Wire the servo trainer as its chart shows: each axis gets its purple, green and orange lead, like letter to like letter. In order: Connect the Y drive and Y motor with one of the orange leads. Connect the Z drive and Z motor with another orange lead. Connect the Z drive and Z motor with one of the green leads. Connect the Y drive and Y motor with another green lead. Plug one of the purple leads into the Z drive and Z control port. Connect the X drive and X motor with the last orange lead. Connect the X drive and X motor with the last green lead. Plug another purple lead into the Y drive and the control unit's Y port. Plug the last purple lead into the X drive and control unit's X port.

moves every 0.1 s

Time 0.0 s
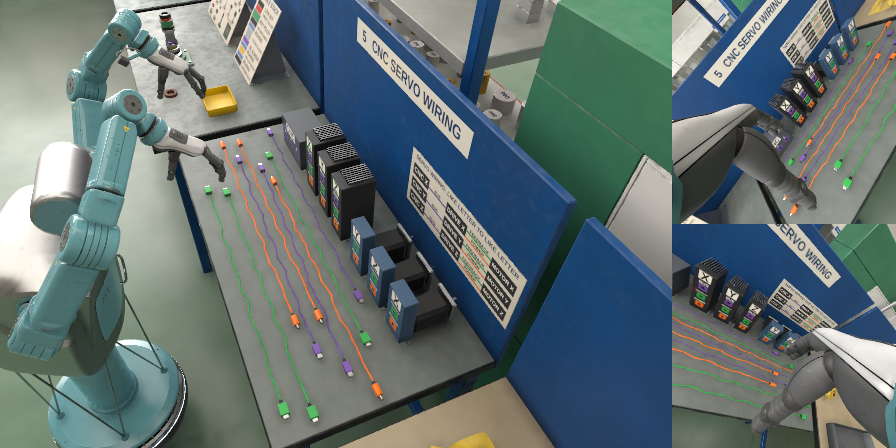C545 R422691482500600500600500508096t515488623i521606624m504606625e387677416 L392694573500600500400500492096t515512623i521394624m504394625e319697584

hold
Lm500502500
Li498500500m500519499
Li496500500m500544485
Li495500500m501555462
Lm502542456
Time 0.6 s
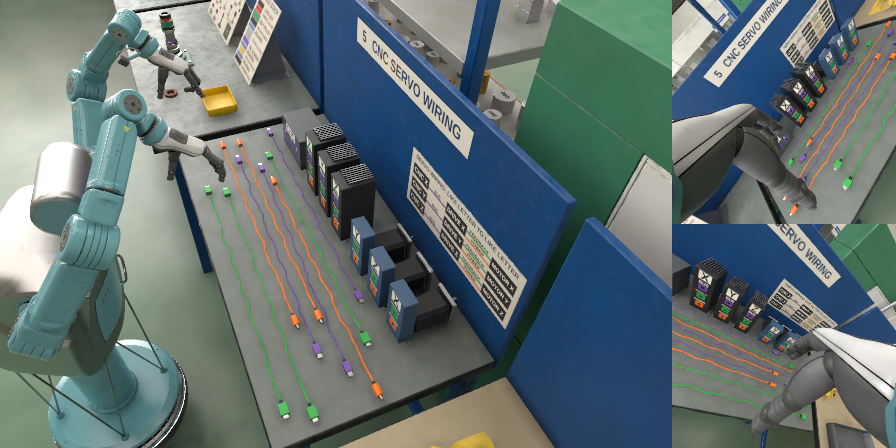C545 R422691482500600500600500508096t515488623i521606624m504606625e387677416 L392694573500600500400500492077t515512623i517395624m505446600e319697584

Li498500500m502519468
Lm501505486
Lm500502493
Lm500500495
Rm500498500
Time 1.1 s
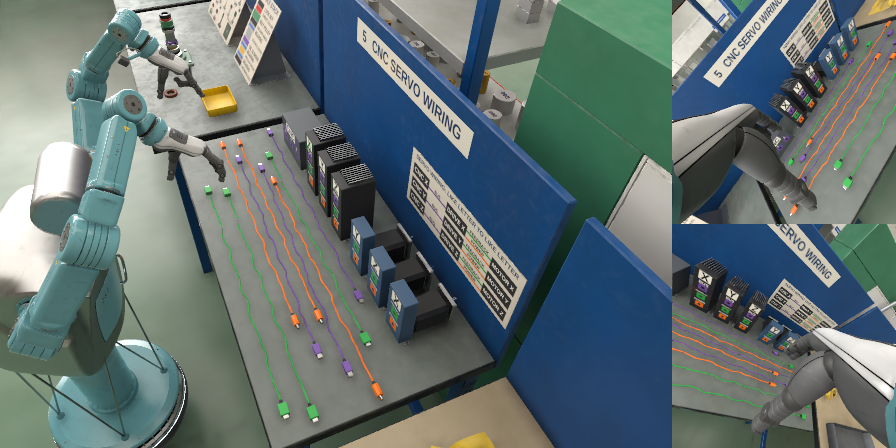C545 R422691482500600500600500508096t515488623i521606624m504606625e387677416 L392694573500600500400500492072t515512623i516395624m506457575e319697584

Ri498500500m500481499
Ri496500500m500456485
Ri495500500m501444462
Rm502458456
Ri498500500m502481468
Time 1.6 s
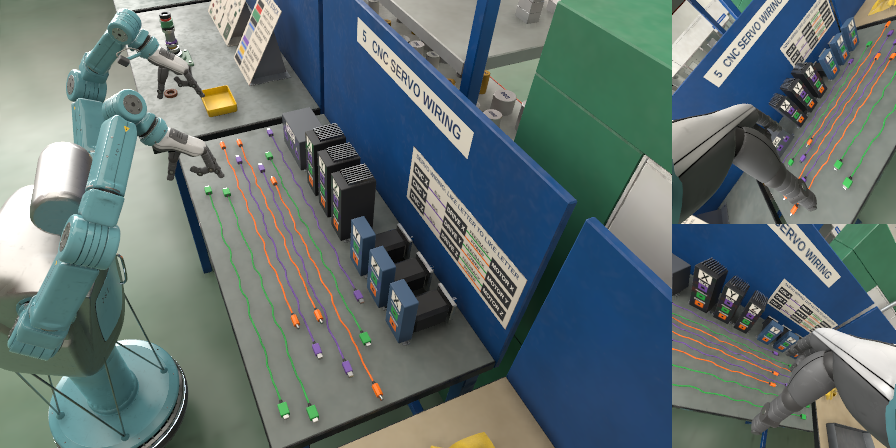C545 R422691482500600500600500508072t515488623i516604624m505545586e387677416 L392694573500600500400500492072t515512623i516395624m506456574e319697584

hold
Rm501499493
Rm500500495
R499498500 L499498500
R498492500e504499503 L498493500e497493499
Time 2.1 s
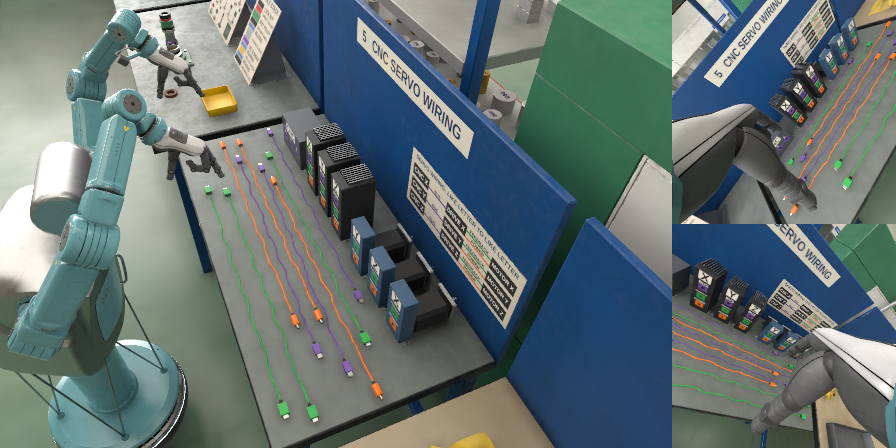C545 R422691482500600500600500508072t515488623i516605624m506544574e387677416 L392694573500600500400500492072t515512623i516395624m506456574e319697584

R497485500500500499500e506496505 L498486500e495485499
R498480500e504491506 L498480500500500499500e494478499
R498476500e500488508 L498475500e494474497
R499473500e497486509 L499473500e495471495
R500476500e496485507 L500476499e496473496
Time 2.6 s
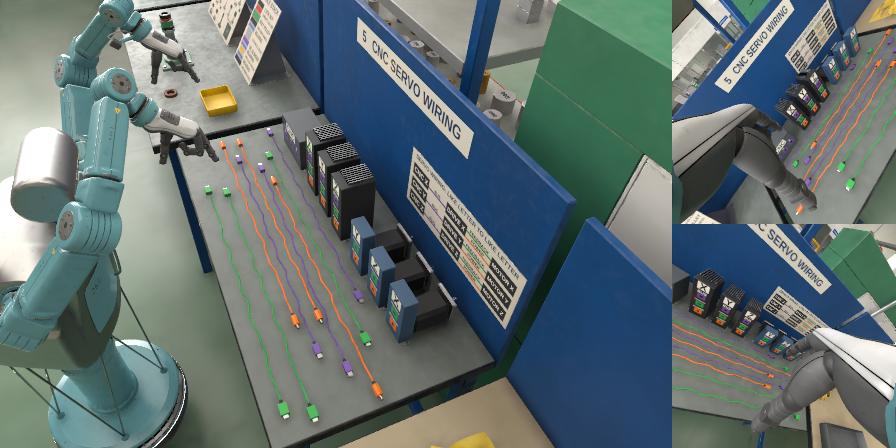C545 R421678482500600501600500508072t515488623i516605624m506544574e388672420 L391681573501600500400501492072t515512623i516395624m506456574e317685582

R500480500e496485505 L500479499e496476498
R501481500e496485504 L500480500e496477498
R500479501e496485505 L500479500e496476498
R500479500e496484505 L500479500e496476498
R500480500e496484504 L500480500e496476498
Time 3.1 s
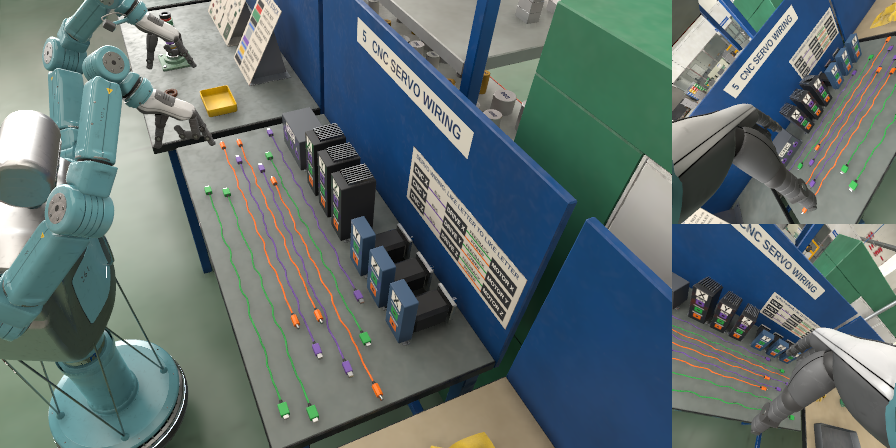C545 R421667482500600500600500508072t515488623i516605624m506544574e385664423 L391670572501600500400501492072t515512623i516395624m506456574e314671581

R501481500e496484504 L501481500e497477499
R501480500e496484505 L502480500e498476499
R501480500e496484505 L501480501e497476499
R501480500e496484505 L501480500e498476498
R502481500e496485505 L501481500e499477499
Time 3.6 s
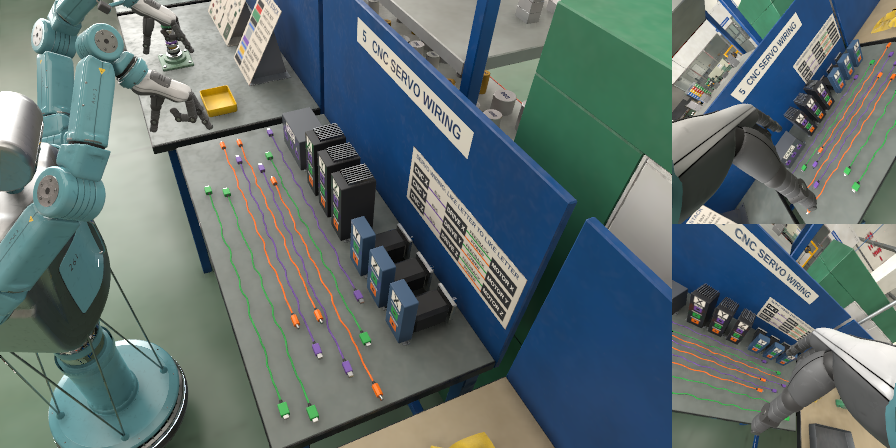C545 R421656482500600501600500508072t515488623i516605624m506544574e383655425 L391659572501600500400500492072t515512623i516395624m506456574e313658580

R502484501e498485503 L502483500500500500500e498479500
R501489501e500488500 L502489501e498483502
R502496500500500501500e501494500 Le499492502
L501500500
hold
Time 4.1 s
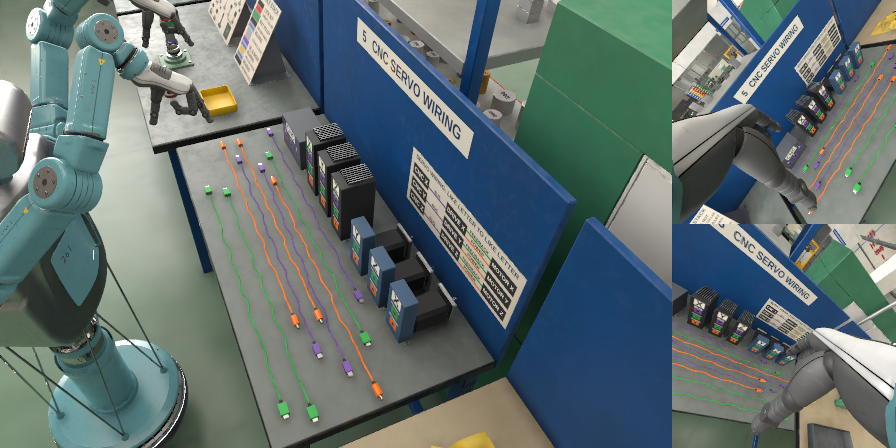C545 R422653482499600500600501508072t515488623i516605624m506544574e383651426 L392656573500600500400500492072t515512623i516395624m506456574e312652580

L500498500500500500500
L499498500
hold
L500501501
L500504504500499501500
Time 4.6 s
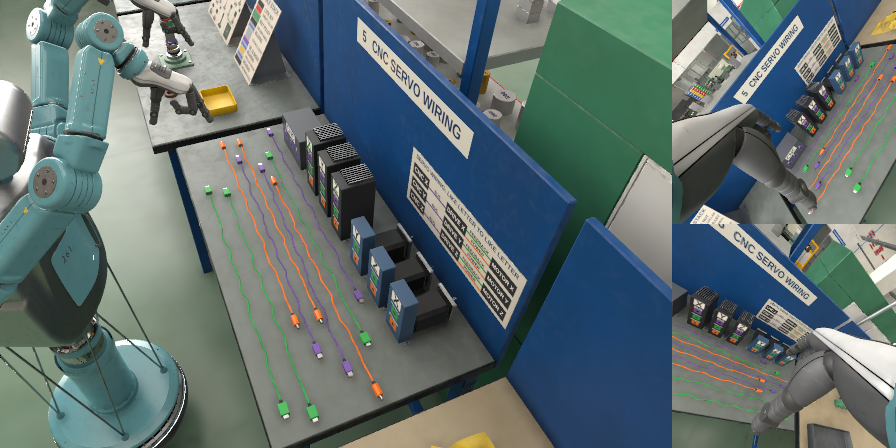C545 R422652482499600500600501508072t515488623i516605624m506544574e383650426 L392656573500600500400500492072t515512623i516395624m506456574e312652580

L499509510500497501500
L499514515501495501500e494506504
L498520520501494501500e491507504
L497525524501494502500e490510506
L497532526500493503500e490513507
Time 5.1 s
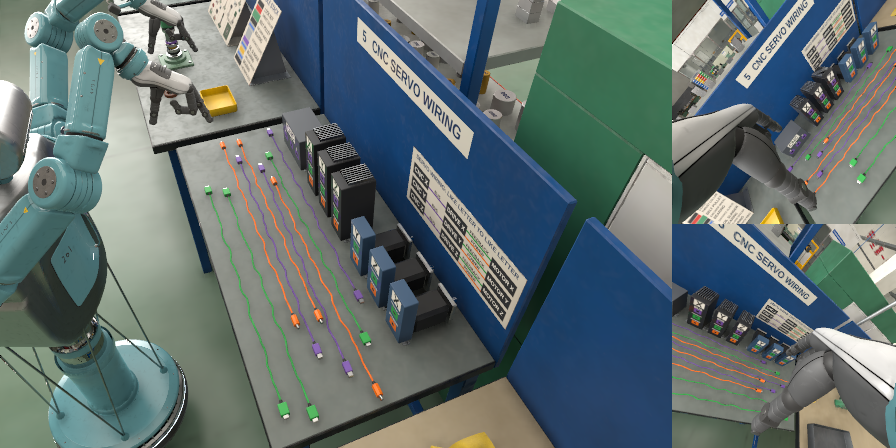C545 R422652482499600500600501508072t515488623i516605624m506544574e383650426 L391666583497600501402497482072t515512623i516395624m506456574e309656583

L496538527500493503500e489515508
L496543526500494504500e489519509
L496547523500494505500e491520509
L496552519500495505500e492521509
L497555514499498505500e493523509
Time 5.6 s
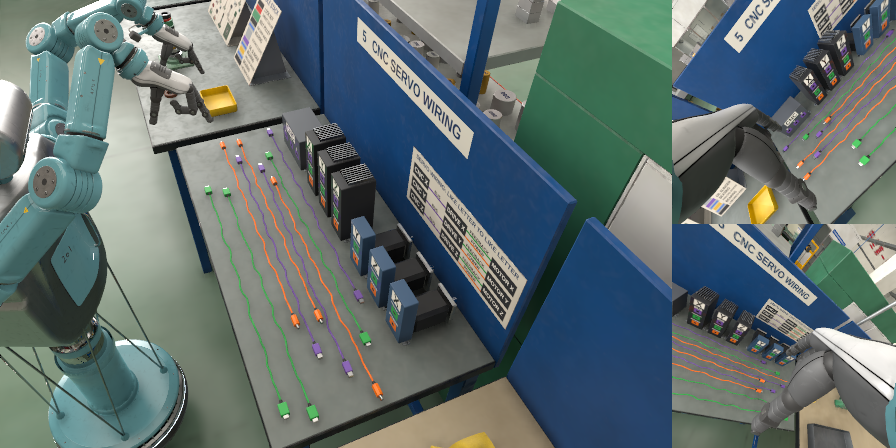C545 R422652482499600500600501508072t515488623i516605624m506544574e383650426 L389692595489599499405489472072t515512623i516395624m506456574e304666588

L498557508499500505500
L503560501500504505500
L513567491503513503500e507526510
L526574479507526499500e515528511
L533571469509535495500e520524509
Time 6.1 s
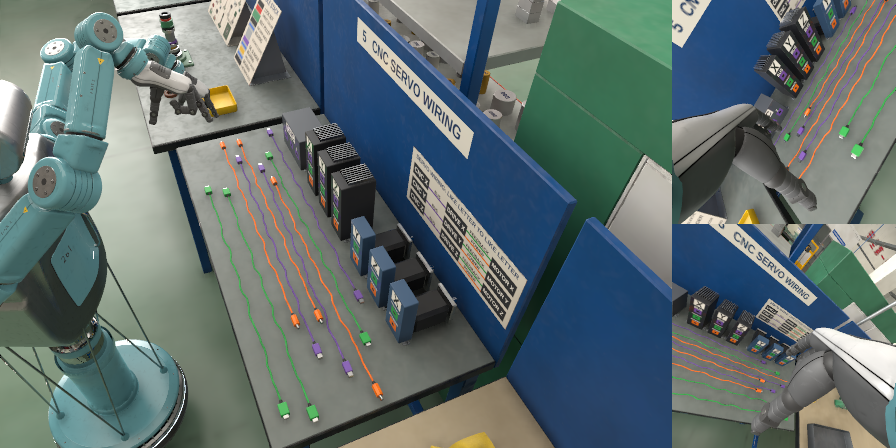C545 R422652482499600500600501508072t515488623i516605624m506544574e383650426 L396727591486599509401487497072t515512623i516394624m506456574e306680593

L530562463509536493500e520520507
L523551461507533492500e518518505
L516541462505529491500
L511533466503524492500
L507523473501518493500
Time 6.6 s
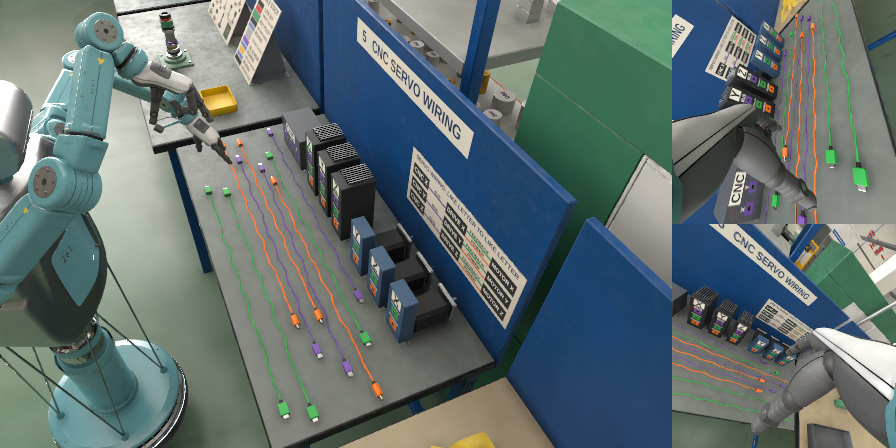C545 R422652482499600500600501508072t515488623i516605624m506544574e383650426 L407751572509597521412497548072t515512623i516394624m506456574e315690596

L503515482501511495500
L501507491500506498500
hold
hold
L500500500
hold
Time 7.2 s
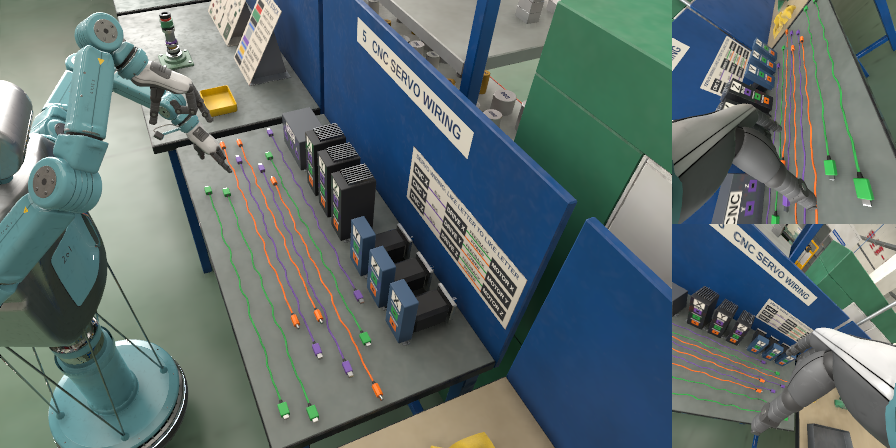C545 R422652482499600500600501508072t515488623i516605624m506544574e383650426 L408754568513597520416500555072t515512623i516394624m506456574e316692596

R500504496500499499500t500505501i499496501 Lt500495501i500504501
R500513489499497499500t500510501i499490501e514506477 Lt500490501i500510501
R500523480499496499500t500512501i500489501e519507461 Lt500488501i500511501
R501532471498494500500t500513500i500487500e519509449 Lt500487500i500513500
R500537467497493500500t500512500i500487500e514509444 Lt500488500i500513500
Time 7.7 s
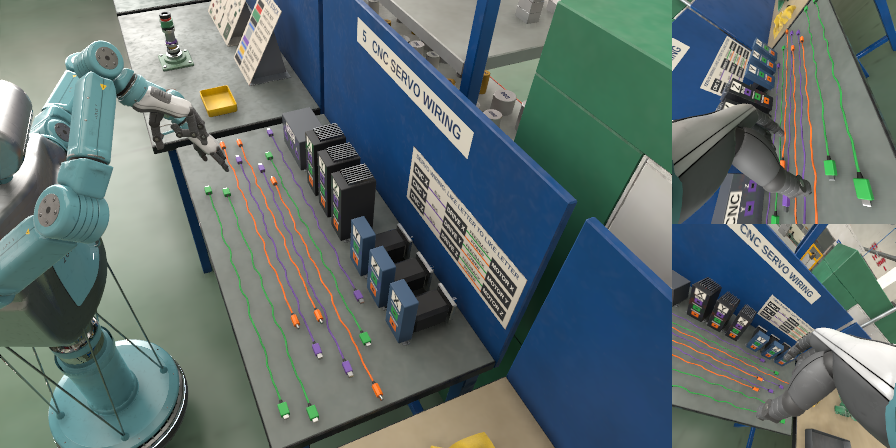C545 R422663472502600498599499516049t515503624i515590625m506544574e390654411 L408754568513597520416500555050t515497624i516410625m506456574e316692596

R500539467497493500500t500513500i500487500e506506443 Lt500487500i500513500
R499539468497493500500t500514500i500487500e500504446 Lt500486500i500513500
R499538467498492500500t500513500i500488500e498507450 Lt500488500i500512500
R499538467498492500500t500510500i500488500e500516454 Lt500490500i500512500
R500539467497493499500t500509500i500490500e501522458 Lt500491500i500510500
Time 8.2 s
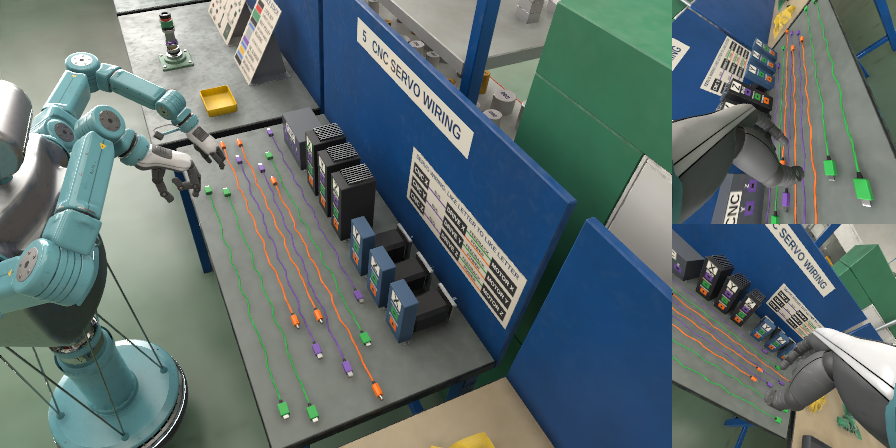C545 R422682456504600494596498528024t515519624i515573625m506543574e392658382 L407754568513597520416500555024t515481624i516427625m506456574e316692596

R501539467497493499500t500508500i500495500 Lt500492500i500504500
R500538467497493499500t500502500i500497500 Lt500498500i499503500
R499538467497493500500t500503500 Lt500497500
R500538467497492500500t500506498i501492498m500500499 Lt500493498i500508498m500500499
R500538467498492499500t500501500i500499500m500500501 Lt500499500i500501500m500500501
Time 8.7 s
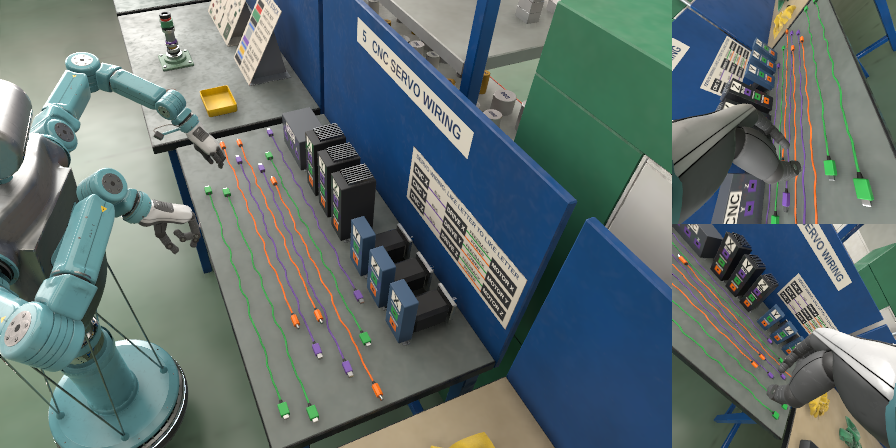C545 R422703438507599490591498541013t515527624i516566625m506543574e389673362 L408754568513597520416500555013t515473624i515434625m506456574e316692596

R500538467498493499500t500506499i500494499m500500499 Lt500494499i501506499m500501500
R500538467497493499500t501513497i501488497m500500497 Lt501486496i502513496m500500498
R500539467497493499500t500499501i500502501m500501500 Lt500501501i500498501m500499500
R500539467497493499500m500500501 Lm500499501
R500539467497493499500m500500502 L500500500501499500500t499509502
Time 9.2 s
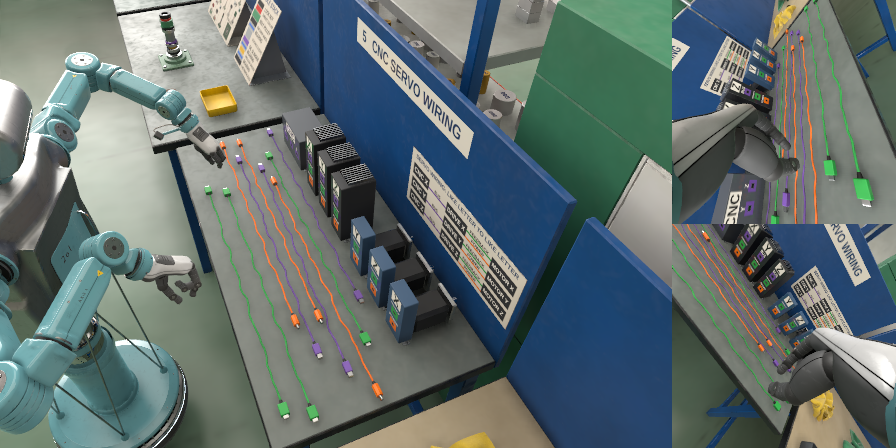C545 R423726418512598486584498554009t515530624i516564626m506544574e378688343 L408754568513597520416500555010t515470624i516436625m506456574e316692596

R499538467498493499500i499504500
R499538467498493499500
R500538467497493499500
R500539467497493499500
R500535470498493499500
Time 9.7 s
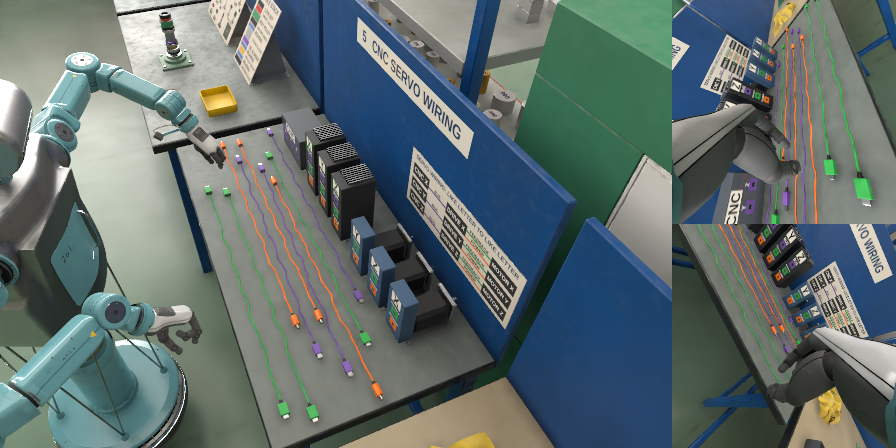C545 R423747400516597483576499565012t515528625i515566625m506544574e360698331 L408754568513597521416500554012t515472624i516434626m506456574e316692596

R499527476498495499500
R500518484499497500500
R500508493
hold
hold
hold
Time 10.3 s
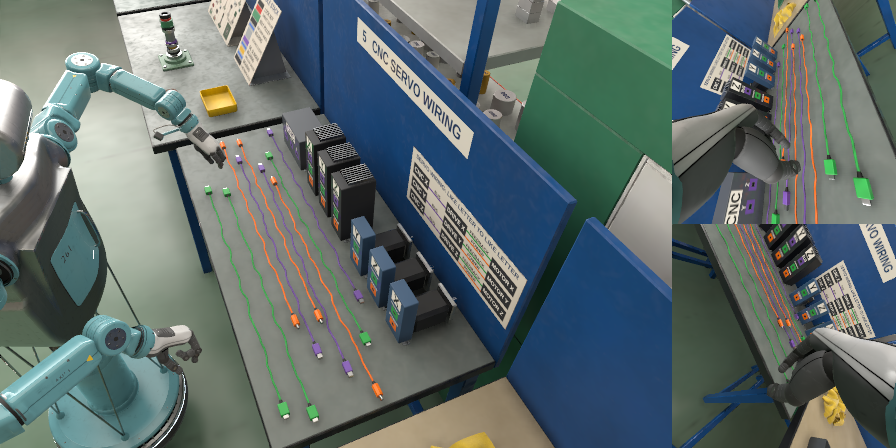C545 R423754395517597483573500568012t515528625i515566625m506544574e353700329 L408754568513597521416500554012t515472624i516434626m506456574e316692596

B507502507
B519507521
B532512537
R503501503499500500500 L503502502499500500500 B543516549
L501501501 B550519557
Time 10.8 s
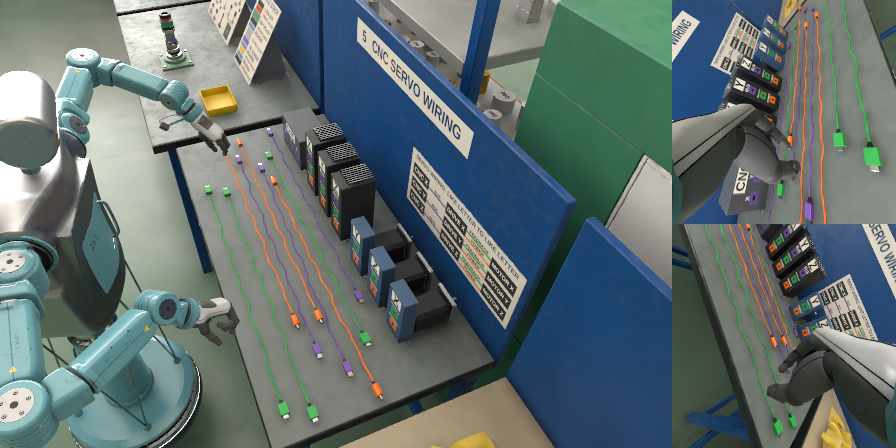C545 R445753417519597485564499577012t515528625i515566625m506544574e379700340 L408754588511597522410500543012t515472624i516434626m506456574e314692602

B553520560
B551520559
B545518553
B536514542
B525509528
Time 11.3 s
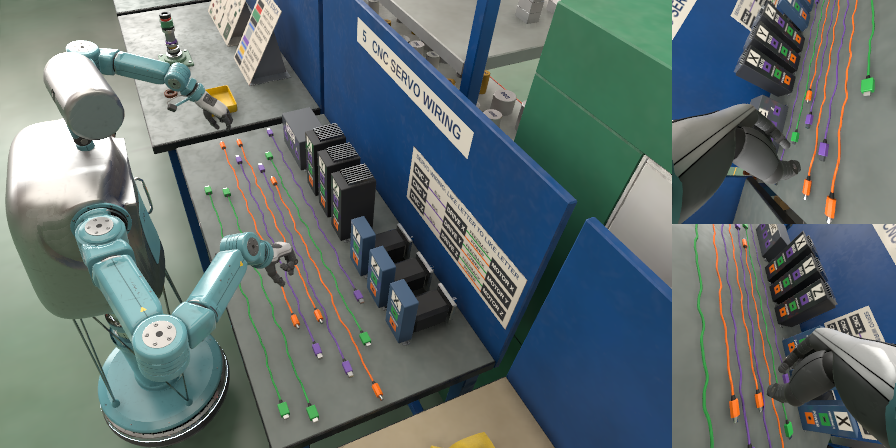C545 R474754459522597488548500588012t515528625i515566625m506544574e428700372 L404754618506597523403500524012t515472624i516434626m506456574e308691614

B511504513
hold
hold
hold
hold
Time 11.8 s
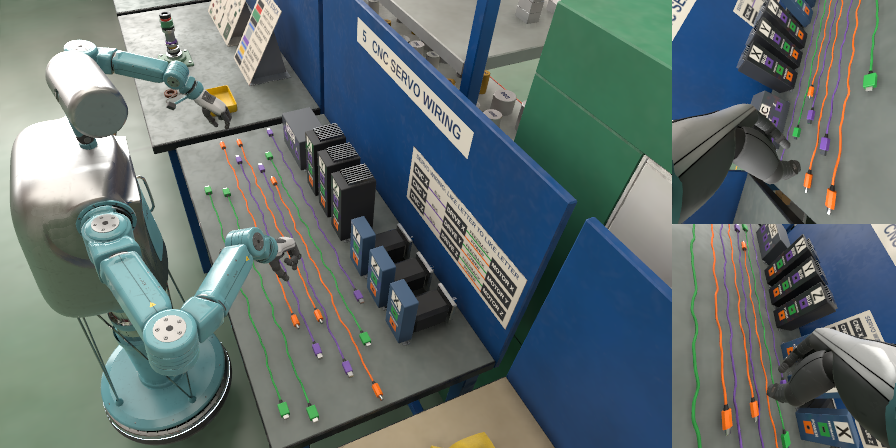C545 R475753461522597489547500588012t515528625i515566625m506544574e432700376 L403754620506597524403500523012t515472624i516434626m506456574e307691615

hold
hold
R503504498498504498500 L501504503502497500500
R507510497497508497500 L504510507505493500500
R509515496495511496500 L505515510507489501500
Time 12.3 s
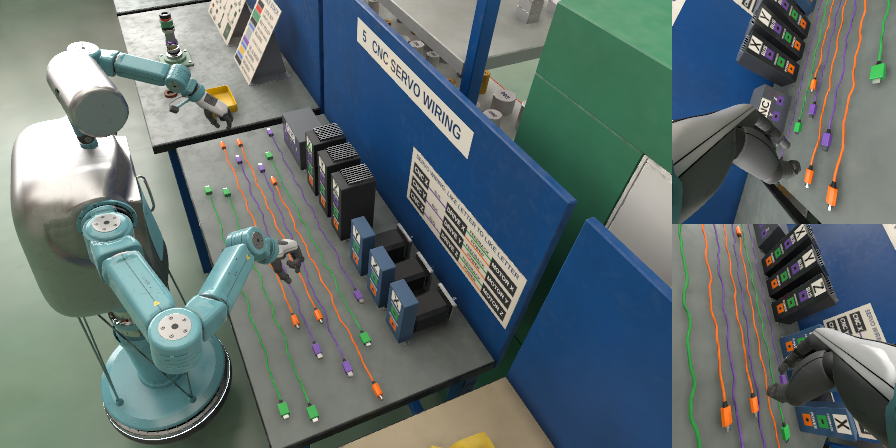C545 R477756460524596484553501585012t515528625i515566625m506544574e433700377 L404757622504596528401499517012t515472624i516434626m506456574e308693616

R511518495494513495500 L506518512508487501500
R512518495493514494500 L507518514509486501500
R513518494493515493500 L507518514509486501500
R513519494493515493500 L507518514509486500500
R513519495494514494500 L507518514510486500500
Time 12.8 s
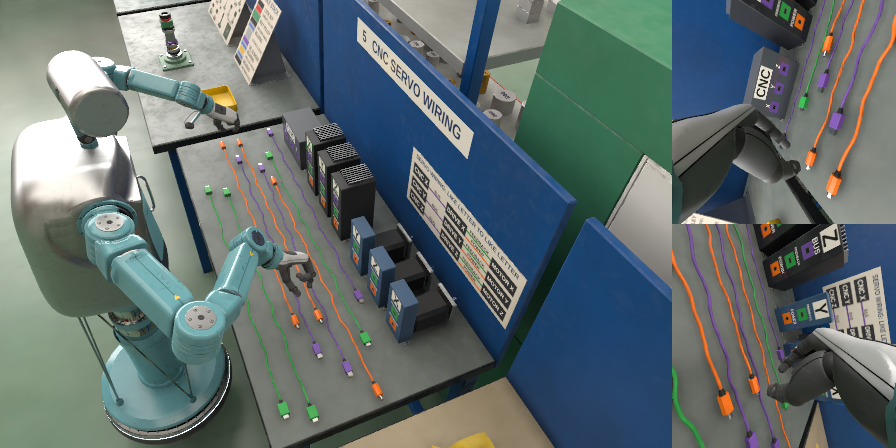C545 R484766456527590465574503567012t515528625i515566625m506544574e441705384 L407766630493590543401497490012t515472624i516434626m506456574e315706617

R513518495494514494500 L507519513510486501500
R513519494493514494500 L507519513509486501500
R513519494493514494500 L507519514509486501500
R512518495494514494500 L507518514509487501500
R510515496495512495500e511509520 L506514511508489501500
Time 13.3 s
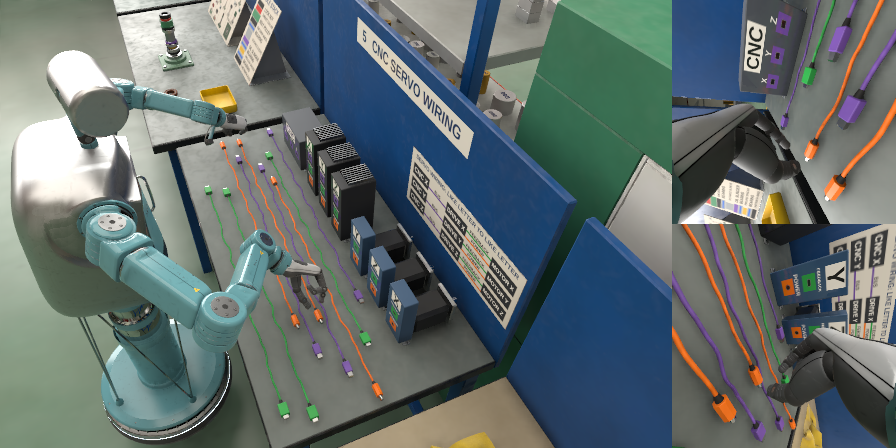C545 R490775453525583450588501547012t515528625i515566625m506544574e448713395 L410775637480583552406498467012t515472624i516434626m506456574e326722616

R507511497496508496500 L504510507506492501500
R504505498497504498500 L502505504503496500500
hold
R500499500500500500500
hold
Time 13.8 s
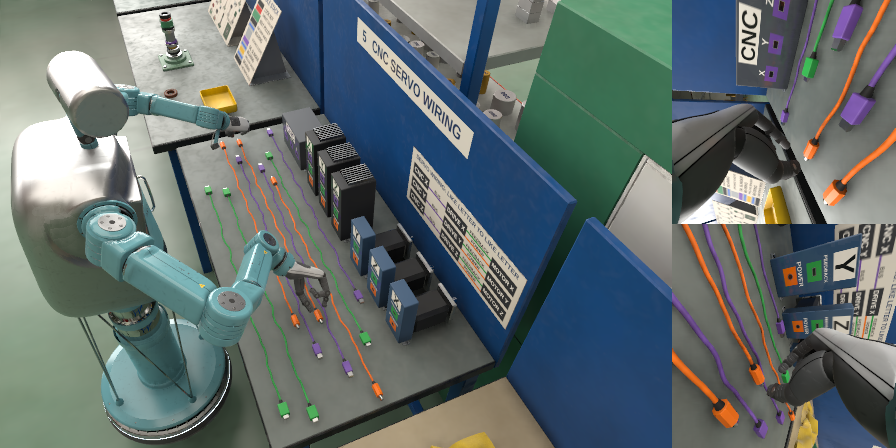C545 R492778452524580445592500540012t515528625i515566625m506544574e450714400 L411777639476580555408500460012t515472624i516434626m506456574e329727615

R500502500 L500502500
R500511500 L501512499
R500520500 L502521499
R501521500 L502521500
R500516501t500505499i500498500 L501516500t500498500i500504499
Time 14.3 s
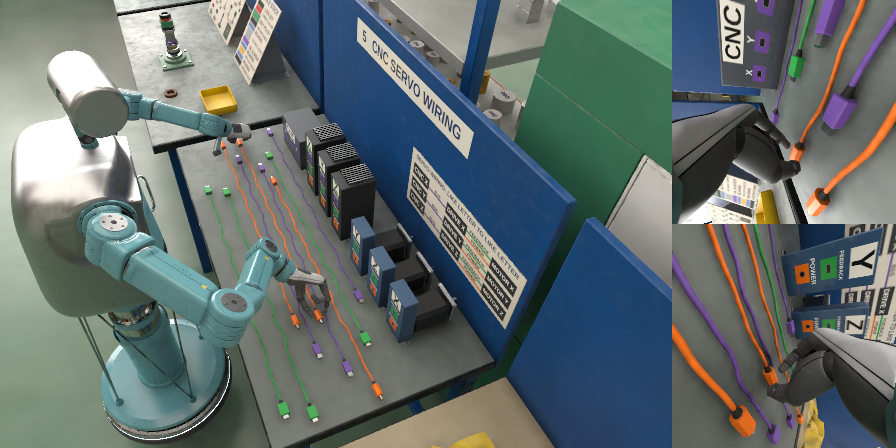C545 R493784452524580445592500540012t515528625i515566625m506544574e450717401 L412784639476580555408500460012t515472624i516434626m506456574e330730613

R500509500t500507499i500496500 L500509500t500496501i500506500
R500504500i500496500 L500504500t500496500
R500502500t500504500i500496500 L500502500t500496500i500505500
R500502500t500498500 L500502500t500495500i500504500
R500502500t501503499i501495499 L500503500t501495499i501506498m500500499
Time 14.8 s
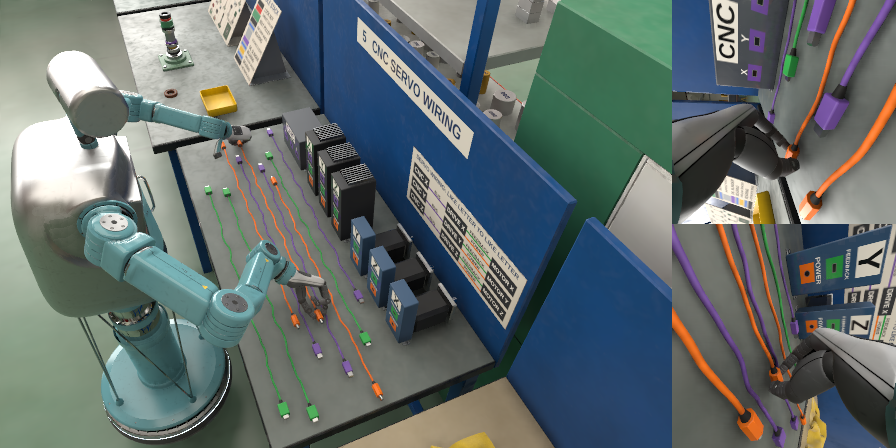C545 R493787452524580445592500540006t515532624i515562626m506544574e449719401 L412787639476580555408500460006t514469625i515440626m506456574e331731613

R500502500t501509497i501491497m500500497 Lt502490497i502511496m500500497
R500502500t502514496i502488496 Lt503485495i503516494
Rt502514496i502488496m500500497 Lt502484494m500500497
Ri502487496m500500497 Lt502483495m500500497
Rm500500497 Li502516494m500500497
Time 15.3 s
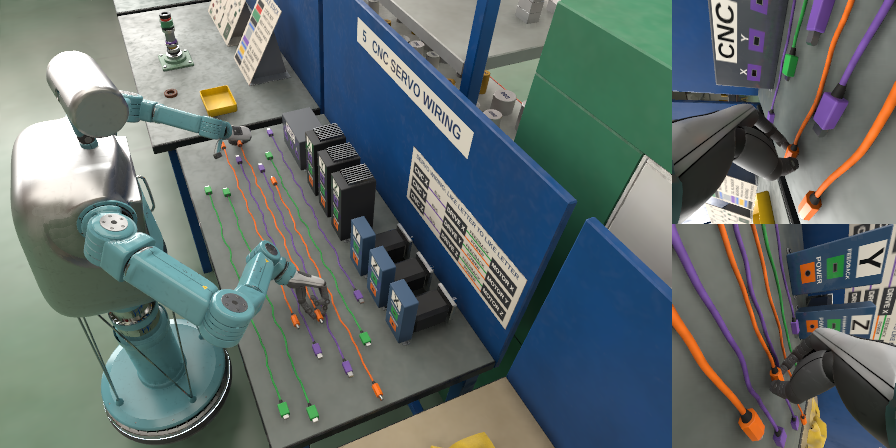C545 R493787452524580445592500540003t515534624i515561625m506544570e449719402 L412787639476580555408500460005t514468624i516441625m506456570e331732613

R500500500m500500497 L500501499500501500500t503484495m500500497
R499494501i502487495m500500497 L500495498500502500500
R499487503500498500500 L501486497500503501500m500500497
R500478506500494501500m500500497 L506476495499507501500
R502474509501490502500 L510473492498511501500
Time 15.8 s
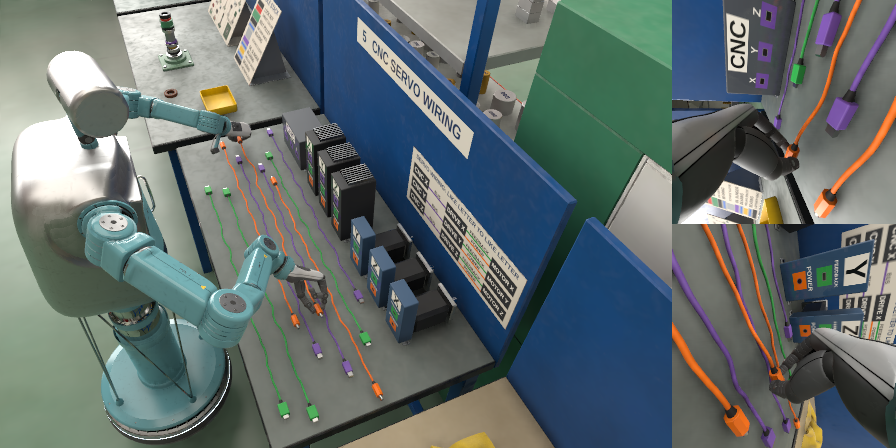C545 R492781454527580446589501545003t515534624i516561625m507544566e449717400 L414780637480580556405499468005t515468624i516441625m507456566e330729614

R505477512501486503500t502514495m500500497e499483491 L514476490497515501500m500500497
R506482512501484503500 L517481489496517501500
R507486513501484503500 L519484488496517501500
R507488512502484503500i502487496m500501499 L519487485497517501500
R506490512502483503500 L519490480497518501500
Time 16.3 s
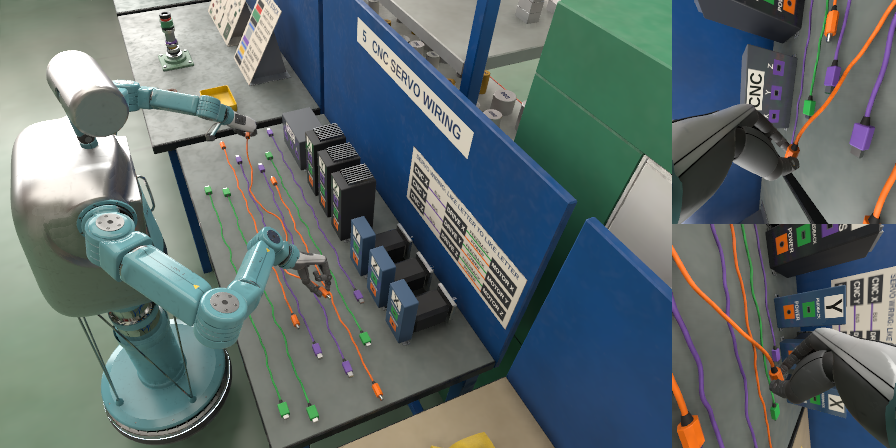C545 R496772461536583458572504569003t516535624i515561625m507544563e448710396 L424771630496583555400496498005t515468624i516441625m507455564e330724616

R504492510501483503500 L520492474496518501500
R503495510501484503500 L521494466496518501500
R502497509502484504500 L522497459496517502500e518505499
R501498509502484504500 L522499455497516502500e522507497
R500498508501483503500 L521501454497515501500
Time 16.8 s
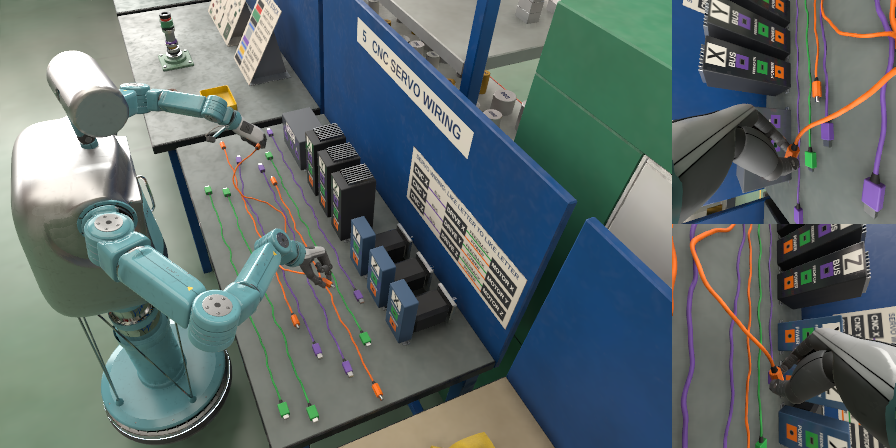C545 R497770467542586472547506588004t516535624i515562625m507545563e447707392 L436769609510587549405494530005t515468624i516441625m507455564e339726615

R500499507501483503500 L521502454497515501500
R499501507502484503500 L521501454497515501500
R499502507502484504500 L521502453496515501500
R498501507501483504500 L521501454497515501500
R498501507501483503500e503492503 L521501454497515501500
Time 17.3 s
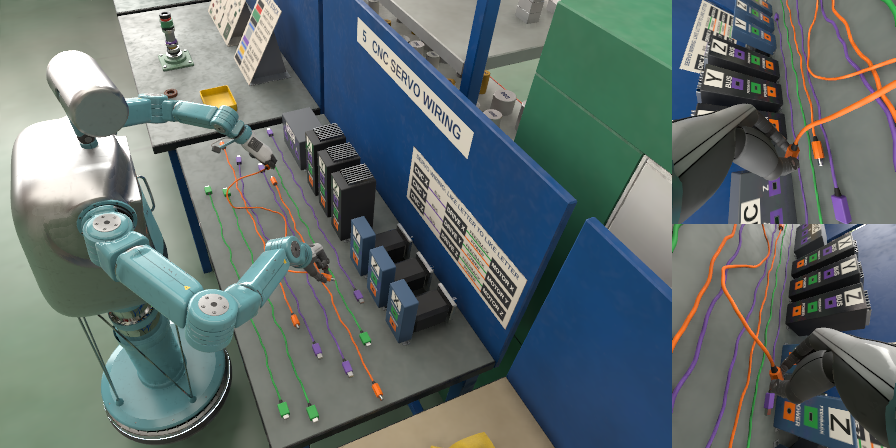C545 R497770471543589486520506598003t516535624i515562625m507545563e446704391 L447770587520589541416494554005t515468624i516441625m507455564e353732610

R498502507502484503500 L521501454497515501500
R499502508502484503500 L521502454497514501500
R500503509501483503500 L521501454497514500500
R501504510501483502500 L522502455497515500500
R503506512502483500500 L523504458497515500500
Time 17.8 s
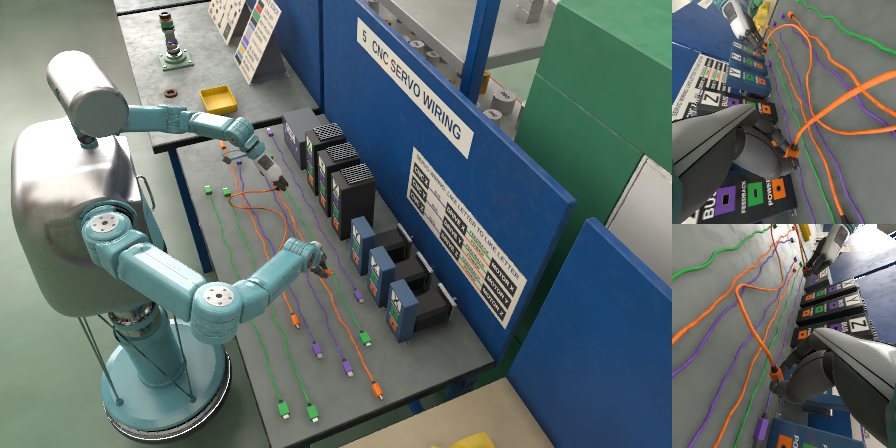C545 R497772476541591503486503599003t516535624i515562625m507545563e448702393 L460771559529591528436497577005t515468624i516441625m507455564e370735601

R506509515503483499500 L526507464499515498500
R509512518503484497500 L529511472500516495500
R513514521503486494500t501512496 L530514483501515493500
R516514522504489493500 L530515493502512492500
R516511518503493493500 L526513500503508492500
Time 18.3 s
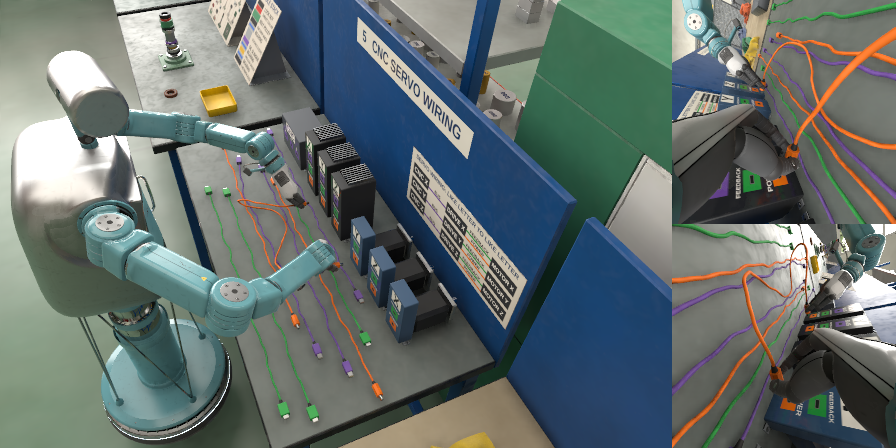C545 R503779487545587519462500593004t516535624i515562625m507545563e452711403 L476778548544587521457500590005t515468624i516441625m507455564e382737591

R515507512503496493500 L522508503503505492500
R513503507502498494500 L516504504502502494500
R509502504501500496500 L510502504501500496500
R505500502
L501500501
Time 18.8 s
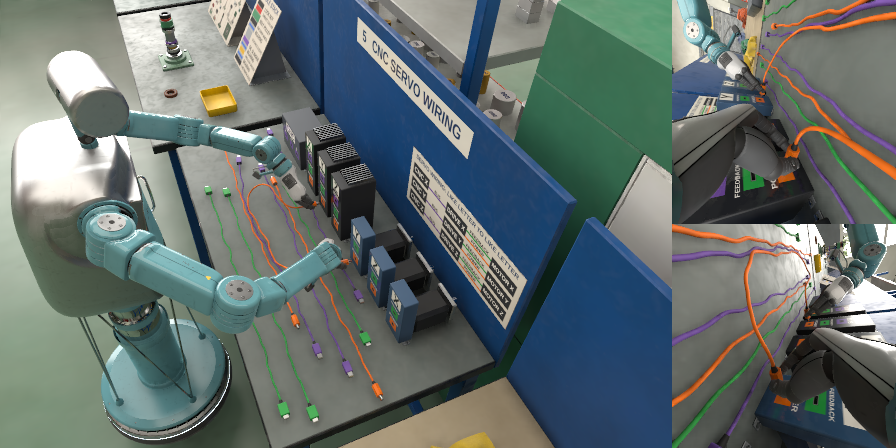C545 R509780491551583522460500592004t516535624i515562625m507545563e453715407 L483780550551583522460501592005t515468624i516441625m507455564e384737588

hold
L500500500501500500500
L500500500
hold
R500500500500499500500
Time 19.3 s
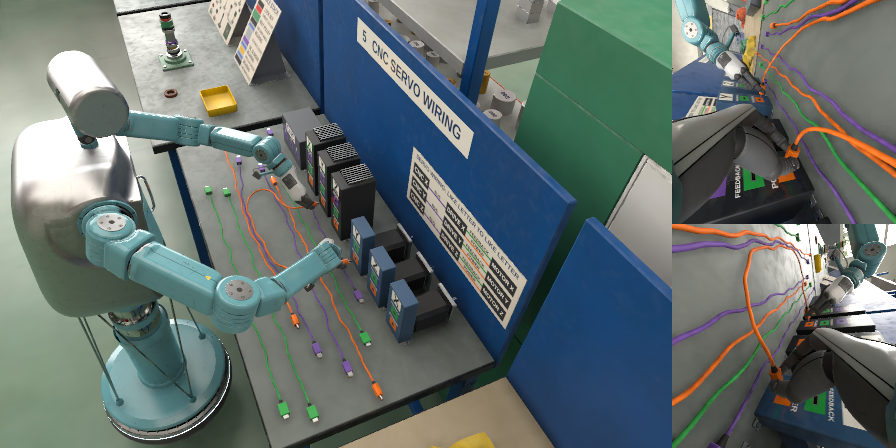C545 R509780491551583522460500592004t516535624i515562625m507545563e453715407 L483779550551583523460500592005t515468624i516441625m507455564e385737588

R502499500501498498500 L502499501500500498500
R505499501502497496500 L505499502501501497500
R506499502e501500503 L505500502501501498500
R505500502 L505500501
R505499502 L505500502
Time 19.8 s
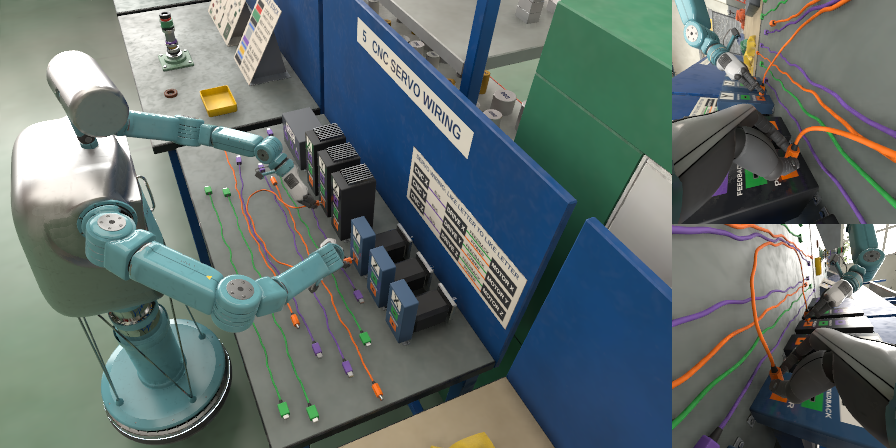C545 R511779491553581525458500591004t516535624i515562625m507545563e454715408 L485779551554581523461500592005t515468624i516441625m507455564e385737587

R505500502 L505500502
R505500502 L505499502
R505500502 L505500502
hold
R503500501 Lt500484495m500499499
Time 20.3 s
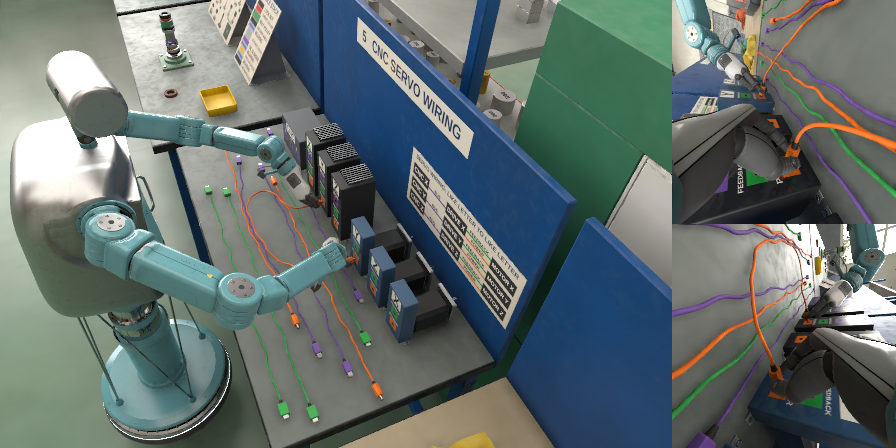C545 R512779492553581525457500590003t517535624i515562625m507545563e454716410 L487779551554581522461500592005t517468624i516441625m507455564e387736586

hold
hold
hold
R504500500499498500500t500520492i504479491 L502500503501503499500t499476491i504523490
R505500500498496500500t500526489i505473488 L503500504502505499500t501470487i506529486
R507500501498495500500t501526488i505472487 L505501505503506501500
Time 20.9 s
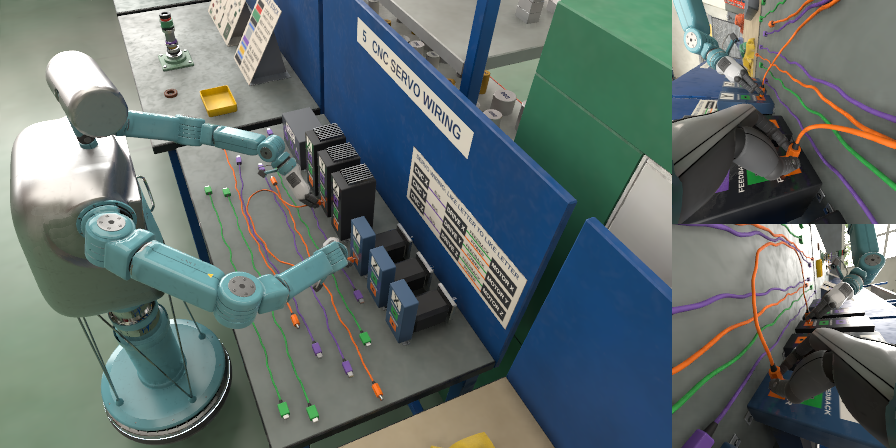C545 R513779492552581525455501589003t517535623i516561625m507545563e454716411 L487779552555581522464499593005t517468624i518442625m507454563e387736586

R509499502497494499500t501527488 L508500504503506501500t501469487
R510500503496494498500 L509500505504506501500
R510499503497495497500 L509500506504505501500
R511499504497495498500 L510500507504505501500
R513500504497496498500 L511501507503504500500
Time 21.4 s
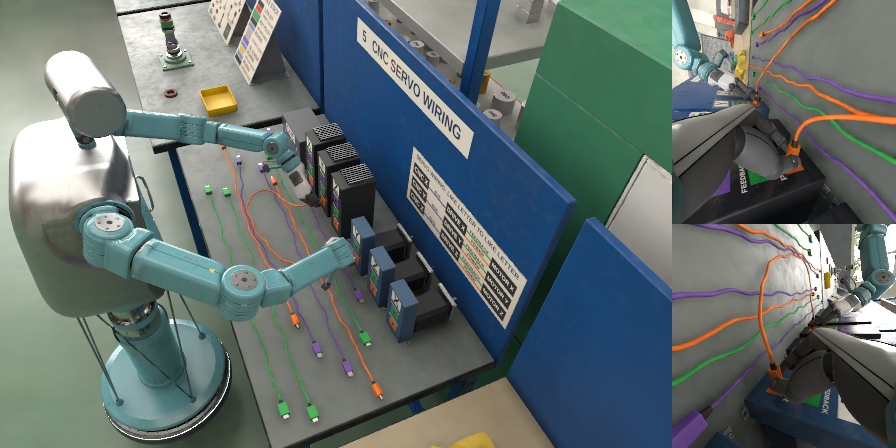C545 R514779492551582526445507583002t519536623i517561625m507545563e456716416 L488779552554581520475493597004t519467624i516442625m507455563e391732584

R513500504498498498500 L511501508503503500500t500470487
L508501506502501500500
R505501500503505500500 L504501504498495498500
R501501499506509501500 L501501502495491497500e491504509
R501501499504507501500 L500501502496493498500
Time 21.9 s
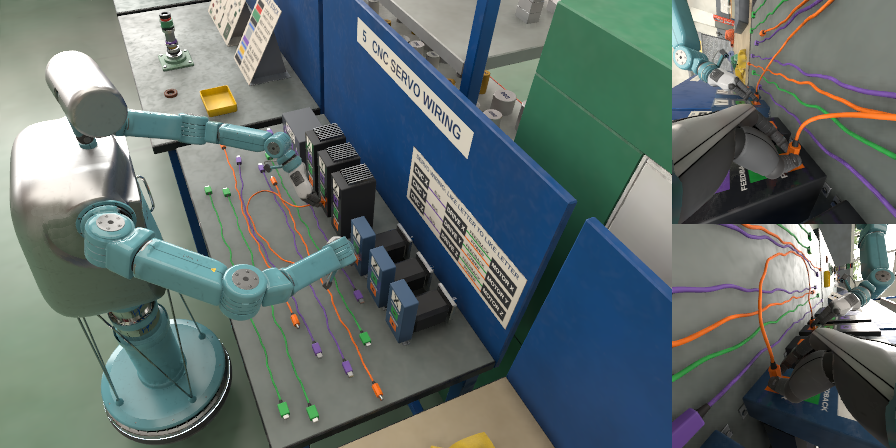C545 R515779493551582526448505585002t519537623i517562625m507545563e456717416 L489779553555581521472494596004t520466624i516441625m507455563e390732584

hold
hold
R500501500502504501500t501526489 L500501501498496499500
R498501499504506502500t501520492i503478491 L498501500496494498500t500477491i504523490
R498501499503504501500t501507498i501492498 L499501500t500492498i501508498
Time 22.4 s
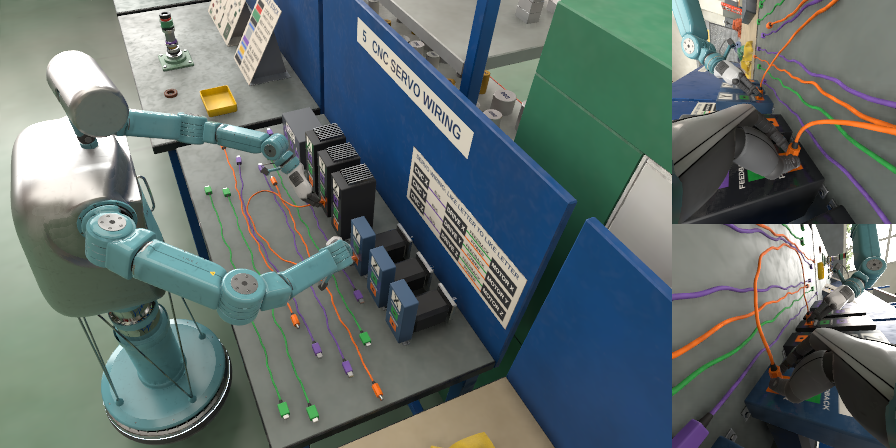C545 R515779493551582526454501589002t517536623i516562625m507545563e455717413 L489779553555581521466499594004t517467624i516441626m507455563e388734586

R500501500t501500500i500501500 L500501500499498500500t501500500i499500500
Rt501499500i500502500 L500501500t501501500i498499500
R500500500i500502500 L501500500t501501499i499499499
R500499500t501498500i500502500 L500499500t501502499i500498499
R499498500t501494500i500504500m500500502 L499499500t500505499i499495499m500500502
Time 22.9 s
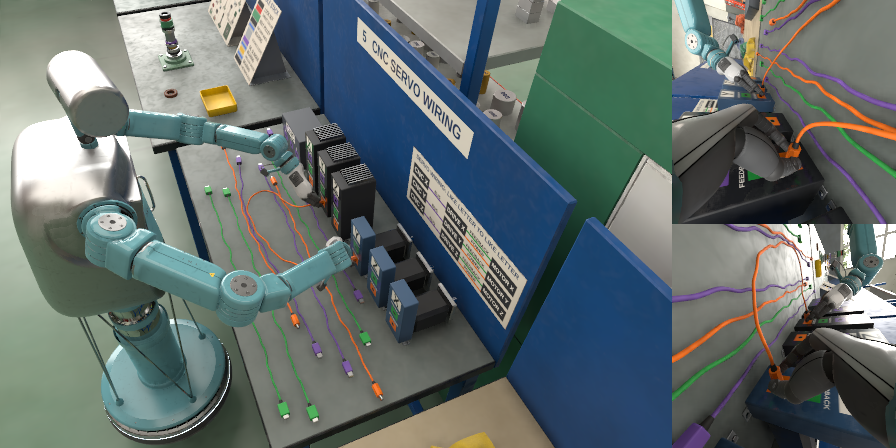C545 R515779493552582526455500589006t517534624i516565625m507545563e455717413 L489779553555581521464500593008t518470624i515439625m507455563e388734586

R498498500t499491500i499504500m500499506 L498499500t499507500i500492500m500499504
R498498499t498493500i499502500m500498507 L498498499t498505500i500494500m500501505
Rm500499507 Lt498502500m500502507
Rm500500502 Lt498500500m500501504
Rt499500501m500500502 Lm499499503
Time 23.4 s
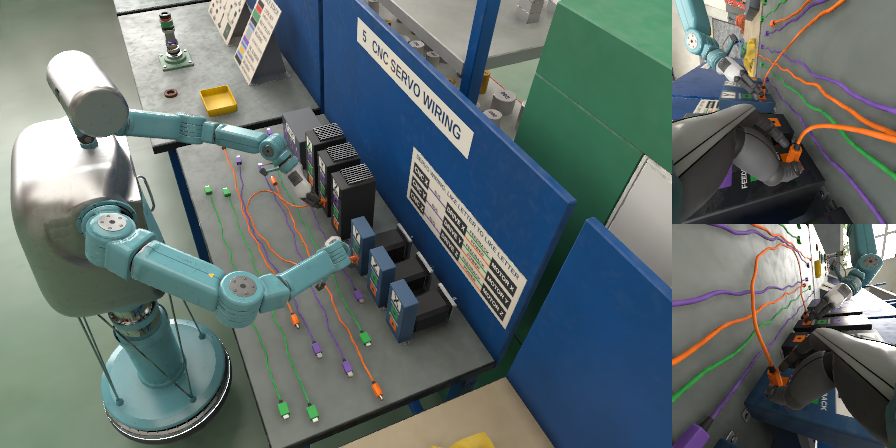C545 R514778492552582526455500589016t516525624i515568625m507543571e454717412 L488778552555581521464500593017t516475624i515431625m507456570e388734587

Rm499500502 Lm500500502
R499499500500501500500t499501500i500498500m499500504 L499499500t500498500i500501500m500501504
R494493498500504500500t499504499i500496499m500500502 L494493497500497500500t500497500i500502500m500501503
R488485495500507500500t500511497i501488497m500501499 L487485495500493500500t500488497i501512497m500501500
R482480490500511500500t500503499i500497499m500501501e496471476 L478479496500489500500t500501500i500501500m500500501
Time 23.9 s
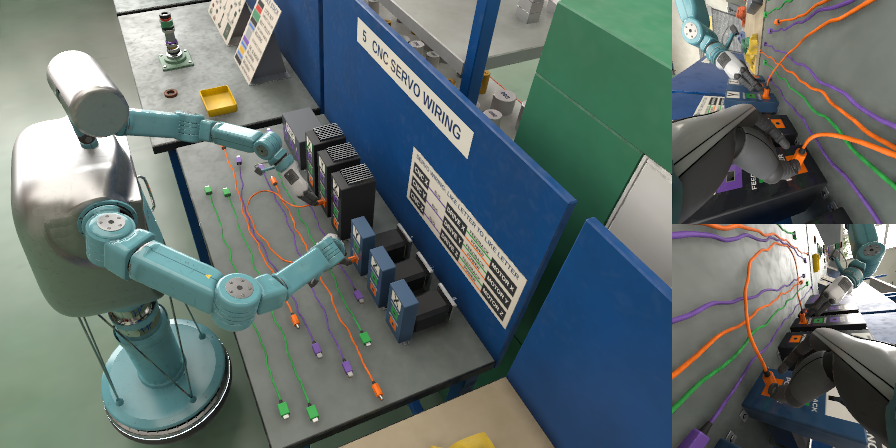C545 R511775491553582523460500592009t515529623i516564624m506543573e454713408 L485775551554581524460500591011t516471624i516434625m506457573e386734589

R478480487500515500500t501508498i501493498m500500499e494465474 L471478501500485500500t501491498i501509498m500500499
R479486485500516500500t500495502i499506502m500500502e492474477 L468485513500483500500t500505502i499496502m500500501
R481494485500516501500e490491480 L468494524500483500500t500494499i500505499m500500499
R484499483500517501500e489503482 L467499531500483500500t499505501i499495501m500500501
R486501482500519500500e487509481 L466502535500482500500
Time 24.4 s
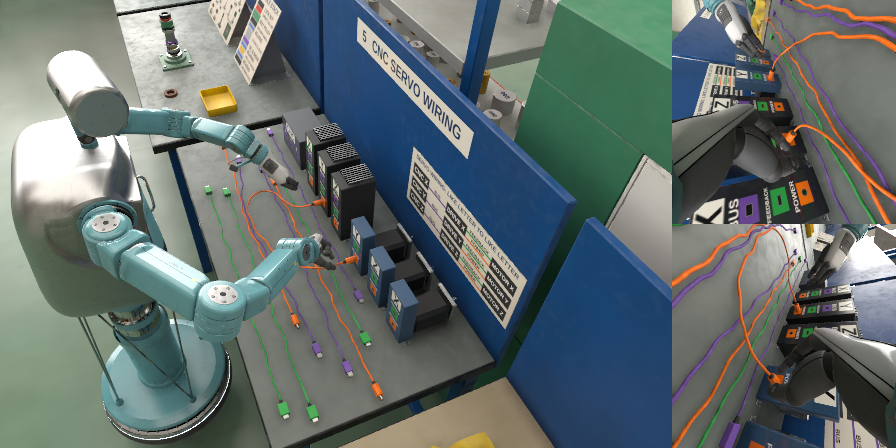C545 R500769481558582504491501600012t515528624i515566625m506544574e449704395 L466769562543581540432500573007t515469623i516437624m507457573e372737598

R488502481500519499500 L465503538500482500500
R489503481500519499500 L465503538501482500500t500503501
R489503481500519499500 L465503538501482500500
R488503481500519499500 L465503538500482501500
R488503481500519500500 L465503538500482501500
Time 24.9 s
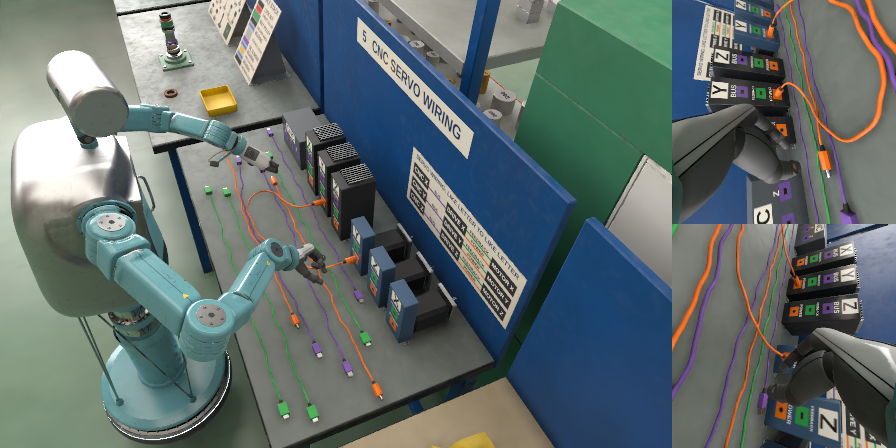C545 R494771470557581484526501597012t515528625i515566626m506544574e443709388 L446770583528581552412500547013t515473624i515434625m507457574e353738606

R488504481500518500500 L465503538501482500500
R488504481500518499500 L465503538501482500500
R488504482500518499500 L465503538500482500500
R489504483500519500500 L465503538500482500500e470484510
R489505483499519500500 L465503539501482501500
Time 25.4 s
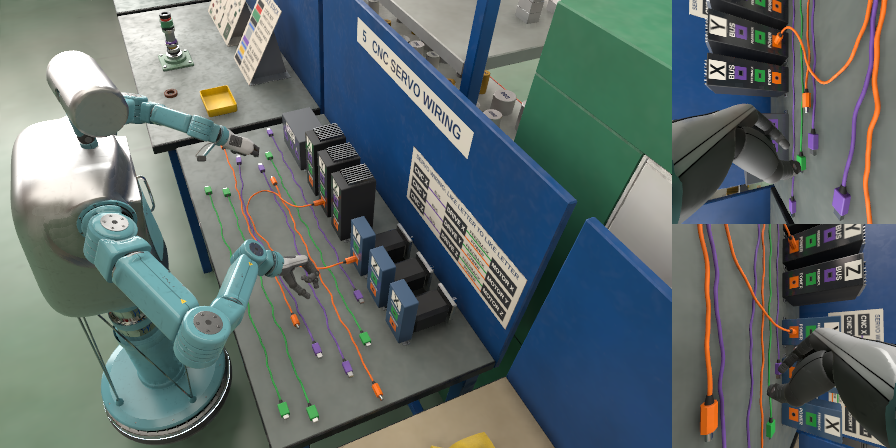C545 R488773461550581468554500584012t515528625i515566626m506544574e441712386 L428771602511580558402501518013t515473624i515434625m507457574e335733612

R489506484499518500500 L465503539501482501500
R489506485499518499500 L466503539500482500500
R489506485499518499500e505505508 L466505538500482500500
R490507486500518500500e505505508 L466507537501482501500
R491507487500519500500 L468509534501481501500
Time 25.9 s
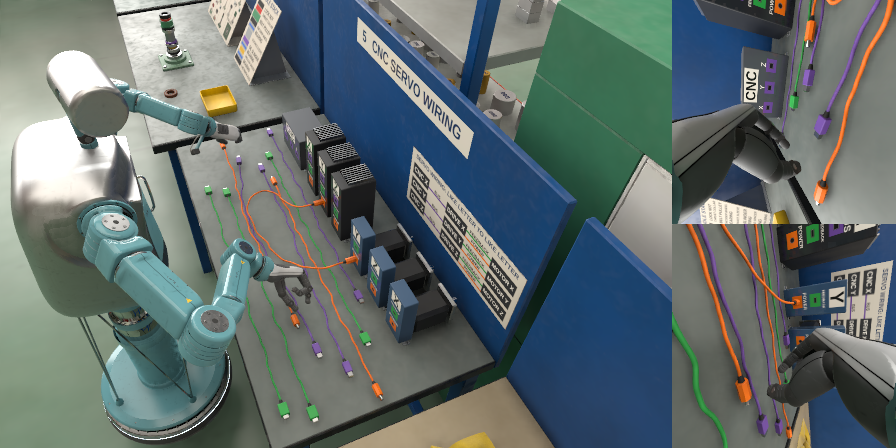C545 R482776452537580453579500561012t515528625i515566626m506544574e442715389 L409774623491580559401500485013t515473624i515434625m507457574e321722615

R490508487499519500500 L471512530500481500500
R492507490499515500500 L477512523500484500500
R494505492499511500500 L483510517500489500500
R497503495500507500500 L490506509501494500500
R499501498 L496502503
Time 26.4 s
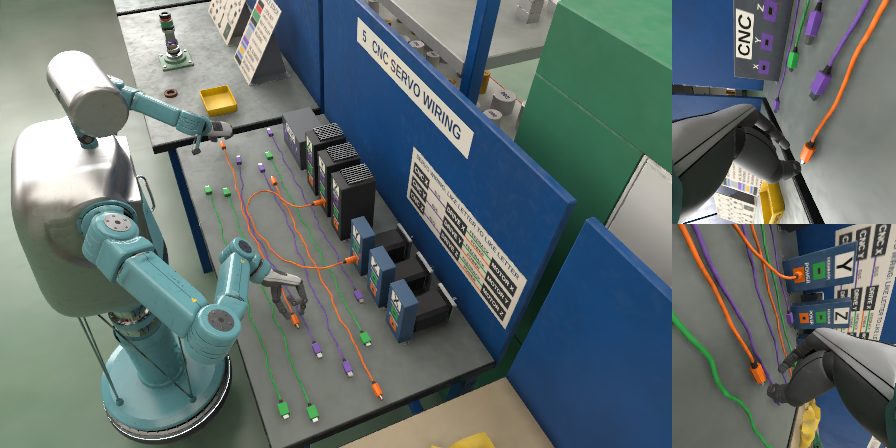C545 R477779446524580445592500539012t515528625i515566626m506544574e443720392 L397779634477580556408500461013t515473624i515434625m507457574e317719615

L500500500500499500500
hold
L500501500
R499507502 L500507501
R498515505 L501515502
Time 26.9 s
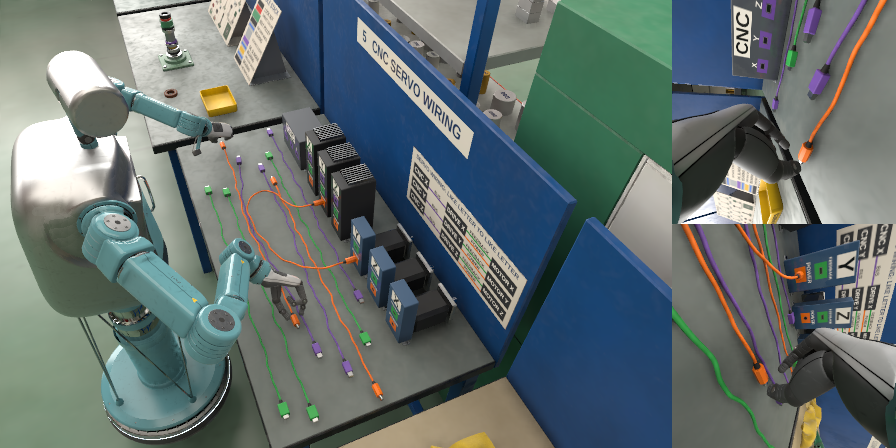C545 R477781447524580445592500539012t515528625i515566626m506544574e444720393 L397781634476580555408500460013t515473624i515434625m507457574e317720615

R498518504499499500500 L501518503
R499516502t500503500i500498500 L500517501t500497500
R500511500t500506500i500495500 L499511500t500494500i500503501
R500506500t500506500i500495500 L500505499t500494500
Rt500506500i501494500 L501502500t500495500i500505500
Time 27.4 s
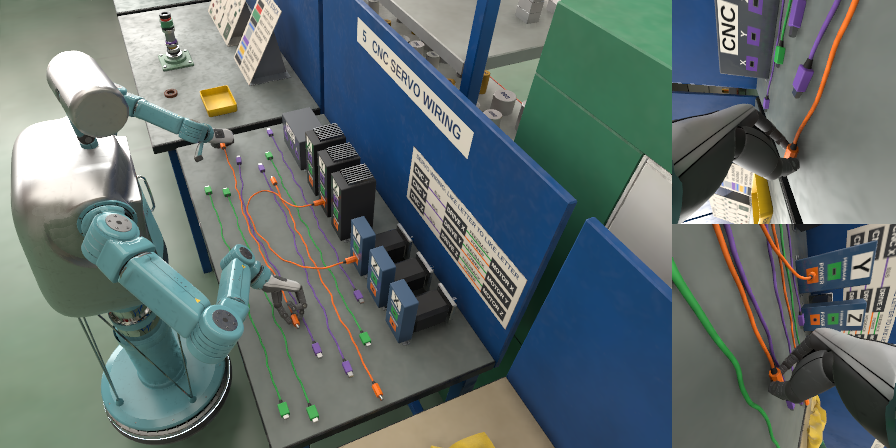C545 R477787448524579444592500540006t515532625i515562626m506544574e444724395 L397787635476580555408500460007t515468625i515436626m507457574e318724614

R500502500t500501500i500498500 Lt500495500i501507500
Rt501506498i501493498m500500499 L500502500t500498499i500504499
R500502499t502511496i502488496m500500497 Lt501492497i501509497m500500498
R500502500t502516494i503484494 Lt502486495i502514495m500500497
R500502500m500500497 Lt502484494i503516494m500500497
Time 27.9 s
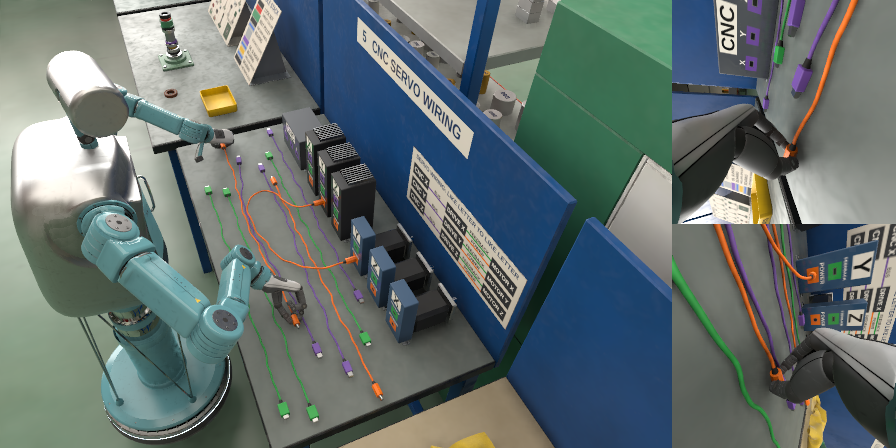C545 R477787448524579444592500540004t515534624i516561625m506544572e444724395 L397787635476580555408501460004t515466624i515439626m507456572e318724614

Rt502516495i502484494m500500497 Lt502484495m500500497
Rm500500497 Lm500500497
Rm500500497 Lm500500497
R499495501500499500500 L500497499500501501500m500500497
R499487502501498501500t503516495m500500497 L501492498500502501500
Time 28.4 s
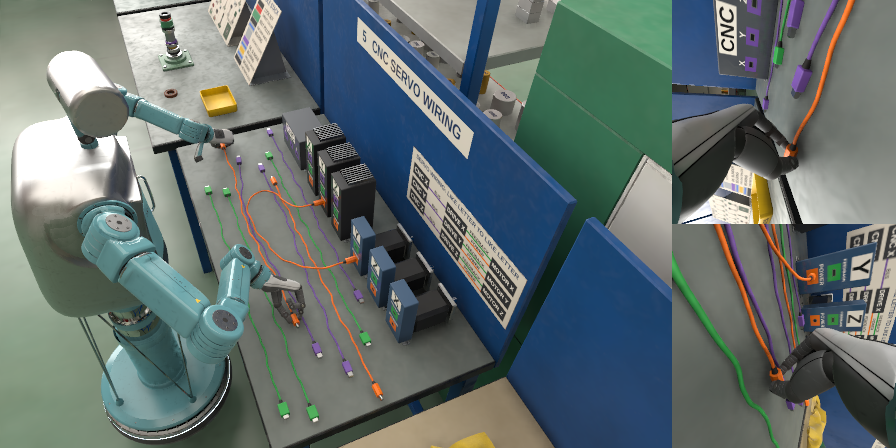C545 R477786448525580445591500541004t515534624i515561625m506544568e444724395 L397787634476580555408500461004t515466624i516439625m507456568e318724614

R502478504501494501500 L502485497499503500500m500500497
R504474507501489502500 L503480496499504500500
R508477508501485503500m500500497 L508478494498506500500m500500497
R512483507502482504500e495478485 L514480493497509500500
R513487507502482504500 L518482493496511500500
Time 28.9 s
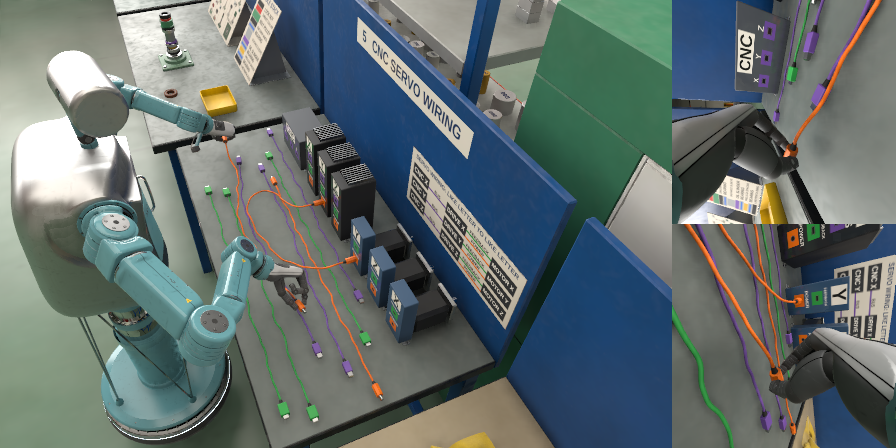C545 R481775452533582454578503562004t515534624i515561625m507544564e442715389 L402777631483582555404498472004t515466624i516439625m507456564e318719615

R512489507502482504500m500501498 L519485492496512500500m500499498
R511490507502482503500 L519487491496512500500
R511491506502482503500 L518489489496511500500
R509492506502482504500 L517491488496511500500
R508492506502482504500 L516492488496512500500
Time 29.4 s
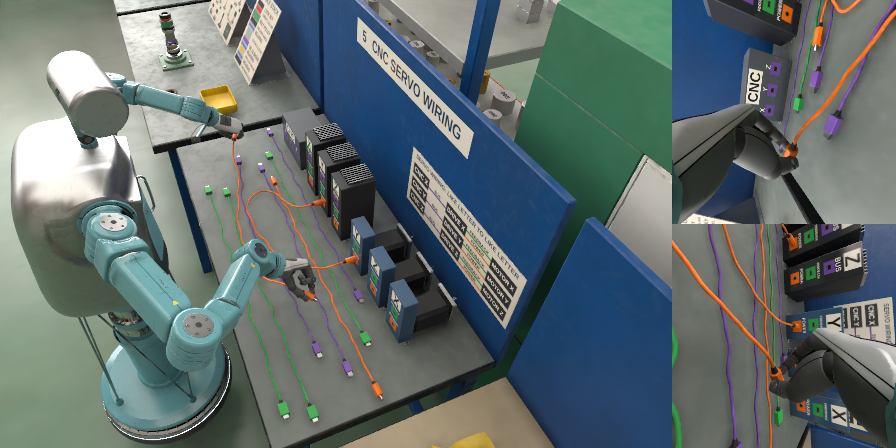C545 R486771456540586467556506583004t515534624i515561625m507545562e438709383 L411771626493585552400497492004t515466624i516439625m507455562e320718616

R508493506502482503500 L515492488495512500500
R507494506502482503500 L515493487495512500500
R506494506502482504500 L515493486496512500500
R506494505502482504500 L514493486496512500500
R506494505502482504500 L514494486496512500500
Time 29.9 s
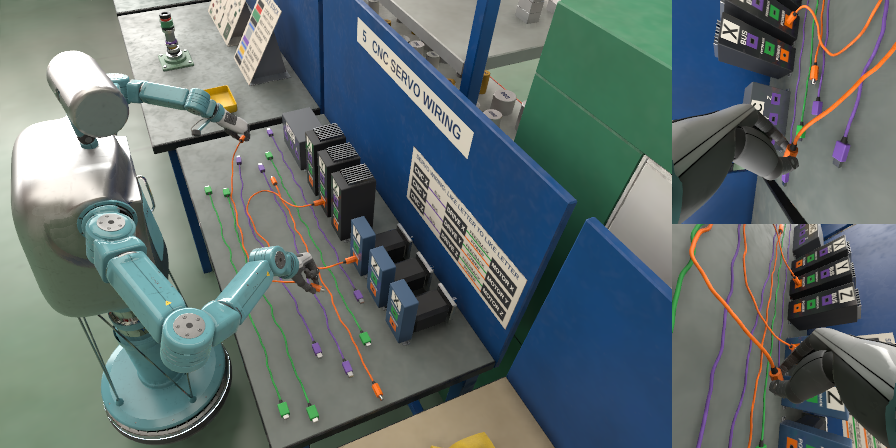C545 R490767460542589486522505598004t515534624i515561625m507545562e436705380 L420767618505589545401497517004t515466624i516439625m507455562e324719617

R506495506502482504500 L514495486496512500500t503485495
R506496506502481503500 L514495485496511500500
R506495506502481503500 L513495485496511500500e510500501
R506495506501482504500 L514494485496512500500
R506495506501482504500 L514494486496512500500
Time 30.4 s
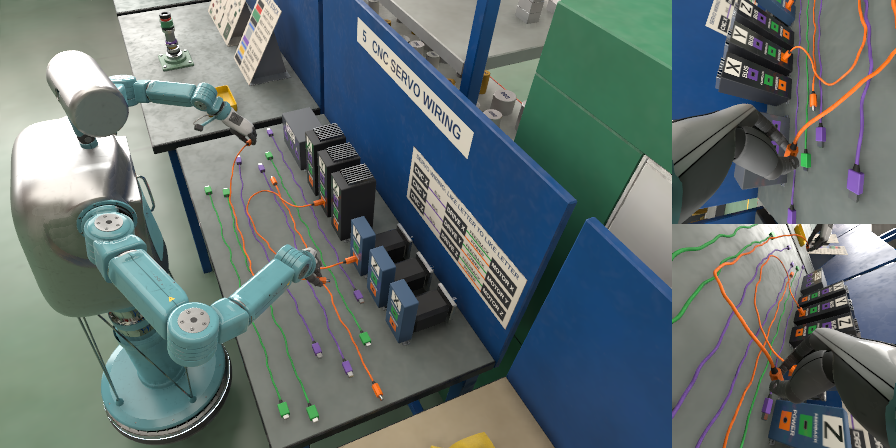C545 R494764464538592502488502599004t515534624i515561625m507545562e439704382 L428764610514592536408499538004t516466624i516439625m507455562e329720617

R505496506502485503500 L511496489496510500500
R504496504502489502500 L508496492498507500500
R502497503501493501500 L505497495499504500500
hold
L500501500
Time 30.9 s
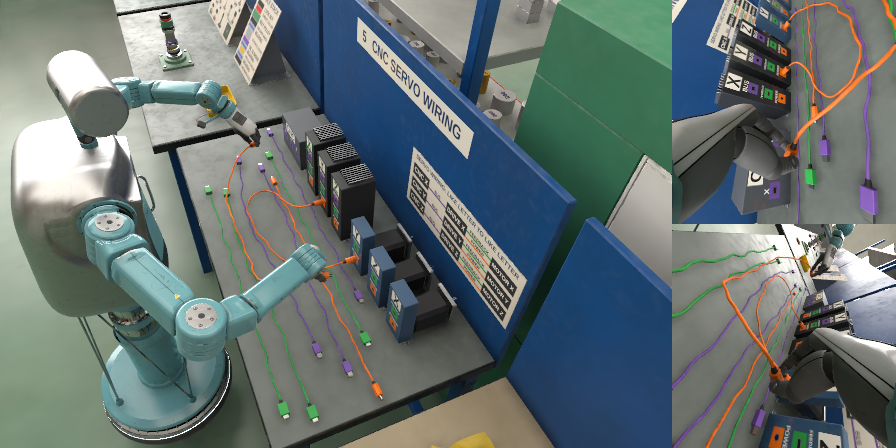C545 R495763466535593510473500596004t515534624i515561625m507545562e442705386 L432763607517593532412500547004t516466624i516439625m507455562e333721617

hold
hold
hold
B500497499
B501486498
B502472497
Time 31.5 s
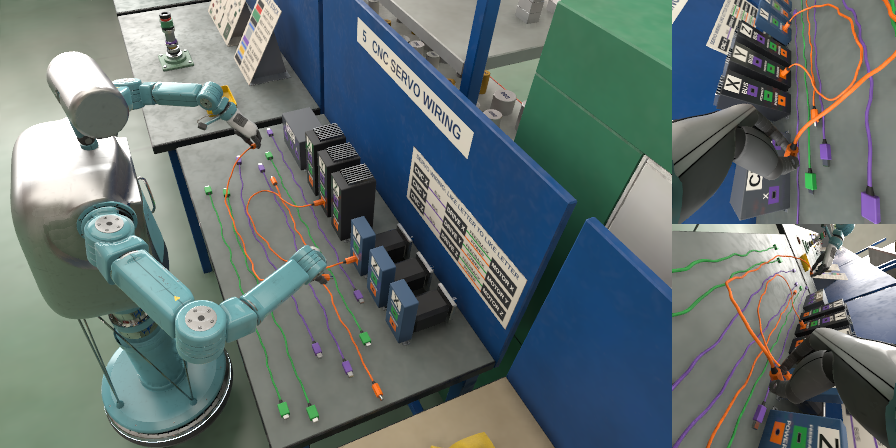C545 R496762464535593509474500596004t515534624i515561625m507545562e443705383 L433763605517593531412500547004t516466624i516439625m507455562e334721615

B502461496
B503460496
B502469497
B501485498
hold
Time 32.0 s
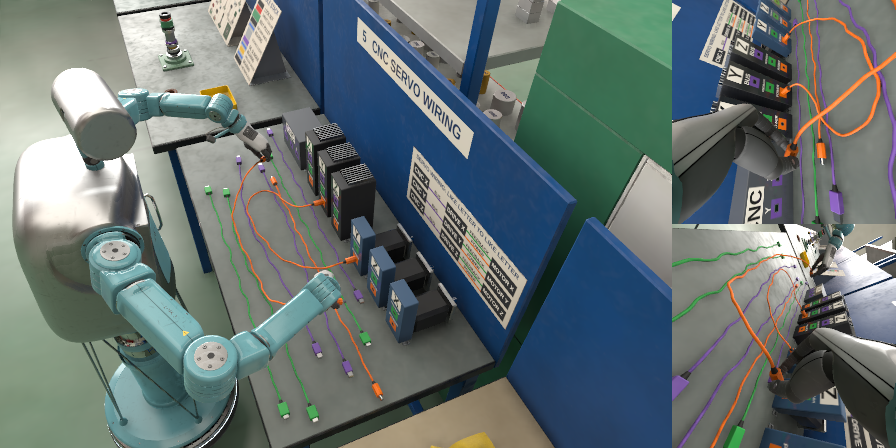C545 R504763445535593509475500597004t515534624i515561625m507545562e449705367 L443763587517593532412500548004t516466624i516439625m507455562e344721599

hold
hold
hold
hold
hold
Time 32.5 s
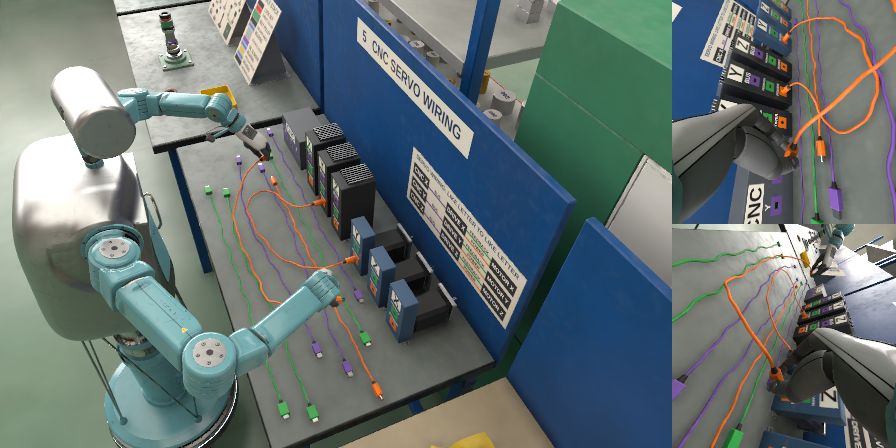C545 R504763446535593509475500597004t515534624i515561625m507545562e449705367 L442763588517593532412500548004t516466624i516439625m507455562e344721600

R502503503500499499500 L506502488500503500500
R504507505501498498500 L512503474500507500500
R506510508501498498500 L519505463500510500500
R508511509501497497500 L522506457500511500500
R508512510501496496500 L523507453500512500500
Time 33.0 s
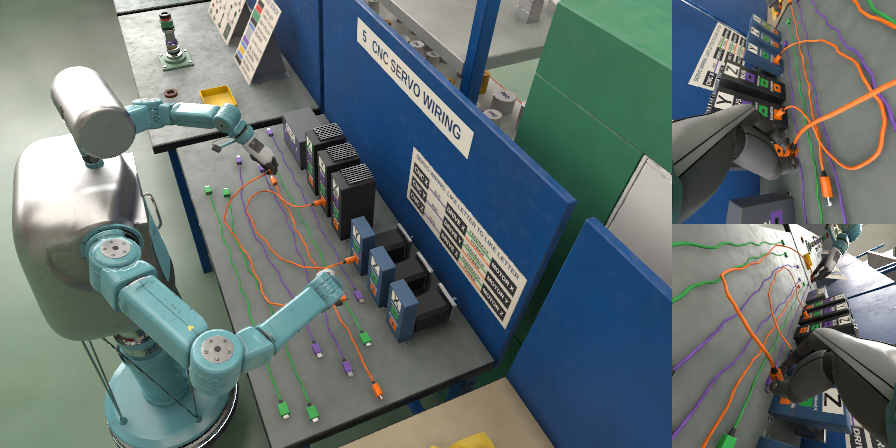C545 R507767450538591512471500596004t515534624i515561625m507545562e451707370 L451765571521593529420500561004t516466624i516439625m507455562e354728597

R508513510501497497500 L524506452500513500500
R508512510501497497500 L524506452500513500500
R508512510501497497500 L523506452500513499500
R508512510501497496500 L523507452500513499500
R508513510501497496500 L523507453500512500500
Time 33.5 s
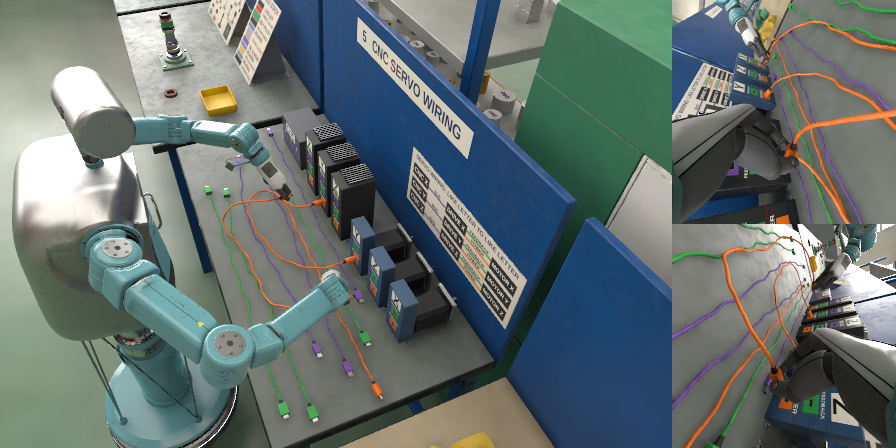C545 R511774456543589516465500594004t515534624i515561625m507545562e455712376 L464769545528593523437500578004t516466624i516439625m507455562e373735588

R508512510501497497500 L524507454500512500500
R508511510501497497500 L525508456500512499500
R508509509501497496500 L527510462501512497500
R508508507501498496500t503515495 L529513469502511494500
R508506506501499497500 L531515480503508492500
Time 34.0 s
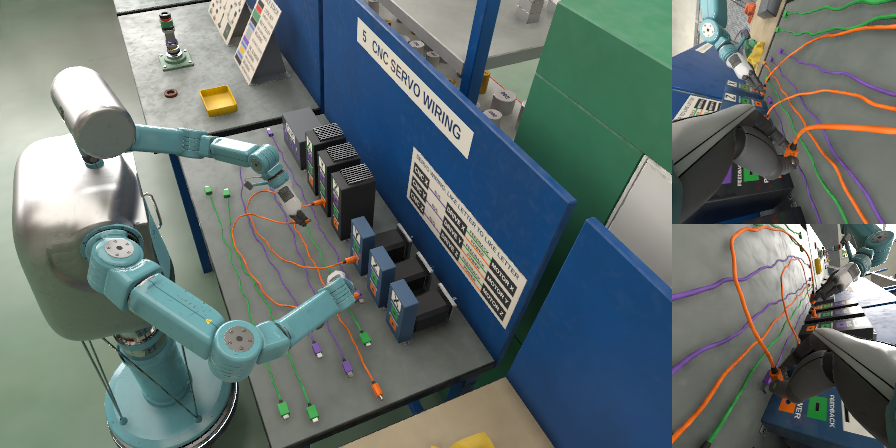C545 R516779461547586520461500592004t516534624i515561625m507545562e457716381 L480775525537591518455500589004t516466624i516439625m507455562e390738574

R509503505501499497500 L531517490504506490500
R508501505501500497500 L528514498504504490500
R507501504501500497500 L523509503504502492500
R506501503501500498500 L516504505503501494500
R505501502501500498500 L511502505502500495500
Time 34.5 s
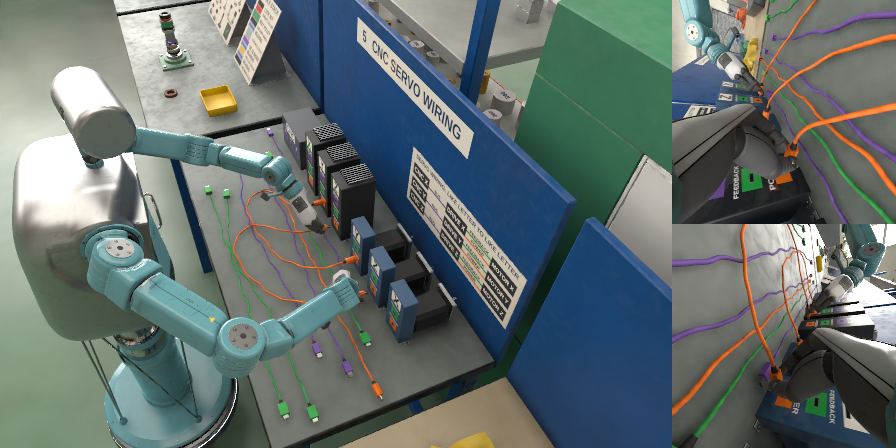C545 R520780463551583522460500592004t517534624i515560625m507545562e458719384 L492780525550584522460500592004t516466624i516439625m507455562e396739566

hold
hold
L500500500
hold
hold
R503499500501497498500 L502499500501500498500
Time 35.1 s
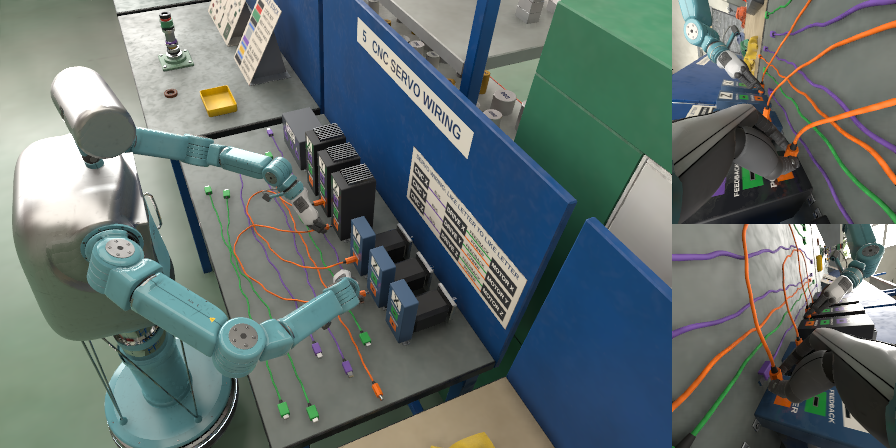C545 R520780463552582522460500592004t517534624i515560625m507545562e458719385 L493780525551583522460500592004t516466624i516439625m507455562e396739566

R505497500502494496500 L505499501501500496500
R505498501 L506500501501500497500
R505500502 L506500502
R506500503t500516495 L505500502
R506500503 L505500503
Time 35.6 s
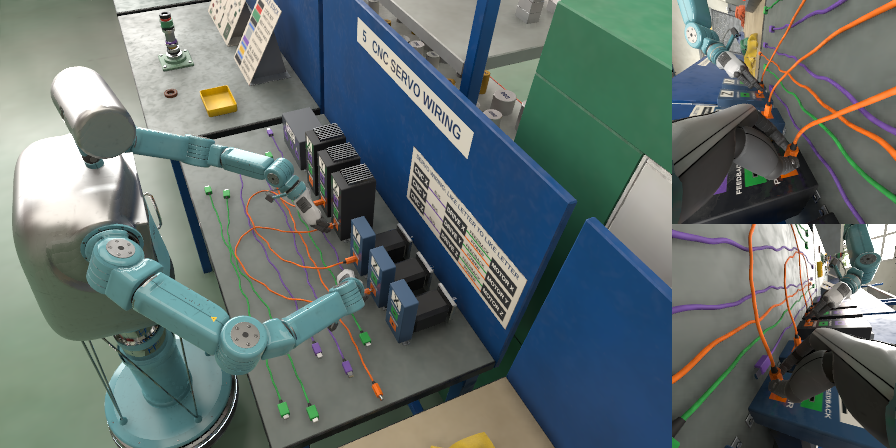C545 R523779464554580527455500590004t516534624i515561625m507545562e458721387 L496780526555580524460500592004t516466624i516439625m507455562e397739565

R505499502e503497505 L505500503
R505499502 L505499502
L504500502
hold
R503500501500500499500
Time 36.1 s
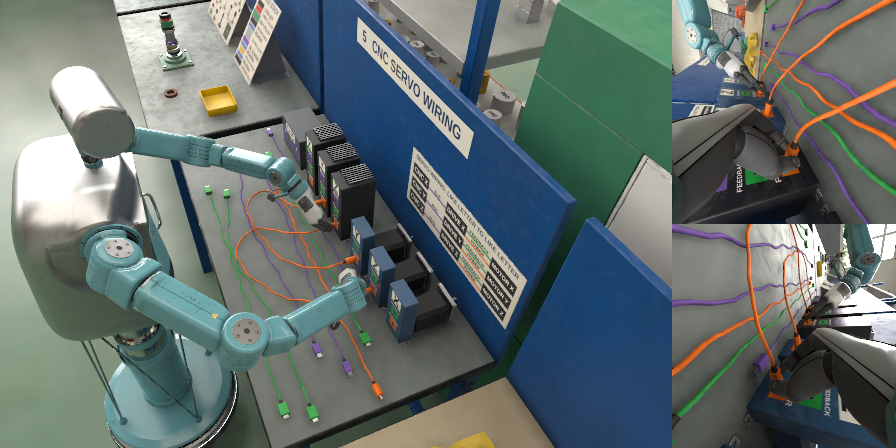C545 R524779465553580527455500589004t517534624i515561625m507545562e459720388 L497779526554581524460500592004t517467624i516440625m507455562e398738564

hold
Rt500519494i504481493m500500501 Lt500481493i502517494m500500501
R503501500500499499500t501528488i506472487 L503500502500502501500t502471488i505526488
R504501501499498499500t501529487i506470486 L504500503501504502500t502470487i505528487
R506500502498497498500t501529487i505470485 L506500505502505502500
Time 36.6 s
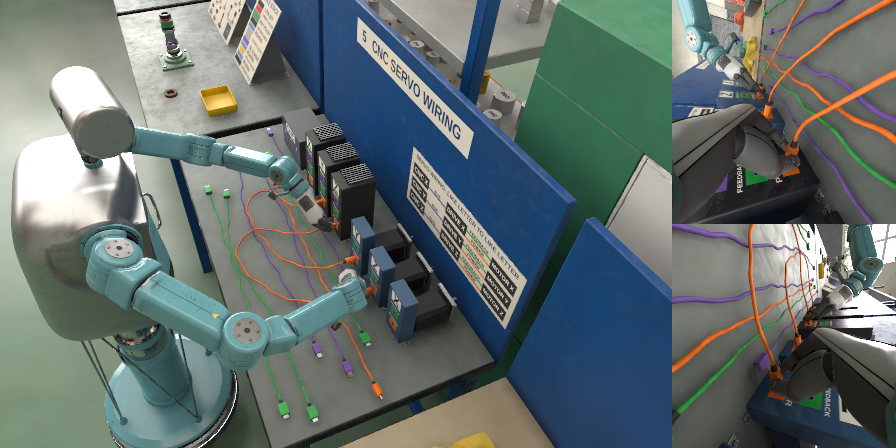C545 R524779465554580527454501589003t517535624i515560625m507545563e459720389 L498779526554581522463499593003t518465624i515440625m507455563e399737564

R509499502497495498500 L508500506503505501500t501471487
R510500503496494498500 L508500506504505501500
R511500503496495497500 L509500507505505501500
R512500503497496497500 L510500508504505501500
R513500503498497498500t497528487m500500499 L511501509503504501500t497472487i506529486m500500499
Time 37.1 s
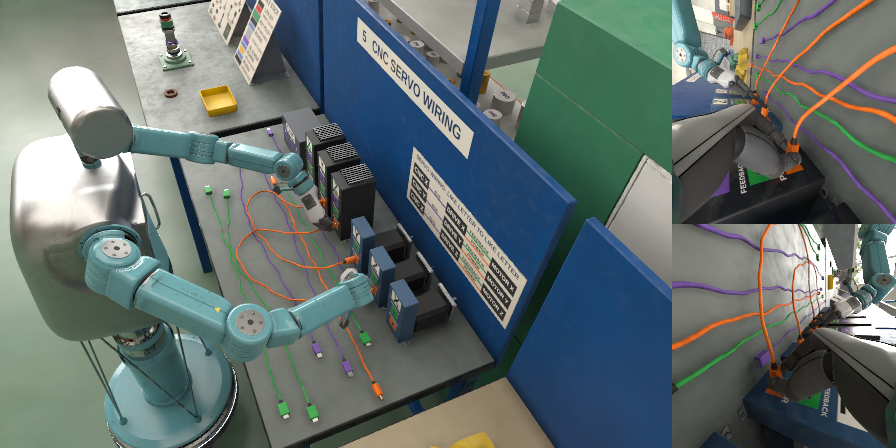C545 R526779465553580527445508583002t520536624i515561625m507545563e461720394 L499779527554582521473493596002t522464623i516439625m507455563e403734562

R513500503498498498500t499528487i506470486 L511501509503502500500t498473488
hold
R506501501502504500500 L506502506498495498500
R502501500506509501500 L502503504495491497500
R501501500505507501500 L502503503496493497500
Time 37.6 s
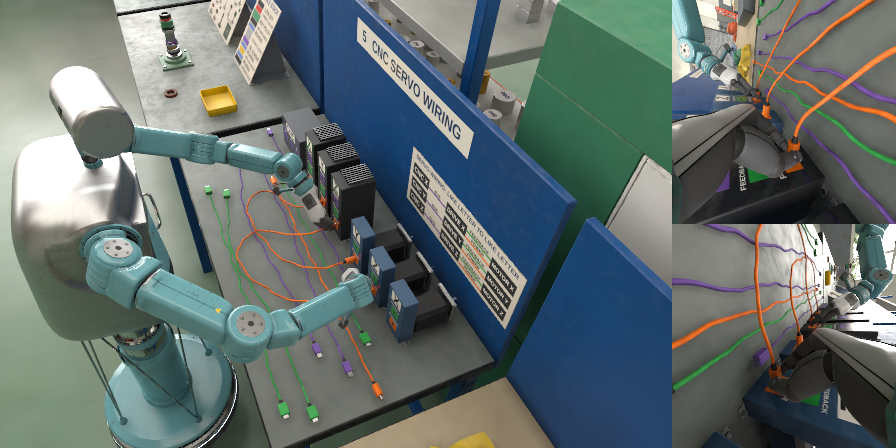C545 R527779465554580527448506585002t520536624i515561625m507545562e461720393 L499779527554582521470495595001t524463623i515439625m507455562e402735563

hold
L503502504
hold
L503502504501500500500
L504502507500506502500
L505501509500512503500
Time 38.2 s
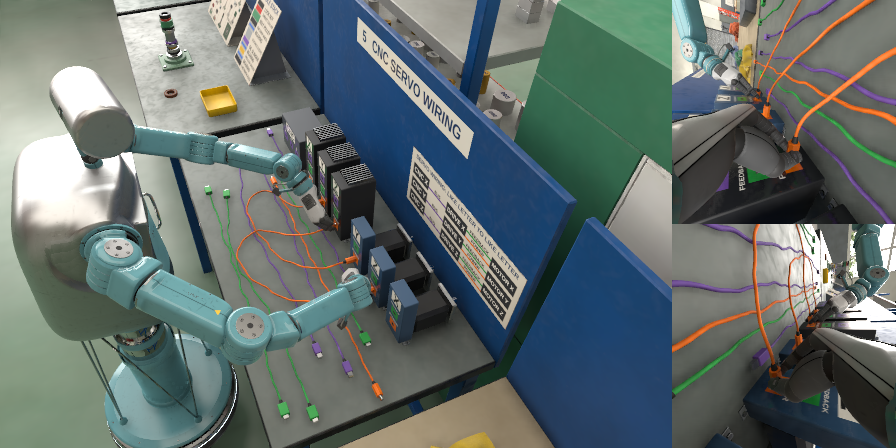C545 R526779465554580528449504586002t519536624i515561625m507545562e461720392 L499779527554582519472496596001t524463623i515439625m507455562e402735563

L507501510501512502500
L508501509503508501500
L510501509504505500500
L512501510504503500500
Rt502529487 L510502509503502500500
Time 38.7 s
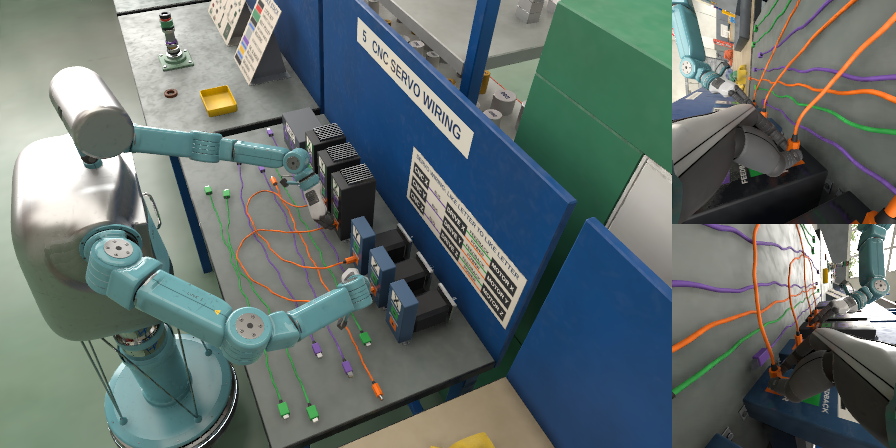C545 R526779465554580528449504586002t519536624i515561625m507545562e461720392 L501779529554583513487493599000t525462623i515438625m507455562e406730559

hold
L504502506498495499500
L501502503495490498500e491506512
L500503503496492498500
hold
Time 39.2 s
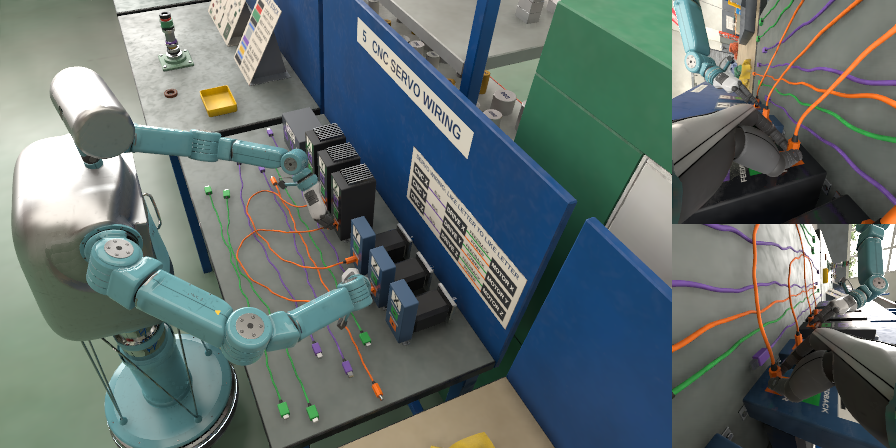C545 R527779465554580528449504586002t519536624i515561625m507545562e461720392 L501779529554583513481496598000t525462623i515438625m507455562e404732562

L502502503
hold
R502501501500501500500 L502502503500499500500
R500501500502504501500 L500502502498496500500
R498501500504506502500t501522491i504477491 L498502500497494499500t497481492i505524491
R499501500t500508498i501492498 L499502500498495499500t499493498i501508498
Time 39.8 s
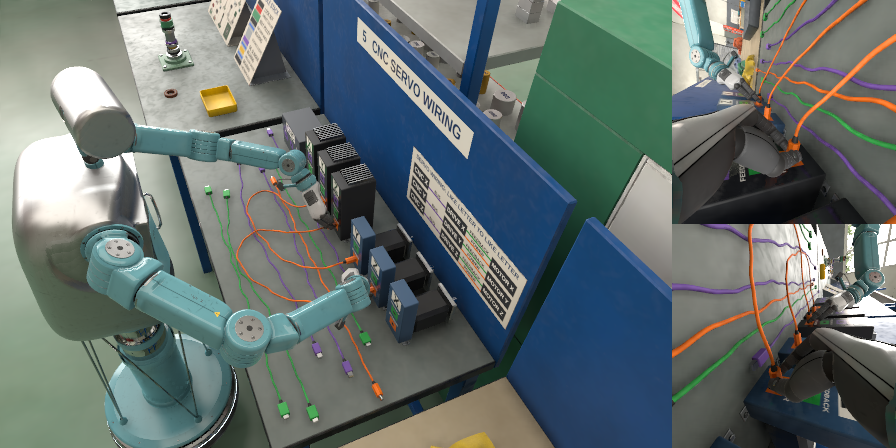C545 R526779465554580527453501589003t518535624i515561625m507545562e460721390 L500779529555583514477499597001t524463623i518438626m507455562e403733563

R500501501501502500500t501500500i500501500 L500503501t501500500i497500500
R501500501t501499500i500501500 L499503501t500500499i492499499
Rt501499500i500502500 L501501501t501501499i498499499
R500500500t501499499i500502499 L500500500t501502499i499499499
R499499500t500494499i500505499m500500502 Lt499507500i499496499m500500502
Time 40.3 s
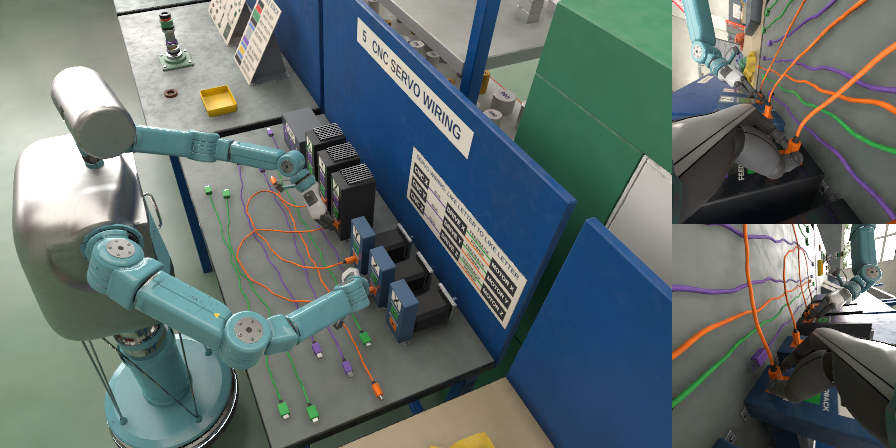C545 R526779465555579527455500589007t519532625i515563626m507545562e460721390 L500779529554583514475500597005t524465623i516435626m507455562e402733564

R498499499t498492500i500506500 L498498499t495509501i499495499m500501506
R498498499t497493500i500504500m500499507 L498498499t493508502i500496500m500501509
Rt497497500m500500506 Lt493504501i500500501m499501507
Rm500500506 Lt495502501m499500506
Rt499500500 Li500502500m500500502
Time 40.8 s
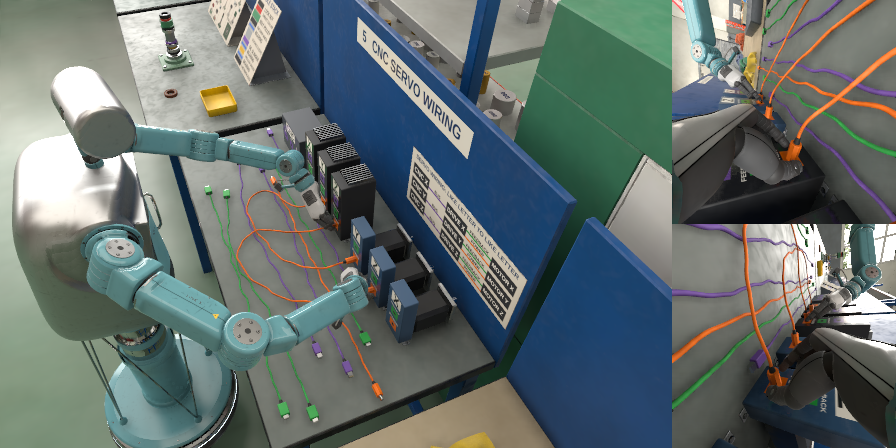C545 R526778465555579527455501589016t516525624i515569625m507545569e459720389 L500778529554583514475500597016t517474624i515430626m506457571e402733564

Lm500500502
R499499500m499500502 L499499500499499500500t499500500m500500502
R495494498500503500500 L494493497500497500500
R489487495500506500500m500500502 L488485495500493500500
R484481493500510500500e493478475 L481479496500489500500
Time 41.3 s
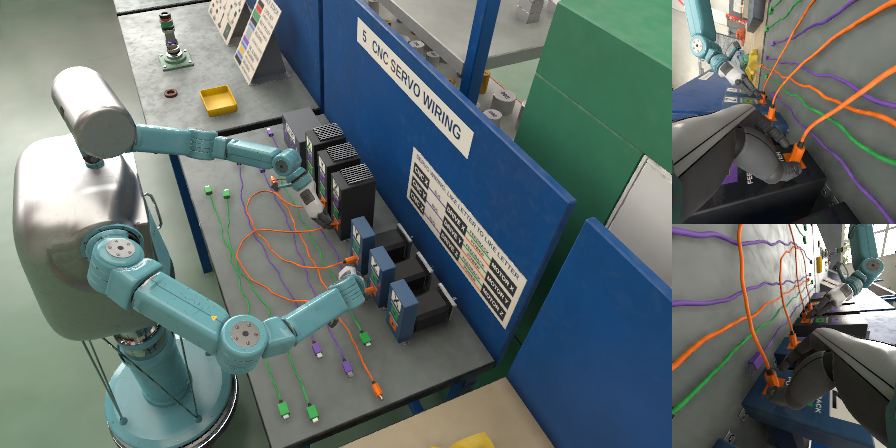C545 R524775464556579524459501591017t516525624i515569625m506544572e458718385 L497775528554583517470500595015t515475625i515432625m506457574e400733567

R481480491500514501500 L476479501500485500500
R484485491501516501500m500499501 L475485512500483500500
R489492491501516501500 L476493524500482500500
R493498492500517501500m500499501 L478498533500482500500
R495500492500517501500 L478502537500482501500
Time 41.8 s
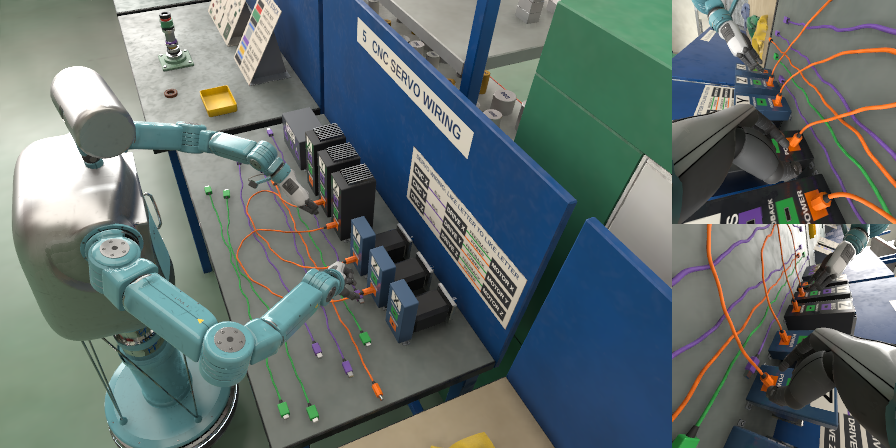C545 R517769459560580510483500599016t516525624i515569625m506544574e455708375 L485768535547582531445500584015t515475625i515432625m506457574e388736578

R497501492501517501500 L478503538500482500500
R498503492501517501500 L479503538500482500500
R499504492500517500500 L479503539500482500500
R499503492500517500500 L479503539500482500500
R498502492500517500500 L479503539500482500500
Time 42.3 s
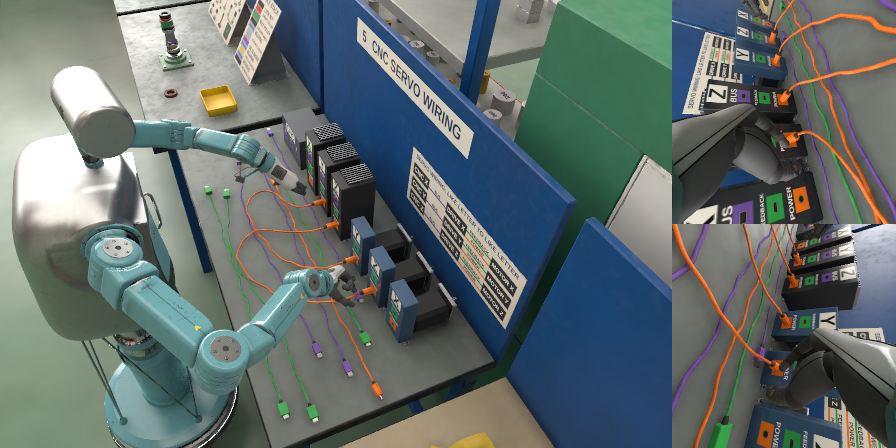C545 R515771454558581490517500598016t516525624i515569625m507543574e452712373 L472770558533583546418501558015t515475625i515432625m506457574e374738585

R499503492500517500500 L479502539501482501500
R500503492501517500500 L479503539501482501500
R500503492501517500500 L479503539501482500500
R500504491500517500500e503504506 L479503539500482500500
R501504492500517500500 L479502539500482500500
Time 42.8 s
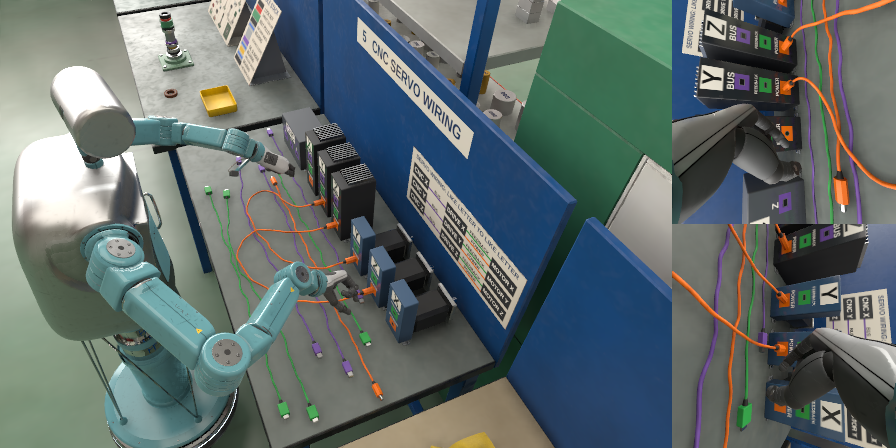C545 R515772449553581475545499589016t515525624i515569625m507543574e452716374 L461771578517582554405500531015t515475625i515432625m506457574e363738589

R503504492500517500500 L479502540501482500500
R504505491500517501500 L479503540501482500500
R506505491500517501500 L480504539500482500500e487494507
R508506491500517500500 L482504539500483500500
R511506490500517500500 L484505538501482501500
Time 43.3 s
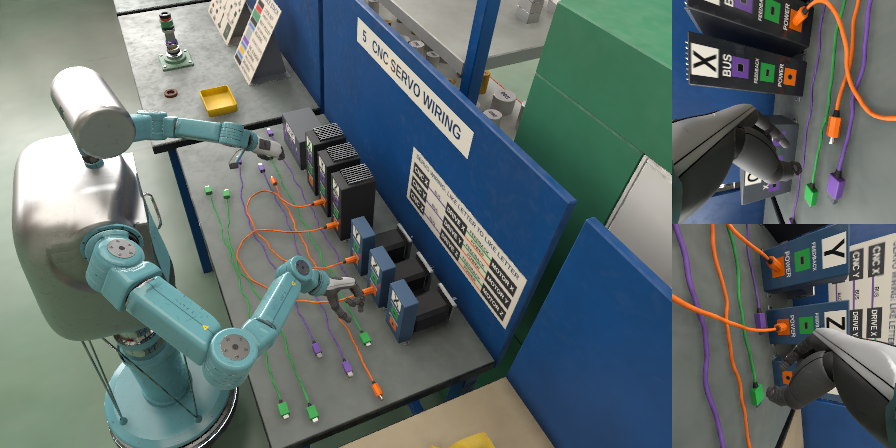C545 R517775443540582458573499569016t515525624i515569625m507543574e455720379 L448773601497582557400500495015t515475625i515432625m506457574e355735593

R512507490500517501500 L486507537501482501500
R513507491500517501500 L490510534500482500500
R512507491499516500500 L493512532500483500500
R510506492499513500500 L496510526501486500500
R507504494500509500500 L498507518501490500500
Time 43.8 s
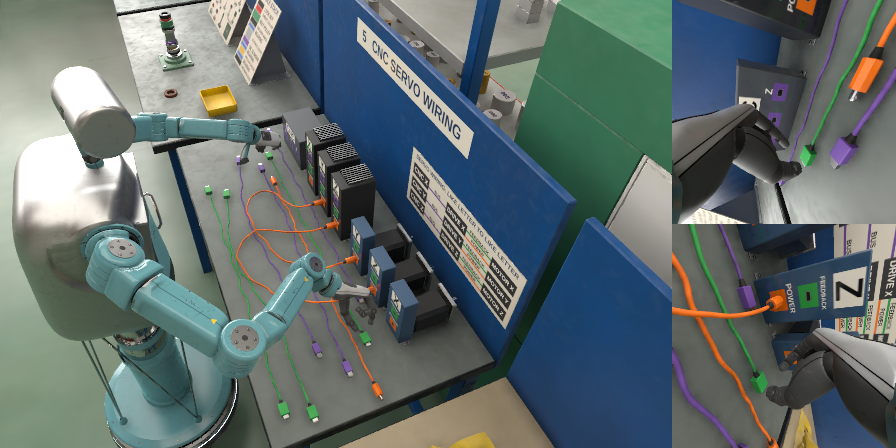C545 R523779437525582448590500544016t515525624i515569625m507543574e457723387 L442778619479582553407500464015t515475625i515432625m506457574e356737592

R504502497500505500500 L499504509
L499501503500498500500
hold
hold
R501504496 L501509500
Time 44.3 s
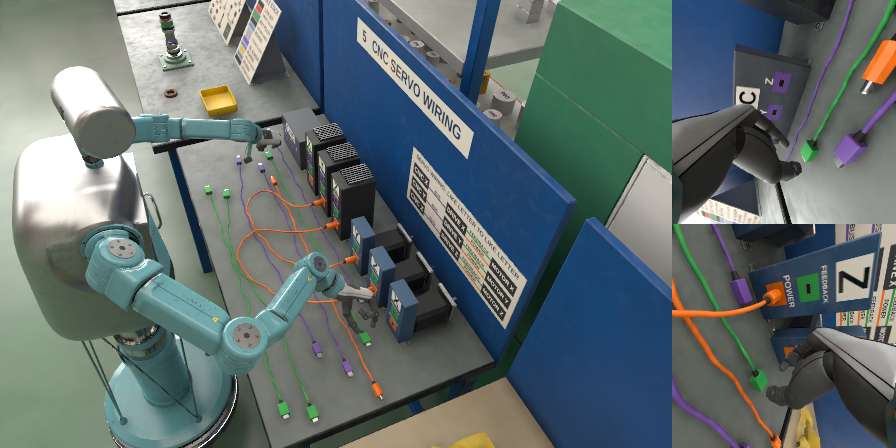C545 R524779437523582447592500540016t515525624i515569625m507543574e458724388 L441779621477582552409500459015t515475625i515432625m506457574e358737591

R501508492 L502517500
R501511494e499500497 L501513500
R500511498 L500505500
R500511500 L500506500
R500513500t500502500i500499500 L500511500t500497500i500503500
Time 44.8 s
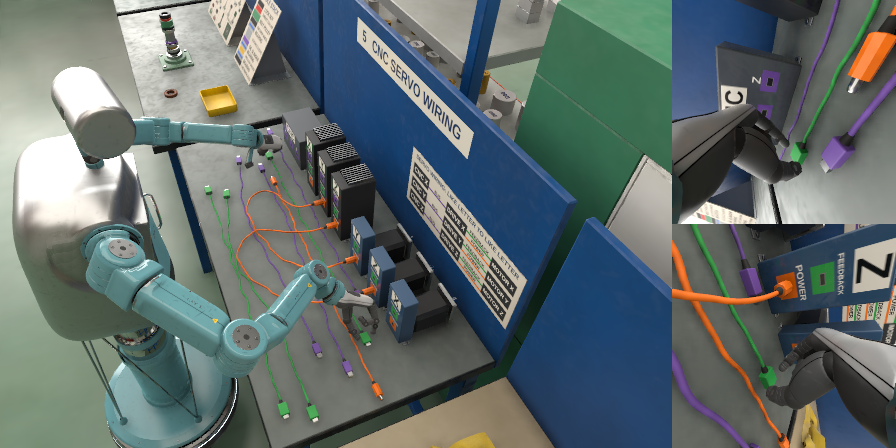C545 R524784435523582447592500540016t515525624i515569625m507543574e457725388 L442784621477582552409500459015t515475625i515432625m506457574e358740590

R500509500t500504500i500497500 L500509500t500494500i500505500
R500505501 L500505500
R500502500t500503500i500497500 L500502500t500495500i500505500
R500502500t500503500i500497500 L500502500t500499500i500501500
R500502500i500497500 L500502500t501494498i501507498m500500499
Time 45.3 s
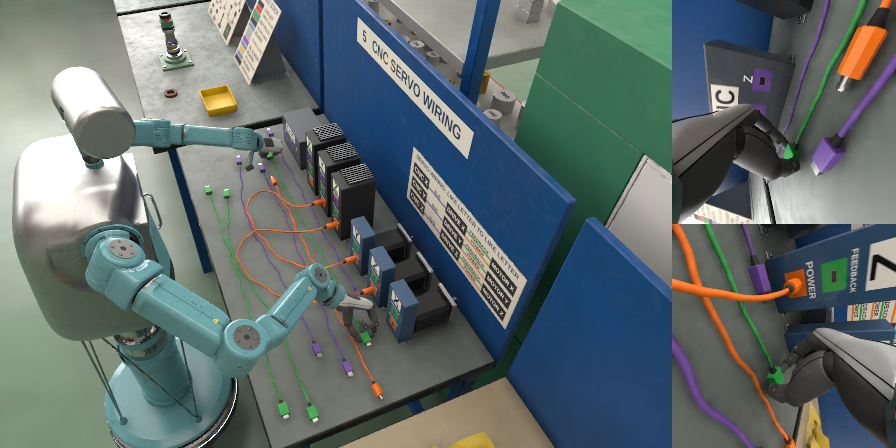C545 R524787435523582447592500540011t516529624i516566625m507543574e457726389 L442787621477582552409500459009t515470625i515436626m506457574e358740589

Rt500503500i500496500 L500503500t502488496i502512496m500500497
Rt500501500i500499500 L500502500t502484495i502515495
Rt501507498i501493498m500500498 Lm500500497
R500501500t501513496i502488496m500500497 Lt502484495i502515495m500500497
Rt501514496i502486496m500500497 Lm500500497
Rt501514496i502486496m500500497 Lm500500497
Rm500500497
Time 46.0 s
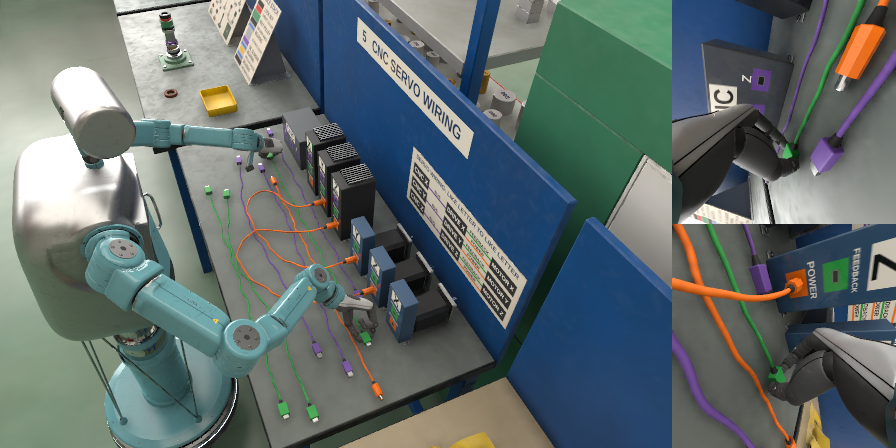C545 R524788435523582447592500540007t515531624i516563625m507543571e457726389 L442788621477582552409500459007t515469624i515437625m506457569e358741589

R500497501500499500500m500500497 L500497499500501500500m500500497
R499490502500498500500m500500497 L501489498500502500500
R496480503501495501500 L500480494500505500500m500500497
R491474504501491502500m500500497 L498474487498510501500
R486474504501487502500 L496474482497514501500m500499498e485482513
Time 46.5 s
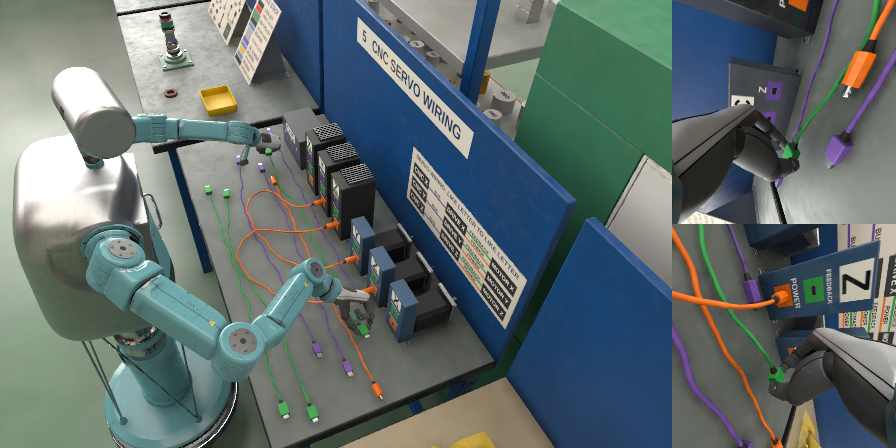C545 R522779436527583451587501550007t515531624i516563625m507544566e456723385 L441779617482583553405499470007t515469624i515437625m507456565e355738592

R482479503501485503500m500500497 L494478478497517501500
R480485502501483503500 L494483475497518501500
R482487503501483503500 L496486471497518502500
R486489503501483503500m500501499 L501488467497519502500
R489490504501482503500 L507490462496519501500
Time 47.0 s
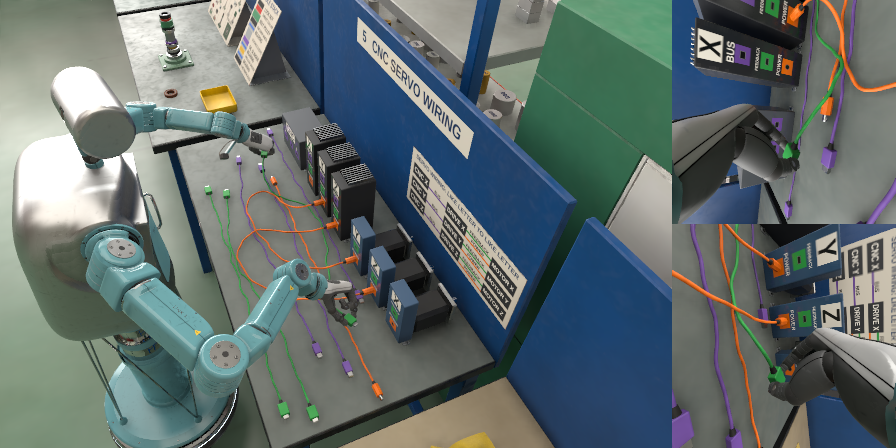C545 R513771438537585462567504574007t515531624i516563625m507544563e452716373 L441771602499585553400496504007t515469624i515437625m507456564e348730596

R491491504501482503500 L512492458496518501500
R493493505501483504500 L517493454496517502500
R494494505501483504500 L520494452497517502500
R496494506502483504500 L521495451497517501500
R497495506502482503500 L521495451497517501500
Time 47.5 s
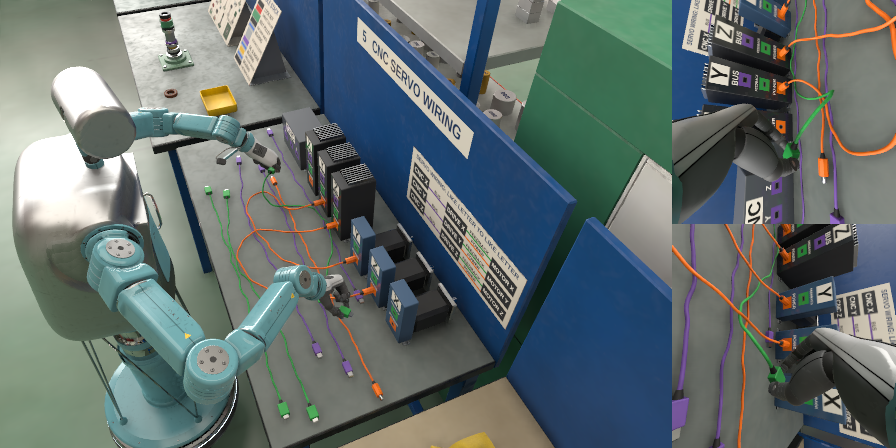C545 R509767442542588477539505592007t515531624i516563625m507545563e449711368 L451767576512588546407495536007t515469624i515437625m507456564e357733594

R497495506501482503500e500490498 L521495451497517501500
R498495506501483503500 L522496452497516501500
R498495506501483503500 L522495452496516501500
R498496506501482503500 L521495452496517501500
R499495506501482503500 L521495452497517501500
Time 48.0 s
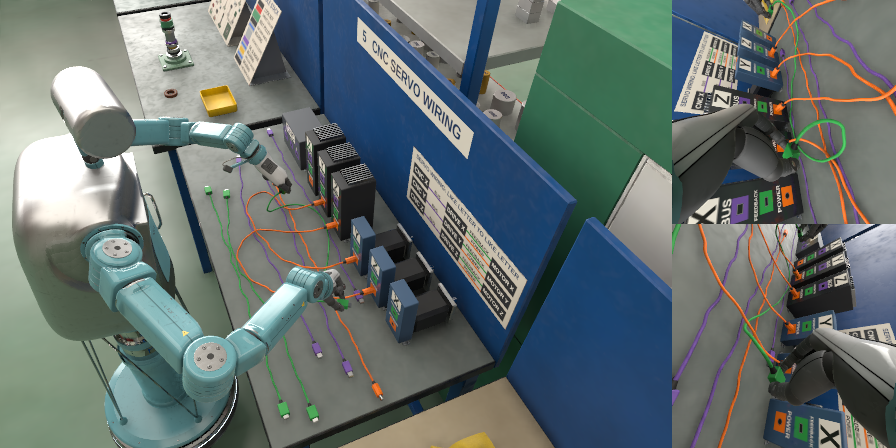C545 R508765446542590493507505600007t515531624i516563625m507545563e449708367 L463765550523591535423495563007t515469624i515437625m507456564e374737586

R500496508502482503500 L522495452497516501500
R501497510502482502500 L522496453497516500500
R503498513502482500500 L524498457498517499500
R506501516502482499500 L528500463499518497500
R512504519502484496500 L531504472500517495500
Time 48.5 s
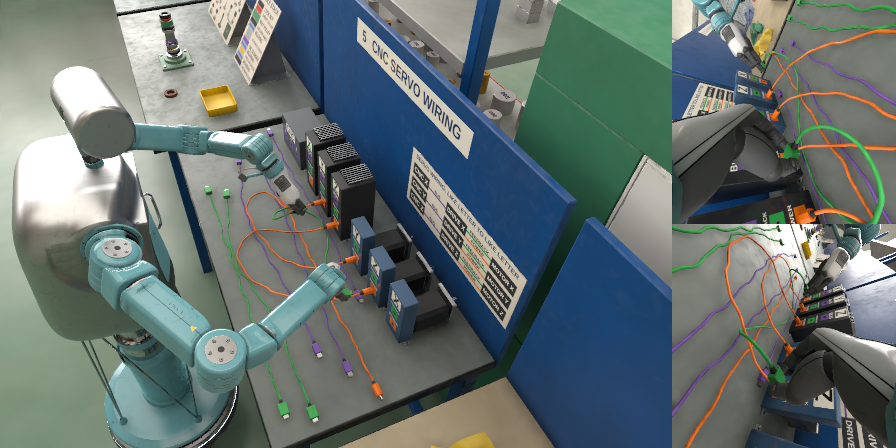C545 R510764452541591508477502597007t515531624i516563625m507545563e453709372 L476764528532592524444498583007t515469624i515437625m507456564e391736575

R517507523503486494500 L534507484502515493500
R518508522504489492500 L532508495503512491500
R518507517503493492500 L528507502503508491500
R516503511502497494500 L521505505502504493500
R512502507502499496500 L514502505502501495500
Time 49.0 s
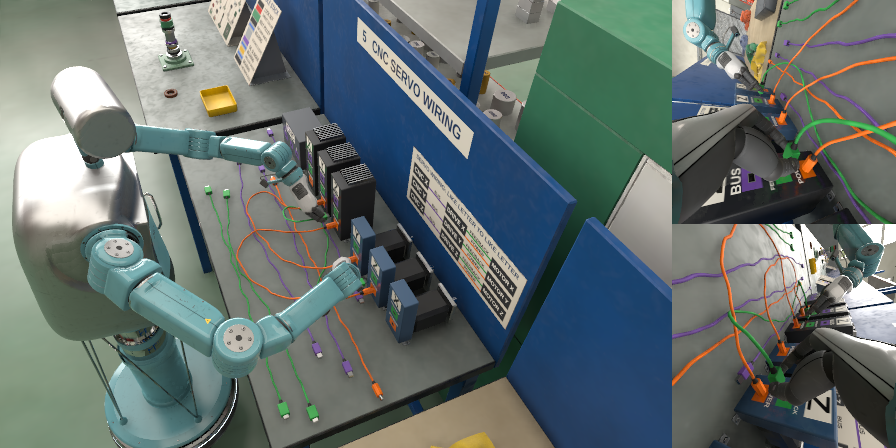C545 R520767463549585521460500592007t515531624i516563625m507545563e458715382 L493767525549585521460500592007t515469624i515437625m507456564e398735568

R508501504501500497500t503514496 L508500503501500496500
L503500501
hold
hold
hold
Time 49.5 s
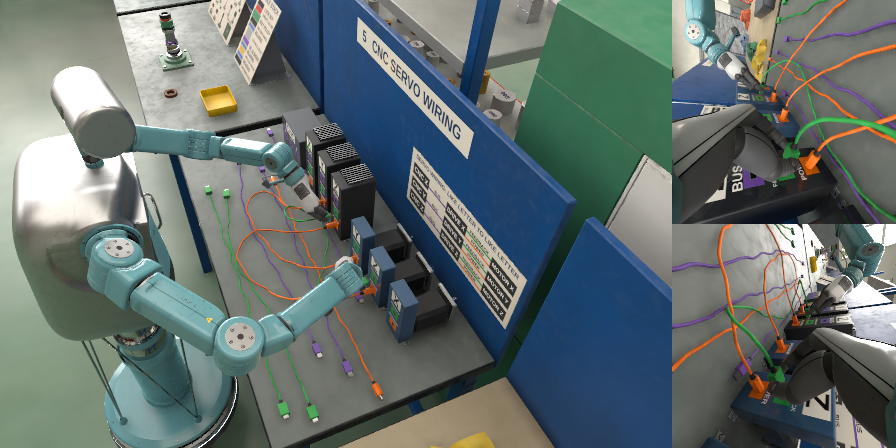C545 R521767464551583521460500592007t517531624i516563625m507545563e458716384 L494767525551583522461500592007t515469624i515437625m507456564e398735567

hold
R503499500500499499500 L502500501500499499500
R505497501500498499500 L505499502500500498500
R506498502e504496505 L505499502500500498500
R505499502t500514496e504496505 L505499502
R505500501 L505500502
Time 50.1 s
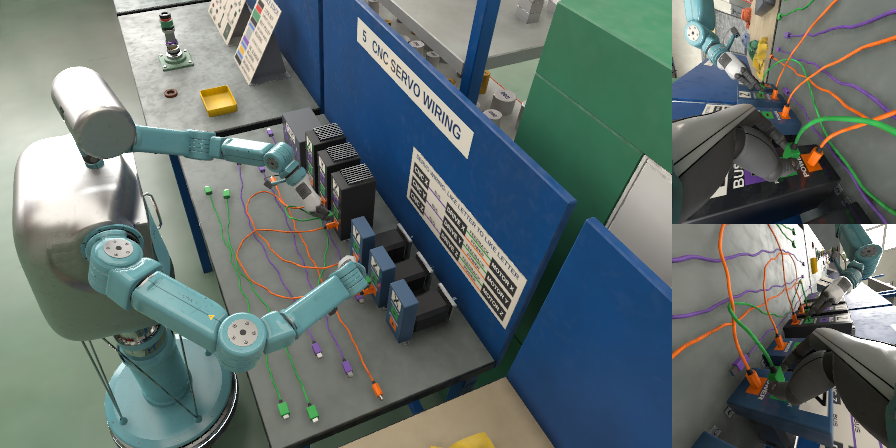C545 R523767464551583522459501591007t517531624i516563625m507545563e459715386 L496767526553582522460501592007t515469624i515437625m507456564e399735567

R505500502 L505500502
R504500502 L505500503
R504500502 L504500503
R504500501 L503500502
R503500501
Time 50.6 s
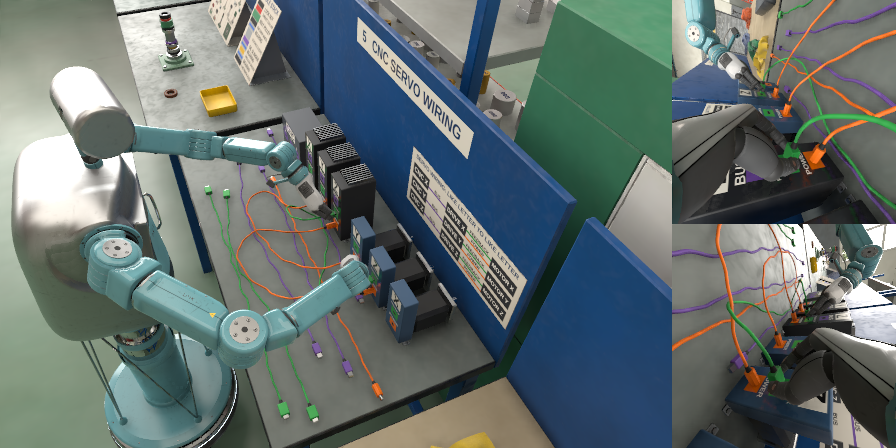C545 R525766465551583522459501591007t517532624i516563625m507545563e460716387 L498766527553582522460501592007t516468624i515437625m507456564e400734566

hold
Lt500485495m500499499
R503500501499500499500t500517494i502483494 L502502502501500500500t500482494i503518494
R503501501499499498500t501526489i504474488 L503502502503502499500t501473489i505527488
R504501502499498498500t501528488i505472487 L504502503504504498500t501471488i505529487
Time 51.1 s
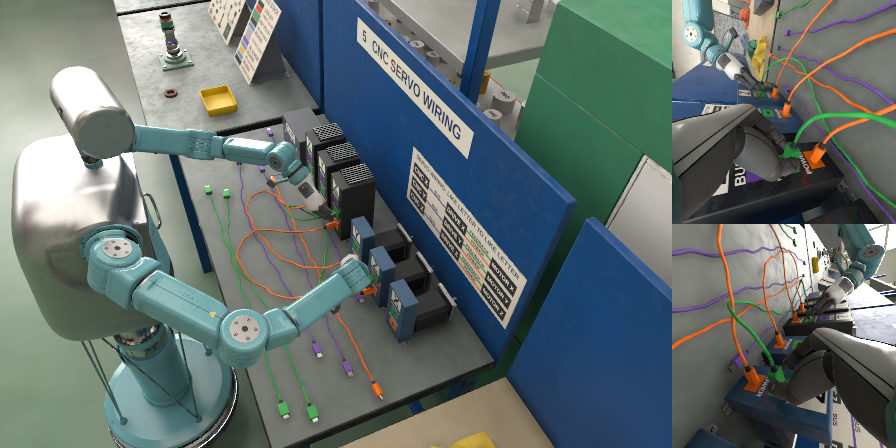C545 R525766465552583522458502591007t517532624i516563625m507545563e460715388 L498767527553582523461500592007t516468624i516437625m507455563e400734566

R506500502498496498500t501528488i505471487 L505502504504505498500i505529487
R507500502497495498500 L506501504504505500500
R509500502497495498500 L507501504504505501500
R510500502497495498500 L509501505504505501500
R511500503497495498500 L510501507504505501500
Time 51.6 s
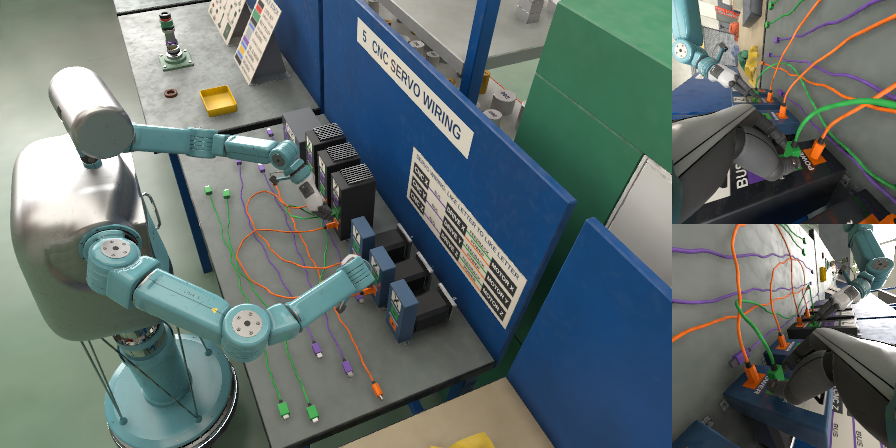C545 R526766465552583523450508586006t520533624i515563625m507545563e462715391 L499766527555580523470493595007t518468624i517438625m507455563e402731565

R513500503497496498500t497528488 L511501507504504501500
R513500502498497498500 L511502507503503500500t500471488
Rt498528488
R505500501502505500500 L504502504498496499500
R502500500505509501500 L501502502495492498500
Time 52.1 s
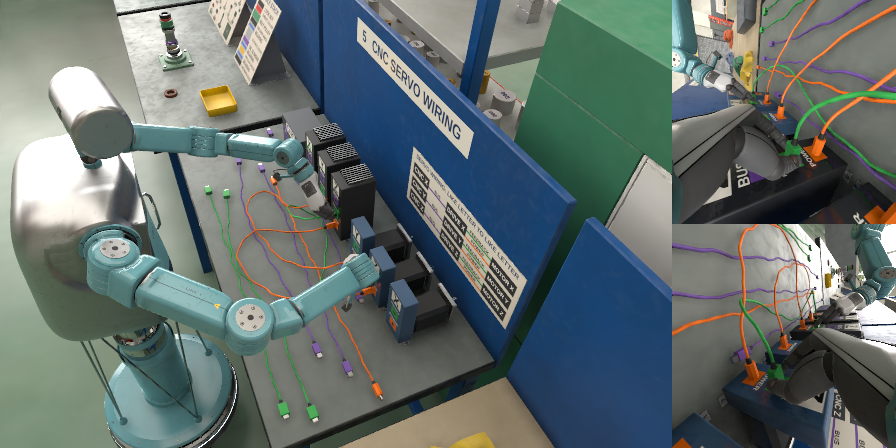C545 R527766466551583522447510585005t521533623i515563625m507545563e463715393 L500766528555580523473491596006t520467624i516437625m507455563e404730564

R501500500505507501500 L500502501496493498500
hold
hold
hold
R500500500502504500500 L500502501498497499500
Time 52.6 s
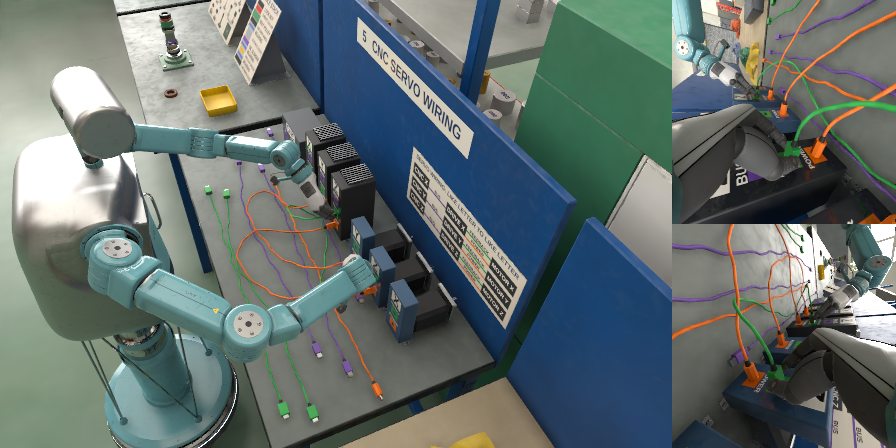C545 R527766465552583523452506588006t519533624i515563625m507545563e462716391 L500767528555580523468495595007t518467624i516437625m507455563e402732566

R498500499504507501500t501522492i504478492 L498502499496494498500t500478492i503523491e494504505
R499500500503505501500t500508498i501492498 Lt501492498i501508498
Rt502500500i500501500 L500501500t501500500i500499500
Rt502499500i500501500 L501501501500499500500t502501500
R501499500t502499500i500502500 L501500501t502501500i500498500
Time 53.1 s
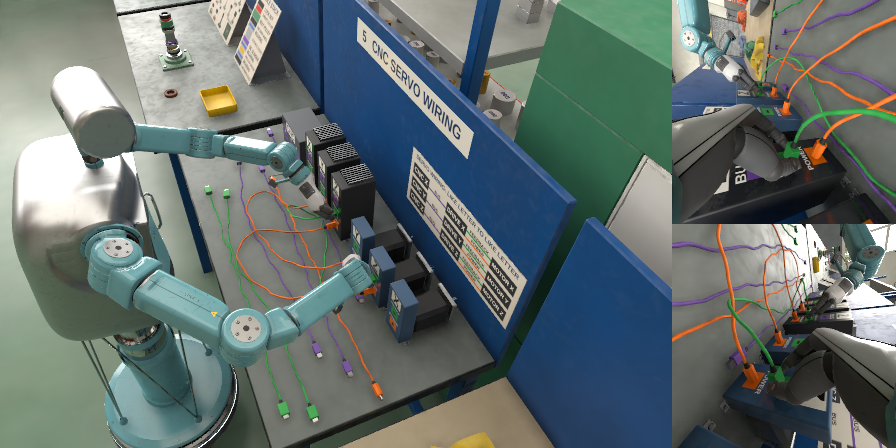C545 R526766465552582522458502591009t518530624i515565625m507545563e461716388 L499767528555580523462499593010t517469624i516435626m507455563e400733567

R500499500t501499500i500502500 L500500500t501502500i500498500
R499498500t500494500i500505500m500500502 L499499500t500506500i500495500m500501502
Rt498492500i500505500m500499506 L498498499t499508500i500495500m500501505
R498498499t497494500i500503500m500498507 L498498499t498505500i499497500m500500506
Rm499499507 Lm500500506
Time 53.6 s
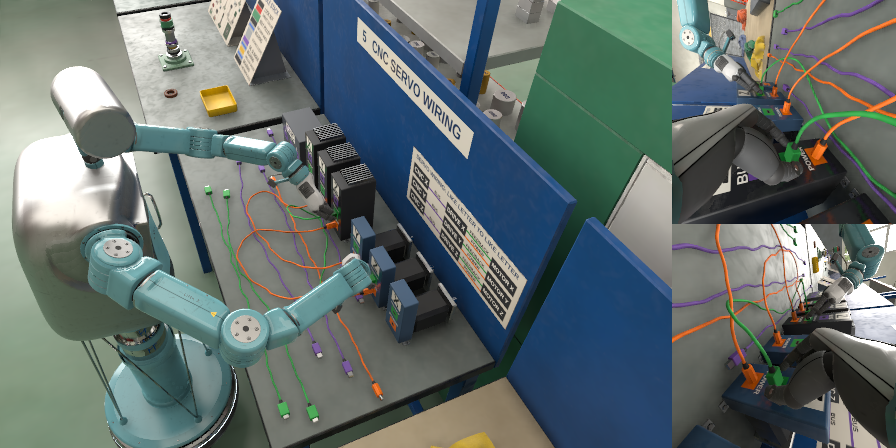C545 R526766465552582522458502591018t517523624i515570625m507543568e460716388 L499766528555580524462499592019t517476624i516430626m507456567e400733567

Rt498500500m499500505 Lm500500506
Rm500500502 Lt499500500m500501504
Rm500500502 Lm500501503
R499499500500501500500t500502500i500498500m500501502 L499498500t499498500i500502500m500501502
R494493498500504500500t500507499i500493499m500501501 L494492497499497500500t500494499i501506499m500500501
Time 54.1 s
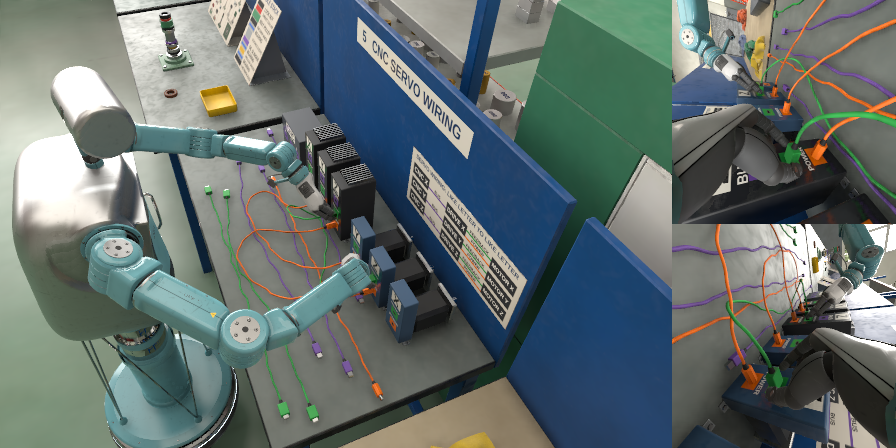C545 R525765465552582522458502591018t515524624i515570625m506543573e460715387 L499766527555580524462499592018t515476624i515430626m507457573e400733567

R488486494500507500500t500502500i500498500m500501501 L488486495499493500500t500498500i500502500
R482481489500511500500t500508498i501492498m500500499 L480481495500489500500
R480482485500514500500t500498500i500502500m500500501 L475480498500486500500
R483488481501516500500 L472487506500484500500
R487496478501518500500 L472496515500483500500
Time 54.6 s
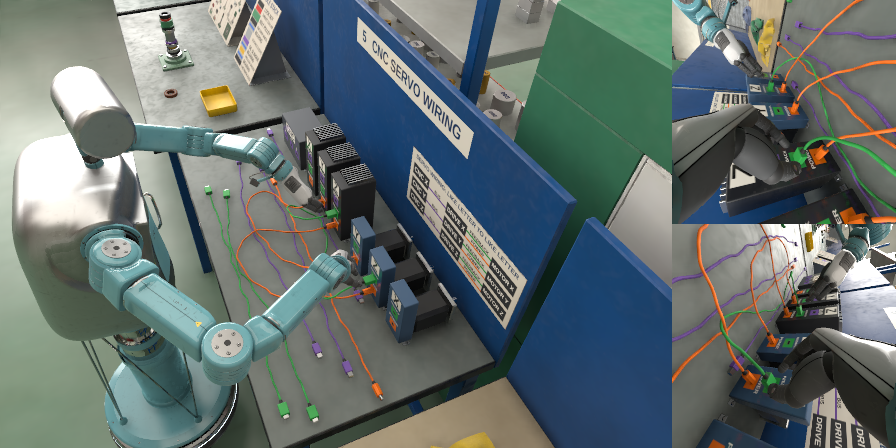C545 R517757458557582510479502598013t515527624i516566625m506543574e454709374 L487757527549580534443500582015t515474624i515432626m507456574e395735572

R490502476500518500500 L473502522499482500500
R493505475500518501500 L474506525499482501500
R494506475501518501500 L474507526500482501500
R494507474501518500500 L473507526500482501500
R495507474500518499500 L473507526500482500500
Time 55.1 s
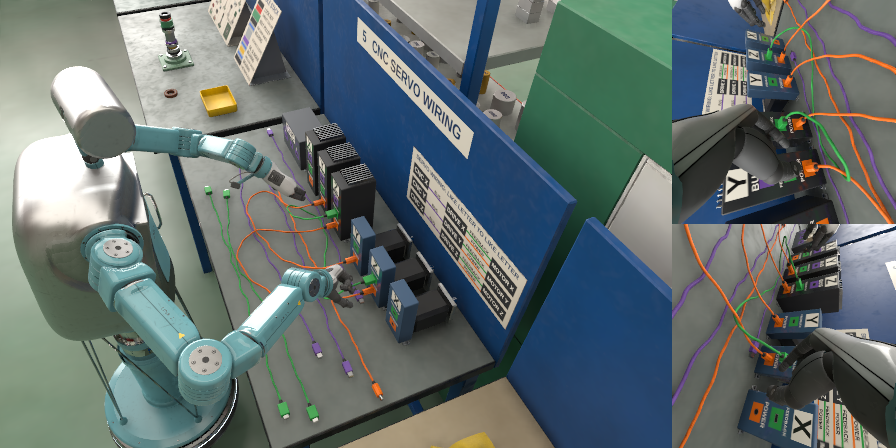C545 R513760444557582492513501599015t515526624i515568625m506544575e446707364 L472760541535581547419501559015t515474624i515432626m507456574e384741577

R495507474500518500500 L474508526500482500500
R495507474500518500500 L474508526500482501500
R495508474500519500500 L474507526500482501500
R495508474500519500500 L474507526500482500500
R495507474500518500500 L474507527500482500500
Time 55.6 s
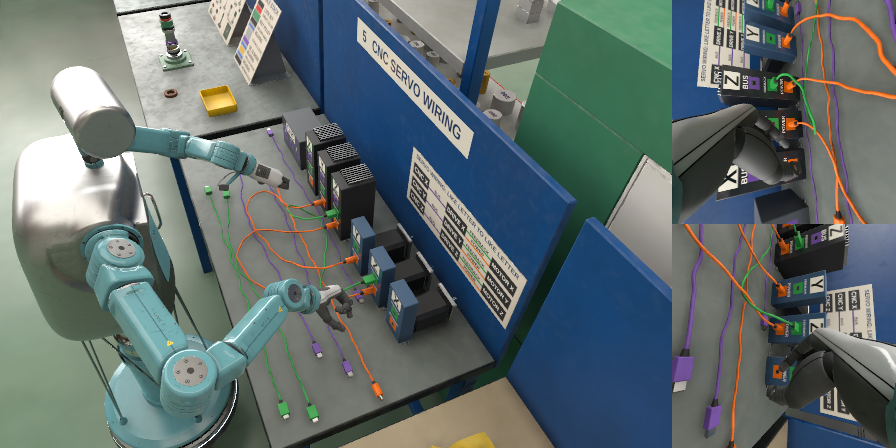C545 R510764429551582473545501589015t515526624i515568625m506544575e440707359 L457764555518581556404501529015t515474624i515432626m507456574e373745581

R495507474500518500500 L474507527500482501500
R495507474500518500500 L474507527500482501500
R496508474500518500500 L474508527500482500500
R496508473500518500500 L474507527500482500500e482499507
R495507473500518500500 L474507527500482501500
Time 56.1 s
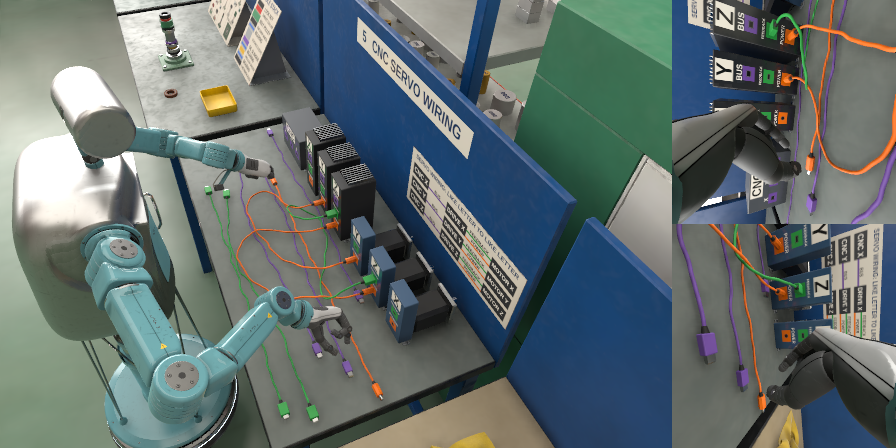C545 R508768414539582458572501569015t515526624i515568625m506544575e437706356 L442768570499582558400501496015t515474624i515432626m507456574e362746584

R495507474500518499500 L474507527500482501500
R496507474500518500500 L474508527500482501500
R496507474500518500500 L475507527500483500500
R497506479500515500500 L479505522500486500500
R497504485500510500500 L485503516500490500500
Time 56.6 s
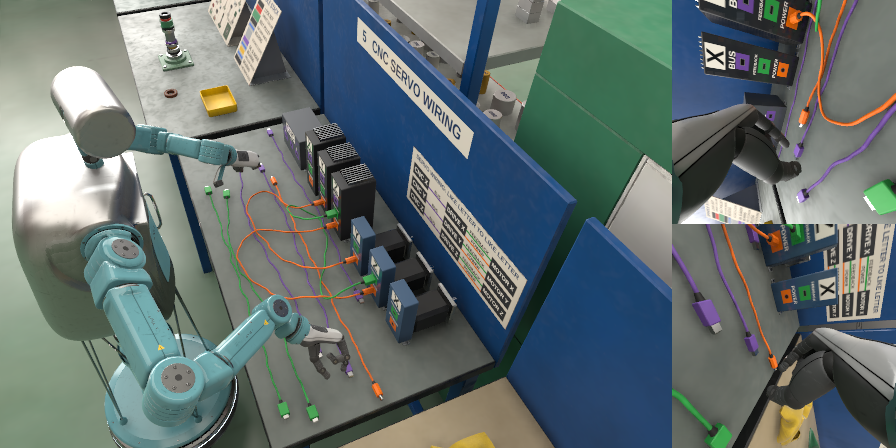C545 R505771400525582448590500543015t515526624i515568625m506544575e435706355 L428771584481582554406500466015t515474624i515432626m507456574e353745586

R499502492500505500500 L492502508500494500500
hold
hold
hold
hold
B499500500
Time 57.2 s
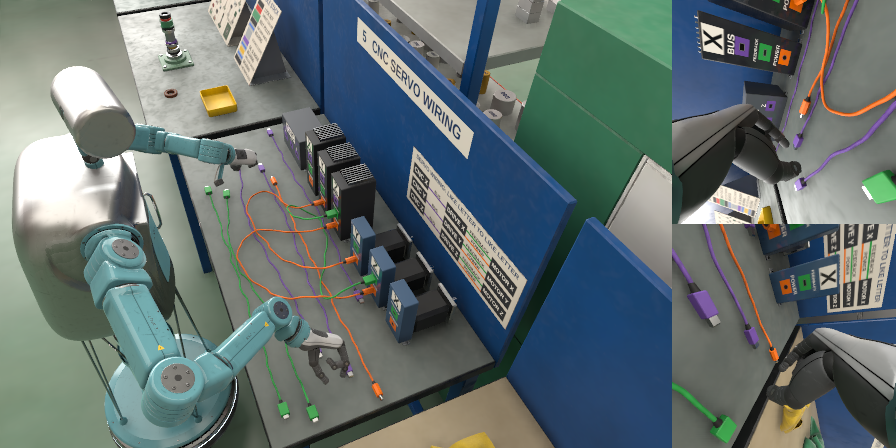C545 R505772398522582447592500539015t515526624i515568625m506544575e435706355 L426772586478582553408500461015t515474624i515432626m507456574e352745587

B491500500
L500500500 B476501500
B461501501
B452500501
B449500501
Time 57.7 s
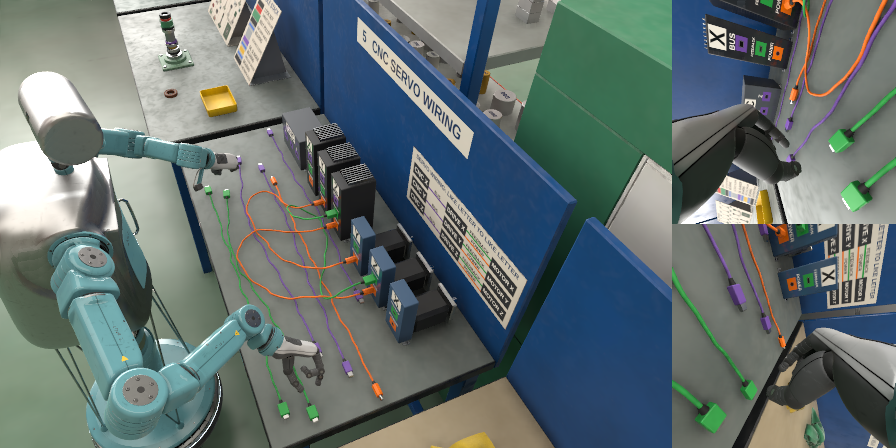C545 R490771392523582447592500539015t515526624i515568625m506544575e421706350 L411772580478582553408500461015t515474624i515432626m507456574e338745581

B454500501
B464500501
B478500501
hold
hold
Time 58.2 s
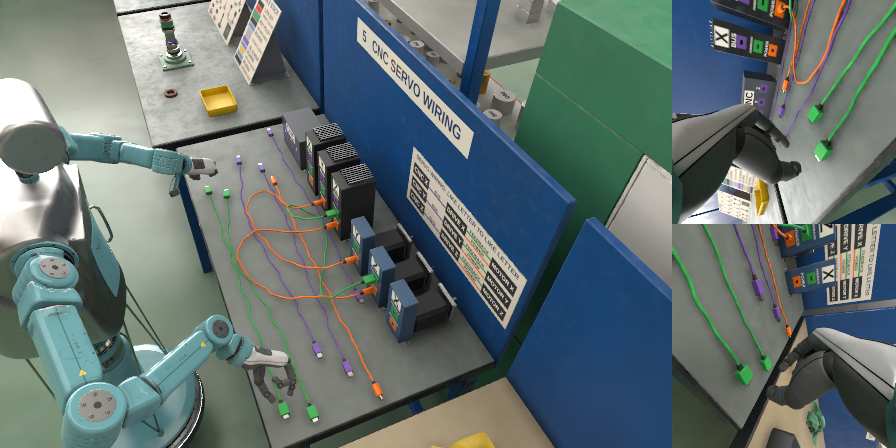C545 R475772386523582448592500539015t515526624i515568625m506544575e406706343 L395772573478582553408501460015t515474624i515432626m507456574e321745574

hold
hold
hold
hold
hold
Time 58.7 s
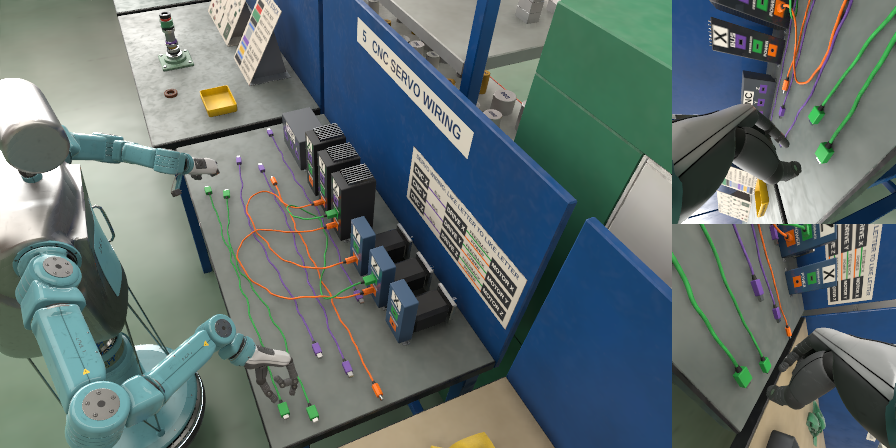C545 R476772386523582448592500539015t515526624i515568625m506544575e406706343 L396772574478582553408500460015t515474624i515432626m507456574e322745574

R499514499 L499514499
R497526498 L498525498
R498521499 L498520499
R499507500 L499507500
hold
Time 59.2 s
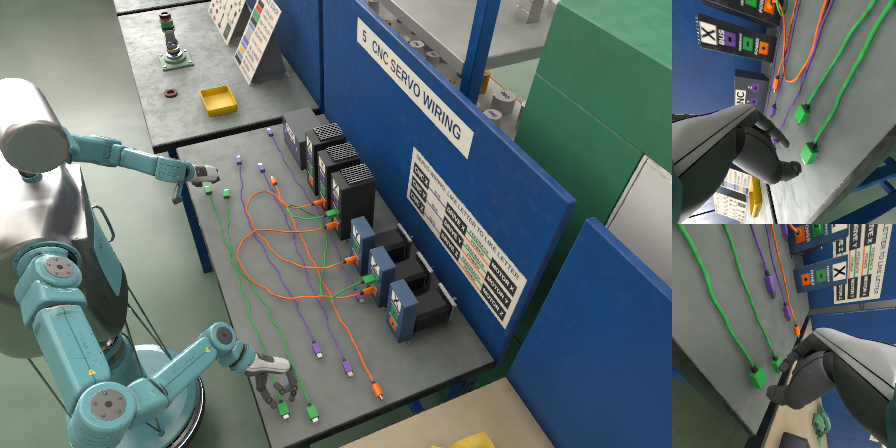C545 R475779386523582448592500539015t515526624i515568625m506544575e407709344 L395779573477582553408500460015t515474624i515432626m507456574e320747573

hold
R500508499 L499508501
R500517499 L499517501500501500500
R499518499 L499518500
R499515499t500502500i500499500 L499515500t500498500i500503500
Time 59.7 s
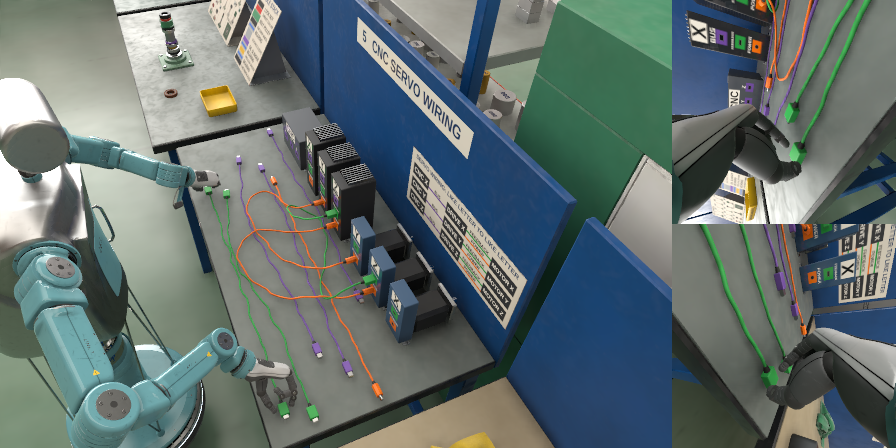C545 R475785385523582447592500539015t515526624i515568625m506544575e408711345 L395785573478582553408500461015t515474624i515432626m507456574e318748572

R500509500t500504500i500497500 L500509500t500496500i500506500
R500505501 L500505500t500496500
R500502500i500497500 L500502500t500496500i500506500
R500501500t500503500i500497500 L500502500t500501500i500502500
R500501500i500497500 L500502500t501495499i501507498m500500499
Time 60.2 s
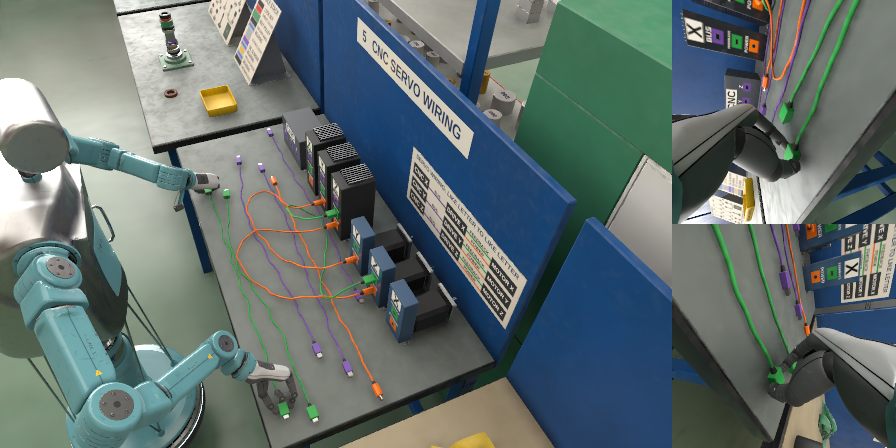C545 R475787386523582448592500539010t515530624i516565625m506544575e408712346 L395787573478582553408500461010t515472624i515437626m507456574e317748571

R500502500t500498500i500501500 L500502500t501488497i502513496m500500497
Rt500504499i500496499m500500499 Lt502484495i503515494
Rt501510497i501490497m500500497 Lm500500497
Rt501512497i501488497 Lt502484495i503515495m500500497
Rt501506499i501494499m500500497 L500501500m500500497
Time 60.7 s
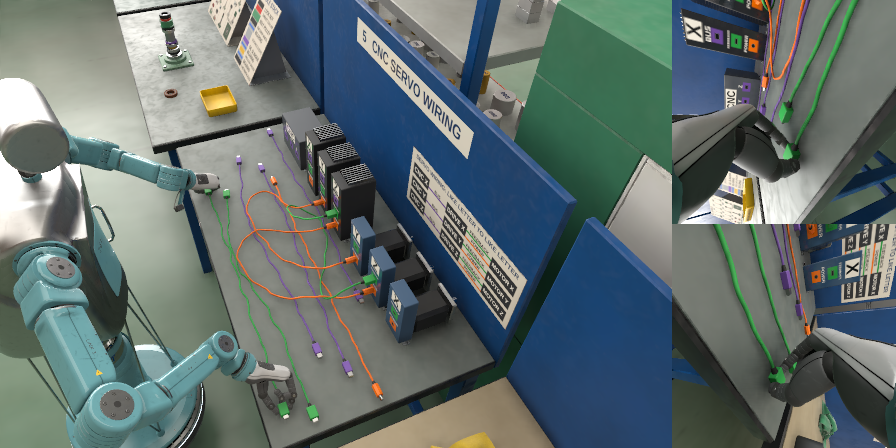C545 R475788386523582447592500539008t515531624i515563625m506544572e408712346 L395787574478582553408500461008t515470624i516439625m507456569e317749571

R500499500t501504499i501496499m500500497 L500500500m500500497
R500493501500499501500m500500497 L500496499
R500485503500497501500t501506498i501494498m500500497 L501491498500502501500m500500497
R500477508500493501500t501507498i501493498m500500497 L502483498499503500500
R500474514501488502500t501508498m500500497 L503479498498505500500i501516495m500500497
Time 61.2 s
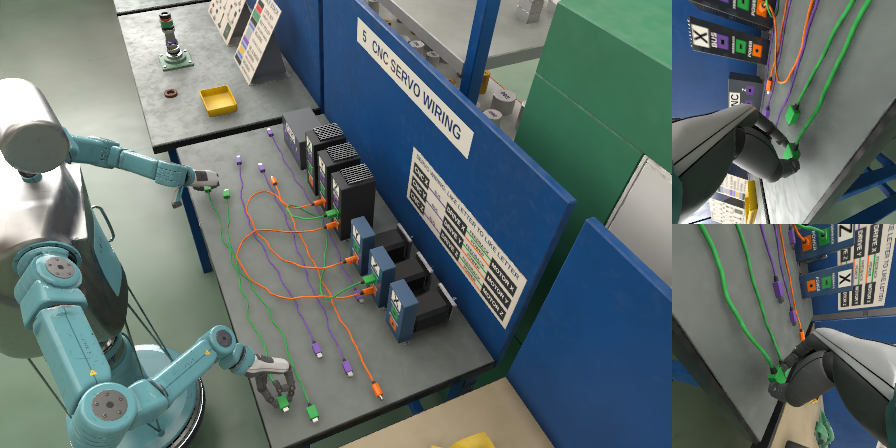C545 R475780388525582449589501546008t515531624i516563625m507544567e407709344 L395782573480582553407500464008t515470624i517438625m507456565e318748572

R502478517502485503500i501493498m500500497 L506479500498508500500
R503484518502483503500i501492498m500500497 L509480502497510500500
R504488519502482503500t501508498m500500497 L510483504497511500500m500499498
R503489519502482503500m500501498 L511485505496512500500
R502489519502482503500t501509498i501491498 L510488505496512500500
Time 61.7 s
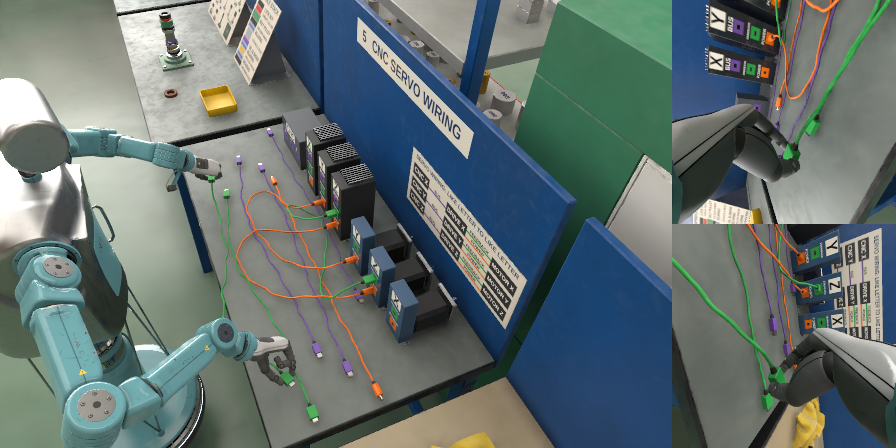C545 R476773398534585461571504570008t515531624i516563625m507544563e405705342 L400774574488585551402498481008t515470624i515439626m507455563e317741577

R501489520501482504500m500501499 L509489504496512500500e496483511
R500489520502482503500 L508490503497512500500
R499490520502482503500t501510498i501489497 L507491503497512500500
R499490520502482503500t501511497i502488496 L506491502496512500500
R499491521502482504500t501512497 L506492502496512500500
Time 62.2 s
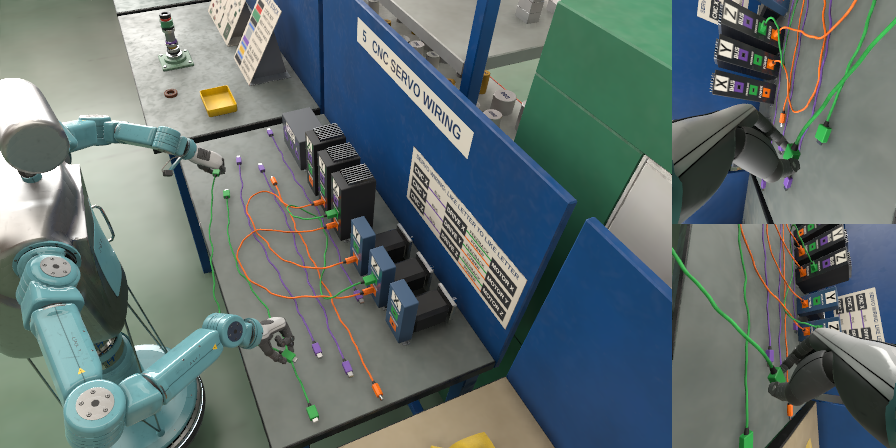C545 R476767410540589478541505591008t515531624i516563625m507545562e406704343 L405768575500588547400497506008t515470624i515439626m507455562e315733582

R498491520502482503500t501513496i502487496 L507493502496512500500
R498491520502482503500t502515496i502486496 L506492502496511500500
R497491521501482503500 L506492501496511500500
R497491521501482503500t501514496 L506493501497512500500
R498491521502481503500 L506493501497512500500
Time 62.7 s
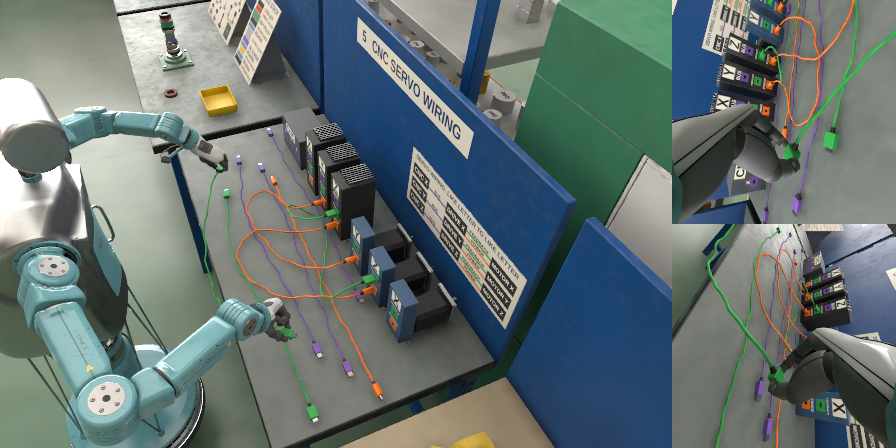C545 R475762422540592494508503600007t516532624i516563625m507545562e411705346 L409764576510591540404498528008t515470624i515439626m507455562e313728585

R498492521502481504500 L506493501496512500500
R498491521501482504500e515502513 L506493501496512500500
R498491520501483503500 L506493501497511500500
R498493517501486502500 L504495501497509500500
R498495512501489502500 L503496501498507500500
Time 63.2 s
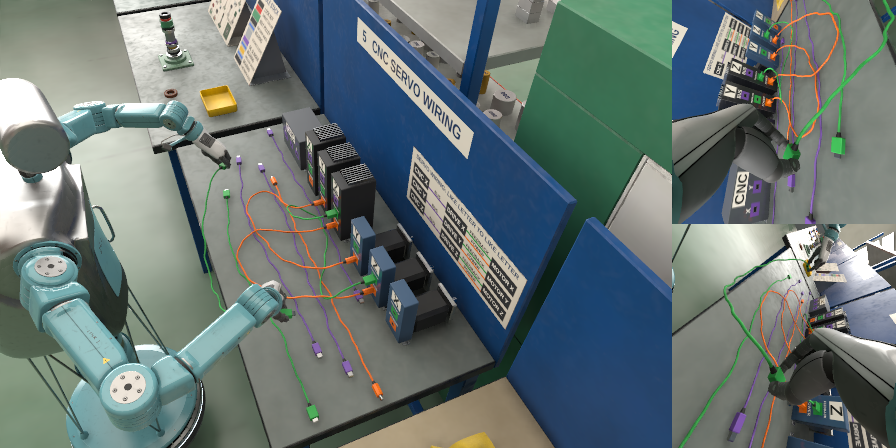C545 R473758433535594507478501598007t516532624i516563625m507545562e418707353 L412761576517593532411500546008t515470624i515439626m507455562e314725586

R499497506501494501500 L502498500499504500500
L501499500
hold
hold
hold
B504503500
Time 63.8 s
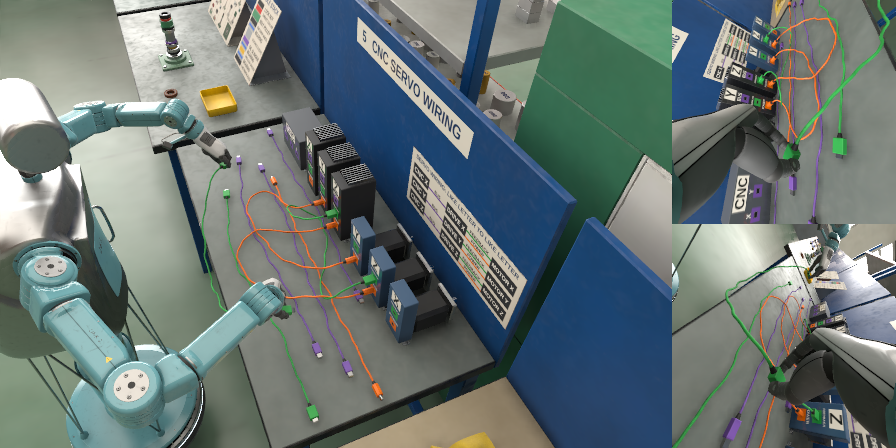C545 R473757434534594509475500597007t516532624i516563625m507545562e419708354 L412761576517593531412500548008t515470624i515439626m507455562e314725586

R500500500 B512510501
B523520501
B533529502
B539534502
B542537502
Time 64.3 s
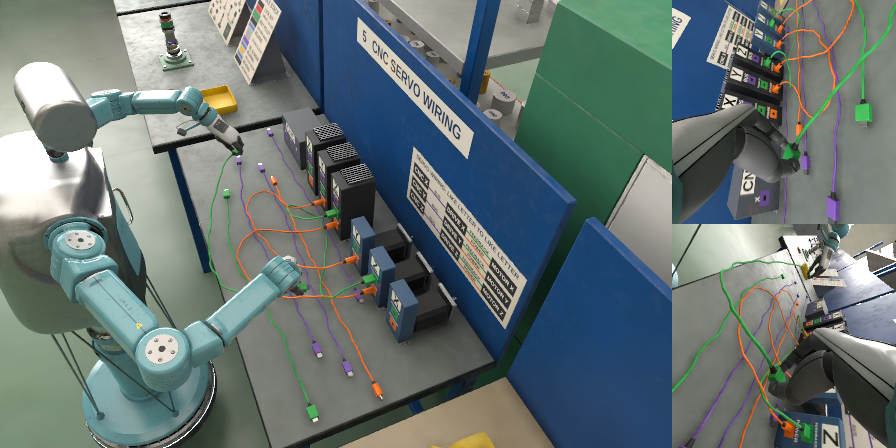C545 R481758452534594509474500597007t516532624i516563625m507545562e427708371 L419761593517593531412500548008t515470624i515439626m507455562e321725603

B541536502
B537533502
B531527502
B521518501
B510508501
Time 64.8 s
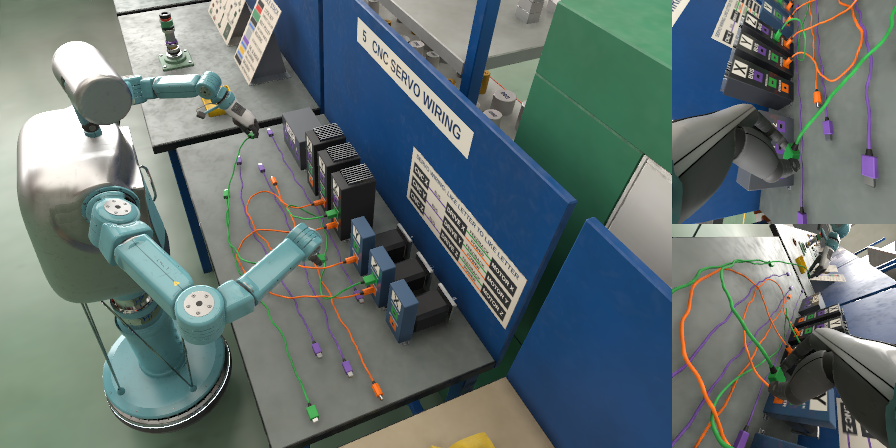C545 R493758477534594509474500596007t516532624i516563625m507545562e439708395 L430761618517594531412500547008t515470624i515439626m507455562e331725626

hold
hold
hold
hold
hold
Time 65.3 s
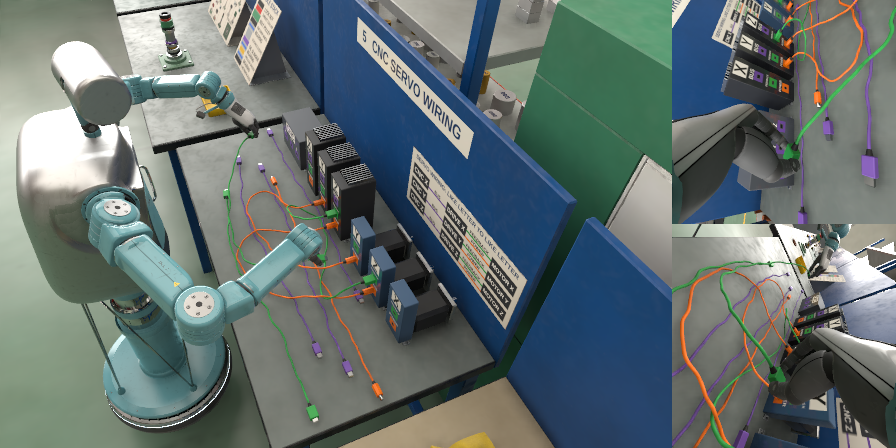C545 R492757476534594510473500596007t516532624i516563625m507545562e439708395 L429761617517594531412500547008t515470624i515439626m507455562e331725626

hold
hold
hold
hold
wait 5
L501500498
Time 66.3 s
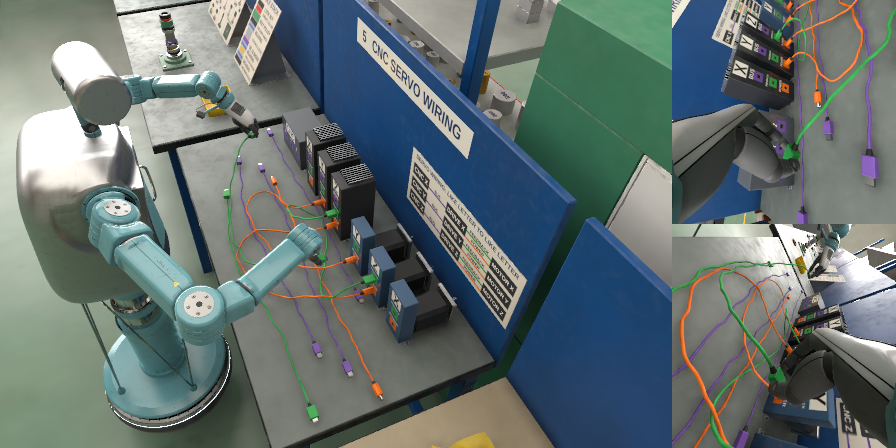C545 R492757476534594510474500596007t516532624i516563625m507545562e439708396 L429761617517594531412500547008t515470624i515439626m507455562e331725626

R502502502500499499500 L506500489500503500500
R504504505501498498500 L511500477500506500500
R506505507501498498500 L516501466500509500500
R508506508501498497500 L520501459500510500500
R508507509501497497500 L522501456500511500500
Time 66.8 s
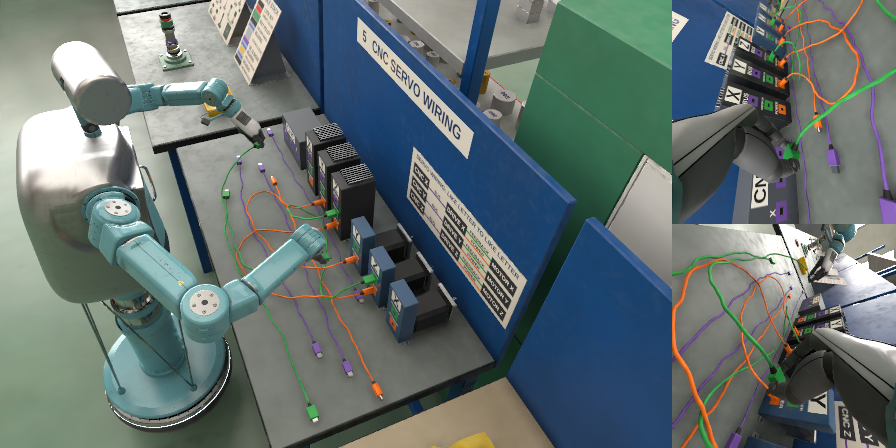C545 R495760479537592512470499595007t516532624i516563625m507545562e441709398 L437761601521593529419500559008t515470624i515439626m507455562e341730624

R508507509501497497500 L523501455500511500500
R508506509501497497500 L522501455500512500500
R508507509501497496500 L522501455500512500500
R508507508501497496500 L522501456500511500500
R508506508501497497500 L522501456500511500500
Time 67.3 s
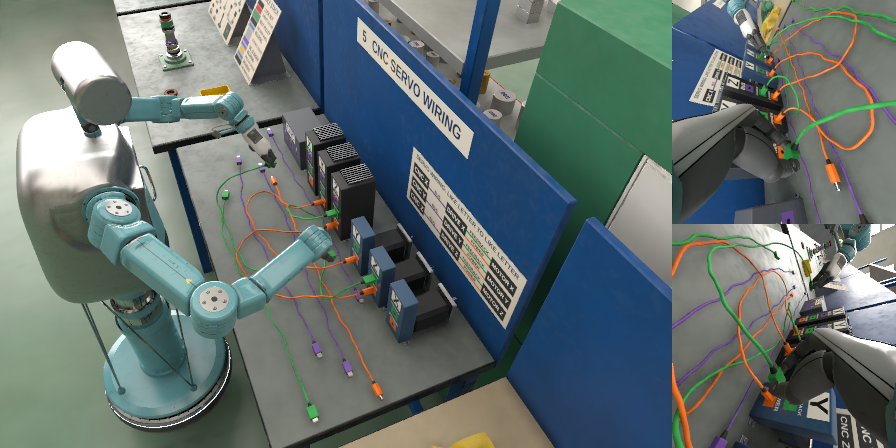C545 R500764484542590516465500593007t516532624i516563625m507545562e444713402 L450762577526593524433500575008t515470624i515439626m507455562e360736616

R508506508501497497500 L522501456500511500500
R507506509501497497500 L522501456500511500500
R507505507501498497500 L522501457500511499500
R507504506501499497500 L524502459500511498500
R507503505501499497500 L527504466501510496500
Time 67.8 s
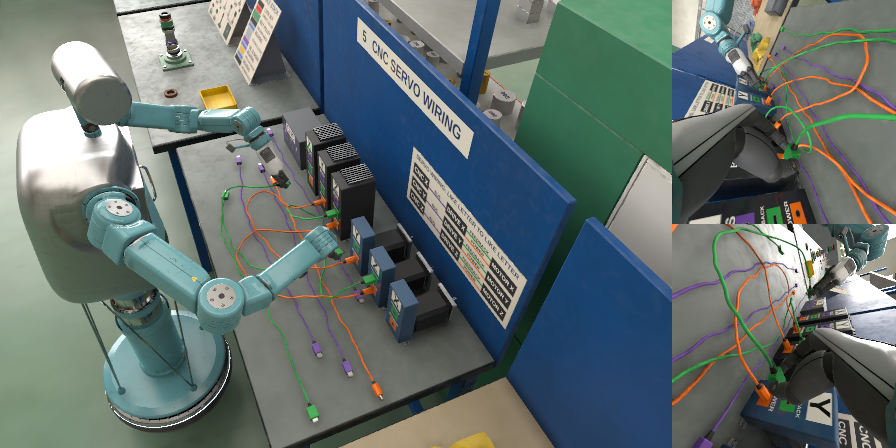C545 R504766488546587519461500592007t516532624i516563625m507545562e446716407 L463763554532593518450500587008t515470624i515439626m507455562e378737603

R507502505501499497500 L530506474503509494500
R507502504501499498500 L532508485504508492500
R506501503501500498500 L531509493504506491500
R506501503501500498500 L527507500503503491500
R506500503501500497500 L522504504503502492500
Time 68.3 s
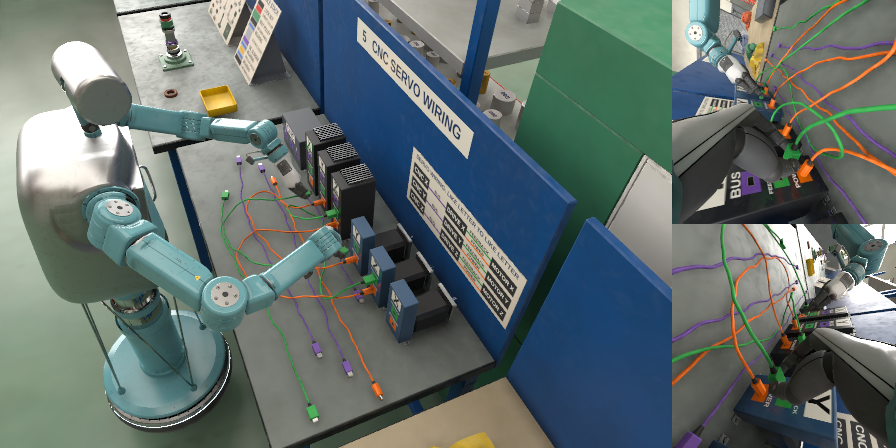C545 R508767490549585522460500592007t516532624i516563625m507545562e447717409 L479766549546586520460500592008t515470624i515439626m507455562e387736593

R505500502501500498500 L515502505503501494500
R503500501501500499500 L510501504502500496500
L505501502
R501500500 L501501501500500499500
hold
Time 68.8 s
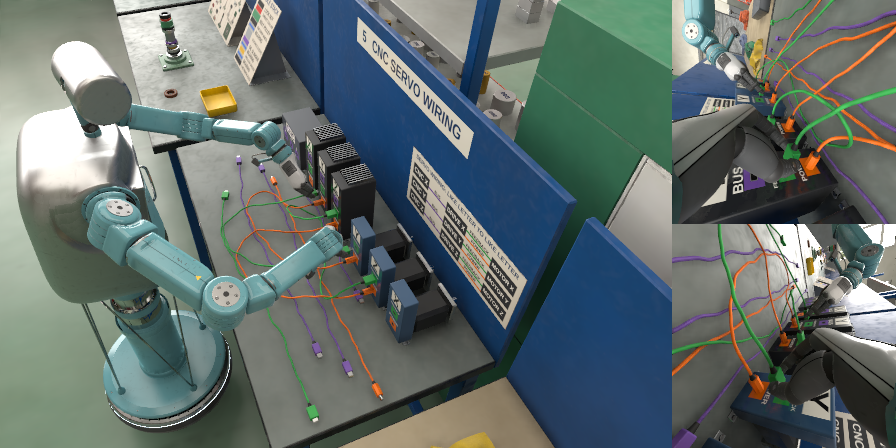C545 R509767491550583522460499592007t516532624i516563625m507545562e447718410 L483767550551583522461500592008t515470624i515439626m507455562e388736592

R500500500
hold
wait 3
R503499501500500502500 L503499501498500499500
R506498501500499504500 L506499503497501499500
R507499502 L506500503
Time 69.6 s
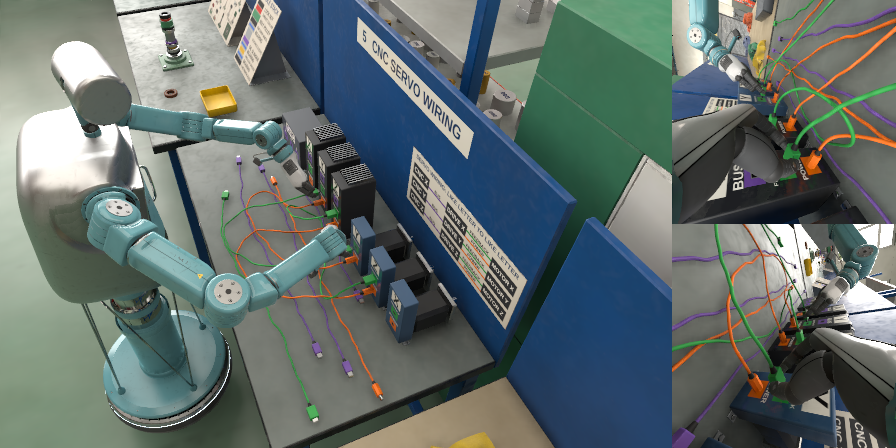C545 R510767491547585523459498591007t516532624i516563625m507545562e448718412 L485767551552583519461502592008t515470624i515439626m507455562e388736592

R505500502 L506499503
R504499502 L505499502
R505499502 L505500502
R505500502 L505500502
R505500502 L505499502
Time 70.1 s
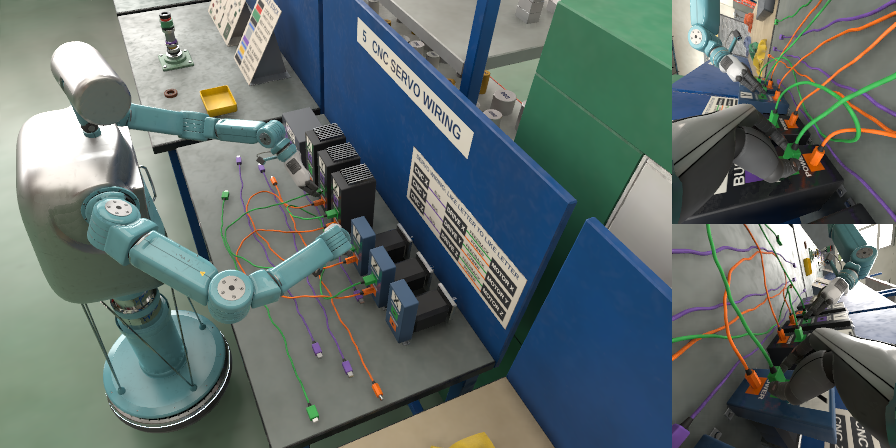C545 R512767492547585523459498591007t516532624i516563625m507545562e449718415 L487767552552584519462503592008t516470624i515439626m507455562e389735591

hold
hold
L502501502
hold
R503500501500500500500t500516494i502482493 Lt500482494i504519492m500500501
R504500501499499500500t501526490i504473488m500500501 L503502503502503499500t501472490i505528487
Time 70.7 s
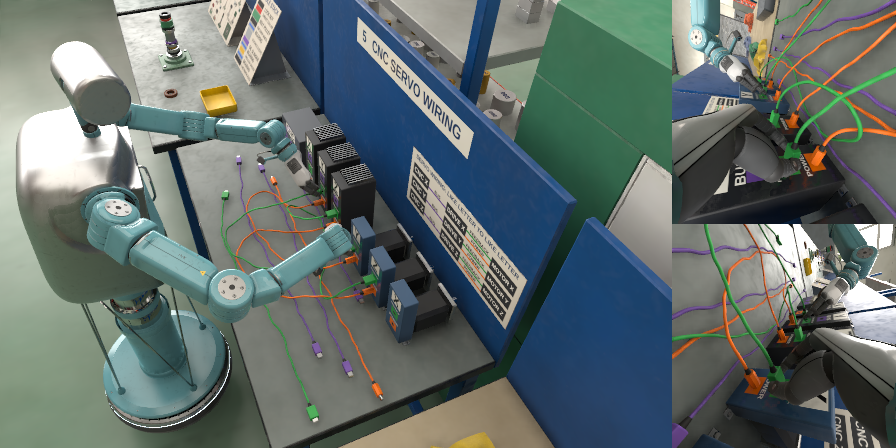C545 R513766492547585523459498591007t517532624i516563625m507545562e450718415 L487766552552583519462503592008t517470624i516439626m507455562e390735591

R505501501498497499500t501527489i505472487 L503502504504506498500t501470489i505530486
R506501501497495498500t501529488i505471487 L504501504505507499500t501470488
R506500502497495498500 L506501504505506500500
R508500502497495498500m500500499 L508501505504506501500
R510500503497494498500 L509501506504505501500
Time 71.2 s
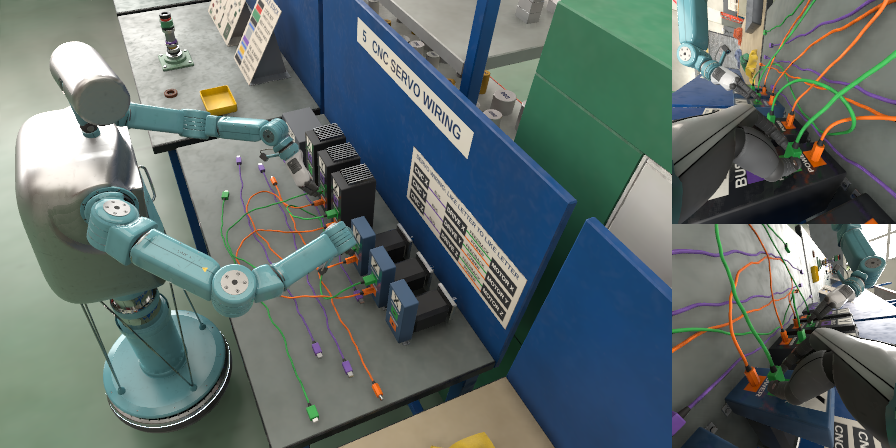C545 R513766492546586522452503588007t517532624i516562625m507545563e451718419 L488767552554582519471497596007t518469624i517439625m507455563e392732590

R512500503497495498500 L510501506504505501500
R512501503498496498500 L511501507503504501500
R511501502498497498500 L509501506502503500500
Rt497527489 L507501506t496472489i504531485m500500499
R505500501502505500500e499497495 L504502504499496499500
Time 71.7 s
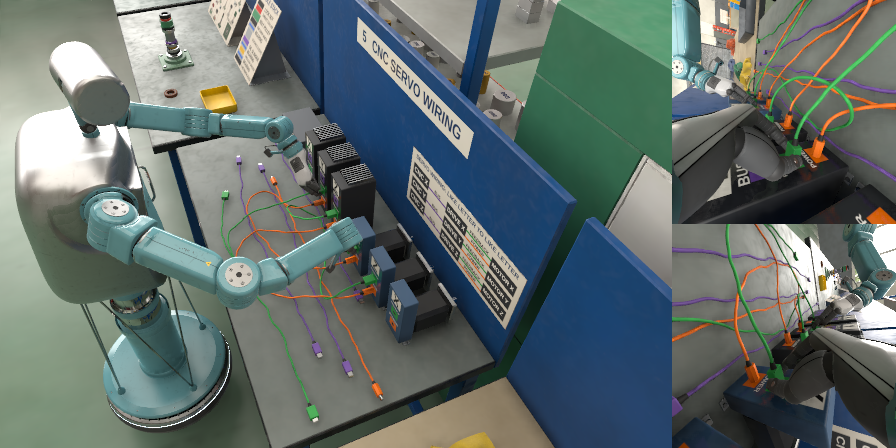C545 R515766493546586523445508583006t520533624i515563625m507545562e453717423 L489766553554582518479492598006t521468624i517438626m507455563e394730589

R501501500505509501500 L501502502496491498500
R501501500505507501500 L500502501496493498500
hold
hold
R500500500502504500500t498527489i506470486 L500502501498496499500
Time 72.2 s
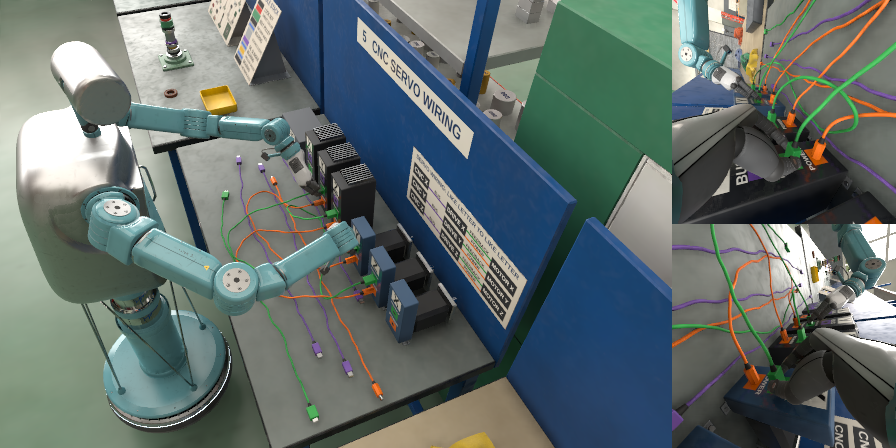C545 R514766493546586523452502588006t518533624i515563625m507545562e452717419 L489766553554582519471497596007t518469624i517438626m507455562e392732590

R498501499503507501500t498521492i504476490 L498502500497494498500t498478492i503524489
R499500500503505501500t500507498i501492498 L499502500497496499500t500493498i501509497
R500500501501502501500t502500500i500501500 L501501501t502500500i501500500
R501499500t502499500 L502500501t502501500i501499500
Rt502499500i500502500 L501500500t502502500i501499500
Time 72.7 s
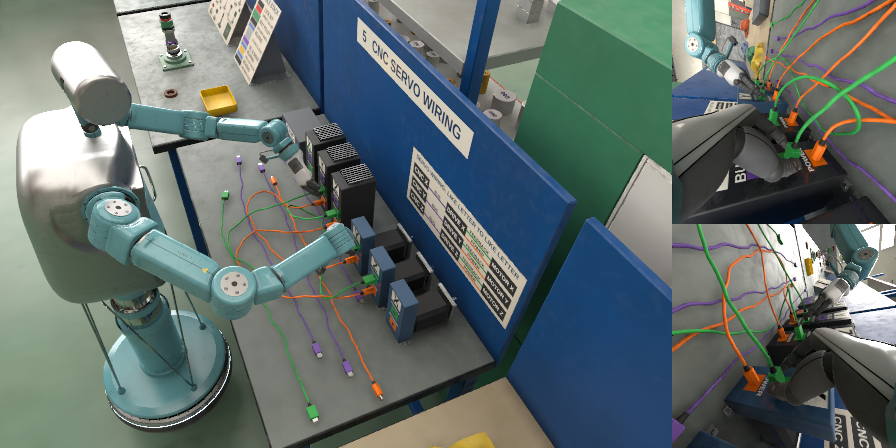C545 R514766493547586522458499591010t517530624i515565625m507545562e450718417 L489767553554582519466501594010t518470624i517436626m507455562e390734591

R500499500t501498500i500502500 L500499500t501502500i500498500
R499499500t500494500i500505500m500500502 L499499500t500505500i500494500m500500502
R498498499t499493500i500505500m500499506 L498498499t498507500i499493499m500501506
R498498499t498495500i500503500 Lt498504500i499495499m500502507
Rm500500506 L499499499t498502500i499498500m499502507
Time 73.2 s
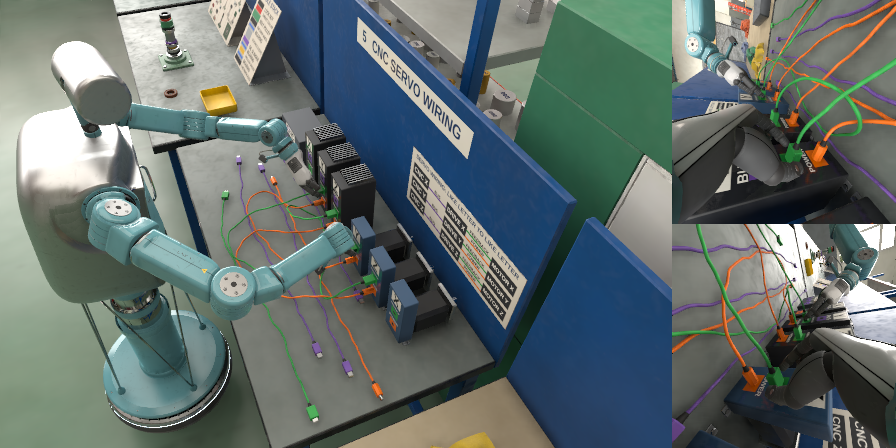C545 R514766493547586522458499591018t517524624i515570625m507544567e450717416 L488766552554582519466501594019t517477624i516430625m507456567e390734591

Rm499500506 Lm499500506
Rm500500502 Lt499500500
Rm500500502 Lm500500502
R499499500t499503500i500497500m500500503 L499499500500499500500t499497500i499503500m500500502
R494493498500503500500t500504499i501496499 L494493498500496500500i500504499
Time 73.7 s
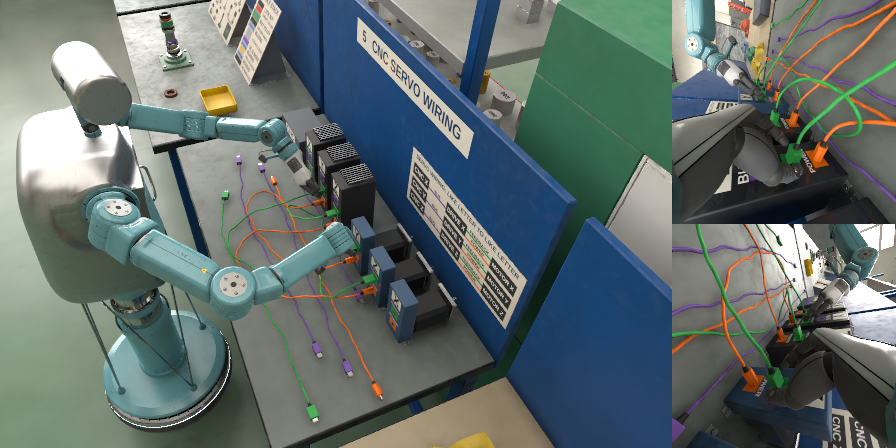C545 R514765493547586522458499591019t516523624i515570626m507544571e450717416 L488766552554582519466501594019t516477624i516429626m506457573e390734591

R488486494500507500500t501513497i502486497m500499500 L488486495500493500500t500488498i501513497m500499499
R483481488500512499500t500500501i500499500m500500501 L481481495500489500500t500498500i500503500m500499500
R482480483500515499500t501508498i501491498m500500499 L477480498500486500500t501491498i501509498m500500499
R487486477500517500500t499496501i498505501m500500501 L477485507500484500500t500503501i499496501m500500501
R494495473500518500500i499504501 L478493515500482500500m500500501
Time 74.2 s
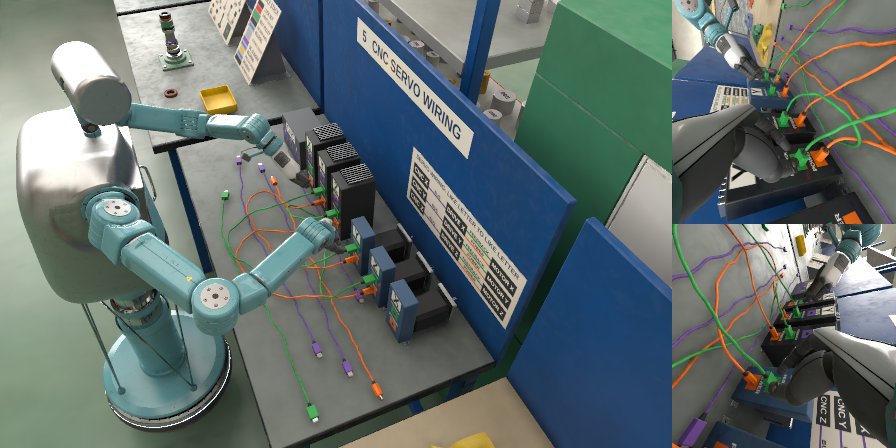C545 R506757485551585511480500598005t516532623i516560624m506544573e444711402 L478757552549582530446501584005t516468623i516439624m506457573e385736596

R500502469500518500500 L480500521500482501500
R503505467500518500500 L481503524500482501500
R504506467500518500500 L482504525500482500500
R504507467500518500500 L482504525500482500500
R504507466500518499500 L482504526500482501500e487504508
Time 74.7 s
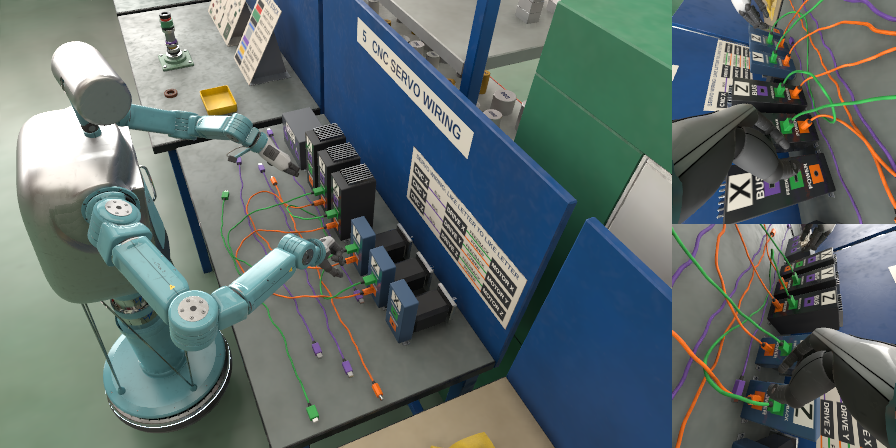C545 R508759466552585493513500599012t515528624i515566625m507543574e436708392 L467758566536582544421501561012t515472624i515434625m506456574e377741600

R504507466499518499500 L482504526500482501500e488503508
R504506466499518500500 L482505526500482500500
R504506467500519500500 L482505526500482500500
R505506466500519499500 L482504526500482501500
R505507466499518499500 L483504526500482501500
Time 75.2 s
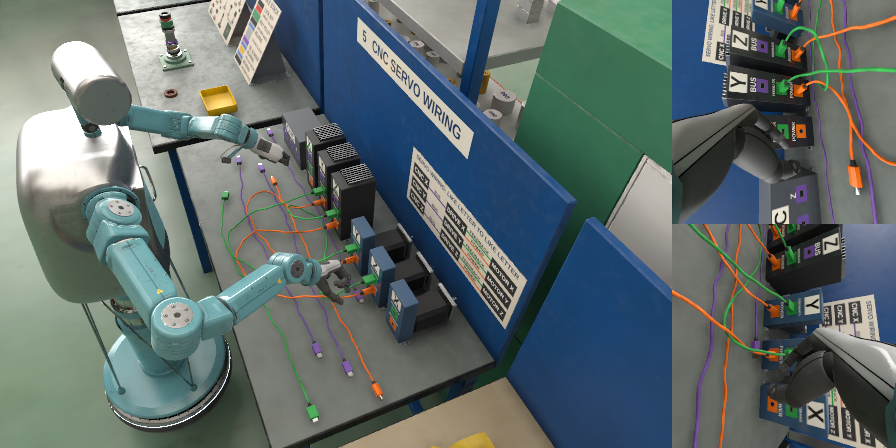C545 R510763447548584475546500589012t515528624i515566625m507543574e429705386 L456760580519583553405501532012t515472624i515434625m506456574e370744604

R505507467499518500500 L483506525500482500500
R505508468500519500500 L483507525500482500500
R504510468500519499500 L483510524501482501500
R504511469499518499500 L484513523501482501500
R503514471499518500500 L484517521500482500500
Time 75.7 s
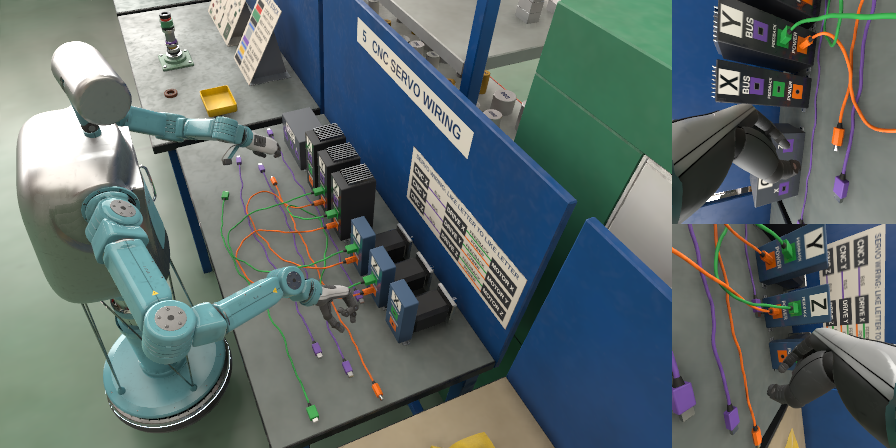C545 R512767429537584460573500568012t515528624i515566625m507543574e427705384 L446765593500583556400501499012t515472624i515434625m506456574e365747604

R502517473500518500500 L484520520500482500500
R501520475500518499500 L485523518500482501500
R501521477499518499500 L486525516500482501500
R501518481499515500500 L489522512500486500500
R500513487499510500500 L492516509500490500500
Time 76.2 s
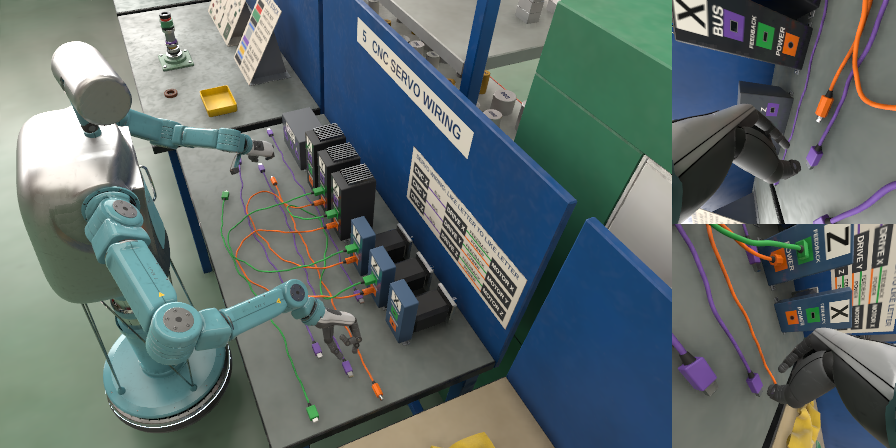C545 R512777416523583450591500541012t515528624i515566625m507543574e428709386 L438777602482583553405500467012t515472624i515434625m506456574e360751602

R500506493500505499500 L496508505
R500502498500502500500
L500500500501500500500
hold
hold
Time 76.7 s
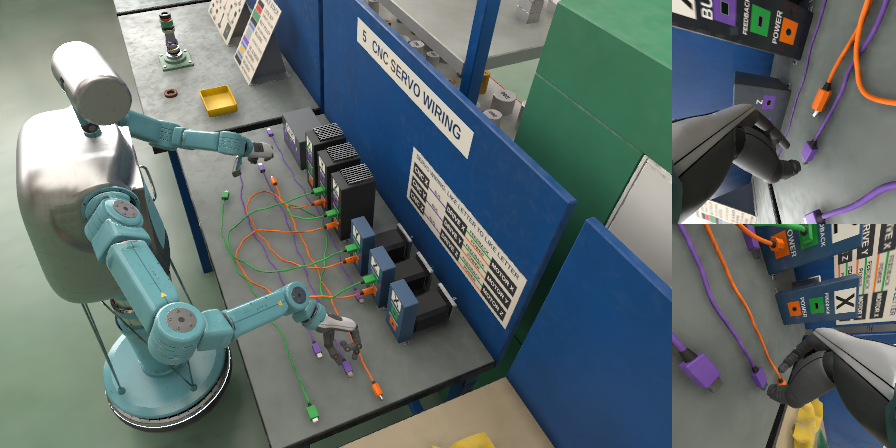C545 R512779414520583448593500537012t515528624i515566625m507543574e429709386 L436779604480583552407500463012t515472624i515434625m506456574e360752601

R500508499e503500502 L500508499e500500501
R501516498 L500516499500499500500
R502518499 L501518500
R500516500t500502500i500497500 L501515499t500497500i500501500
R500509500t500504500i500495500 L500509500t500495500i500504500
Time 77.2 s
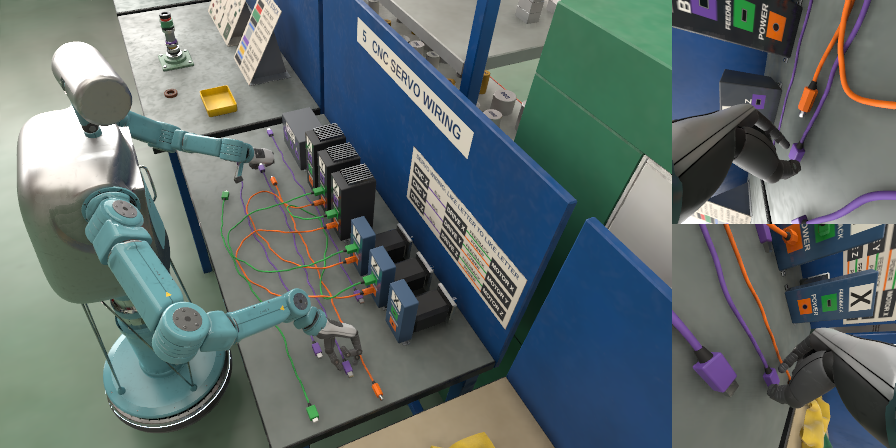C545 R513785414520583448593500537012t515528624i515566625m507543574e430712388 L437785603479583552407500462012t515472624i515434625m506456574e359753600

R500504500i500495500 L499504500t500495500
Rt500503500i500495500 L499502500t500496500i500504500
R500501500t500503500i501495500 L500502500t500496500i500499500
R500502500t500501500i500497499 L500502500t500496499i500505499
Rt501507498i502491497m500500498 L500502500t501491497i502510497m500500497
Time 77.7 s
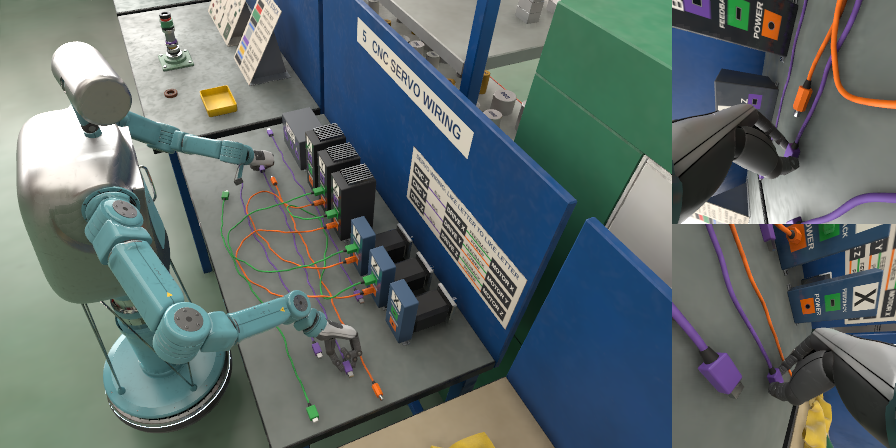C545 R513787414521583448593500537006t515531624i516561626m507543574e431712388 L437787603479583552407500462006t515467625i515436625m506456574e358754600

R499502500t501513496i502486495m500500497 Lt502486495i503516495
Rt502514496i503486495m500500497 Lm500500497
Rt502515496i503485495m500500497 L500501500t502486495i502515495m500500497
Rm500500497 Lm500500497
R500500500500500500500i502485495m500500497 L500500500m500500497
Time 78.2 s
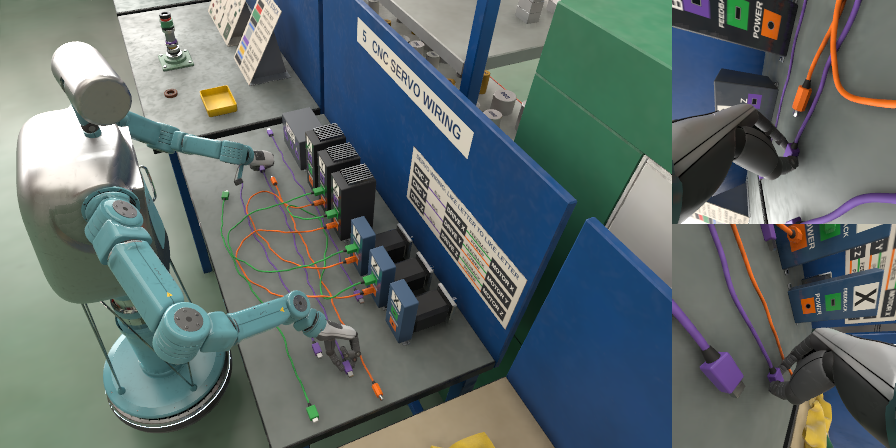C545 R512787414521583448593500537004t515533624i517560625m507544569e431712388 L437787603479583552407501462004t515466624i516438625m506456569e358754600

R500494501500499500500m500500497 L500494499500501501500m500500497
R499486503500497500500 L501487497500503501500
R499474507500494501500m500500497 L502478497499506500500m500500497
R499467511501490502500 L502474497498510500500
R500466516501486503500m500500497 L502477498498513501500m500500497
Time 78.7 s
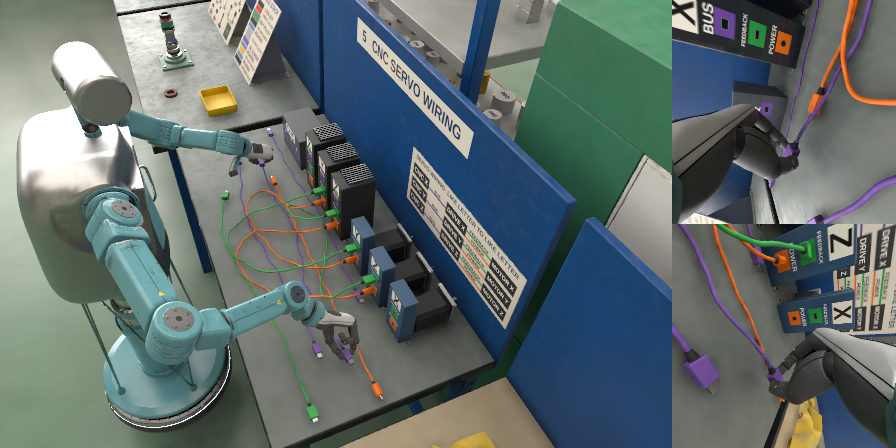C545 R512778417524583450589501545004t515532624i517560626m507544566e428708386 L437779602483583553404499471004t515466624i516438625m506456565e359751603

R501468518501483503500 L501483500497515501500
R501470520502482503500 L501487502497516501500
R500471522502482503500t502514495m500501498 L501489502497516501500m500499499
R497475526502483503500 L500491502497516501500
R494478531502483503500 L500493502497516501500
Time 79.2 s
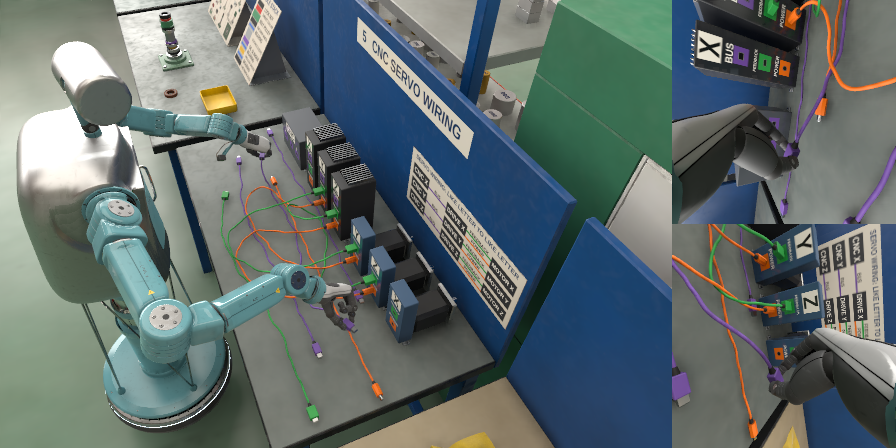C545 R512761430535587464568504573005t515532624i517560626m507545563e426703384 L438772603499586551400496503004t516466624i516438625m506455563e353746610

R490483537501482503500 L500495502497516501500e487486515
R487487542501482503500 L500496502497516501500
R483491545501483503500 L500496503497516501500
R481494546501484503500 L500497503497516501500
R481495547502485503500 L500498502497516501500
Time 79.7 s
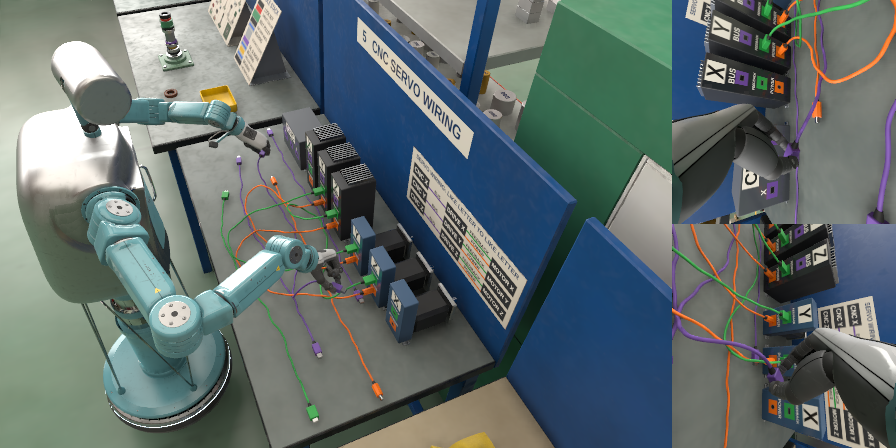C545 R503755454540589477541505591005t515532624i517560626m507545562e430704387 L439770603512588545406495533004t516466624i516438625m506455563e347739617

R481496548502485503500e515505513 L500499502496516501500
R481496548501485503500e517504515 L500499503496516501500
R481495547501485503500 L500499503497516501500
R481495547502484503500t503514496 L500500503497516501500
R481496547502484502500 L500499502497516501500
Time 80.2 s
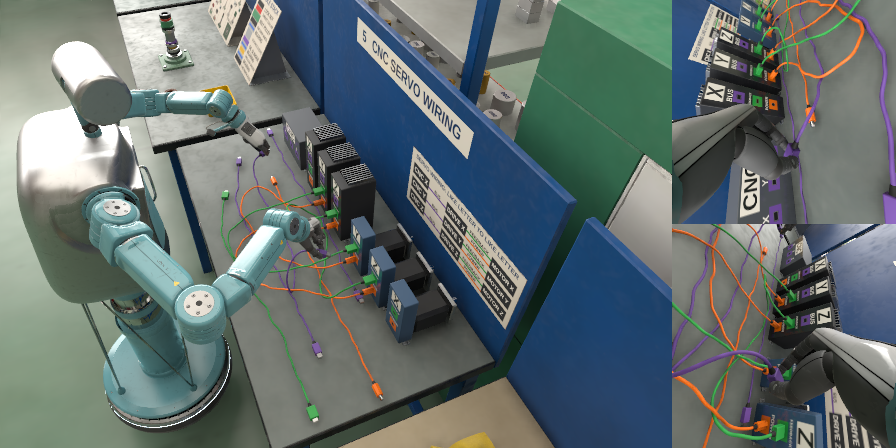C545 R493753480540591491513504599005t516532624i517560626m507545562e439707396 L439770604522591535420496560004t516466624i516438625m506455563e343734622

R482495547501485502500 L501500502497516501500
R482495547501485503500 L502501502498517501500
R482496547502485503500 L504502503498517500500
R484497546502484502500 L506503502498516499500
R490499545502484499500e516504532 L511505502499516497500
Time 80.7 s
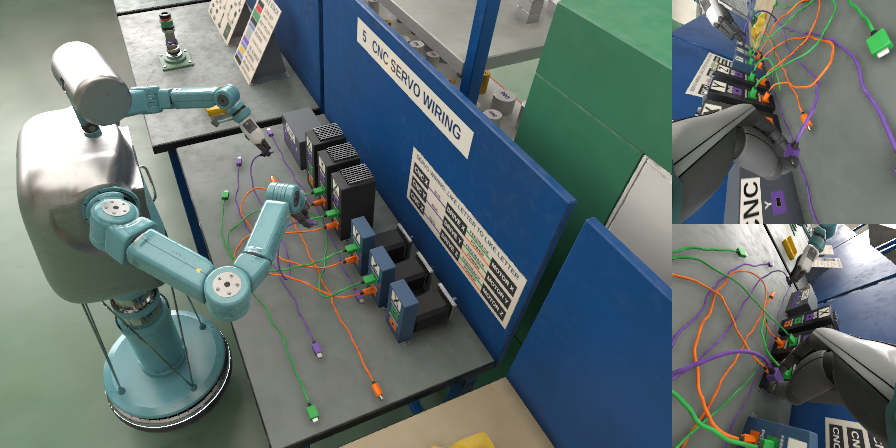C545 R484751504537593503487502599005t516532624i517560625m507545562e450711411 L441770605530592524439499579004t516466624i516438625m506455563e344731622

R498502542503484497500 L516509502501515496500
R508506536504485494500 L521513502502513494500
R515509529505486492500 L524514502503511493500
R518508522504490492500 L523510503503508493500
R517505515504495493500 L519506504503504493500
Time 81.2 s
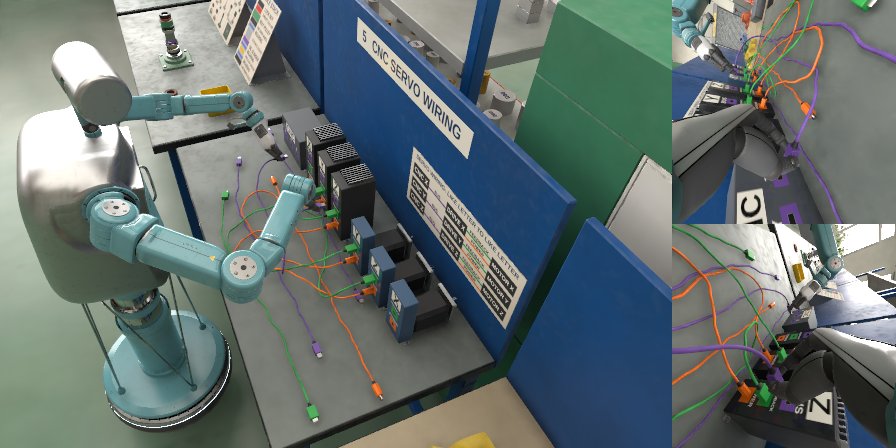C545 R490754523545587520461499592005t516532624i517560625m507545562e454715426 L454776606546587519459501591004t516466624i516438625m506455563e354735618

R513503509503498494500 L514503505503501494500
R509502504502500496500 L509501504
R506500502 L505500502501500498500
hold
hold
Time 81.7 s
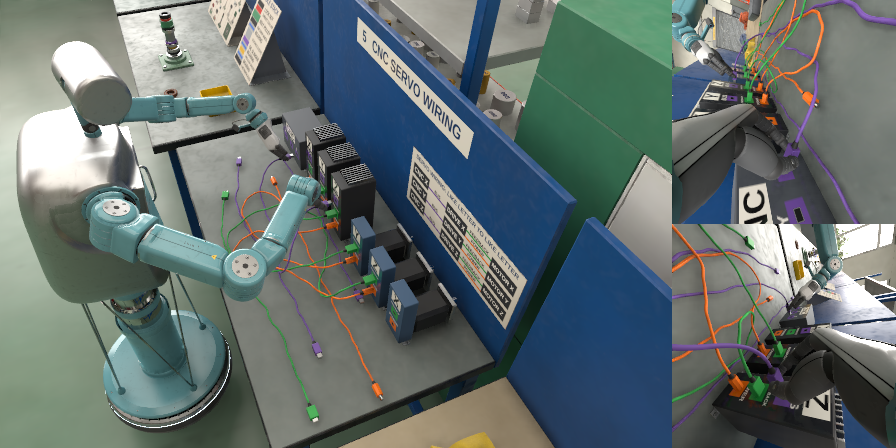C545 R493754525548585522460498592005t516532624i517560625m507545562e455717428 L458777608550584521460501592004t516466624i516438625m506455563e356737617

hold
Rt503515495i501486495
hold
R500500499
hold
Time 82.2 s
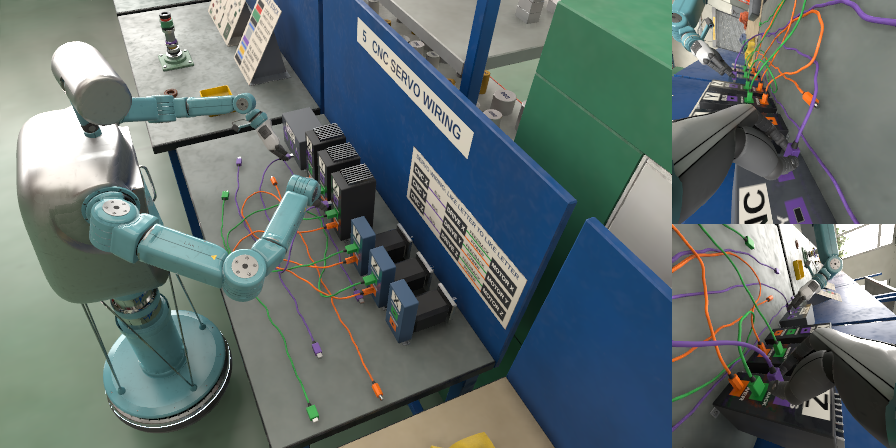C545 R493754525549584522461498592005t517532624i516560625m507545562e455717428 L458777608550584521460501592004t516466624i516438625m506455563e356737617

hold
hold
hold
R500500500499499499500 L500500501500501500500
R502500502497498497500 L502500502500503500500
R504499504496496496500 L505499503499505500500t500487496
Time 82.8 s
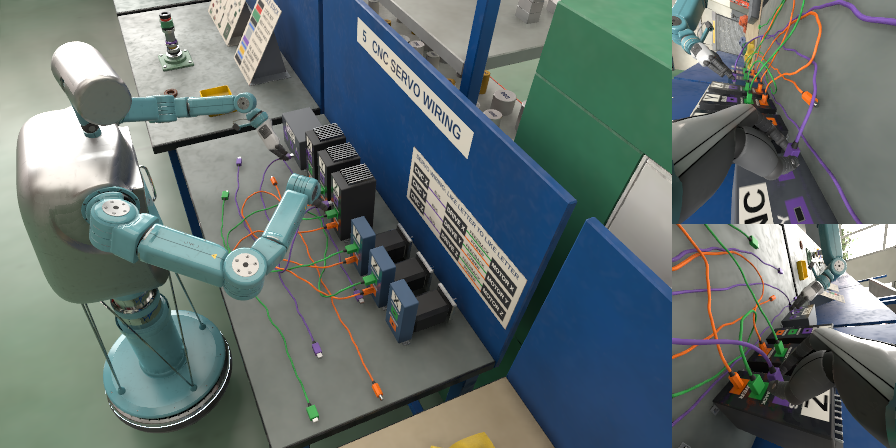C545 R494754525550584521459501591005t517532624i516560625m507545562e455716428 L458777608550584520462501592004t516466624i516438625m506455563e357736616

R505499504497497497500 L506499503
R505500502 L505499503
R505500502 L505499503
R505499502 L505500502
R505499502 L505501502
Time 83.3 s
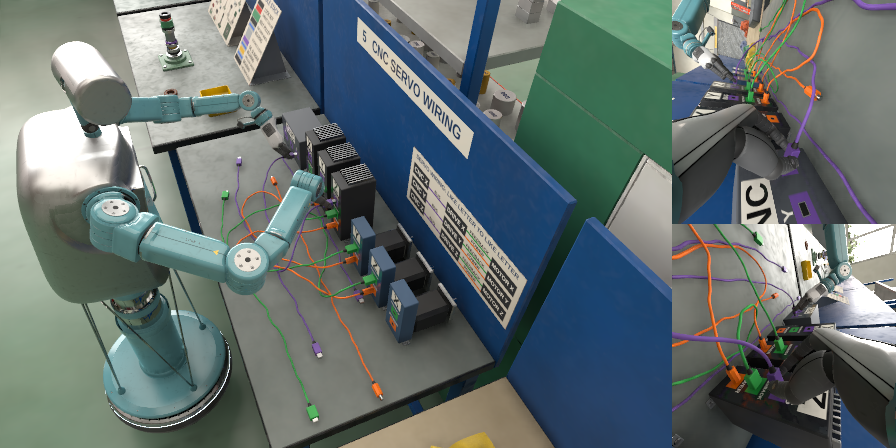C545 R497754527551583521457505590005t517532624i516560625m507545562e456716431 L461777609551584517464502593004t515466624i516438625m506455563e361736615

R505500502 L505500502
hold
R503500501t500514496
hold
hold
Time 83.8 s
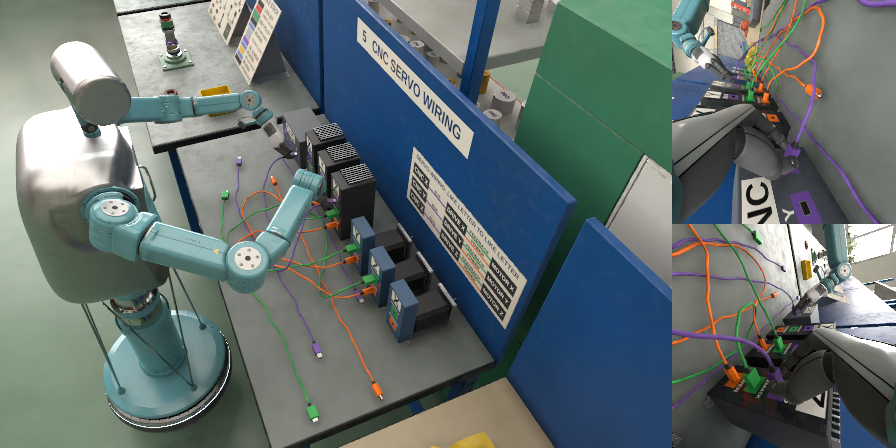C545 R497754527551583521457504590005t518532624i516560625m507545562e456716432 L461776610551584517465502593004t516466624i516438625m506455563e362736615

R503501500499498499500t500518494i503483493m500500501 L502501501502501499500t501483494i503518493
R504501500498496499500t501527489i505474488 L503501502503502499500t502474489i505527488
R507500501497495499500t501529488i506472487 L506501503503503500500t502472488i505528487
R509500502497495498500t501530487 L509500505503505501500i505528487
R510501503497494498500i506472486 L509500505504506501500
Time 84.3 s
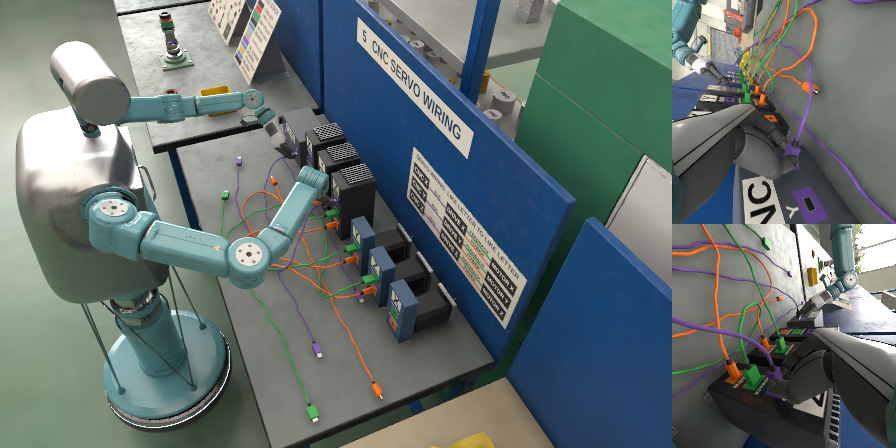C545 R499754527551583521449509586004t519533624i516559625m507545563e456715435 L463776610551584518471497596003t518465624i516439625m506455563e364735614

R511500502496494498500 L509500505504505501500
R512500503497495498500 L510501506503504501500
R512501503498496498500t498528488i506471486m500501500 L510500506503504500500
R512501502498498498500 L509501505503503500500
Lt497474489
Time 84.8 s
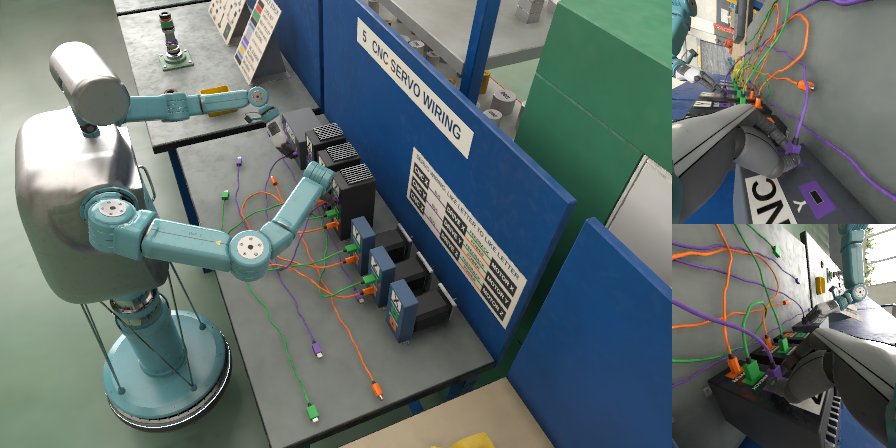C545 R500753528551583521443514581003t521534623i516560625m507545563e457714439 L464776611551584518478493597003t520464623i517438625m506455563e369732613

R505501500502504500500 L504500503498496498500
R502501500505509501500 L500501501495491497500
R501501500505507501500 L500501501
R502501500502503500500t500528488 L501501501499497499500i505530486
hold
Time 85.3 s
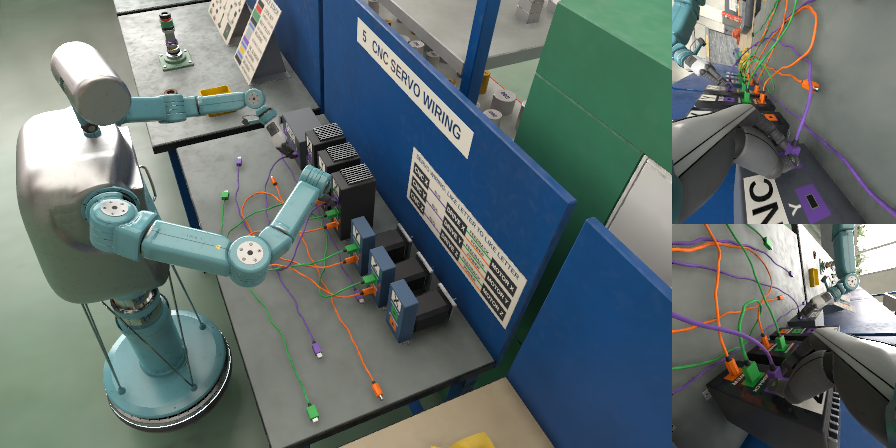C545 R500754528551583521449510586004t519534624i516560625m507545563e457715436 L464776611552584518470497595003t517465624i516438625m506455563e366734614

L502500502
R502501500501501500500 L502500502500499500500
R500501499502504501500e499499494 L500500500498496499500
R498501499504506501500t500522492i504477491 L499501499496494498500t499480492i504523490
R498501499503504501500t500508498i501492498 Lt500493498i501508498
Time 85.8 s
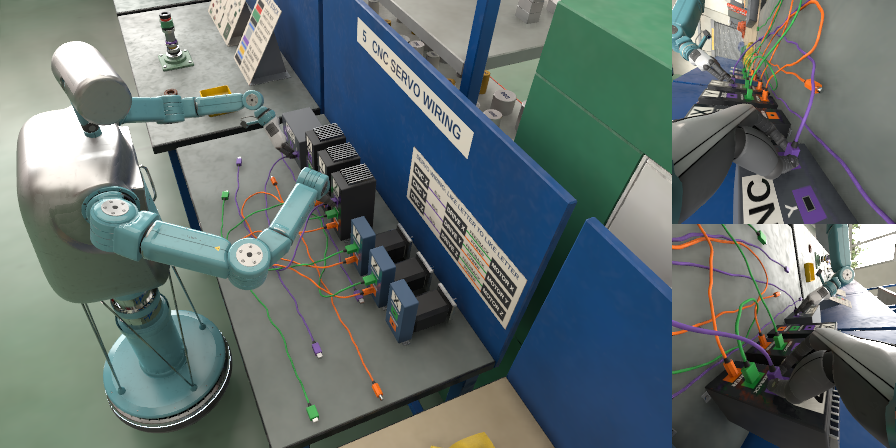C545 R500754528552583522454506589005t518533624i518560626m507545563e456715434 L463777611552584518465501594003t516465624i515438625m506455563e364735614

R500501500t501500500i499500500 L501500500t501500500i500499500
Rt501499499i497501499 L501499501500499500500t502501500i500499500
R500499501t501499499i499501499 Lt501501500i500498500
R500499500t501498499i500502499 L500499500500500500500t500502500i500498500
R499498500t500495500i500505500m500499502 Lt500507500i500495500m500500502
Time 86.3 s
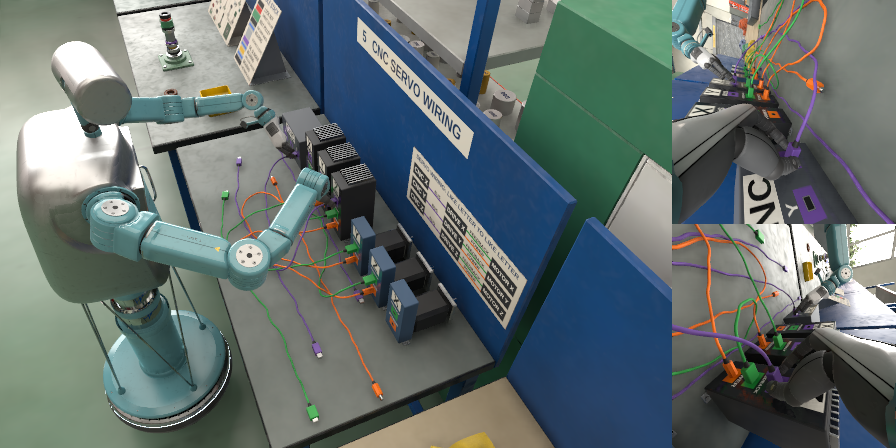C545 R500754528552583522454505589009t519530624i515562625m507545563e456715434 L464776611552584519464501593007t517468624i515435625m506455563e363735614

R498498499t498494500i500506500m500500502 L498498499t499508500i500495500
R498498499t497496501m500499504 L498498499t499506500i500498500m500501507
Rm499499507 Lm500500506
Rm499499508 Lt499500500m500500506
Rt499500500 Lm500499503
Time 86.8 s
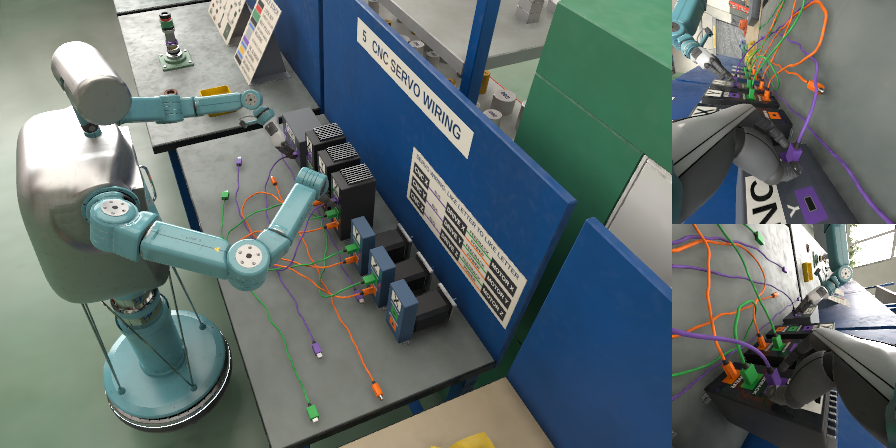C545 R499753527552583522454505589016t516525624i515568625m506544571e456715433 L463775610552584519464501593016t516475624i515432625m507456570e363735615

Rm500500503 Lt499500500m500500502
R499499500500501500500t499502500i500499500m500500502 L499499499t499498500i500502500m500501503
R493493498500504500500t500504500i500498500 L494493497500497500500t500494499i501506499m500501502
R488486494500507500500t500513497i501488497m500500499 L487486495500493500500t500499500i500501500m500501502
R484480489500511499500t500501500i499500500m500500501 L482480494501488500500t501493498i501507498m499500500
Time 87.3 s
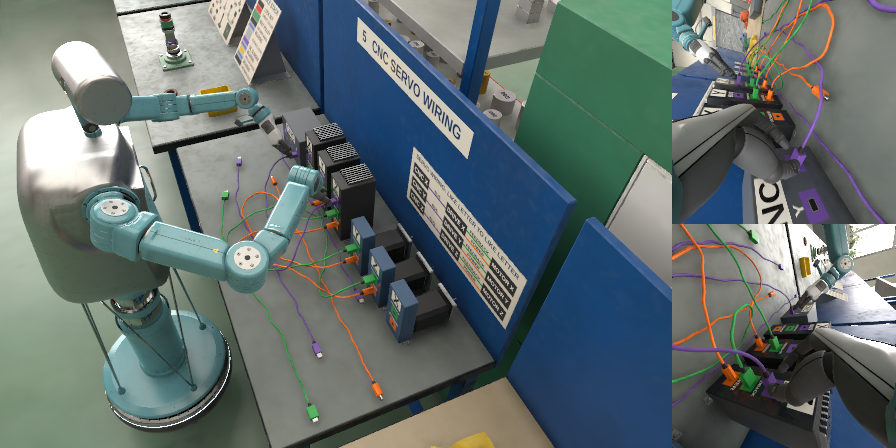C545 R495749526553583518461506592005t516532623i516562624m506543573e456713431 L459771609550584523458501591011t515471624i516435625m507457574e359735617

R484479484500515499500t501509498i501491498m500500499 L479480495501485500500t501484495i502515495m500500497
R490485478501517499500t499494502i499504502m500500501 L481485499500483500500t500498500i500502500m500499500e475492512
R498493473501518500500 L485491504500482500500t499507502i498493502m500500502
R505499470501518500500t499493501 L488496507500482500500i498489503m500500502
R508502469500518499500t500497500 L489499509500482500500m500500501
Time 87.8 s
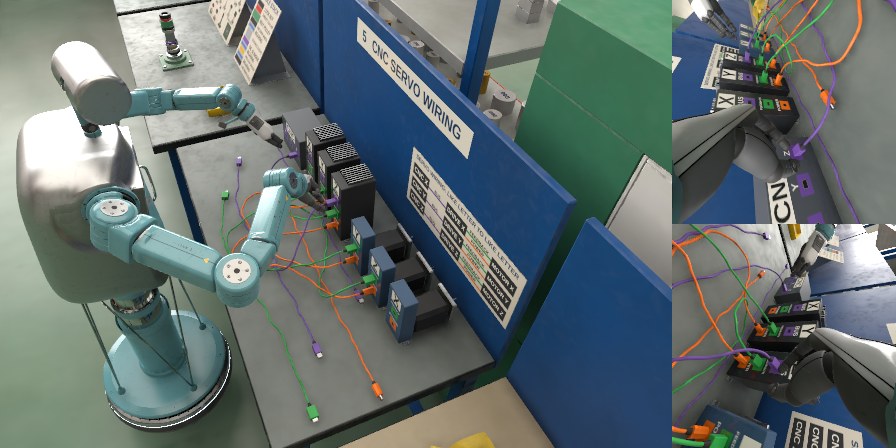C545 R494744511558582501492505600012t515528625i515565626m506543574e453711419 L450765611540583539431500572011t515472624i515435625m506456574e347732622

R509503468500518499500i500501500e492497480 L489501511501482500500
R509503468500518499500 L490502511501482500500
R509503468500518499500 L490501511501482500500
R510504468500518500500 L490501511501481499500
R510504468501518500500 L490501511501481499500
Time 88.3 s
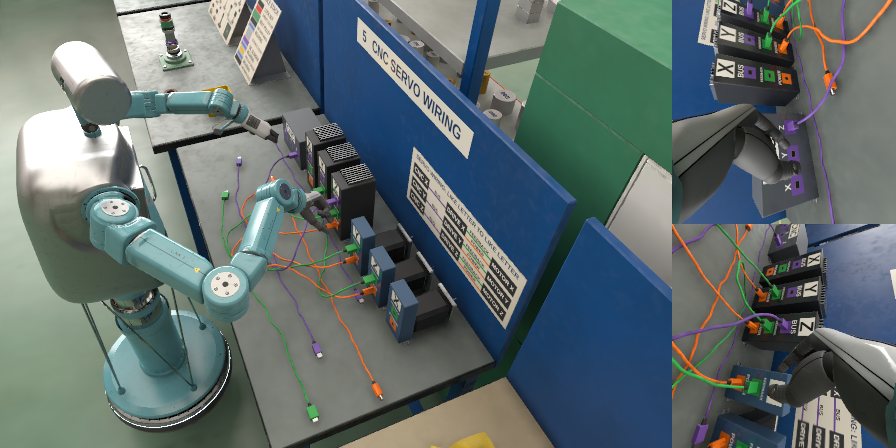C545 R498745495556581483523504597012t515527624i515566626m506543574e449710410 L445766617527582550412499548013t515473624i515434625m506456574e342735621

R510504468500519499500 L491501511501482500500
R510503468500519499500 L491501511501482500500
R510503468500518499500 L491501512501481500500
R510503467500518499500 L491501512501482500500
R510504468500518499500 L491501511501482500500
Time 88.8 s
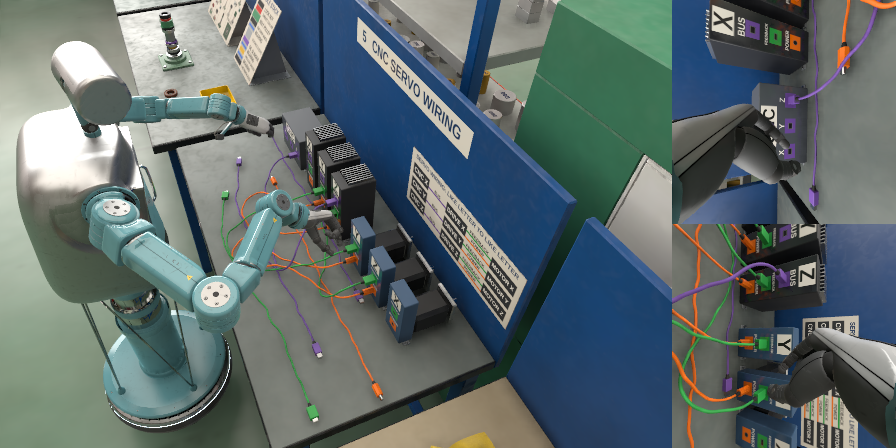C545 R504747475547581464557503582012t515527624i515566626m506543574e445710404 L438766624507581558401500512013t515473624i515434625m506456574e343738619

R510504468500518499500 L491501511501482500500
R510503468500518499500 L491501512501482500500
R510503467500518499500 L490502512501482500500
R511503467500518499500e497496495 L490502512501481500500
R511503468500518499500 L491501512501481500500
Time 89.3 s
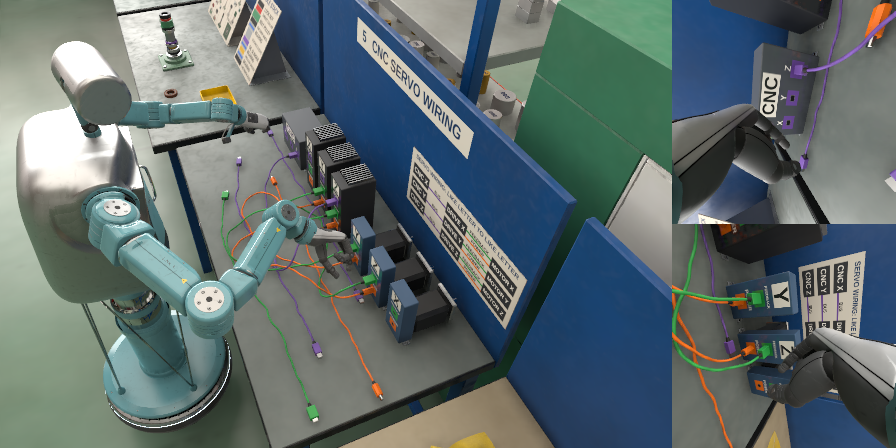C545 R509749457534580451581501558012t515527624i515566626m506543574e443710400 L432767630487581558403500478013t515473624i515434625m506456574e346742616

R510503468500518499500 L491501512501482500500
R508503474500515499500 L493501510501486500500
R506502482500510499500 L495500507501490500500
R503501491500505500500 L497500504
R501500497500502500500 L499500501500498501500
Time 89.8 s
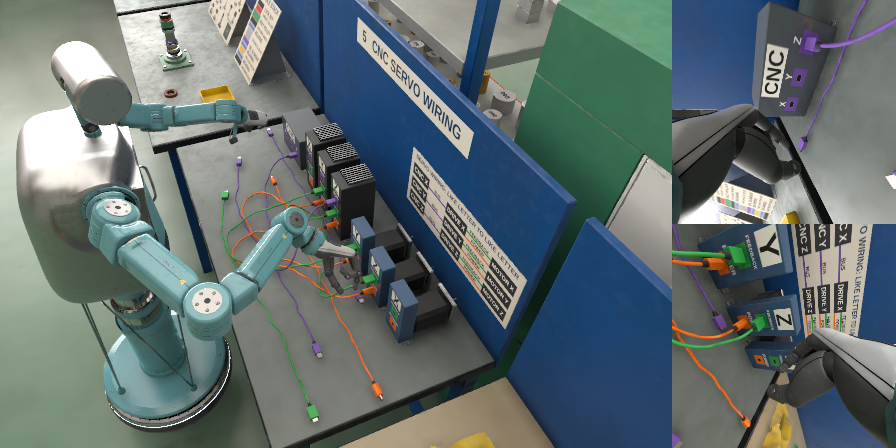C545 R512750446524580445591500541012t515527624i515566626m506543574e442710399 L429767634476580555409500459013t515473624i515434625m506456574e349743614

hold
hold
hold
hold
B499496500
B499486499
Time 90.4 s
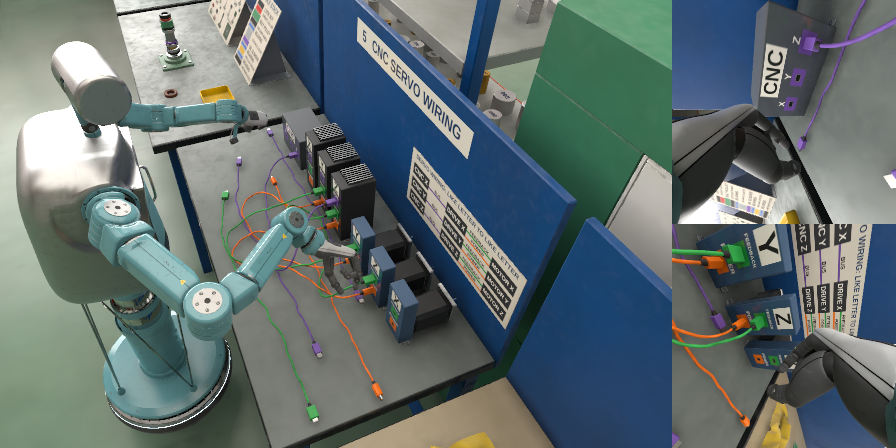C545 R512750445525580445591500541012t515527624i515566626m506543574e442710399 L429768633475580555409500459013t515473624i515434625m506456574e350743613

B499472499
B498459498
B498450498
B498444497
B497443497
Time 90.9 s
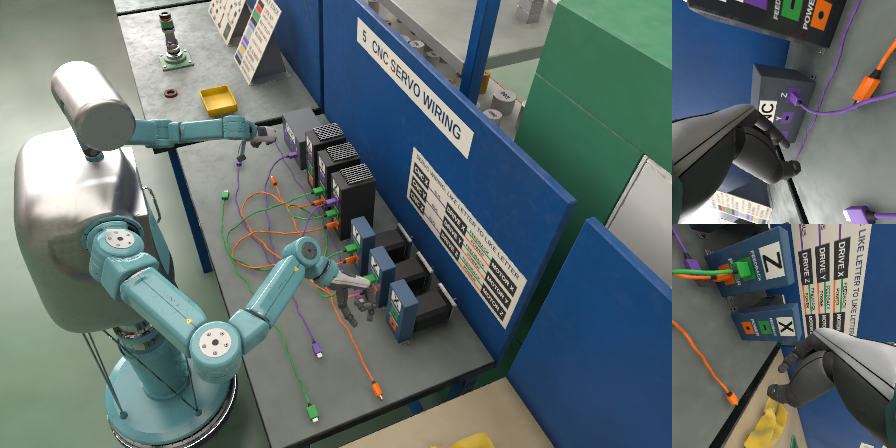C545 R522750420524580445592500540012t515527624i515566626m506543574e450710376 L440767608476580555408500460013t515473624i515434625m506456574e359743591

B497446498
B498453498
B499463498
B499476499
B500491500
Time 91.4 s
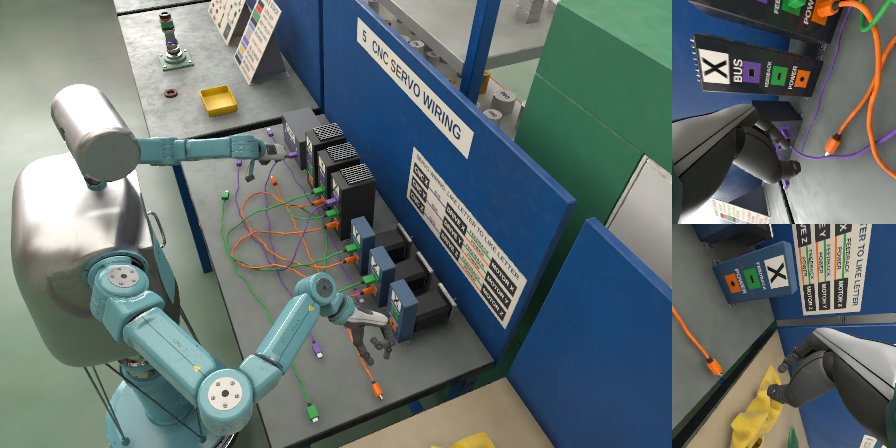C545 R529750399524580445592500539012t515527624i515566626m506543574e458710353 L449767588476580555408500460013t515473624i515434625m506456574e369743569

hold
hold
hold
hold
hold
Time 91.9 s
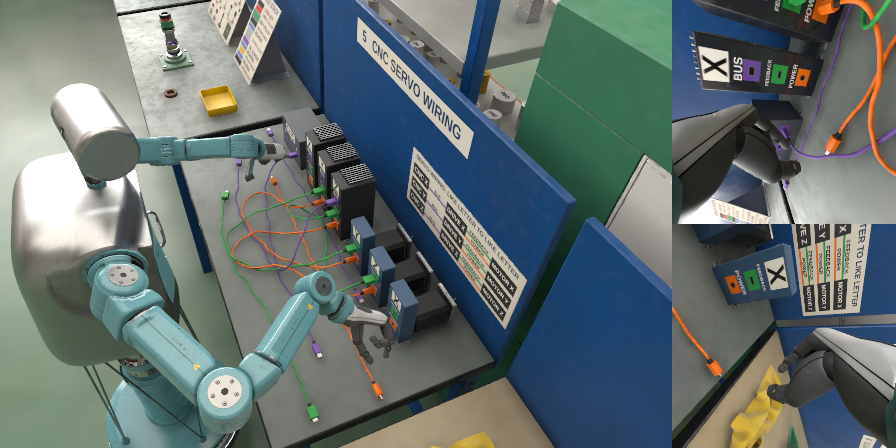C545 R529750399524580445592500539012t515527624i515566626m506543574e458710354 L448767589476580555408500460013t515473624i515434625m506456574e369743569

hold
hold
hold
R500511500 L500504499
R501523500 L500509499
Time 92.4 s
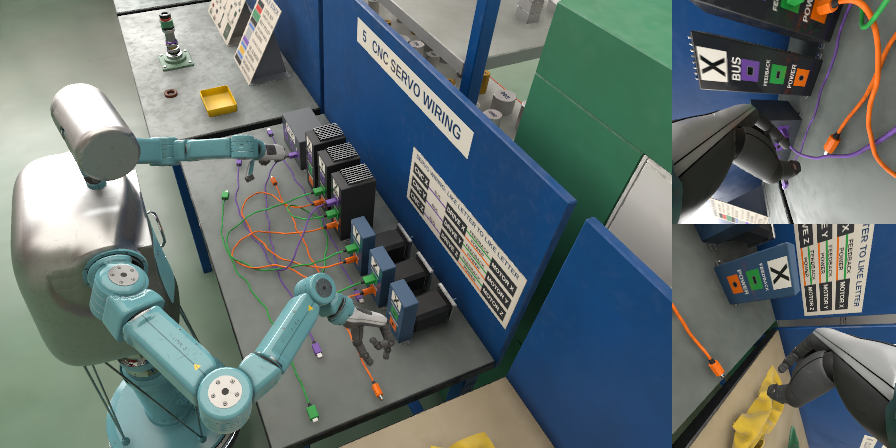C545 R529752399524580445592500539012t515527624i515566626m506543574e458710354 L448768588476580555408500460013t515473624i515434625m506456574e369744569

R502534499 L501514499
R502540498 L501516498
R502543498 L500517498
R502542499 L500516498
R501534500 L501514498
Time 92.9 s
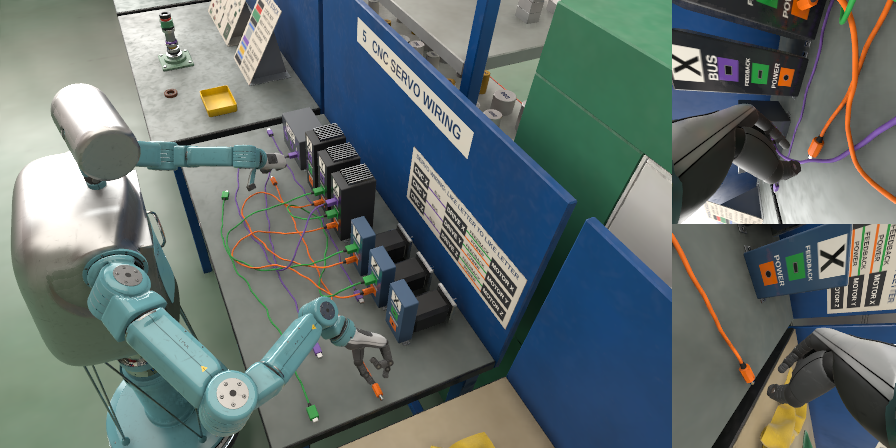C545 R530774399523580445592500539012t515527624i515566626m506543574e458718356 L449777587476580555408500460013t515473624i515434625m506456574e368746567

R501524499 L501510498
R501513499 L500505499
hold
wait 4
R500499501
hold
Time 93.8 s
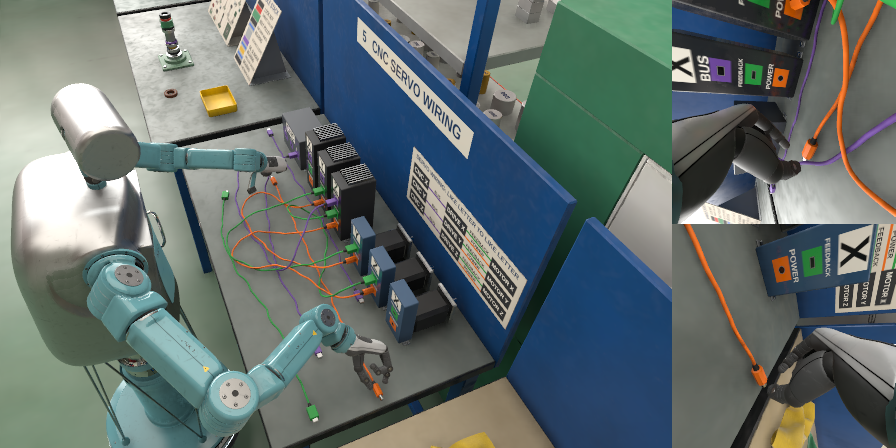C545 R530779399524580445592500539012t515527624i515566626m506543574e457720357 L449779587476580555408500460013t515473624i515434625m506456574e367747566

hold
hold
R500509500 L503510493
R501518500 L506519487501501500500
R501519500e501504504 L503519494
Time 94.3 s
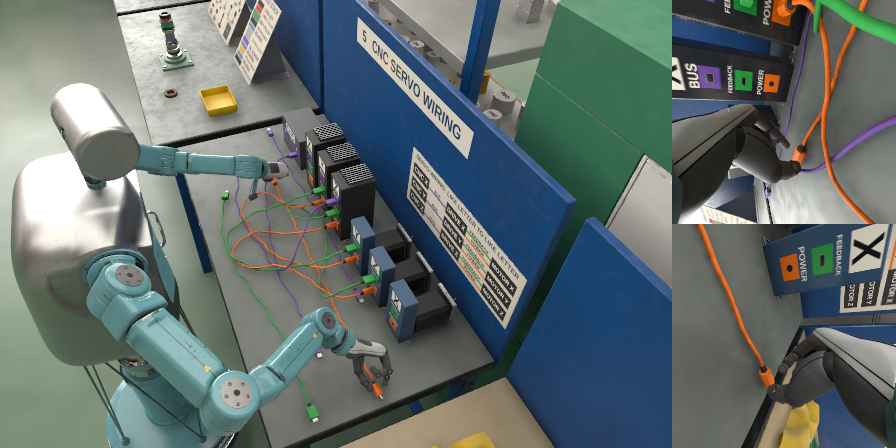C545 R531784399523580445592500539012t515527624i515566626m506543574e457722358 L450784584476580556408500461013t515473624i515434625m506456574e368749564

R500515500500499500500t500503500i500496500 L498514505t500497500i500502500
R499509500t500505500i500494500 L497508507t500495500i500504500
R500505500i500494500 L498504503t500495500
R501502500t500504500i501494500 L500502501t500496500i500504500
R500502500t500501500i500497499 Lt500496500i500504500
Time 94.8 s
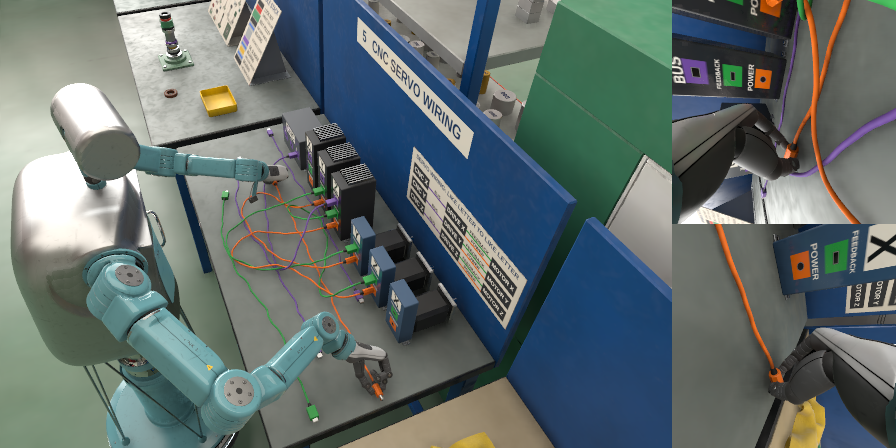C545 R531787399524580445592500540006t515531624i516561626m506543574e458723359 L449787586476579556408500461007t515468624i515438625m506456574e367750564

Rt501506498i501493497m500500499 L500502500t500500499i500501500
R499503500t502512496i502487495m500500497 Lt501494498i501506498m500500499
Rt502516495i503485495 L500502500t501489496i502511496m500500497
R500502500m500500497 Lt502485496i503514495
Rm500500497 Lm500500497
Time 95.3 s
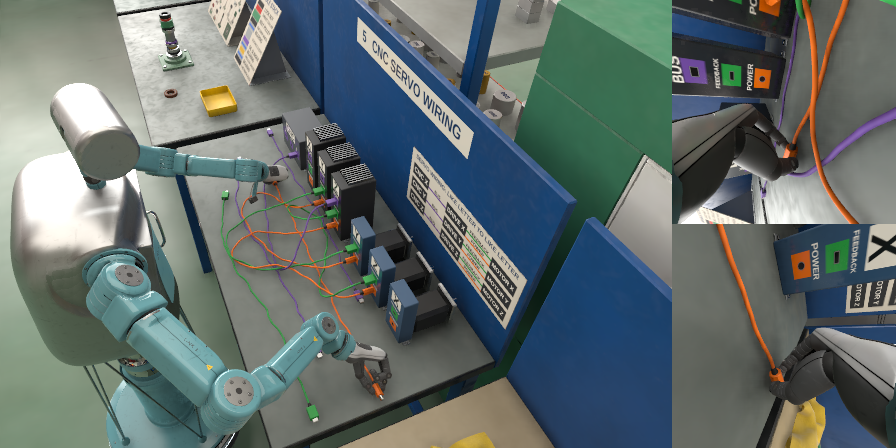C545 R531787399524580445592500540004t514533624i516560626m506544571e458723359 L449787586477579556408500461004t515467624i516439625m506456572e367750564

Rm500500497 Lt502486496m500500497
R499501500t503513496i502484494m500500497 L500500499m500500497
R499495501500499500500 L501494498499501500500m500500497
R498487503500497501500m500500497 L501486497499503500500m500500497
R496477506501493501500 L501477495499507501500
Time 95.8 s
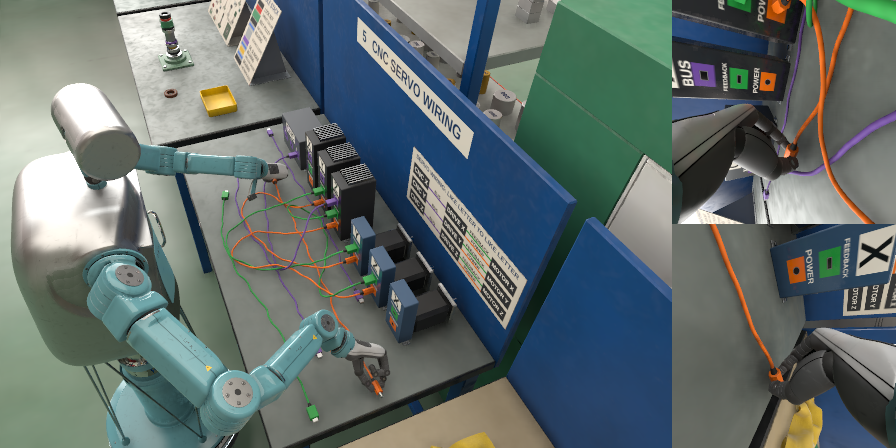C545 R530784400525580446590501543004t515533624i516559625m506544567e457722358 L450784585478580556407500464004t515467624i517439625m507456567e367749565

R493473508501489502500 L500473492498512501500m500500497
R491476509501485503500i502485495m500500497 L498476492497515501500
R491482510501483503500 L497482493497516501500t503486495m500500497
R491486509501483503500 L497488493497517502500
R492490509502483504500t502514495m500501499 L498490494496518502500
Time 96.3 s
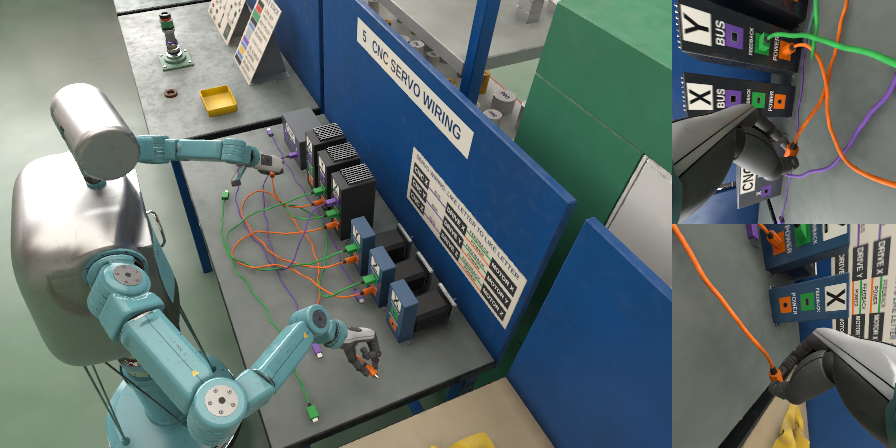C545 R526773405536582456574504567004t515532624i516559626m506544563e454715350 L449773581493582556400496493004t516466624i517439625m507456563e361743571

R493493509502482504500 L499492495496518501500
R494494509501482504500 L500494496496517501500
R494496508501483504500 L500496496496517501500e488484512
R495498509502483504500 L500497497497518501500
R496499509502482504500 L501499497497518502500
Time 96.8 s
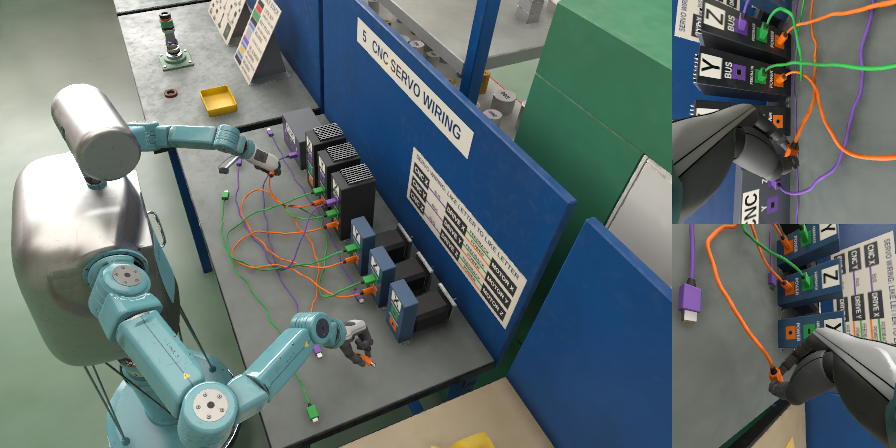C545 R523771410542586471548506588005t515532624i516559626m506545563e451710346 L450771579509586551404494526004t516466624i517439625m507456563e354735577

R496499508501482503500 L501500498496517502500
R496500508501482503500 L501500498496517501500
R497500508502483503500 L501500498496518501500
R498500509502483504500 L501501498496518501500
R498501509501482504500 L502501498497517501500
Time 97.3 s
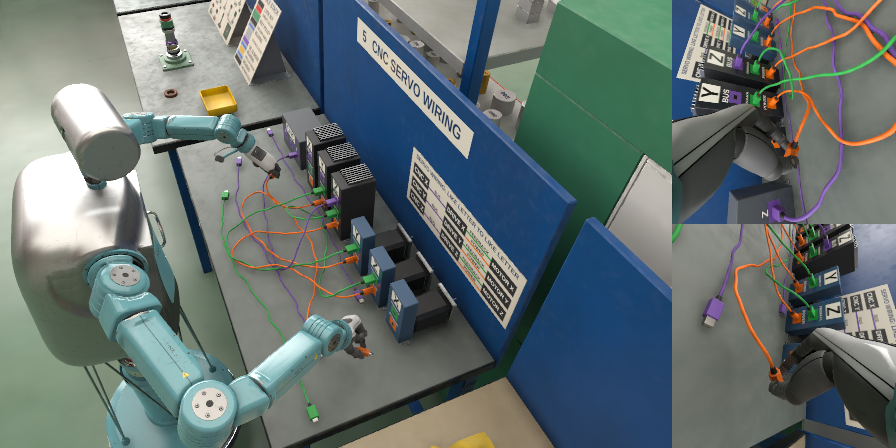C545 R521771415543589486520506598005t516532624i516559626m506545563e451709346 L451771577520589541416495554004t516466624i517439625m507456563e351729580

R498501509501482503500e507497506 L502501499497517501500
R498501510501482503500e507500507 L503502498497518502500
R499502511502482502500e508505509 L505503498497518501500
R500505513502482502500 L508504497498518500500t501487496i501514495m500499499
R504507515502482500500 L512507497499518498500
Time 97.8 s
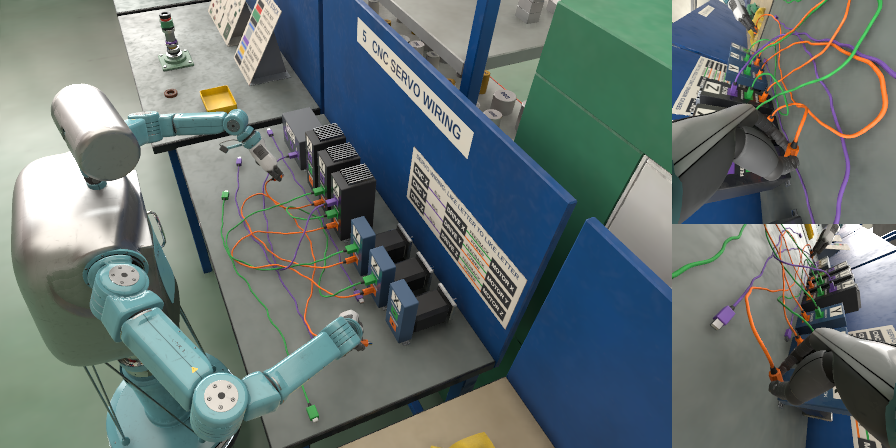C545 R521772422541591504483503599005t516533624i516559626m506545563e455710351 L455773575532591527440497580004t516466624i516439625m507455563e356729580

R507510519503483498500 L517510496500517496500
R512513522503485495500 L524513496501515494500
R516516523503487493500 L528515496502512493500
R518512519504491492500 L526512499503508493500
R517508514503495493500 L522508503504505493500
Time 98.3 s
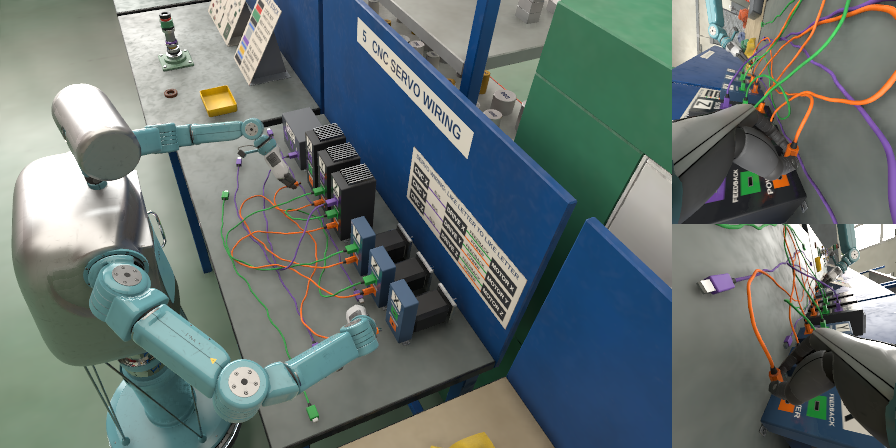C545 R529779434547586520461500592005t516533624i516559626m506545563e462719362 L468779574547586521459500591004t516466624i516439625m507455562e368735575

R513504508502498494500 L516504505503502494500
R509502505501500496500 L510502504502500496500
R505500502501500498500 L504500502
hold
L500500500
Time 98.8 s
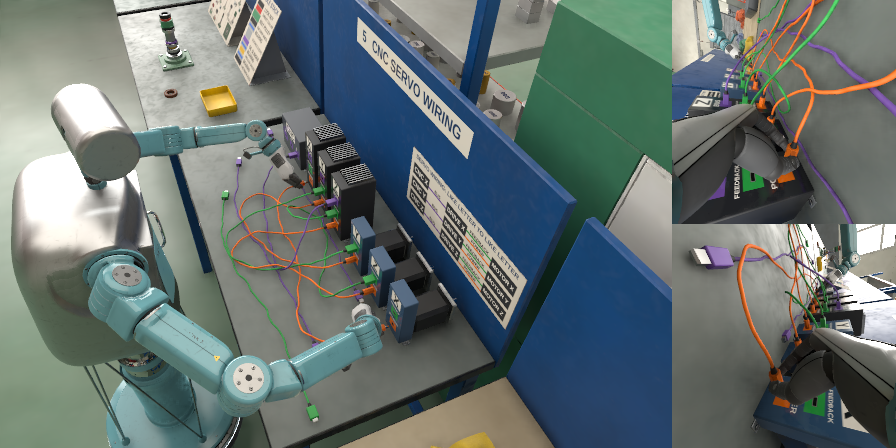C545 R532779436551583523460500592005t516532624i516559626m506545563e463721366 L472780575551583523460500592004t516466624i516439625m507455562e371737573

R500500500
hold
hold
hold
R502500501501499497500 L502499502500504499500
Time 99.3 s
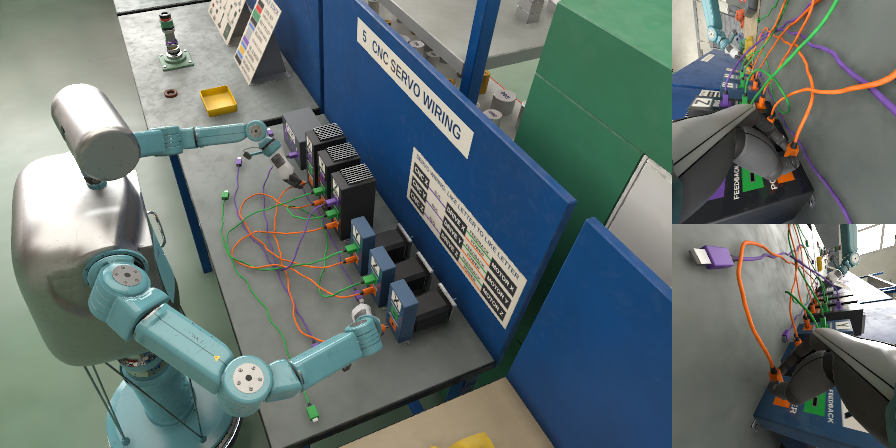C545 R532779436551583523460500592005t516533624i516559626m506545563e463721366 L472780575552583522461500592004t516466624i516439625m507455562e371737573

R505499501502498495500 L504498504500508499500
R506499502 L506498504
R505500502 L506499503500502500500t500487496
R505500503 L505500502
R505500502 L505500502
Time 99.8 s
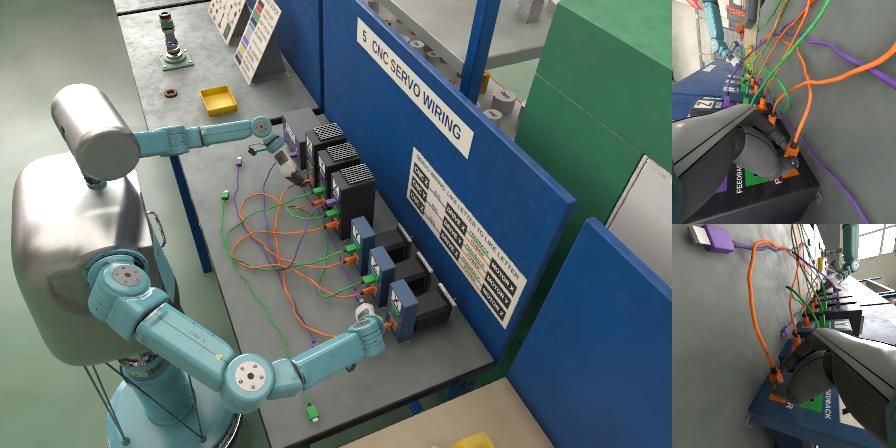C545 R535779437554580525458500591005t516533624i516559626m506545563e464723368 L475779577554582519467500594004t516466624i516439625m507455562e376736572

R505500502 L505500502
R505500502 L505500502
L504500502
hold
hold
R504499500499498500500t501521492i504477490 L504499502501501500500t500479492i504521491m500500501
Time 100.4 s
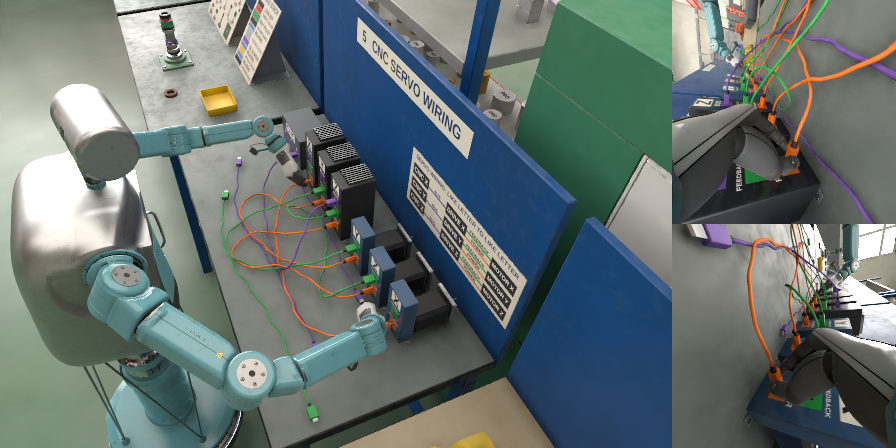C545 R536779438554580525458500591004t517533624i516559626m506545563e464723369 L476779577553583518467500595004t517466624i516439625m507455562e378735572

R505499500498496500500t502527489i505472486 L504499502501502501500t500473489i505527488
R508499501497495500500t502528489i506471486 L506500503502503501500i505527487
R510500502497494499500t502528488 L509500504503505501500t500473488i504528487
R510500502496494498500i506471486 L510500504504505501500
R511500503496495497500 L510499505504505501500i505528487
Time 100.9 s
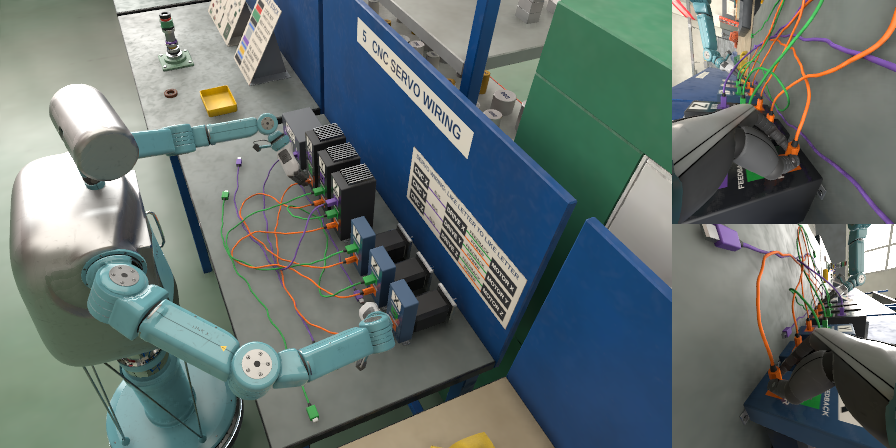C545 R537779438551582526449505586003t519534624i516559625m506545563e467722375 L477779578552583518474495597003t518465623i517439625m507455563e383733571

R512500503497496498500 L511500505504505501500
R513500503497496498500t498527488i506470485 L512500506503504500500t500473488i504528487m500500499
R513501502t498527488 L512500506503503499500
hold
R504501500502505499500 L504501503498495498500
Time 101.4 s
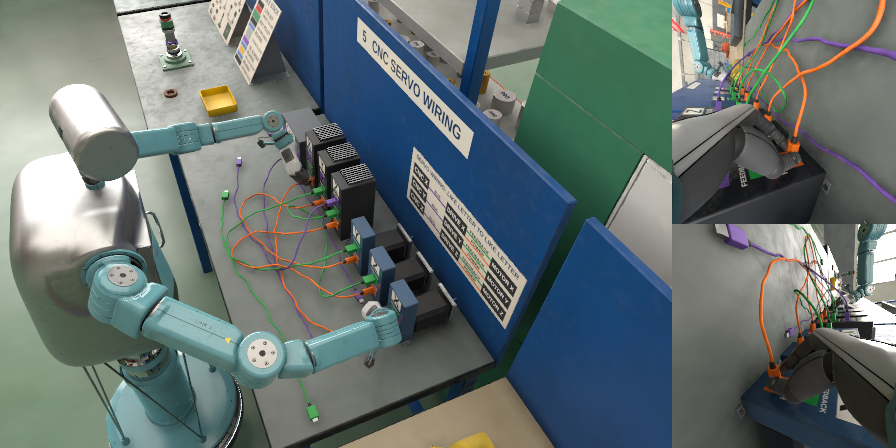C545 R539779438551582526444509582002t522535623i516559625m506545563e469721379 L479779579552583518482491598002t521463623i516438625m507455562e388731569

R501501500505509501500e494500485 L501501500495491497500
R500501499 L501501500496493498500
R501501500502503501500
hold
hold
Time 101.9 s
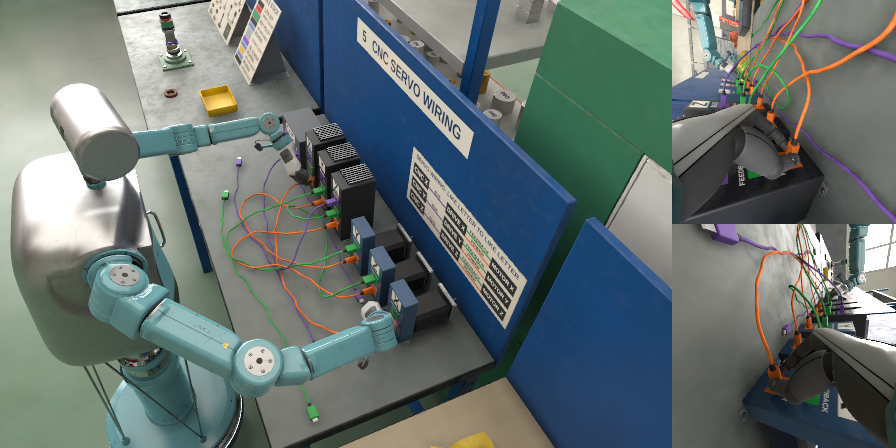C545 R539779438552581526451504587003t520534623i516559625m506545563e467722375 L478779579553583518474496596002t519464623i516439625m507455562e384733570

R500501500502503500500t501528488i506471486 L499501499498496499500
R498501500504506501500t500521492i504477490 L497501498496493498500t500480492i504522491
R499501500503505502500t500508498i501492498 L498501498t501493498i501508498
R500501500t501500500i499500500 L500501499t502500500i500499500
R500501500t500499500i498501500 L500500499t502500500i500499500
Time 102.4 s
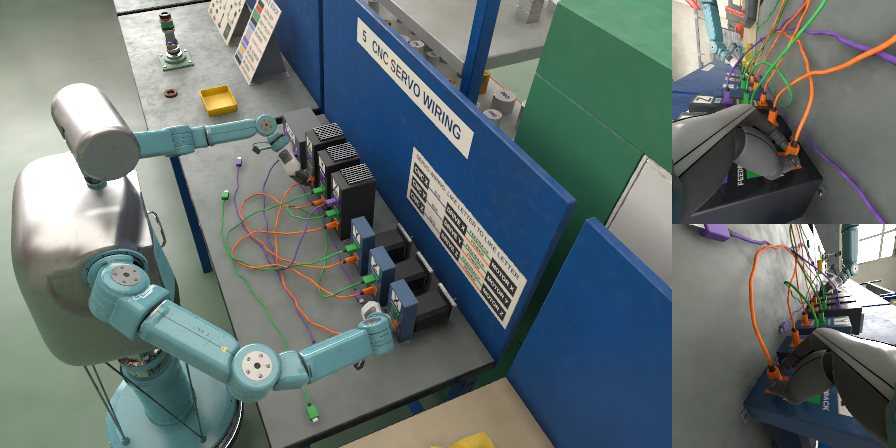C545 R538779438552581526456500590005t519533624i517560626m506545563e466722373 L478779578553583519468500595004t518465624i516438625m507455562e381735571

R501500501t501499499i499502499 L500499499t502501500i500498500
R500499500t501498499i500502499 Lt501501499i500498500
Rt500495500i499506500m500500502 L499499499t501505500i500495500m500500502
R499498499t497493500i499506500m500501504 L498498499t499507500i500496500
R498498499t497495501m500500505 L498498500t497507500m500501508
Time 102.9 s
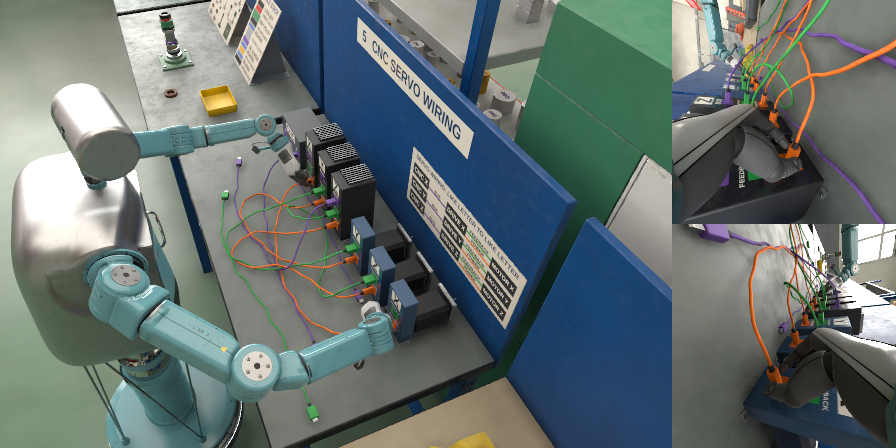C545 R538779438552581526456500590011t519529623i515565625m506545564e466722373 L477779578553583518468500595011t519470624i516434625m507455563e380735571

Rt497498501i500502500m500499507 Lt497504500m500502508
Rm500499506 Lm500501508
R500500500m500500503
Rt499500500m500500502
R499499500m500500502 L499499499500499500500m499500502
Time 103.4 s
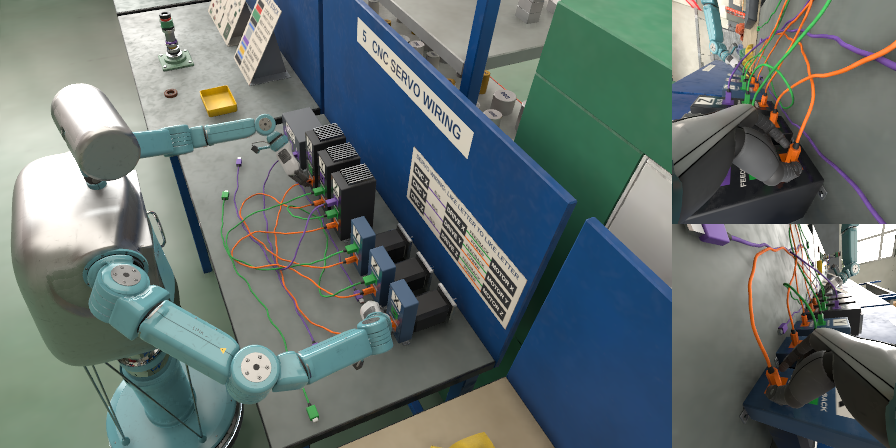C545 R538778438552581526456500590016t516525625i515569626m507544572e466722372 L477778578553583518468500595016t516475624i516432625m507457573e380735571

R494493498500503500500 L495494498500497500500
R488485495500507500500 L490488496500496500500
R482480491500511500500m500500501 L484483494500493500500e474495512
R479480488500515500500 L480481493500490500500e469492514
R481486486500517500500 L478485494500488500500t499500501
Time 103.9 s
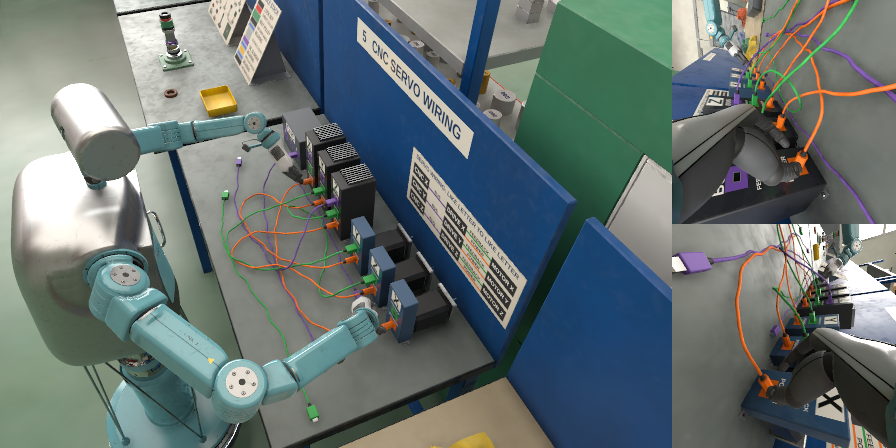C545 R531771434556581517471500596016t515525624i515569626m507544574e461716359 L471772576551583525457499590016t516475624i516432625m506457574e369733576

R485492485500518500500 L479490496500487500500
R488497485500518501500 L480495498499486500500
R489499485501518501500 L481498499499486500500t500499500
R490501484501518500500 L482500500500486500500
R491502484500518500500 L482501500500485500500
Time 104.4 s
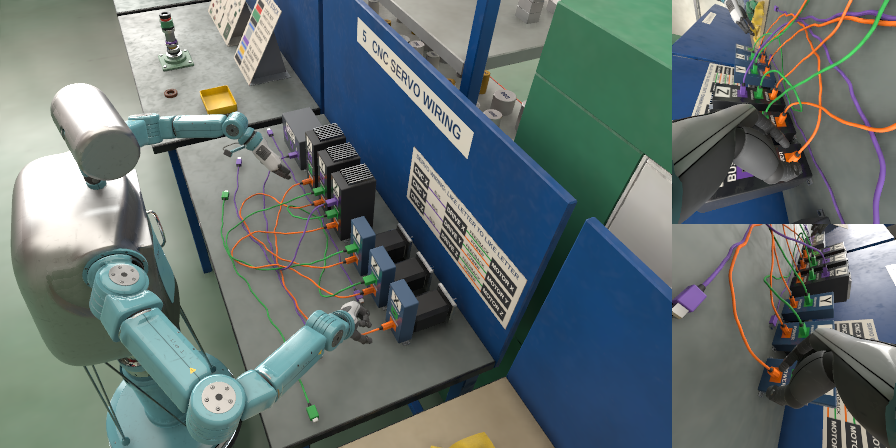C545 R524769425558581498504500600016t515525624i515568626m507544574e454710349 L459769575543583537436499577016t515475625i516432625m506457574e354730580

R492502484500518501500 L482501501500485500500
R492502484500519501500 L483502501500486500500
R493502484500519500500 L483502501500486500500
R493501485500518500500 L482502501500485500500
R493501484500518500500 L482502502500485500500
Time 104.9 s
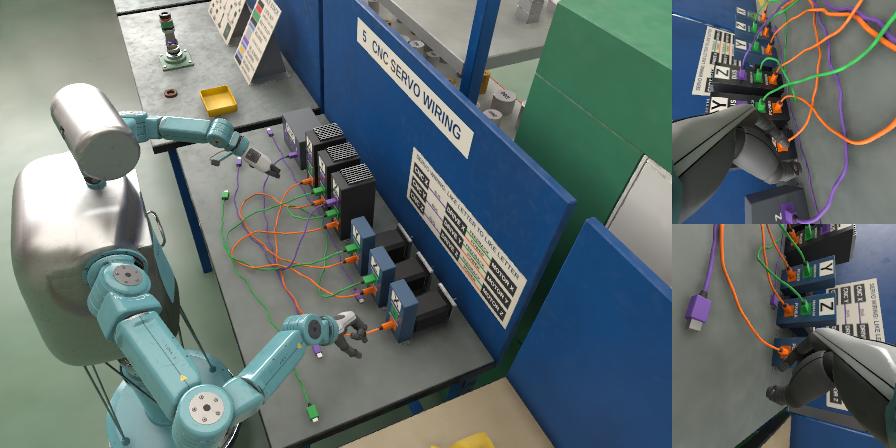C545 R520770416554582479537500593016t515525624i515568626m507544574e449710345 L449770576531582547417499556015t515475625i516432625m506457574e345728580

R492502484500519500500 L483502502500486500500
R493502484500519500500 L483502502500486500500
R493502484500518500500 L483502501500485500500
R492502484500518500500e500498499 L483502501501485500500
R493501484500518500500 L483501502501485500500
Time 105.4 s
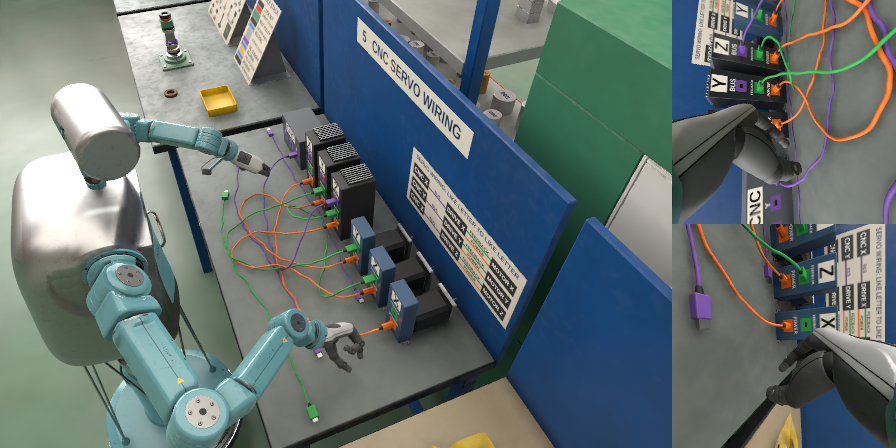C545 R516771406543582462566500575016t515525624i515568626m507544574e448710343 L440770577518582554405500532015t515475625i516432625m506457574e339729579

R493501484500518500500 L483502502500485500500
R492502483500519500500 L483502502500485500500
R493502483500519500500 L483502502500486500500
R494502484499517500500 L483502501500486500500
R494502488499514500500 L486502501501488500500
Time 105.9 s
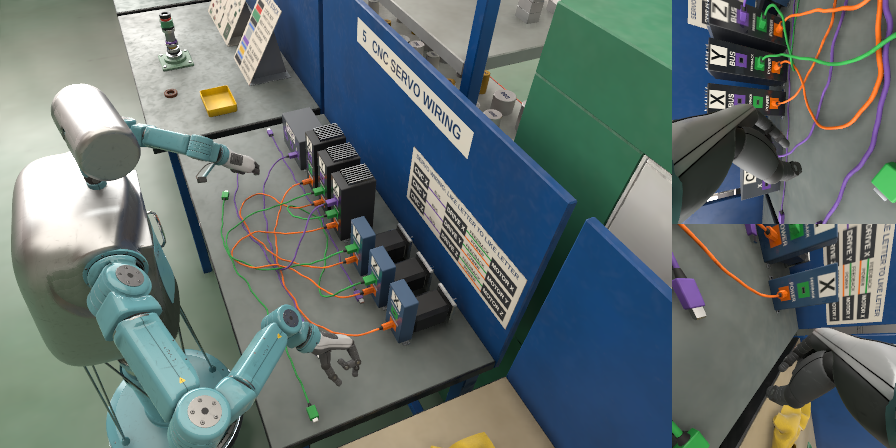C545 R511771397529582450587500549016t515525624i515568626m507544574e448711344 L430771578503582557400500505015t515475625i516432625m506457574e336732577

R496501491500510500500 L491501501501492500500
R498500495500506500500 L495500501500496500500
hold
hold
hold
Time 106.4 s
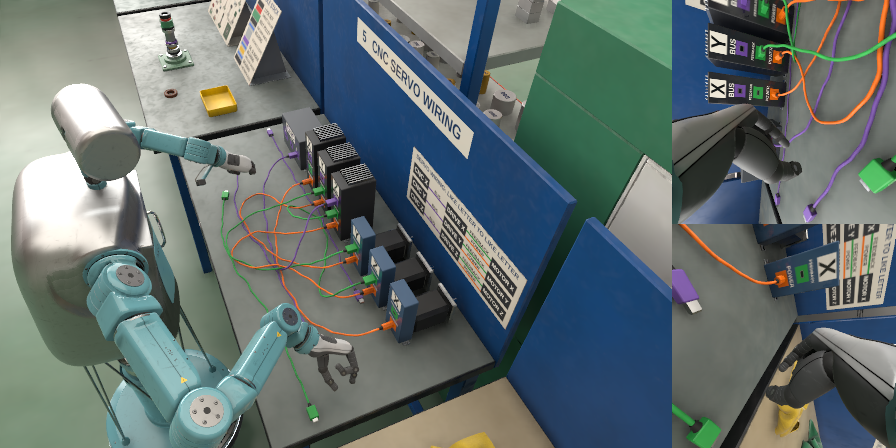C545 R510771394523582447592500540016t515525624i515568626m507544574e449712344 L427772578499582557400501497015t515475625i516432625m506457574e335733576

B496500500
B483499500
B468498500
B459497499
R498499499 B460497499
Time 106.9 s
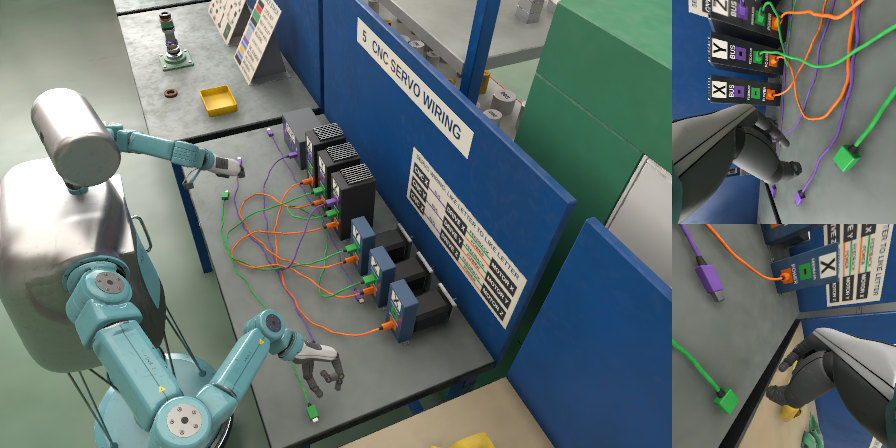C545 R502772390523582447592500540016t515525624i515568626m507544574e438712339 L418772574499582557400500498015t515475625i516432625m506457574e325733571

B470498500
B486499500
hold
hold
hold
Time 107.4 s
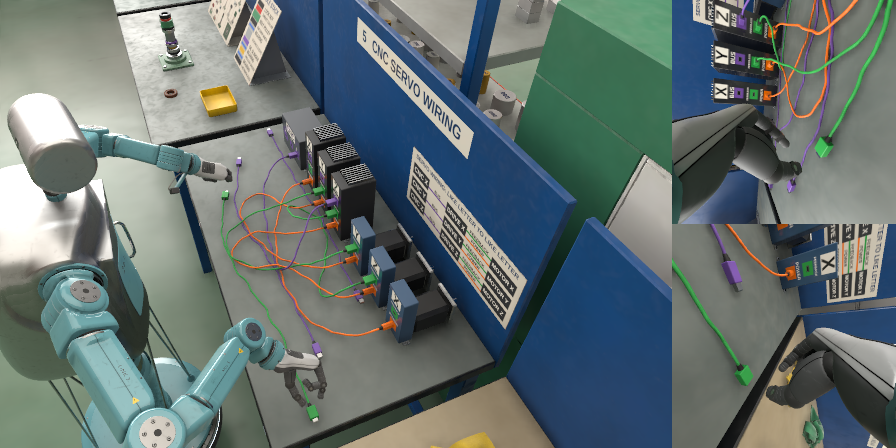C545 R492772385523582447592500540016t515525624i515568626m507544574e430712335 L409772569499582557400500498015t515475625i516432625m506457574e317733567

hold
hold
hold
R500515499 L501514500
R499526499 L501526500
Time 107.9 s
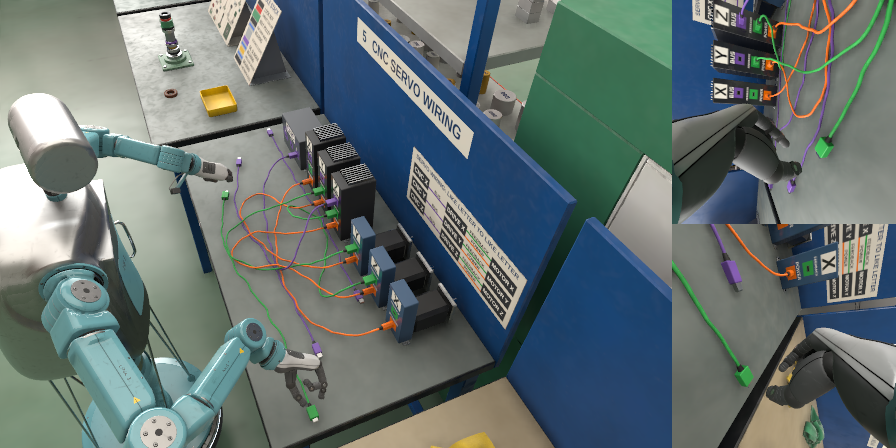C545 R492774384523582447592500540016t515525624i515568626m507544574e431713335 L409774569499582557400500498015t515475625i516432625m506457574e318734566

R500521499 L501520499
L500507500
hold
L500500500
R500501500 L500502499
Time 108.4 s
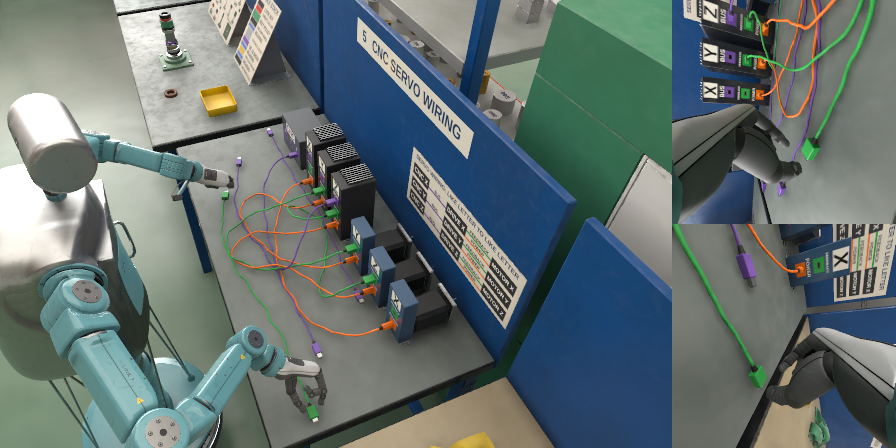C545 R492779384523582447592500540016t515525624i515568626m507544574e431715336 L409779569499582557400500498015t515475625i516432625m506457574e317736565

R500509500 L500509497500501501500
R499516500 L500516496500502501500
R499518500 L501517497
R500515499t500503500i500497500 L500515498t500496500i500503500
R500509500t500505500i500494500 L500509499t500494500i500505500
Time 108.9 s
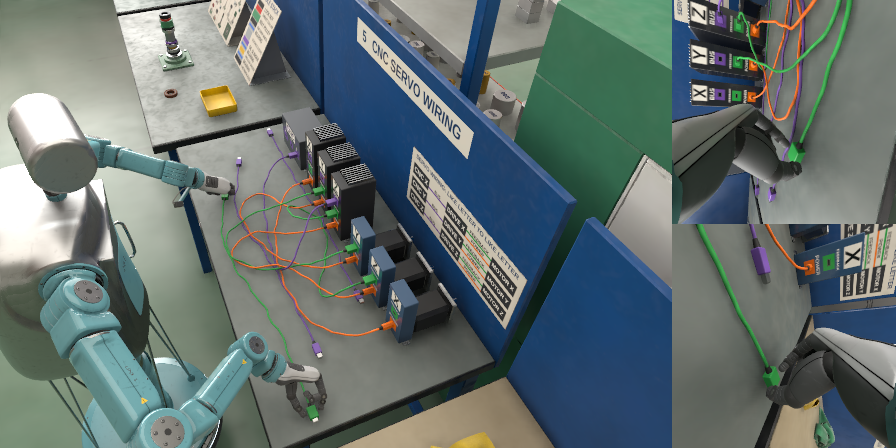C545 R492786384523582447592500540015t515526624i515568626m507544574e431718337 L410786568499582557400499500015t515474625i516432625m506457574e317739563

R500504500t500505500 L500504500
R500502500t499505500i500494500 L500502501t500495500i500505500
R500502500t500501500i500498500 L500502500t500497499i500503499
R500502500t501506498i501493498m500500499 L500502500t501492497i501508497m500500498
R500503500t502512496i502487495m500500497 L500502500t502486495i502514495m500500497
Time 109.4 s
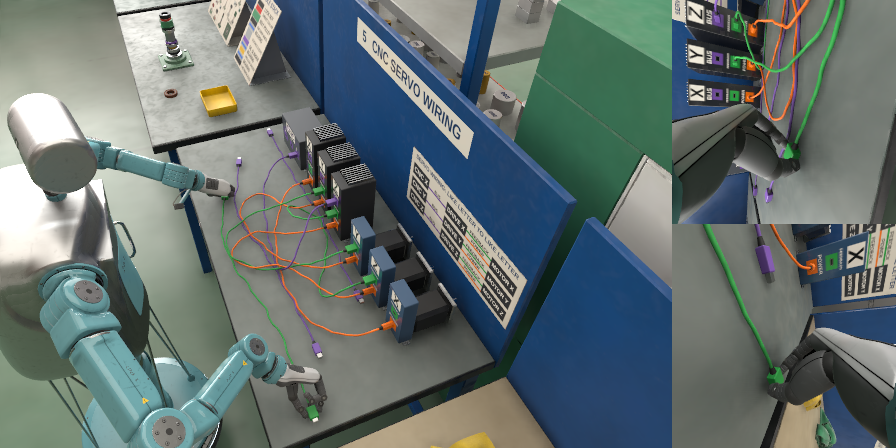C545 R492787384523582447592500540009t515529625i515563626m507544574e431719338 L410787568499582558400500500008t515469624i516436625m506457574e317740562

Rt502516495i503484494 L500502500t502484495i502515495
Rm500500497 Lm500500497
R499501500m500500497 Lm500500497
Rm500500497 Lm500500497
R499500500m500500497 L500500500m500500497
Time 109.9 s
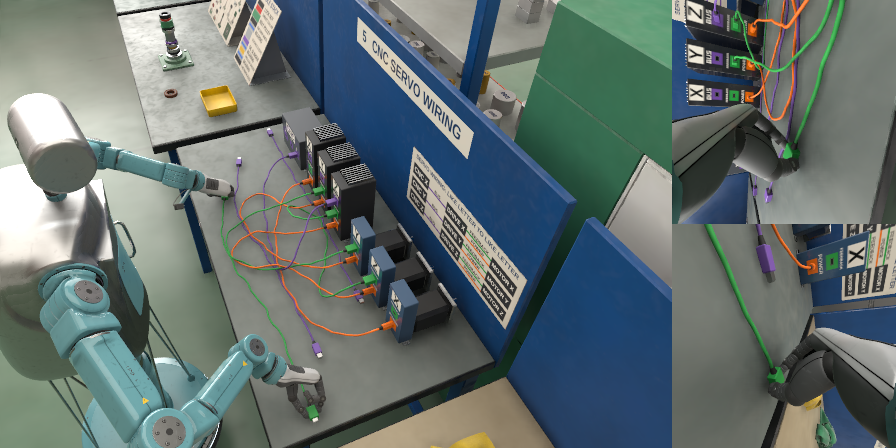C545 R492787384523582447592499540008t515530624i516562625m507544569e431719338 L410787568499582558400500500007t515469624i515437625m506457569e317740562

R499494502500499501500 L500495499
R499486504500497501500m500500497 L500489498500502500500m500500497
R500477506501493501500 L501482497499504500500
R501474510501488502500 L503478497499506500500m500500497
R505478512501484503500m500500497 L507479498498509501500
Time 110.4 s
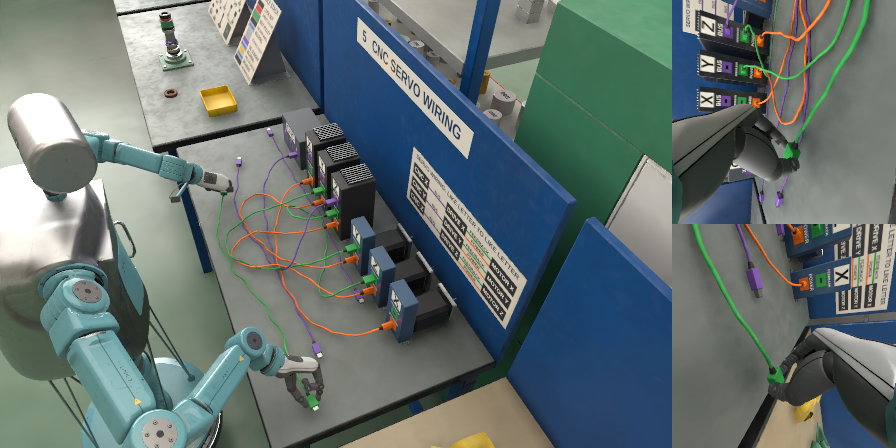C545 R492778388528583451585502552008t515530624i516562625m507544565e430714335 L411780566503582556400499507007t515469624i515437625m506457565e317736565

R507485513501483503500 L511482500497512502500
R507489513502482503500 L512485502497513502500m500499498
R506490513502482503500 L512488502497513502500
R505490512501482503500 L511489501497513502500
R504491513501482503500 L511490501497513501500
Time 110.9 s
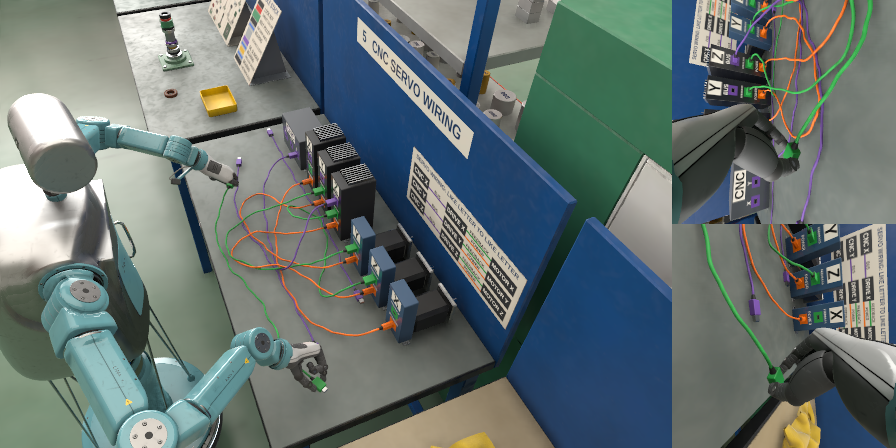C545 R496772395537586464563505577008t515530624i516562625m507544563e428710333 L417772567513586550405497530007t515469624i515437625m506456563e319727570

R504492513502482503500 L510492500497513501500
R503492512502482503500 L509492499497513502500
R502492512501482503500 L509492499497513502500
R502493513501482503500 L508492499497513501500
R501494514502481503500t503516495m500501500 L508493499497513501500
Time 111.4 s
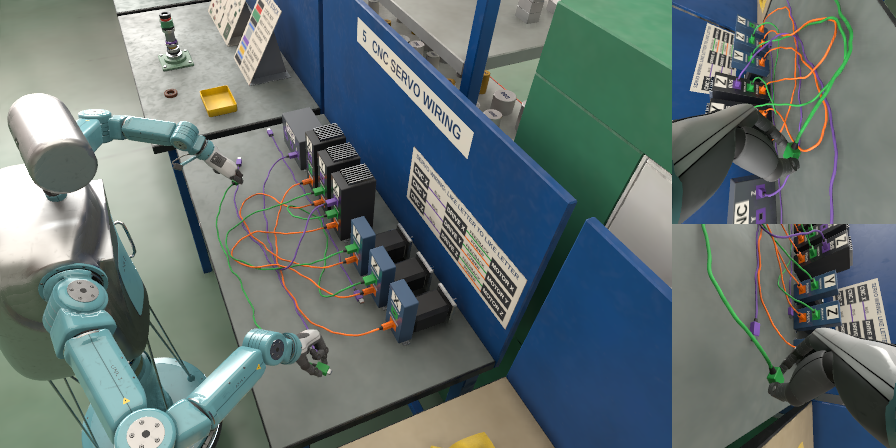C545 R497768403542589480534505594008t515530624i516562625m507544563e429707333 L422768566522589541415496553007t515469624i515437625m506456563e322723572

R501494514502481503500 L508493498497513502500
R501494513501482503500 L508493497497513502500
R501494513501482503500 L508494498497513502500
R500494514501482503500e510498508 L508494498497513502500
R501493514501482503500e511500510 L508494497497513501500
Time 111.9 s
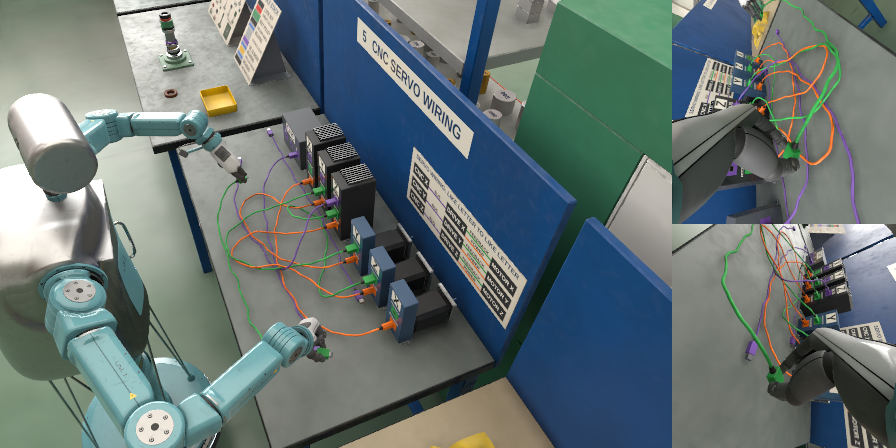C545 R497765411541591496500504600008t516530624i516562625m507545563e433707336 L427765564527591530431497572007t515469624i515437625m506456563e328723573

R501493514501482503500e512503512 L508494497497513501500
R500495513501481504500 L507494497498513502500
R501494514501481503500 L508494497498513502500
R502494514502482503500 L508494498497513502500
R501495511501486503500 L506495498498511501500
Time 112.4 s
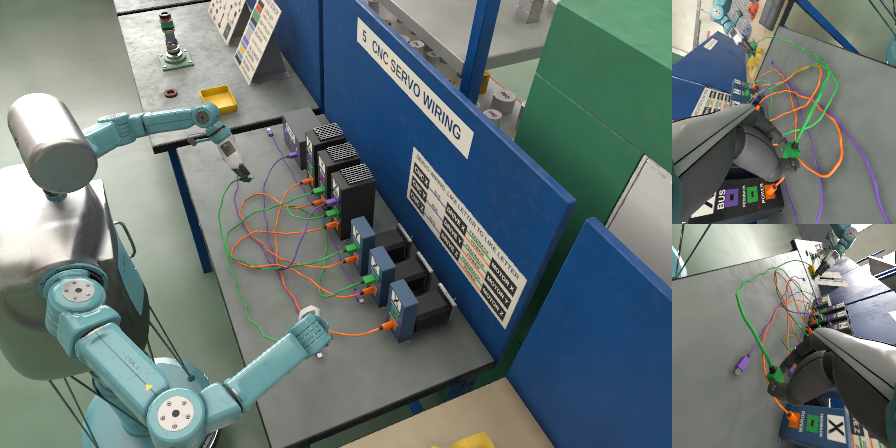C545 R498762418535593511470501595008t516531624i516562625m507545563e439710343 L431762562531593519448499586007t515469624i515437625m506456563e337726572

R500496508501490502500 L504496498499507501500
L502498499499504501500
R500500501500498500500 L501499500
hold
hold
hold
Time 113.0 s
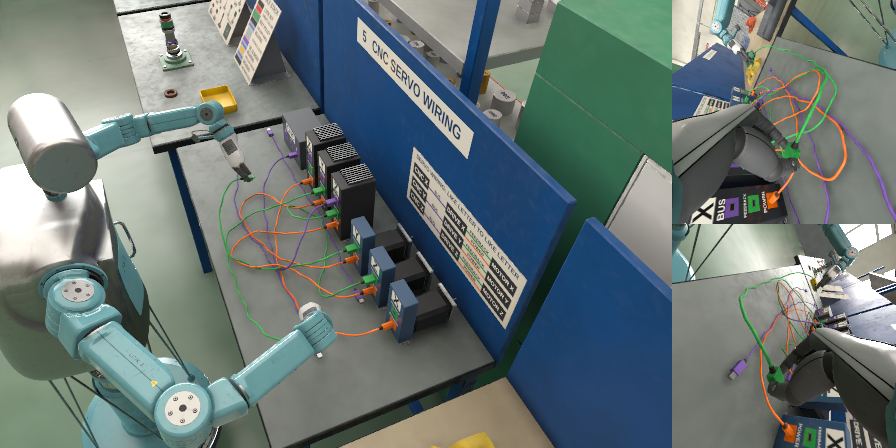C545 R498761421532593515460499592008t516531624i516562625m507545563e442711346 L432761562531594516455500589007t515469624i515437625m506456563e340726572

B502500500
B510500500
B524500501
B537501501
B542501501
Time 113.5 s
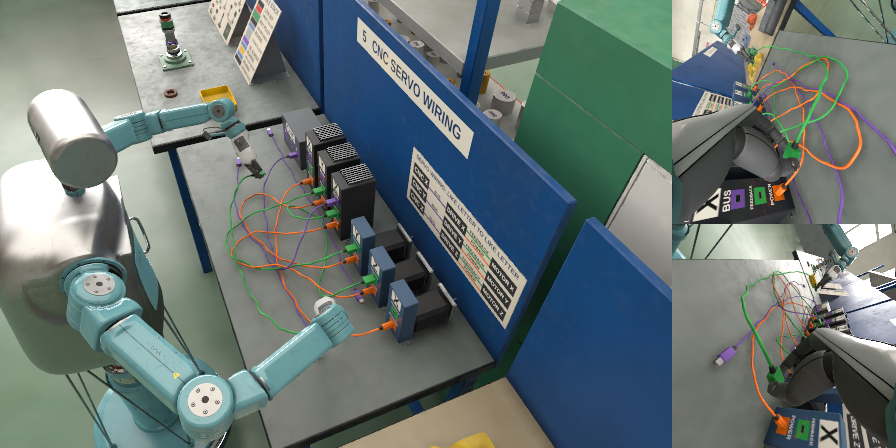C545 R509761426532593515460499592008t517531624i516562625m507545563e450711350 L443761567531594516455500589007t515469624i515437625m506456563e348726576

B535501501
B520500501
hold
hold
Lt500485496m500499500
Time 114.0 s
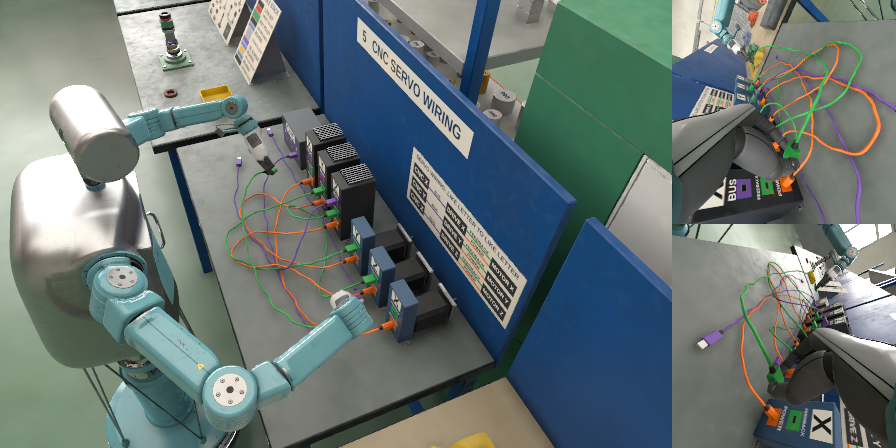C545 R515761429532593515460499592008t517531624i516562625m507545563e460711355 L449761570531594516454500589007t515468624i515437625m506456563e357726580

hold
hold
hold
hold
hold
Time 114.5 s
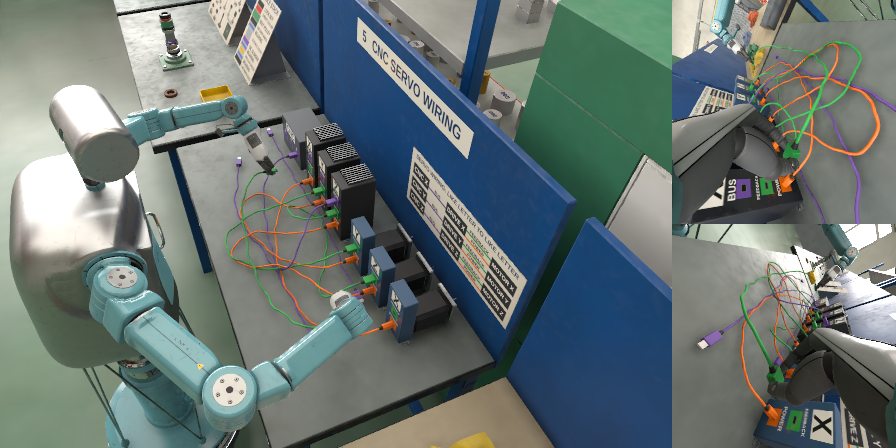C545 R515761429532593515460499592008t517531624i516562625m507545563e460711355 L449761570531594516454500589008t514468624i515437625m506455563e357726580

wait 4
Rt501515495
hold
R502501501 L502501500
R507504503501500497500 L509503502501501498500
R513507505502500495500 L518506503502502495500
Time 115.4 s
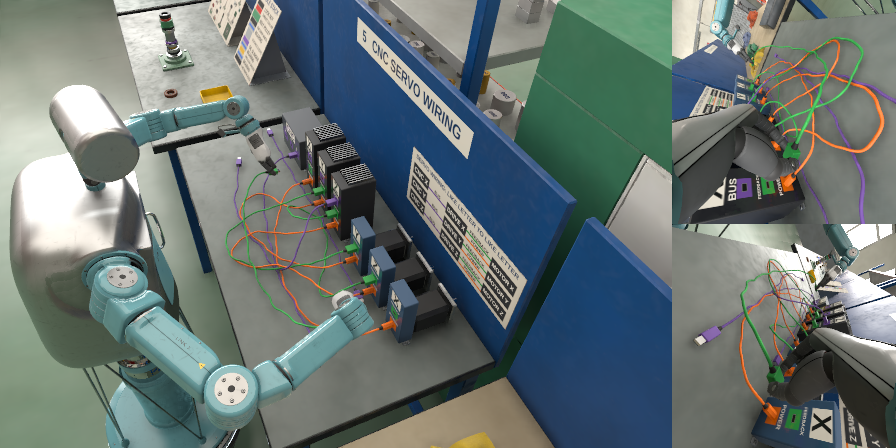C545 R517762430535592516460500592008t517531624i516562625m507545563e460711355 L452762571533593516455500589008t514468624i515437625m506455563e359727579

R519509507503500493500 L525508504503503493500
R522509509504500492500 L529510505504504493500
R521509509503501492500 L529510506504503493500
R519508508503500493500 L527508505503502493500
R516505506503500494500 L522505506503501493500
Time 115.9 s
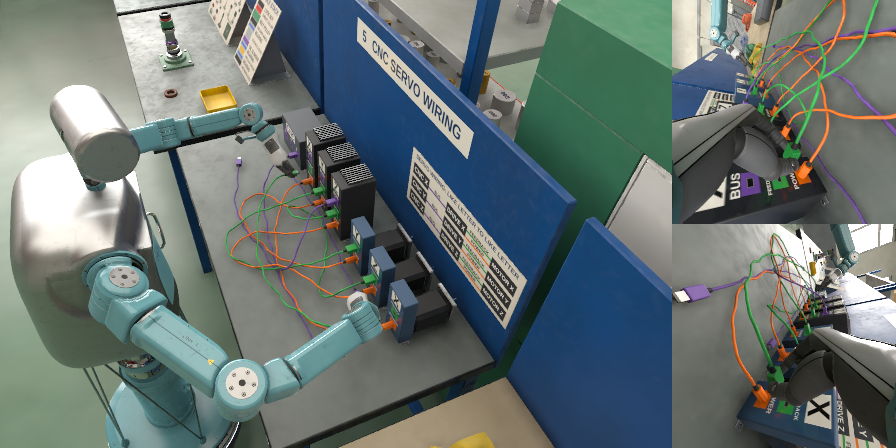C545 R529766435546586521460499592008t517531624i516562625m507545563e463716361 L467766574545587520460500592008t514468624i515437625m506455563e369732575

R514503505502500495500 L517503506503501494500t502485495
R510501504501500496500 L512502505502500495500
R507500503501500497500 L508501503501500497500
L503500501501500499500
L501500500
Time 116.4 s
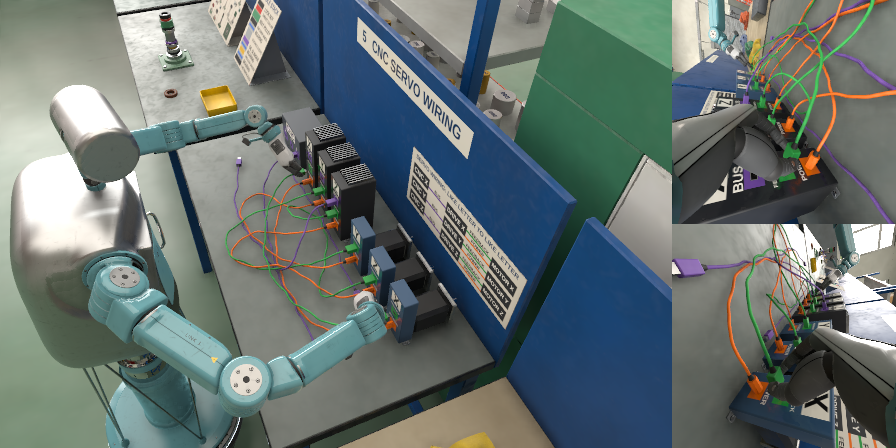C545 R533767436551583523460499592008t517531624i516562625m507545563e464718364 L472767576550584522461500592008t515468624i515437625m506455563e373733574

hold
hold
hold
R503499501499499499500 L502499502500501500500
R505499501499497498500 L505498503499502500500
R506499502t500515496i502485495 L506498503
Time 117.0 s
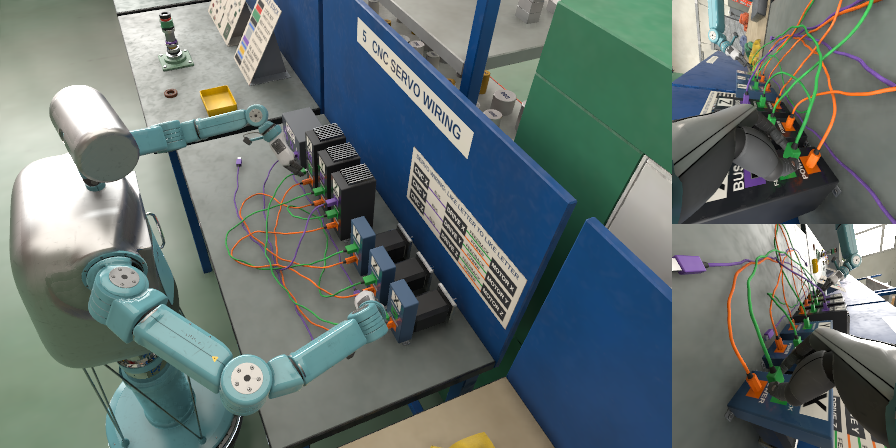C545 R534767437551583523458501591008t517531624i516562625m507545563e464718365 L473767576551584521462500592008t515468624i515437625m506455563e375733573

R506499502 L505499503
R505499502 L505500502
R505500502 L505500502
R505501502 L505500502
R505500502 L504500502
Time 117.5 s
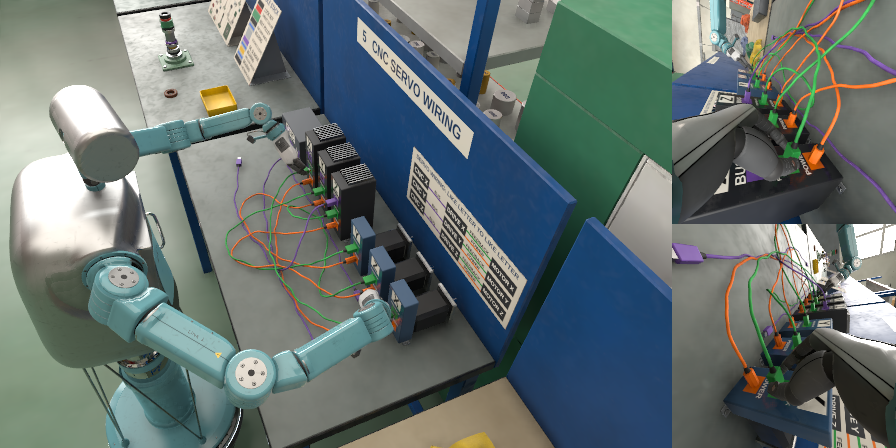C545 R536766437551583523458501591008t516531624i516562625m507545563e466718368 L476766577551584520462501593007t516468624i515437625m506455563e378732572

hold
hold
hold
R504501501499499498500t500523491i504478491 L503501502502501499500t501478492i504522492
R505501501498497497500t501529488i505472487 L504501502504503498500t502472488i505528488
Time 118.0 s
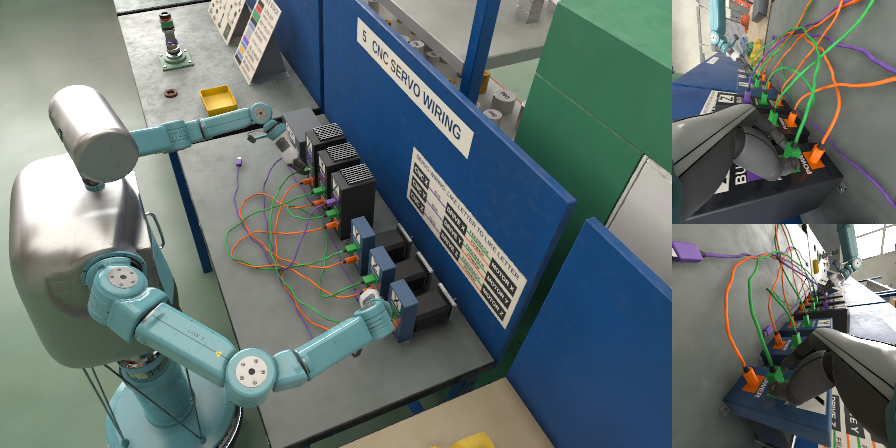C545 R537766438551583523457501590008t517531624i516562625m507545563e466718368 L476766577551584520462500593007t516468624i515437625m506455563e378732572

R506501502497496497500i505471487 L505501503505505499500
R507501502497495498500 L506501503504506501500t502472488i504529487
R508501503496495498500 L508501504504506501500t501472488
R510500503496495498500 L509501505504505501500
R512500503497495498500 L510500506504504501500
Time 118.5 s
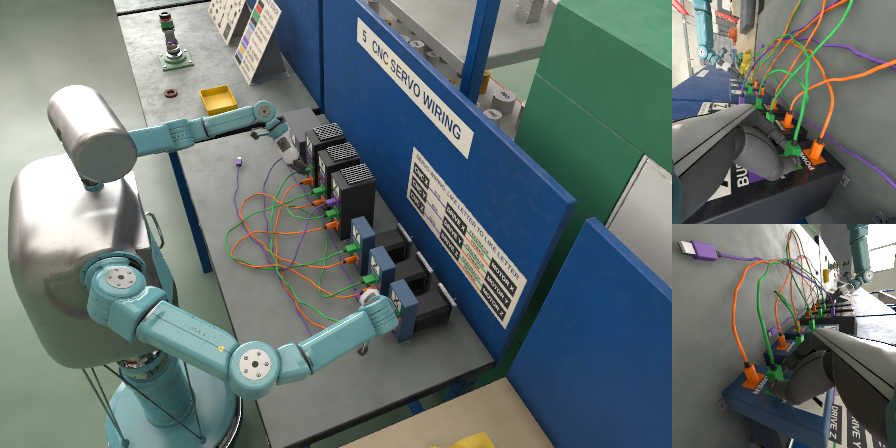C545 R538766438552582523450508586007t519532624i515562625m507545563e468717372 L477766578553582521472493596006t519467624i516437625m506455563e382730572

R512501503497496498500t497527489 L510501506503504501500
R511501503498497498500 L509502506502503500500
R509500502t499527489 Lt497473488
R506501501503505500500 L504501503499495498500
R502501501505509501500e495500487 L501501501496491497500t495474489
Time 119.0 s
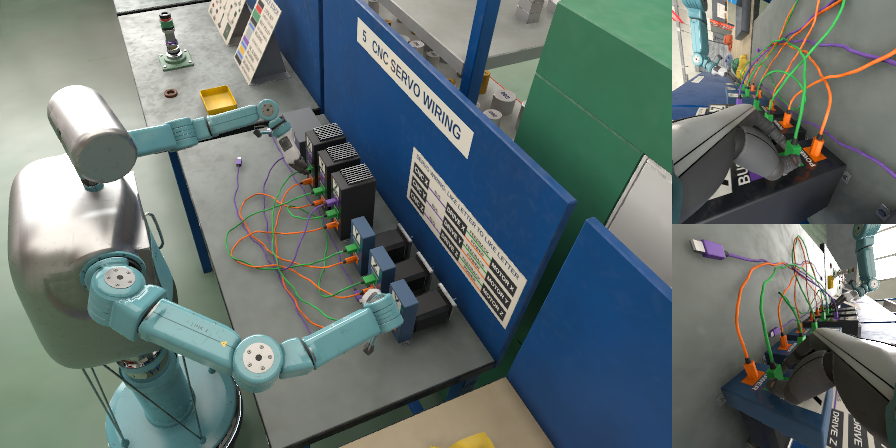C545 R539766438552582523447510584006t521533623i515562625m507545563e469717374 L478766579552582521475491596006t520466623i516436625m506455563e384729571

R501501501504507501500 L501501501496493498500
R502501501502503500500
hold
hold
R500501500502504501500 L500501500498496498500
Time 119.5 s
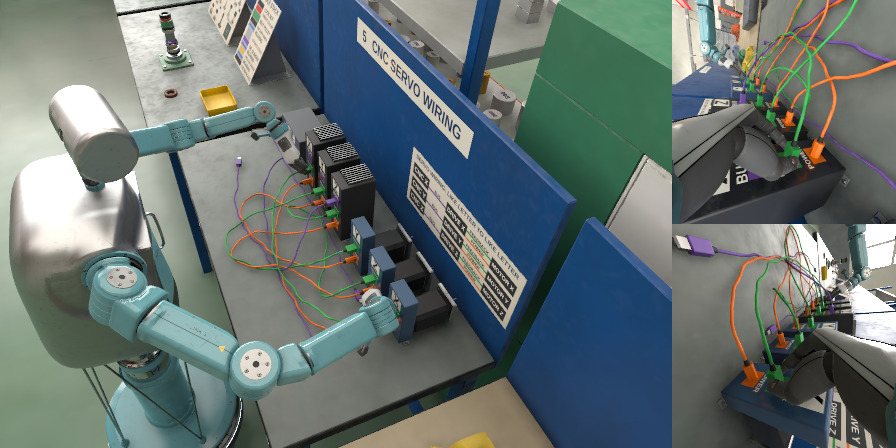C545 R538766438553582523451507587007t519532624i515562625m507545563e468717371 L478766578552583521469495595006t517467624i515437625m506455563e381730572

R498501500504506501500t500522492i504477491 L497501498497494498500t498479492i504523491
R499501500503505501500t501508498i501492498 L498501499498496499500t500493498i501508498
R500501501t502500500i500501500 L500500500t502500500i500499500
R501500501t502499500i500501500 L501499500t503501500i500499500
Rt502499500i500502500 L500499500t502501500i500498500
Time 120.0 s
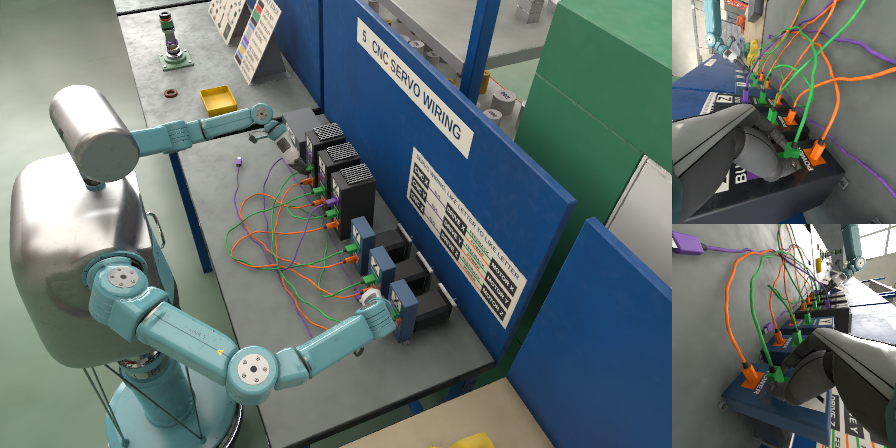C545 R538766438553582523457503590010t518529624i515564625m507545563e467717369 L477766578553582522464498593010t516469624i515435625m506455563e379732572

R500499500t501499500i500502500 Lt501502500i500498500
Rt500495500i500506500m500500502 L499499500t500507500i500495500m500500502
R498498499t498494500m500501504 L498498499i500495500m500499504
R498498499t497495500m500498507 L498498499t499505500i500497500m500502507
Rt497498500m499498508 Lm500502508
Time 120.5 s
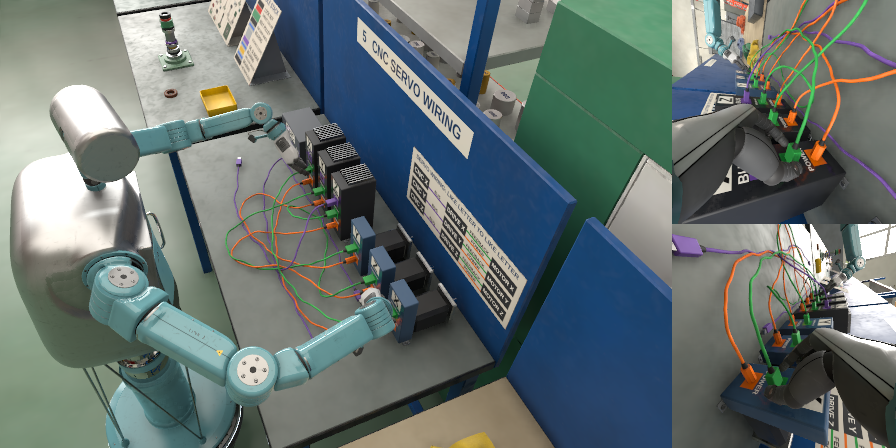C545 R538766438553582523457503590019t517524624i515570625m507545567e466717368 L477766578553582522464498593019t516476624i515429625m506455567e378732572

Rm499499506 Li500501500m500502505
Rm500499503 Lm500501504
Rm500500502 Lm500500502
R499499500t500503500i500497500m500500502 L499499499499499500500t499498500i500503500m500499503
R494493498500503500500t500504499i500496499m500501501 L495494497499498500500t499497500m500499501
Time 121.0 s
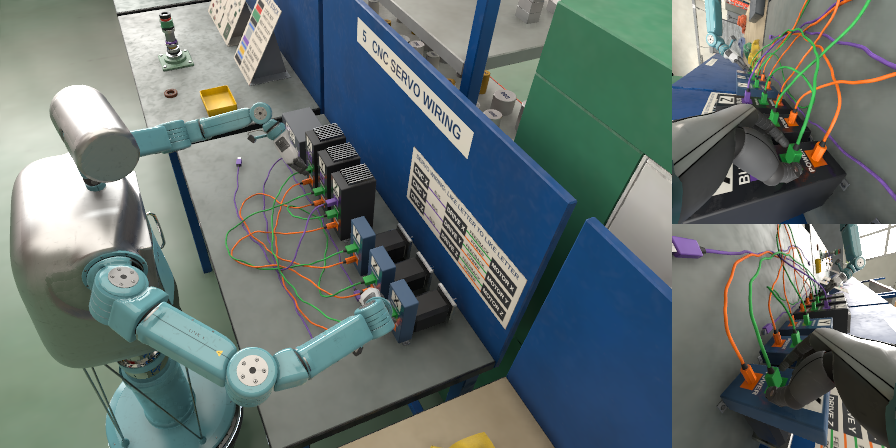C545 R538765438553582523457503590018t515524624i515570625m506543573e466717368 L476766578553582522463499593018t516476624i515430625m506457573e378732573

R488485494500507500500t501514497i502487497m500501498 L490488496500496500500t500487497i501513497m500500499
R482480488501511500500t500502500i500498500m500501500 L484483492500492500500t500499500i500501500m500500501
R480480482501515500500t500510498i501490498m500500499 L482481488500489500500t501490498i501510498m500500499
R484487475501517500500t499495502i499505502m500500502 L483487485500487500500t500504501i499496501m500500501e474495509
R491496469501518501500t499496501i499504501 L485494482500486500500t500496499i500505499m500500499
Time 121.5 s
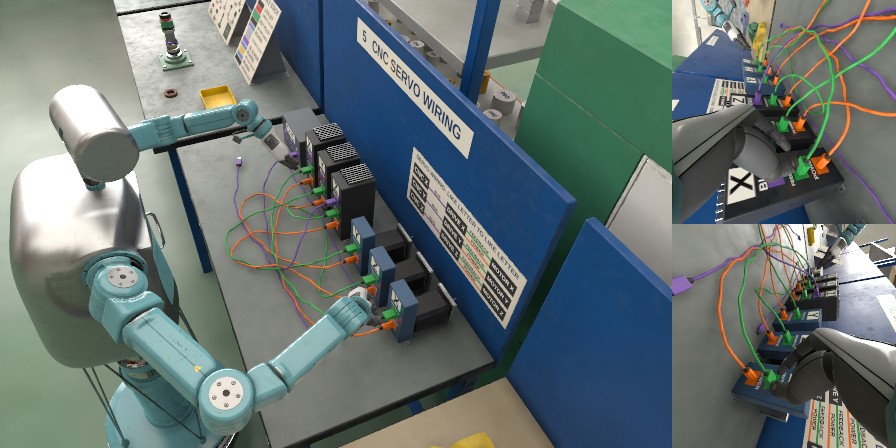C545 R530757430557581511478502598004t516533623i516560624m506544573e458711353 L469758573548582530449498586004t516467623i516439624m506457573e366730577

R496503465501518501500 L488500481499486500500t499506501i499495501m500500501
R498506464501518500500 L490503481499485500500t500504501
R499507463500518500500 L491506480499485500500
R499508462500518501500 L492507480500485500500
R500508462501518501500 L493508481500485500500
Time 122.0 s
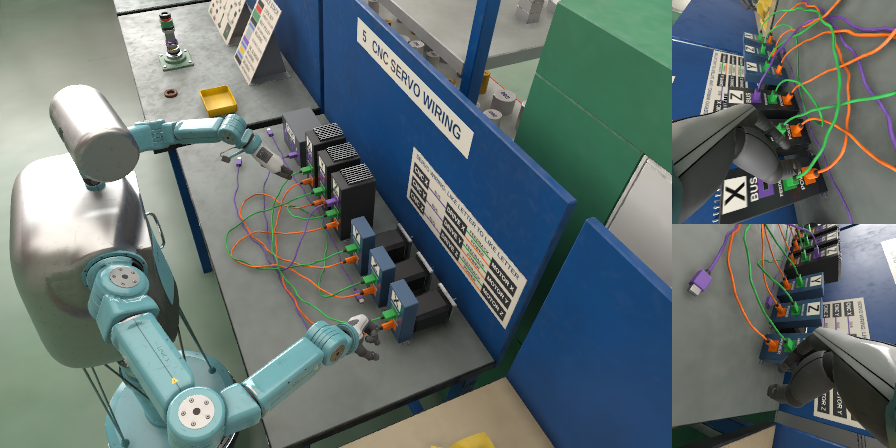C545 R528760407557582490515501599013t515528624i515566625m506544574e448706342 L462760562537582543425499566012t515473624i515435625m506457574e360733576

R500507463501518500500 L493507481499485500500
R500507463500518500500 L492507481499485500500
R499507463500518500500 L492507481500485500500
R500507462500519500500 L493508481500485500500
R500507462500519500500 L493508481500485500500
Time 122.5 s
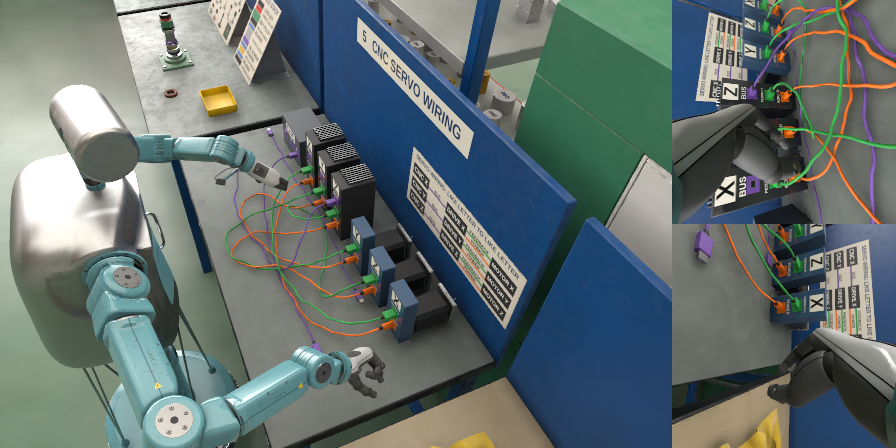C545 R528764386550582472548500588013t515527624i515566625m506544574e441702336 L458764552524582551410500543012t515473624i515435625m506457574e363742571

R500507462500518500500 L493507481500485500500
R500507462501518500500 L493507481500485500500
R500508462501519500500 L493508481500485500500
R500508462500519501500 L493507481500485500500
R500507462500518501500 L493507481500485500500
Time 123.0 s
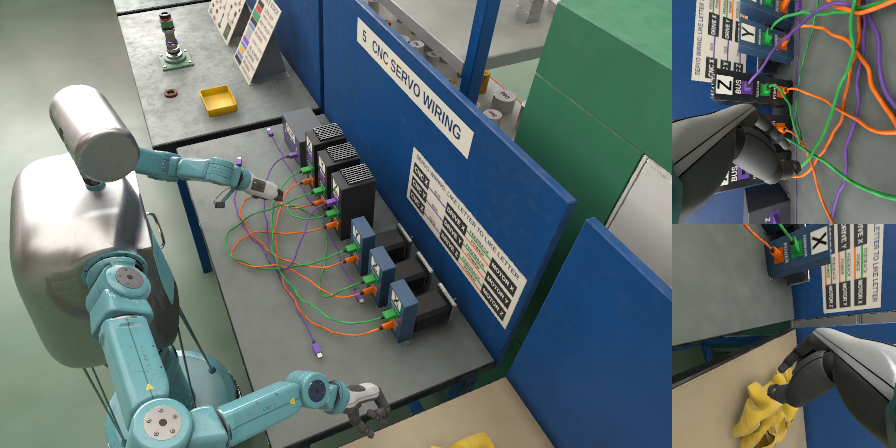C545 R528768365537583458575500567013t515527624i515566625m506544574e436700333 L453768542509583555401500516012t515473624i515435625m506457574e370751560

R501507462500518500500 L492508482500485501500
R501507462500519500500 L492508482500485501500
R501507463500518500500 L493507482500486500500
R500505470500514500500 L495505485500488500500
R500504478500510500500 L496504489500491500500
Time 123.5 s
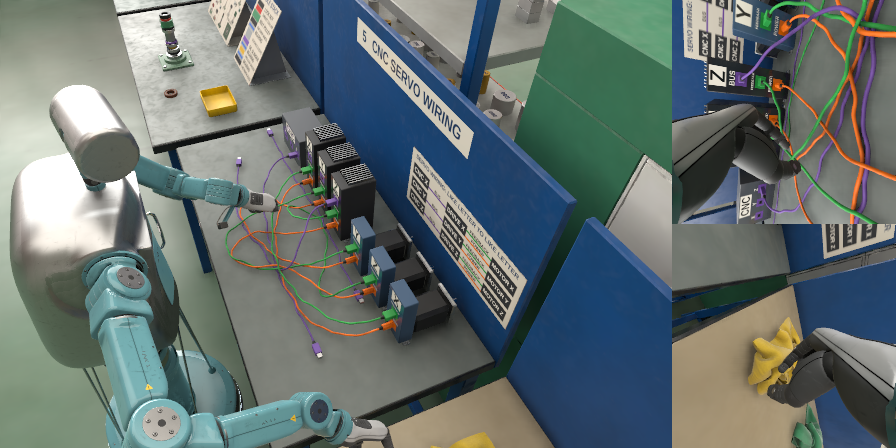C545 R528771347524583450590500543013t515527624i515566625m506544574e436699333 L449771534496583556400500493012t515473624i515435625m506457574e376758548

R500502489500506500500
R500501497
L500500500
hold
hold
B500505500
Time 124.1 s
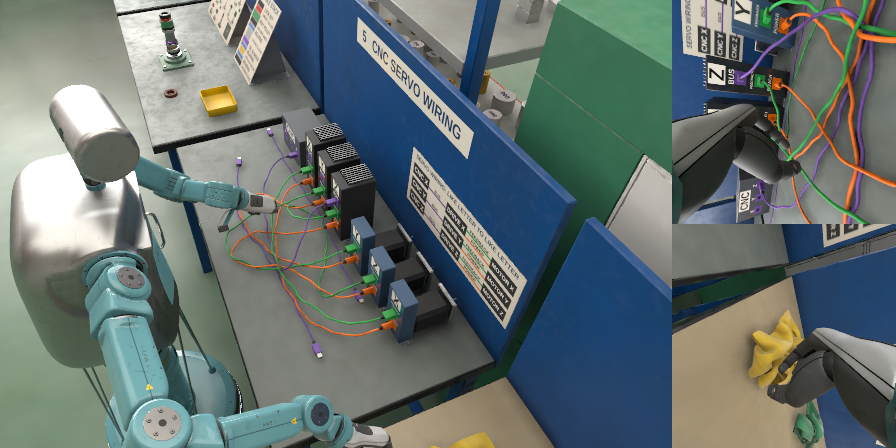C545 R528772344521583448592500538013t515527624i515566625m506544574e436699333 L449772532494583556401500489012t515473624i515435625m506457574e377759547

B500515500
B500526500
B500536500
B500544501
B500551501
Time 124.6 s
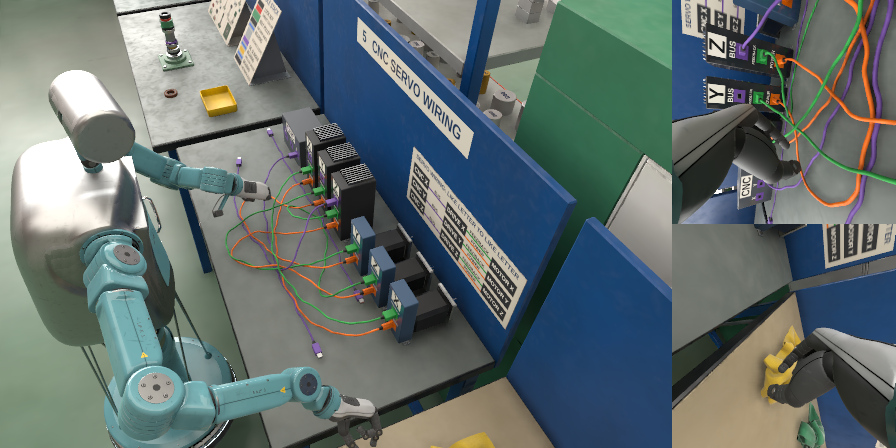C545 R522772359521583448592500538013t515527624i515566625m506544574e429699347 L443772547494583556401500489012t515473624i515435625m506457574e371759561

B501557500
B501561500
B500564500
B500565501
B501564501
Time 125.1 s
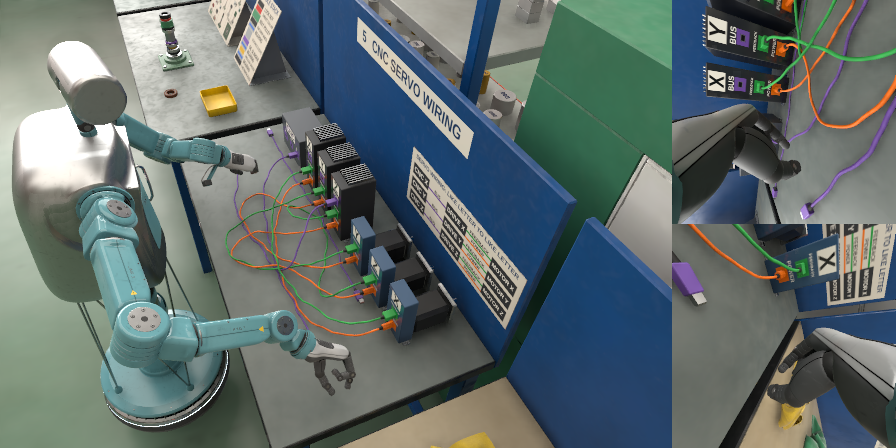C545 R508772391522583448592500538013t515527624i515566625m506544574e416699379 L429772579494583556401500489012t515473624i515435625m506457574e357759593

B501562500
B500558500
B500552500
B500545501
B500537501
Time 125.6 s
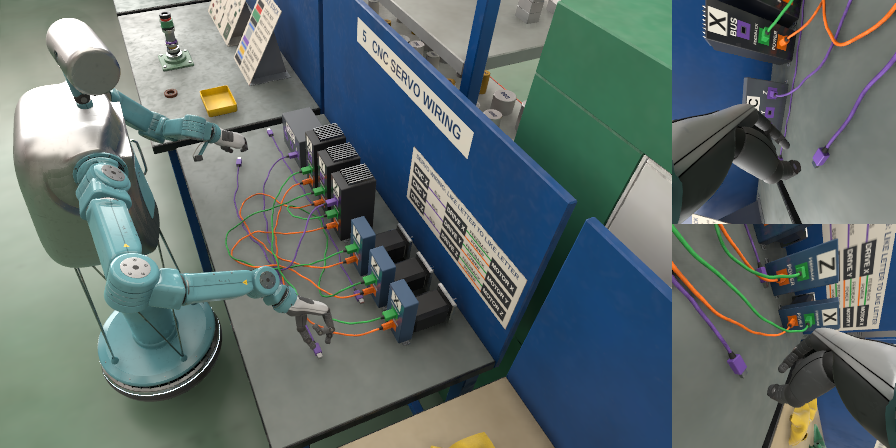C545 R495772422522583448592500539013t515527624i515566625m506544574e404699408 L415772610494583555401500489012t515473624i515435625m506457574e344759622

B501528500
B501518500
B500508500
hold
hold
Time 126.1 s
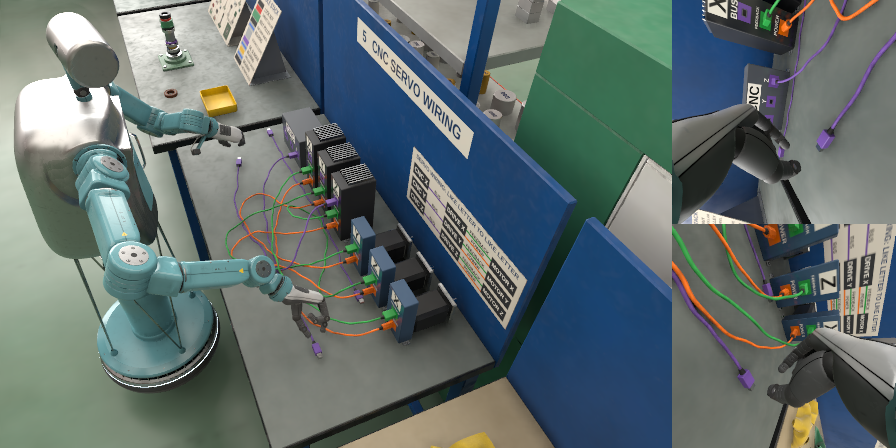C545 R492772428522583448592500539013t515527624i515566625m506544574e400699416 L413772616494583556401500489012t515473624i515435625m506457574e341759630

hold
hold
hold
hold
R501514496 L503514497
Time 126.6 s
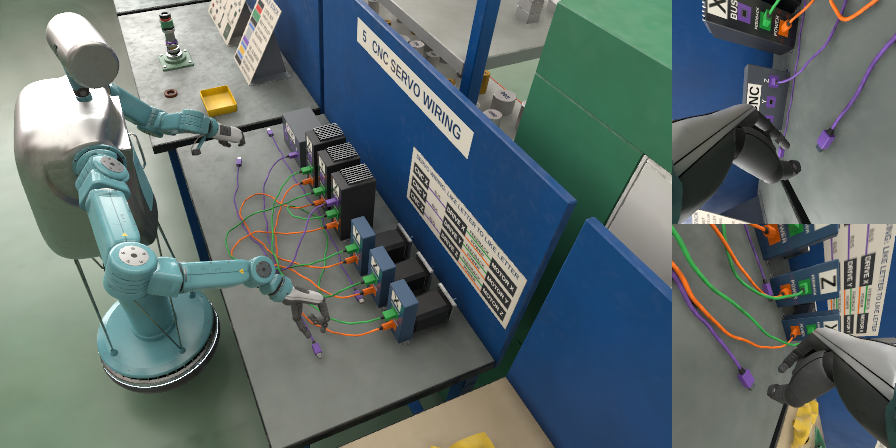C545 R492772428522583448592500539013t515527624i515566625m506544574e400699416 L413772616494583556401500489012t515473624i515435625m506457574e341759630

R501526493 L506526494
R500520494 L505520495
R500507498 L502507498
hold
R500500500
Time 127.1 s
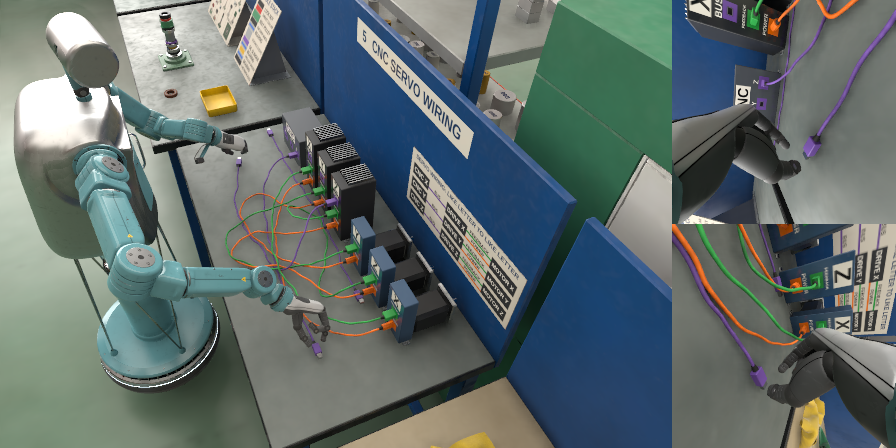C545 R493779426522583448592500539013t515527624i515566625m506544574e402702417 L414779614494583556401500489012t515473624i515435625m506457574e340760628

R500502500 L500501499500501500500
R500508500 L501504494500502500500
R501514500 L502508490500503500500
R501512500 L502510492500503500500
R500506500 L500511496
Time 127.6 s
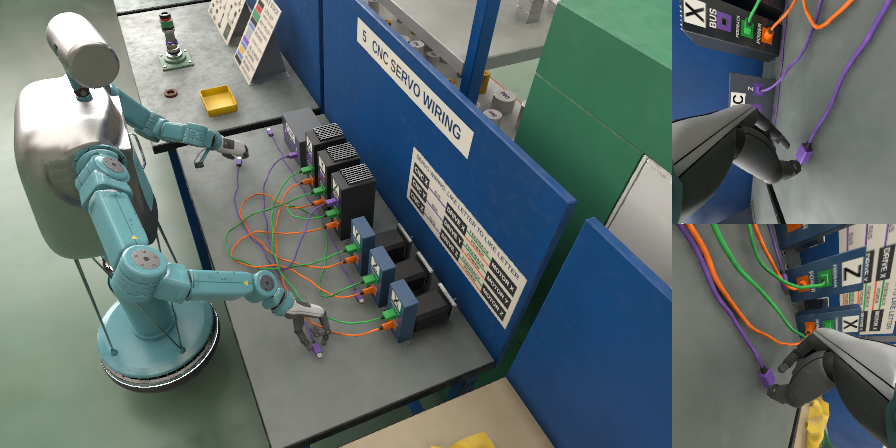C545 R493784426522583449592500539013t515527624i515566625m506544574e403704418 L415782611496583556400500493012t515473624i515435625m506457574e339761627

R500506500 L499513500
R500511500t500503500i500497500 L500513501t500497500i500502500
R500510500t500506500i500495500 L501509500t500495500i500504500
Ri500495500 L500504499
R500501500t500505500i500495500 L499502500t500496500i501504500
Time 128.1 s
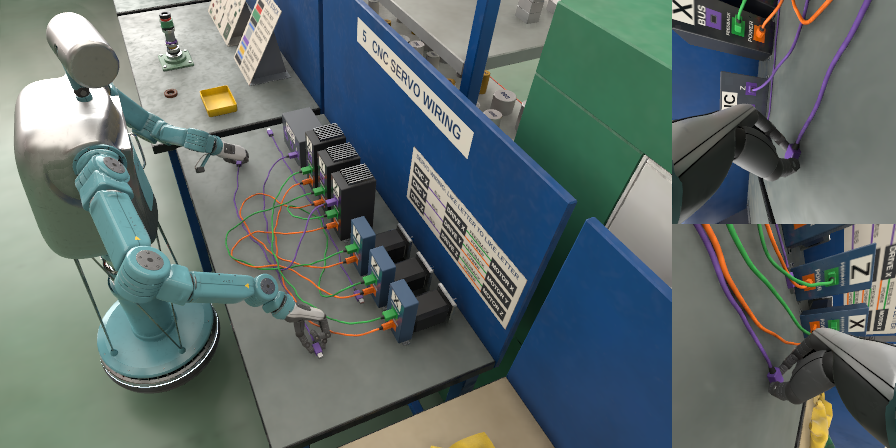C545 R493787426522583448592500539007t515532625i515563626m506544574e404706419 L415787611496583556400500493007t515469624i515437625m506457574e337762626

R500501500t500502499i500497499 L500502500t500496500i500500501
R500502500t501507497i501492497m500500498 L500502500t500498499i500503499
Rt502513496i503486495m500500497 L500502500t501492498i501509497m500500497
R500502500t502515495i503485495 Lt502487495i503516494
Rm500500497 Lm500500497
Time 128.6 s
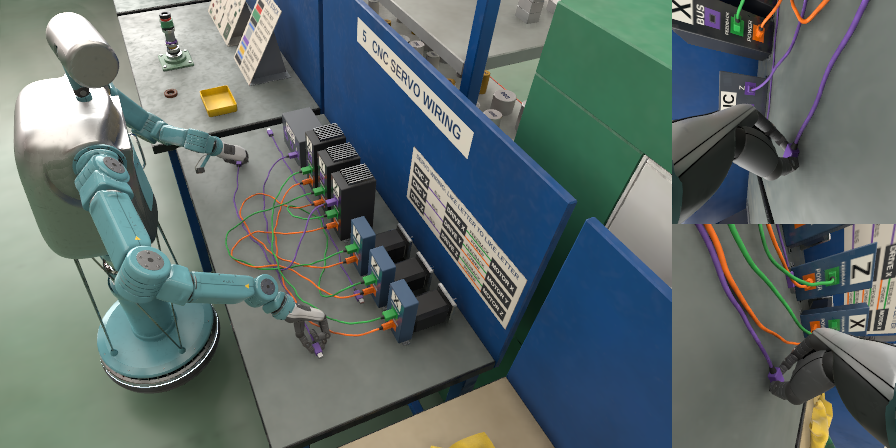C545 R493787426522583448592500539004t515533624i516561625m506544572e405706419 L415788611496583556400500493004t515467624i516439625m506456572e337762626

Rm500500497 Lt502486495m500500497
Rm500500497 Lm500500497
R499500501500499500500m500500497 L500500499m500500497
R499494502500498500500 L500495499m500500497
R499485504500497501500m500500497 L500489498500502501500
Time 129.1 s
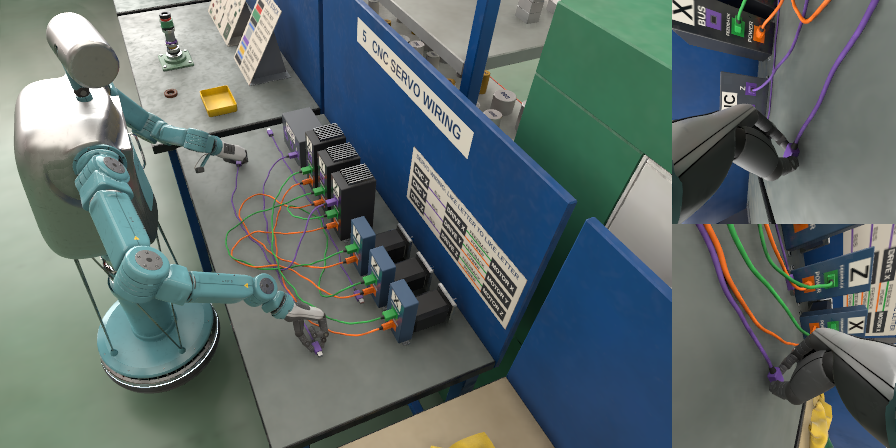C545 R493786427523583449592500540004t515533624i517561625m507544568e404705419 L415786611496583556400500493004t515467623i516439625m507456567e337762626

R499472507500494501500 L501481498500504501500m500500497
R499464511501490502500m500500497 L503476497499506501500
R501459515501485503500 L505476500498509501500t502487496m500500497
R501459519502482503500m500500497 L507480502497512501500e505489516
R501461523502481503500 L509484504497514501500
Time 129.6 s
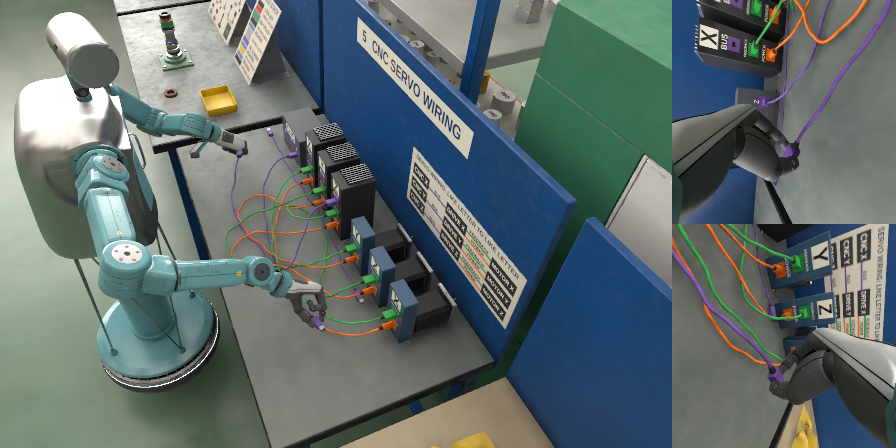C545 R493768433530585456581502559004t515533624i517561625m507544564e398697415 L417776610502584554400498507004t516467624i517439625m507456564e340759630

R500463526501481503500 L508487505497514502500m500499499
R498468532501481503500 L508489505497514502500
R495474539502481504500 L508491505497514501500
R491482546502482504500 L508494505497513501500
R488489550501483503500 L508496505497513501500
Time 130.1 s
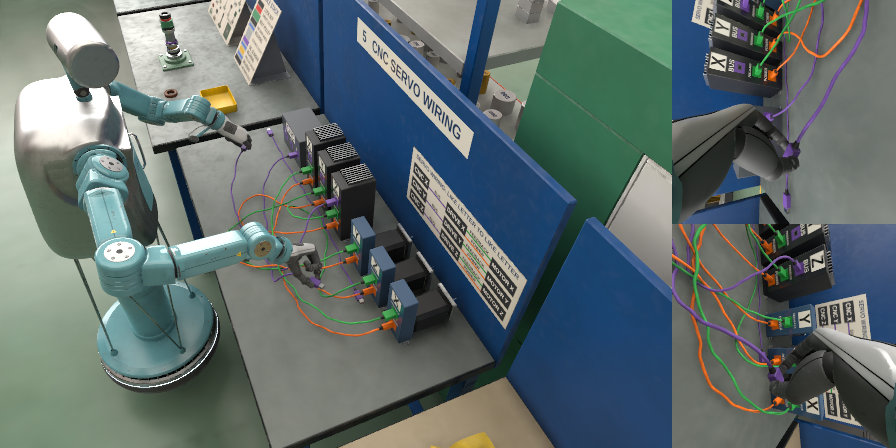C545 R490752456538588471553505584004t515533624i517561625m507544563e398695415 L423770613514587547406496535005t516467624i517439625m507455563e340753638

R487494552501485502500 L508496506497514502500
R487496553502486503500t503513496m500501500 L508497506497514502500
R487497552502485503500 L508498505497514502500
R487497552501485503500 L507499506497514501500
R487496552501486502500 L507499506497514501500
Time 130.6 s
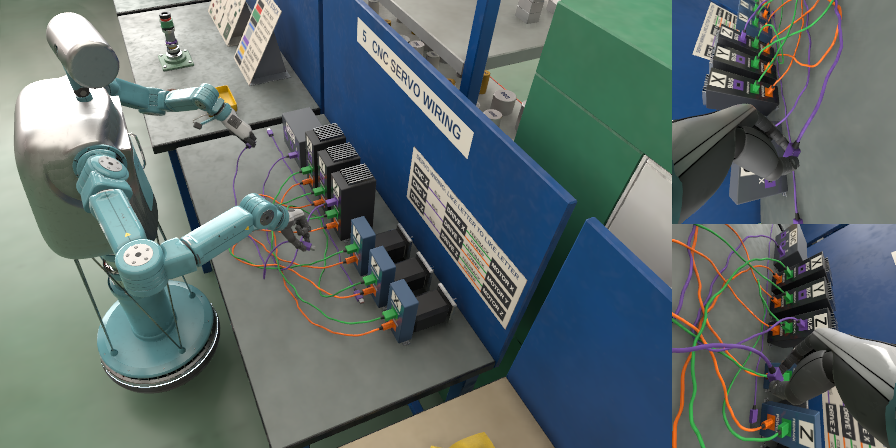C545 R483750485540590484528505596005t516533624i517561625m507545563e406701419 L427769615522590537419496558005t516467624i517439625m507455563e339748645

R487496553501486502500e522511516 L508499506497513502500
R487497552502485503500e523512519 L508499506497513502500
R487496552502485503500e525513523 L508500506497514501500
R487497552501486503500 L509501506498514500500
R487496553501486502500 L511502505498514500500
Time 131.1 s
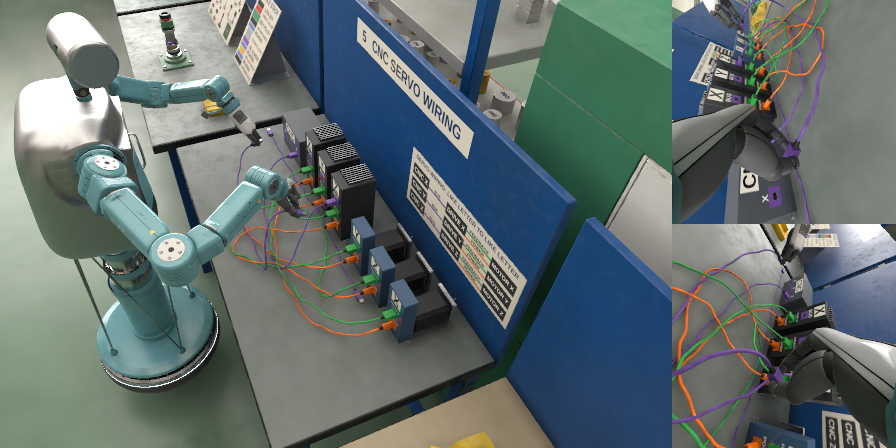C545 R476748513539592496501504600005t516533624i517561625m507545563e418708431 L432770618529592527436497577005t516467624i517439625m507455563e340743649

R488497552502485502500 L513504504498514500500
R490498551502485502500 L516505503499513498500
R495502549502485500500 L519509502500512496500
R501507546503485497500 L522512502501511495500
R508513538504485494500 L523513501503509494500
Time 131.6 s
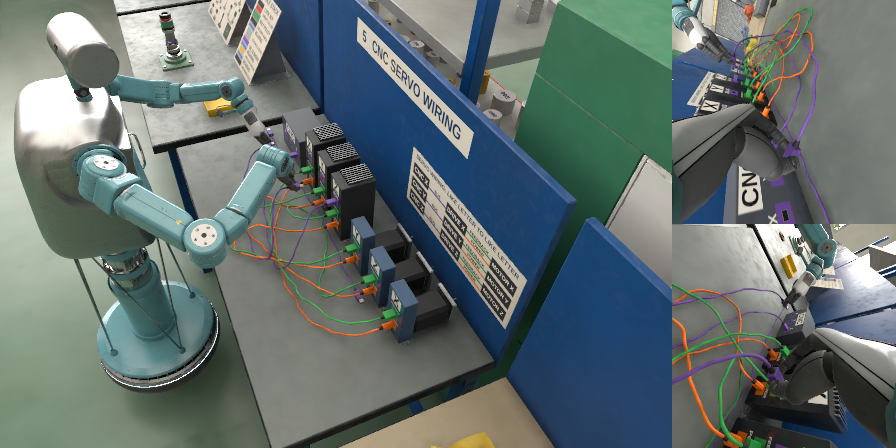C545 R473749540539591511473500596005t516533624i517561625m507545563e430715449 L442774619539590519455500590005t517467624i516439625m507455563e346742647

R515516530504486492500 L521511501503507493500
R518514522504491492500 L518507502502504494500
R518509516504495492500 L515504505502502495500
R515505509503498494500e503501508 L511502505502500496500
R510502505502499496500 L508501503502500497500
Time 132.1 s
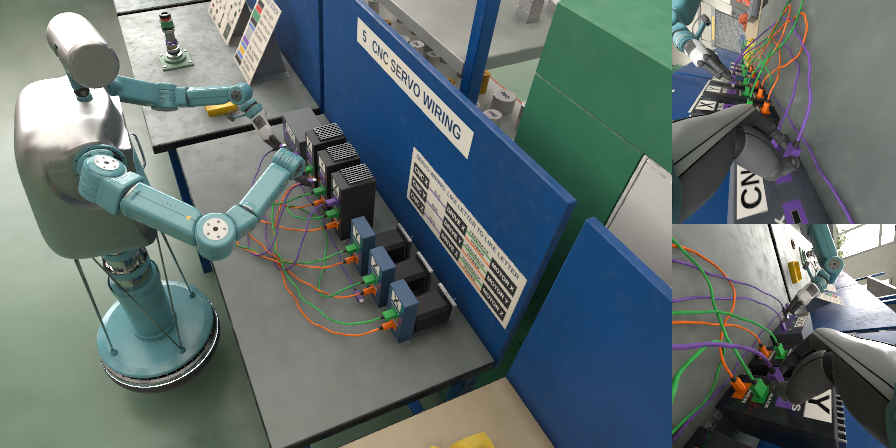C545 R482754550548585522461498592005t516533624i517561625m507545563e433720459 L451777621548585520460501592005t517467624i516439625m507455563e351742643

R506500502 L504500501501500498500
hold
hold
hold
hold
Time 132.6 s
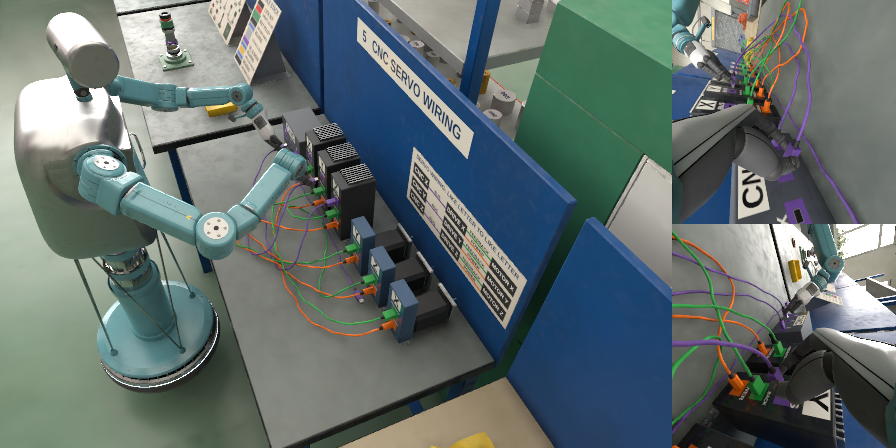C545 R483754550549584523460498592005t516533624i517561625m507545563e433720459 L452777621549585521460501592005t517467624i516439625m507455563e351742643

hold
R500500499
hold
hold
hold
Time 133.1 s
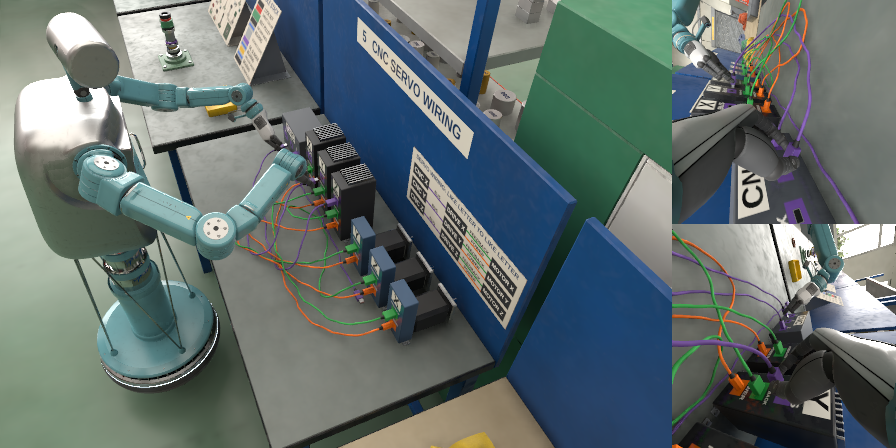C545 R483754550549584523460498592005t516533624i517561625m507545563e433720459 L452777621549585521460500592005t517467624i516439625m507455563e351742643

hold
hold
hold
hold
hold
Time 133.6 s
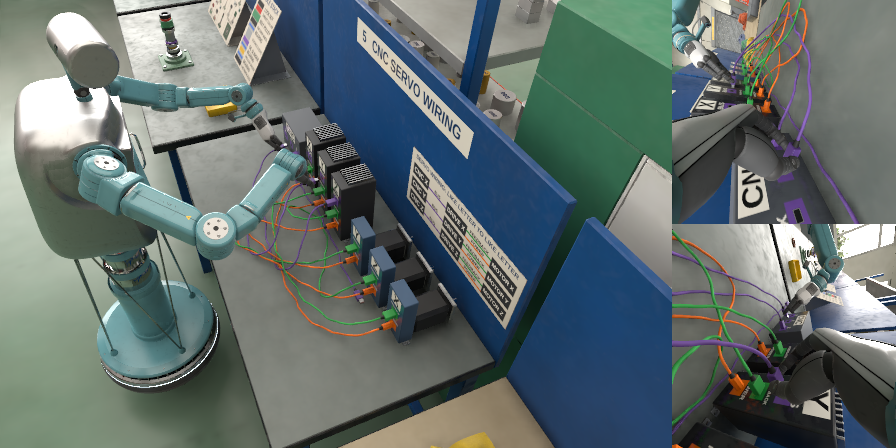C545 R483754550549584522460498592005t516533624i517561625m507545563e433720459 L452777621549585521460500592005t517467624i516439625m507455563e351742643

hold
hold
hold
hold
hold
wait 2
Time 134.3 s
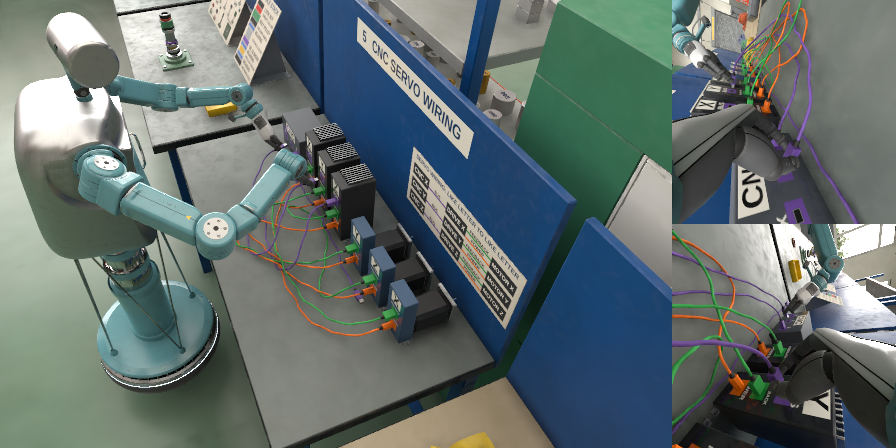C545 R483754550549584523460498592005t516533624i517561625m507545563e433720459 L452777621549585521460500592005t517467624i516439625m507455563e351742643

Rt503514496i501486495
hold
hold
hold
hold
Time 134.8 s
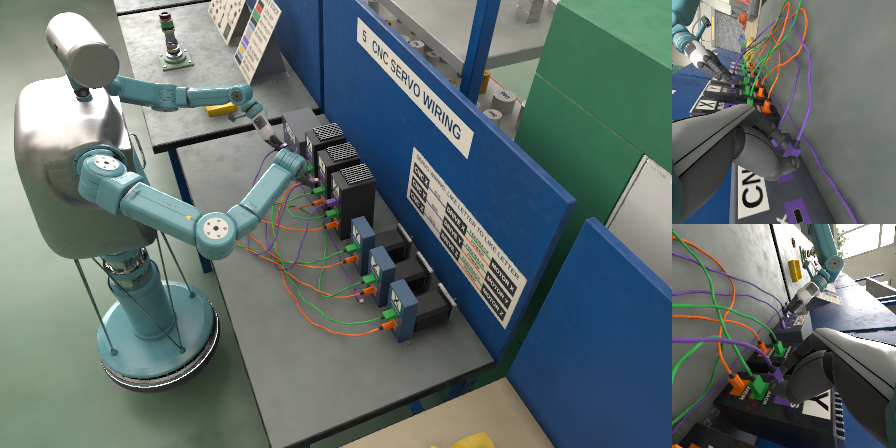C545 R483754550549584523460498592005t517533624i516561625m507545563e433720459 L452777621549585521460500592005t517467624i516439625m507455563e351742643

hold
hold
R502499502496499498500 L502499502498504502500
R505498503492498496500 L503499503496507505500
R505498504494499497500 L505498503495508506500
R504499503 L505499502496508506500
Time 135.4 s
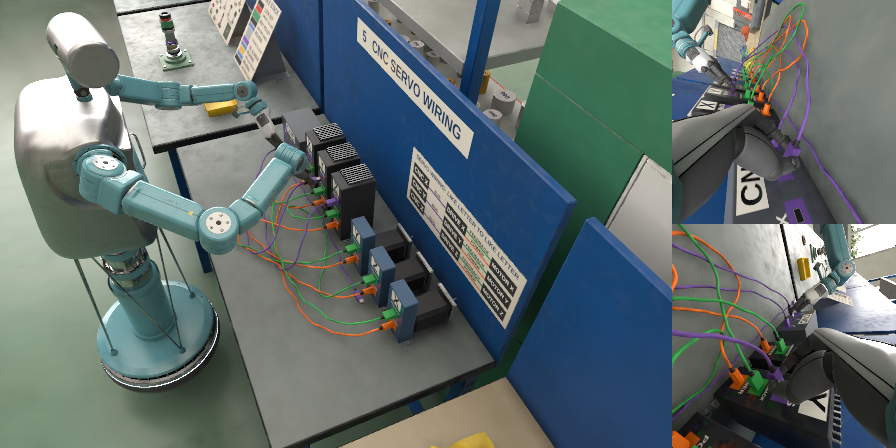C545 R484754551552584517459507591005t517533624i516561625m507545563e435718462 L453777622545588513468503595005t517467624i516439625m507455563e356740642

R504500502 L505499502497506503500
R505500502 L506499502499502501500
R505500502 L506500504
R505500502t500514495 L506500503
L505500502
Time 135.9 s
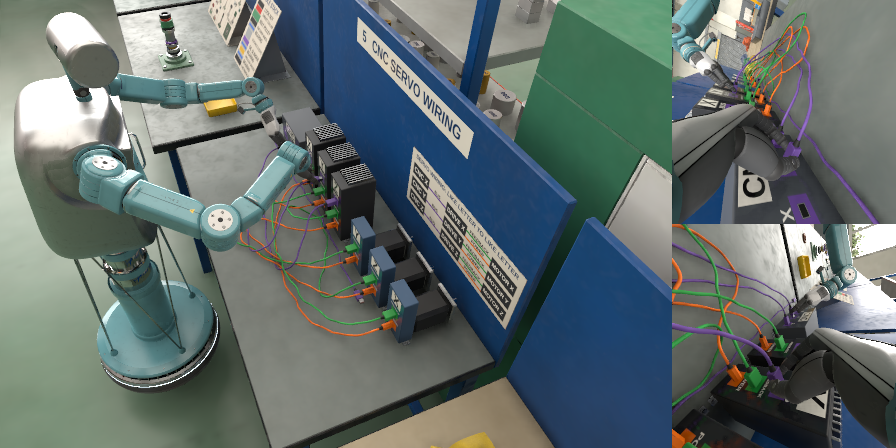C545 R486754552552584517459507591005t517533624i516561625m507545563e435718465 L456777623543590508472504596005t517467624i516439625m507455563e361737640

L505500502
L504500502
hold
hold
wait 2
Lt498487496i501515495
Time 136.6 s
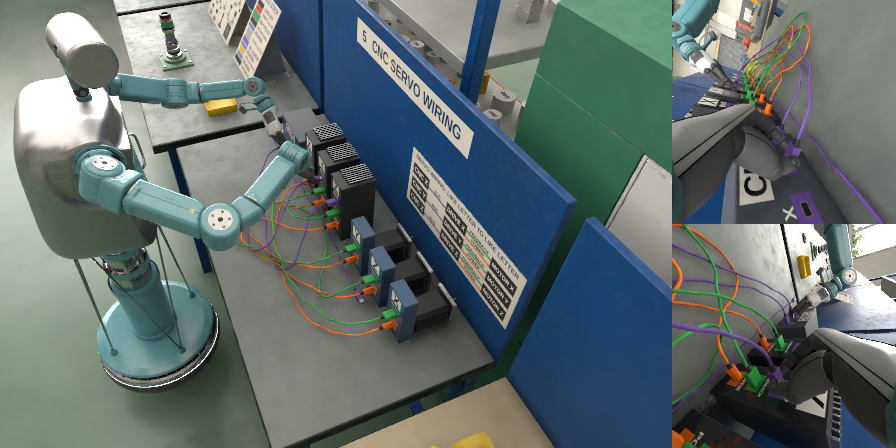C545 R487754552552584517459507591005t517533624i516561625m507545563e435718465 L456777623543590508473504596005t518467624i517439625m507455563e362736639

hold
Rt499513496
hold
Rt499514496i503485495 Lt499486496i503516495
R503501500500499499500t500523491i504476490m500500501 L502500502501502500500t500477492i505524490
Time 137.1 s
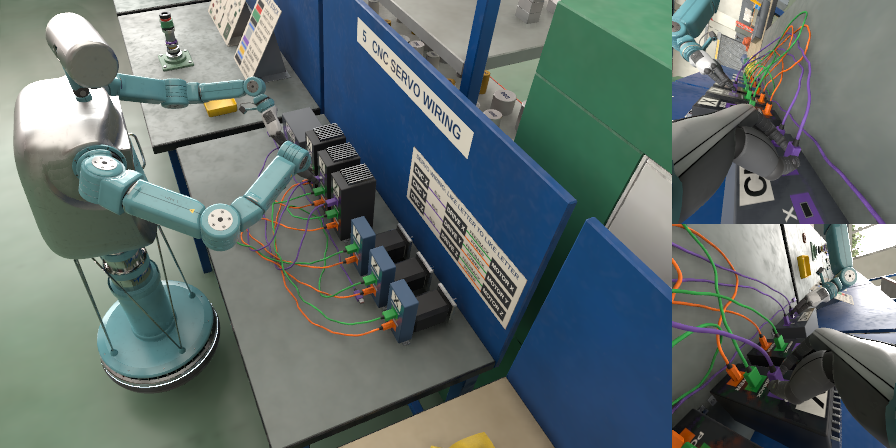C545 R487754552552584517459507591005t517533624i516560625m507545563e435718465 L456777623543590508473504596004t517466624i516439625m507455563e362736639

R503501500500497498500t501528488i505472487 L502500503502505499500t500473489i505529487
R505501501499496498500t501529488i503471486 L505500504503506499500t500472488i506530486
R508501502497495498500 L508500505503506500500
R510500503496494498500m500500499 L509500505504506501500
R511500503496494498500 L510500506504506500500
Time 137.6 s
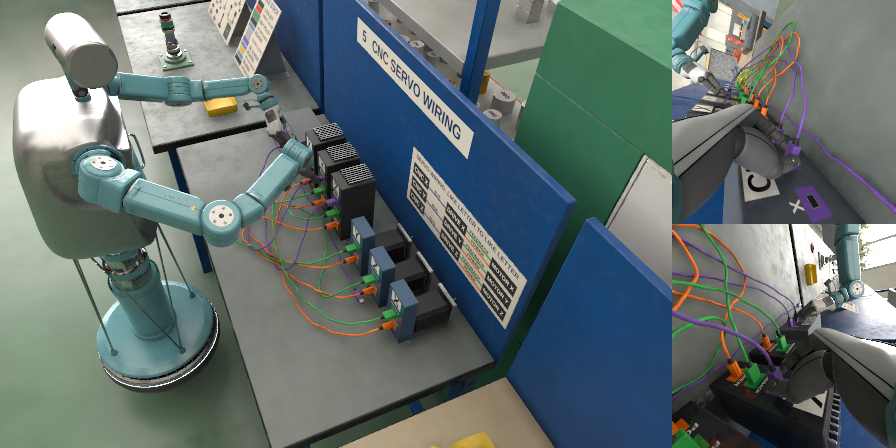C545 R488753552552583519451512586004t518533624i516560625m507545563e436717467 L458776624543590508484499599003t519465624i516439625m507455563e367733637

R512500503497495498500 L510500506503506500500
R513500503497496498500 L511501507503505500500
R512500503498497498500t500529487i505472487 L509500506503503499500
R510500502499498498500 L508500506502501499500t495475489
R507501500502503499500 L505501504499497499500t498474488i506530486
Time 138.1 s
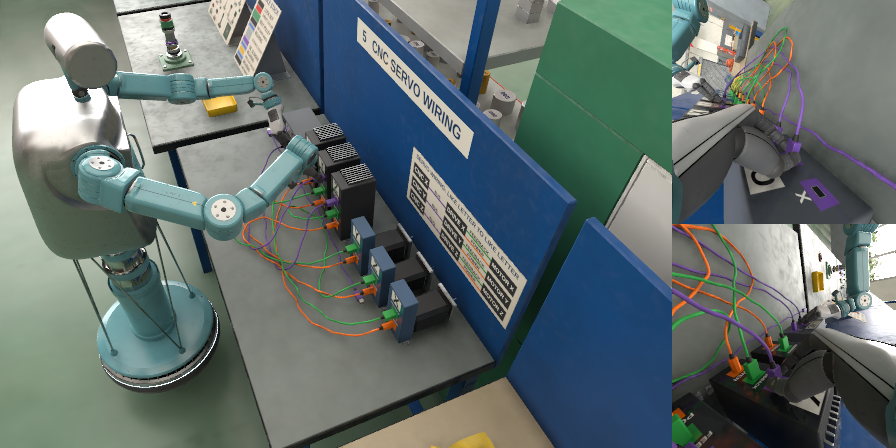C545 R489753553552583519446515582003t521535624i516560625m507545562e437716471 L459776625543590508491496600002t522463623i515438626m507455563e371729634

R503501500505508501500t497527488 L501501501497491498500
R501501500505508501500 L500501501497491498500
R502501500 L501501501
hold
hold
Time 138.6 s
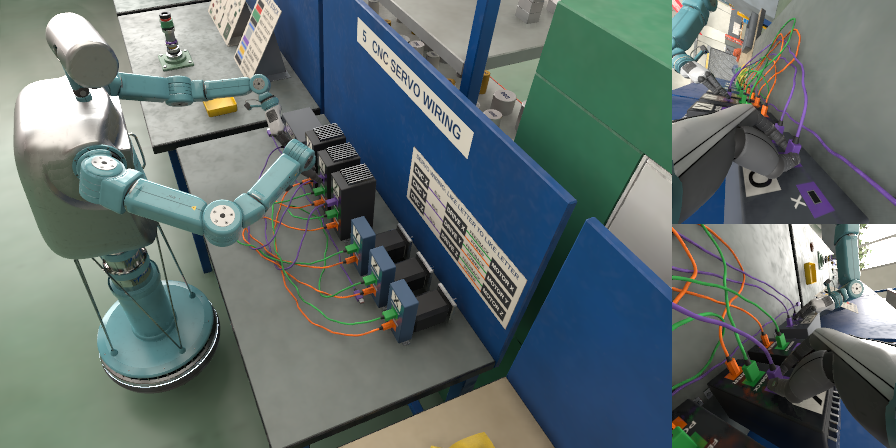C545 R489754553553583519452510587003t519534624i516560625m507545562e436718468 L459776625544589508483499598002t520464623i515438625m507455563e367732637

R500501499502504501500 L500501500498496500500
R498501499504507501500t499521492i504477491 L498501499496493499500t499480492i504523491
R499501500t500507498i501492498 Lt500493498i501508498
R501500500t502500500i500501500 L500500499499498500500t501500500i500499500
Rt502499500 L501500500t502501500i500499500
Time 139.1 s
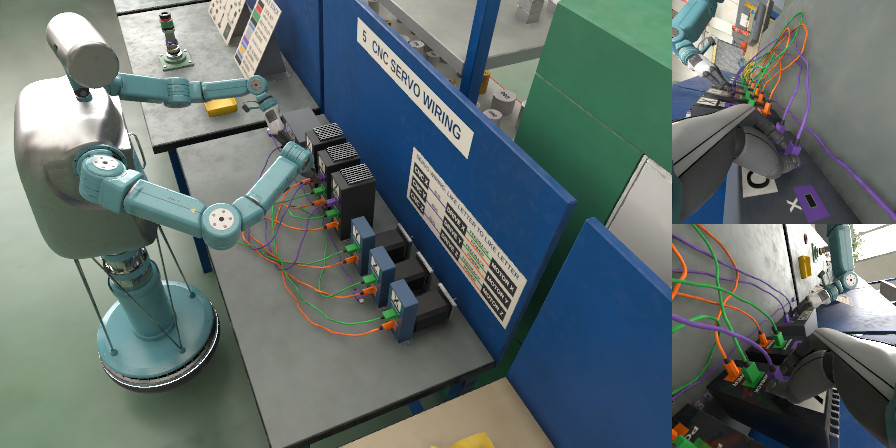C545 R489754553553583519457507590006t518533624i515562626m507545562e436719466 L458776625544590508476503597005t519466624i515437626m507455563e365734638

R501500500t502499500i500501500 L501499500t502501500i500498500
R500499500t501498500i500502500 L500499499t501501500i500498500
R499499500t500494500i500505500m500500502 L499499499t500506500i500495500m500500502
R498498499t498493500i500506500 L498499499t497508500
R498498499t497495500i500504500m500499507 L498498500t496507500i500498500m500501507
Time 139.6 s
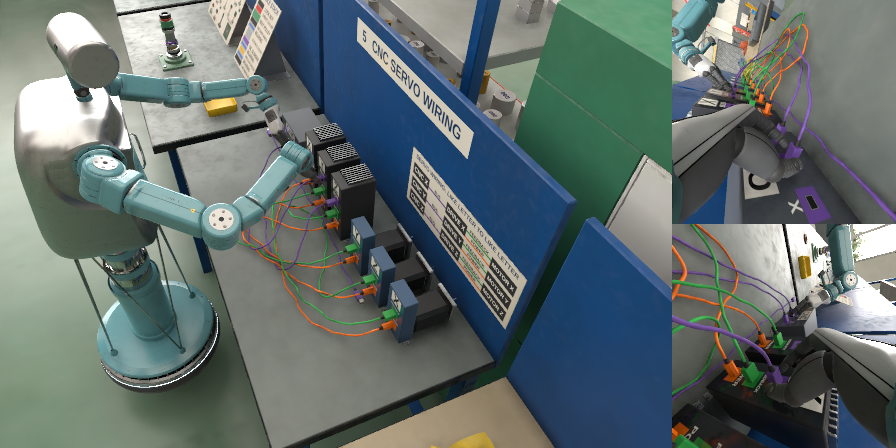C545 R488753553553583519457507590015t518526624i515568626m507545564e436718466 L458776624544589508476503597015t518473624i515432626m507455565e364735638

Ri500501500m500500506 Lt497503500m500500506
Rm499500506 Lt498501500
Rt499500500 L500500500m499499503
Rt499500500
R499499500500501500500t499502500i500498500m500499504 L499499499t499498500i500502499m500501504
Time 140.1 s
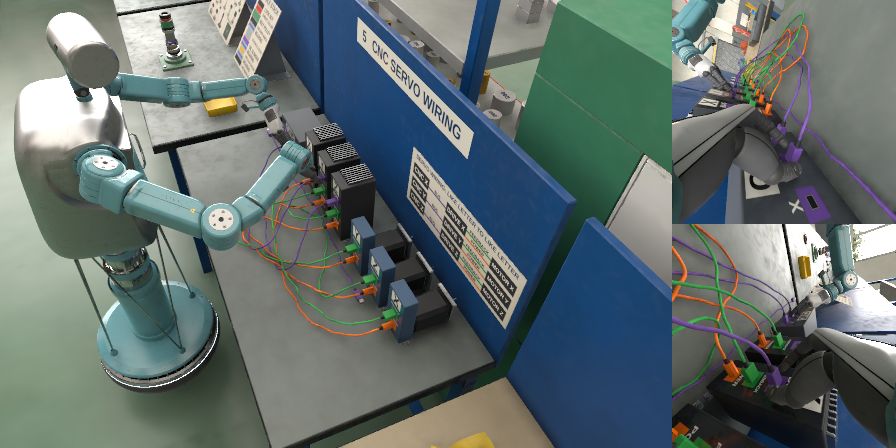C545 R488753553553583519457507590016t516525624i515569626m506545571e435718465 L458776624544590508476503597017t516475624i515432626m506455571e364735639

R494494498500503500500t500505499i501494499m500499503 L494493497500497500500t500496499i501506498m500501503
R488487496500506500500t500502500i500498500 L488486495500493499500t500499500i500502500
R483481496501510500500m500500501 L482481494501488499500t500495499i500505499
R480480497501513500500 L479481495501485499500t501487497i502512497m500500497
R481485501500514500500 L481487499501483499500t502478493i503522492e474503516
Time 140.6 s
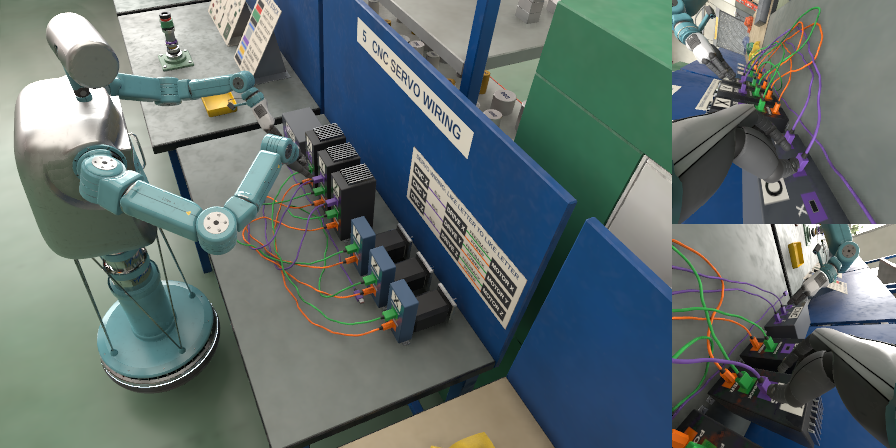C545 R482746551556582512471506595012t516528624i516566626m506543574e435716460 L451768622543589517461502592006t516469623i516439624m506457573e354738645

R484491507500515500500 L484494503500482498500t499504501i499495501m500500501
R487496511501516500500 L486499506500482498500
R488500513501516500500 L488502509501482499500i498486504
R488501514501516500500e504503517 L489504510501482499500
R489502515501517500500e505502520 L489505510501482499500
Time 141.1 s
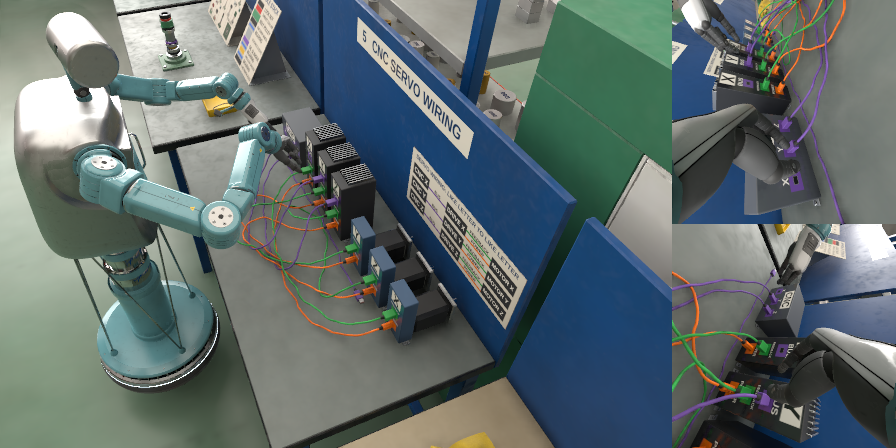C545 R474744556557582496499505600012t515528624i516566626m506543574e436716465 L443767626537587532432502574012t515472624i515434625m506456574e344741649

R489502515501517500500 L489504511501482499500
R490502515501516500500 L489504510501482498500
R490502515501516499500 L489504510501482498500
R490502515501516499500 L490505510501483498500
R489502516501516500500 L490505511501483499500
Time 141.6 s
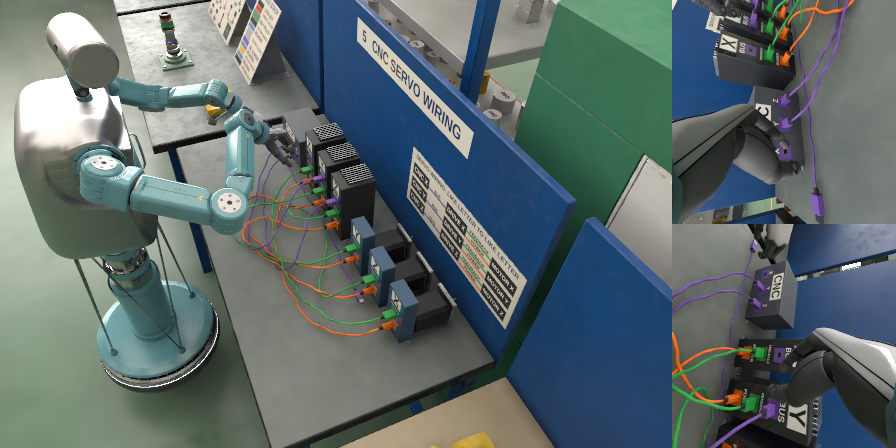C545 R468745564553582479533503595012t515528624i516566626m506543574e438718479 L436770633526585545411504545013t515473624i515434625m506456574e338746647

R490502515500516500500 L491505511501482499500
R490502515500516499500 L492504512501481498500
R490502515501516499500 L493505512501482499500
R490502515501516499500 L495506513501482499500
R490503514501516500500 L496506514502482499500
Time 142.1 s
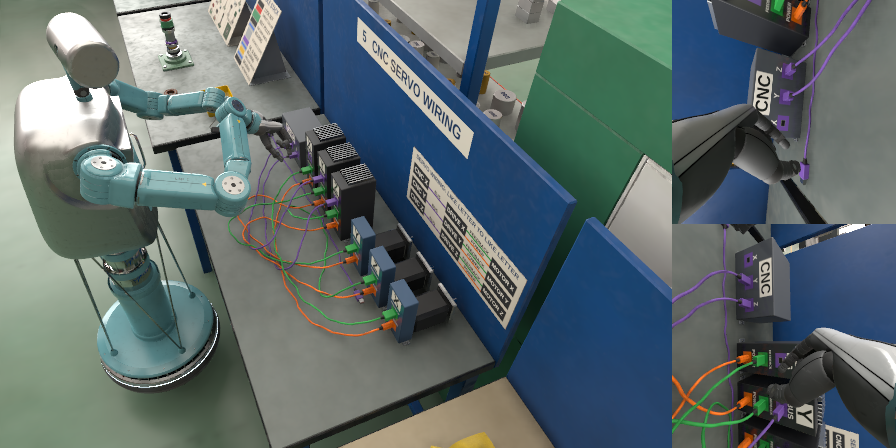C545 R462746571545582465559502580012t515528624i516566626m506543574e436720496 L432773640511584553401506512013t515473624i515434625m506456574e337751643

R490503515501516500500 L498506515502482499500
R491502515500516500500 L500507516501482499500
R491502515500516499500 L503508517501482498500
R490502514501516499500 L504507518502482498500
R490502514501516500500e488495530 L505507519502482499500
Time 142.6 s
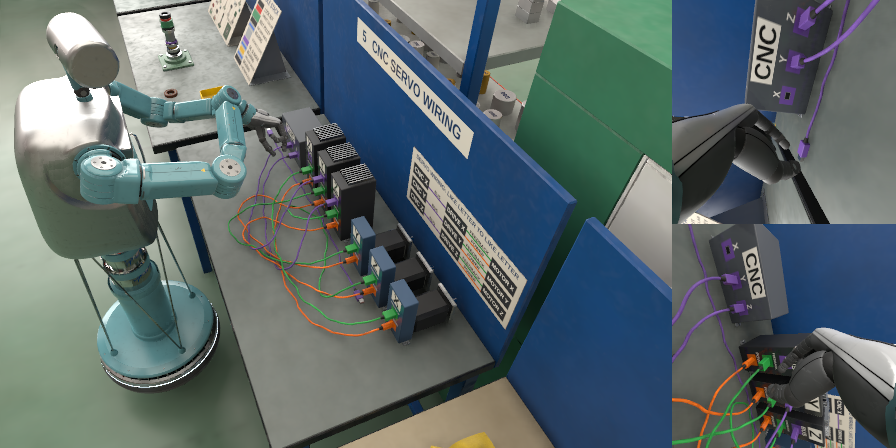C545 R456747578532583454581501559012t515528624i516566626m506543574e430720514 L432776650495583556403509478013t515473624i515434625m506456574e342754637

R491502514501515500500e488490528 L506507518501483499500
R493501512500512499500e490490523 L505506515501486499500
R495501508500509499500e493492516 L503504511501490499500
R497501504 L502502506
R499500501501501500500
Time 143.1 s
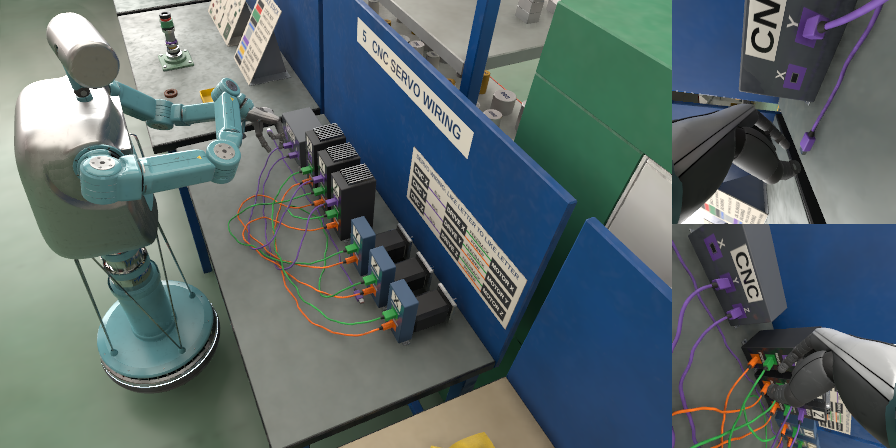C545 R453748583525583450590500544012t515528624i516566626m506543574e426716524 L434779656486583555409510461013t515473624i515434625m506456574e348754633

R500500500 L500500499500500500500
hold
L502501500
L509505501
L516509500501500500500
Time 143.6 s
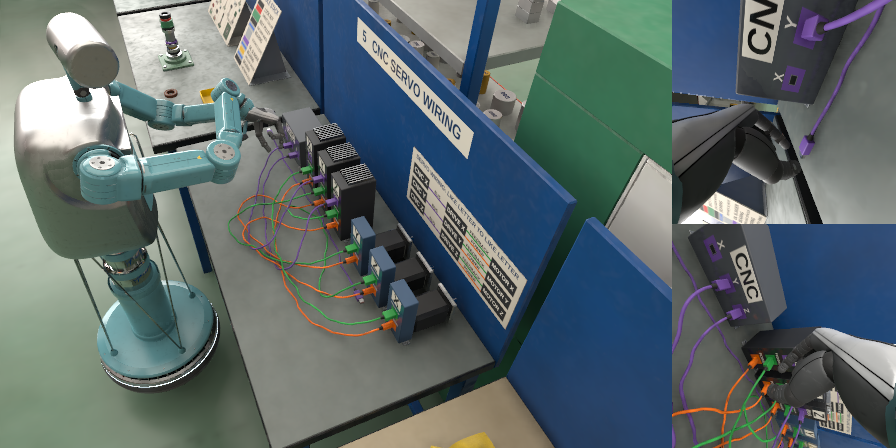C545 R453748583525583450590500544012t515528624i516566626m506543574e426716524 L436780656485582555409510460013t515473624i515434625m506456574e349753632

L513510500
L505510500
L500512501
L499513500t500498500i500503500
L500510500t500495500i500505500
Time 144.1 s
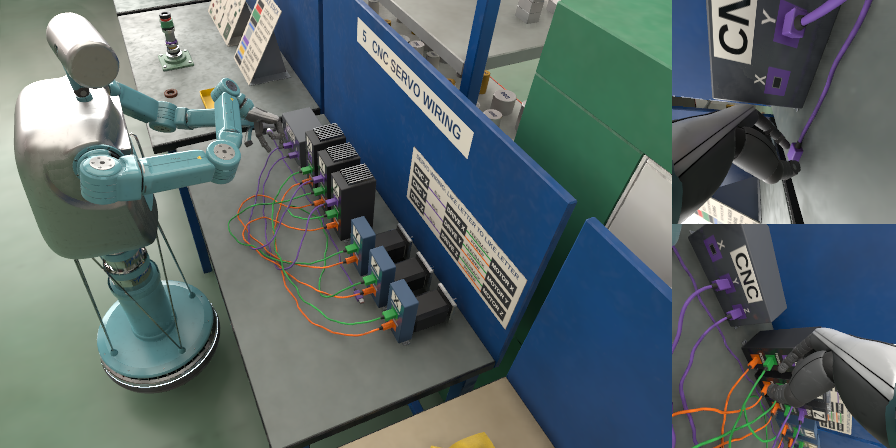C545 R453748583525583450590500544012t515528624i516566626m506543574e426716524 L438786656485582555409510460011t515472624i515435626m506456574e351754630

Li500505500
L500502500t500496500i500506500
Lt500501500i500502500
L500502500t501496499i501506498m500500499
Lt502489497i502512496m500500497
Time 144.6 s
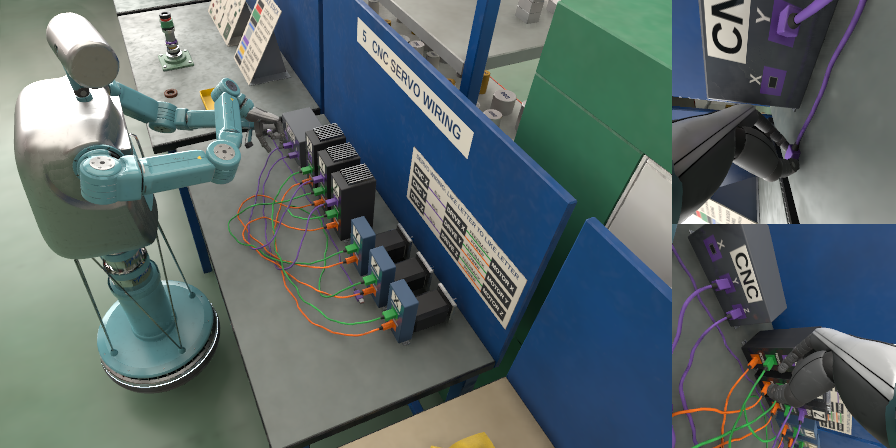C545 R453748583525583450590500544012t515528624i516566626m506543574e426716524 L438787656486582555409510461006t514469624i516440625m506456574e351754630

L499502500t502484495i502515494
Lm500500497
R500500500 Lm500500497
L500501500m500500497
L500500500m500500497
L497494501t503485496m500500497
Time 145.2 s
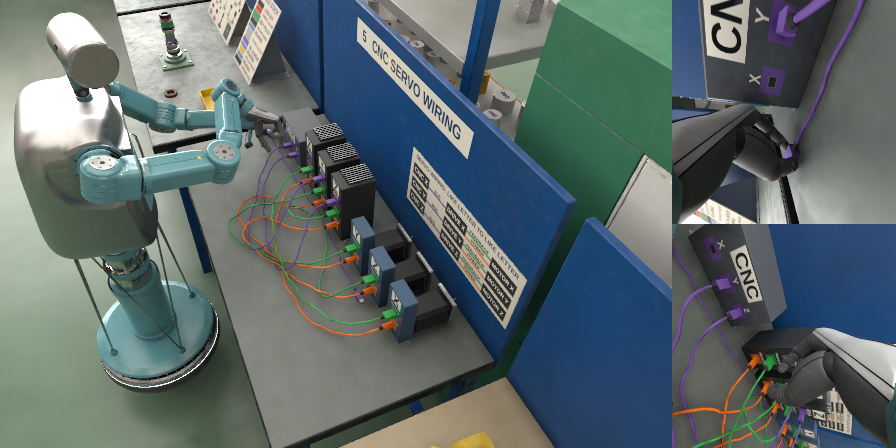C545 R453748583525583450590500544012t515528624i516566626m506543574e426716524 L438787656485582555409510461005t514468624i516440625m506456569e351754630

L494486503
L490478508i502514495m500500497
L486475513
L482478521m500500497e485493520
L478483529
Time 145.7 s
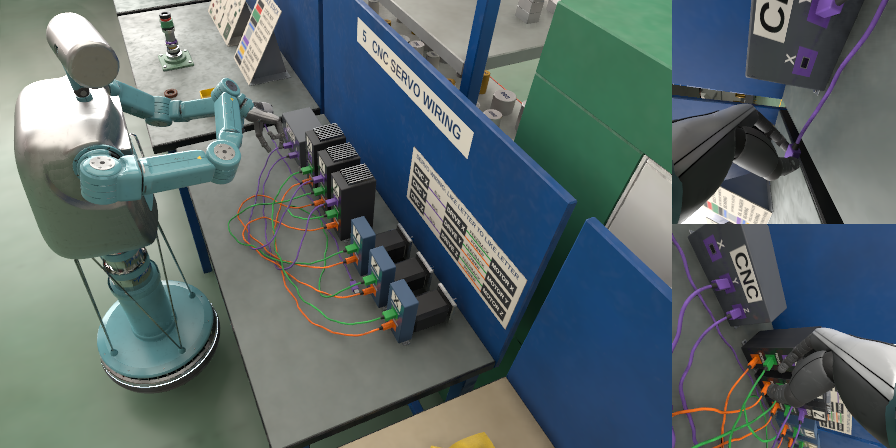C545 R453748583525583450590500544012t515528624i516566626m506543574e426716524 L431776663486582555409511461005t515468624i516440625m506456564e346752636

L476485533
L476486534m500499499
L476486535
L476486535500499500500
L477484535
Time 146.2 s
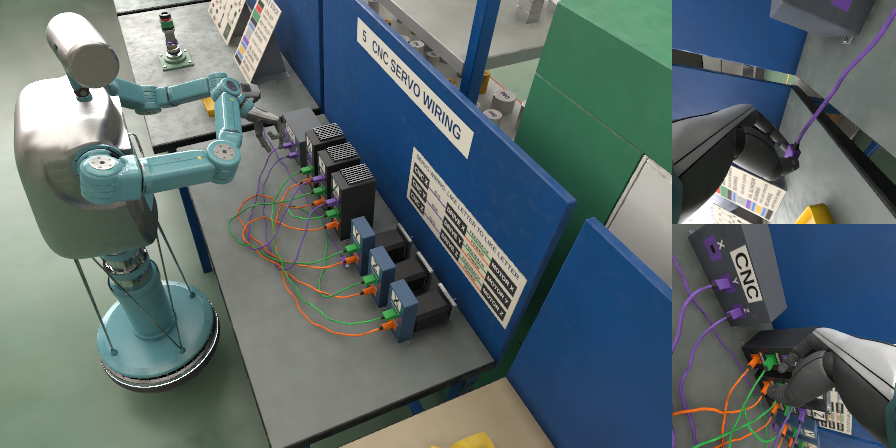C545 R453748583525583450590500544012t515528624i516566626m506543574e426716524 L418768682485582555409511460005t515468624i516440625m507455563e333748647

L479483534
L480482534
L480481535
L481480535e483481516
L483479534
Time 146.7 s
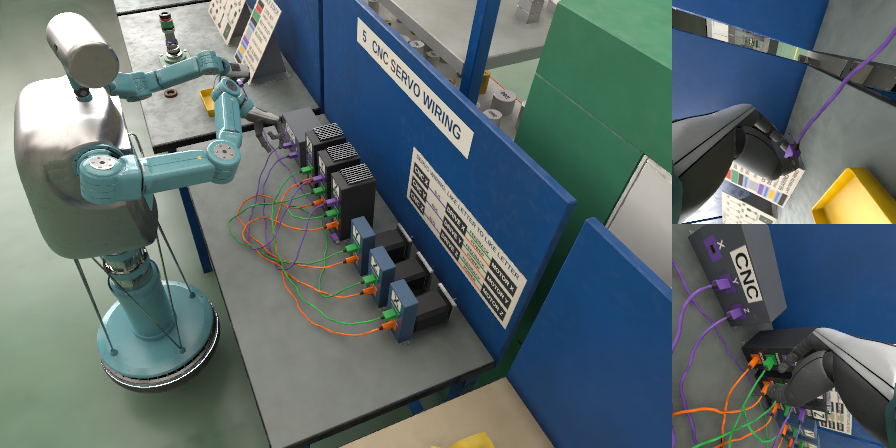C545 R453748583525583450590500544012t515528624i516566626m506543574e426716524 L407758700485582555409510460005t515468624i516440625m507455563e323740656

L484477534
L484476534
L484477534
L484477534
L485476534
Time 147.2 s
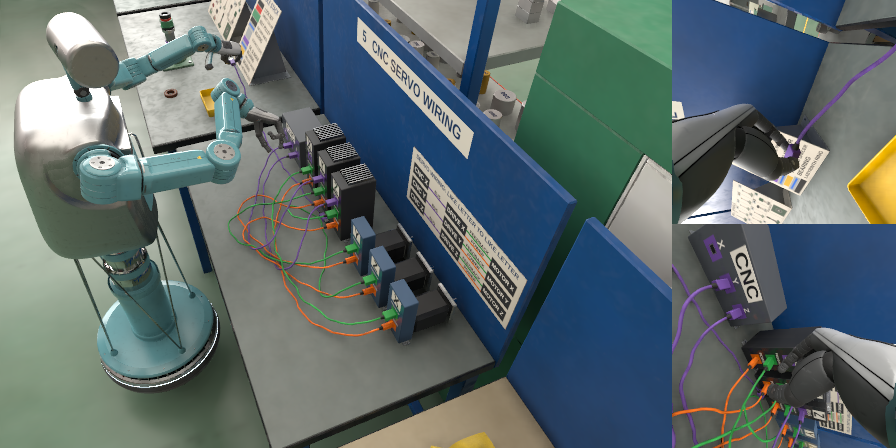C545 R453748583525583450590500544012t515528624i516566626m506543574e426716524 L399747717485582555409510460005t515468624i516440625m507455563e318730661

L485477534
L484477534
L484477534
L484477534
L485477534
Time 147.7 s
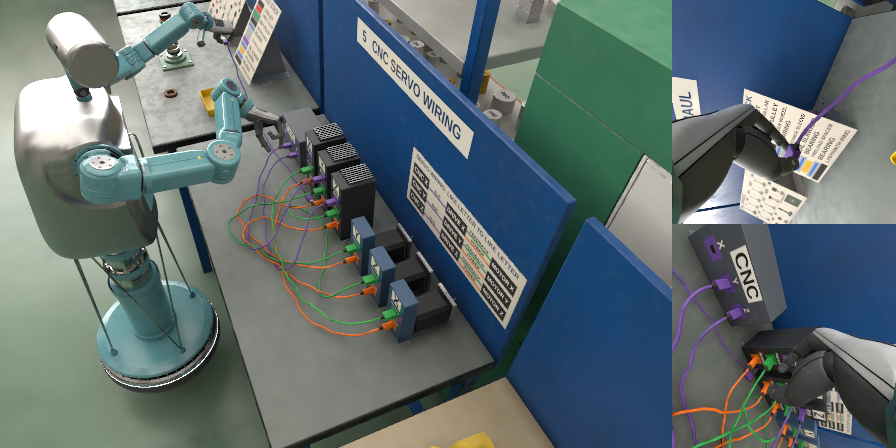C545 R453748583525583450590500544012t515528624i516566626m506543574e426716524 L390735735485582555409510460005t515468624i516440625m507455563e319722665

L485477534
L485477533
L487481527
L491487519
L496494510
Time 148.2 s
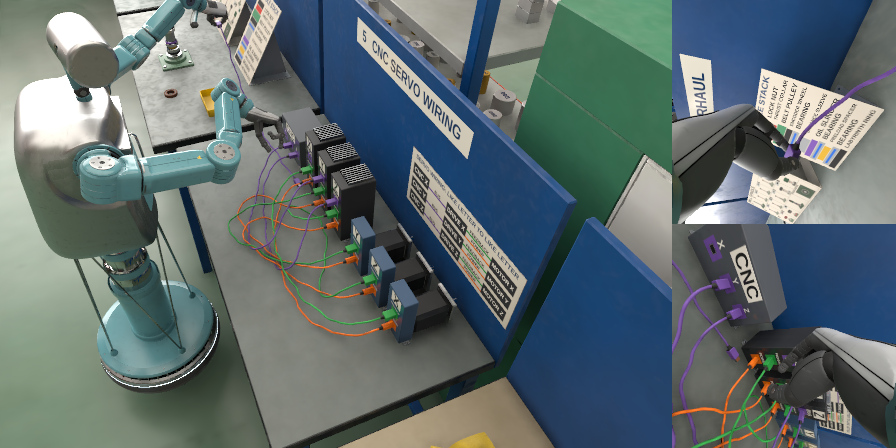C545 R453748583525583450590500544012t515528624i516566626m506543574e426716524 L383724751485582555409510460005t515468624i516440625m507455563e324713667

L499498503
hold
hold
hold
hold
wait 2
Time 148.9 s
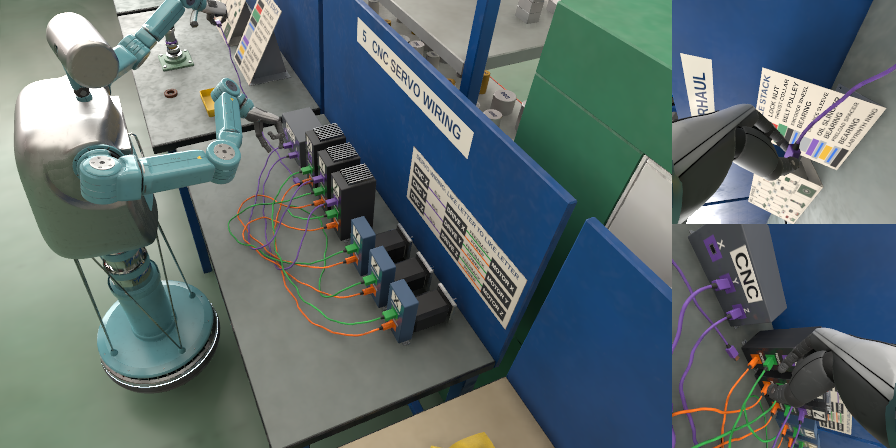C545 R453748583525583450590500544012t515528624i516566626m506543574e426716524 L383724751485582555409510460005t515468624i516440625m507455563e325712667

hold
hold
hold
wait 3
R500501500
R503509501500499499500e501499498
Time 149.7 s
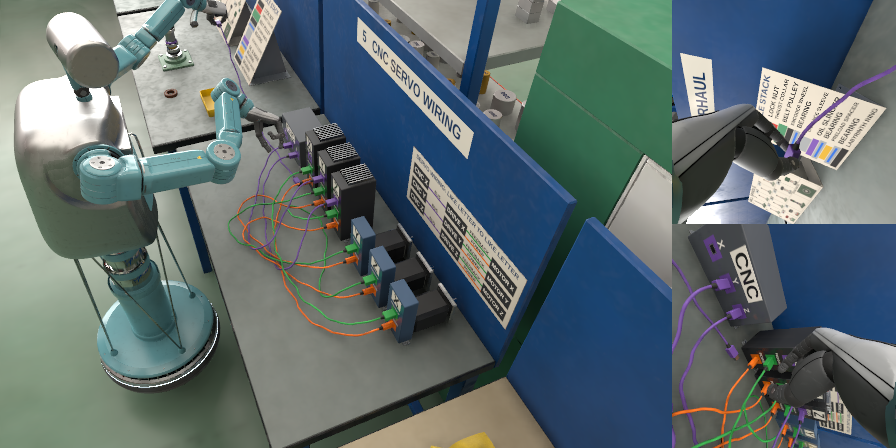C545 R453748583525583450590500544012t515528624i516566626m506543574e426716524 L383724751485582555409510460005t515468624i516440625m507455563e325712667

R506518502500497498500e503499496
R508526503501496498500e503502495
R509532504501495497500e501508495
R510535504501494497500
R511535504501494497500
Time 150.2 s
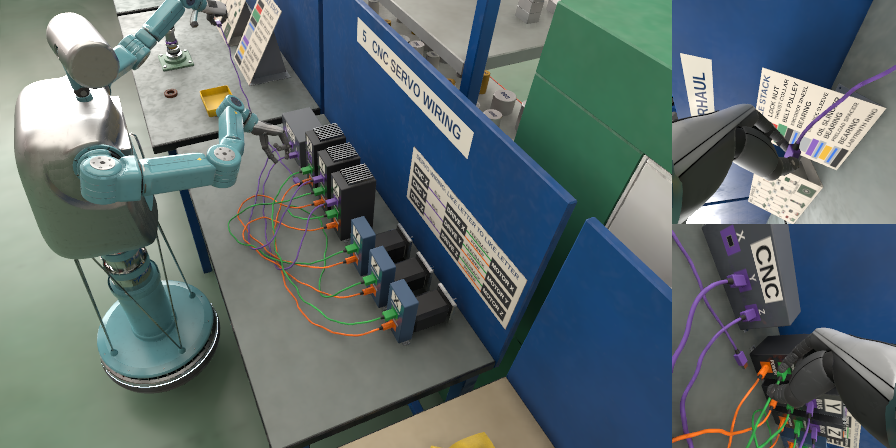C545 R458762585533582453586495551012t515528624i516566626m506543574e426719522 L383724751485582555409510460005t515468624i516440625m507455563e325713667

R511535504501494496500
R510534504501494496500
R508527503501495497500
R506519502501496498500
R503511501
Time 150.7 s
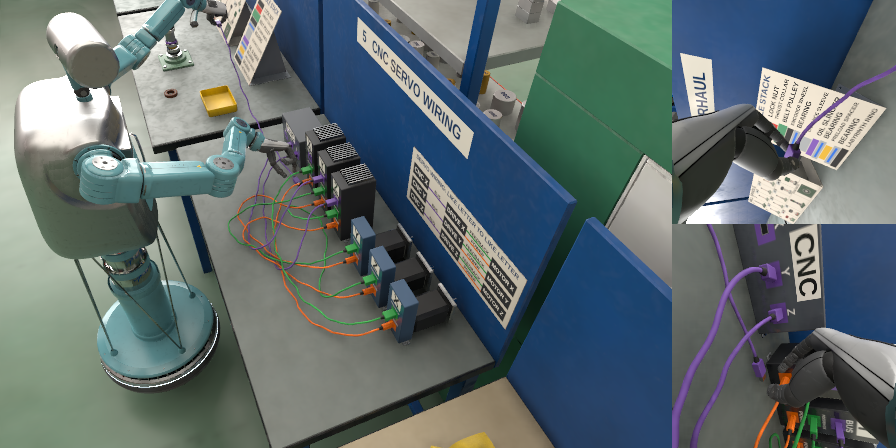C545 R463778587541580457580490559012t515528624i516566626m506543574e424727521 L383724751485582555409510460005t515468624i516440625m507455563e325712667

hold
hold
hold
R508504504499495499500 Lt501484495i502513496
R515508507497492498500
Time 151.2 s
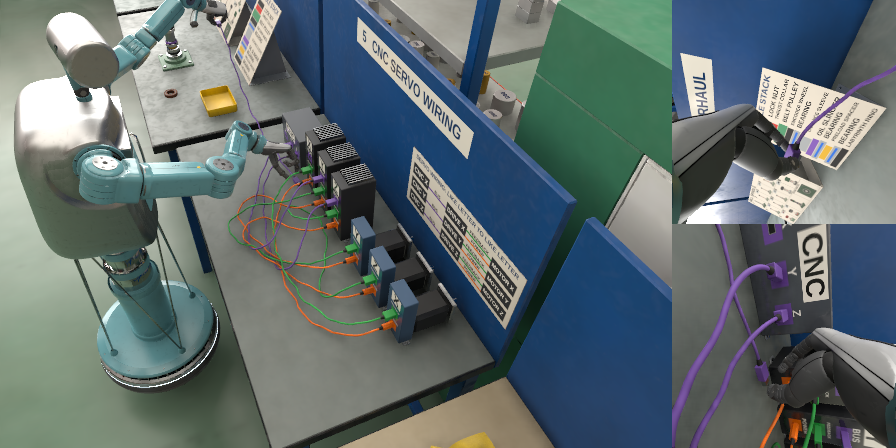C545 R466780588544579458577489563012t515528624i516566626m506543574e424727521 L383724751485582555409510460005t515467624i516440625m507455563e325712667

R512510506498494498500
R504511502
R500513500 Li503515495
R499513500500501500500
R500508500501505501500
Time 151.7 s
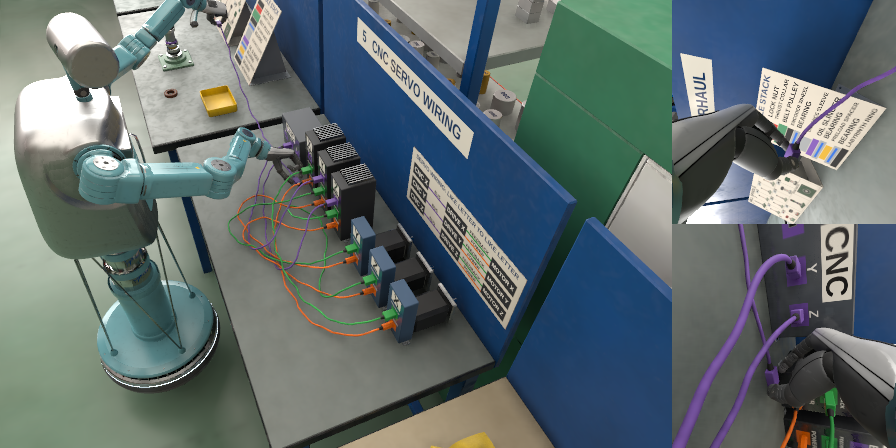C545 R468786589546578458576489564012t515528624i516566626m506543574e421729523 L383724751485582555409510460005t515467624i517439626m507455563e325712667

R500503500503509502500
R499500500504511502500
R499499499503510502500t500502500i500496500
R500499500502506502500t500504500i500494500
R500501500t500504500i500494500
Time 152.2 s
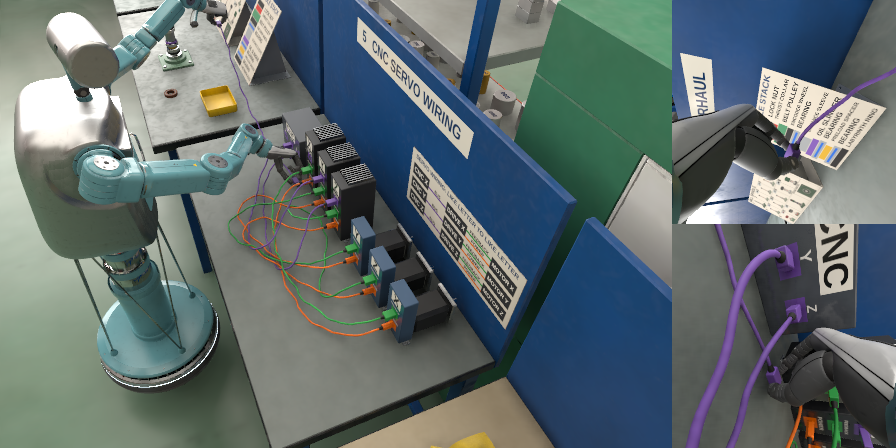C545 R467787589536582456585490551008t516530624i516562626m506543574e418730527 L383724751485582555409510460005t515467624i517439626m507455563e325712667

Rt499504500i500493500
R500502500t500499500i500498499
R500502500t500505498i501492497m500500499
R500502500t501511496i502488495m500500497
Rt502516495i503485495
R500501500m500500497 Lt502485495
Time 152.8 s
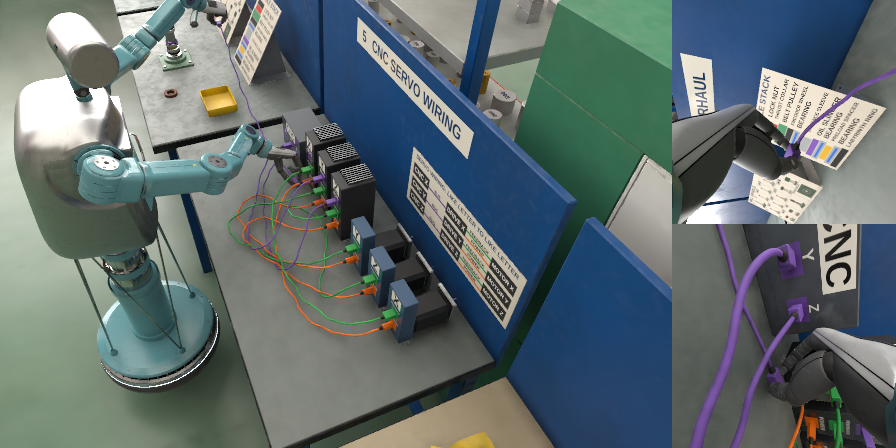C545 R467787589536582456585490551005t515531624i516559625m506544572e417730527 L383724751485582555409510460005t515467624i517439626m507455563e325712667

Rm500500497
Rm500500497
Rm500500497
R499500500e501496501 L501501497500501500500
R497494501500499500500m500500497 L505505487499505500500
R495485501500497500500 L509510475498509501500
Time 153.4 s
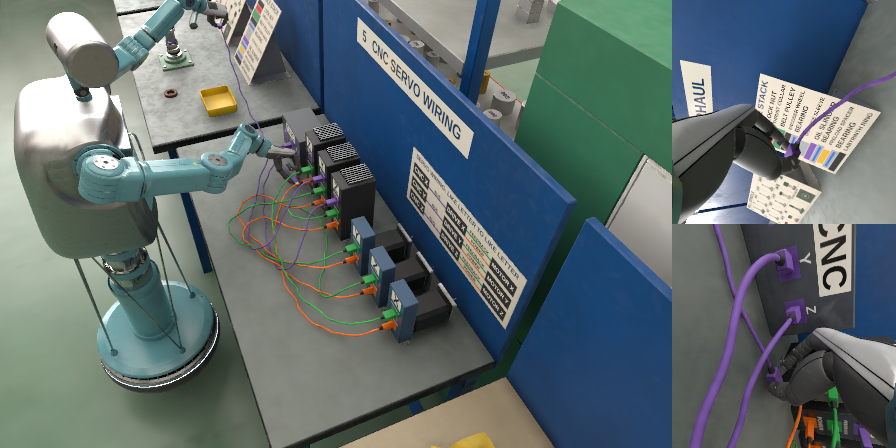C545 R467786589537582456585489552005t515532624i517559625m506544567e418728527 L384724749487582555408510463005t515467624i517439626m507455563e323713667

R491476498500495501500m500500497 L512514463498513501500t503485495i501515495
R488470494500493502500 L515517455497515501500
R483467488500489502500t503515496m500500497 L517518452496516501500
R479466483501485503500 L517519452496517501500
R479467480501484503500e524486461 L517519451497517501500
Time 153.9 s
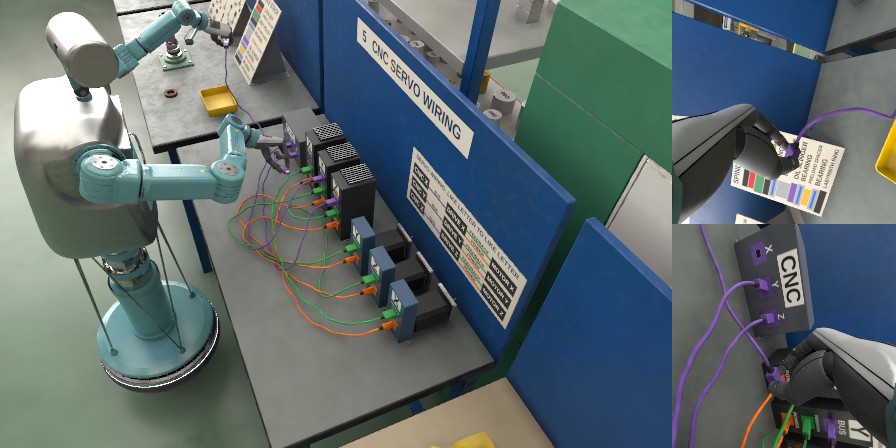C545 R458769584542584466572491568005t516532624i517559626m506544563e429724513 L394735723501585553401507492005t516467624i515439626m507455563e313720665

R482470481500483503500 L517518451497517501500
R486476485500483504500 L517519452496517501500
R490481489500484504500 L517519453496517501500
R493485491501484504500 L517519453496516501500
R495487493501483504500 L517519452496516501500
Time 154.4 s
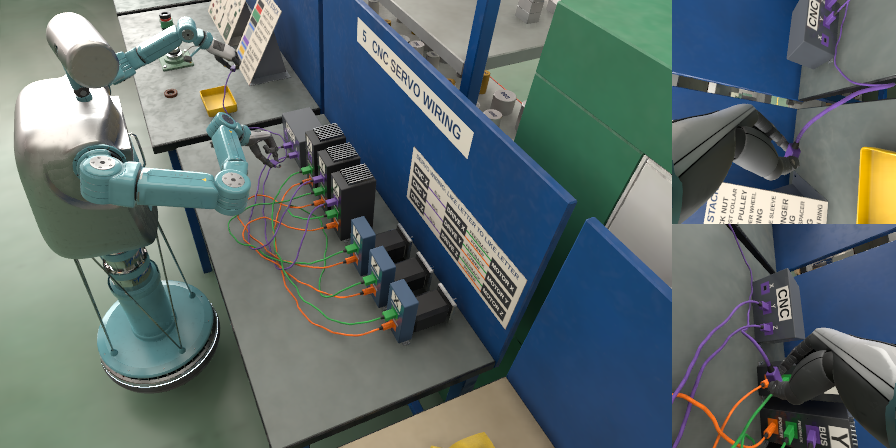C545 R452758578546587481548493587005t516532624i517559626m506544563e437718496 L403745697515588545403505522005t516467624i515439626m507455563e309726663

R497489494501483504500 L517519452497517501500
R499491495501483503500 L517519453497517501500
R501492497501483503500 L517519453496517501500
R502493497501483504500 L518518453497517501500
R502494497501483504500e502489480 L518518453497516501500
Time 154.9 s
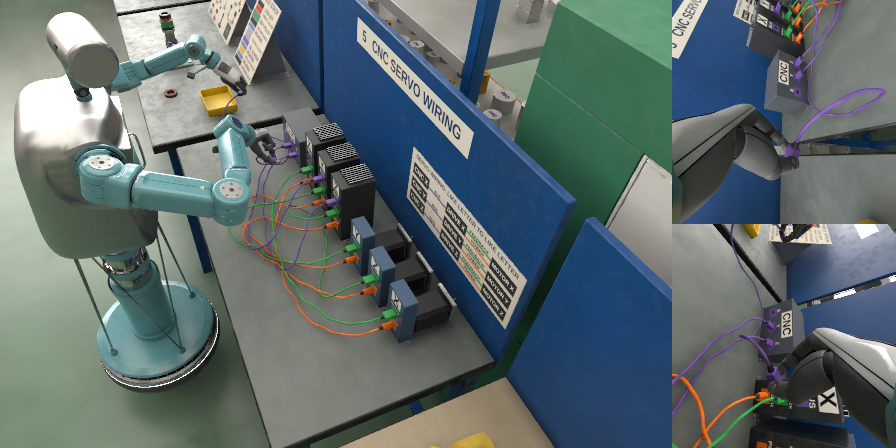C545 R452753576544590497518494598005t516532624i517559626m506544563e439715483 L413755671526590534414505551005t516467624i515439626m507455563e314733660

R502495498501483503500 L517518453497516501500
R503496498501483503500 L517518453497516501500
R504496497501483503500 L517519453497517501500
R505496497501483503500 L518519454497517501500
R508497497502483502500 L519519456497516500500
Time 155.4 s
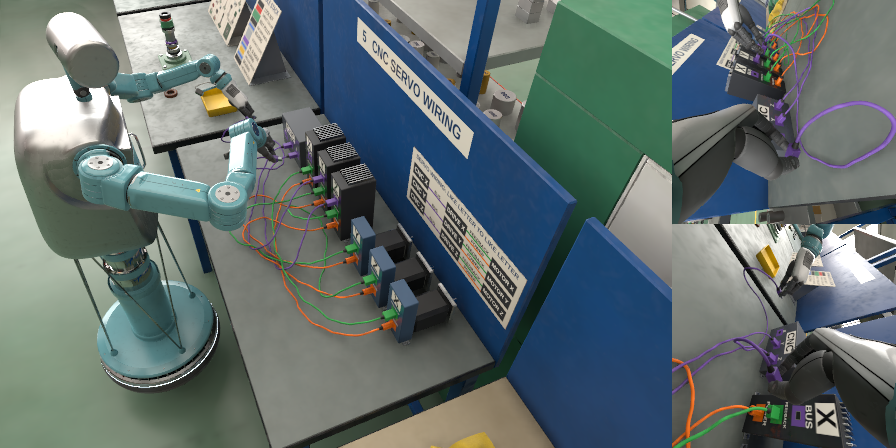C545 R453751575538592512487492599005t516532624i517559626m506544563e439710475 L423765645533592521433507574005t516467624i515439626m507455563e324740655

R513499496502483500500 L523519462498516498500
R518502495503484497500 L526520469500517496500
R525506494503486494500 L530520480502516493500
R528509495504488493500 L531518490502513492500t501486495
R526507499504492493500 L528513498503509492500
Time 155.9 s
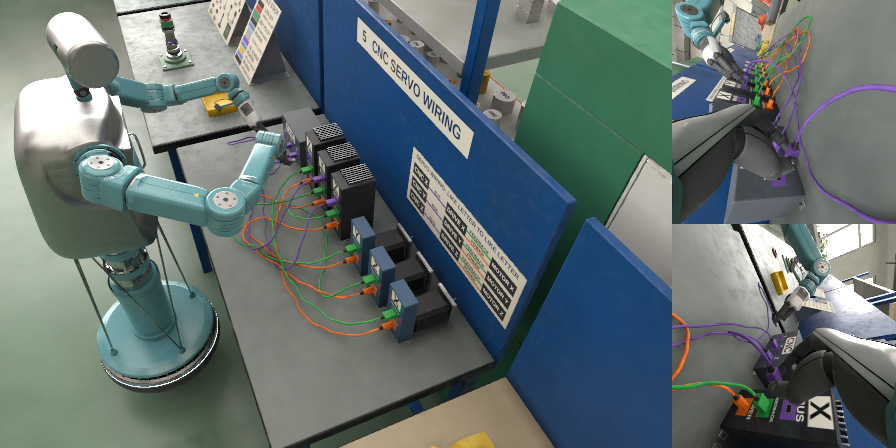C545 R464753574539588526463489592005t516532624i517559626m506544563e438711471 L437774633544589512455511589005t516467624i515439626m507455563e339745647

R521505502503496493500 L523508503503506492500
R514502503502498494500 L516504505502502494500
R509502503501500496500 L510502504502500496500
L505501502
R501500501
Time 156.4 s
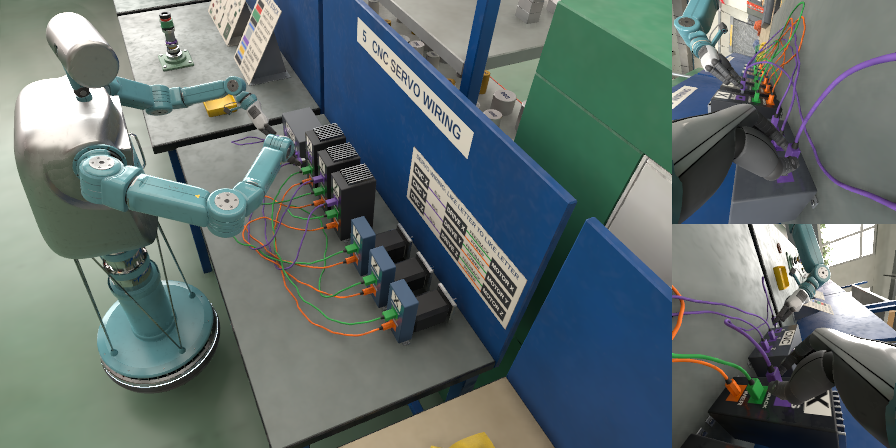C545 R471754575546583531459489590005t516532624i517559626m506544563e438713472 L446777635553584513461511591005t516467624i515439626m507455563e344746644

hold
hold
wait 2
R503499501498498499500 L502499502502502498500
R505497503497496498500 L504499503504505496500
R507497505498497498500 L505499503504504497500
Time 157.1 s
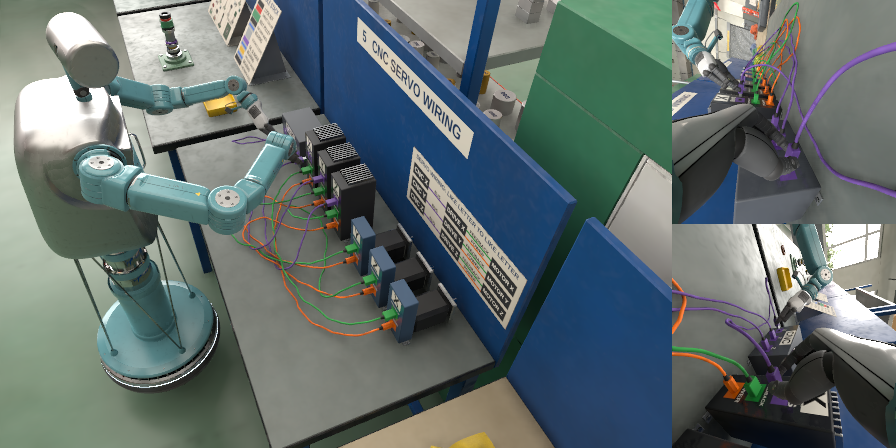C545 R473753576546583530456492589005t516532624i517559626m506544563e439712474 L447777636556582513465509593005t516467624i515439626m507455563e344746644

R508500504 L505500503
R507500503 L506500502
R505500502 L505500502
R505500502 L505500502
R505500502 L505500502
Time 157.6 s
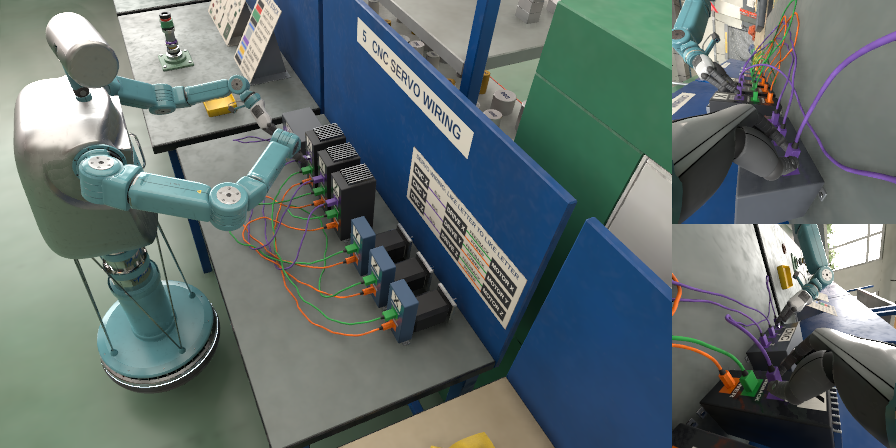C545 R476753577546583530455493589005t517532624i517559626m506544563e439712477 L450776637556581514466508594005t516467624i515439626m507455563e347744643

hold
Lt500486495
L502500502
hold
hold
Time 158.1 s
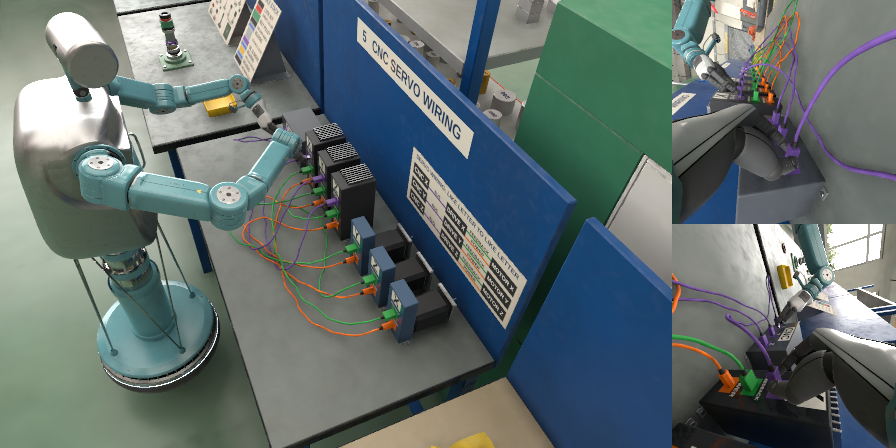C545 R476753578546583530455493589005t517532624i517559626m506544563e439713478 L450776637557581514466508594005t516467624i515439626m507455563e348744643

L502501501
Rt501519493i502482492m500501500 L502501501500500499500t499482494i503520493
R503502501499499497500t502528488i504473487 L502502502501501498500t500474489i505528487
R504502501499498495500t502529487i504472486e501496501 L503502503503502497500t501472488i506529486
R507501501498497496500t502529487 L506501504504504498500t501471488i506530486
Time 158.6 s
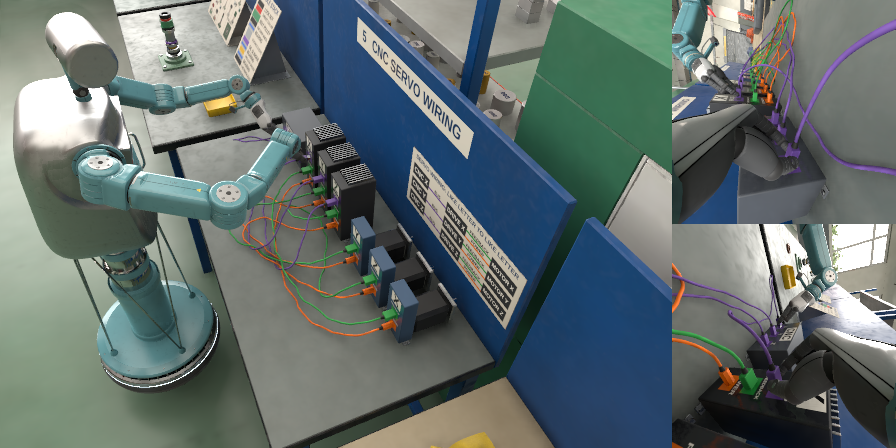C545 R476753578549582530453496588004t518533624i516559625m506545563e439712478 L450776637559579514468506595004t515466624i516440625m507455563e348744643

R510500502497495497500 L508501504504505500500
R510500503497494498500 L509500505504505501500
R511500502497495498500 L510500506504505501500
R512501502497496497500 L511500506504505500500
R513501503497496497500t498527489i505470486 L511501506504504500500
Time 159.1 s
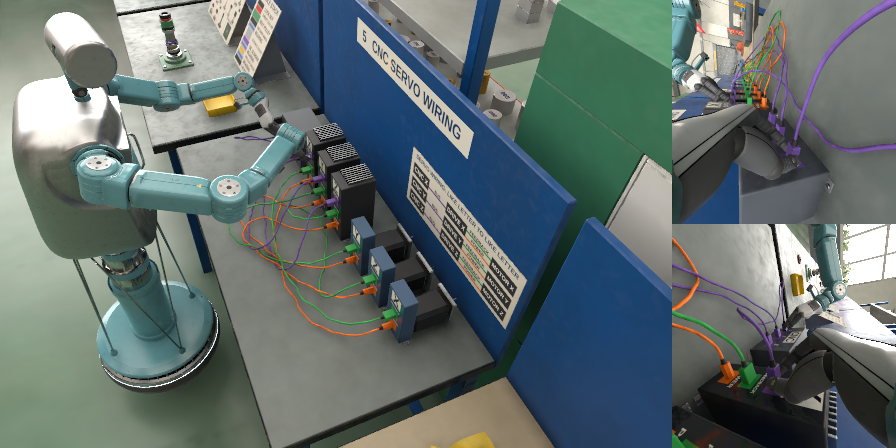C545 R478753579549582530444502583003t522535623i517560625m506545563e439711482 L452776638559580513478500598003t519465624i515439626m507455563e353741643

R513501502 L509501506503502500500
Lt497473488i506531485
R507502501503505500500 L504501503498495498500t499473488
R503502500505509502500 L501501501495491497500
R503502500504507502500 L501501501496494498500
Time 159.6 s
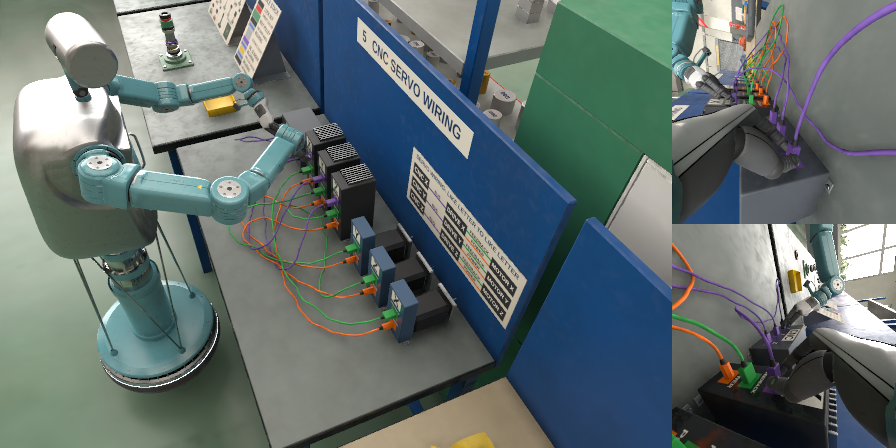C545 R478753578549582530449499586002t522536623i515561626m506545563e439711481 L452776638559579514473503596003t518465624i516439626m507455563e351742643

L502501502
L503501502499499500500
hold
R505502501501500498500t499526488
R505503500501496496500
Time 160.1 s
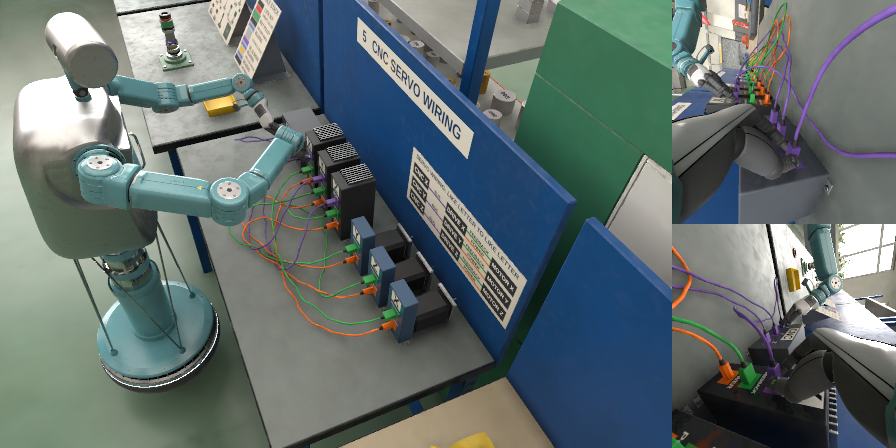C545 R478753578550581531448499586002t521536623i515561626m506545563e439711480 L452776638559579514472504596003t518465624i516439626m507455563e351742643

R506503499500492494500 Lt502473487
R508503500499492494500
R510502501498494496500
R513502502497496497500
R515502503497497497500t496524490i506468485
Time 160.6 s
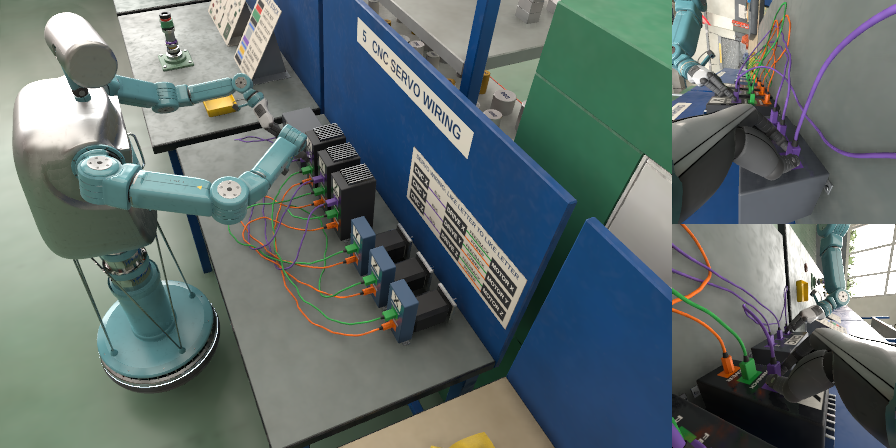C545 R479753579551579535438506578001t524537622i515562626m506545563e439712482 L452776638559579514472504596003t518465623i516439626m507455563e351742643

R514502503498498498500
R510502501500500499500
R506503500503505500500
R502503499505509502500
R502503500504507502500
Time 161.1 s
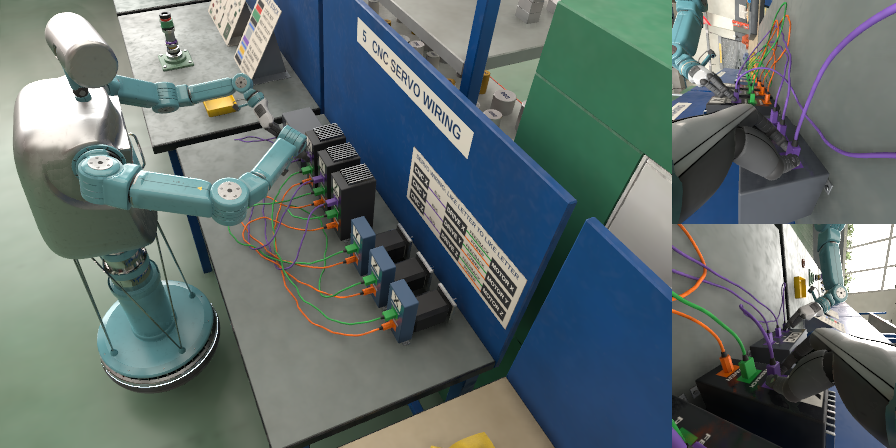C545 R479753578551579534441503581001t524537623i516562626m506545563e439712481 L452776638559579514472504596003t518465623i516439626m507455563e351742643

R503503500
hold
hold
R500503500502504501500t497525489 L500501500498496499500
R497503499504506502500t498519492i504475490e500499490 L498502499496494499500t502479492i504524490
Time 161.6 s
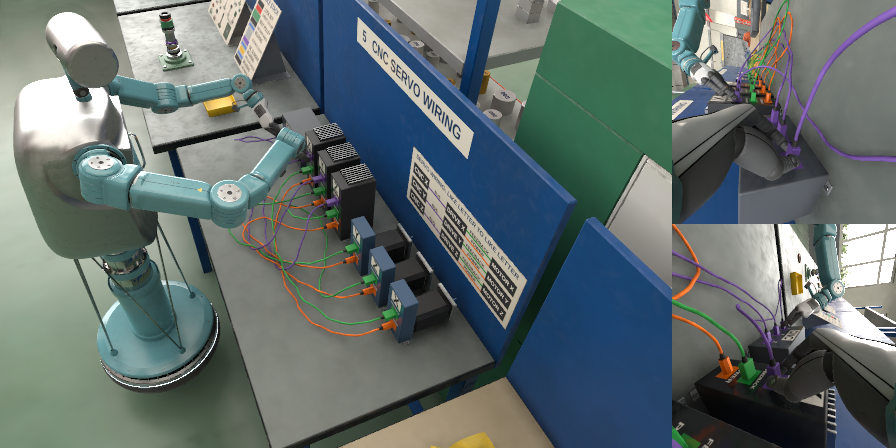C545 R479753578552578534445499584002t522536623i516561626m506545563e439713480 L452776638559579514469506595004t517466623i516439626m507455563e350743643

R498503499503504502500t499507498i501491498 L499502500497496499500t501492498i501508498
R500502500t501500500i500501500 L500501500499498500500t501500500i500499500
Rt502499500i500501500 Lt501501500i500498500
R500501501t501499500i500501500 L501500501i500498500
Rt501498499i500502499 L500499500t501501500i500498500
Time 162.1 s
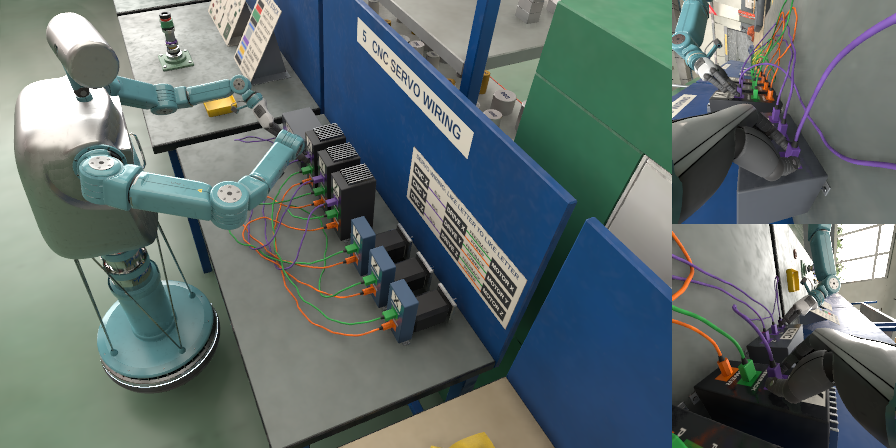C545 R479754578551579534447497585006t523533624i516564626m506545563e439712478 L452776638559579515467508594007t518468624i516436626m507455563e349744643

R499499500t499495500i500505499m500500502 Lt501505500i500495500m500500502
Rt496492500i500506499 L498499500t499508500i500495499m500499504
R499498499t494493501i500504500m500499507 L498498500t498506500m500501507
Ri500501500m500500506 Lm500501504
Rt496499501m500500506 Lt498500500m500503505
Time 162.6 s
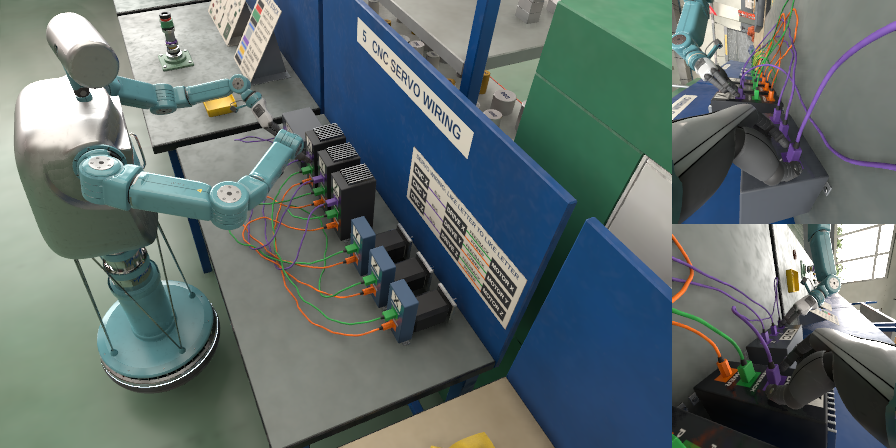C545 R478753578552578535447497585017t517525624i516569625m506544569e439712478 L451776638559579515467508594016t516475624i516431625m507456569e348744643

R500500500m500500502 Lm500501504
Rt498500500m500500502 L500500499
Rm500500502 Lm500500502
R499499500t498500500 L499499499m500499502
R494493498500501500500m500500502 L494494498
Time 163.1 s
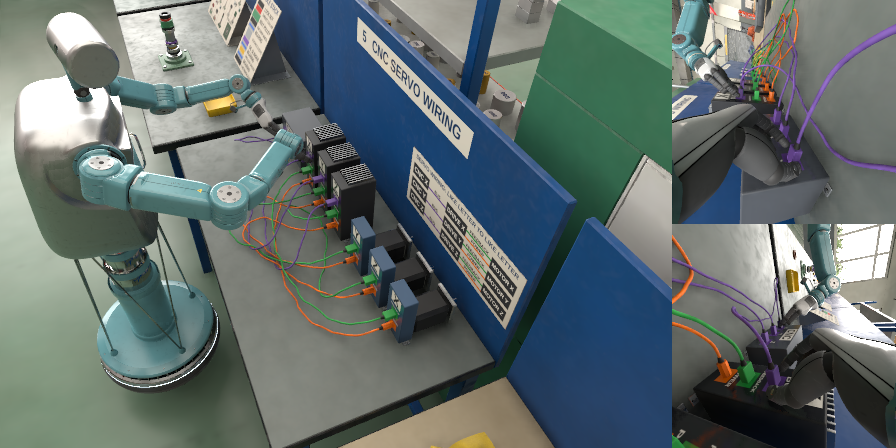C545 R478753578552579534447497585016t515525624i516569625m506544573e439712478 L451775638559579515467508594016t515475624i516431625m507457574e348744643

R489486494500502501500 L488487496500499501500
R483480490499503502500 L483479493499498502500
R478478485499504503500m500500501 L479474491499497503500
R477480476498506505500 L474472490499495504500
R478485467497508506500 L472471489499494505500
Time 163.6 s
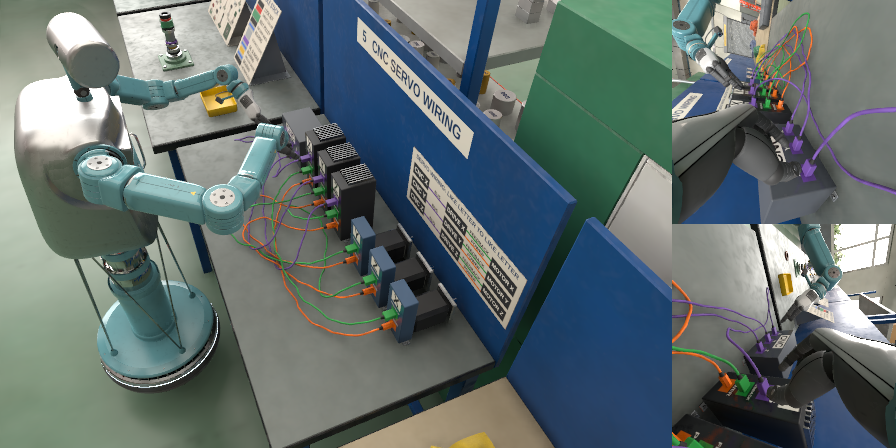C545 R469743571550581530454497589016t515525625i516569625m506544574e439706468 L441764634555582517461507592016t515475624i516431625m507456574e340743649

R479490461497510507500 L470470488498493506500
R480492459497511507500 L468470489498492508500
R480494457496511508500e486488464 L467469489498492508500
R480494457496510508500 L467468489498491508500
R481494457496510508500 L467469489498491508500
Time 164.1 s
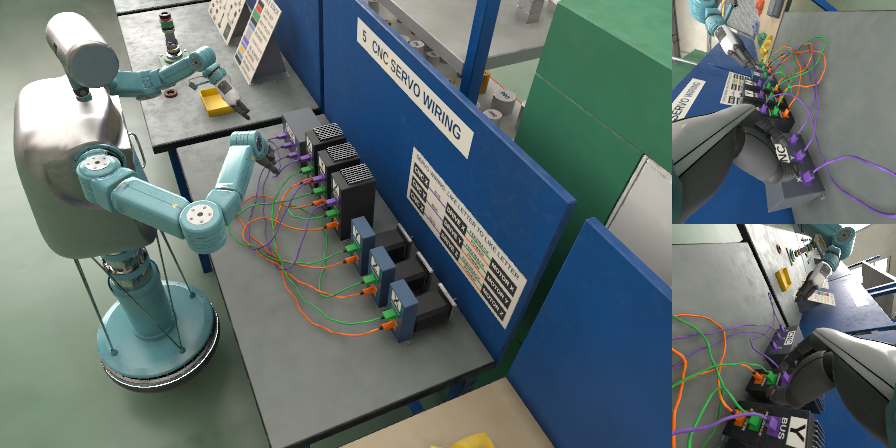C545 R458739548544588515472497596016t515525625i516569625m506544574e432700448 L423748628541588522447504585016t515475624i516431625m507456574e332738655

R482494458496510507500 L469470489498492508500
R485495466497509506500 L475475491498493507500
R489497476498506505500 L481482494498495505500
R494499487499503503500 L490491497499497503500
hold
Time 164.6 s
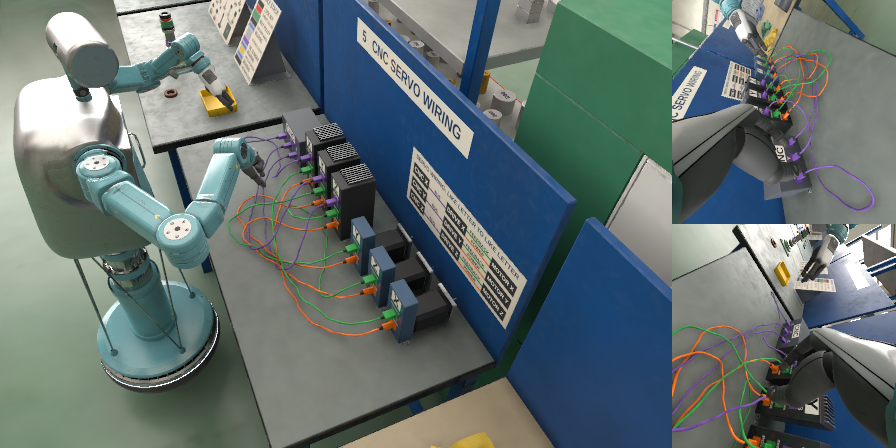C545 R450737532537593506485499599016t515525625i516569625m506544574e424698436 L411737624529593524437500578016t515475624i516431625m507456574e332732659

hold
hold
hold
hold
hold
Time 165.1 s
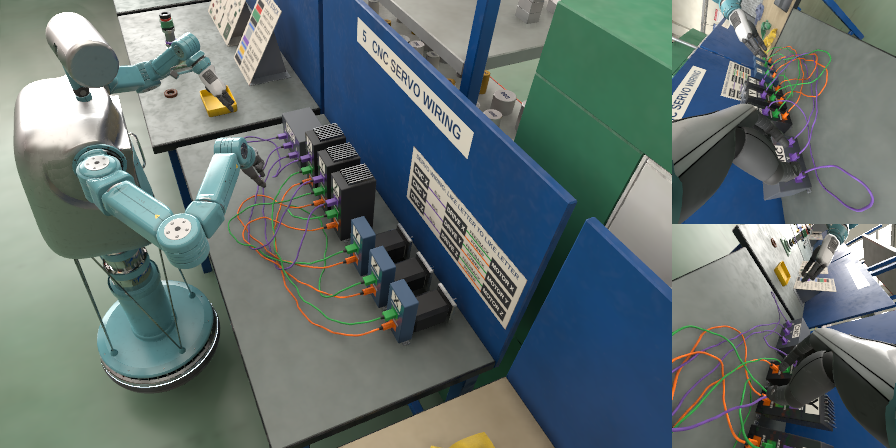C545 R450737532537593506485500599016t515525625i516569625m506544574e424698436 L411737624529593523438500578016t515475624i516431625m507456574e332732659

hold
hold
hold
hold
hold
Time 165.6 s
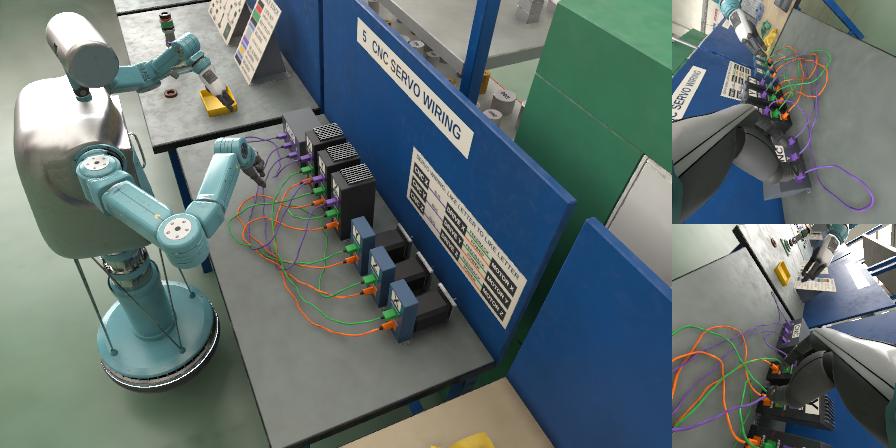C545 R451737532537593506485500599016t515525625i516569625m506544574e424698436 L411737624529593523438500578016t515475624i516431625m507456574e332732659

done
